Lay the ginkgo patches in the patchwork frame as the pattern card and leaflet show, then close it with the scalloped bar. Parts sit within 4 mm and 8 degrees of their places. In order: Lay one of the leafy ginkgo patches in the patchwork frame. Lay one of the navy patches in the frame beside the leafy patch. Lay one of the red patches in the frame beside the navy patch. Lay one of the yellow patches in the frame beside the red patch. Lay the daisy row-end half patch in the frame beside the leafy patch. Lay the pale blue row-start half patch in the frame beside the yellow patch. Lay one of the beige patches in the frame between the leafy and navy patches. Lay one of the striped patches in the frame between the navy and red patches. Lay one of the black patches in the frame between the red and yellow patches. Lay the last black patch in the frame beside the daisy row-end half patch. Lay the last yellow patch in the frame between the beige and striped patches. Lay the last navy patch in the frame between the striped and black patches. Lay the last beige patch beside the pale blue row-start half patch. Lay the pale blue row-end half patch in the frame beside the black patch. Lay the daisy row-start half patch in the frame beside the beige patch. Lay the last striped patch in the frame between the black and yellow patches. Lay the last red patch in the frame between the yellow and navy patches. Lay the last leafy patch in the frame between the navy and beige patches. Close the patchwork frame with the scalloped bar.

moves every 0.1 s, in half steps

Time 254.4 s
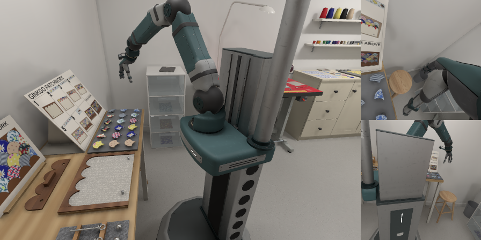C527 R422574528500600500434500575096t515488623i521606624m504606625e499489448

hold
Rm500498500
Ri498500500m500481499
Ri496500500m500456485
Ri495500500m501444462
Rm502457456
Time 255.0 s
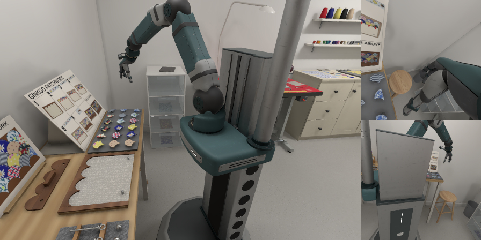C527 R422574528500600500434500575081t515488623i518606624m504563611e499489448

Ri498500500m502481467
Rm501495486
Rm501498493
Rt500501500i499499500m500500495
R500504487500498500500t500511501i499489501
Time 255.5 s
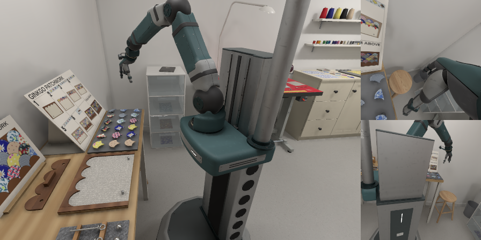C527 R422574528500600500434500575070t515489623i515604624m506543575e499489448

R502512470500496500500t500514501
R503520447500494500500t500514499i500485496
R503528428500492500500t500512493i500487489
R504532415500488500500t500513486i501486483
R505534413500488500500t500511484i501490486
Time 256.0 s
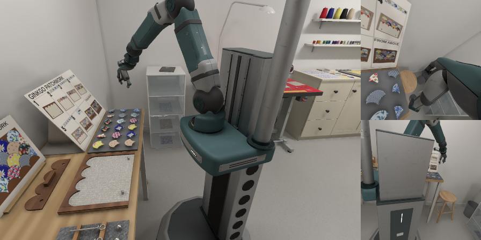C527 R423580512500600500428499570035t516512615i516580612m506544574e502485442

R503534411500488500500t500504491i501497493
R502534410499486498500t500501497i500501500
R502534410499486498500t500504498i500497499m500500499
R502534410499486498500t500501499i499500500m500499500
R503530418500486500500t500504499i500496498m500500499
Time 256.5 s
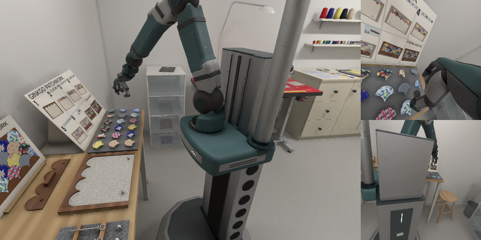C527 R425589489500600500420500560028t516517608i516577608m506544574e505482433

R500526431500488500500t500499500i500500499m500500501
R499518454t500502500i500496499m500500499
R498508478498498499500t501500499i500501501m500500501
hold
hold
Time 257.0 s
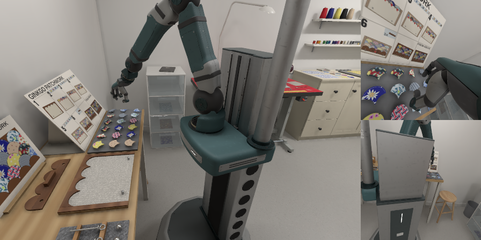C527 R425592481500600500418500557027t516517607i516576608m506544574e505481431

R499500498i500501500
hold
R499500498
R497500497500498500500 B500500498
R496500493 B500500494
R496500493500498500500 B500500489
R495500491500498500500 B499500485
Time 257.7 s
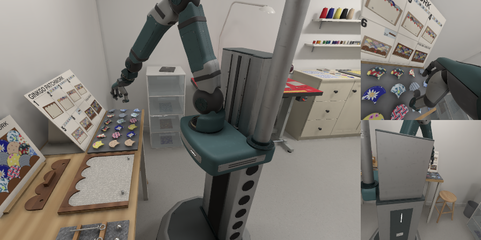C527 R425592482500600500418500557028t517517607i516576608m506544574e505481431

R491500486500496500500 B499500482
R489500480500496500500 B499500480
R485500475500494500500 B499500479
R483500472500494500500 B499500478
R482500470501492502500 B499500478
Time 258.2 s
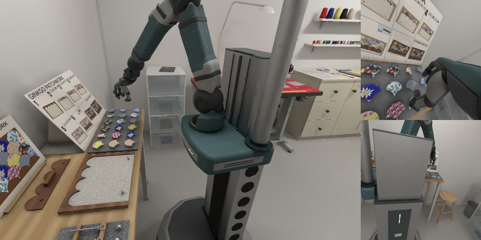C527 R427592485500600500419500559028t517517607i516576608m506544574e506481433

R480500467500492500500 B499500479
R482500466500492500500 B499500481
R482498469500492500500 B500500484
R482498471500494500500 B500500487
R483500473498494501500 B500500491
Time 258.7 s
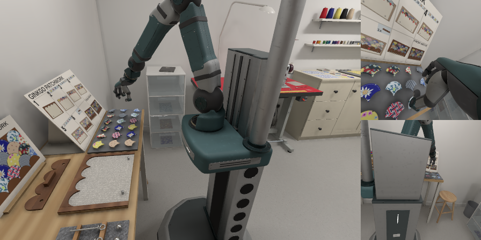C527 R427592485500600500419500558028t517517607i516576608m506544574e506481433

R487500477 B500500495
R491500482500496500500
R490500485500496500500
R493500490
R496500493
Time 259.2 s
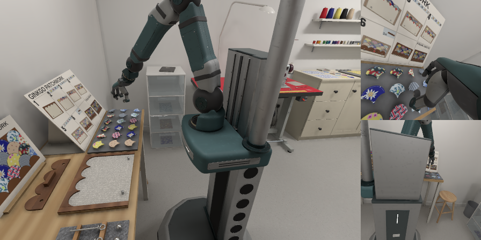C527 R425592482500600499417500556028t517517607i516576608m506544574e506481433

hold
hold
hold
B500500499
B500500493
B499500482
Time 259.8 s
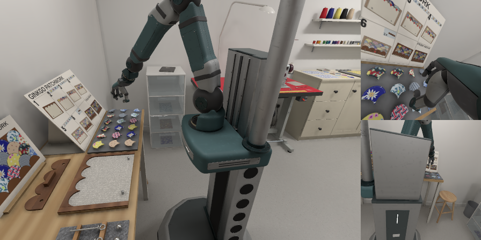C527 R425592482500600499417500556028t517517607i516576608m506544574e506481433

B498500468
R501500502 B497500455
R501500502 B496500444
R501500502 B496500435
B496500428
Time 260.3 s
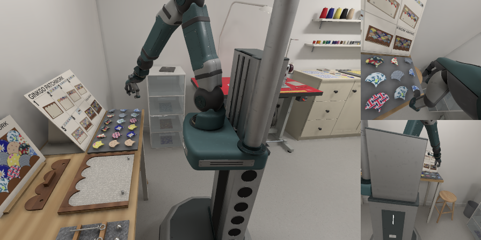C527 R439592502499600499429500570028t517517607i516576608m506544574e510481439

B495500423
R500500500 B495500420
B495500421
B495500424
B495500430
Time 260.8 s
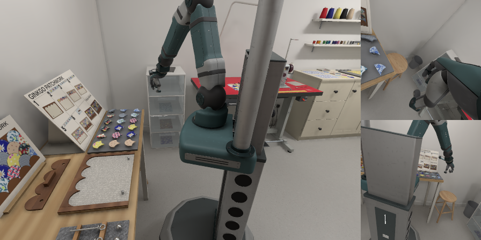C527 R469592528499600499451500587028t517517607i516576608m506544574e520481448

B496500437
B497500447
B497500458
R500500500 B498500470
B499500483
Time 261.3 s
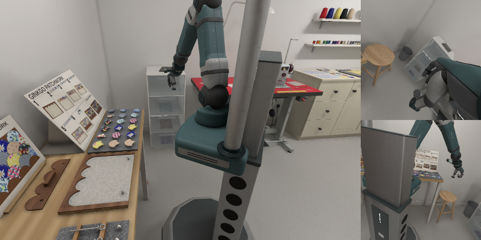C527 R490592539499600500467500594028t517517607i516576608m506544574e527481452

R498500499 B499500493
B498500492
B496500482
B494500471
B492500461
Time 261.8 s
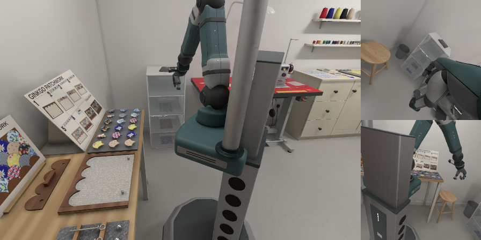C527 R499592542499600500473500596028t517517607i516576608m506544574e530481452

B490500452
R502500501 B489501443
B487501436
B486501430
B485501425
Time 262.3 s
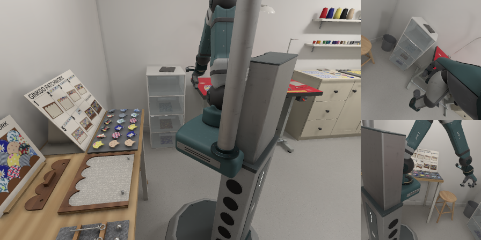C527 R528592547499600500491500600028t517517607i516576608m506544574e543481453

B484501421
R502500500 B483501418
B483501415
B483501415
B483501416
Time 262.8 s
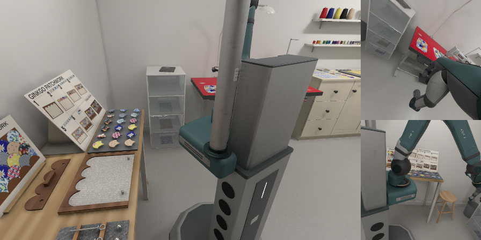C527 R577592541499600500523500597028t517517607i516576608m506544574e560481448

B484501419
B485501422
B485501427
B486501434
R500498500 B488501441
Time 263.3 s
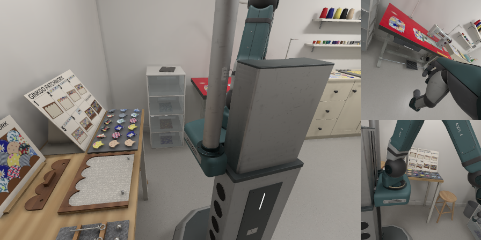C527 R616592525499600500549500587028t517517607i516576608m506544574e574481440

R498500501 B490501449
B492501459
B493501469
R500500500 B495501478
B498501488
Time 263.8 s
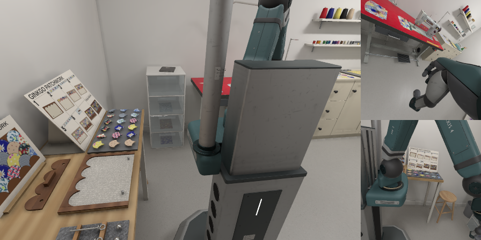C527 R634592512499600501561500579028t517517607i516576608m506544574e580481434

R498500501
hold
hold
hold
B500500500 E505500
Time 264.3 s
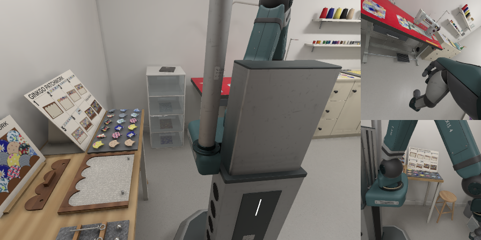C527 R634592512499600501561500579028t517517607i516576608m506544574e580481434

E520501
E543503
E570505
E597507
E622509
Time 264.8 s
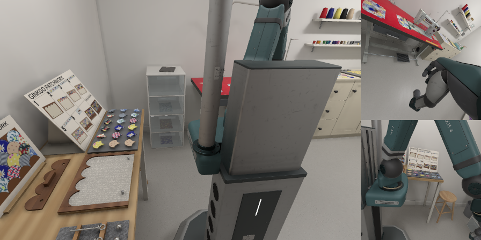C527 R634592512499600501561500579028t517517607i516576608m506544574e580481434

E644510
E661511
E672512
E678512
E679512
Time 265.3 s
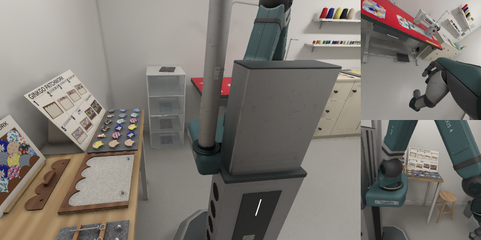C527 R634592512499600501561500579028t517517607i516576608m506544574e580481434

E674512
E664512
E648510
E627509
E603507
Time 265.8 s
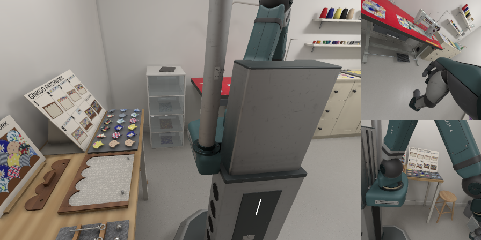C527 R634592512499600501561500579028t517517607i516576608m506544574e580481434

E576505
E547503
hold
hold
hold
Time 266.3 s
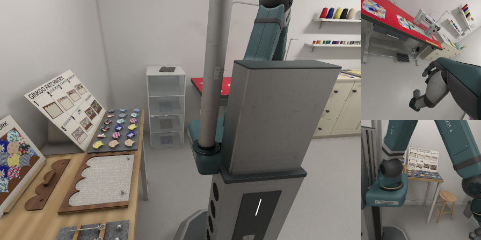C527 R634592512499600501561500579028t517517607i516576608m506544574e580481434

hold
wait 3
R500508500e500508500
R500524500e500524500
R500540500e500538500
R500546500e502544502
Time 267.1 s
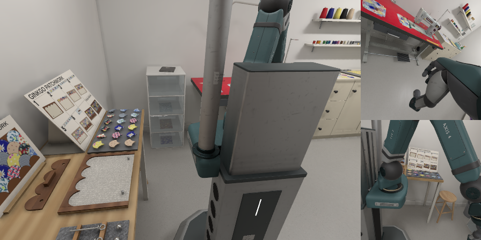C527 R634597512499600500561500579028t517517607i516576608m506544574e580485434

R500544500e500542500
R500534500e498538498
R500518500e497522496
hold
hold
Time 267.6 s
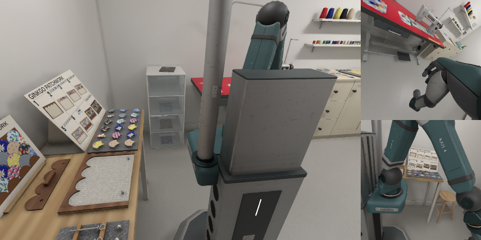C527 R634604512499600501561500579028t517517607i516576608m506544574e580493434

hold
hold
R467498508496492501500
R436498516493484505500
R413496519491480505500
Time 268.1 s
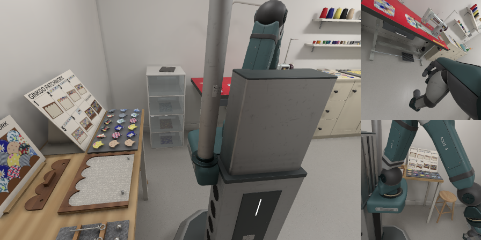C527 R626604513498600497556504583028t517517607i516576608m506544574e578492434

R405498518489478507500
R395496517489476507500
R387494514489474507500
R384494510487474506500
R382494507487474506500
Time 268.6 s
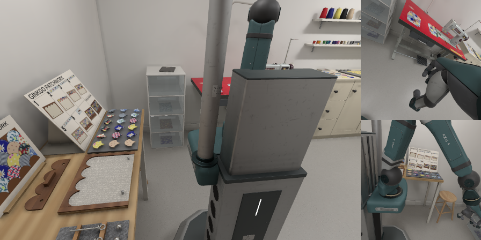C527 R599602516495599486535515592028t517517607i516576608m506544574e571491431

R381496503487472504500
R377494499487470504500
R378494495490470503500
R378494491490470503500
R379494487490470503500
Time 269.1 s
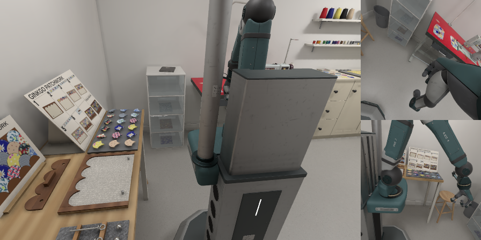C527 R570601514498597475509525596028t517517607i516576608m506544574e566490429

R379492483490470503500
R378494479490468501500
R378494477492468501500
R378494477492468501500
R378496475494468499500
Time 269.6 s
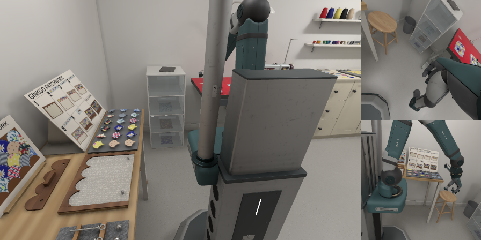C527 R544599509506595468484532593028t517517607i516576608m506544574e561490428

R378498473496468500500
R379498471498468500500
R379498469500468500500
R379498471500468502500
R379502471502470502500
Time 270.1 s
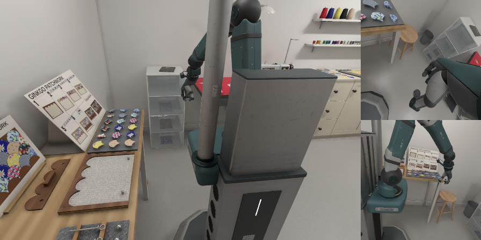C527 R515599502516594470458534584028t517517607i516576608m506544574e555490430

R379504471503472504500
R381504471505472505500
R381506471507474505500
R381508471507474507500
R381510471507476509500
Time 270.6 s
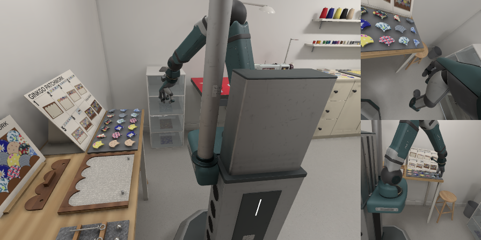C527 R483600496519596479435528571028t517517607i516576608m506544574e545493433

R385510472509478509500
R385512472509480511500
R387514472509480511500
R387516472510480513500
R389518470510482513500
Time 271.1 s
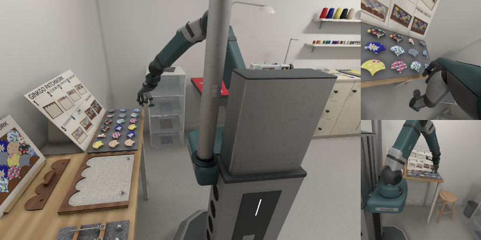C527 R454604490514599490421517559028t517517607i516576608m506544574e532498436

R389518468510484515500
R391518470510484515500
R399518471508486515500
R410518475508488515500
R424516476506490513500
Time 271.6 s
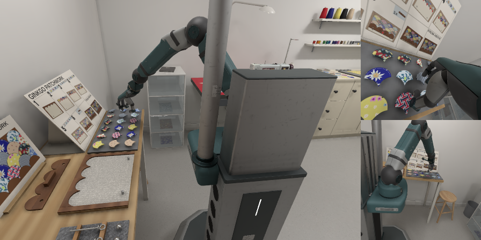C527 R429609483503600499413503549028t517517607i516576608m506544574e519505437

R454510484505494509500
hold
hold
hold
R493516491500498500500
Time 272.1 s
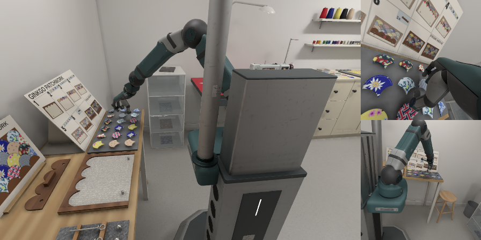C527 R424610482500600500412500547028t517517607i516576608m506544574e516507437

R488530482500496500500
R486542480500496500500
R488544482
R493536489500498500500
R499524496
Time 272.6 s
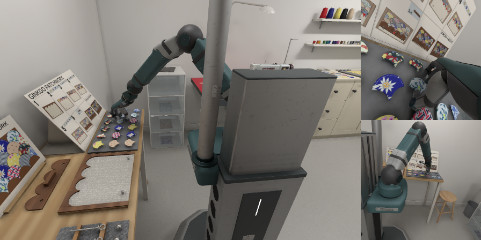C527 R422620478500600500410500544028t517517607i516576608m506544574e511511438

R500516498
R500510500
hold
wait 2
Rt500506500i500495500
hold
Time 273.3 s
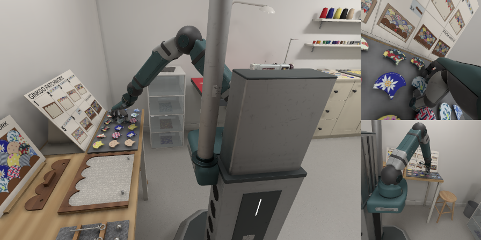C527 R422621478500600500410500544026t517518607i516576608m506544574e510512438

Ri500495500
Ri500495500
Rt499498499i500498499m500500499
Rt500499499i501498499m500500497
R500498500t500500499
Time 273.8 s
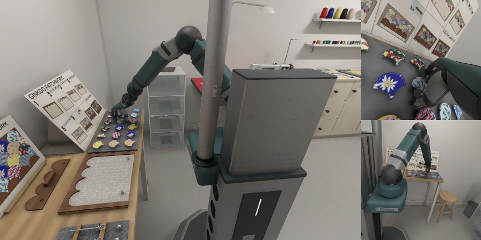C527 R422621478500600500410500544022t516520607i517571607m506544573e510512438

R500492500t501504499i500497499m500500497
R500482498m500500497
R500470498m500500497
R500470480500496500500m500500497
R498476449500492500500t500502499m500500497
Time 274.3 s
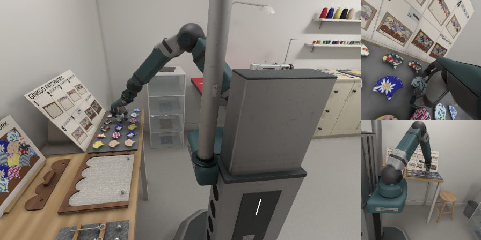C527 R422617478500600500410500544021t517521607i517571607m506544569e512510437

R496484421500486500500
R494494403500482500500
R493498394500482500500
R493500392500480500500
R494500390500480500500
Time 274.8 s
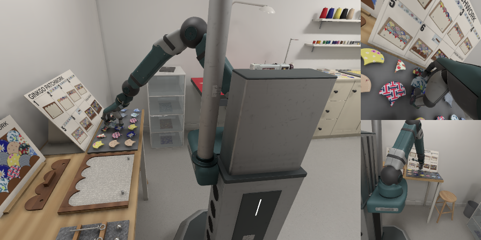C527 R420614453500600501404500529021t517521607i517571607m506544567e514506427

R494500390498480500500
R494498390498480500500
R494500388498480500500
R493500396500480500500
R495500411500484500500
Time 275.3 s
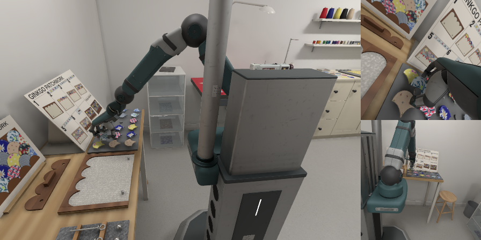C527 R419614425500600500401500511021t517521607i517571607m506544567e514504418

R498500437498488500500
R498500468
R499500490
hold
hold
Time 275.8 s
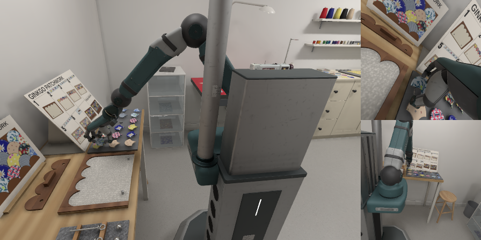C527 R419614417500600500400500506021t517521607i517571607m506544567e514504415

B495500500
B483500502
B467500504
B457500505
B457500505
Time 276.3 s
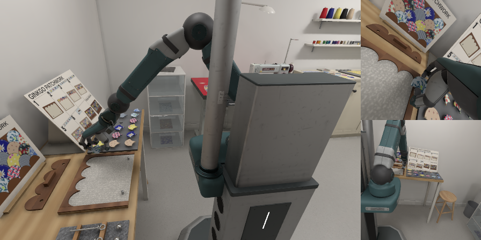C527 R420614404500600500400500506021t517521607i517571607m506544567e515504403

R500500502500500500500 B467500504
B483500502
R499500504
hold
hold
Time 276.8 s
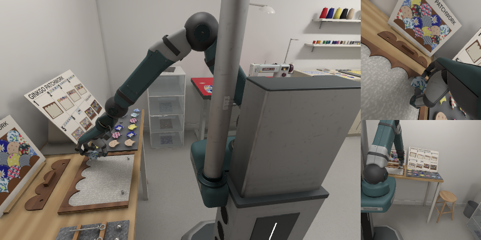C527 R421615395500600500400500505021t517521607i517571607m506544567e516504394

hold
hold
hold
R500516500
R500532500
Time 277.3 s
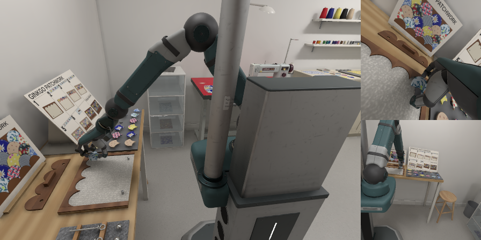C527 R421617395500600500400500505021t517521607i517571607m506544566e516505394

R502536500
R502528500
R502518500
R500510500
R500504500
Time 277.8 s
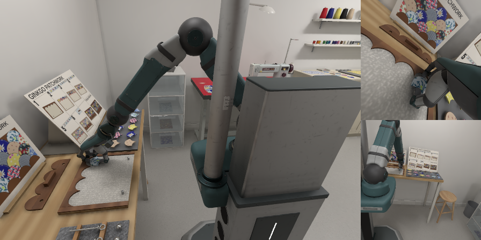C527 R421622395500600500400500505021t517521607i517571607m506544566e512507394

hold
hold
R500500500t499501500i500498500
Rt500499500i500499500
Rt500498500i500502500
Rt500498500
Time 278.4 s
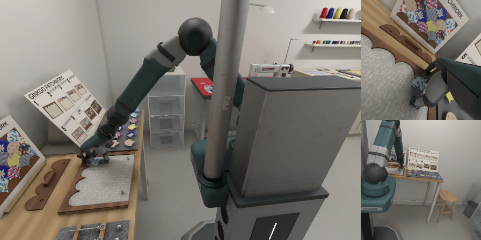C527 R421622395500600500400500505023t517520607i517572608m506544566e512507394

Rt500498500
Rt500499500i500502500m500500503
R500498500501500508500m500500504
R500494500501500522500
R496492497502500527500m500500503
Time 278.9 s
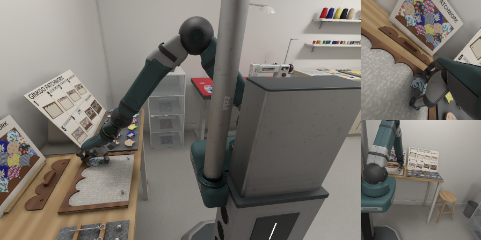C527 R420622395490600500401490505025t517519607i517574608m506544570e513507394

R493494493501498520500m500500503
R487498490500498512500m500500503
R485500490
R485500490500498502500
R487500490m500500501
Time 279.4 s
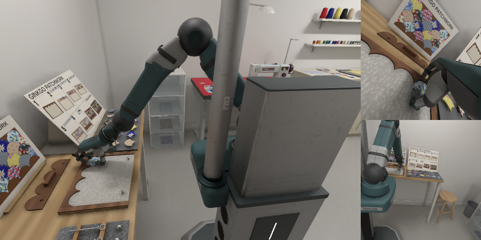C527 R417621393483599501402483503025t517519607i517574608m506544573e512507394

R489500490500498500500
R491500491
R493498493
R496498497
R500498500
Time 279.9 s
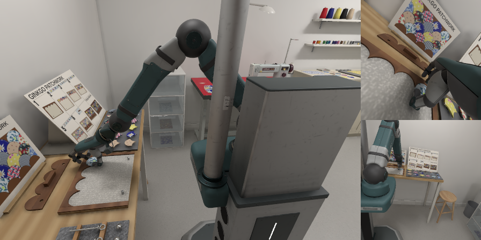C527 R415621391483599500402483502025t517519607i517574608m506544574e511508393

R504494501
R504488499501500496500
R504486499499500490500
R502482502500500484500
R501476508499500478500
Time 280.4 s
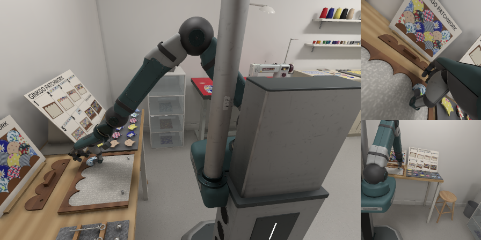C527 R416618391491600500400491502025t517519607i517574608m506544574e513507393

R510474530499506478500
R523484564500512486500
R536492592501518496500
R538498602500520500500
R540498605500522500500
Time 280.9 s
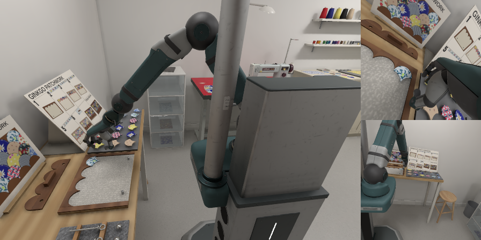C527 R423615410499600500401499516025t517519607i517574608m506544574e517504398

R540500606500522498500
R540500605500522498500
R540500606500522500500
R540498606502522500500
R542498607502522500500
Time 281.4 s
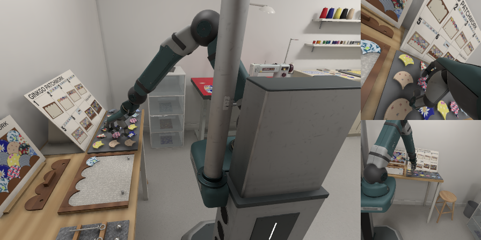C527 R433615437500600500406500535025t517519607i517574608m506544574e522502407

R544500607500522500500
R544500607500522498500
R539500598500520498500
R535498586502516500500
R526498560502512500500
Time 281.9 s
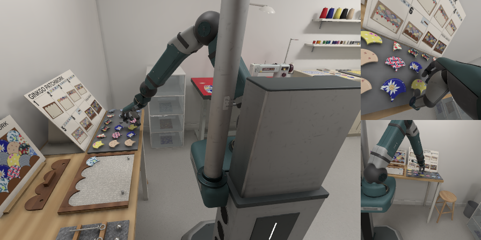C527 R443614460500600500414500551025t517519607i517574608m506544574e525502415

R514500530
hold
hold
hold
B495500500
B483500501
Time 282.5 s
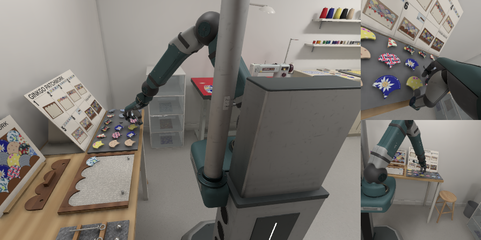C527 R444615462500600500415500552025t517519607i517574608m506544574e526502416

B469500501
B462500501
B465500501
B479500501
hold
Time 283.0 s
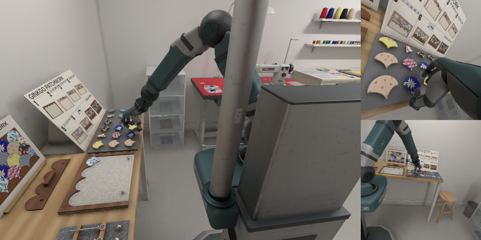C527 R446614446500600500415500552025t517519607i517574608m506544574e528502400

hold
hold
hold
hold
hold
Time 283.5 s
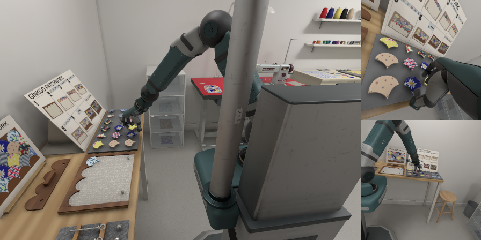C527 R446615446500600500415500552025t517519607i517574608m506544574e528502401

hold
R498502498t499500500i499502500
R493514495500498500500t499498500
R485524490
R487528490500498500500i500501500
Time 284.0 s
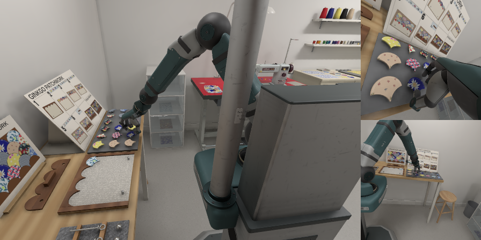C527 R444618445500600500414500551028t516517607i516576608m506544574e526504401

R495524495
R500518498
R500512500
hold
hold
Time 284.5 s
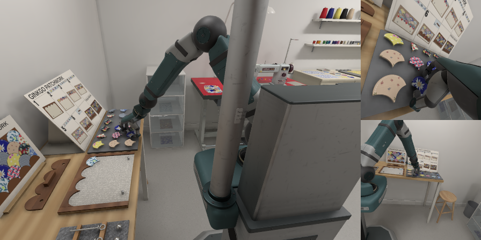C527 R444621445500600500414500551028t516517607i516576608m506544574e523506402

hold
Rt501505500i501495500
hold
Ri501495500
Rt500503500i500495500
Rt500498500i500499500
Rt500499499i500498499m500500499
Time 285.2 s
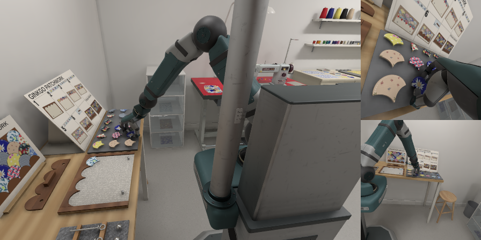C527 R444621445500600500414500551022t517520607i517571608m506544574e523506402

R500498500t500500499m500500497
R500492500t500503499i500498499
R500482500i500498500m500500497
R500474498m500500497
R496472483500496500500i501497499m500500497
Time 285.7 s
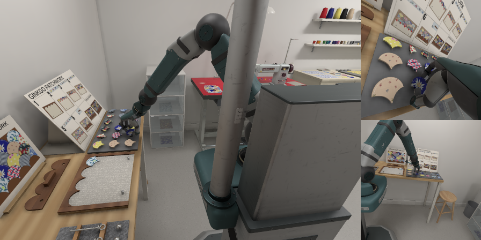C527 R443618445500600500414500551021t517521606i517571608m506544570e525504401

R488474458500492500500m500500497
R479482432500486500500i501496499
R472492415500482500500i500496499m500500498
R469498407500480500500
R467500402500480500500
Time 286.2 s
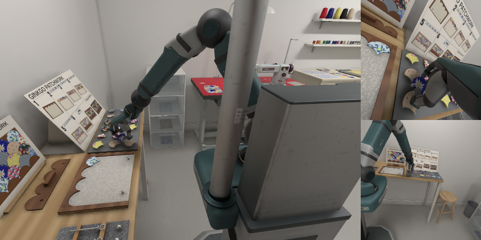C527 R438614428500600500408500539021t517521607i517571608m506544567e525502394

R468500400500480500500
R468500399498480500500
R468500399498480500500
R468500399500480500500
R468500399500478500500
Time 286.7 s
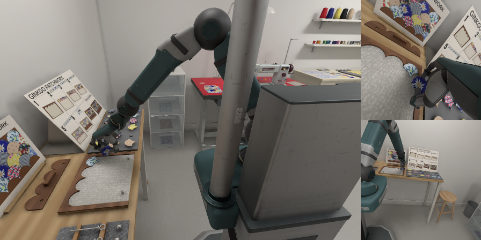C527 R429615400500600500402500519021t517521607i517571608m506544566e522502386

R468498399500480500500
R471498405500482500500
R475500418500484500500
R482500443500490502500
R492500473
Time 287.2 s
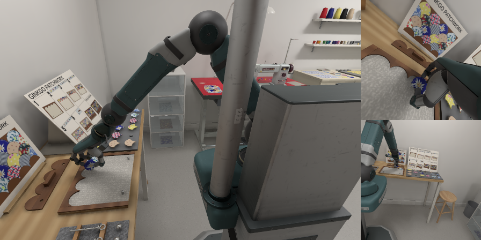C527 R423614381500600500400500506021t517521607i517571608m506544566e519504379

hold
R501500496
R500500498500500500500
hold
R502502500
R502516498
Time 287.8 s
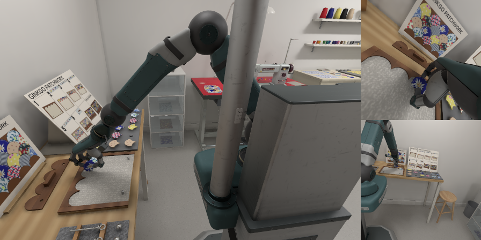C527 R423615381500600500400500506021t517521607i517571608m506544566e518504379

R500532498
R500534500
R500526500
R502518500
R500512500
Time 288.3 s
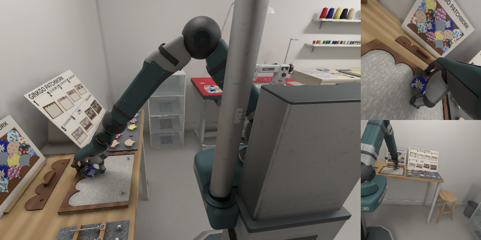C527 R423622380500600500400500506021t517521607i517571608m506544566e515507379

hold
hold
hold
Rt499501500i500498500
Rt500499500i500499500
Rt500498500i500502500
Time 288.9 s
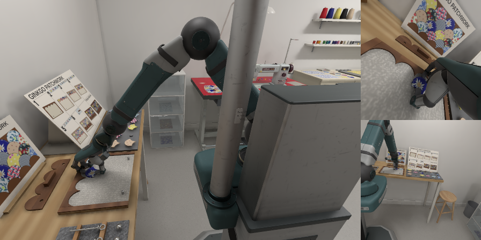C527 R423622380500600500400500506021t517521607i517571608m506544566e514507379

Rt500497500i500503500
hold
Rt500499500m500500501
R500498498501500508500i500502500
R498494498501500520500t500501500
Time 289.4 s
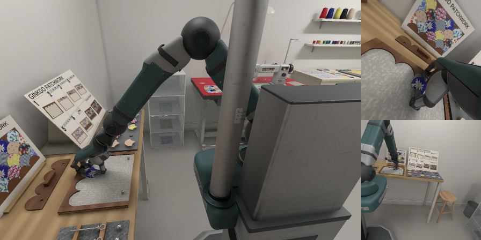C527 R423622380498600500400498506025t517519607i517574608m506544567e514507379

R497492495502500527500m500500502
R493494493501498520500m500500504
R489498490500498512500m500500505
R487500490i500499500m500500505
R487498490500498502500
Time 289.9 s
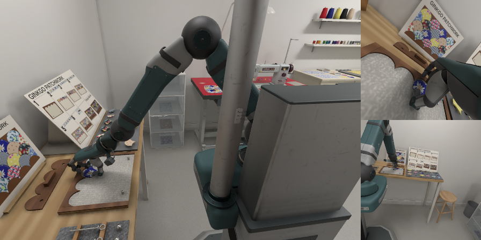C527 R420621379483599501402483505025t517519607i517575608m506544572e515507378

R487498492
R487500494500498500500
R489502494
hold
R498498498
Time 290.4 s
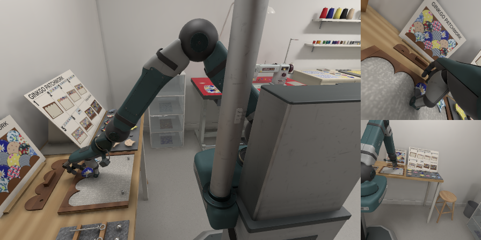C527 R417621377483599500402483503024t517519607i517574608m506544574e513508378

R500496500
R502492500
R504490501501500496500
R504486501499500490500
R502482502500500484500
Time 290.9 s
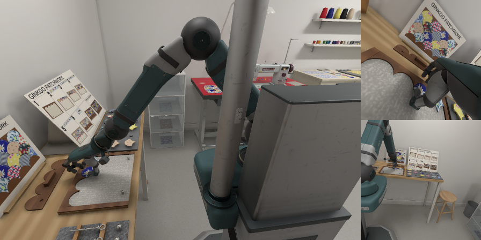C527 R418619377486599500401486503024t517519607i517574608m506544574e514507378

R503474507499502478500
R510474530499506478500
R523484566500512486500
R533494594499518494500
R538498602500522500500
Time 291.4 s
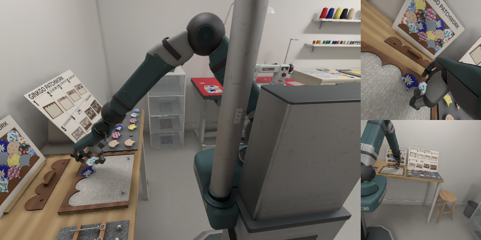C527 R422615389500600500401500511024t517520607i517574608m506544574e518505382

R538498604500522500500
R538500606500520500500
R537498598500520500500
R532500585500516500500
R522500560502512498500
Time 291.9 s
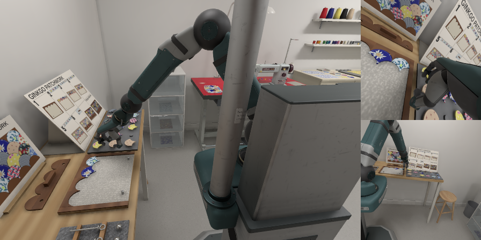C527 R431614413500600500404500529024t517520607i517574608m506544574e523503390

R512500532
hold
R501498504500500500500
hold
B504500500
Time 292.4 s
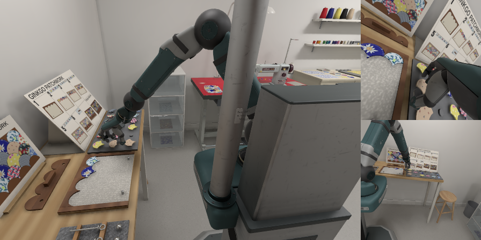C527 R433614417500600500405500532024t517520607i517574608m506544574e523502391

B516500500
B532500500
B546500500
R500502502 B551500500
B548500500
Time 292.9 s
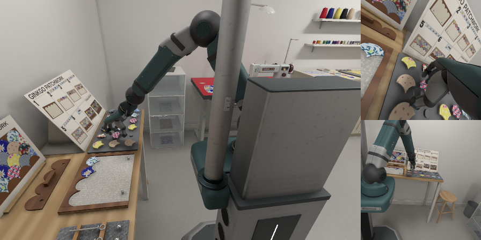C527 R431614432500600500405500532024t517520607i517574608m506544574e521502408

B537500499
B522500499
hold
hold
hold
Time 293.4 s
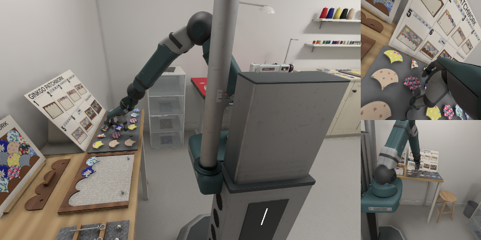C527 R429614444500600500405500532024t517520607i517574608m506544574e519502418

hold
hold
hold
R491512491500498500500t499498500i499503500
R484526486500496500500
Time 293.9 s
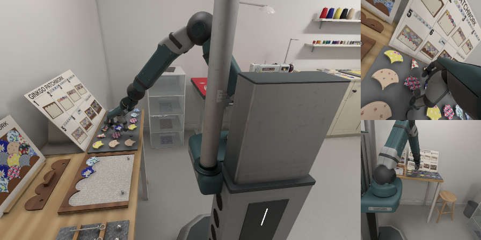C527 R428615444500600500405500531025t517519607i517574608m506544574e519503418

R488530488
R495526493t500499500
R501518496
R500512498
hold
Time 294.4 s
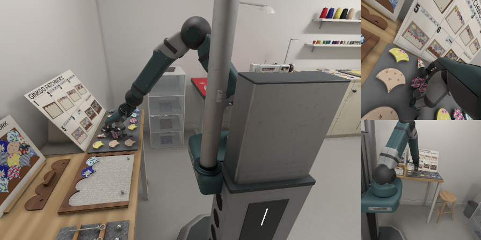C527 R427621442500600500405500530028t516518607i516577608m506544574e515506419

hold
hold
Rt501505500i501495500
hold
Rt500505500i501495500
Ri501495500
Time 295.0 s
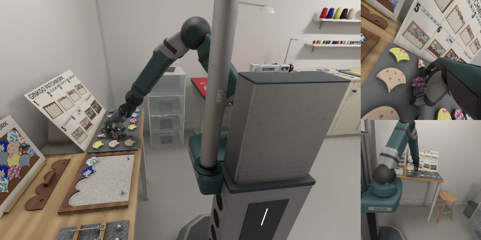C527 R427621442500600500405500530021t517522607i517572608m506544574e514506419

Rt499497500i500499500
Rt500499499i500498498m500500499
R500498500t500500499i500498498m500500497
R500492500t500502499i500497499
R500484500t500503500m500500497
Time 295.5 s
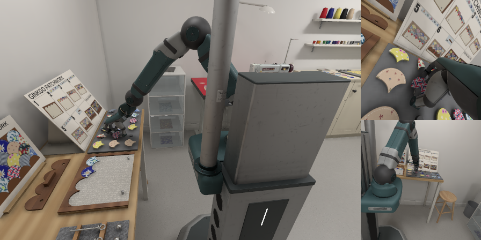C527 R427621442500600500405500530021t516521606i517570607m506544571e515506419

R500474500i500497500m500500497
R496470485500496500500m500500497
R492474458500492500500i500496499m500500497
R485482433500486500500i501496499
R482492415500482500500
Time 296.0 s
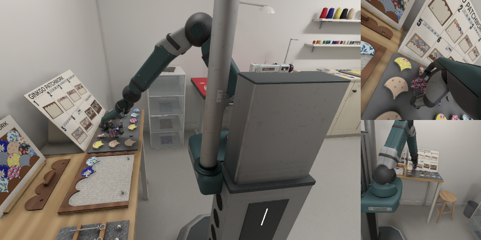C527 R425615435500600500403500525021t517521607i517570608m506544567e517503415

R479498404500480500500
R478500400500480500500
R479500406500482500500
R483500419500484500500
R488500442498490500500
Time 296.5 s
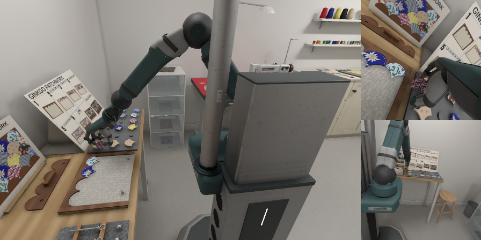C527 R420614412500600501400500508021t517521607i517570608m506544567e515504407

hold
hold
R500498498500500502500
hold
R500500498
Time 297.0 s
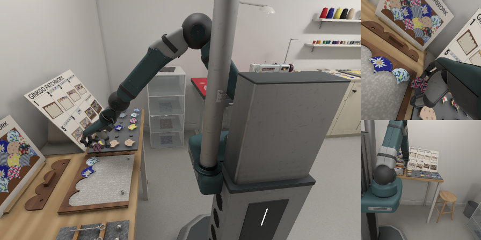C527 R419614408500600500400500506021t517521607i517570608m506544567e515504406

hold
B497500500
B486500500
B471500500
B458500500
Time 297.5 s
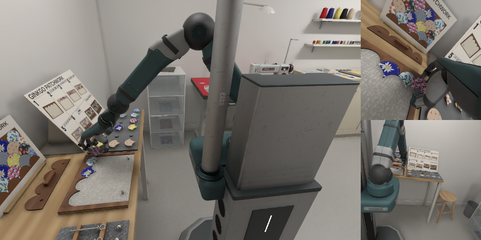C527 R420615400500600500400500506021t517521607i517570608m506544567e515504401

B447500500
B441500499
B439500499
B442500500
B449500500
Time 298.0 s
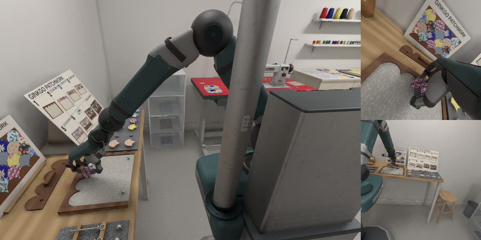C527 R424614370500600500400500506021t517521607i517570608m506544567e520504371

B460500500
B474500500
B488500500
hold
hold
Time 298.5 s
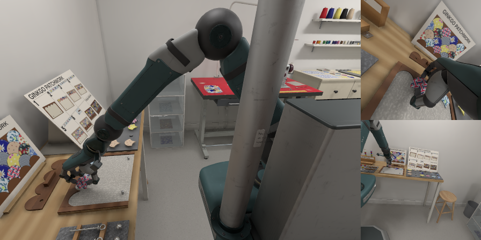C527 R426614361500600500400500506021t517521607i517570608m506544567e521504359

hold
hold
R498510512500502500500
R495520522500504500500
R495526524500504500500
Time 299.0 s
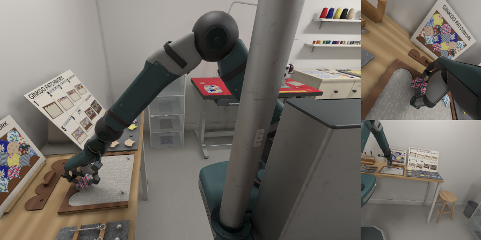C527 R425617364500600500400500508021t517521607i517570608m506544567e520505360

R496526518
R499522510
R499516504
R500510500500500500500
R500508500
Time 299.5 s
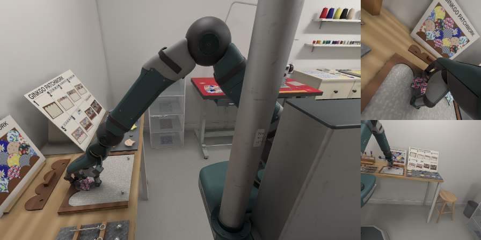C527 R424622366500600500400500509021t517521607i517570608m506544567e517508361

hold
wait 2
Rt500501499i500498499
Rt499500500i500499500
Rt500498500i500502500
Rt500497500i500503500
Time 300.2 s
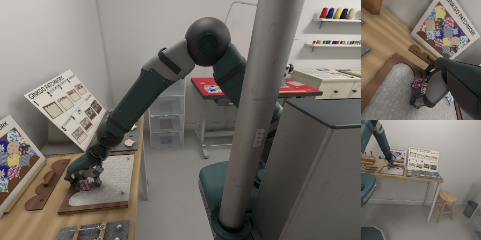C527 R424622366500600500400500509021t517521607i517570608m506544567e516508361

Rt500497500
Rt500499500
R500498500501500508500
R498494498501500522500i500502500
R499492494502500527500m500500502
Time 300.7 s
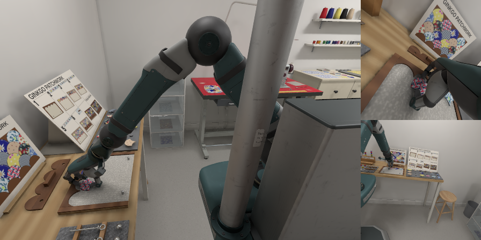C527 R424622366493600501401493509025t517519607i517573608m506544567e517507361

R495494491501498520500t500501500m500500504
R491498491500498512500m500500505
R489500492i499500500m500500505
R489500494
R488500496500498500500
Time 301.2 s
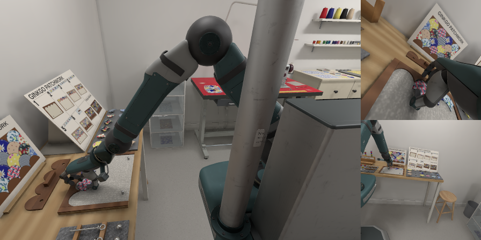C527 R422621364483598501402483508025t517519607i517574608m506543573e517508360

R488500498m500500501
R490500499
R494498499
hold
hold
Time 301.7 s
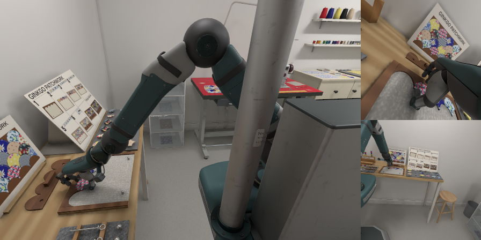C527 R419621363483598501402483507025t517519607i516574608m506543574e516508360

R504494501500500498500
R504490501501500496500
R502486500499500492500
R500482502498500486500
R500476502499500480500
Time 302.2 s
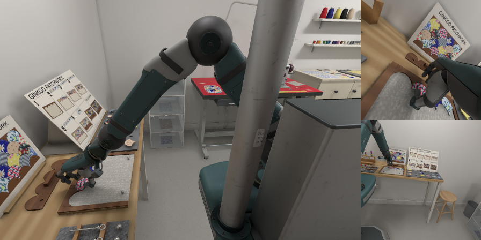C527 R420618364489599501401489507024t517519607i516574608m506543574e517507360

R499476524499504480500
R494482560498512486500
R492492588499516492500
R490498600501518496500
R491498606500518500500
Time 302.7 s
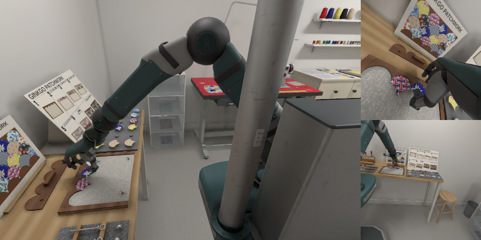C527 R419615379500600500402500517024t517519607i516574608m506543574e517508366

R491498608500518500500
R491498606500518500500
R493500606500518500500
R493500606502516502500
R493500606502516500500
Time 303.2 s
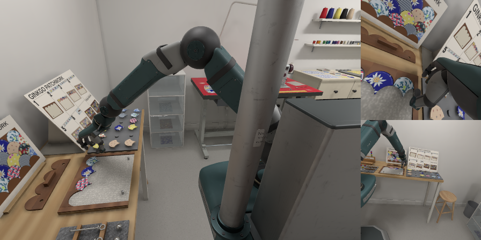C527 R416614406500600500406500533024t517519607i516574608m506543574e514513376

R493500598500514500500
R494500584500512500500
R498500558502508502500
R500498528
hold
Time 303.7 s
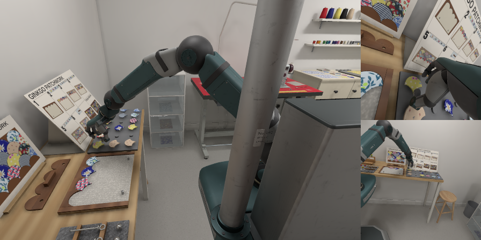C527 R415615424500600500409500542024t517519607i516574608m506543574e512518383

R502498500500500500500
R502500500
hold
R496508497t500498500i500502500
R487520492500498500500
R485528490
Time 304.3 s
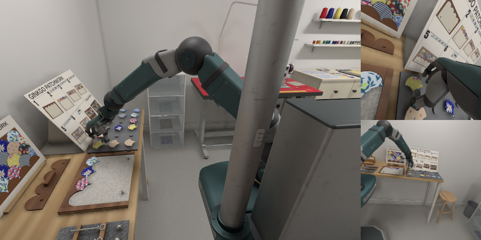C527 R414616423500600500409500541026t517518607i516576608m506543574e511519383

R491528493500498500500
R498520498
R500514500
R500508500
hold
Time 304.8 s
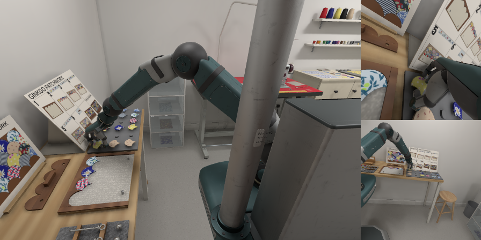C527 R412621422500600500409500540027t517518607i516576608m506543574e509522384

hold
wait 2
Rt500506500i500495500
hold
Ri500495500
Ri500495500
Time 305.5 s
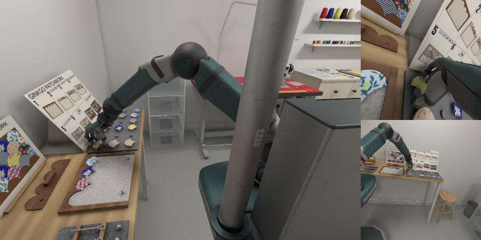C527 R412621422500600500409500540021t517522607i517572608m506543574e509522384

Rt499498499i500498499
Rt500500499i501497499m500500497
R500498500i500498499
R500492500t501503499i501497499m500500497
R500482500t500503499i500497499m500500497
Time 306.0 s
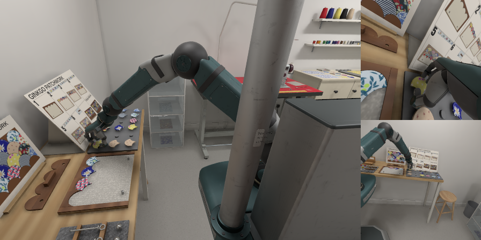C527 R412620422500600500409500540021t517521607i517571608m506544571e509521384

R500470498m500500497
R505468478500496500500m500500497
R512476445500492500500m500500497
R517486418500488500500
R520494402500486500500
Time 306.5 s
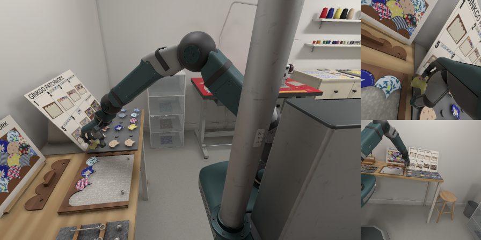C527 R415614410499600500406499535021t517521607i517571608m506544567e513515379

R521498394500484500500
R521500392500482498500
R519500390500482498500
R519500390498482500500
R519500392498482500500
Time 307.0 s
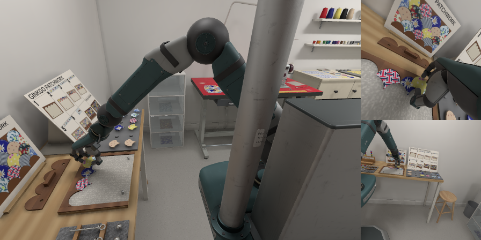C527 R420614382499600500402499519021t517521607i517571608m506544566e517508368

R521498392498482500500
R521500390498480500500
R521500390500480500500
R519500390500480498500
R519500390498480498500
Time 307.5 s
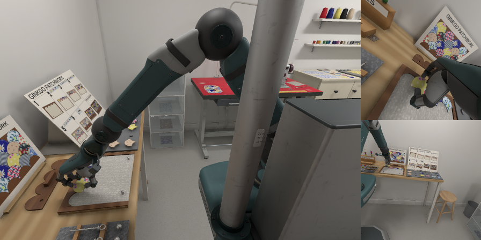C527 R426614355500600500400500501021t517521607i517571608m506544566e521504358

R518500396498480500500
R518498412500482500500
R513498437500488500500
R506500469
R502502488
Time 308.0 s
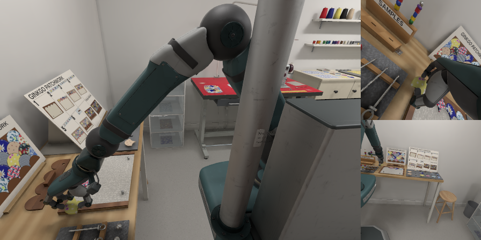C527 R429614339500600500400500490021t517521607i517571608m506544566e523503352

hold
hold
R500498498500500500500
hold
R500498498
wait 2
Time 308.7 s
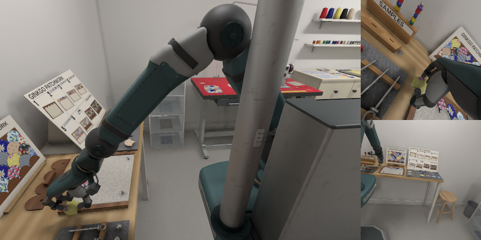C527 R429614339500600500400500490021t517521607i517571608m506544566e523503352

hold
B504500500
B515500500
B527500500
B531500500
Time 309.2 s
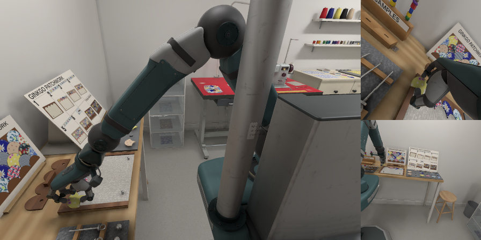C527 R428614346500600500400500490021t517521607i517571608m506544566e522503357

B523500499
hold
hold
hold
hold
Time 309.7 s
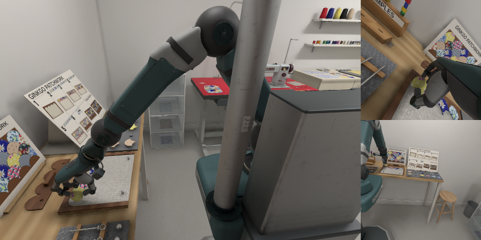C527 R427614350500600500400500490021t517521607i517571608m506544566e521503363

hold
hold
R499512506
R496524512500502500500
R496530512
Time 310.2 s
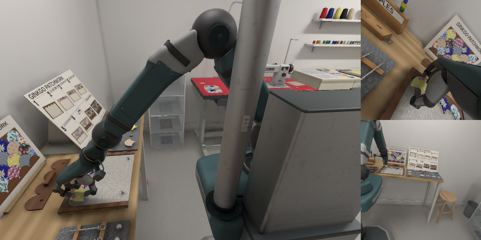C527 R427617351500600500400500491021t517521607i517571608m506544566e520504363

R499526508500502500500
R501522506
R499514504
R500510502
R500506500
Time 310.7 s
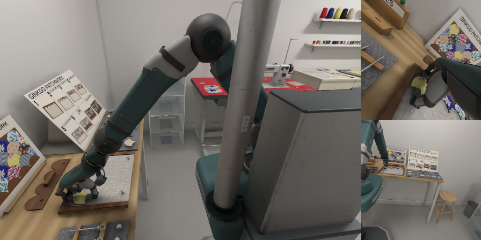C527 R427622352500600500400500492021t517521607i517571608m506544566e517506364

R500504500
hold
hold
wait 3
R502502502
hold
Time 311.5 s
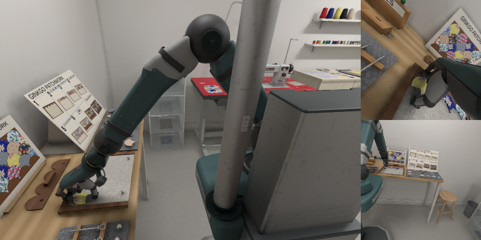C527 R427622352500600500400500492021t517521607i517571608m506544566e516507364

hold
R500500500
hold
Rt500501500i500498500
Rt500499500i500499500
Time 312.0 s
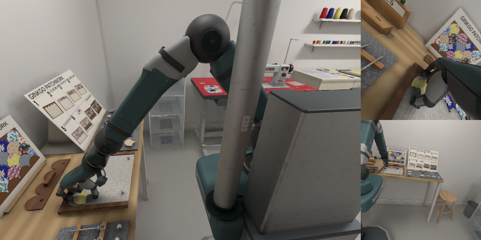C527 R427622353500600500400500492021t517521607i517571608m506544566e516507364

Rt500498500i500502500
Rt500498500i500503500
Rt500498500
Rt500499500
R500498500499500508500
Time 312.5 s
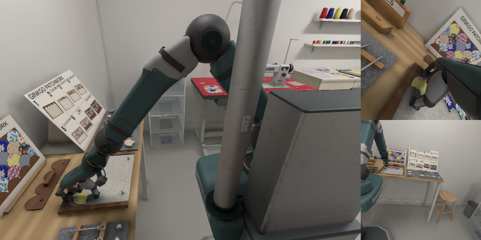C527 R427622353499600500400499492025t517519607i517573608m506544566e516507364

R500494498499500522500
R499492494498500526500m500500502
R496494487497498522500m500500504
R490496485498498512500t500501500m500500506
R488500484499496504500m500500505
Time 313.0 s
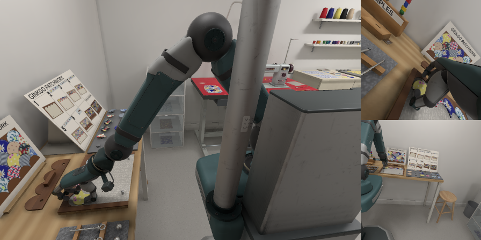C527 R425621350483599498402483491025t517519607i517574608m506543571e518506363

R488500486
R486500488m500500502
R485498490500498500500
R489500492
R493500495
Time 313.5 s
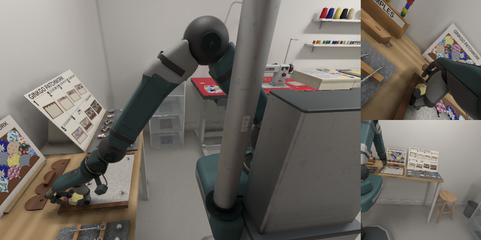C527 R421621347483599498402483489024t517520607i517574608m506543574e516507362

R496500497
R500496500
R504494501
R504490501501500496500
R502486500501500490500
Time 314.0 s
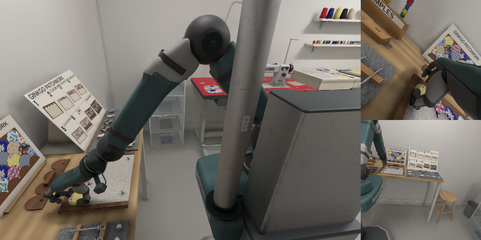C527 R422620347485599498402485489024t517520607i517574608m506543574e516507362

R502480502502500484500
R501472506503502478500
R507470519503504478500
R517470537502506486500
R519478539501508494500
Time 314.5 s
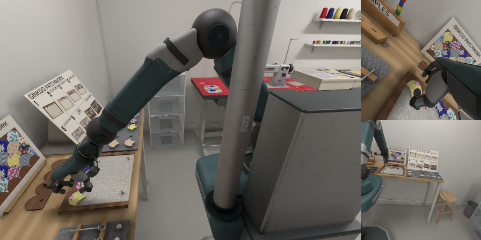C527 R424613351499600500400499491024t517520607i517574608m506543574e520504363

R511490524
hold
hold
hold
Rt500499501i500501502m500500501
Rt500495508i500508510m499501512
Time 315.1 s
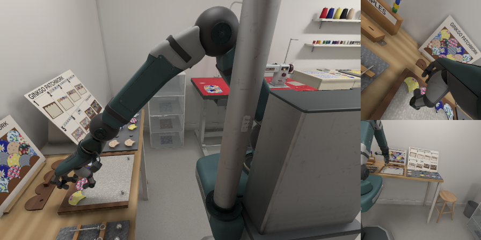C527 R425612354500600500400500493024t517520607i517574608m506543574e521503365

Rt502485515i501519516m499510532
Rt498475515i503527513m499538547
Rt498474509i506522506m501560538
Rt499483502i504509501m501553519
Rt500493500i504503500
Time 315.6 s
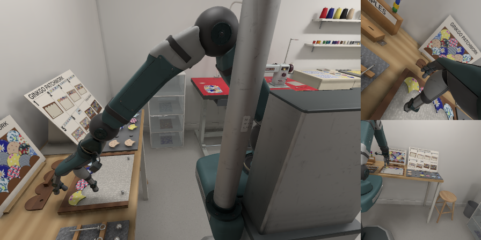C527 R425612354500600500400500493094t516491624i521604624m506596626e521503365

Rt500497499i503502500m501511499
Ri502502500
R499498508500502500500t499512501i501486501m500490500
R496498532500506500500t499515501i500488501m500487500
R492498559500512500500i500487500m500488500
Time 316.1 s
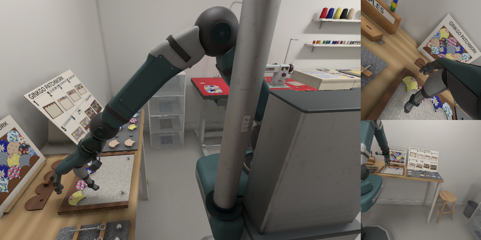C527 R425612357500600500400500495085t515496624i524594626m506598625e521503365

R488496585500516500500i500490500m500488500
R484496601500520502500i500488500m500488500
R483496609500520502500t500502498i500488500m500488500
R485496613500520500500t500510500i500489500m500488500
R485496613500520500500t500512500i500495500m500490500
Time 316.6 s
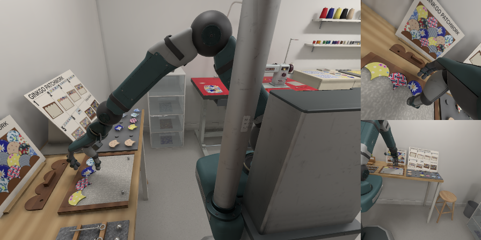C527 R421611382500600500401500512058t515506624i524579625m506580625e519505374

R485496613500520500500t500511500i500495500m500495500
R485496613502518500500t500510500i500497500m500496500
R485496607502516500500t500501500i500496500
R487496593500516500500t500501500i500498500
R493498570500512500500t500502500i500498500m500499500
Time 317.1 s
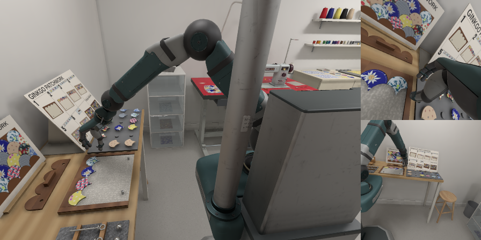C527 R417610409501600500404501528041t515517625i524573625m506573625e516509383

R497498538t501506499i500497499m500498499
Rt500501500i500500499m500499500
Rt500501500i500501500m500501500
R502500502
hold
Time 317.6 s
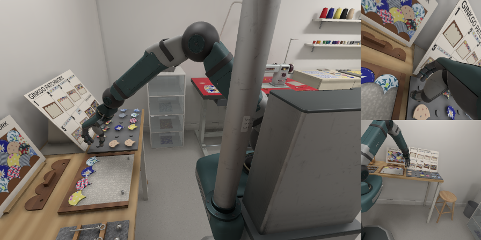C527 R416610413500600500405500531037t515520624i524572625m506573625e515510385

hold
B504500500
B514500500
B526500500
B536500499
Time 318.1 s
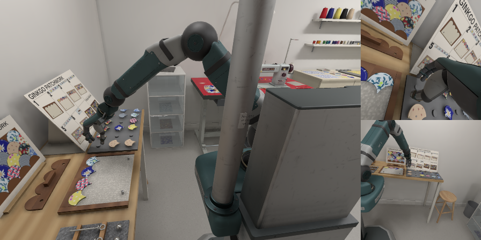C527 R416610417500600500405500531037t515520624i524573625m506573625e515510391

B546500499
B555500499
B562500499
B566500499
B568500499
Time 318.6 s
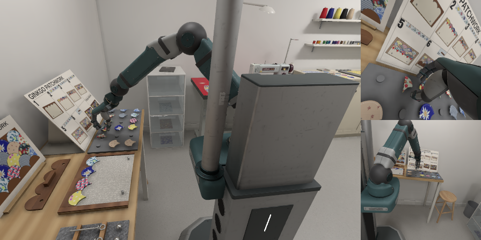C527 R412610448500600500405500531037t515520624i524573625m506573625e511510420

B569500499
B567500498
B563500498
B557500499
B550500499
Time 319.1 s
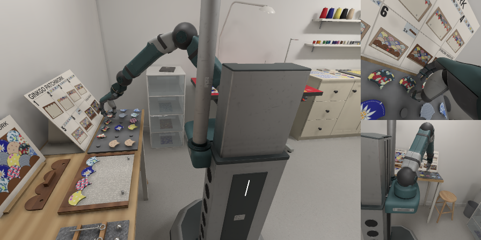C527 R408610480500600500405500531037t515520624i524573625m506573625e506510453

B541500499
B530500500
B518500500
hold
hold
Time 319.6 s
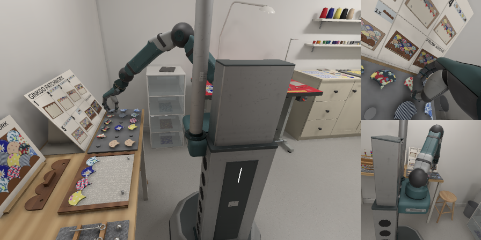C527 R406610497500600500405500532037t515520624i524573625m506573625e505510467

hold
hold
hold
hold
R498500498
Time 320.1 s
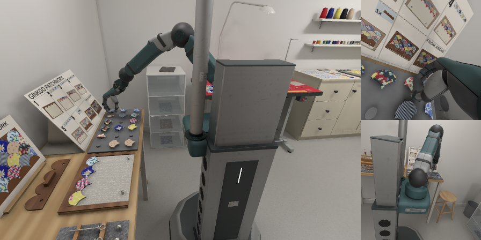C527 R406610496500600500405500531037t515520624i524573625m506573625e505510467

R491508493500498500500
R483518488
R483526488500498500500
R489528491500498500500
R495524495
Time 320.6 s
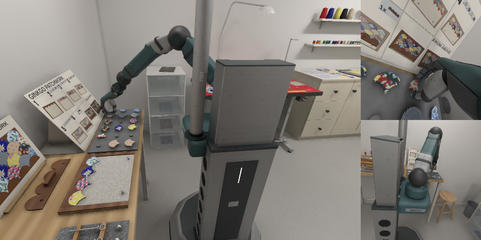C527 R403615494501600500405501530037t515520624i524573625m506573625e501513467

R498518498
R500510500
R500506500
hold
hold
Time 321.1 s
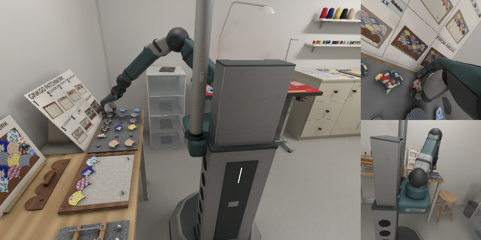C527 R402618494500600500404500530037t515520624i524573625m506573625e500514467

hold
Rt500505500i500495500m500495500
hold
Rt500505500i500495500
Rt500504500i500495500m500495500
Rt500504500i500495500
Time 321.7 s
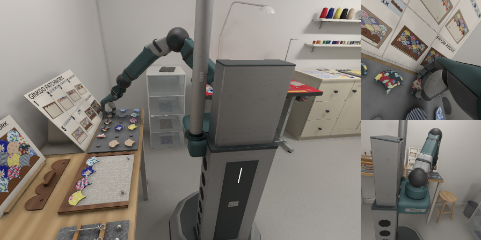C527 R402618494500600500404500530027t515525625i524567625m506568625e500514467

Rt500499500i500500499m500495500
Ri500501500m500495500
Rm500495500
Rm500495500
Rt500503500i500499500m500499500
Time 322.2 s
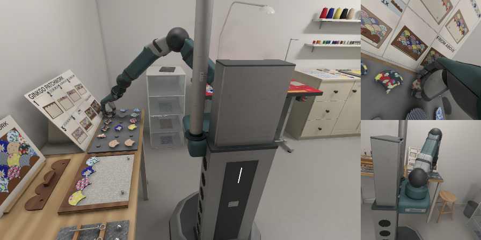C527 R402618494500600500404500530026t515523625i524568626m506562626e500514467

Rt500507499i499497499m500499499
hold
Rm500498499
R502494500
R502488500
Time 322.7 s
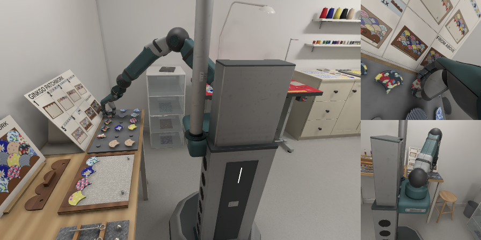C527 R402618494500600500404500530024t515525625i524567625m506562625e500514467

R500480500
R504472501
R521468509500502500500
R542470517500506500500
R556480521500508500500
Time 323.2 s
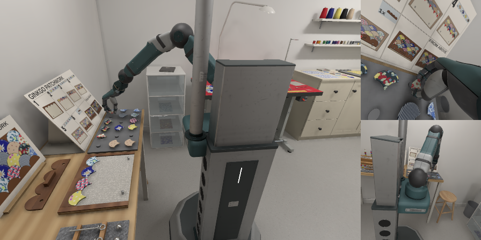C527 R407611495500600500405500531024t515525625i524567625m506562625e505509467

R556492521500506500500
R536498515500504500500
hold
hold
hold
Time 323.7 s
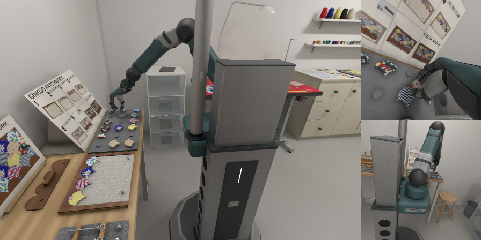C527 R414610498500600500406500535024t515525625i524567625m506562625e510506467

hold
B495500500
B486500500
B476500500
B466500500
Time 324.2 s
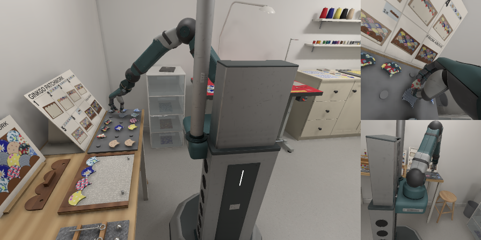C527 R415610493500600500406500535024t515525625i524567625m506562625e511506462

B457500500
B449500500
B443500500
B437500499
B433500499
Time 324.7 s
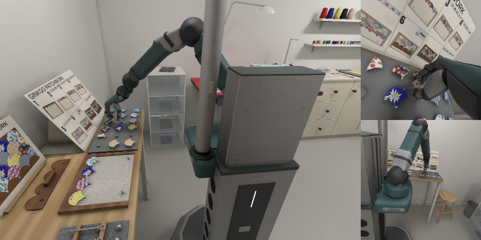C527 R418610466500600500406500535024t515525625i524567625m506562625e514506435

B430500500
B429500500
B429500500
B431500500
B435500500
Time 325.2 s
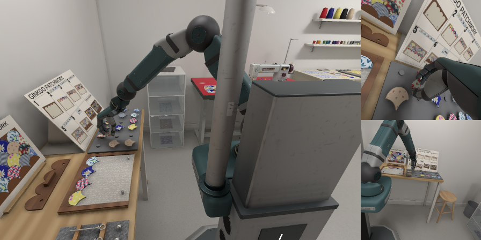C527 R423610429500600500406500535024t515525625i524567625m506562625e519506398

B439500499
B446500500
B453500500
B462500500
B471500500
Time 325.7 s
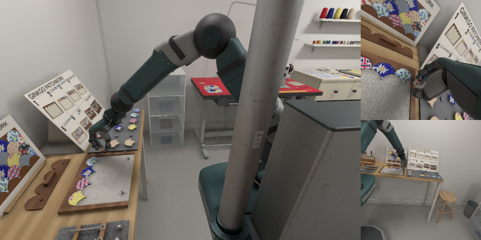C527 R427610403500600500406500535024t515525625i524567625m506562625e522506371

B481500500
B491500500
hold
hold
hold
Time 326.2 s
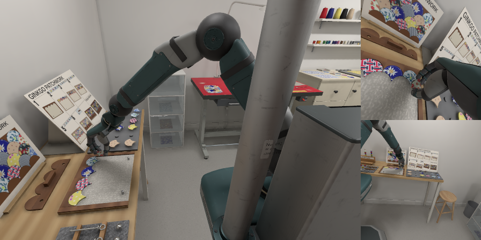C527 R427610398500600500406500535024t515525625i524567625m506562625e523506366

hold
hold
R501506506503500506500
R501514510504502515500
R502518512506502519500
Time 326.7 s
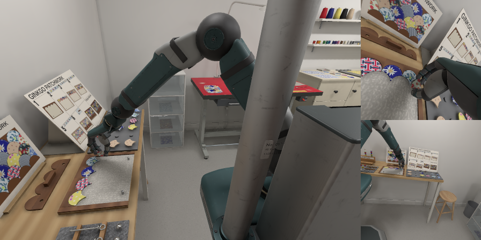C527 R427611399495600502407495535024t515525625i524567625m506562625e523506367

R502520512506502517500
R501522508505502511500
R501522504503500506500
R502516502
R500510500
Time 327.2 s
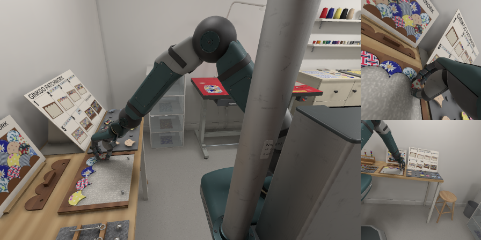C527 R427616401486599506408485536024t515525625i524567625m506562625e521507368

hold
R500502500
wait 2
Rt500503500i500498500m500499500
Rt499500500i500499500m500499500
Rt500497500i500502500m500502500
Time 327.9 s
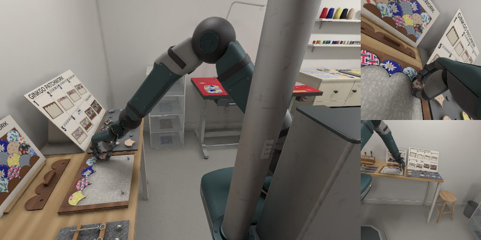C527 R427617401486599506408485536025t515525625i524568626m506562626e521508368

Rt500496500i500504500m500504500
Rt500496500
hold
Rt500497500i500499500
Rt500497500
R500500502t500497500
R498500504
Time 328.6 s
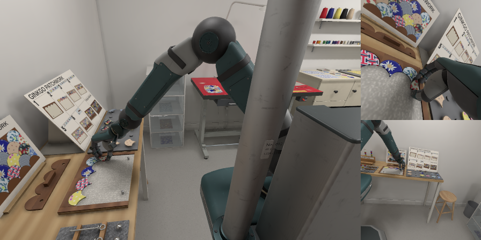C527 R427617401486599506408485536031t515522624i524570626m506566626e521508368

R495500505500502504500t500497501
R495498509501502506500
R493500509t500499500
R491502509502500502500
R489502505t500501500
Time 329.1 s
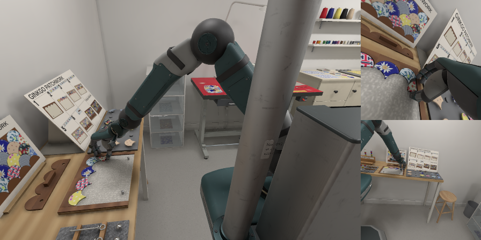C527 R425617403484598506409482537035t515518625i524570626m506566626e520508369

R488502500t499502500
R490502499
R492502499t500503500
hold
hold
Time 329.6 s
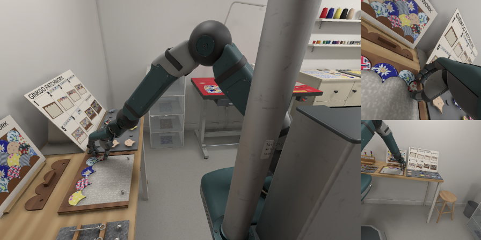C527 R423617403484598506409482536033t514520625i524570626m506566626e519509369

R500498498t501502500
R502494498500500500500t501502499
R502490498499500496500m500504500
R502486500497500492500t500501500
R500478502494500485500
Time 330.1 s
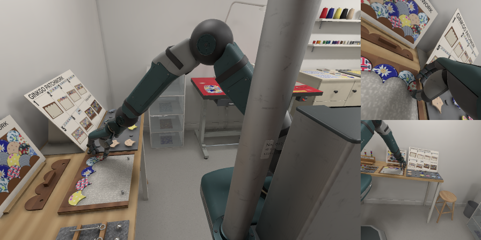C527 R423615403486599505408486536032t515523624i524570626m506569626e520509369

R497470506493500479500
R504468519493502479500t500501500
R515470540494508487500
R519478541497508496500
R513490524
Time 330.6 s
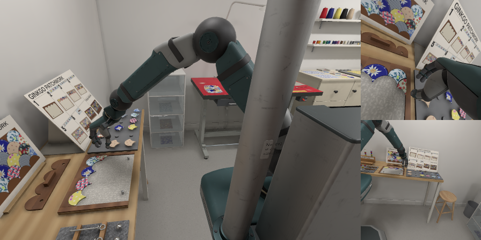C527 R426608408500600500408500540032t515523625i524570626m506570626e522507370

R503498506
R500500502500500500500
hold
Rt500499500i500502500m500499499
Rt500492502i499511502m499492495
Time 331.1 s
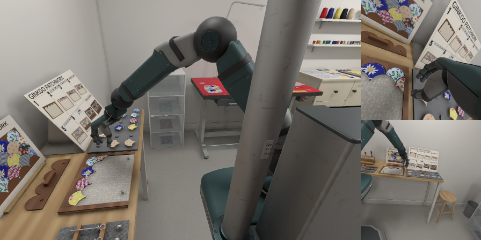C527 R426608409500600500409500541032t515523625i524571626m506569625e522507371

Rt500479502i497523502m499478477
Rt500471500i495529499m499476462
Rt500473496i495524496m499484461
Rt500483496m500494472
Rt500491498i495506498
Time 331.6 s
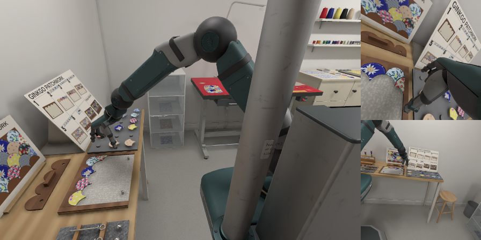C527 R426608409500600500409500541068t515491624i519604625m505544581e522507371

Ri497502499m501499493
hold
R503500490500498498500t500516501i499484501
R512502471502492498500i499483498
R521504446504484499500t500514499i500485496
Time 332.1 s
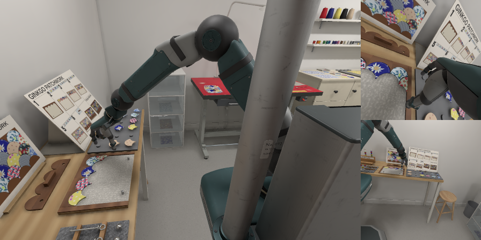C527 R428608406501600501407500537050t515502624i515589624m506543574e523507370

R528504425506478497500t500509493i501486483
R533506413508474497500t501511486i501489485
R534506407508472497500t501510485i500496492
R534506404508472497500t500504491i500498496
R534506403506472497500t499501497i500501499
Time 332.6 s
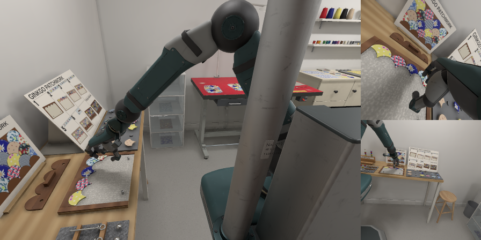C527 R437610383501600510401500514031t516514609i516578609m506543574e529500361

R534508404506470497500t499502500i500498498m500500499
R534508403508470497500t500503497m500501500
R534508403508468497500t500502499i500497499
R534506402508468499500t500501498i500499500m500500501
R534506402508468499500i500498500m500500499
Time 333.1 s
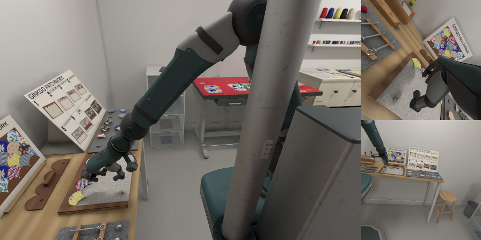C527 R446611359499598518401501486028t516517607i516576607m506544574e536496353

R534506402508466499500i500501500m500499500
R535506400508466499500t501500499
R535508400508466499500m500500501
R535508400508464499500
R536508402508464499500
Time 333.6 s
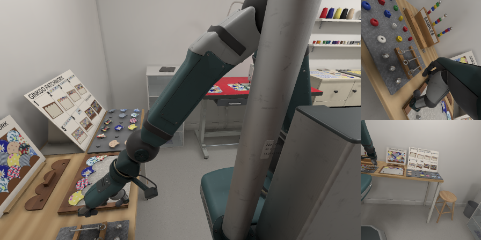C527 R455613335492597525411504455028t516517606i516577607m506543575e540494346

R536506408508466501500
R531506417506470501500
R522504438504478500500
R510502465
R504500486
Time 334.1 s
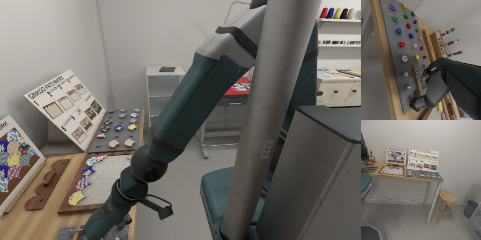C527 R460614321487595527421506439028t516517606i516577607m506544575e542494341

hold
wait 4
R500500498
hold
hold
hold
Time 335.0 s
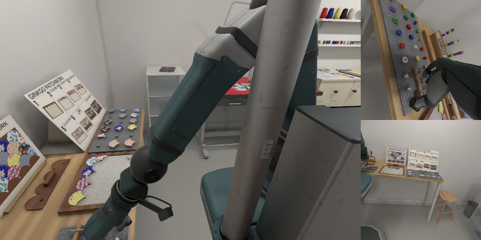C527 R460614320487595527421506439028t516517606i516577607m506544575e542494341

B501500500
B504500500
B510500500
B517500500
B523500500
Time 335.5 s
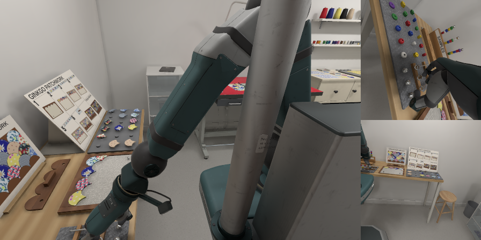C527 R460614324487595527421506439028t516517606i516577607m506544575e542494345

B528500500
B534500500
B539500500
B544500500
B549500500
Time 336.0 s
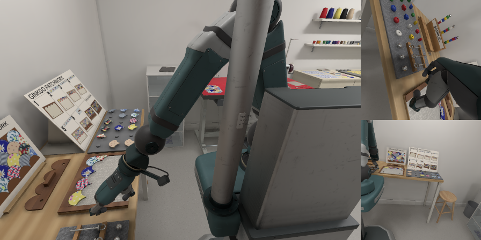C527 R457614345487595527421506439028t516517606i516577607m506544575e540494363

B554500500
B558500500
B562500500
B565500500
B567500499
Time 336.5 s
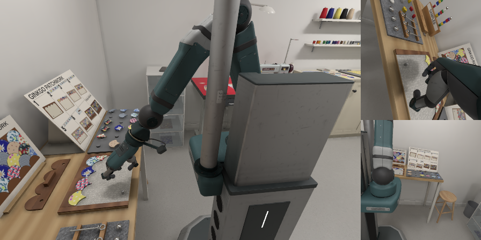C527 R453614377487595527421506439028t516517606i516577607m506544575e536494394

B570500499
B572500500
B575500500
B575500500
B577500500
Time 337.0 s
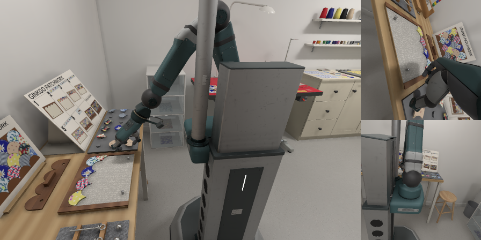C527 R448614415487595527421506439028t516517606i516577607m506544575e531494432

B576500500
B576500500
B575500500
B575500500
B573500500
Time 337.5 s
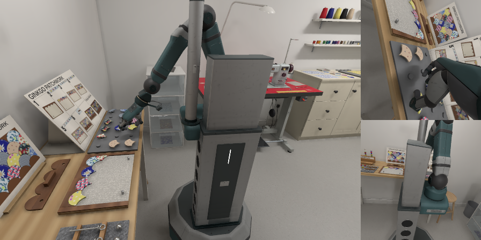C527 R444614455487595527421506439028t516517606i516577607m506544575e526494471

B570500500
B568500500
B566500500
B562500499
B557500499
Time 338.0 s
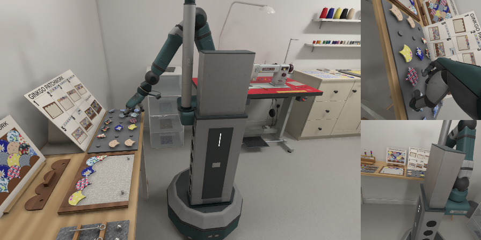C527 R439614489487595527421506439028t516517606i516577607m506544575e522494507

B554500500
B549500500
B545500500
B539500500
B534500500
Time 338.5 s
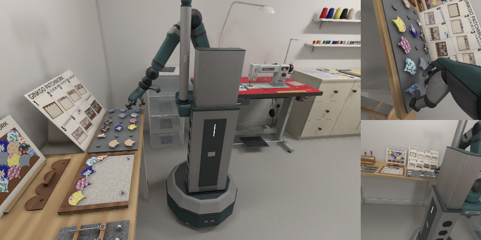C527 R436614513487595527421506439028t516517606i516577607m506544575e519494532

B529500500
B523500500
B517500500
B511500500
hold
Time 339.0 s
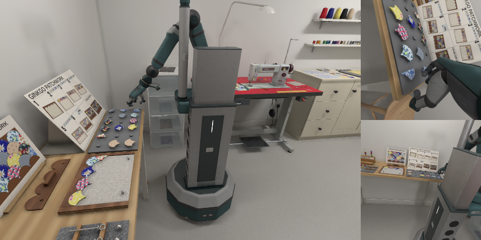C527 R435614523487595527421506439028t516517606i516577607m506544575e517494543

hold
hold
B498500500
B490500500
B480500500
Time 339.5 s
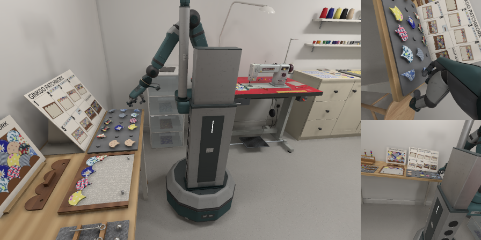C527 R435614520487596526421506439028t516517606i516577607m506544575e518494542

B478500500
hold
hold
hold
hold
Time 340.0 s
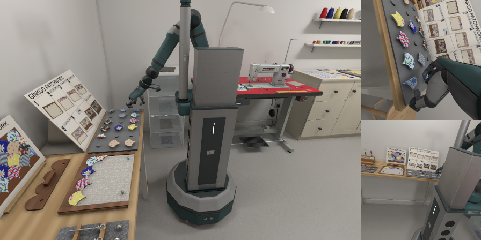C527 R436614516487595527421506440028t516517606i516577607m506544575e518494536

hold
hold
hold
hold
R499514494500498504500
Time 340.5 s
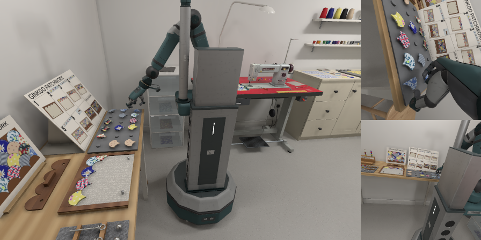C527 R436615516487595527421506439028t516517606i516577607m506544575e518494536

R497528488499496506500
R497532490500496504500
R499526494
R500518498
R500512500
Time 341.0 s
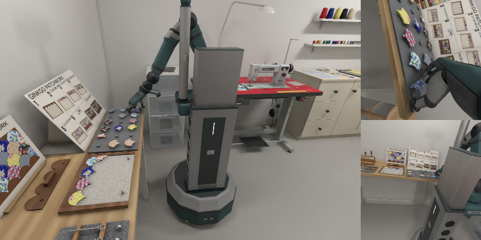C527 R435621514484595526422504438028t516517606i516577607m506544575e512496534

hold
hold
hold
Rt500505500i500495500
hold
hold
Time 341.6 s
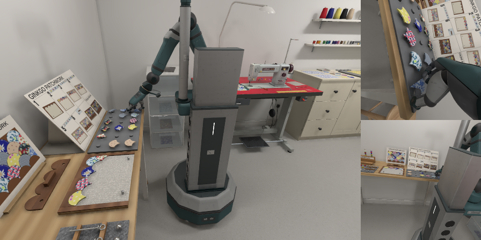C527 R435622514484595526422504438022t516521606i517572607m506544575e512496534

Rt501503500i501495500
Ri501495500
Rt500499500
Rt499498500i500499500m500500499
Rt500500499i500499499m500500497
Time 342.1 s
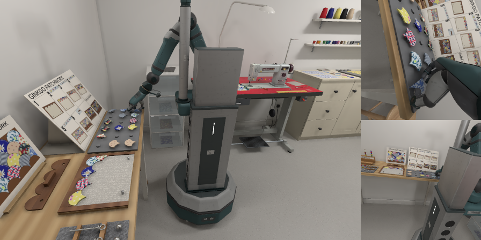C527 R435622514484595526422504438020t516521607i517568608m506544574e512496534

R500498500
R500492500t500504499i500497499m500500497
R500480500500500498500m500500497
R500470500500500496500m500500497
R487466494499504496500m500500497
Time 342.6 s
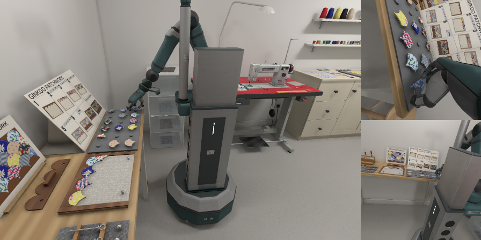C527 R435617514485595526422505438018t517523607i517568607m506544569e515495535

R465474486493512495500m500500497
R448484480487520494500
R438494476483524494500
R437498474482524496500
R437500474482524496500
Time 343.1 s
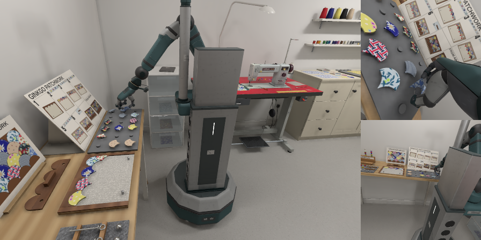C527 R423614508494598517413503451018t517523607i517568607m506544567e509498533

R437500474482524496500
R435500474482526496500
R439500474482524498500
R448500480484520498500
R465500486490514499500
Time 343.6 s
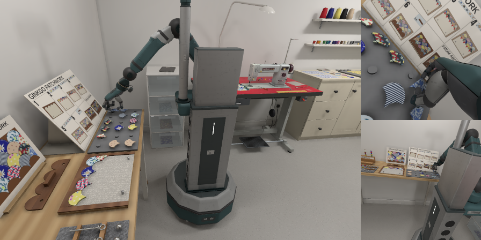C527 R406614501500600501404501472018t517523607i517568607m506544567e498505530

R485500494
hold
R500498500500500502500
hold
B498500500
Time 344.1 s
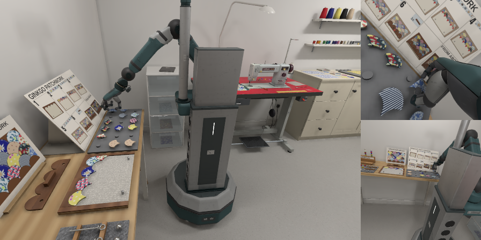C527 R405614500500600500404500473018t517523607i517568607m506544567e497506530

R502500500 B492500500
B482500501
B472500501
B463500501
B455500502
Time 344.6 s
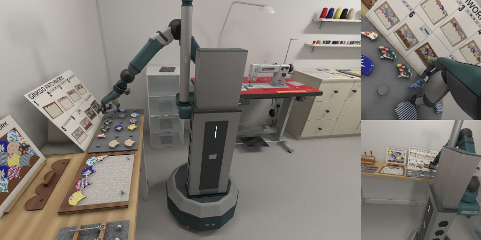C527 R406614489500600500404500473018t517523607i517568607m506544567e499506519

B448500502
B442500502
B436500502
B433500503
B429500503
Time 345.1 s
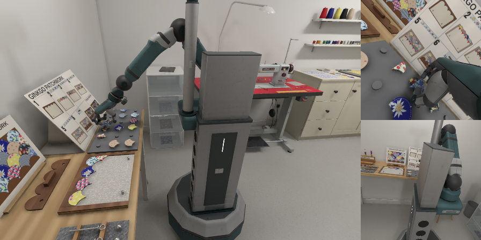C527 R411614454500600500404500472018t517523607i517568607m506544567e503506488

B428500503
B428500503
B430500503
B433500503
B437500503
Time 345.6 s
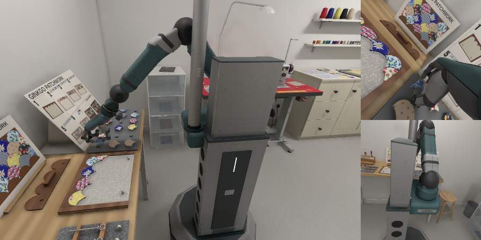C527 R416614416500600500404500472018t517523607i517568607m506544567e507506451

B442500502
B448500502
B456500502
B464500501
B474500501
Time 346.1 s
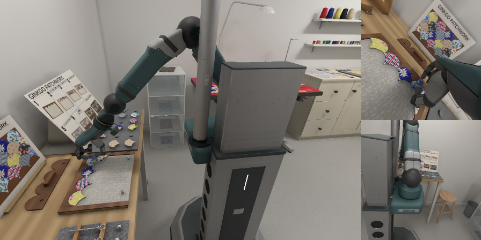C527 R420614391500600500404500471018t517523607i517568607m506544567e511506425

B483500501
B492500501
B498500508
B501500524
R500500498 B501500543
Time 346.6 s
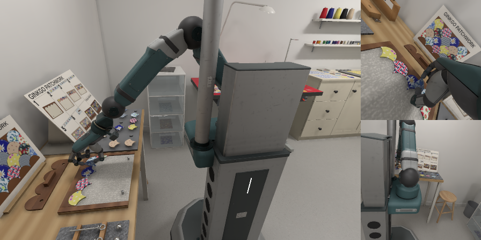C527 R422614382500600500406500466018t517523607i517568607m506544567e512506419

R501500496 B500500557
B500500563
R502500499 B500500562
B500500553
B500500538
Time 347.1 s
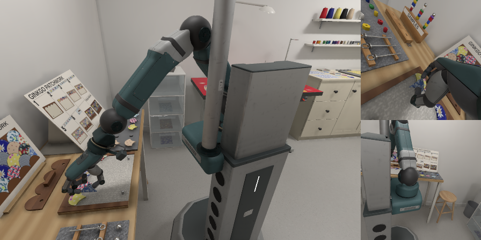C527 R433614353500600500415500448018t517523607i517568607m506544567e513506408

R499500502 B500500518
hold
R499498502
hold
hold
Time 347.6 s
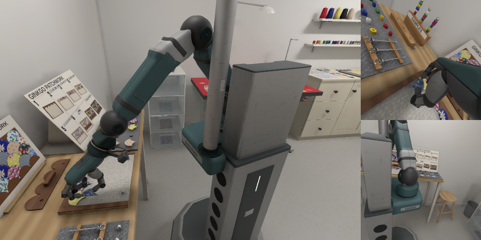C527 R434614351500600500416500446018t517523607i517568607m506544567e514506406

R500500500
hold
hold
R498516504
R495534506500502500500
R495536506
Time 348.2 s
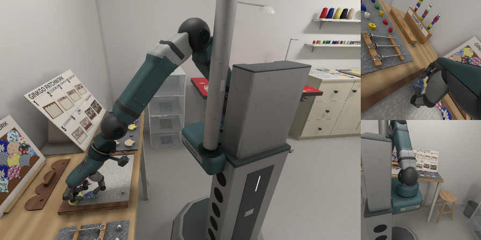C527 R433619352500600500415500447018t517523607i517568607m506544567e512507406

R497526503
R501516503
R500510500
R500506500
hold
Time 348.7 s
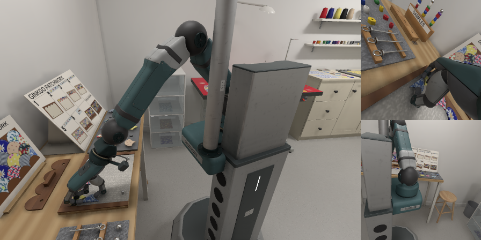C527 R433622352500600500415500447018t517523606i517569608m506544567e510509404

hold
Rt500501500i500498500
Rt500499500i500499500
Rt500497500i500502500
Rt499495501i499504500
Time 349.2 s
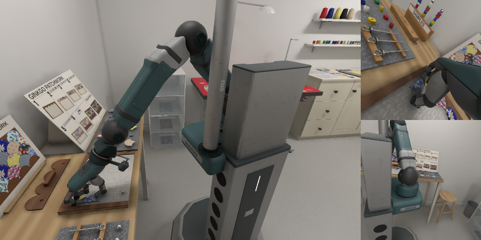C527 R433622352500600500415500447020t517522606i517569607m506544567e510509404

Rt499497500
Rt500499500
Ri500502500
hold
R500498500498500504500
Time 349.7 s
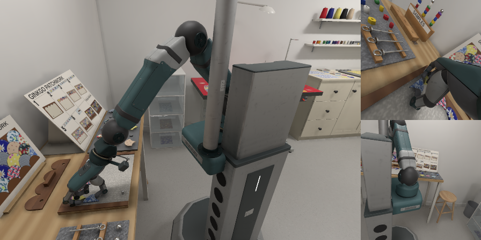C527 R433622352500600500415500447024t516520607i517573608m506544567e510509404

R499496497493500510500
R499494497490500517500i500501500m500500502
R500494496489500519500m500500504
R497494492491500516500m500500506
R492496488493498510500m500500505
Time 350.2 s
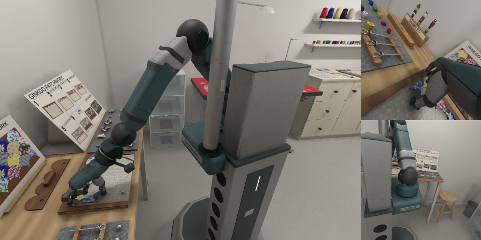C527 R432621350487599491417484447024t517520607i517574608m506543572e511508405

R491500485495498506500
R490500487m500500502
R493500490
R494500495500500500500
R494500499
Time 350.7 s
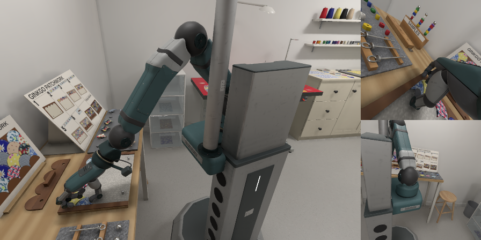C527 R430621347485598490417482447024t517520607i517574608m506543574e510510404

hold
hold
hold
R499496502
R503492503501500498500
R504488502502500495500
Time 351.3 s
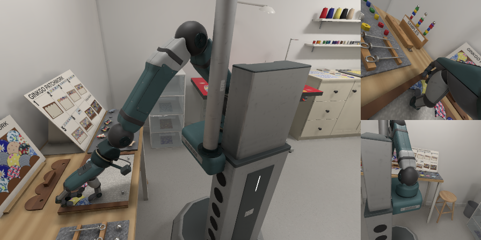C527 R430620348485598491417483447024t517520607i517574608m506543574e510509404

R502486501506500492500
R501482503508500486500
R500474509513502480500
R505476533513504480500
R512486571508510488500
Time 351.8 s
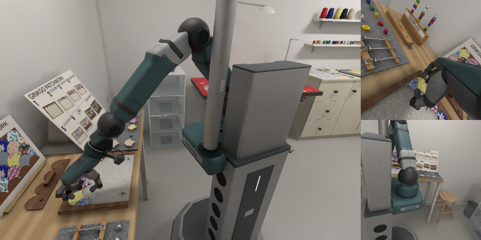C527 R431615353499600500415499448024t517520607i517574608m506543574e512507406

R517494600502516496500
R519496609500518500500
R519500609501518498500
R518500611501518498500
R517500613500520500500
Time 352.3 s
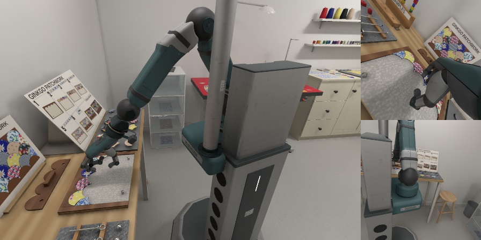C527 R436614381500600499407500463024t517520607i517574608m506543574e518500417

R517500615500520500500
R517500615503522499500
R517498615501522498500
R515498608500522500500
R515500594502520501500
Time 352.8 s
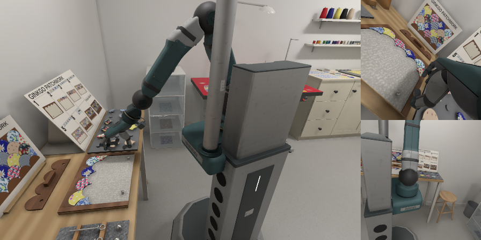C527 R441614408500600499402500482024t517520607i517574608m506543574e525495427

R511502568503514499500
R503500537
hold
hold
hold
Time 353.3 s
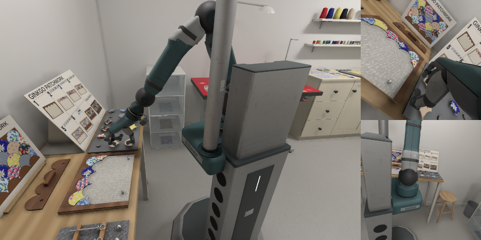C527 R442614415500600500401500486024t517520607i517574608m506543574e526494430

hold
hold
R499500502
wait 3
B500500496
B500500483
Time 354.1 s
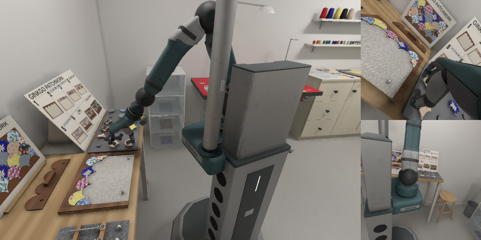C527 R442614415500600500401500486024t517520607i517574608m506543574e526494430

B500500464
R499500502 B500500448
R499500502500502500500 B500500439
R501500503 B500500436
B500500439
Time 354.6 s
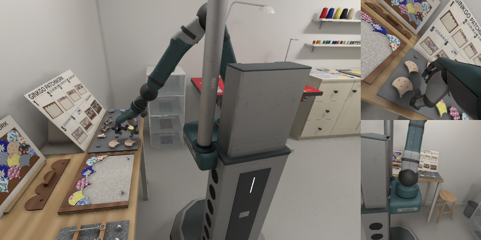C527 R443614438500600500400500505024t517520607i517574608m506543574e528494437

B500500451
B500500467
R498498498500500500500 B499500485
R499498496 B490500497
R500500498 B475500501
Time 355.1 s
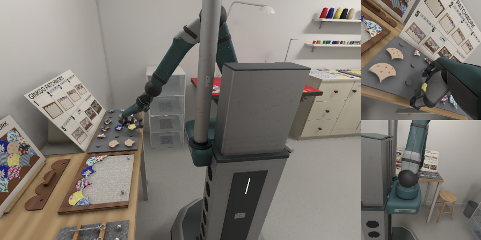C527 R445614449500600500401500516024t517520607i517574608m506543574e530494439

B461500501
B456500501
B461500500
B474500500
hold
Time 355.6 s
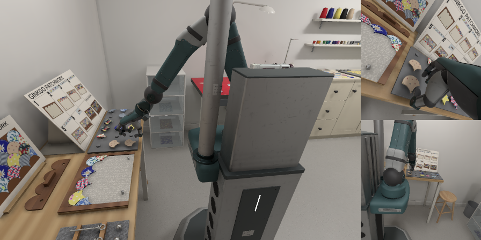C527 R448614430500600500401500516024t517520607i517574608m506543574e533494420

hold
hold
hold
hold
hold
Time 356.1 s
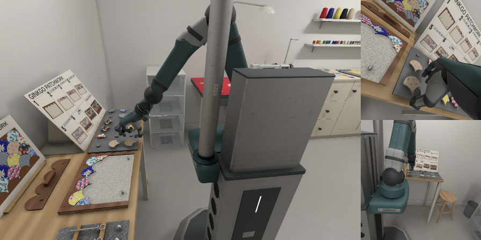C527 R448614430500600500401500516024t517520607i517574608m506543574e533494420

R495512489500498500500t500498500i500502500
R488526480500494500500
R490530485
R497526494
R500518498t499499500
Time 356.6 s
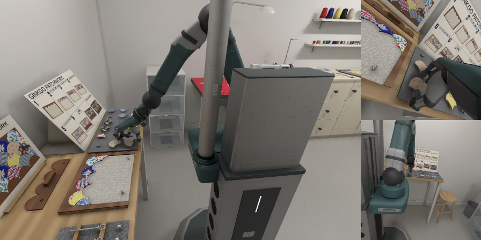C527 R446620427500600500401500513027t517518607i517576608m506543574e528497420

R500512498
hold
hold
R502500500
hold
Rt501505500i500495500
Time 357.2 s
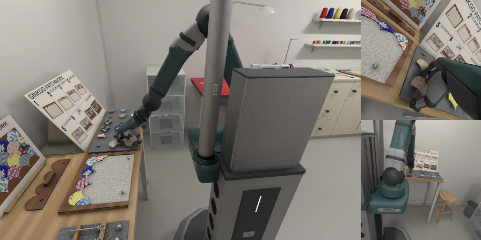C527 R446621427500600500401500513028t516517607i517576608m506543574e526497420

hold
Rt501505500i500495500
Ri501495500
Rt500498500i500499500
Rt500500499i501498499m500500497
Ri500498499
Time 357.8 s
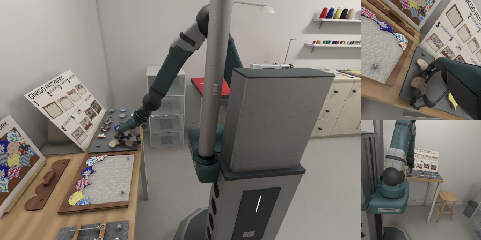C527 R446621427500600500401500513022t516520607i517570607m506544573e526497420

R500496500t500504499i500497499m500500497
R500490500m500500497
R500480500m500500497
R496474499m500500497
R478472495500498500500m500500497
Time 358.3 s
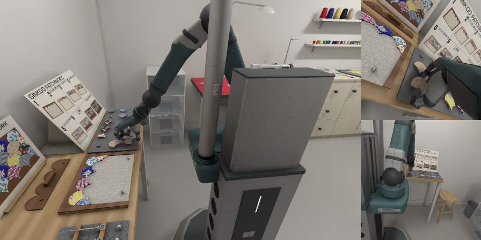C527 R446617427500600500401500513021t517521607i517571608m506544568e529496420

R455474490500496500500
R431484485500494500500
R418496481500494500500
R422500482500494502500
R437500486500496502500
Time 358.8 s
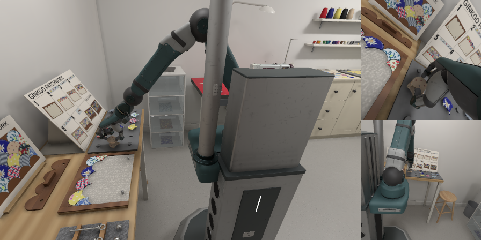C527 R427615423500600500400500508021t517521607i517571608m506544567e521500419

R467498492
hold
hold
hold
R500500500
B499500500
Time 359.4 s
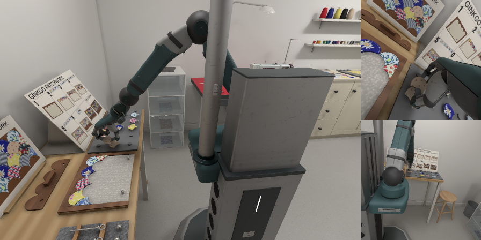C527 R425614422500600500400500508021t517521607i517571608m506544567e518502419

B491500500
B476500501
B461500502
B450500502
B445500502
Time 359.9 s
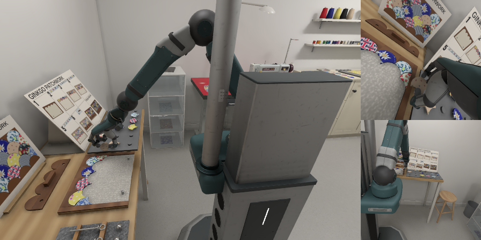C527 R426614407500600500400500507021t517521607i517571608m506544567e520502404

B447500502
B454500501
B468500501
B485500501
hold
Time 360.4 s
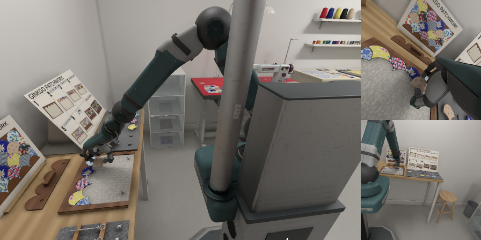C527 R429614386500600500400500507021t517521607i517571608m506544567e523502384

hold
hold
hold
R501516506
R500532512500502500500
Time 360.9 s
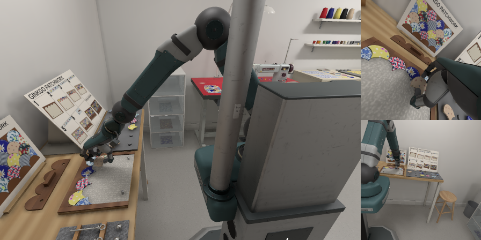C527 R429615387500600500400500507021t517521607i517571608m506544567e522502385

R501534510
R501528504
R502518500
R500512500
hold
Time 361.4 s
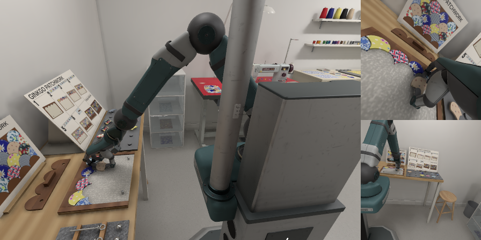C527 R429622389500600500400500508021t517521607i517571608m506544567e518505385

hold
hold
Rt500501499
Rt500501500i500499500
Rt500499500i500501500
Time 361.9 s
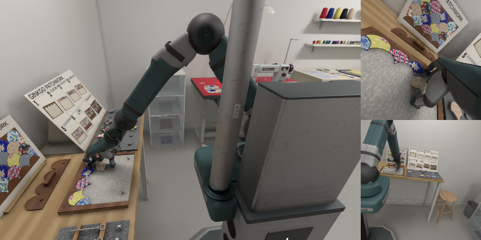C527 R429622389500600500400500508021t517521607i517571608m506544567e518505385

Rt500497500i500503500
hold
Rt500499500
R500500500500500502500
R500496498500500514500
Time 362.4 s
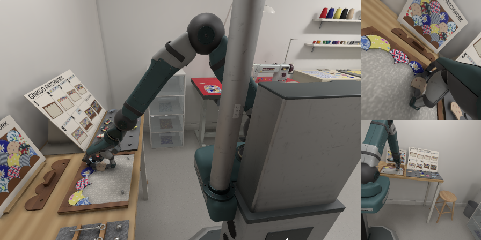C527 R429622389498600500400498508025t517519607i517574608m506544567e518505385

R499492496502500527500
R497492492503498525500m500500503
R493496489502498516500m500500505
R489500490501498508500m500500506
R487500492
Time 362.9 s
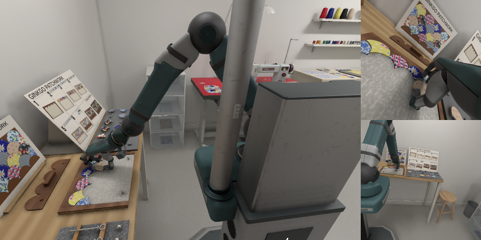C527 R427621387483598501402483506024t517519607i517574608m506543572e519504385

R487500494m500500503
R486500496500500500500
R490500499
R490500499
hold
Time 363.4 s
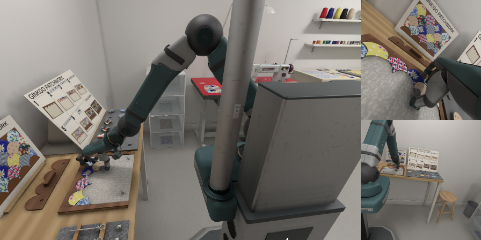C527 R423621386483598501402483506024t517519607i517574608m506543574e517506384

R498498500
R504494501500500498500
R506490501
R504488501499500492500
R500484502500500486500
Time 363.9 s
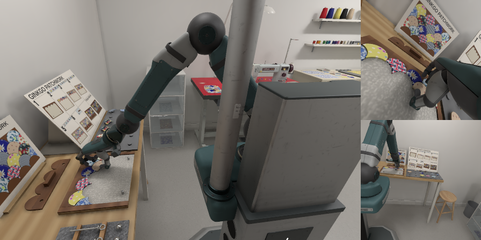C527 R424619386487599501401487506024t517519607i517574608m506543574e518505384

R496476512499502480500
R492472527497506475500
R483480560498512484500
R477492594499516494500
R474498610500520498500
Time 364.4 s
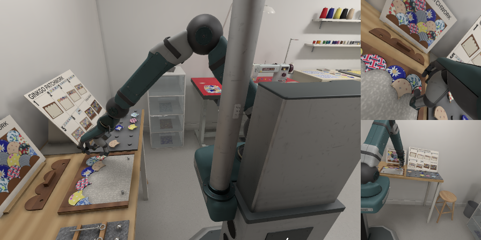C527 R421615400500600500401500516024t517519607i517574608m506543574e518505388

R474498613500520500500
R472498613500518500500
R474500611502518500500
R478500600502516502500
R482498582502512502500
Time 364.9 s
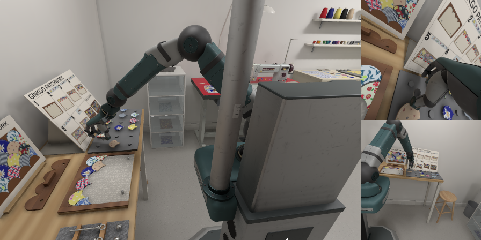C527 R414614427500600500405500531024t517519607i517574608m506543574e512512399

R491498549
R497500520500502500500
hold
hold
hold
B505500500
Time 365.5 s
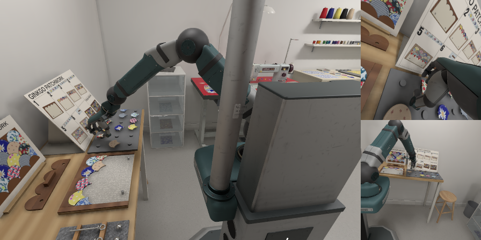C527 R413614431500600500406500533024t517519607i517574608m506543574e511514401

B515500500
R502500502 B527500500
B537500500
B546500500
B554500500
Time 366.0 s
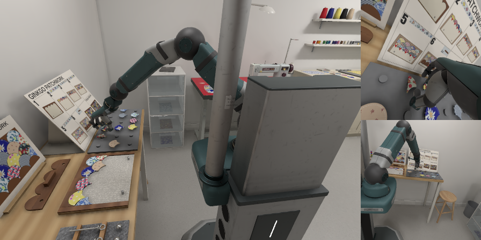C527 R411614446500600500406500533024t517519607i517574608m506543574e509513416

B560500499
B565500499
B569500500
B569500500
B568500500
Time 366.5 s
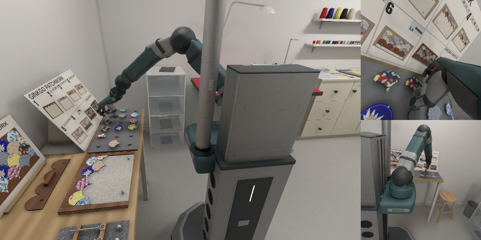C527 R406614480500600500406500533024t517519607i517574608m506543574e505513450

B565500499
B562500500
B555500500
B548500500
B538500499
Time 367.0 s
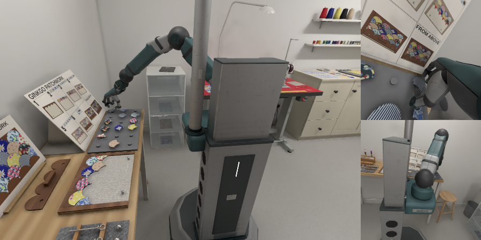C527 R402614511500600500406500533024t517519607i517574608m506543574e500513480

B527500500
B516500500
hold
hold
hold
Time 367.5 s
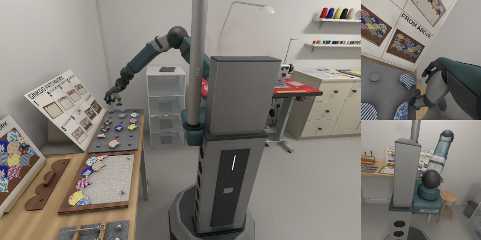C527 R401614519500600500406500533024t517519607i517574608m506543574e499513488

hold
hold
hold
R499502496499500496500t499499500i499503500
R495504491495498489500t499498500
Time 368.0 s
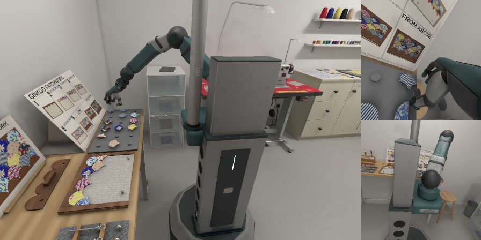C527 R401614519500600500406500533024t517519607i517574608m506543574e499514488

R492506487493496481500
R488506482491496475500
R487508480490496472500
R489508480492496473500
R492514483493496479500
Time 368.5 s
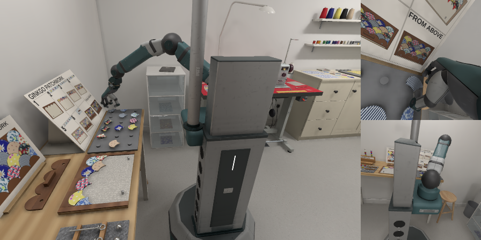C527 R399616514523597493407524529028t516517607i516577608m506543574e492522488

R495520489496498487500
R499520496
R498518498
R500514498
R500512500
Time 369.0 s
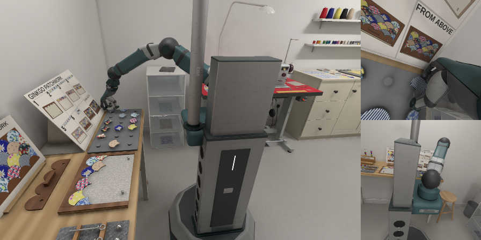C527 R399620512527596491408529528028t516517607i516576608m506543574e489526489

hold
Ri500500499
hold
Ri500501499
hold
R498504500500498498500i500502500
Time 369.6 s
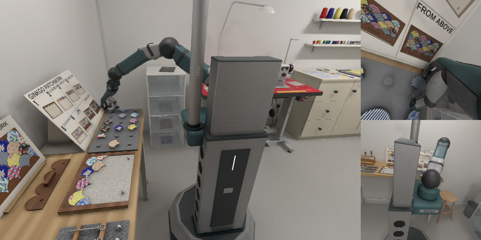C527 R399621512526596492408528528027t516517607i516575607m506543574e489525489

R500502500500498502500
R500498500503500506500
R500490500504500515500i500502501
R502482498509498523500
R504480499510498530500
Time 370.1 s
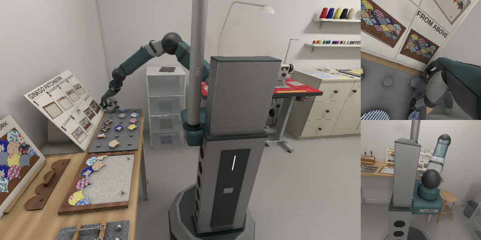C527 R398619512513599496405513528028t516517607i516578608m506543574e493520487

R504482499508500527500i500499500
R504488501505500521500
R502494500503500510500
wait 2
R500500500500500500500
hold
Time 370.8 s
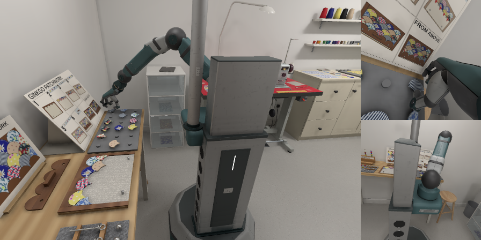C527 R398616512500600500404500529028t516517607i516577608m506543574e497515486

R500500500499500496500
R500500500496500487500
R498500502495500479500
R498500502491500475500
R498500502492500473500
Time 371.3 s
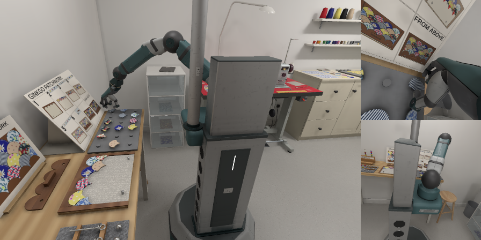C527 R399616512516599495406516529028t516517607i516577608m506543574e494518487

R498502502492500473500
R498510500493500479500
R500518500496500487500
R500520500
R500516500
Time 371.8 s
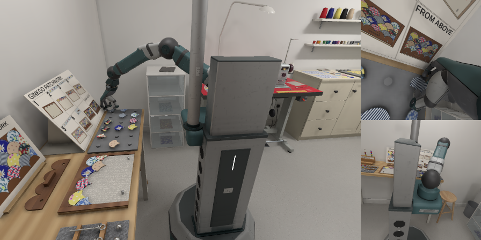C527 R399620512528595491409530528027t516517607i516576608m506543574e489526489

R500512500500500500500
R500512500
hold
Ri500501500
hold
Ri500502500
hold
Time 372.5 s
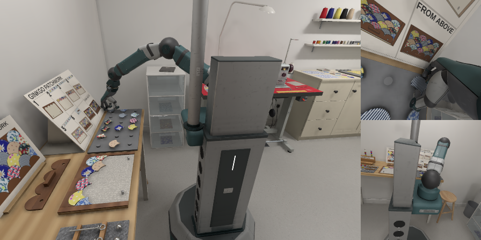C527 R399621512527596492408528528027t516517607i516576608m506543574e489525489

R498504500500498498500
R498502500502498502500
R500498500503500508500
R500490498504500515500
R502482498507500523500
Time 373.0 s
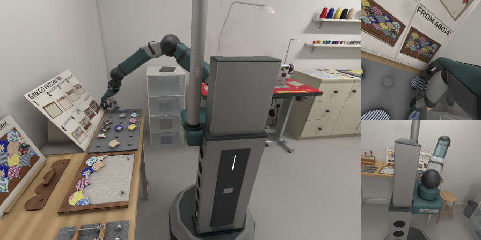C527 R399620512521598494407522529028t516517607i516577608m506543574e491522488

R504480499510498530500
R504482499510500530500i500499500
R504488499507500521500
R502494500503500510500
hold
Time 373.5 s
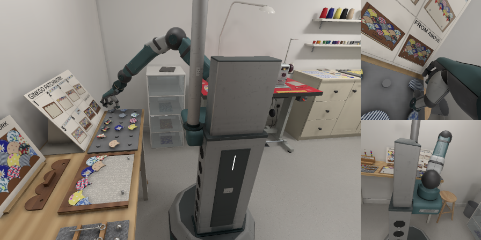C527 R398616512500600500404500529028t516517607i516577608m506543574e497515486

hold
hold
R500500500499500494500
R498500500496500487500
R498500502493500479500
R498502502491500475500
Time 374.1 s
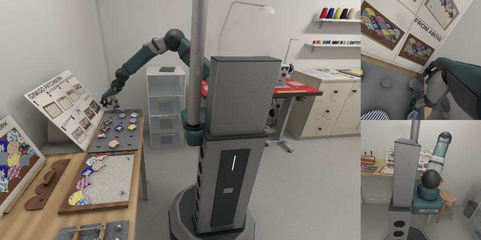C527 R399616512509600497405509529028t516517607i516577608m506543574e496517487

R498508502493500477500
R498514500494500483500
R500518500
R500518500
R500514500500500500500
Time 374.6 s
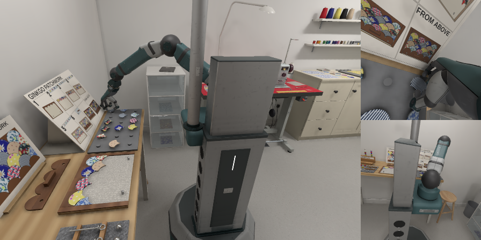C527 R399620512521598493407522529028t516517607i516577608m506543574e491523488

R500510500
hold
hold
hold
Rt501505500i501495500
hold
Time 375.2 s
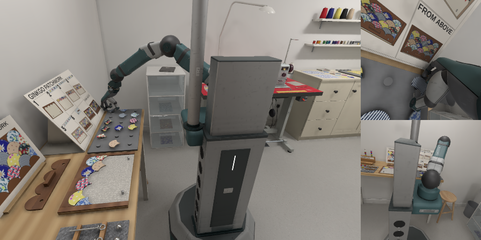C527 R399621512521598493407522529028t516517607i516576608m506543574e491523488

Rt501505500i501495500
Ri500495500
Ri500495500
Rt499498499i500498499
R502500500t499500499i500498498m500500497
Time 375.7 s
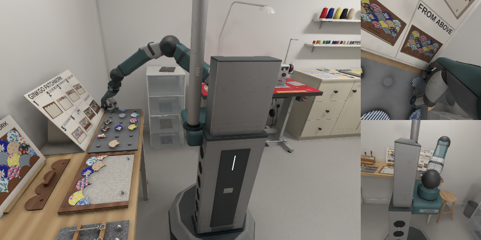C527 R398621512521597493407522529021t517521607i517570608m506543574e491523488

R502498500
R502494500501500504500t501504499i501497499m500500497
R502492500503500508500m500500497
R502486500505500511500m500500497
R502480498506500517500i500496499m500500497
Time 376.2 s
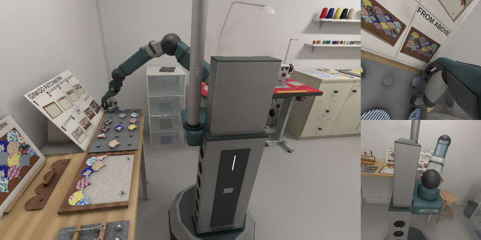C527 R399620512516599495406517529020t517522606i517570608m506543569e493521488

R505474495507500521500t499502500m500500497
R513474476507496521500
R522480455505494519500
R534488430503490510500
R542494415501486504500
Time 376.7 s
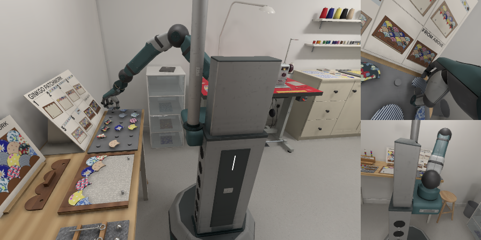C527 R403614504500600500403500525019t517523606i517570608m506543566e501510482

R543500409500484500500
R543500405498484500500
R543500405498484498500
R543500407498484498500
R538500416498486500500
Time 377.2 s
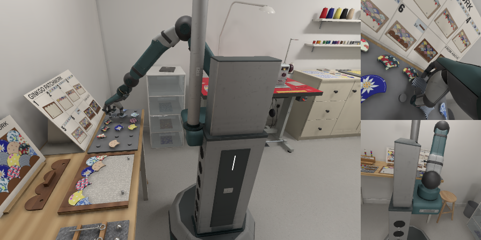C527 R413614483500600500401500512019t517523606i517570608m506543566e509503474

R529500433500488500500
R518500460500492500500
R506500483
hold
hold
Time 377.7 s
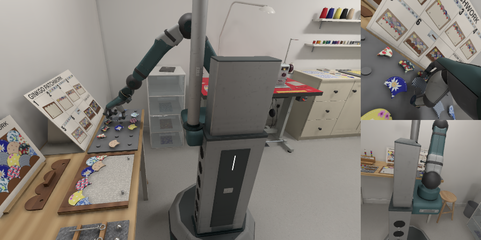C527 R418614471500600500400500505019t517523606i517570608m506543566e511501470

hold
hold
B498500500
B491500500
B480500500
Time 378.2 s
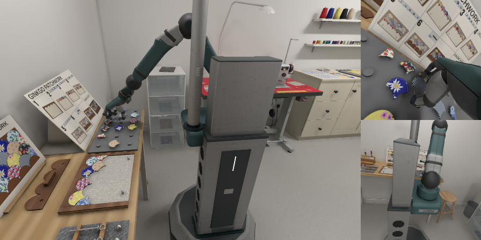C527 R419614469500600500400500505019t517523606i517570608m506543566e512501469

B468500499
B458500499
B450500499
B443500499
B437500499
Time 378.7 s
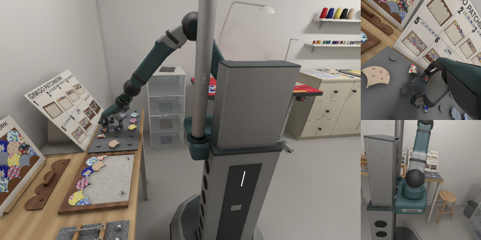C527 R422614445500600500400500505019t517523606i517570608m506543566e515501447

B433500499
B431500499
B430500499
B431500499
B435500499
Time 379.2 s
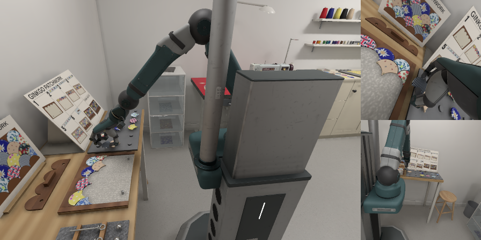C527 R426614412500600500400500506019t517523606i517570608m506543566e520501411

B440500499
B447500499
B454500499
B463500500
B473500500
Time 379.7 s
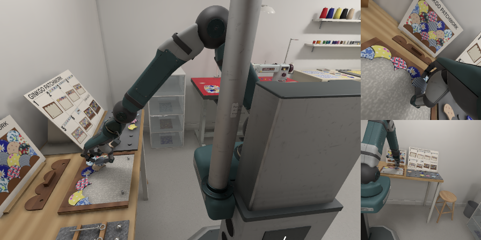C527 R430614386500600500400500506019t517523606i517570608m506543566e523501385

B485500500
hold
hold
hold
hold
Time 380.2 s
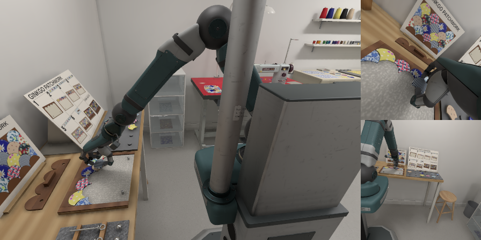C527 R430614383500600500400500506019t517523606i517570608m506543566e524501381

hold
hold
R502508484500496500500
R502516466500492500500
R501522458500492500500
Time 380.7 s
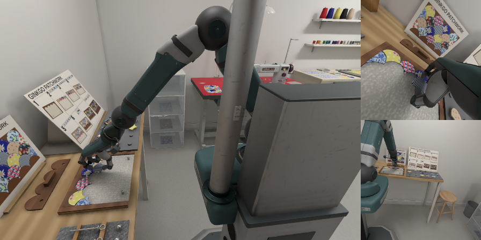C527 R431617378500600500400500502019t517523606i517570608m506543566e523502380

R501524462500492500500
R501524474
R502522488
R501516496
R500508498
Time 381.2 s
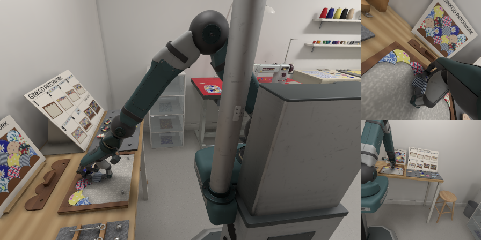C527 R431622374500600500400500499019t517522606i517570608m506543566e519504378

R500504498500500500500
R500502500
hold
hold
Rt500501500i501498499
Rt500501500i500499500
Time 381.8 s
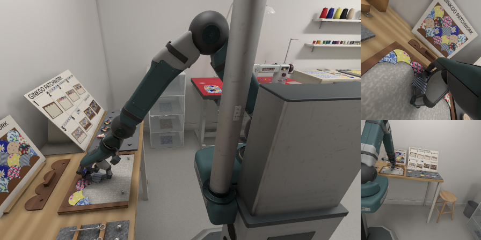C527 R431622374500600500400500499020t517522607i517570608m506543566e519504378

Rt500498500i500502500
Rt499495500i499505500
hold
Rt499498500
hold
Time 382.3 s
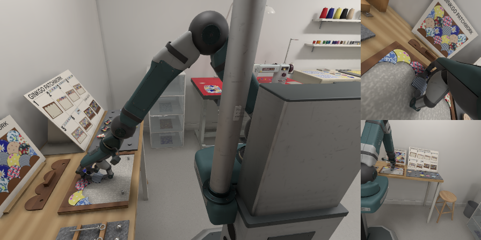C527 R431622374500600500400500499026t516518607i516575607m506543566e519504378

hold
R500498500499500508500
R498494498499500522500
R496492498501498526500m500500503
R493494495501498520500m500500505
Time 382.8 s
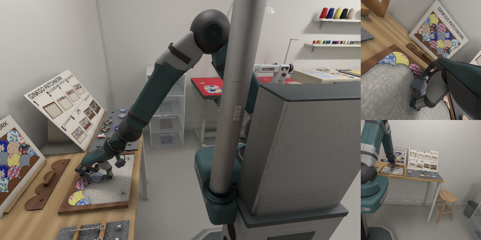C527 R430621374486599500401486499026t516518607i516575608m506543568e520504378

R487496492500498512500m500500506
R485498490t501500500m500500505
R485500490
R487502490500498500500
R489500491
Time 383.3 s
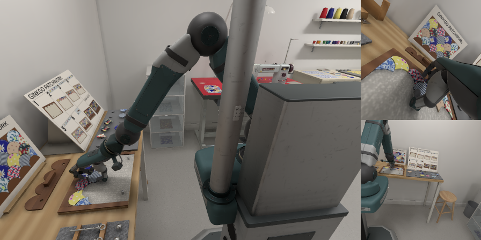C527 R426621371483598500402483497026t516518607i516575608m506543574e518505377

R491498493
R495500495
R496500498
R500496498500500500500
R504492499
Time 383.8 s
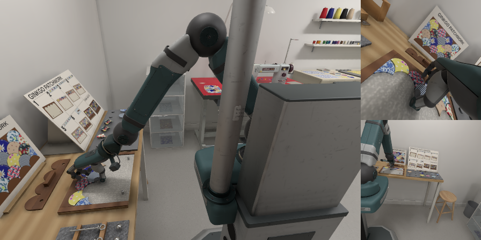C527 R425620370483599500402483497026t516518607i516575608m506543574e517505377

R504490501501500496500
R502488500501500492500
R500482502500500484500
R499476504501502478500
R493476525501506478500
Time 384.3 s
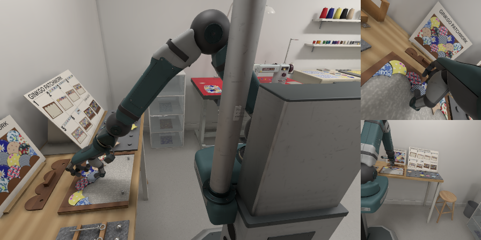C527 R425616371495600500400495498026t516518607i516575608m506543574e520504377

R482484562500512486500
R474492589501518494500
R471496601500518498500
R474498595500518500500
R477498584500514500500
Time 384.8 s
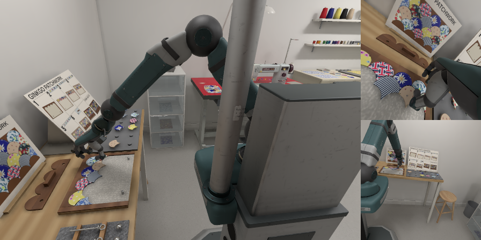C527 R420614391500600500401500511026t516518607i516575608m506543574e517506384

R484500560500510500500
hold
R499500510
hold
hold
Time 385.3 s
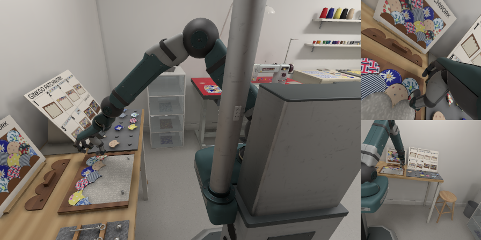C527 R417614399500600500401500516026t517518607i516575608m506543574e515508387

B503500500
B512500500
B525500500
B539500499
B550500499
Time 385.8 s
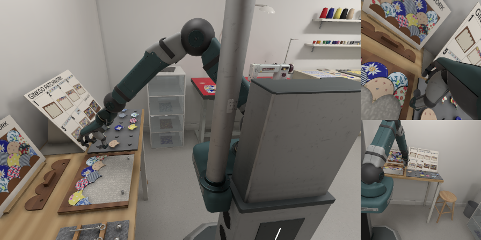C527 R416614411500600500401500516026t517518607i516575608m506543574e514508396

B558500499
B563500500
B565500500
B564500499
B559500499
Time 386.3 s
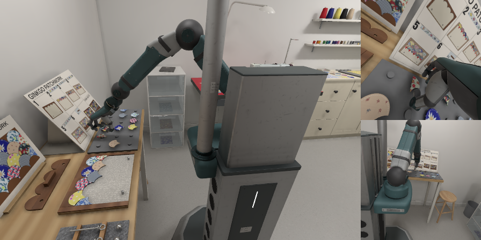C527 R412614441500600500401500516026t517518607i516575608m506543574e510508429

B552500499
B541500500
B529500500
B515500500
hold
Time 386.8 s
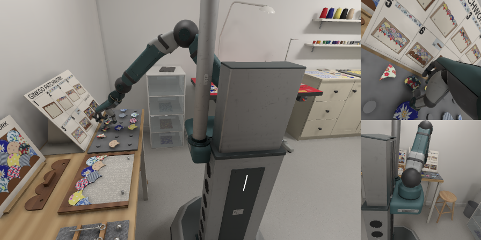C527 R410614460500600500401500516026t517518607i516575608m506543574e508508448

hold
hold
hold
R493514493500498500500t500499500i500501500
R486526486
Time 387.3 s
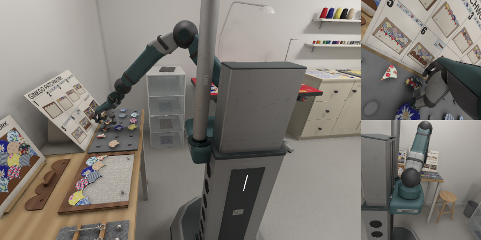C527 R409616459500600500401500515027t517518607i516576608m506543574e507508448

R487530490500498500500
R495524495
R500516498
R500512500
hold
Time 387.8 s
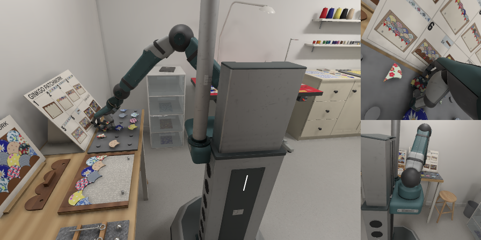C527 R408621458500600500401500515027t517517607i516576608m506543574e503512448

hold
hold
Rt500506500i500495500
hold
hold
Ri500495500
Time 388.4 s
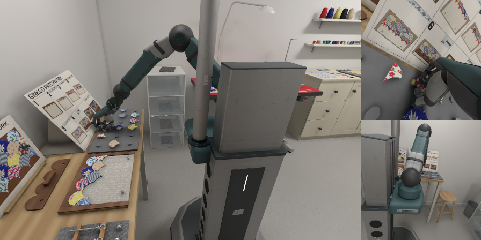C527 R408621458500600500401500515021t517522607i517572608m506543574e503512448

Rt500498499i501498499
Rt500500499i501497499m500500497
R500498500i500498499
R500492500t500504499i500497499m500500497
R502482498m500500497
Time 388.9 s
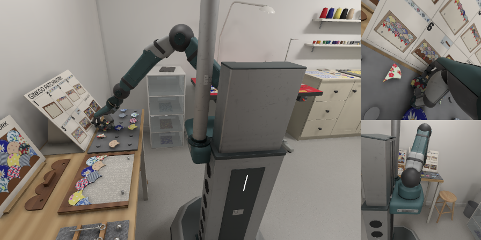C527 R407620458500600500401500515021t517521607i517571607m506543571e503511447

R502472498m500500497
R512470483500498500500m500500497
R529474459500492500500t500502499
R546484435500488500500
R554492420500486500500
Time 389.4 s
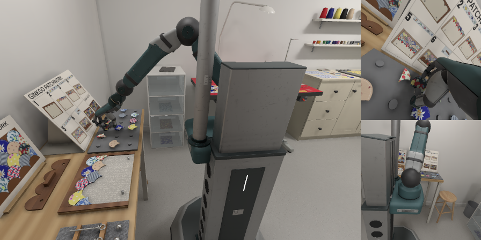C527 R415614448500600500400500509021t517521607i517571607m506543567e510506444

R554498422500486500500
R547500431500486500500
R533500450
R515500474498496498500
Rm500501499
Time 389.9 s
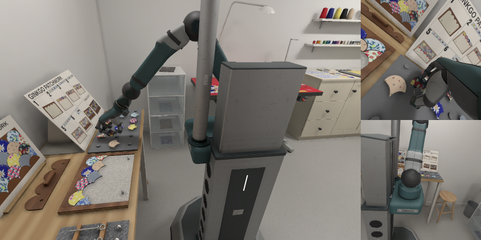C527 R423614436500600500400500501021t517521607i517571607m506543567e516501439

hold
hold
R500500498
hold
R500500498
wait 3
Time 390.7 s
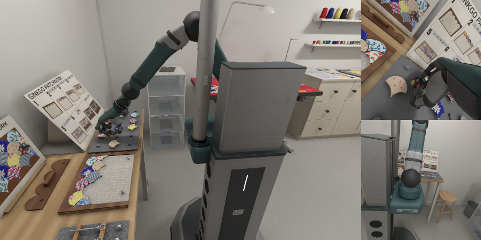C527 R423614435500600500400500501021t517521607i517571607m506544566e516501439

B497500500
B489500500
B477500501
B465500501
B454500502
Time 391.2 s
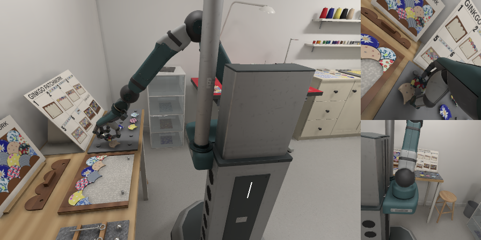C527 R425614424500600500400500500021t517521607i517571607m506544566e517501430

B446500502
B439500502
B435500502
B432500502
B433500503
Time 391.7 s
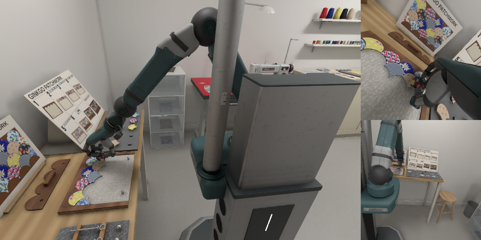C527 R429614390500600500400500500021t517521607i517571607m506544566e521501398

B436500503
B441500502
B449500502
B459500502
B469500501
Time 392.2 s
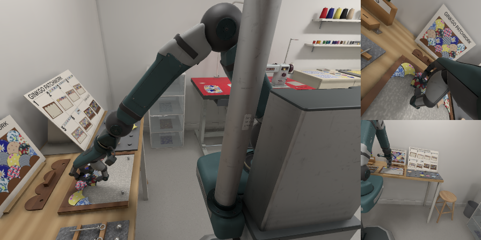C527 R432614363500600500400500499021t517521607i517571607m506544566e525501369

B481500500
hold
hold
hold
hold
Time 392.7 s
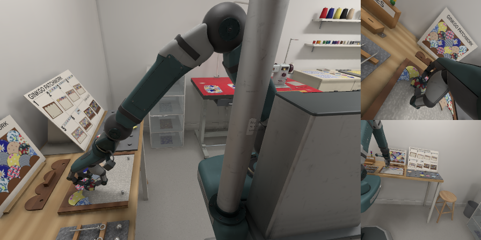C527 R433614359500600500400500499021t517521607i517571607m506544566e525501365

R502516502
R503532507
R501536504
R500526502500500502500
R500518502
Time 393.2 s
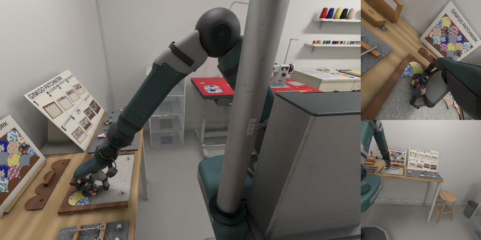C527 R433621360500600500400500499021t517521607i517571607m506544566e522504365

R500510502
R500504500
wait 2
Rt500501500i500498500
Rt500501500i500499500
Rt500498500i500502500
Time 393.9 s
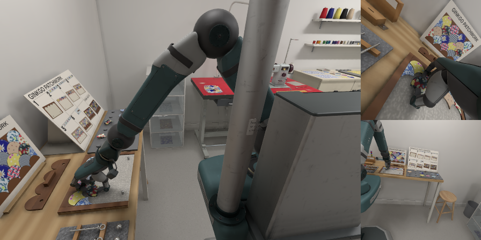C527 R433622360500600500400500499021t517521607i517571608m506544566e521504365

hold
Rt500498500
Ri500502500
R500498500501500508500
R500496498499500522500
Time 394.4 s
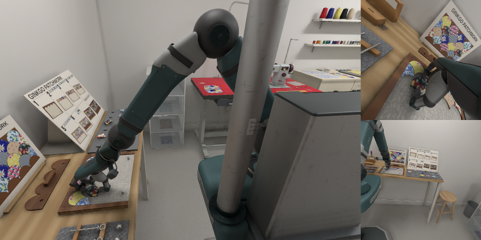C527 R433622360498600500400498499025t517519607i517574607m506544566e521504365

R499494494500500526500m500499503
R495494489499498520500m500499505
R490496486500496512500m500500506
R488498486
R486500488m500500503
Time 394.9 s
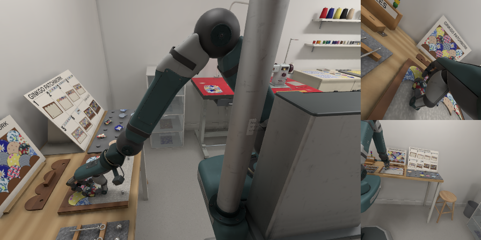C527 R430621358482598500402482497025t517519607i517574607m506544572e521504364

R485500490500498500500
R487500492
R489500494
R492500497
hold
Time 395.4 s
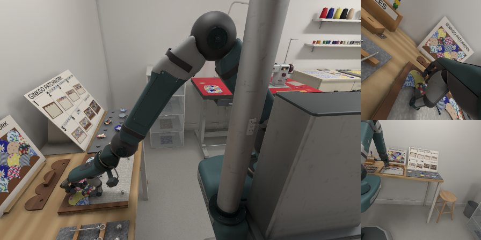C527 R427621356483598499402483496025t517519607i517574607m506543574e519505363

R502496498
R504492499500500498500
R504490501501500496500
R502486500501500492500
R500482502500500486500
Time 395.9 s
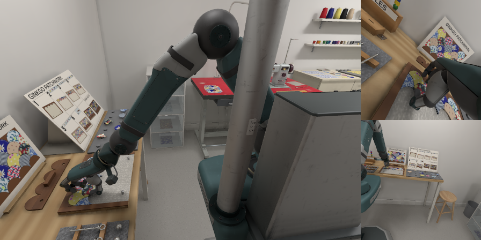C527 R428619356486599500401486496025t517519607i517574607m506543574e521504363

R499476504501502478500
R494476525501506478500
R487484563500512486500
R481492592499518494500
R479498602500520498500
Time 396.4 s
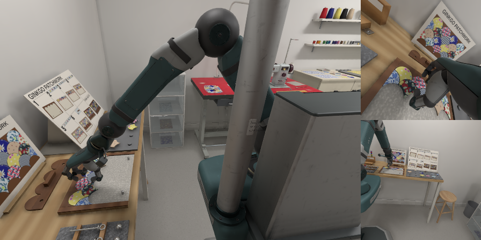C527 R427615364499600500400499502025t517519607i517574607m506543574e521504367

R479498606500520500500
R479500606500518500500
R479500608500518500500
R481500608500518500500
R482498600500516500500
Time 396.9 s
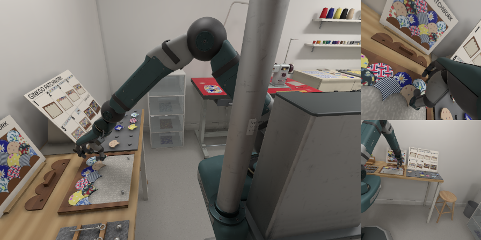C527 R420614394500600500402500522025t517519607i517574607m506543574e517508377

R486498585502514500500
R492498559
R498500530502504500500
hold
hold
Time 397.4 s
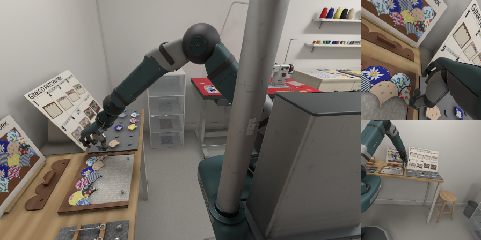C527 R418614406500600500404500528025t517519607i517574607m506543574e515511382

hold
B503500500
B511500500
B523500500
B535500500
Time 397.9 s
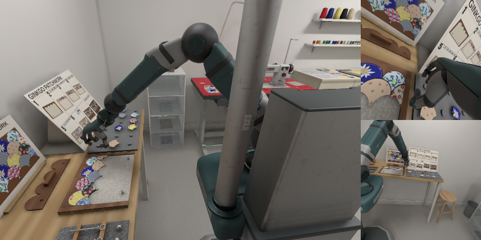C527 R417614413500600500404500528025t517519607i517574607m506543574e515510386

B546500500
B555500500
B562500499
B565500499
B567500500
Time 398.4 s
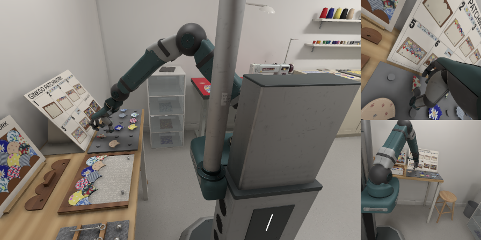C527 R413614443500600500404500528025t517519607i517574607m506543574e511510415

B566500500
B563500500
B556500499
B548500500
B538500500
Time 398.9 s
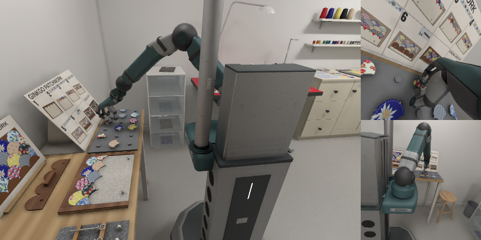C527 R409614473500600500404500528025t517519607i517574607m506543574e506511446

B526500500
B513500499
hold
hold
hold
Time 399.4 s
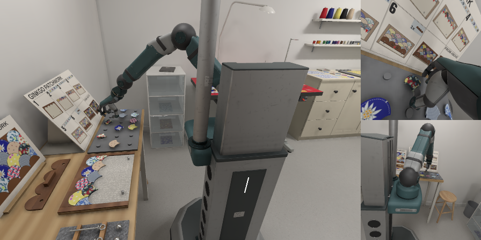C527 R408614478500600500404500528025t517519607i517574607m506543574e506511453

hold
R491508493500498500500t499498500i499502500
R484516488
R485524490
R491526493i500501500
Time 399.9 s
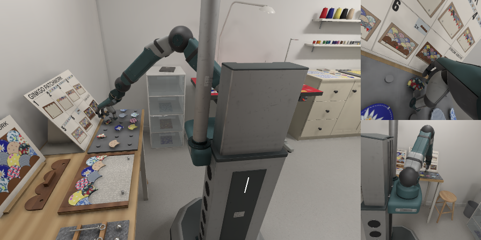C527 R405618476500600500404500527027t516517607i516576607m506543574e503513453

R497522495
R498516498500500500500
R500508500
R502506498
hold
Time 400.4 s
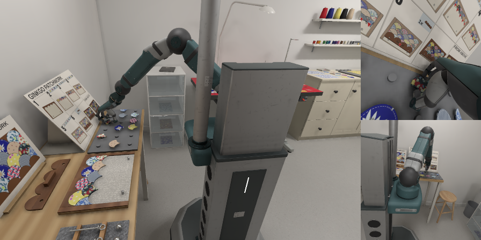C527 R405621476500600500404500527028t516517607i516576607m506543574e501515453

R500502500
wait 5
R502498502
hold
hold
hold
Rt501506500i501495500
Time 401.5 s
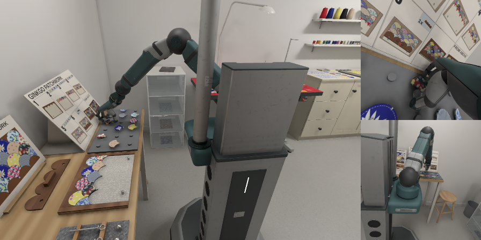C527 R405621476500600500404500527028t516517607i516576607m506543574e501515453

hold
hold
Ri500495500
Rt500498500i500499500
Rt499499499i500498499m500500498
R500498500m500500497
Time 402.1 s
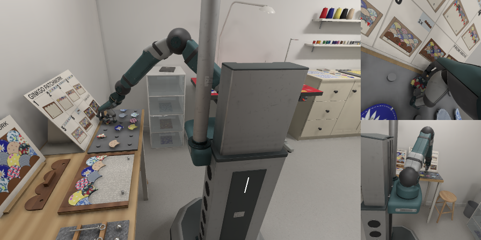C527 R405621476500600500404500527022t516520607i517571607m506543573e501515453

R500492500t500503499i500497499m500500497
R500480498m500500497
R503468496i500498500m500500497
R515466478500496500500
R537478451500492500500t500502499
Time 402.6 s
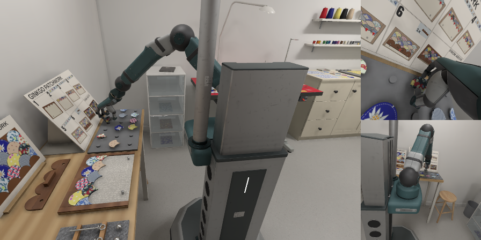C527 R407615473500600500403500525021t517521607i517571608m506543569e504511451

R553488427500488500500
R560494414500486500500
R563498410500486500500
R563500408500484500500
R561500412498484498500
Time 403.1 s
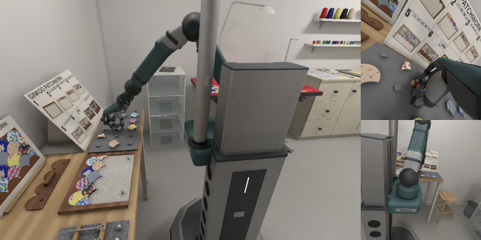C527 R423614451499600501401499513021t517522606i517572608m506543568e515502443

R551500422498486498500i501497499
R536500444498490500500i501496499m500500499
hold
R503500490
Rt500501500i500497499
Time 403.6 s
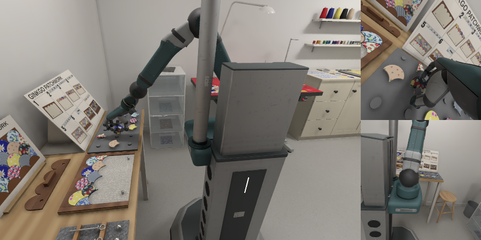C527 R430614442500600500400500507021t517522606i517571608m506543567e520498439

hold
hold
hold
B492500500
B479500500
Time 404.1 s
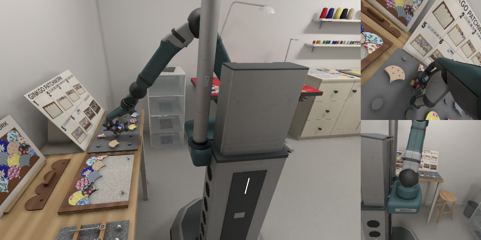C527 R430614440500600500400500507021t517521607i517571608m506543567e520499438

B464500500
B452500500
B443500499
B439500499
B440500499
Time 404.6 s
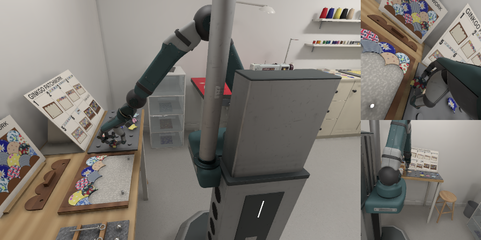C527 R433614416500600500400500507021t517521607i517571608m506543567e524499413

B444500499
B452500499
B465500500
B480500500
hold
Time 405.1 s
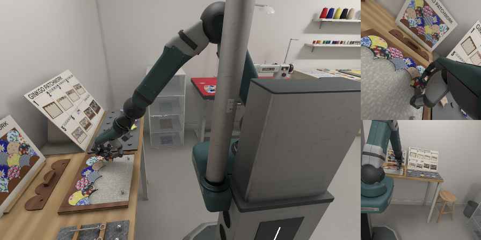C527 R436614394500600500400500507021t517521607i517571608m506543567e527499392

hold
hold
hold
R497512506500502500500
R494524513
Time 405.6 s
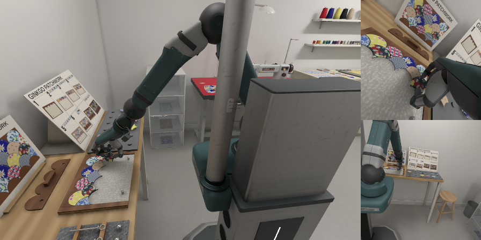C527 R436616395500600500400500508021t517521607i517571608m506543567e526499392

R494528513500502500500
R497526510
R499522504
R500516502500500500500
R502510500
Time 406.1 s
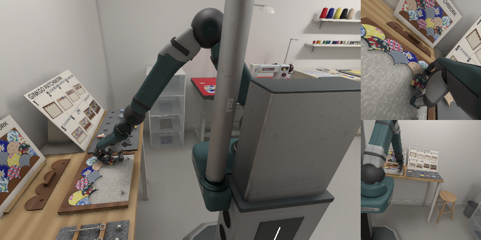C527 R435622397500600500400500509021t517521607i517571608m506543567e521502393

R502506500
hold
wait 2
Rt500501500i500499500
Rt500499500i500501500
Rt500497500i500503500
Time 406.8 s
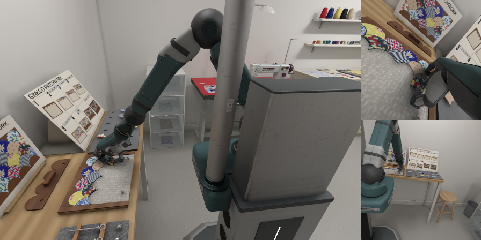C527 R435622397500600500400500509021t517521607i517571608m506543567e521502393

hold
Rt500499500
R500500500500500502500
R498496498500500514500
R499492496502500527500
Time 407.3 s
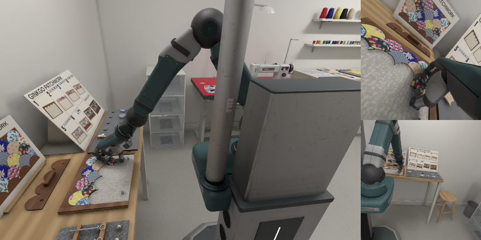C527 R435622397493600500401493509024t517519607i517574608m506543567e521502393

R497492494503498525500m500500503
R493496491502498516500m500500505
R489500490501498508500m500500505
R487502492m500500504
R487500494500498500500
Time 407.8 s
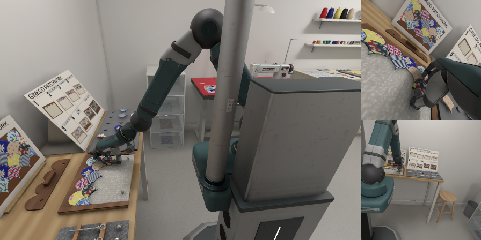C527 R432621395483598501402483507024t517519607i517574608m506543573e521502392

R487500494
R488498496
R492500499
R496500499
hold
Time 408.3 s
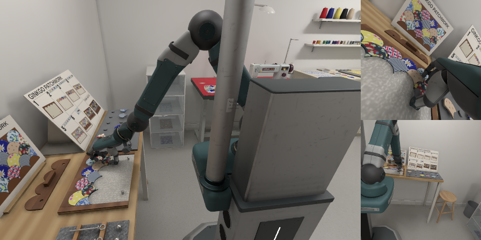C527 R430621394483598501402483507024t517519607i517574608m506543574e519503392

R502494500
R504490501500500498500
R504488501499500492500
R502484500500500488500
R501476506499502480500
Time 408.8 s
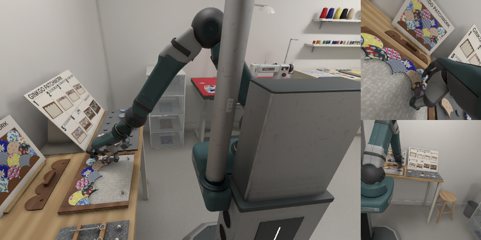C527 R430618394489599501401489507024t517519607i517574608m506543574e521502392

R504472517497504475500
R513480550498510482500
R523490586499518492500
R528496605500522498500
R532500609500524500500
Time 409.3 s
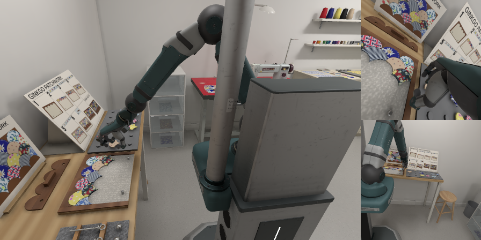C527 R435614412500600500402500520024t517519607i517574608m506543574e525500396

R532500609500524500500
R531500611500524500500
R531498613502524500500
R532498609502522500500
R529500597502520500500
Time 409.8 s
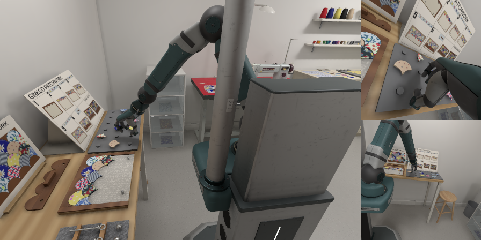C527 R443614439500600500409500541024t517519607i517574608m506543574e528499405

R523500580500516500500
R516500549
hold
R503500506500500500500
R501500504500500500500
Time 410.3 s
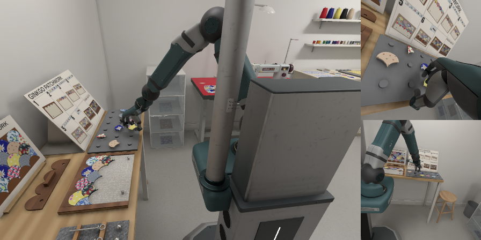C527 R446614447500600500411500546024t517519607i517574608m506543574e529500408

hold
hold
B504500500
B516500500
B531500500
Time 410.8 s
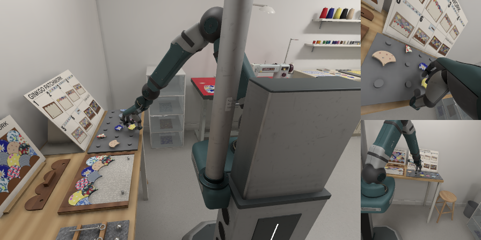C527 R445614451500600500411500546024t517519607i517574608m506543574e528500411

R499502504 B540500500
B537500500
B525500501
hold
hold
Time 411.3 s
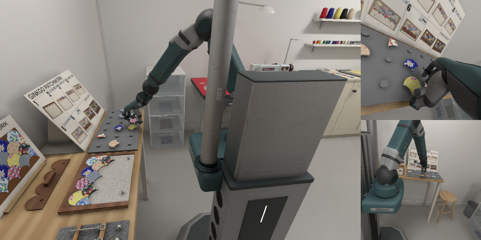C527 R443614464500600500411500546024t517519607i517574608m506543574e526500426

hold
hold
hold
hold
R493512493500498500500t499498500i499502500
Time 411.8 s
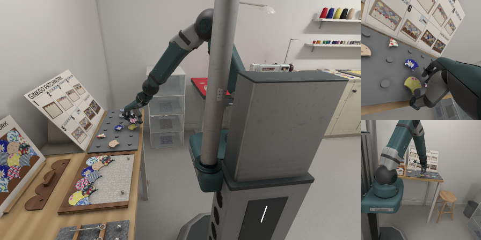C527 R443614464500600500411500546024t517519607i517574608m506543574e526500425

R487526490500496500500
R489530490
R495524495i500501500
R498516498
R500512500
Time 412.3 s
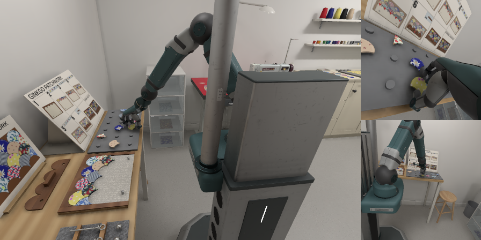C527 R441621463500600500410500544027t516517607i516576608m506543574e522503427

hold
hold
hold
Rt501506500i501495500
hold
Ri501495500
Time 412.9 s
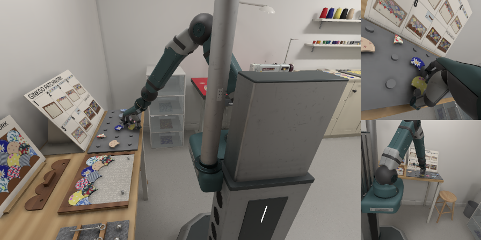C527 R441621463500600500410500544022t516521607i517573608m506543574e522503427

Ri500495500
Rt500498499i500499499
Rt500500499i500497499m500500498
R500498500m500500497
R500492500t500503499i500497499m500500497
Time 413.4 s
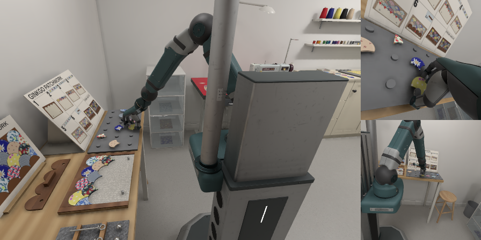C527 R441621463500600500410500544021t517521606i517571607m506543572e522503427

R500484500m500500497
R500476498m500500497
R498474486500498500500i501496499m500500497
R495474463500492500500m500500497
R493480436500486500500
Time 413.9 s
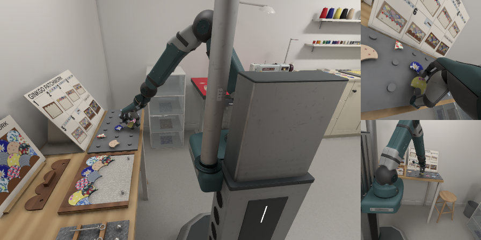C527 R441616460500600500410500543021t517522606i517571608m506543568e525500424

R489490416500482500500
R487498405500480500500
R485500401498480500500
R486500399498480500500
R486500399500478500500
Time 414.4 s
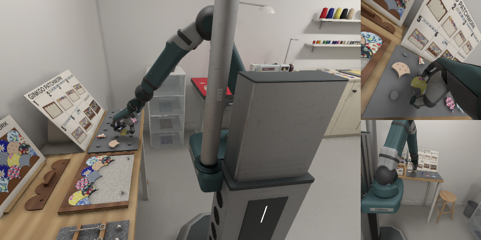C527 R438614436500600500403500526021t517522606i517571608m506543567e526498416

R484500397500478500500
R484500397498480500500
R487500405498482500500
R489498420500484500500
R492498442500488500500
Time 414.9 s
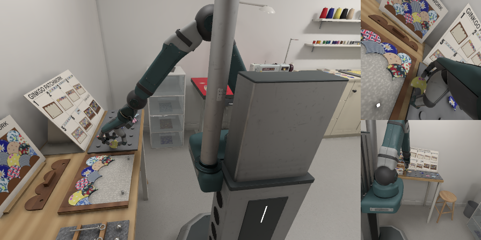C527 R434614413500600500400500508021t517522606i517571608m506543567e524498409

R496500469
hold
hold
hold
hold
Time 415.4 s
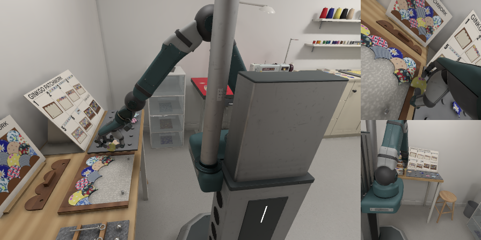C527 R434614409500600500400500505021t517522606i517571608m506543567e524499408

hold
R500500498500500500500
hold
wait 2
B496500500
B484500500
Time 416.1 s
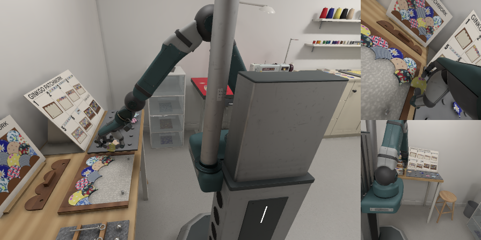C527 R434614408500600500400500505021t517522606i517571608m506543567e524499407

B468500500
B454500500
B449500500
B451500499
B462500499
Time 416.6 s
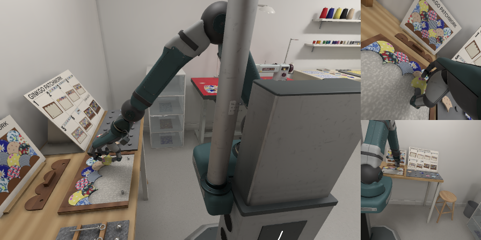C527 R437614386500600500400500505021t517522606i517571608m506543567e527499386

B477500500
hold
hold
hold
hold
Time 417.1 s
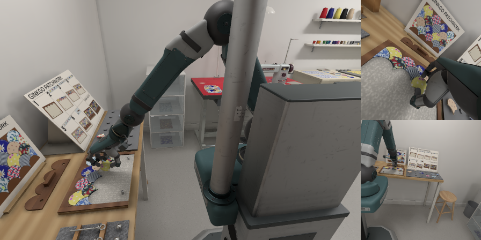C527 R437614381500600500400500505021t517522606i517571608m506543567e528499380

hold
hold
R499516506
R498532512500502500500
R498536512
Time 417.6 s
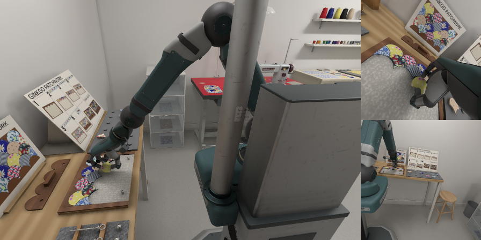C527 R437618382500600500400500506021t517522606i517571608m506543567e526500380

R501528506
R502518502
R500512500
hold
R500500500
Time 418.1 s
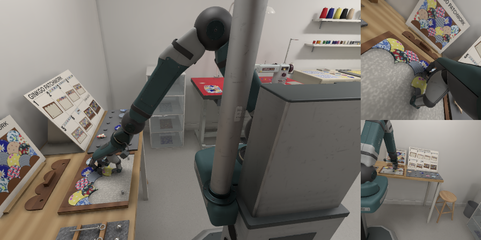C527 R437622383500600500400500506021t517522607i517571608m506543567e522502381

hold
hold
Rt500501500i500498500
Rt500499500i500499500
Rt500498500i500502500
Rt500497500i500503500
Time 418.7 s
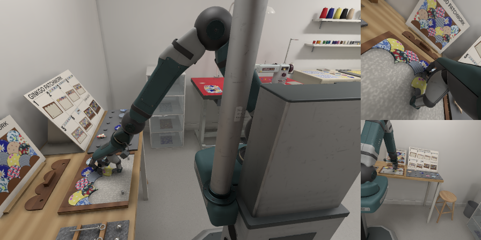C527 R437622383500600500400500506022t517520607i517572608m506543567e522502381

Rt500498500
hold
R500498500501500508500
R498494498501500522500i500501500
R497492495500500526500t500501500m500500503
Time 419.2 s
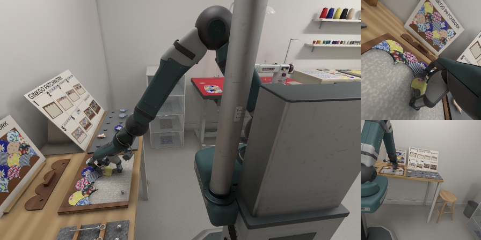C527 R436621382490600501401490506025t517519607i517574608m506543567e523501381

R495494493501498520500i499500500m500500505
R489498490500498512500m500500506
R487500490501498506500
R487500492500498502500t499500500m500500503
R487500492500498500500
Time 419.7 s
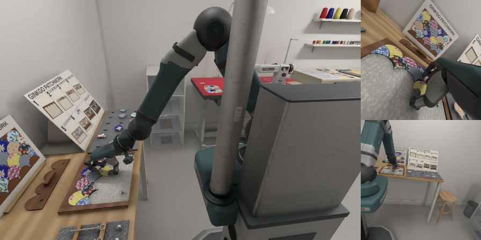C527 R434621380483598501402483505024t517520607i516574608m506543573e522502380

R487500492
R489500494
R494500497
hold
R500496500
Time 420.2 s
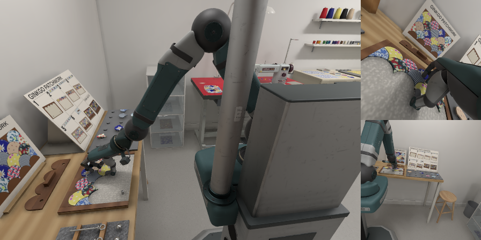C527 R431621379483598501402483504024t516520607i516574608m506543574e521503380

R504494501500500498500
R504490501501500496500
R502486500499500492500
R500480502500500484500
R499474506499500478500
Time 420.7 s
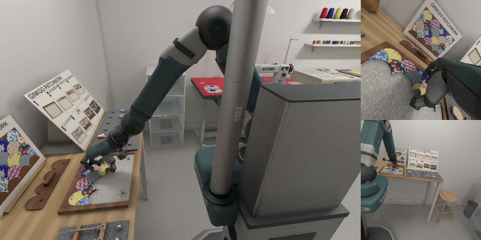C527 R432618379489599500401489504024t516520607i516574608m506543574e523501380

R500476528499506478500
R503484567498514486500
R503492597499520494500
R503496609500522498500
R504498603500520500500
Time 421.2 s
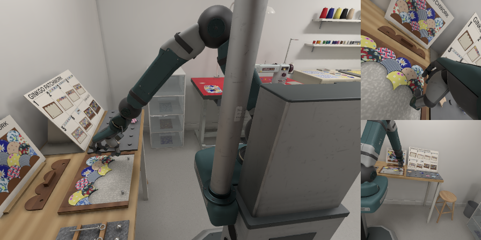C527 R433614399501600500402501519024t516520607i516574608m506543574e525501385

R504500587500518500500
R504500563502512500500
R502500533
hold
hold
hold
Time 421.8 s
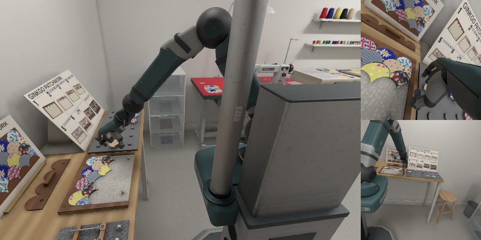C527 R433614410500600500403500525024t516520607i516574608m506543574e524502390

hold
hold
B507500500
B520500500
B535500500
B547500500
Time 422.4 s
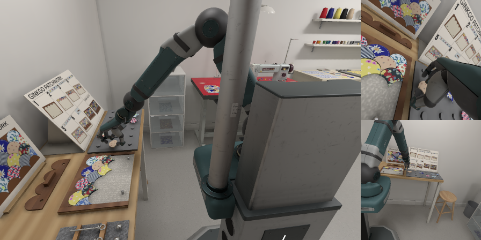C527 R432614417500600500403500525024t516520607i516574608m506543574e523502397

B556500500
B561500500
B563500500
B561500500
B555500500
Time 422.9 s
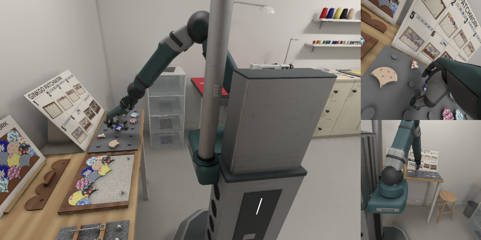C527 R428614445500600500403500525024t516520607i516574608m506543574e519502428

B546500500
B534500500
B521500500
hold
hold
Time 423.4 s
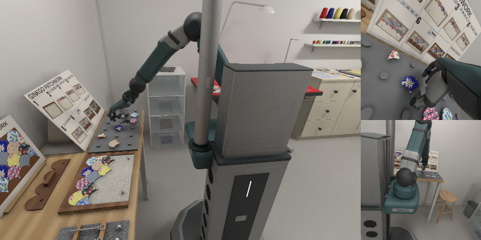C527 R426614464500600500403500525024t516520607i516574608m506543574e517502443

hold
hold
R495508491500498500500t500498500i500503500
R491518481500496500500
R492524483t500498500
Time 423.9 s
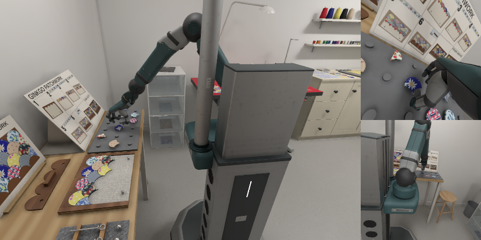C527 R425616462500600500403500524026t516518607i516576608m506543574e516503443

R495524489
R499520494
R498516498
R500512500500500500500
hold
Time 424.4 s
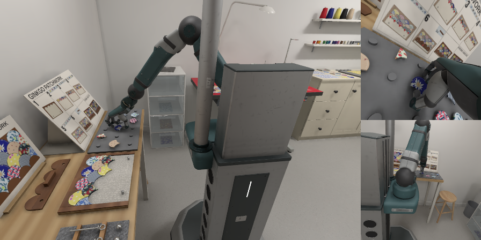C527 R424621460500600500403500523028t516517607i516577608m506543574e512505443

R500502500
hold
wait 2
R502500500t500505500i500495500
hold
Ri501495500
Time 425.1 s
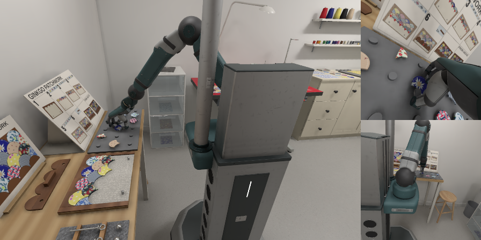C527 R424621460500600500403500523022t516521607i516573608m506543574e512505443

Ri501495500
Rt500498499i500499499
Rt500500499i500498499m500500498
R500496500m500500497
R500492500t500502500i500498500m500500497
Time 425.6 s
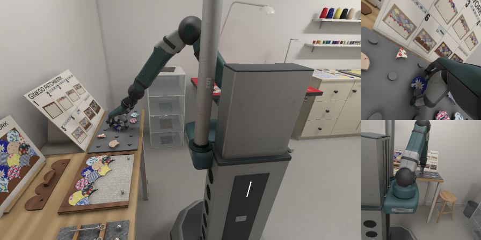C527 R424621460500600500403500523022t516521606i517571607m506543572e512505443

R500484500t500503500i500497500m500500497
R500474498m500500497
R504470482500496500500t501502499
R510474457500492500500m500501498
R518484430500486500500
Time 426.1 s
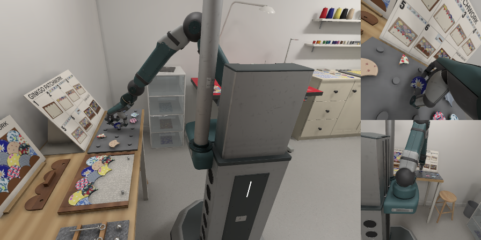C527 R426615454500600500402500520021t517521607i517571608m506544568e516502441

R522492410500482500500
R520498410500482500500
R517500420500484500500
R512500441500488500500
R506498471
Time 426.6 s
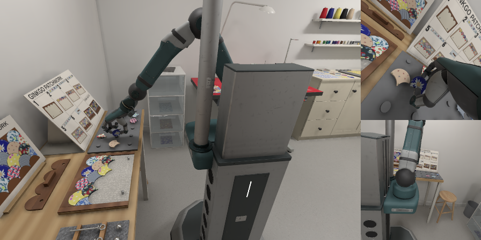C527 R430614436500600501400500506021t517521607i517571608m506544568e521499434

hold
R501500496
hold
hold
hold
B494500500
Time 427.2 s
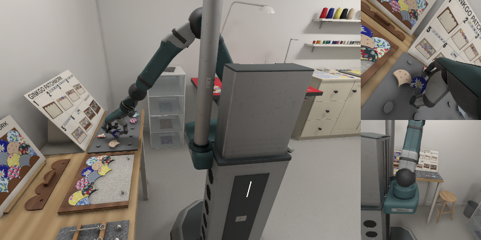C527 R430614436500600500400500506021t517521607i517571608m506544568e521499434

B482500500
B469500500
B458500500
Rt499501500 B449500500
B441500500
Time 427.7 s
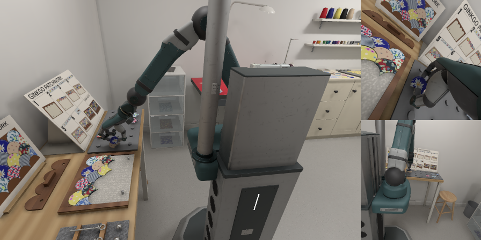C527 R432614419500600500400500506021t517521607i517571608m506544568e523499417

B435500500
B433500500
B435500500
B438500500
B444500500
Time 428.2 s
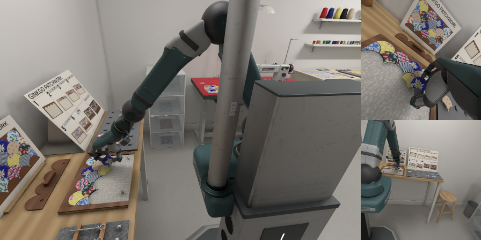C527 R437614385500600500400500506021t517521607i517571608m506544568e527499384

B452500500
B464500500
B476500500
B488500500
hold
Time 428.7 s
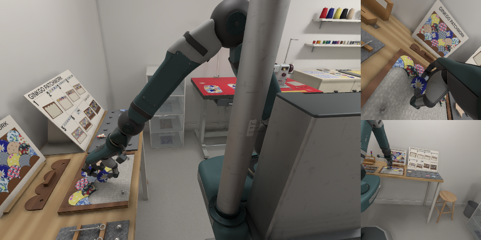C527 R439614368500600500400500506021t517521607i517571608m506544568e530499367

hold
hold
hold
R500516500
R498532500
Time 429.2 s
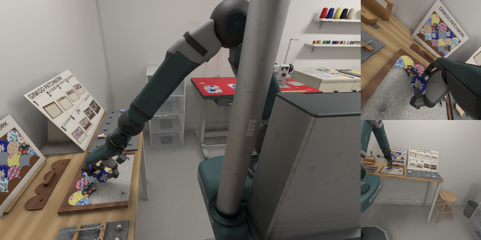C527 R439615368500600500400500506021t517521607i517571608m506544568e529499367

R498536500
R500526500500500500500
R502516500
R500510500
R500506500
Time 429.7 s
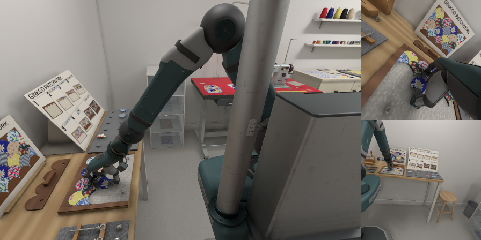C527 R439622368500600500400500506021t517521607i517571608m506544568e525502367

hold
hold
Ri500498499
Rt500500501i500499500
Rt500498500i500502500
Rt500497500i500503500
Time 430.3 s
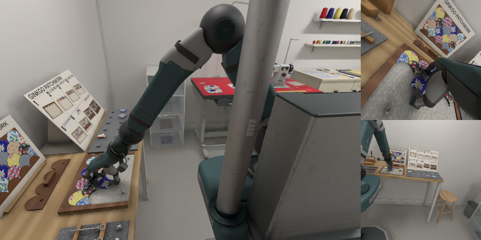C527 R439622368500600500400500506023t517520607i517572608m506544568e524502367

hold
Rt500499500
R500498498501500508500
R498496498501500522500i500502500
R497494495500500526500i500501500m500500502
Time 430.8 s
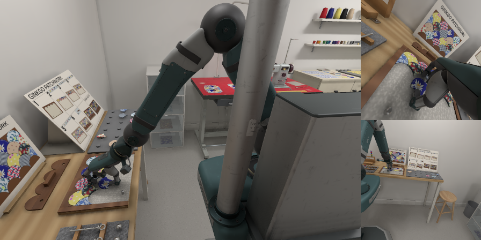C527 R438621368490600501401490506026t517518607i517575608m506544568e525501367

R493494493501498520500t500501500m500499504
R489496490500498512500t500501499m500499505
R487500488501498506500m500500504
R487500490500498502500
R487500492500498500500
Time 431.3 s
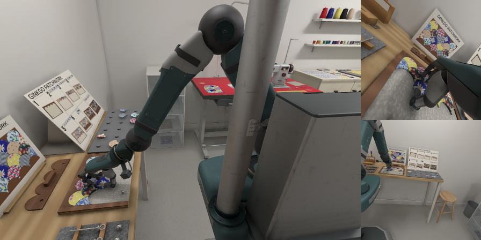C527 R435621366482598501402482504025t517519606i517575608m506544573e524502366

R489500492m500500501
R489500494500498500500
R492500497
hold
R502496498
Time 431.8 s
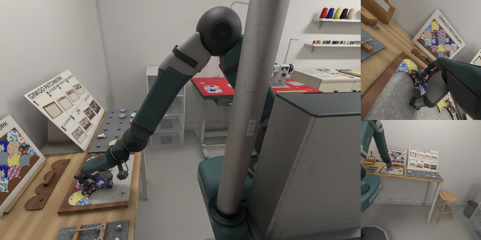C527 R433621365483598501402483503025t517519606i517575608m506544574e523503366

R504492499500500498500
R504488501501500494500
R502484500500500488500
R499478508498502484500
R499474520499504478500
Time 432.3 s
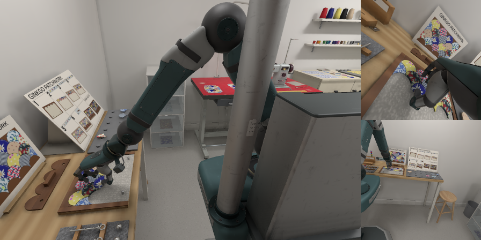C527 R434617366492600500400492504025t517519606i517575608m506544574e525501366

R499476550499510480500
R498486587500518488500
R497496611499522496500
R498500619500524498500
R498498621500524500500
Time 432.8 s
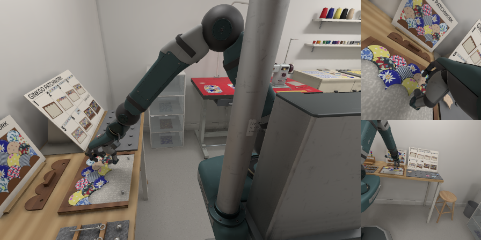C527 R434614389500600500402501521025t517519606i517575608m506544574e526501373

R500500621502522500500
R499500615502520500500
R501500599502518500500
R502500571500514500500
R503498537
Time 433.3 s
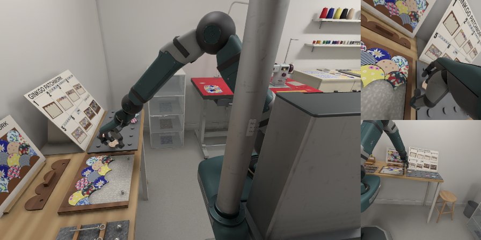C527 R433614412500600499407501536025t517519606i517575608m506544574e524504382

hold
hold
hold
hold
B501500500
B509500500
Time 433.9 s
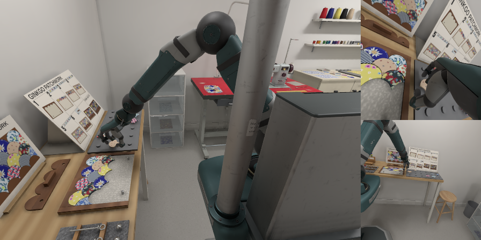C527 R433614413500600500407500536025t517519606i517575608m506544574e524504382

B523500500
B534500500
B533500500
B521500500
hold
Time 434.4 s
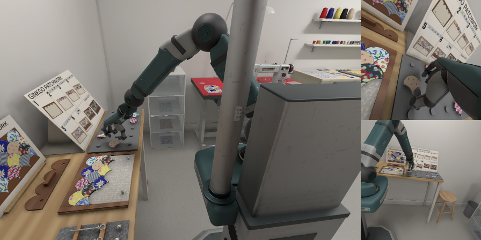C527 R432614427500600500407501536025t517519606i517575608m506544574e522504395

R501498496
hold
hold
R493514495500498500500t499498500i499502499
R485526488
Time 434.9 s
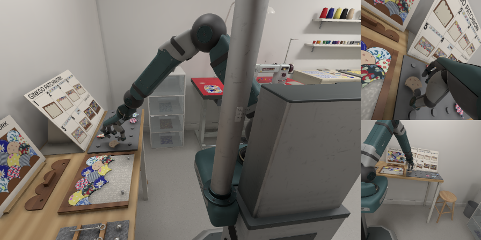C527 R431616426500600500406501535026t516519606i516576608m506544574e521505396

R487530490500498500500
R494526497
R498518498
R500512500
hold
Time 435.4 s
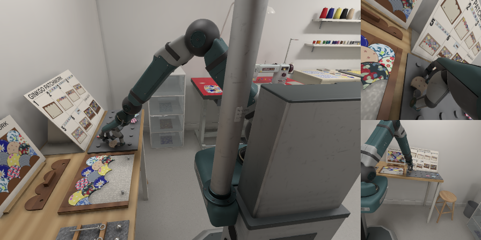C527 R429621425500600500406500535028t516518606i516577607m506544574e518508396

hold
hold
Rt501505500i501495500
hold
Rt501504500
Ri500495500
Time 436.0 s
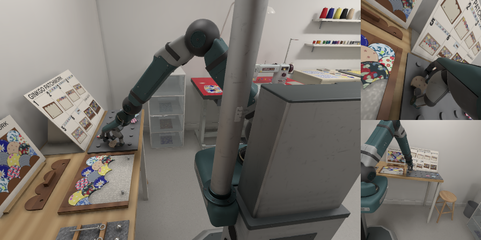C527 R429621425500600500406500535022t517522606i517573607m506544574e517508396

Rt500498500i500499500
Rt500499500i500499500m500500498
R500496500m500500497
R500492500t500502499i500497499m500500497
R500482498m500500497
R500472498t500502500m500500497
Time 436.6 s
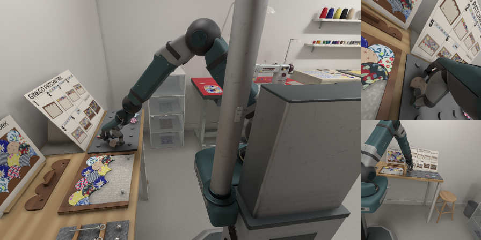C527 R429620425500600500406500535022t517521606i517571607m506544571e518507396

R503468478500496500500
R509474447500490500500
R515486417500484500500t500502499
R517494403500482500500
R518498396500480500500
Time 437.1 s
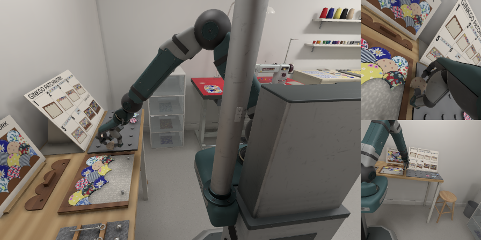C527 R432614410500600500403500526021t517521607i517571607m506544569e524502390

R517500391500480500500
R517500389500480500500
R517500389498478500500
R517500389498478500500m500500499
R517500389498478500500i501496499
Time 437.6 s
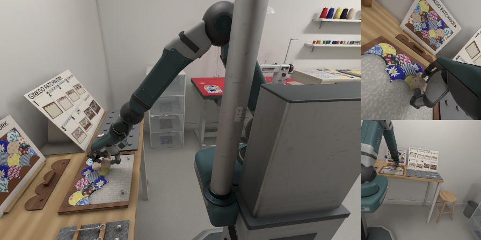C527 R437614383500600500400500506021t517521607i517571607m506544568e527499380

R516500397500478500500
R514500409500480500500m500500499
R511500435498488500500
R507500467
hold
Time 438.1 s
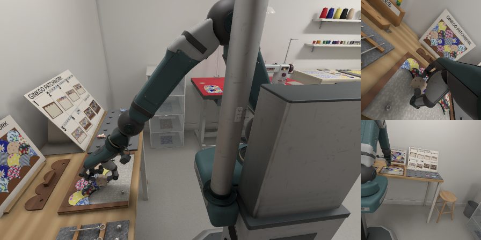C527 R440615365500600500400500493021t517521607i517571608m506544567e529498375

Ri500497499
hold
Rm500500501
B499500500
B490500500
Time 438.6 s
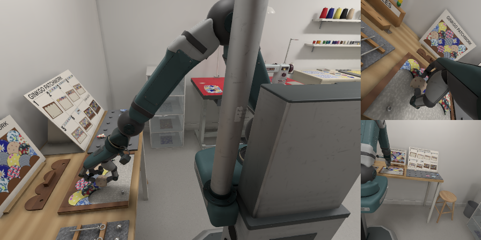C527 R440615364500600500400500493021t517521607i517571608m506544568e529498374

B476500500
B464500499
R501498496 B464500499
B474500499
hold
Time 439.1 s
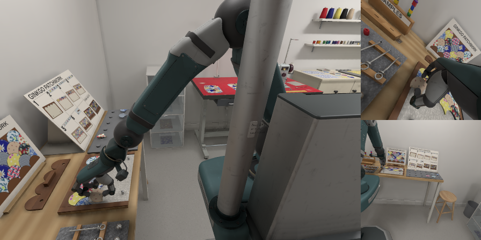C527 R442614349500600500400500493021t517521607i517571608m506544568e531498360

hold
hold
hold
hold
hold
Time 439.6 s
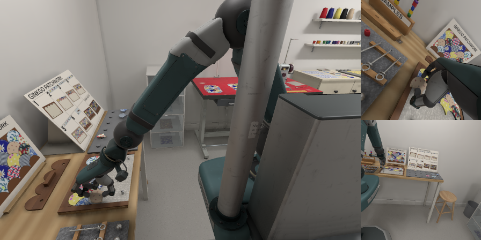C527 R442614349500600500400500493021t517521607i517571608m506544568e531498360

R498508514500502500500
R495518526500504500500
R492526529500506500500
R495528526
R498524516500502500500
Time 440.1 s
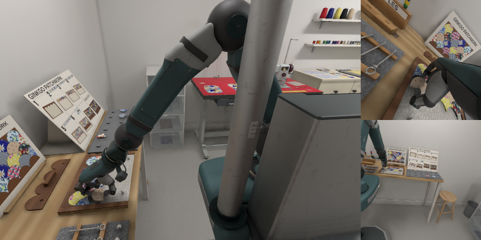C527 R440619354500600500400500497021t517521607i517571608m506544568e527500361

R499518506
R500512502
R500508502
R502504502500500500500
hold
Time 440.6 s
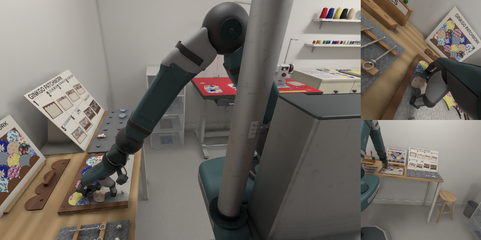C527 R440622355500600500400500497021t517521607i517571607m506544568e525501361

R500502500
hold
Ri500498500
Rt500501500i500499500
Rt500499500i500501500
Rt500497500i500502500
hold
Rt500499500
R500500500500500502500i500502500
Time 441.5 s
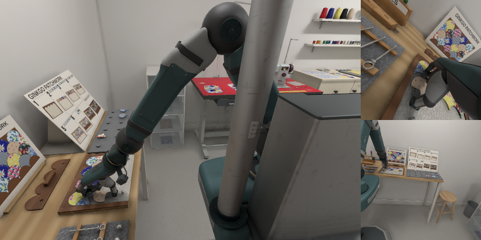C527 R440622355500600500400500497024t517519607i517572607m506544568e525501361

R500498498500500514500
R501494496499500526500i500502500
R497492490499498526500m500500502
R494494485500496516500m500500504
R490498483501496508500t499500500m500500505
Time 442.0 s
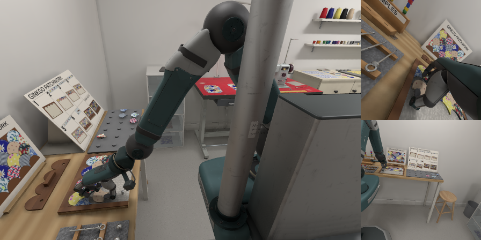C527 R439621353483599500401483495025t517519607i517575607m506544571e526501361

R490500485
R488500486500498500500m500500502
R485500488500498500500m500500501
R487500490m500500501
R489500494
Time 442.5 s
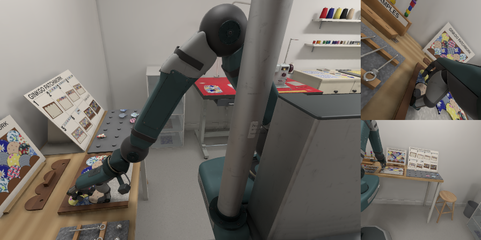C527 R436621350483598499402483494025t516519607i517575607m506544574e524502359

hold
R498498498500500500500
R502496498
R504492501500500498500
R504488501501500494500
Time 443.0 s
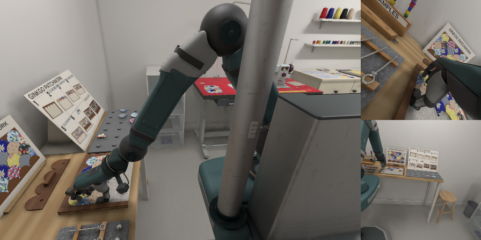C527 R435620350483599499402483493025t516519607i517575607m506544574e524502359

R502486500501500490500
R500480500500500484500
R501476494501498478500
R505478464503492480500
R507486430502486488500
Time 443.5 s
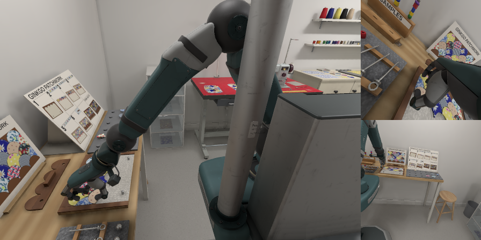C527 R437615345498600500401498489025t516519607i517575607m506544574e527500359

R508492408501482494500
R509496402500480498500
R508498412500482500500
R508500428500486500500
R506500456
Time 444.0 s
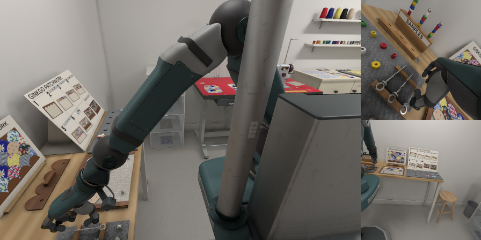C527 R438614324500600500403500474025t516519607i517575607m506544574e527501352

hold
R503500494500500500500
hold
hold
hold
R500490500
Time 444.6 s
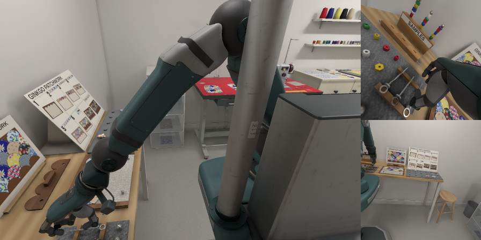C527 R439614323500600500403500474025t516519607i517575607m506544574e527501351

R500482500
R500484500
hold
R500500500500500500500
hold
Ri500500501
Rt501498503i499503506m500500504
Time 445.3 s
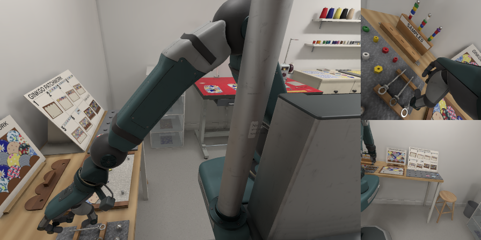C527 R439612323500600500403500474025t516519607i517575607m506544574e529500351

Rt503491513i501513515m499502521
Rt501480517i502524516m498522542
Rt497473512i507525510m499555545
Rt500478505i506517503m501554530
Rt499487500i505506500m502542510
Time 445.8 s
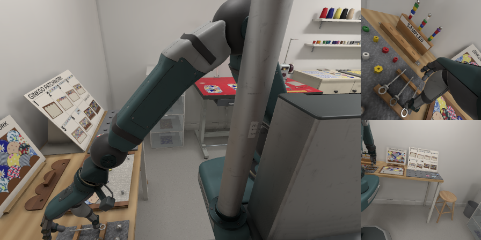C527 R439612323500600500403500474087t516493624i522604625m505587625e529500351

Rt499495499i502502499m502519500
hold
R499500504t499508501i501496501m500496500
R499500522500504500500t499516501i501489500m500488500
R498498544500510500500t500516501m500488500
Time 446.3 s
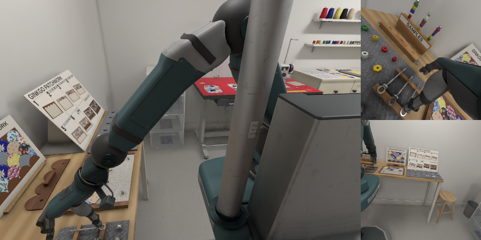C527 R439612325500600500403500475088t515496624i524598627m507600626e529500352

R497498570500514500500t500513500m500489500
R494496592500518500500t500513500i500492499m500488500
R492496604500522500500t500514500i500488500m500488500
R492496608500522500500t500512500i500488500m500488500
R494498608500522500500t500504500i500488500m500488500
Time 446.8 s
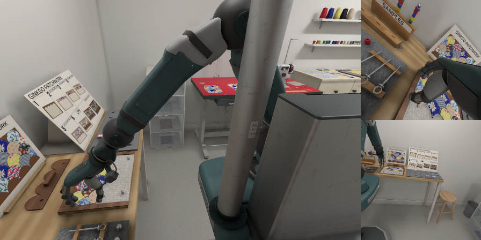C527 R437611347500600500400500492049t515517624i524581625m507581625e530499359

R494498608500522500500t500502500i500495500m500495500
R493498610502522500500t500502500i500495500m500495500
R493496610502522500500t500499500i500499500m500499500
R493496610502522500500t500502499i500497499m500497499
R493498610502522500500t500502500i500498500m500499500
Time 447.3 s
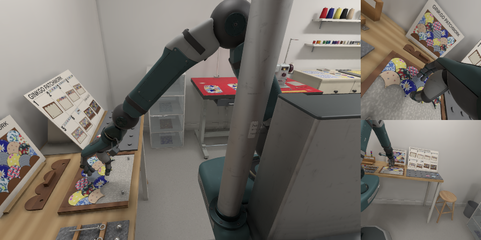C527 R435610374500600500401500512040t515519624i524574625m506574625e529499367

R495498610502520500500t500503500m500498500
R494496608502520500500t500504500i499498500m500498500
R495498596500518500500t499500500i499500500m500501500
R498498578500514500500t500499500m500501500
R500498548500508500500i500501500
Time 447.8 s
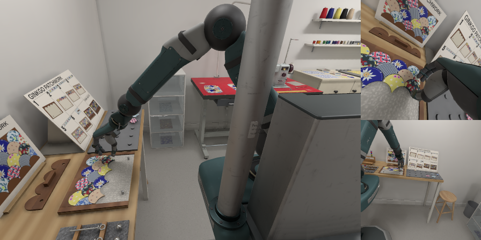C527 R433610399500600500404500528036t515522624i523573625m506573625e527501375

hold
hold
hold
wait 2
R500500502
hold
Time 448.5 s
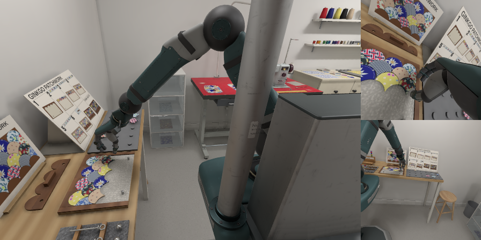C527 R434610401500600500405500530037t515521624i523573625m506573625e527501376

R502500502500500500500
hold
R500498500
hold
B504500500
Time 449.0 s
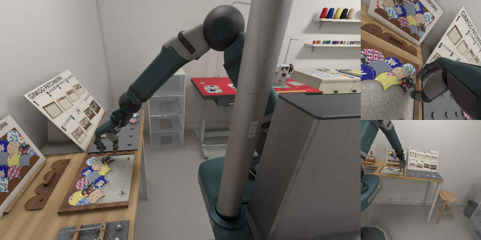C527 R434610402500600500405500530037t515521624i523573625m506573625e527501376

B512500500
B521500500
B530500500
B539500500
B547500500
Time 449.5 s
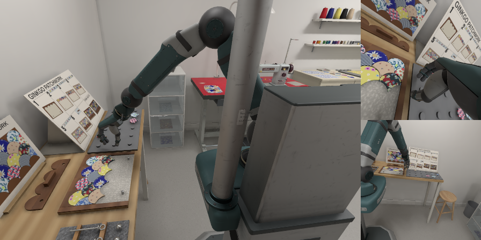C527 R432610414500600500405500530037t515521624i523573625m506573625e526501388

B554500500
B560500500
B565500500
B569500499
B571500499
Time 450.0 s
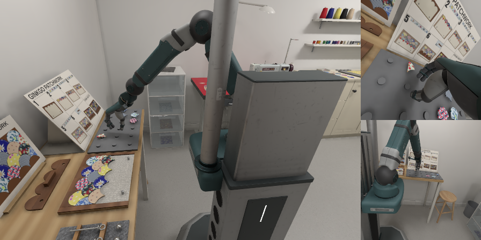C527 R427610450500600500405500530037t515521624i523573625m506573625e522501420

B572500499
B572500500
B571500500
B569500500
B564500499
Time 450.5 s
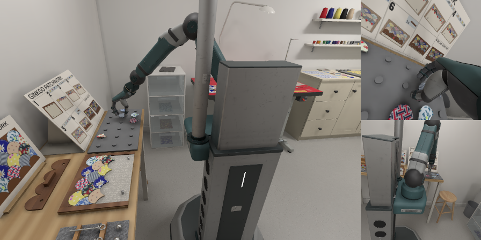C527 R423610486500600500405500530037t515521624i523573625m506573625e517501457

B559500499
B553500499
B546500500
B539500500
B530500500
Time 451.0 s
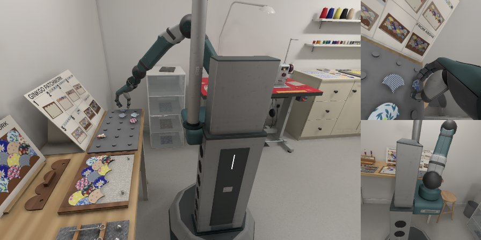C527 R419610511500600500405500530037t515521624i523573625m506573625e513501484

B520500500
B511500500
hold
hold
hold
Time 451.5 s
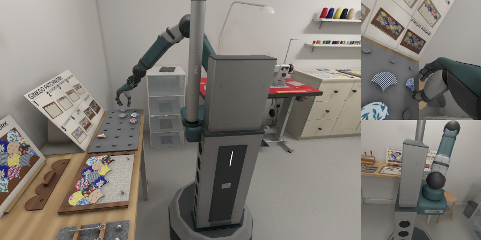C527 R419610515500600500405500530037t515521624i523573625m506573625e513501489

R493510495
R483522492500498500500
R483528492
R491528495500498500500
R496522498
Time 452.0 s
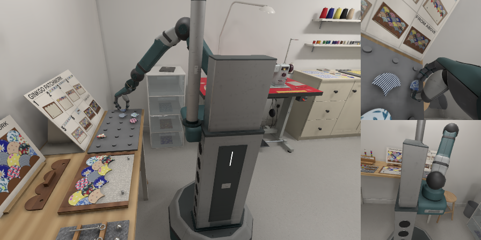C527 R416615514501600500404501529037t515521624i523573625m506573625e508504490

R498518498
R500512500
R502506500
hold
R500502500
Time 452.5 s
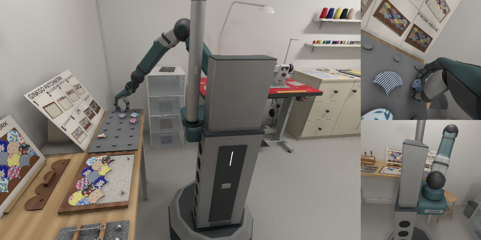C527 R416618514500600500404500529037t515521624i523573625m506573625e507506490

hold
R500500500
Rt500505500i500496500m500495500
hold
Ri500496500m500495500
Rt500504500i500496500m500495500
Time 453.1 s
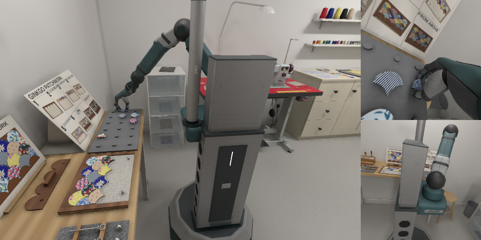C527 R416618514500600500404500529029t515525624i523569625m506568625e507506490

Rt500504500i500496500m500495500
Rt500499500i500501500m500495500
Rm500494500
Rm500494500
Rt500503499i500499500m500499499
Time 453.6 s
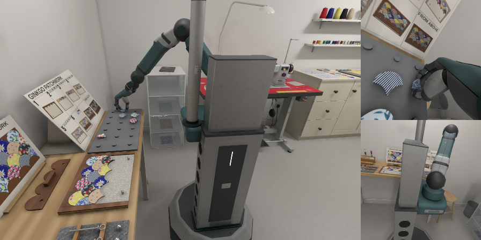C527 R416618514500600500404500529027t515524624i523570625m506562626e507506490

Rt500507499i500497500
Rt500506499m500500499
R500494500t500504499
R500488500
R500480500
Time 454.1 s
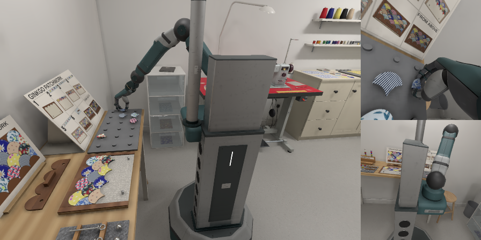C527 R416617514500600500404500529025t515526624i524569626m506562625e507505490

R504474502
R517468510500504500500
R532468520500506500500
R545478528500508500500
R547492530500508500500
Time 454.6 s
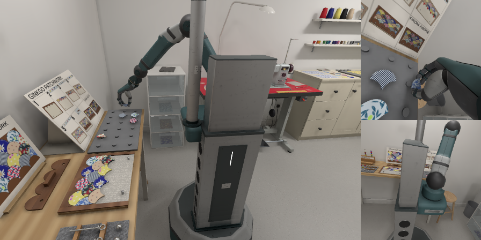C527 R422610517500600500405500532025t515526624i524569626m506562625e514501490

R532500520500506500500i500497499
hold
Rt501504500
hold
hold
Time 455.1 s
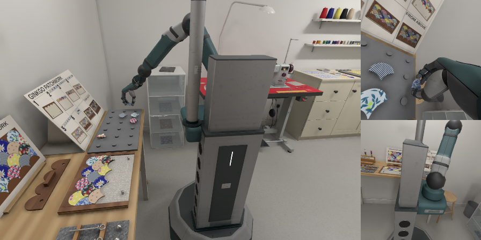C527 R426610520500600500406500535024t515526624i524569625m506562625e516499490

Ri499496499m500498499 B497500500
Rt501505499 B489500500
B480500500
B472500500
B464500500
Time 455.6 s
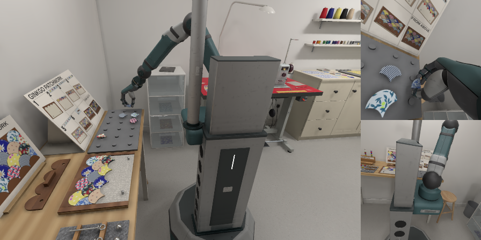C527 R426610514500600500406500535024t516526624i524569625m506561625e517499483

B456500499
B450500499
B445500499
B439500499
B434500499
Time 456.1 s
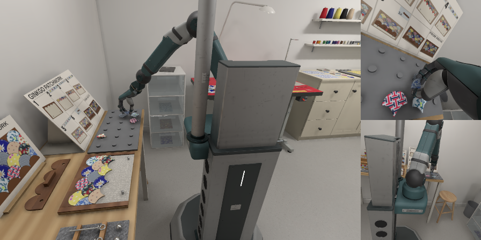C527 R430610486500600500406500535024t516526624i524569625m506561625e521499456

B431500500
B429500500
B427500499
B426500499
B427500499
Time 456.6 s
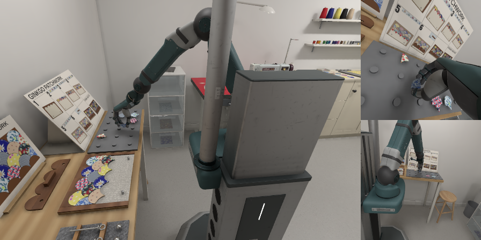C527 R435610449500600500406500535024t516526624i524569625m506561625e525499419

B429500499
B431500499
B434500499
B439500500
B444500500
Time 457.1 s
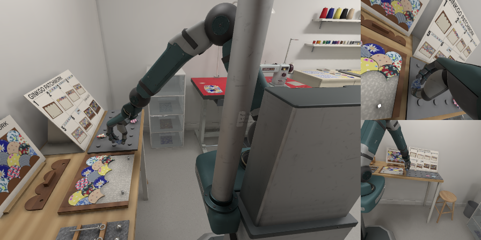C527 R439610414500600500406500535024t516526624i524569625m506561625e530499384

Rt499505499m500499500 B450500500
B457500499
B464500499
B472500500
B480500500
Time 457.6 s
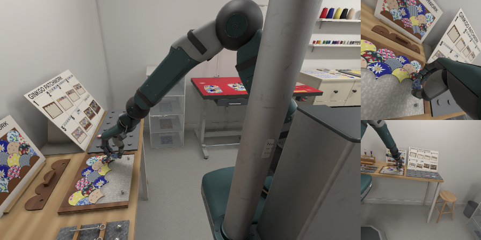C527 R442610393500600500407500536024t515526624i524569625m506561625e532499363

B489500500
hold
hold
hold
hold
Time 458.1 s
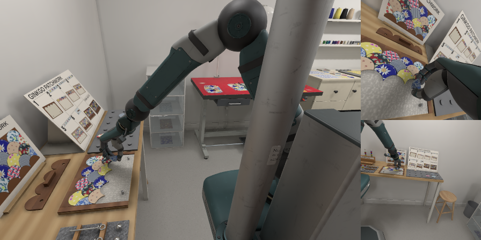C527 R442610390500600500407500536024t515526624i524569625m506561625e533499360

R501504512502502504500t501505499
R501508528503506508500
R499512542505508513500
R498514550508508517500
R499516544506508515500
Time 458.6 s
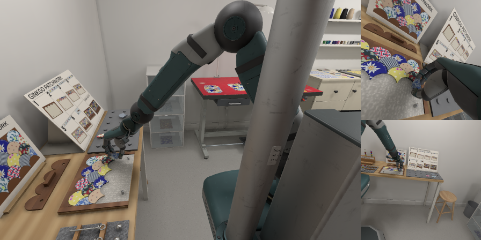C527 R441612398491600504409491540024t515526624i524569625m506561625e531501363

R502516532505506511500
R502518518
R501516510
R500512504
R502508500
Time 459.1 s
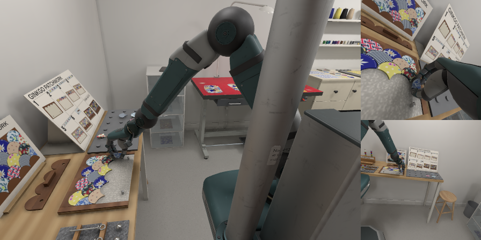C527 R441616403487599506411486542024t515526624i524569625m506561625e529503365

R502506500
hold
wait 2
Rt501503500i500498500m500499500
Rt501500500i500499500m500499500
Rt500498500i500502500m500502500
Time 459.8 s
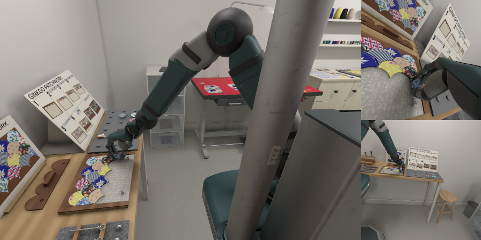C527 R441617403487599506411486542025t515526625i524569625m506561625e529503366

Rt500496500i500504500m500504500
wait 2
Rt500498500i500498500
Rt500498500i500497500
R500500502500500502500t500497500
R498498504
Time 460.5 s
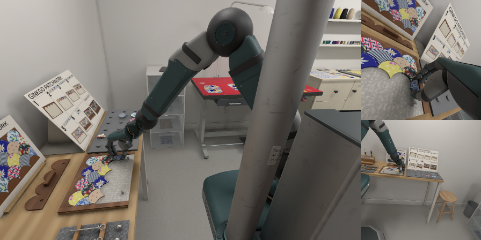C527 R441617403487599506411485542031t515522624i524570625m506565625e529503366

R495498507502500502500
R493498511503502504500t499500500m500503500
R493498511501502506500t500502500m500505500
R491500509m500505500
R489500505i500501500
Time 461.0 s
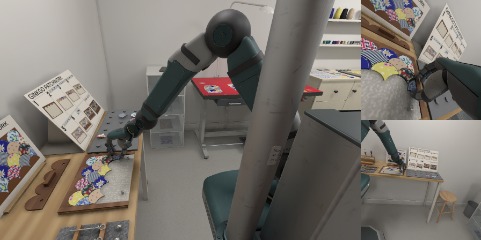C527 R440617405484598508412482543033t515522624i524570625m507569625e528504367

R490500501500498500500
R492500497
R494500497
hold
hold
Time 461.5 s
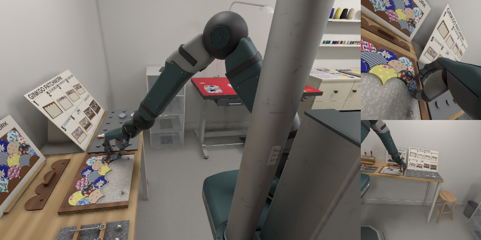C527 R437617405484598508411482543033t515523624i524571625m507571625e527505367

R502496500
R504492498500500498500
R504488498498500496500
R500486500497500492500
R496482500494500485500
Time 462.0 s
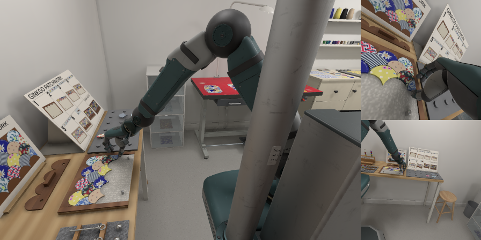C527 R438615405487599506411485543033t515523624i524571625m507571625e528504366

R495474495488498478500
R494474469490494479500
R492482431495486487500
R490492402498482496500
R489498390498480498500
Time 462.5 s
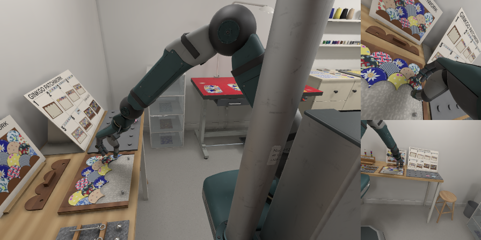C527 R436610392500600500406499535033t515523624i524571625m507571625e529502361

R489500388498478500500
R490500386500478500500
R490500386500478500500
R490500386500478500500
R490500384498478500500
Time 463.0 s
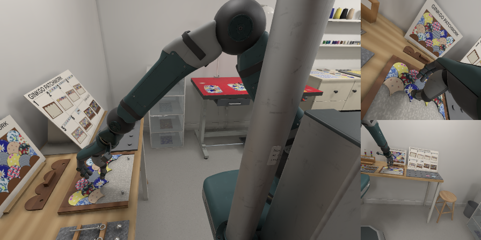C527 R434610364500600501401500516033t515523624i524571625m507571625e529500352

R490500382498478500500
R490500384500478500500
R490500386500478500500
R492500384500478500500
R492500382500478500500
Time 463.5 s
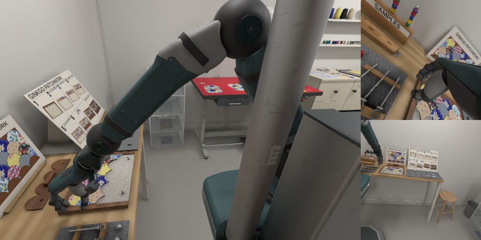C527 R431610335500600500400500495033t515523624i524571625m507571625e528501343

R492500384500478500500
R492500384498480500500
R493498392498482502500
R495498407500484502500
R498500435500488500500
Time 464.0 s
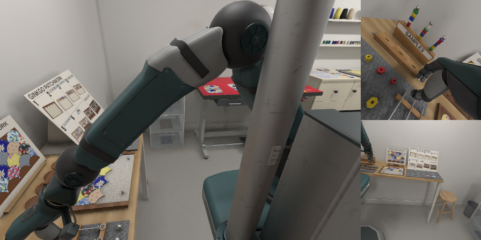C527 R429610308500600500403500477033t515523624i524571625m507571625e525504334

R500500468
hold
hold
hold
hold
hold
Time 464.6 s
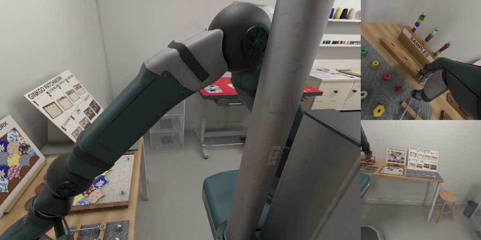C527 R429610304500600500403500475033t515523624i524571625m507571625e524504332

B503500500
B509500500
B516500500
B523500500
B529500500
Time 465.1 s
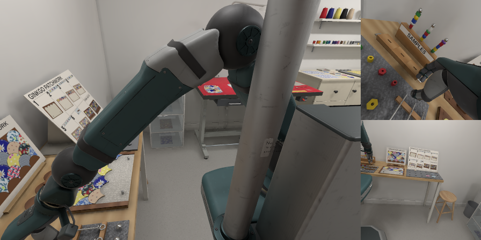C527 R428610310500600500403500475033t515523624i524571625m507571625e524504338

B535500500
B541500500
B547500500
B552500500
B557500500
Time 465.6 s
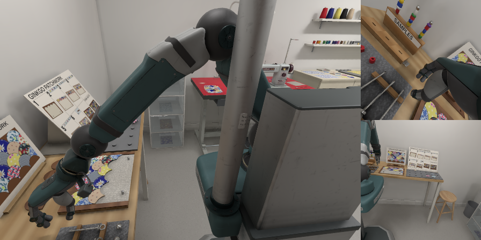C527 R426610332500600500403500475033t515523624i524571625m507571625e521504361

B561500501
B565500501
B568500501
B571500500
B574500500
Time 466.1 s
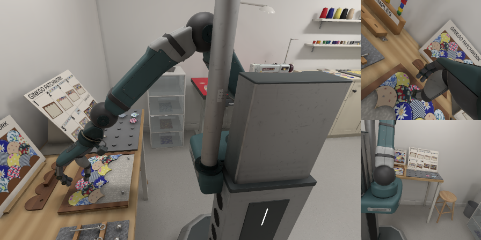C527 R422610366500600500403500475033t515523624i524571625m507571625e517504395

B575500500
B575500501
B576500501
B575500500
B575500500
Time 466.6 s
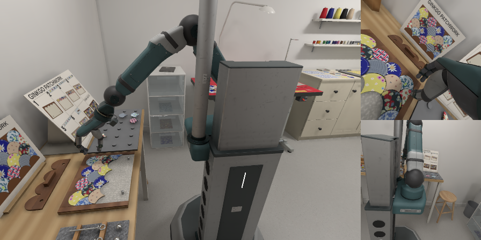C527 R417610405500600500403500475033t515523624i524571625m507571625e512504434

B574500500
B571500501
B567500501
B564500501
B561500500
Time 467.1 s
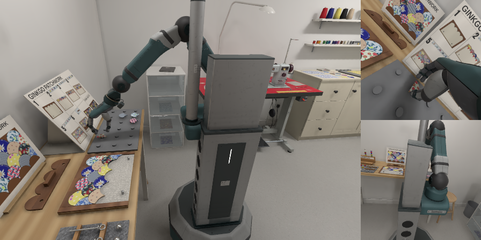C527 R412610441500600500403500475033t515523624i524571625m507571625e507504470

B557500500
B552500500
B547500500
B541500500
B535500500
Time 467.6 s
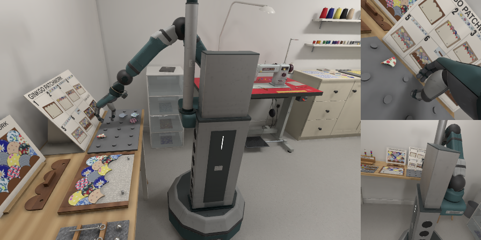C527 R409610468500600500403500475033t515523624i524571625m507571625e504504497

B529500500
B522500500
B516500500
B509500500
B504500503
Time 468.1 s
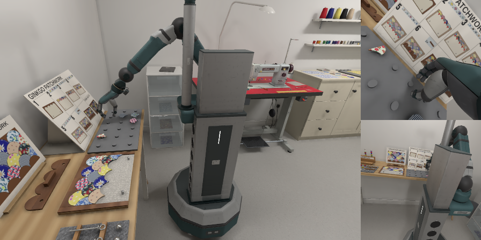C527 R408610479500600500403500475033t515523624i524571625m507571625e503504507

B500500516
B499500534
R501500496 B500500549
B500500556
B500500553
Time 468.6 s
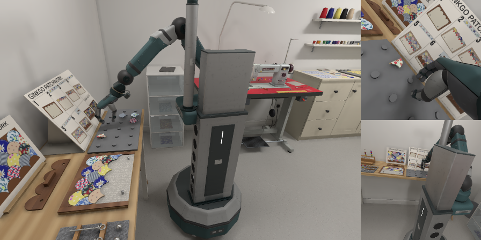C527 R412610460500600500407500462033t515523624i524571625m507571625e503504501

B500500541
B500500522
R499498502
R499498502
hold
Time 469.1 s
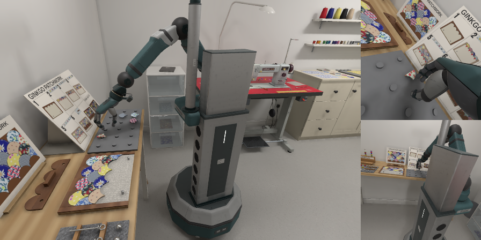C527 R416610449500600500411500455033t515523624i524571625m507571625e503504497

hold
hold
R489506483500498500500t500498500i500502500m500503500
R478512465500496500500
R471522454500494500500t500498500m500502500
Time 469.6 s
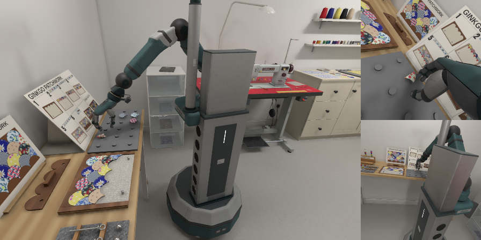C527 R415611447500600500411500455035t515522624i524572625m507572625e501506495

R473526455
R481528468
R492524487500498500500
R499518497
R500510500
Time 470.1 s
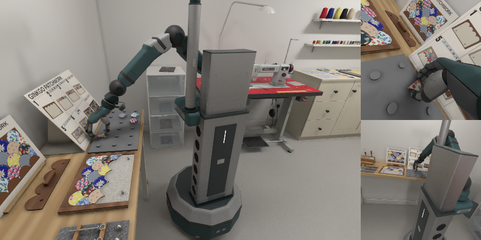C527 R410617440501600500412501452037t515521624i524573625m507573625e495513491

hold
R502502501
hold
hold
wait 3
R501500498
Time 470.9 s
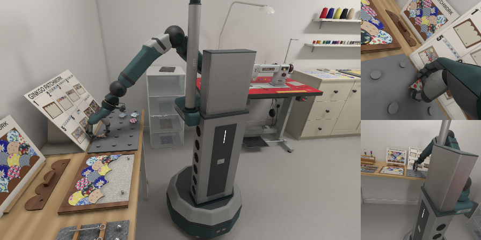C527 R410618440500600500412501452037t515521624i524573625m507573625e495513491

hold
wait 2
Rt500505500i500495500m500495500
hold
Rt500505500i500495500m500495500
Rt500504500i500495500m500495500
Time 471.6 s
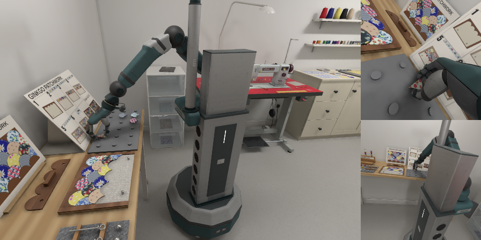C527 R410618439500600500412501452029t515525624i524568625m507569625e495513491

Rt500504500i500495500m500495500
Rt500499500i500494500m500500499
Ri500494500
Ri499493500
Ri499493500
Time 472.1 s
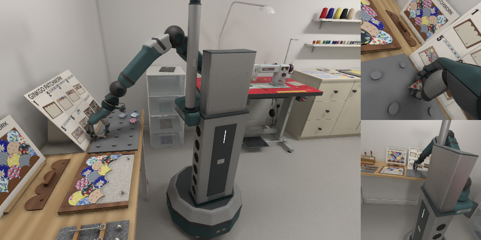C527 R410618439500600500412501452026t515524625i524561626m507568625e495513491

Ri499493500m500501501
Ri500493500
Rt500502500i500495499
Rt501506499i499496498m500498499
Rt501507499
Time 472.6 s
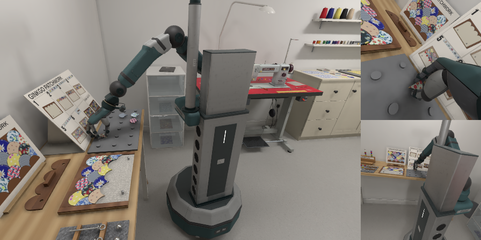C527 R410618439500600500412501452023t515524625i524554626m507569626e495513491

R500496500t501508499i499497499m500496499
R500492500
R500484500t500505499m500497500
R500476500m500497499
R508468507
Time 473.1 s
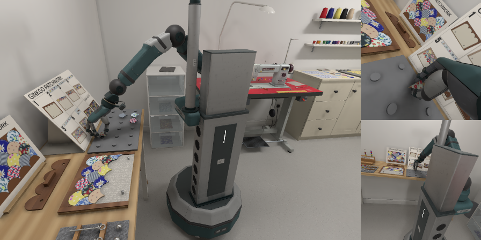C527 R410615439500600500412501452022t515525625i524555626m507569626e496512491

R525466519
R545474534500502500500
R564486547
R567496550500502500500
R561498544500502500500t501506499
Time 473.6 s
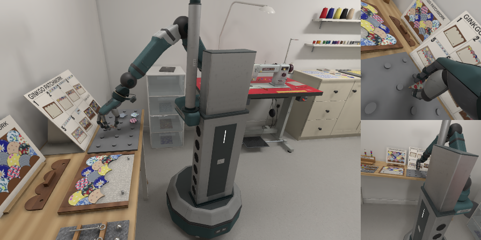C527 R422610449500600500412500453022t514524625i524554626m506569625e507502498

R542500531t501507499
R520500515
Rt501506499
hold
hold
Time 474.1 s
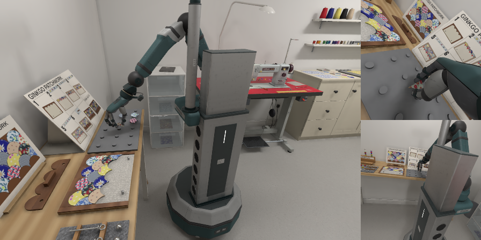C527 R427610453500600500411500454022t514525625i524555626m506569625e510499500

B500500496
B500500482
B500500463
R499500502 B500500449
B500500446
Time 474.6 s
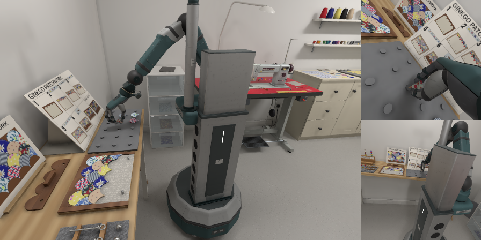C527 R423610464500600500408500462022t514525625i524555626m506569625e510499504

B500500453
B500500469
B498500488
R502500498 B492500499
B481500501
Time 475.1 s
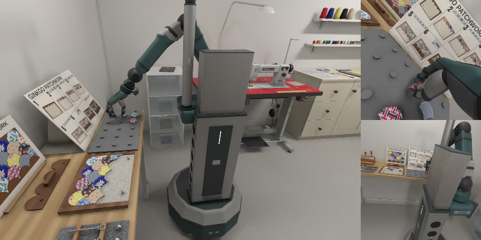C527 R420610476500600500404500471022t514525625i524555626m506569625e510499507

R500500498 B469500500
B458500500
B449500500
B442500499
B436500498
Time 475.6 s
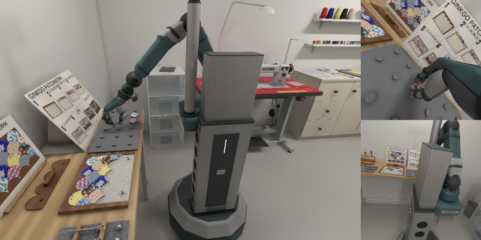C527 R423610453500600500404500471022t514525625i524555626m506569625e513500484

B433500498
B432500498
B432500498
B435500498
B440500498
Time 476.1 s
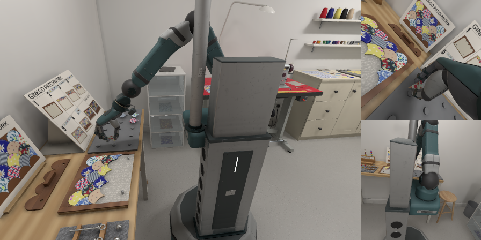C527 R428610419500600500404500472022t514525625i524555626m506569625e518500450

B448500499
B456500499
B467500499
B478500499
B489500500
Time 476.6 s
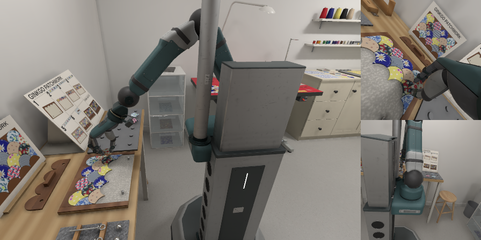C527 R430610399500600500404500472022t514525625i524555626m506569625e521500429

B497500507
B501500521
B501500539
R501500496 B500500554
B500500564
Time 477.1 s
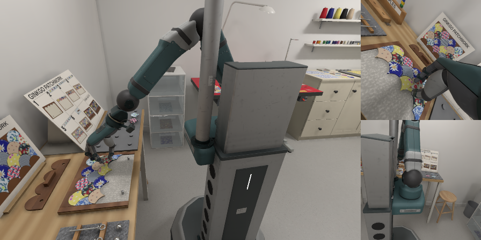C527 R434610385500600500407500463022t514525625i524555626m506569625e521500424

B500500569
R502500501 B500500569
B500500563
B500500552
R499498502 B500500537
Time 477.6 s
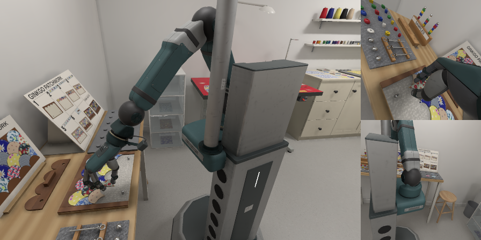C527 R446610358500600500417500444022t514525625i524555626m506569625e523500414

B500500520
R499500502
R499500502
hold
hold
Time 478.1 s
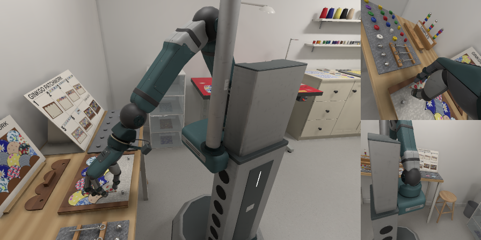C527 R449610352500600500420500439022t514525625i524555626m506569625e523500413

R500506500494500506500 B500500500
R499512502491500513500
R498516504490500515500
R499520502488502514500
R499522502493502510500
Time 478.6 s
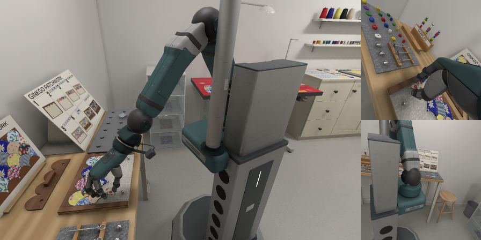C527 R448613352490599493421488440022t514525625i524555626m506569625e522500412

R500522500497500505500
R500516500
R500510500
hold
R500502500
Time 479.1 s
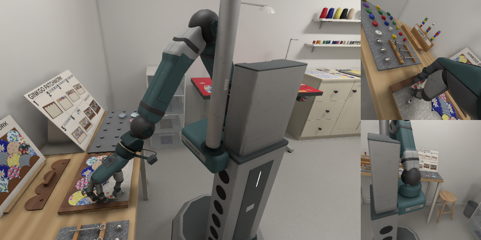C527 R448617352488599491421485440022t514525625i524555626m506569625e520502411

hold
hold
Rt501503500i500499500m500499500
Rt501500500i500499500m500499500
Rt500498500i500502500m500502500
Rt500496500i500504500m500504500
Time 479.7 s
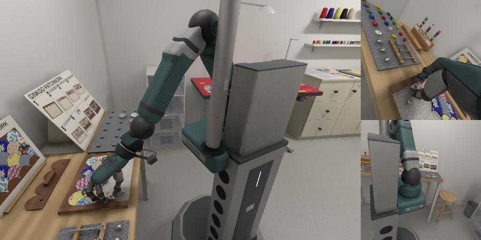C527 R448617352488599491421486440024t515524625i524556626m507570626e520502411

hold
hold
Rt500497500m500498500
Rm500495500
Rt500497500
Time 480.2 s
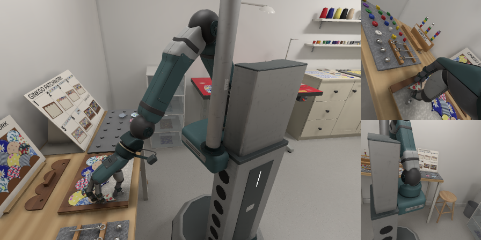C527 R448617352488599491421486440028t514521624i524559626m507570626e520502411

R499500497499500502500
R497500496498500504500
R496500495495500504500
R494500494495500504500
R494500494
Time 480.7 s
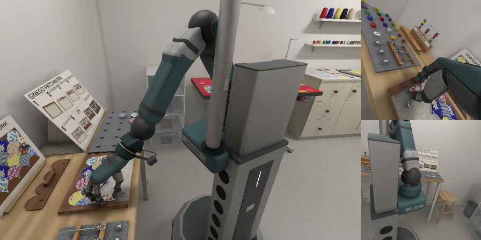C527 R447617351486598489421482441030t514519624i524559626m507568626e520502410

R491502495
R490502497t501501500
R491502500
R493502501500502500500t501502500
R495502502
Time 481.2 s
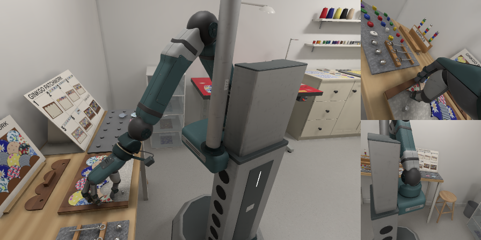C527 R445617350486598489421482441030t515519625i524559626m507568626e519503410

Rt500503500
R499498502
R501494503t499502500
R502490501504500497500t499502500i499504500
R502486501507500492500t500504500i499510499
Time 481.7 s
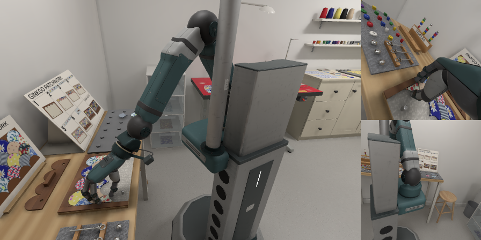C527 R445616351487599490421484441027t515522625i524560626m507568626e519502410

R500478500509500487500i500509499
R499470502514500483500i500506499
R504468514514502483500
R515470535508504489500
R518478539503504495500
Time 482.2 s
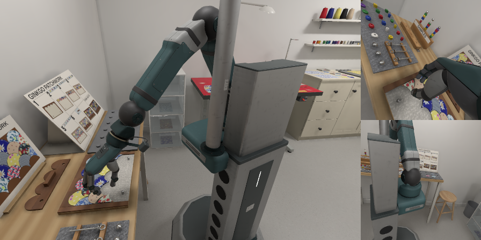C527 R447609354499600500419499441028t515525625i524568625m507568626e523499414

R510490524
R502498505
hold
R500500500500500500500
R500502496498500504500
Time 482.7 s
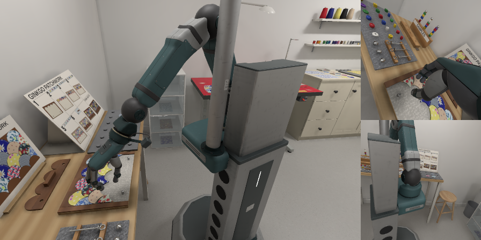C527 R448608357500600500418500442028t515525625i524568625m507568626e525498416

R501508489494498506500
R503514481492496511500
R504518472489494517500i500499500
R504524472487496516500
R503526481489498512500
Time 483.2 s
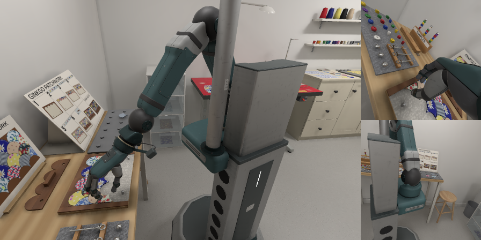C527 R448612351489599491421485440028t515525625i523568625m507568626e523499413

R504524488493498508500
R503520495
R499516497
R500512500
R499508502
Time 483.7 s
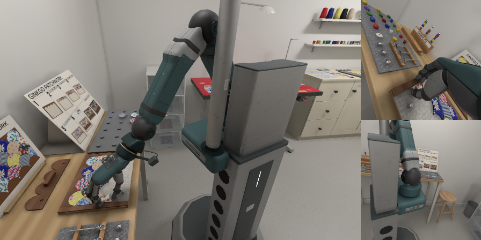C527 R449617350486598489422483440028t515525625i523568625m507568626e520502410

R495502502
R492500502
R490500501500502500500
R489500503
R487500502500502500500
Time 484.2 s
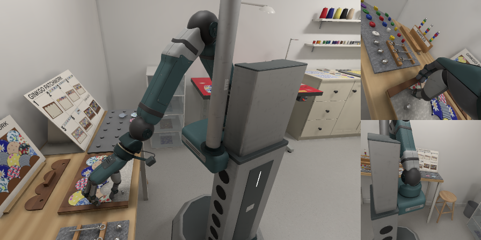C527 R446617351486598490421483441028t515525625i523568625m507568626e519502410

R489500503
R492500502
hold
hold
R502498501
R504494502
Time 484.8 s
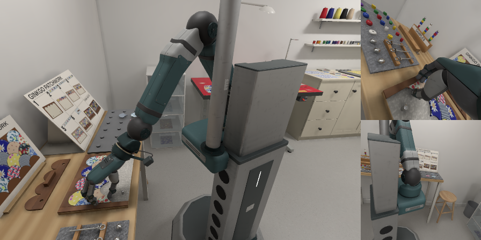C527 R445617351486598490421483441028t515525625i523568625m507568626e519503410

R505490503502500496500
R507488504504500493500
R506482506507500490500
R508478511509500487500
R508478514510502485500
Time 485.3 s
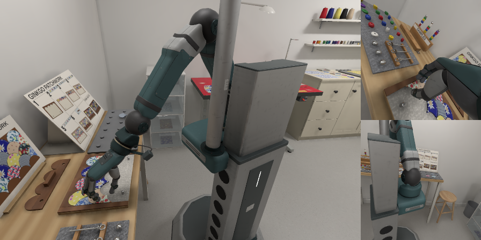C527 R447613353493600495420491441028t515525625i523568625m507568626e521500412

R507480513510502485500
R504486509507500490500
hold
R500498500501500498500
hold
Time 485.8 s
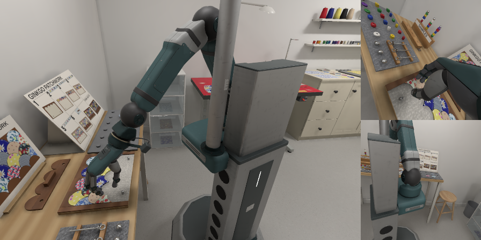C527 R448610355500600500419500441028t515525625i523568625m507568626e523499414

R500500500
Rt499499500i500502501m500499499
Rt499492501i499512502m499492494
Rt500478502i497523502m498481478
Rt501471500i494531499m499479463
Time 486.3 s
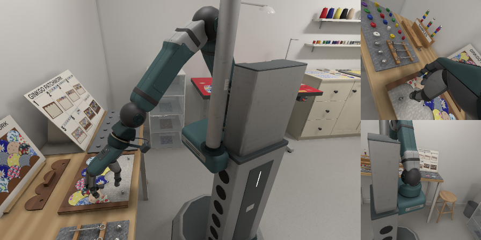C527 R448610355500600500419500441042t515512626i522584628m504554612e523499414

Rt501471497i494525497m501486460
Rt500481496i494516496
Rm500497489
Rt500496499m501499494
Ri500501500
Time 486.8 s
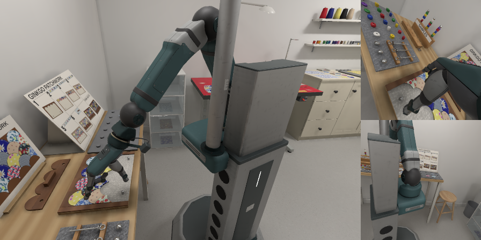C527 R448610355500600500419500441072t515488623i515606624m506543576e523499414

R497500510500502500500t500515502i500489502
R487500527500506500500t500518499m500500499
R478502549500510500500t500516497i500486500
R469504570500516500500t500510491i500489493
R461506584500520500500t501511484i500489488
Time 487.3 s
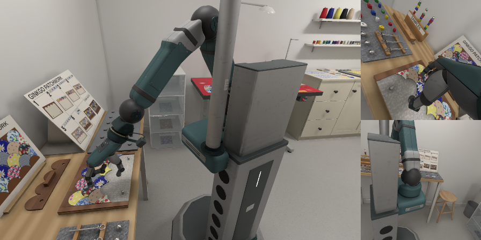C527 R443611366500600500414500449042t516508618i515586622m506544575e522499417

R458506591500520500500t501508488i501489484
R457506593500520500500t500505492i501494490
R458506593500520500500t499503496i500497493
R457506595500522500500t499501500i499501501m500500499
R457506595500520500500t500503499i500498500m500500497
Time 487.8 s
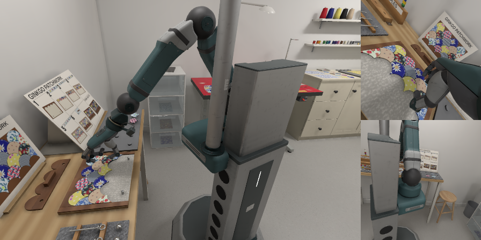C527 R432612389500600499406500467030t516516608i516579609m506544574e518499424

R457506595502520501500t500501499i500499499m500500499
R457504595502520501500t501503499i501497498m500500498
R457504595500520500500t500500499i500499498m500500502
R458504593500520500500t500499500
R461506588500518500500
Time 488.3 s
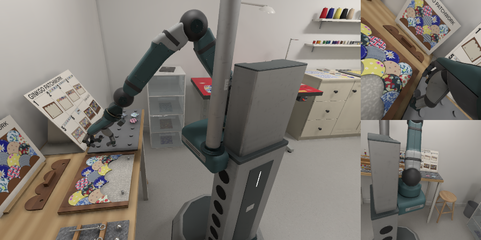C527 R423614410501600500402501483027t516518607i516576607m506544574e513501430

R467504578502516501500
R477502556502510501500
R488500530
hold
hold
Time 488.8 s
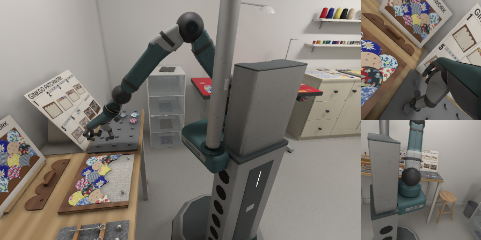C527 R417614422500600500400500490028t516517607i516576607m506544575e510502434

hold
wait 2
B500500492
B500500477
R501500503500502500500 B500500459
B500500445
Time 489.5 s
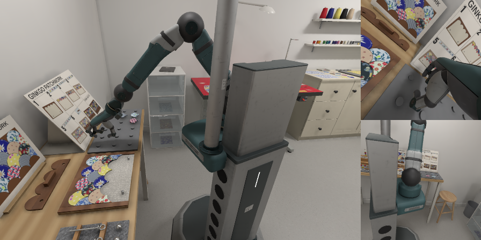C527 R417614431500600500400500497028t516517607i516576607m506544575e511502437

B500500435
R500500500 B500500431
B500500432
B500500439
B500500450
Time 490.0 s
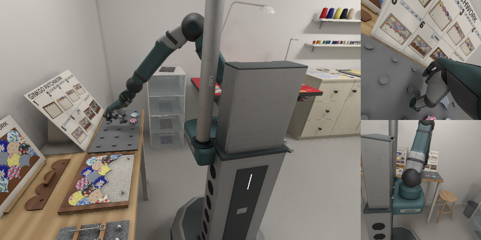C527 R423614465500600500402500520028t516517607i516576607m506544575e515502450

R500500500500500500500 B500500466
R500500498 B500500483
B507500496
R500498498 B521500501
R499500504 B537500501
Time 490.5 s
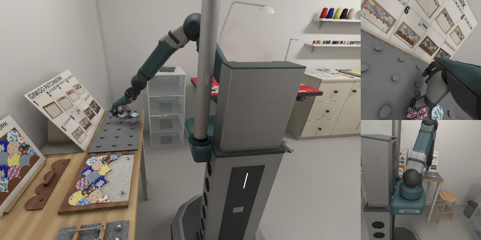C527 R425614477500600500404500527028t516517607i516576607m506544575e517502456

B547500500
B548500500
B541500500
B527500500
hold
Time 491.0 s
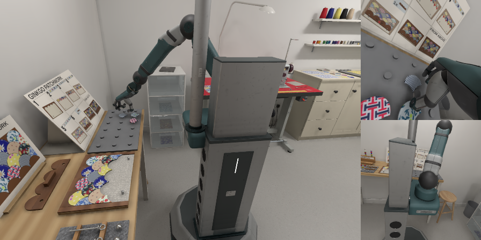C527 R422615498500600500404500527028t516517607i516576607m506544575e514502477

hold
hold
hold
hold
hold
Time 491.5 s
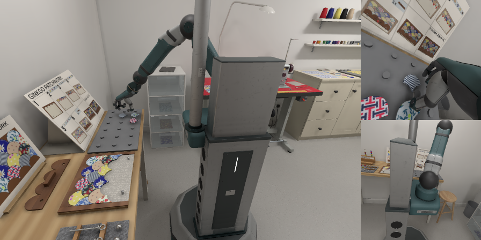C527 R422614499500600500404500527028t516517607i516576607m506544575e514502477

R493506491500498500500
R484516484500496500500
R484522484500496500500
R489524488
R497520496
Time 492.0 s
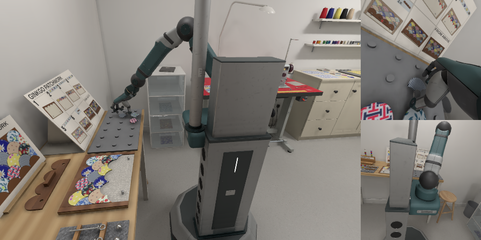C527 R420618496500600500403500525028t516517607i516576607m506544575e510505477

R500516498
R500512498
R500508498
hold
hold
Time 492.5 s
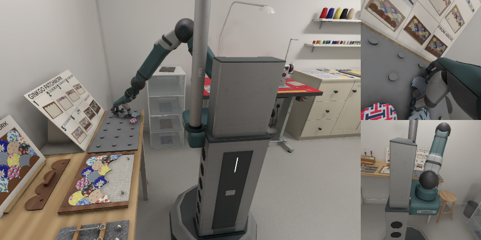C527 R419621496500600500403500524028t516517607i516576607m506544575e508506477

hold
Rt501505500i501495501
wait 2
Rt500503500i500495500
Rt500498500i500499500
Rt499499499i500497499m500500498
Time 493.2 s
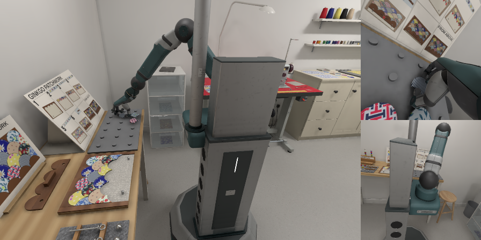C527 R419621495500600500403500524021t517521607i517571608m506544575e508506477

R500496500t500500499m500500497
R500492500t500503499i500497499
R502482500m500500497
R502470498t500503499m500500497
R511468481500496500500i501497499m500500497
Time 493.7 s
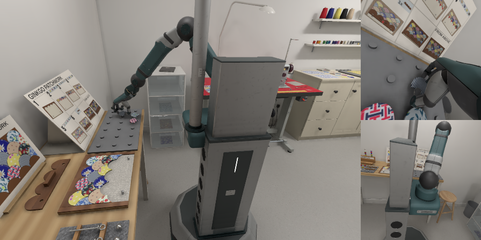C527 R420617495500600500403500524021t517521607i517571608m506544570e510504477

R525476451500490500500i501496499m500500497
R538486426500486500500m500500497
R546494411500484500500
R546498413500484500500
R541500421500484500500
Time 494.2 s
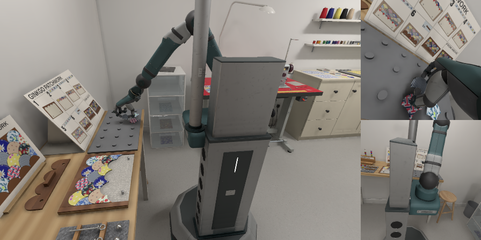C527 R430614476500600500401500511021t517522607i517571608m506544566e519498470

R528500443500488500500
R512500471
R501500490
hold
hold
B498500500
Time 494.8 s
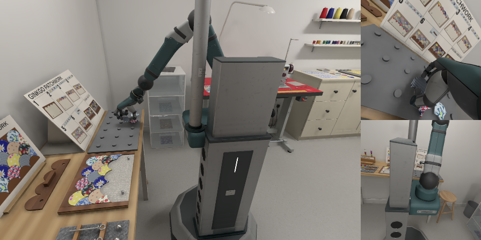C527 R433614471500600500400500507021t517522607i517571608m506544566e521497468

B490500500
B479500500
B467500500
B457500500
B449500500
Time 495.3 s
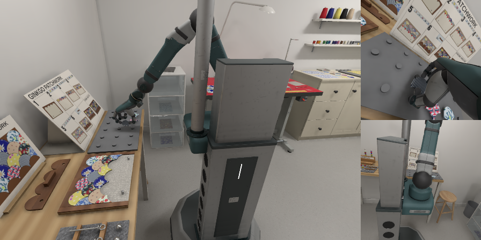C527 R434614458500600500400500507021t517522607i517571608m506544566e523497455

B442500501
B436500501
B432500501
B431500500
B432500500
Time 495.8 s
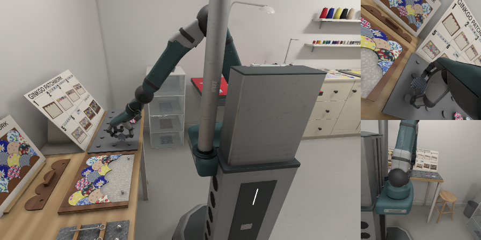C527 R439614425500600500400500507021t517522607i517571608m506544566e527497422

B434500500
B438500501
B445500501
R500500500 B453500500
B463500500
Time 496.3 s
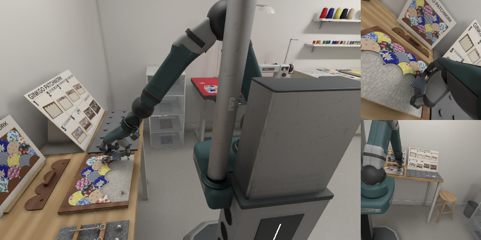C527 R443614394500600500400500507021t517522607i517571608m506544566e532497391

B473500500
B484500500
hold
hold
hold
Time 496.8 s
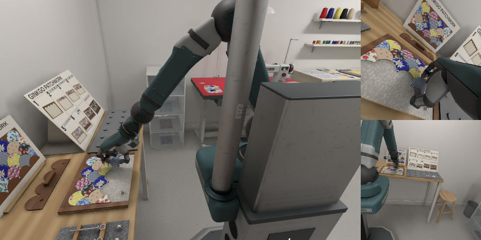C527 R444614386500600500400500507021t517522607i517571608m506544566e533497384

hold
hold
hold
R498510512500502500500
R495520520500504500500
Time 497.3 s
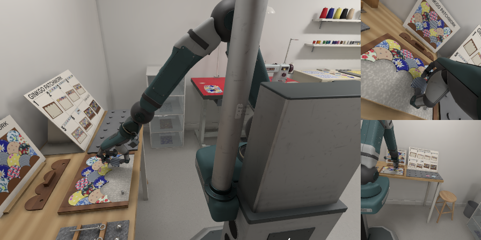C527 R444615387500600500400500508021t517522607i517571608m506544566e532497384

R495526522500504500500
R498528516500504500500
R499524510
R499518504
R500510502
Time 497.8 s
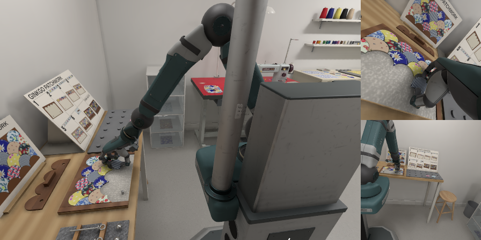C527 R443621390500600500401500510021t517522607i517571608m506544566e527500385

R502506500
hold
R500502500
hold
hold
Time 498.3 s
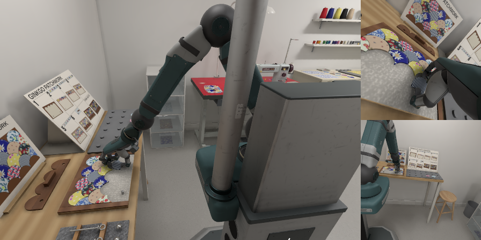C527 R443622390500600500401500510021t517522607i517571608m506544566e526500386

Rt500501500i500496499
Ri500499500
Rt500499500i500501500
Rt500497500i500503500
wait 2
R500500500500500502500i500502500
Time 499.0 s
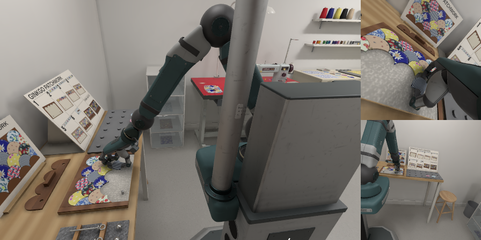C527 R443622391500600500401500510025t517519607i517573608m506544566e526500386

R500498500502500514500
R498494498503500525500t500501500
R497492495503500525500m500500503
R491494493502498516500m500500505
R487498492501498508500t499500500i499500500m500500506
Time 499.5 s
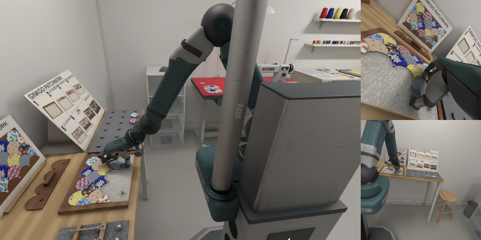C527 R442621390485599502402485510025t517519607i517574608m506544568e527500385

R487502492
R487500492500498500500m500500503
R487500492500498500500
R489498492
R493500495
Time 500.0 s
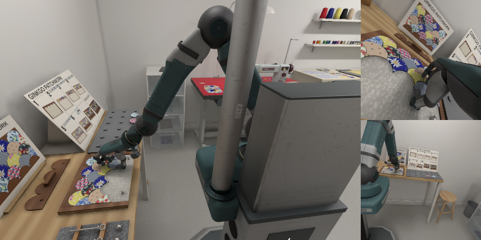C527 R438621388483599501402483508025t516519607i516574608m506544574e525501385

R496500497
hold
R502496498
R504490499500500498500
R504486501501500492500
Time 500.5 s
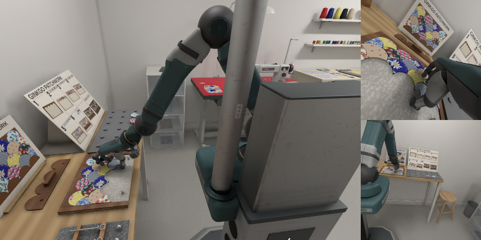C527 R438620387483599501402483508025t516519607i516574608m506544574e525501384

R502484502500500488500
R503478508499502480500
R507474519497504475500
R517478551498512482500
R529488585499520492500
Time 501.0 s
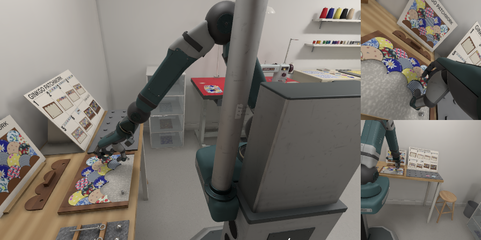C527 R440615392499600500401499512025t516519607i516574608m506544574e530498386

R538496604500524498500
R538498606500524500500
R535500596500522500500
R528500578500518500500
R517500549502510500500
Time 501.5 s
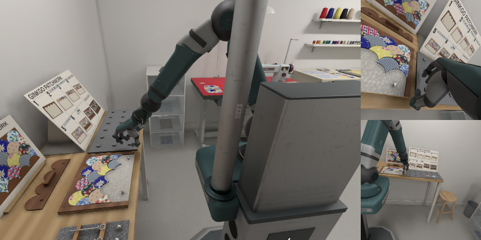C527 R449614416500600499405500531025t516519607i516574608m506544574e534497392

hold
hold
hold
hold
hold
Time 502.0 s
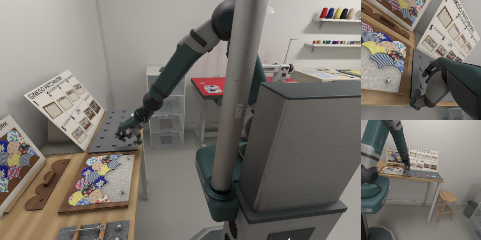C527 R450615419500600500405500533025t516519607i516574608m506544574e535497393

B503500500
B512500500
R500500502 B524500500
B537500501
B548500501
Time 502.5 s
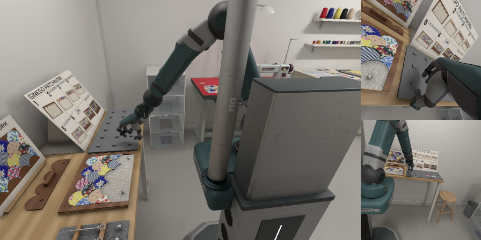C527 R449614427500600500405500533025t516519607i516574608m506544574e533497402

B557500501
R500500502 B562500501
B566500501
B566500501
B563500501
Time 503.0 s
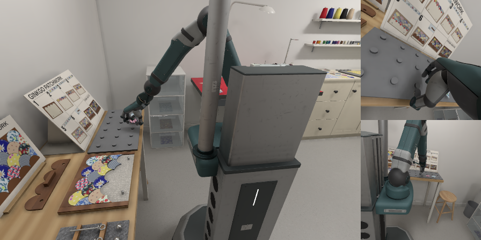C527 R443615463500600500405500532025t516519607i516574608m506544574e529497434

B557500501
B549500501
B539500501
B527500501
B514500500
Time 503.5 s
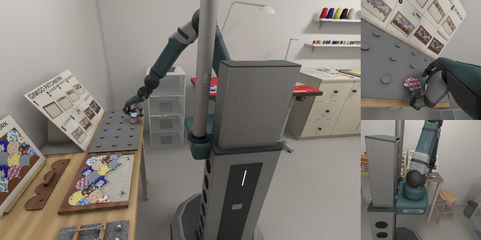C527 R440615483500600500405500532025t516519607i516574608m506544574e525497457

hold
hold
hold
hold
R496514489500498500500t500498500i500502500
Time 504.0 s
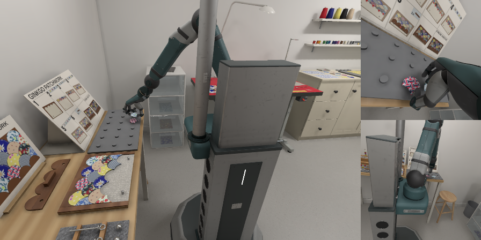C527 R440614483500600500405500532025t516519607i516574608m506544574e525497458

R491526480500496500500
R492530485
R497526493500498500500
R500518498
R500512498
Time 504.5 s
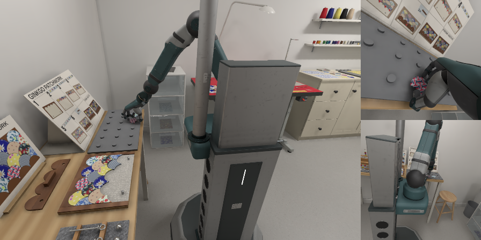C527 R439621481500600500404500530027t516518607i516576608m506544574e520499459

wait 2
R500500500
hold
Rt501505500i501495500
hold
Rt500505500i500495500
Ri500495500
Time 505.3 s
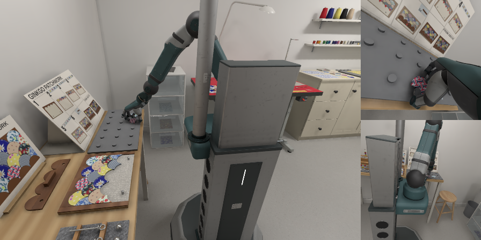C527 R439621480500600500404500530021t517521607i517572608m506544574e520500459

Rt499499499i500498499
Rt500500499i501497498m500500497
hold
R500494500t501504499i501497499m500500497
R500488500i500497500m500500497
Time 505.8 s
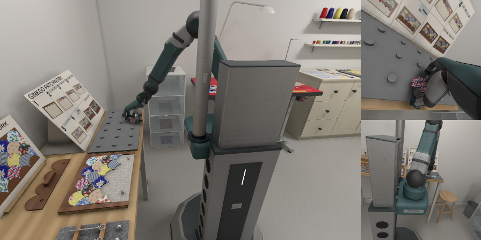C527 R439621480500600500404500530021t517521606i517570607m506544571e520500459

R500480500m500500497
R501474496m500500497
R497472477500494500500t500502500m500500497
R494476455500490500500
R492486430500484498500
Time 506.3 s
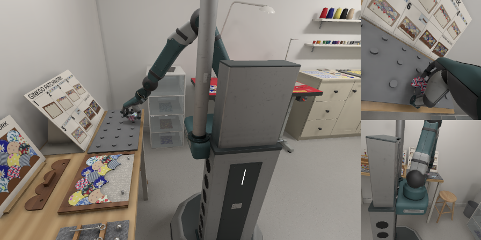C527 R438615476500600500403500526020t517522607i517571608m506544567e524497456

R491494412500480498500
R490498404500478500500
R490500404500480500500
R490500416498482500500
R492500432498486500500
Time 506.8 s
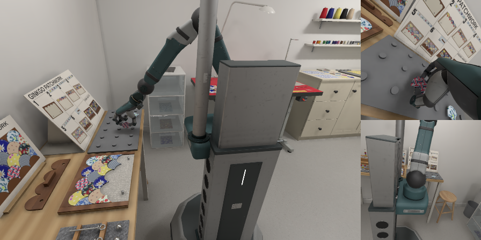C527 R436614456500600501400500510020t517522607i517571608m506544566e524497450

R496500459
R499500482
R501500494500498500500
hold
hold
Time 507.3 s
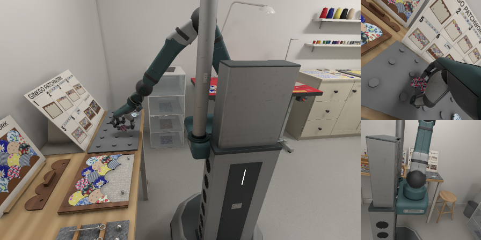C527 R435615449500600500400500504020t517522607i517571608m506544566e523497448

hold
B494500500
B483500500
B470500500
B459500500
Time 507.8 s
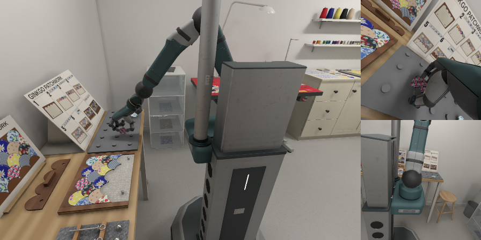C527 R436615440500600500400500504020t517522607i517571608m506544566e524497442

B450500499
B443500499
B437500499
B433500499
B433500499
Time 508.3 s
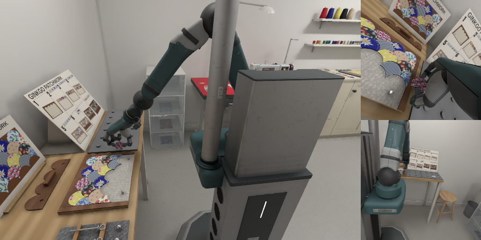C527 R441614409500600500400500504020t517522607i517571608m506544566e529497412

B435500499
B440500500
B446500500
B455500500
B465500499
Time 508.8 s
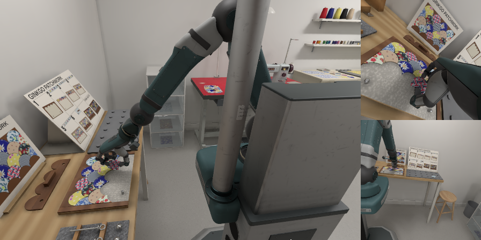C527 R445614381500600500400500505020t517522607i517571608m506544566e533497382

B478500499
B490500500
hold
hold
hold
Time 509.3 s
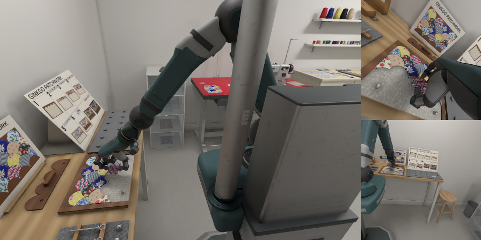C527 R446615377500600500400500505020t517522607i517571608m506544566e534497376

hold
R500516498
R499532496t499502499
R499536496
R498528498
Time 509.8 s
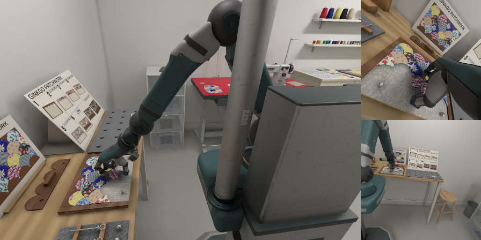C527 R445620376501600500400501504020t517522607i517571608m506544566e530499376

R500518500
R500510500
hold
hold
Rt500501500
Ri500499500
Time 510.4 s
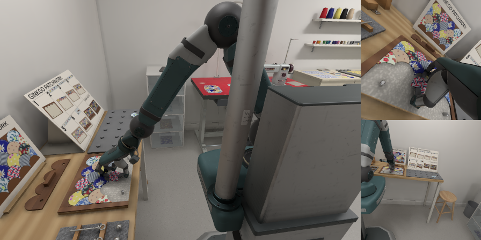C527 R445622376500600500400500505020t517522607i517571608m506544566e528500376

Rt500499500i500501500
Rt500497500i500503500
hold
hold
R500500500500500502500
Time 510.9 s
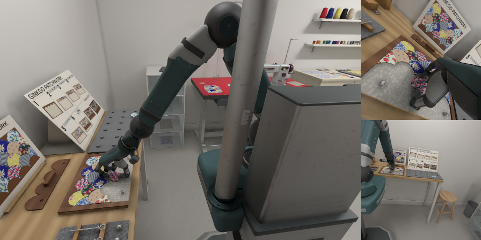C527 R445622376500600500400500505025t517519607i517573608m506544566e528500376

R498498498500500514500i500501500
R498494498500500526500
R495492495500498526500m500500503
R491494491501498518500t500501500m500500506
R489498490501498508500m500500506
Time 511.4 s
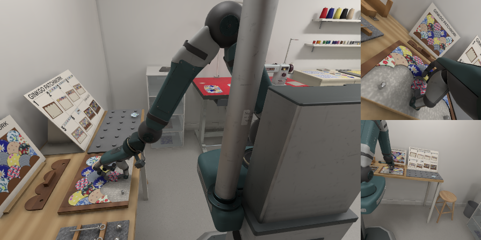C527 R443621375484599501401484504025t517519607i517574608m506544569e528500376

R487500490500498502500m500500505
R487500492500498500500
R487500492
R489500494
R491500495
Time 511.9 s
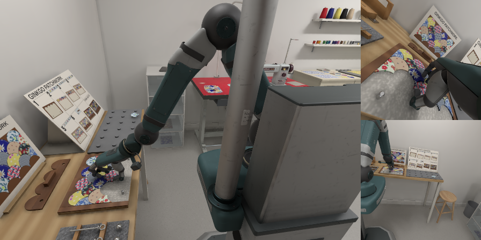C527 R440621373483599500401483502024t517520607i517574608m506544574e526501375

hold
R500498498
R504494501500500500500
R504490501500500498500
R502488500501500492500
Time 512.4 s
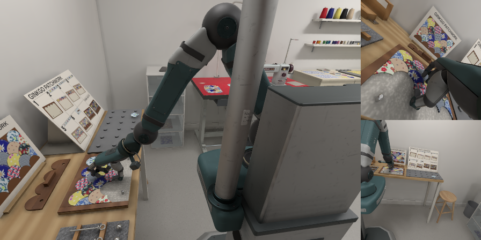C527 R440620373483599500401483502024t517520607i517574608m506544574e527500375

R502484500500500488500
R505478505499500480500
R512472514499502476500
R535478541499510482500
R555490566499516492500
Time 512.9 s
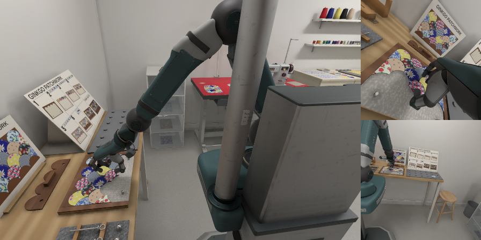C527 R444615376499600500400499505024t517520607i517574608m506544574e533497376

R561496571500516498500
R550498560500514500500
R529500536
R512500516500504498500
hold
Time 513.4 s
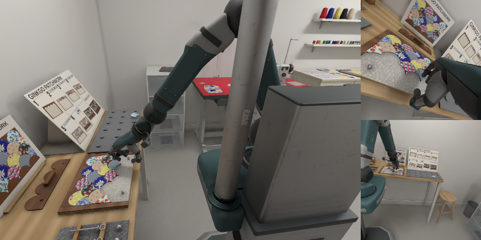C527 R454614388500600500401500515024t517520607i517574608m506544574e539494379

hold
R500500502
hold
R500500502
R500500502
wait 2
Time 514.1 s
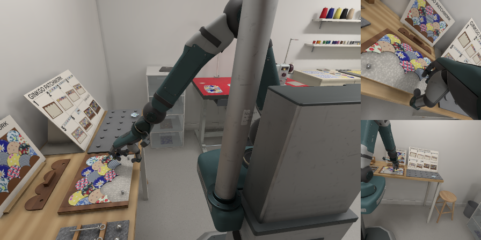C527 R454614389500600500401500516024t517520607i517574608m506544574e539494379

B502500500
B508500500
R500500502 B517500500
B526500500
B535500500
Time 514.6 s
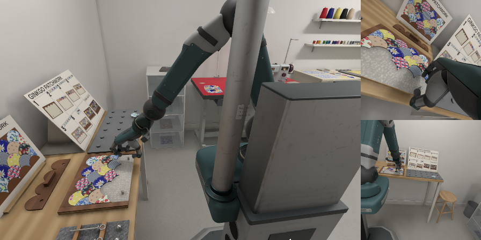C527 R453614397500600500401500516024t517520607i517574608m506544574e538494386

B543500500
B551500500
B557500500
B562500500
B566500500
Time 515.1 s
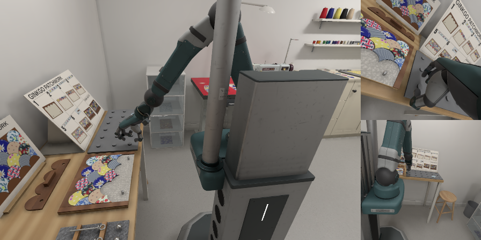C527 R449614425500600500401500516024t517520607i517574608m506544574e535494412

B570500500
B572500500
B572500500
B572500500
B571500500
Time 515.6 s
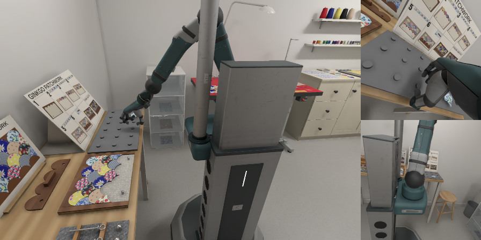C527 R444614459500600500401500516024t517520607i517574608m506544574e529494449

B567500500
B562500500
B558500500
B552500500
B545500500
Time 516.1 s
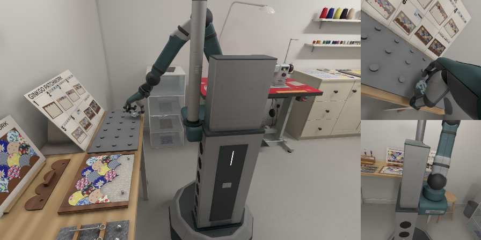C527 R439614493500600500401500516024t517520607i517574608m506544574e525494481

B537500500
B528500500
B519500500
B510500500
hold
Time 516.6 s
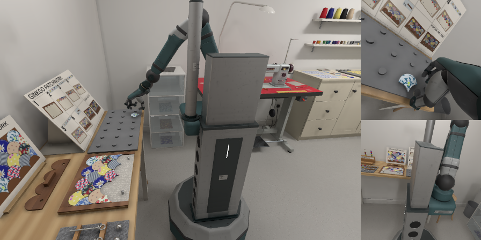C527 R438614504500600500401500516024t517520607i517574608m506544574e523494495

hold
hold
hold
R496506485500496500500t499497500i499502500
R494512471500492500500
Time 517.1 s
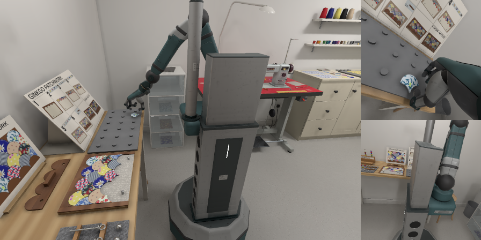C527 R437615502500600500401501514026t516518607i516575608m506544574e523495494

R492520469500492500500
R493524475500494500500
R496524485
R499518494
R500512498
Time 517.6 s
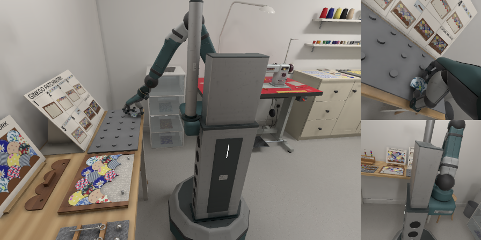C527 R436620498501600500401501510028t516517607i516576608m506544574e517497493

R500508498
hold
hold
hold
Rt501506499i501495499
hold
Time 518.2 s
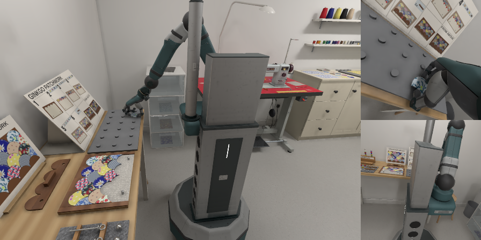C527 R436621498501600500401501510025t516519607i516574608m506544574e517497493

Ri501495500
Ri500495500
Rt500497500i500499500
Rt500499500i500498499m500500498
R502498500i500499499m500500497
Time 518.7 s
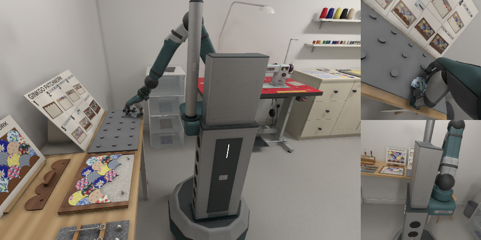C527 R436621498501600500401501510022t517520606i517570607m506544573e517497493

R502492500t500502499i500498499m500500497
R500482500t500503500i500497500m500500497
R498472498m500500497
R493470481500496500500m500500497
R480476453500488500500
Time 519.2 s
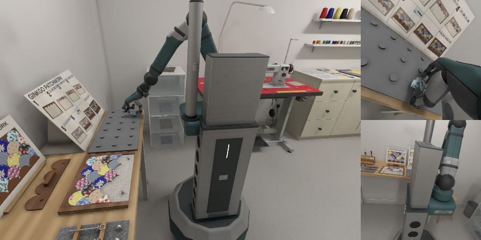C527 R436616496500600500400500509021t517521607i517570608m506544568e520496493

R471484433500484500500i501496499m500500498
R472494429500484500500
R479498447500488502500
R490500470
R497500490500498500500
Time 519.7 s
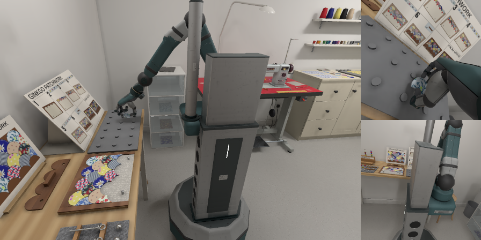C527 R430614483500600500400500498021t517521607i517570608m506544567e518497489

hold
hold
B498500500
B493500500
B484500500
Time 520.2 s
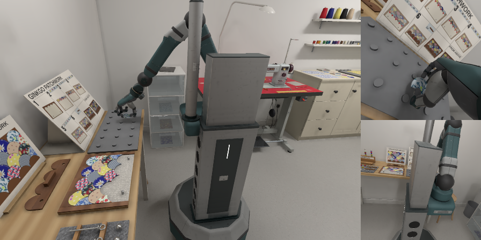C527 R430615482500600500400500497021t517521607i517570608m506544567e518497488

B475500500
B467500500
B459500500
B452500500
B445500500
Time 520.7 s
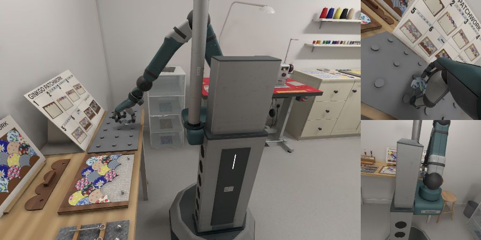C527 R433614461500600500400500497021t517521607i517570608m506544567e521497469

B440500500
B435500499
B432500499
B429500500
B428500500
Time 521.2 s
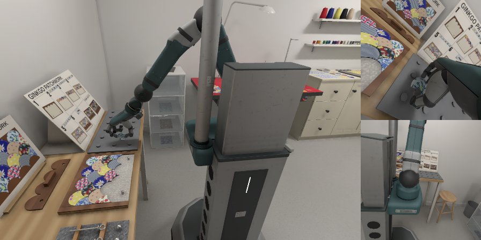C527 R437614430500600500400500497021t517521607i517570608m506544567e525497436

B427500500
B427500500
B429500500
B432500500
B436500500
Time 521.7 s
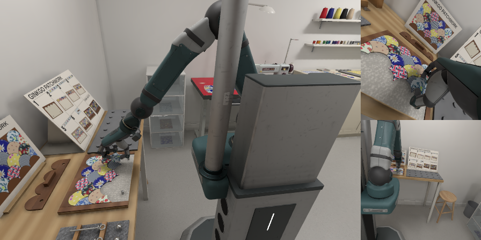C527 R443614389500600500400500497021t517521607i517570608m506544567e530497398

B440500499
B446500499
B452500500
B459500500
B467500500
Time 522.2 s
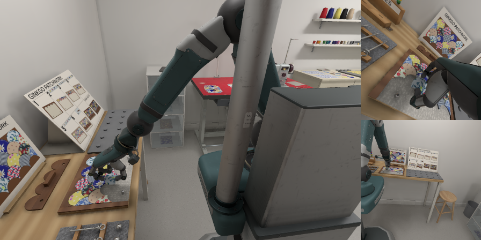C527 R447614363500600500400500498021t517521607i517570608m506544567e534497371

B476500500
B484500500
B492500500
hold
hold
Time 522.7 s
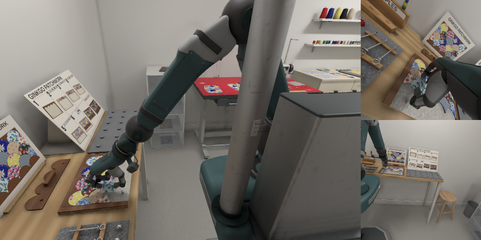C527 R447614358500600500400500498021t517521607i517570608m506544567e535497364

hold
hold
R498514512501502496500
R497528524499506494500
R497532520
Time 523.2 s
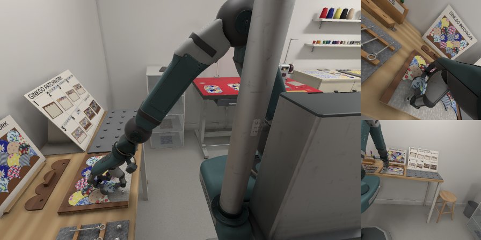C527 R447618361503600500400503500021t517521607i517570608m506544567e533498364

R501526510500502498500
R501518504
R500512502
hold
hold
hold
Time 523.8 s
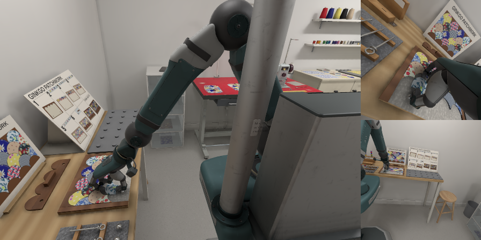C527 R447622361503600500400503501021t517521607i517570608m506544567e530500365

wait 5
Rt500501499i500498499
Rt500499500i500499500
Rt500498500i500502500
Rt499496500i500505500
Rt499496500
Rt500498500
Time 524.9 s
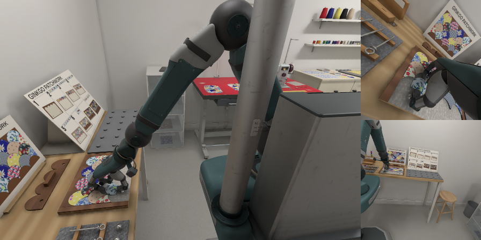C527 R447622361503600500400503501027t516517607i517574608m506544567e530500365

hold
hold
hold
R500496498
R500490498i499501500
R502484500m500500502
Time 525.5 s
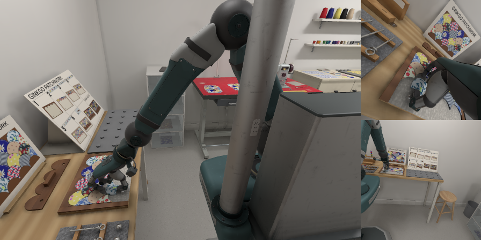C527 R447621361504600500400504500027t517517607i517575608m506544567e530499365

R502476500500500502500t499501500m500500505
R500468500499500504500m500500506
R500464500499500504500m500500505
R500466500499500504500t500501499
R502476500m500500502
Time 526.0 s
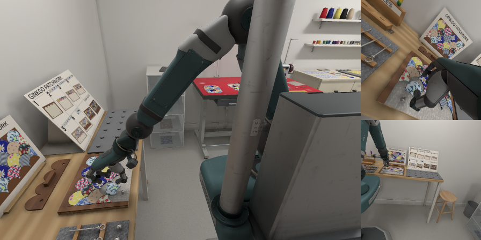C527 R447613361501600500400501501027t516518607i516575608m506544573e536496365

hold
hold
hold
Rt500499502i500501502m500500501
Rt501495509i500507510m499501512
Rt502486516i501518516m498510532
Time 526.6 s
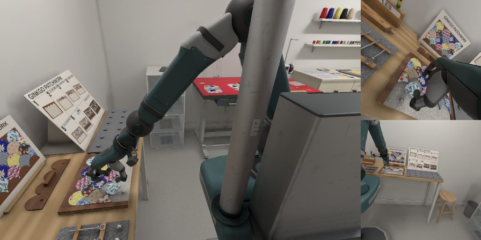C527 R447612361500600500400500501028t516517609i516578611m506543577e537496365

Rt499476515i505525514m499538547
Rt498475508i507521506m501559538
Rt499484502m502545520
Rt499493499i504504499m502527502
Rt500497499m501513499
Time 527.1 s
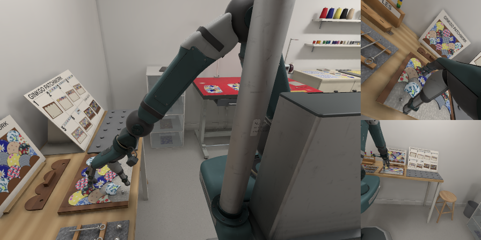C527 R447612361500600500400500501096t516490624i523605624m506598626e537496365

hold
R498498500499500506500t499509501i500492501m500495500
R492494499500500514500m500488500
R488492498501500520500i500493501
R488492498501500524500t500505500i500495500m500495500
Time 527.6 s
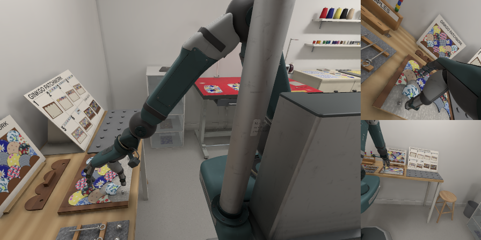C527 R446611361494600500400494501086t515497624i524598625m507596625e538495365

R490498499499500520500t500503500i500498500m499500500
R494506499501500510500i500497500m499500500
R498516500
R500522500
R502522500m501500500
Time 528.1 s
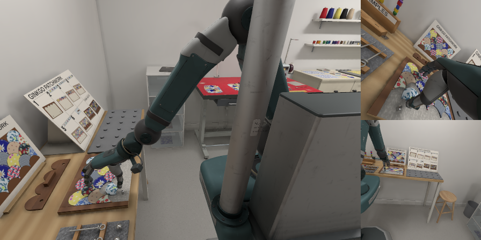C527 R444613361483599500401483500079t515500624i524594625m506594625e535497365

R500516500
R498510500
R496504499
R492502497
R490500497
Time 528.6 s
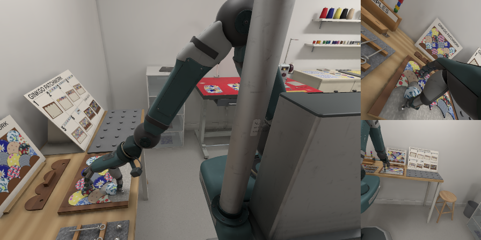C527 R443616361483599500401483500079t515500624i524594625m507594625e533498364

R488500496500498500500
R488498496
R489498494
R489500494
R486500496
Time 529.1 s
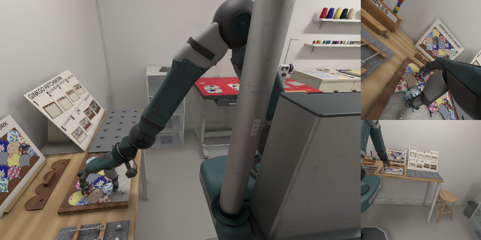C527 R440616360483599500401483499079t515500624i524594625m507594625e531499364

R486500496
R490500497
R494500497
hold
R498500500
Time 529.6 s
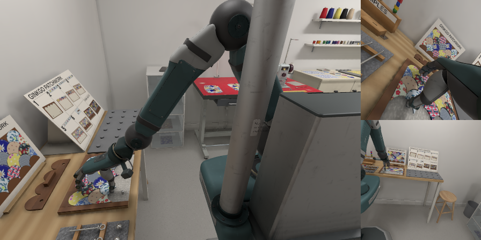C527 R437616359483599499401483499079t515500624i524594625m507594625e529500364

R500498500
R502494500
R504490501501500496500
R502486500501500492500
R498482502500500486500
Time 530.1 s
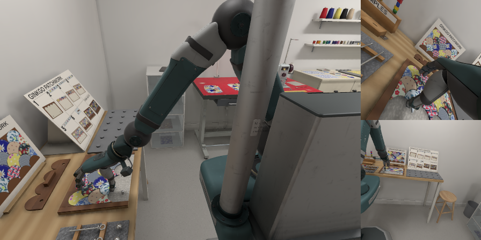C527 R438614359486599500401486499079t515500624i524594626m507594625e531499364

R497478504501500478500
R504474517501504478500
R515472538500508486500
R518478543499510494500
R513488526
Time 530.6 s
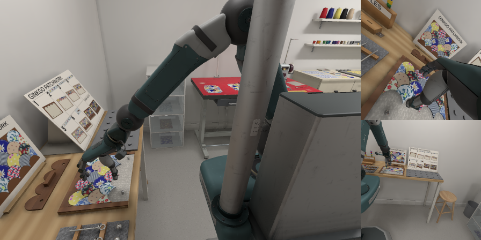C527 R440608365499600500400499504079t515500624i524594626m507594625e535497366

hold
hold
hold
hold
R488502484500496500500t500511500i500490500m500489500
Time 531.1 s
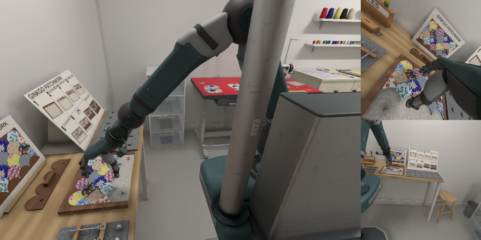C527 R441607366500600500400500504079t515500624i524594626m507594625e536496366

R476504466500492500500t500512500i500489500m500488500
R463506446500488500500t500511500i500489500m500488500
R457506431500486500500t500510500i500489500m500488500
R452506425500486500500t500510500i500488500m500488500
R450506422500486500500t500509500i500489500m500490500
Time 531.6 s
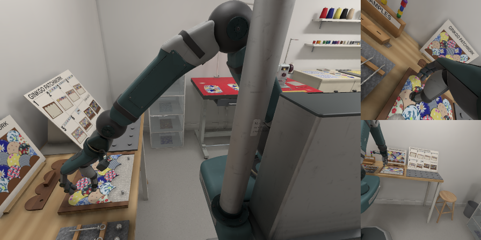C527 R430609350501600500400501493041t515518625i524575626m507574625e528501362

R457506431500488500500t500508500i500494500
R467504447500490502500t500503500i500497500
R482502467t500499500
Rt500503499i500497499m500497499
Rt500502500i500499500m500499500
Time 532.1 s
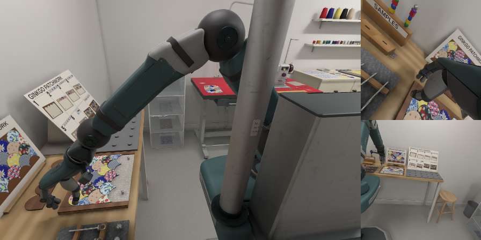C527 R424610341500600500401500487031t515523624i524569625m507569625e522505358

Rt500502500
B501500500
Rm500501500 B508500500
B522500500
B538500499
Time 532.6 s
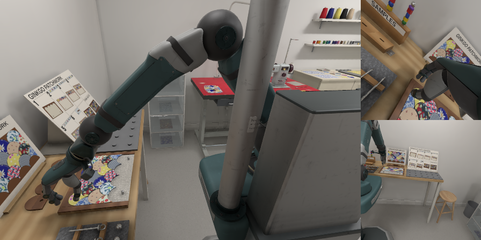C527 R423610346500600500401500487031t515524624i524569626m507570625e522505362

B551500499
B557500499
B557500500
B551500500
B542500500
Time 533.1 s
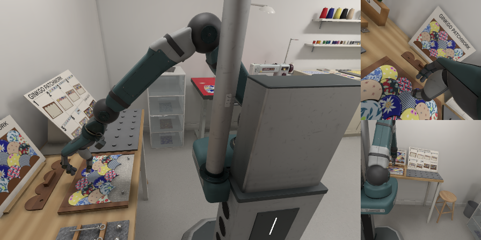C527 R419610375500600500401500487031t515524624i524569626m507570625e518505389

B527500499
B512500499
hold
hold
hold
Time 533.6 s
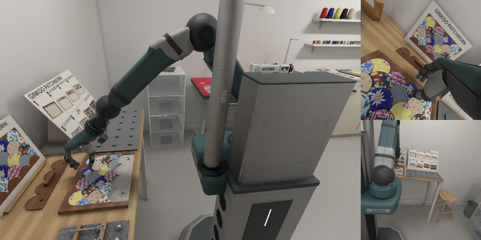C527 R419610380500600500401500487031t515524624i524569626m507570625e517505396

R498500500
R483502494
R465506491500498500500
R439508486
R420512479500498500500
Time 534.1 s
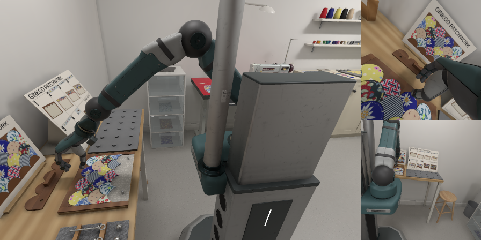C527 R412611378500600500401500487031t515524624i524569626m507570625e512509395

R410514476
R410514478500498500500
R428516482
R451520487
R476520495
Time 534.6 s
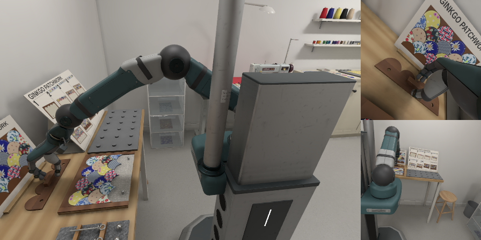C527 R391616373501600500401501485031t515524624i524569626m507570625e498524392

R492518499
R500514500
R502510500
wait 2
R500500500
hold
Rt500505500i500494500m500495500
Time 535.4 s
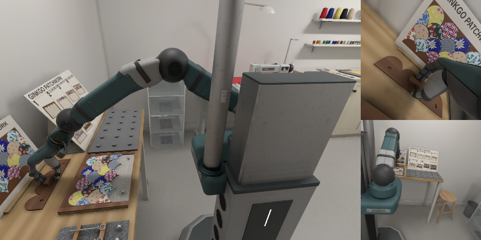C527 R391619373500600500401500485031t515524624i524569626m507570625e497526392

hold
Rt500505500i500494500m500495500
Rt500505500i500494500m500495500
Rt500504500i500494500m500495500
Rt500504500i500494500m500495500
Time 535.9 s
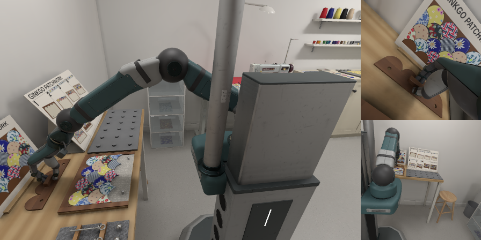C527 R391619373500600500401500485015t515531624i524560626m507562625e497526392

Rt500504500i500493500m500495500
Rt499500500i500498499m500495500
Rm500495500
Rt500505499i499495499m500499499
Rt501511497i499494499m499498498
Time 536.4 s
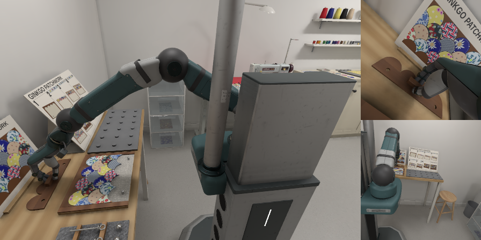C527 R391619373500600500401500485011t515531625i524557626m507557626e497526392

Rt502515496i499492498m499497497
R500498500t502515496m499495498
R500494500
R500486500i498492497
R502474500
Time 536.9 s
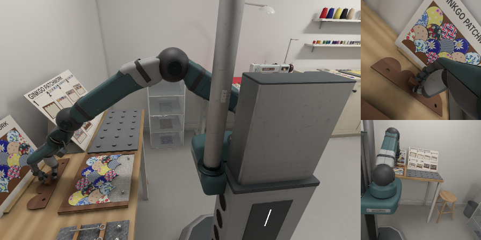C527 R391618373500600500401500485009t515533625i525556626m506558625e497526392

R508466501
R535468507
R567476513
R592486518
R602494520
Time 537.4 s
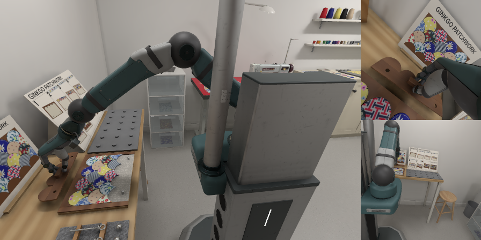C527 R403611375500600500401500485009t515533625i524556626m506558625e507514394

R606500520
R608500521500502498500
R606500520
R608500521
R608500521
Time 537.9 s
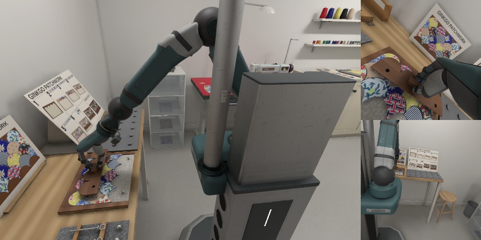C527 R431611380499600500401499486009t515533625i524556626m506558625e524500397

R606500520500502498500
R592500518
R573500514
R541500508
R516500502
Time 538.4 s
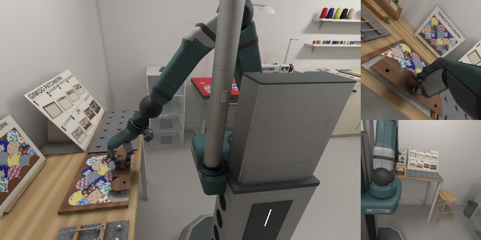C527 R452611384499600500401499487009t515533625i524556626m506558625e539493399

hold
hold
B499500500
B491500500
B478500500
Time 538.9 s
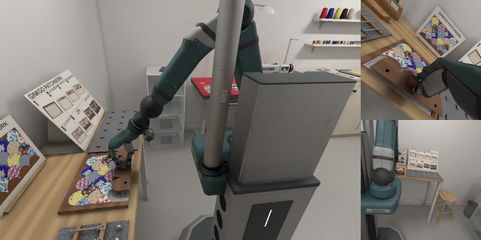C527 R452611384500600500401500487009t515533625i524556626m506558625e539493398

B469500500
B471500500
B484500500
hold
R499500504
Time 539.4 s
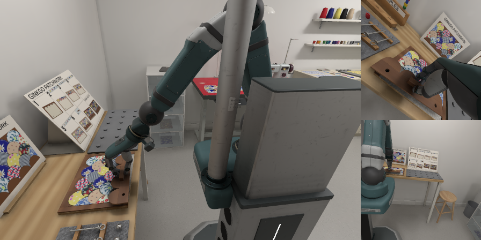C527 R454611372500600500401500487009t515533625i524556626m506558625e541493387

hold
hold
hold
hold
hold
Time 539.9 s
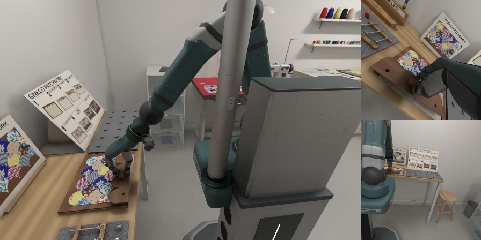C527 R454611373500600500401500487009t515533625i524556626m506558625e540493388

R499500508500502502500
R496502518500504502500
R493502523500506502500
R493502525499506504500
R495502522499506504500
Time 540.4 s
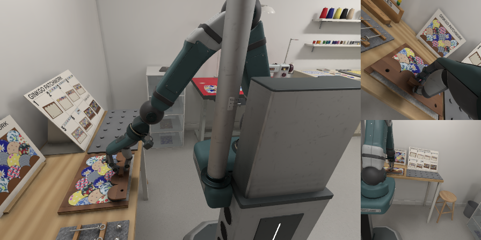C527 R452612377498600500400498491009t515533625i524556626m506558625e540493389

R496502514500504502500
R497502508
R499500504
hold
hold
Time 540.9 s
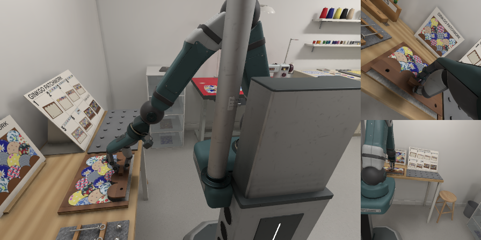C527 R452612379497600500400497493009t515533625i524556626m506558625e539493389

R500502500
R500504500
R502506500500500498500
R502506500
R500506500
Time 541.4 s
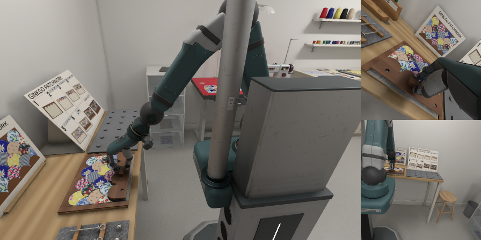C527 R452613379498600500400498493009t515533625i524556626m506558625e538494389

R500508500
R500508500
R500508500
R500508500
R500508500
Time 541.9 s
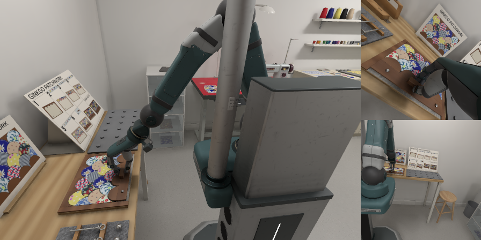C527 R452615379498600500400498493009t515533625i524556626m506558625e536495389

R500508500
hold
R500502500
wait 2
Rt501507498i499496499m500497499
Rt500501500i500500501m500500501
Rt500498500i500502500m500502500
Rt500496500i500505500m500504500
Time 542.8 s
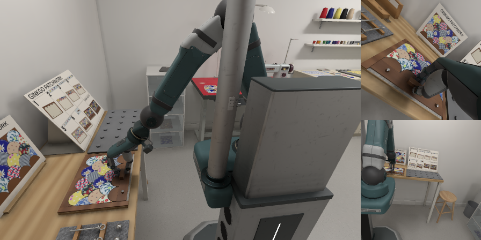C527 R452616379498600500400498493013t514531625i524557627m506559626e536495389

Rt500490499i500512499m500511499
Rt501487499i500516499m500513500
Rt501493500i500511499m500510500
Rt500498500m500504500
Rt500502500
hold
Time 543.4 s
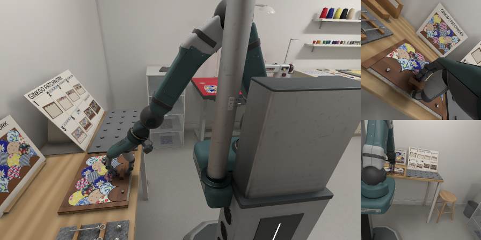C527 R452616379498600500400498493036t515521624i524572625m506572625e535495389

R500496500
R500488500
R502474502
R501460504
R503452521500506500500
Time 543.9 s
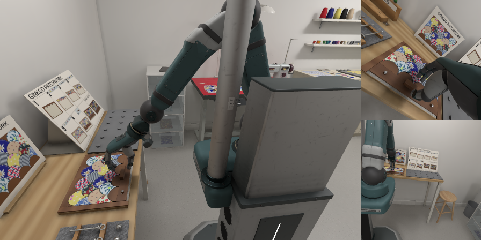C527 R452611379498600500400498493035t515522624i524572625m506572625e540493389

R506448547500512500500
R509450570500518500500
R513456584500520498500
R512464592500522498500
R512466594500522498500i500499500
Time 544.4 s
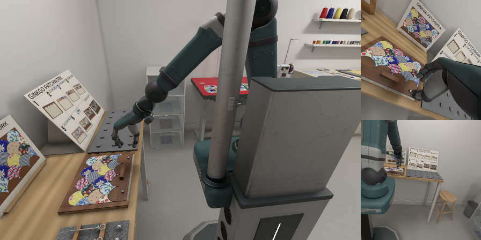C527 R455599398499600500401499510035t515522624i524572625m506572625e551490393

R513470584500520498500
R511476570500516498500
R508484549502510498500
hold
R501498510
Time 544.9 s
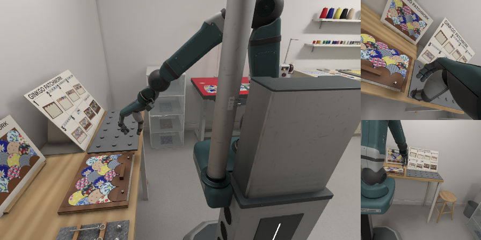C527 R456594410500600500402500520034t515522624i524571625m506572625e555489394

hold
hold
hold
hold
hold
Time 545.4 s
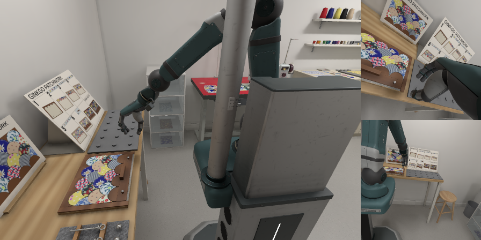C527 R456594411500600500402500520034t515522624i524571625m506572625e555489394

hold
hold
hold
hold
hold
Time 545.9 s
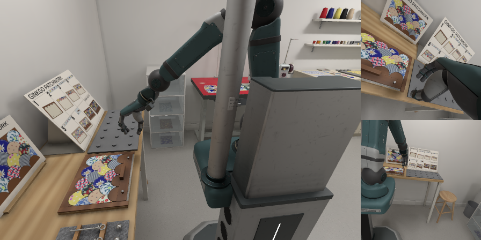C527 R456594411500600500402500520034t515522624i524571625m506572625e555489394

done
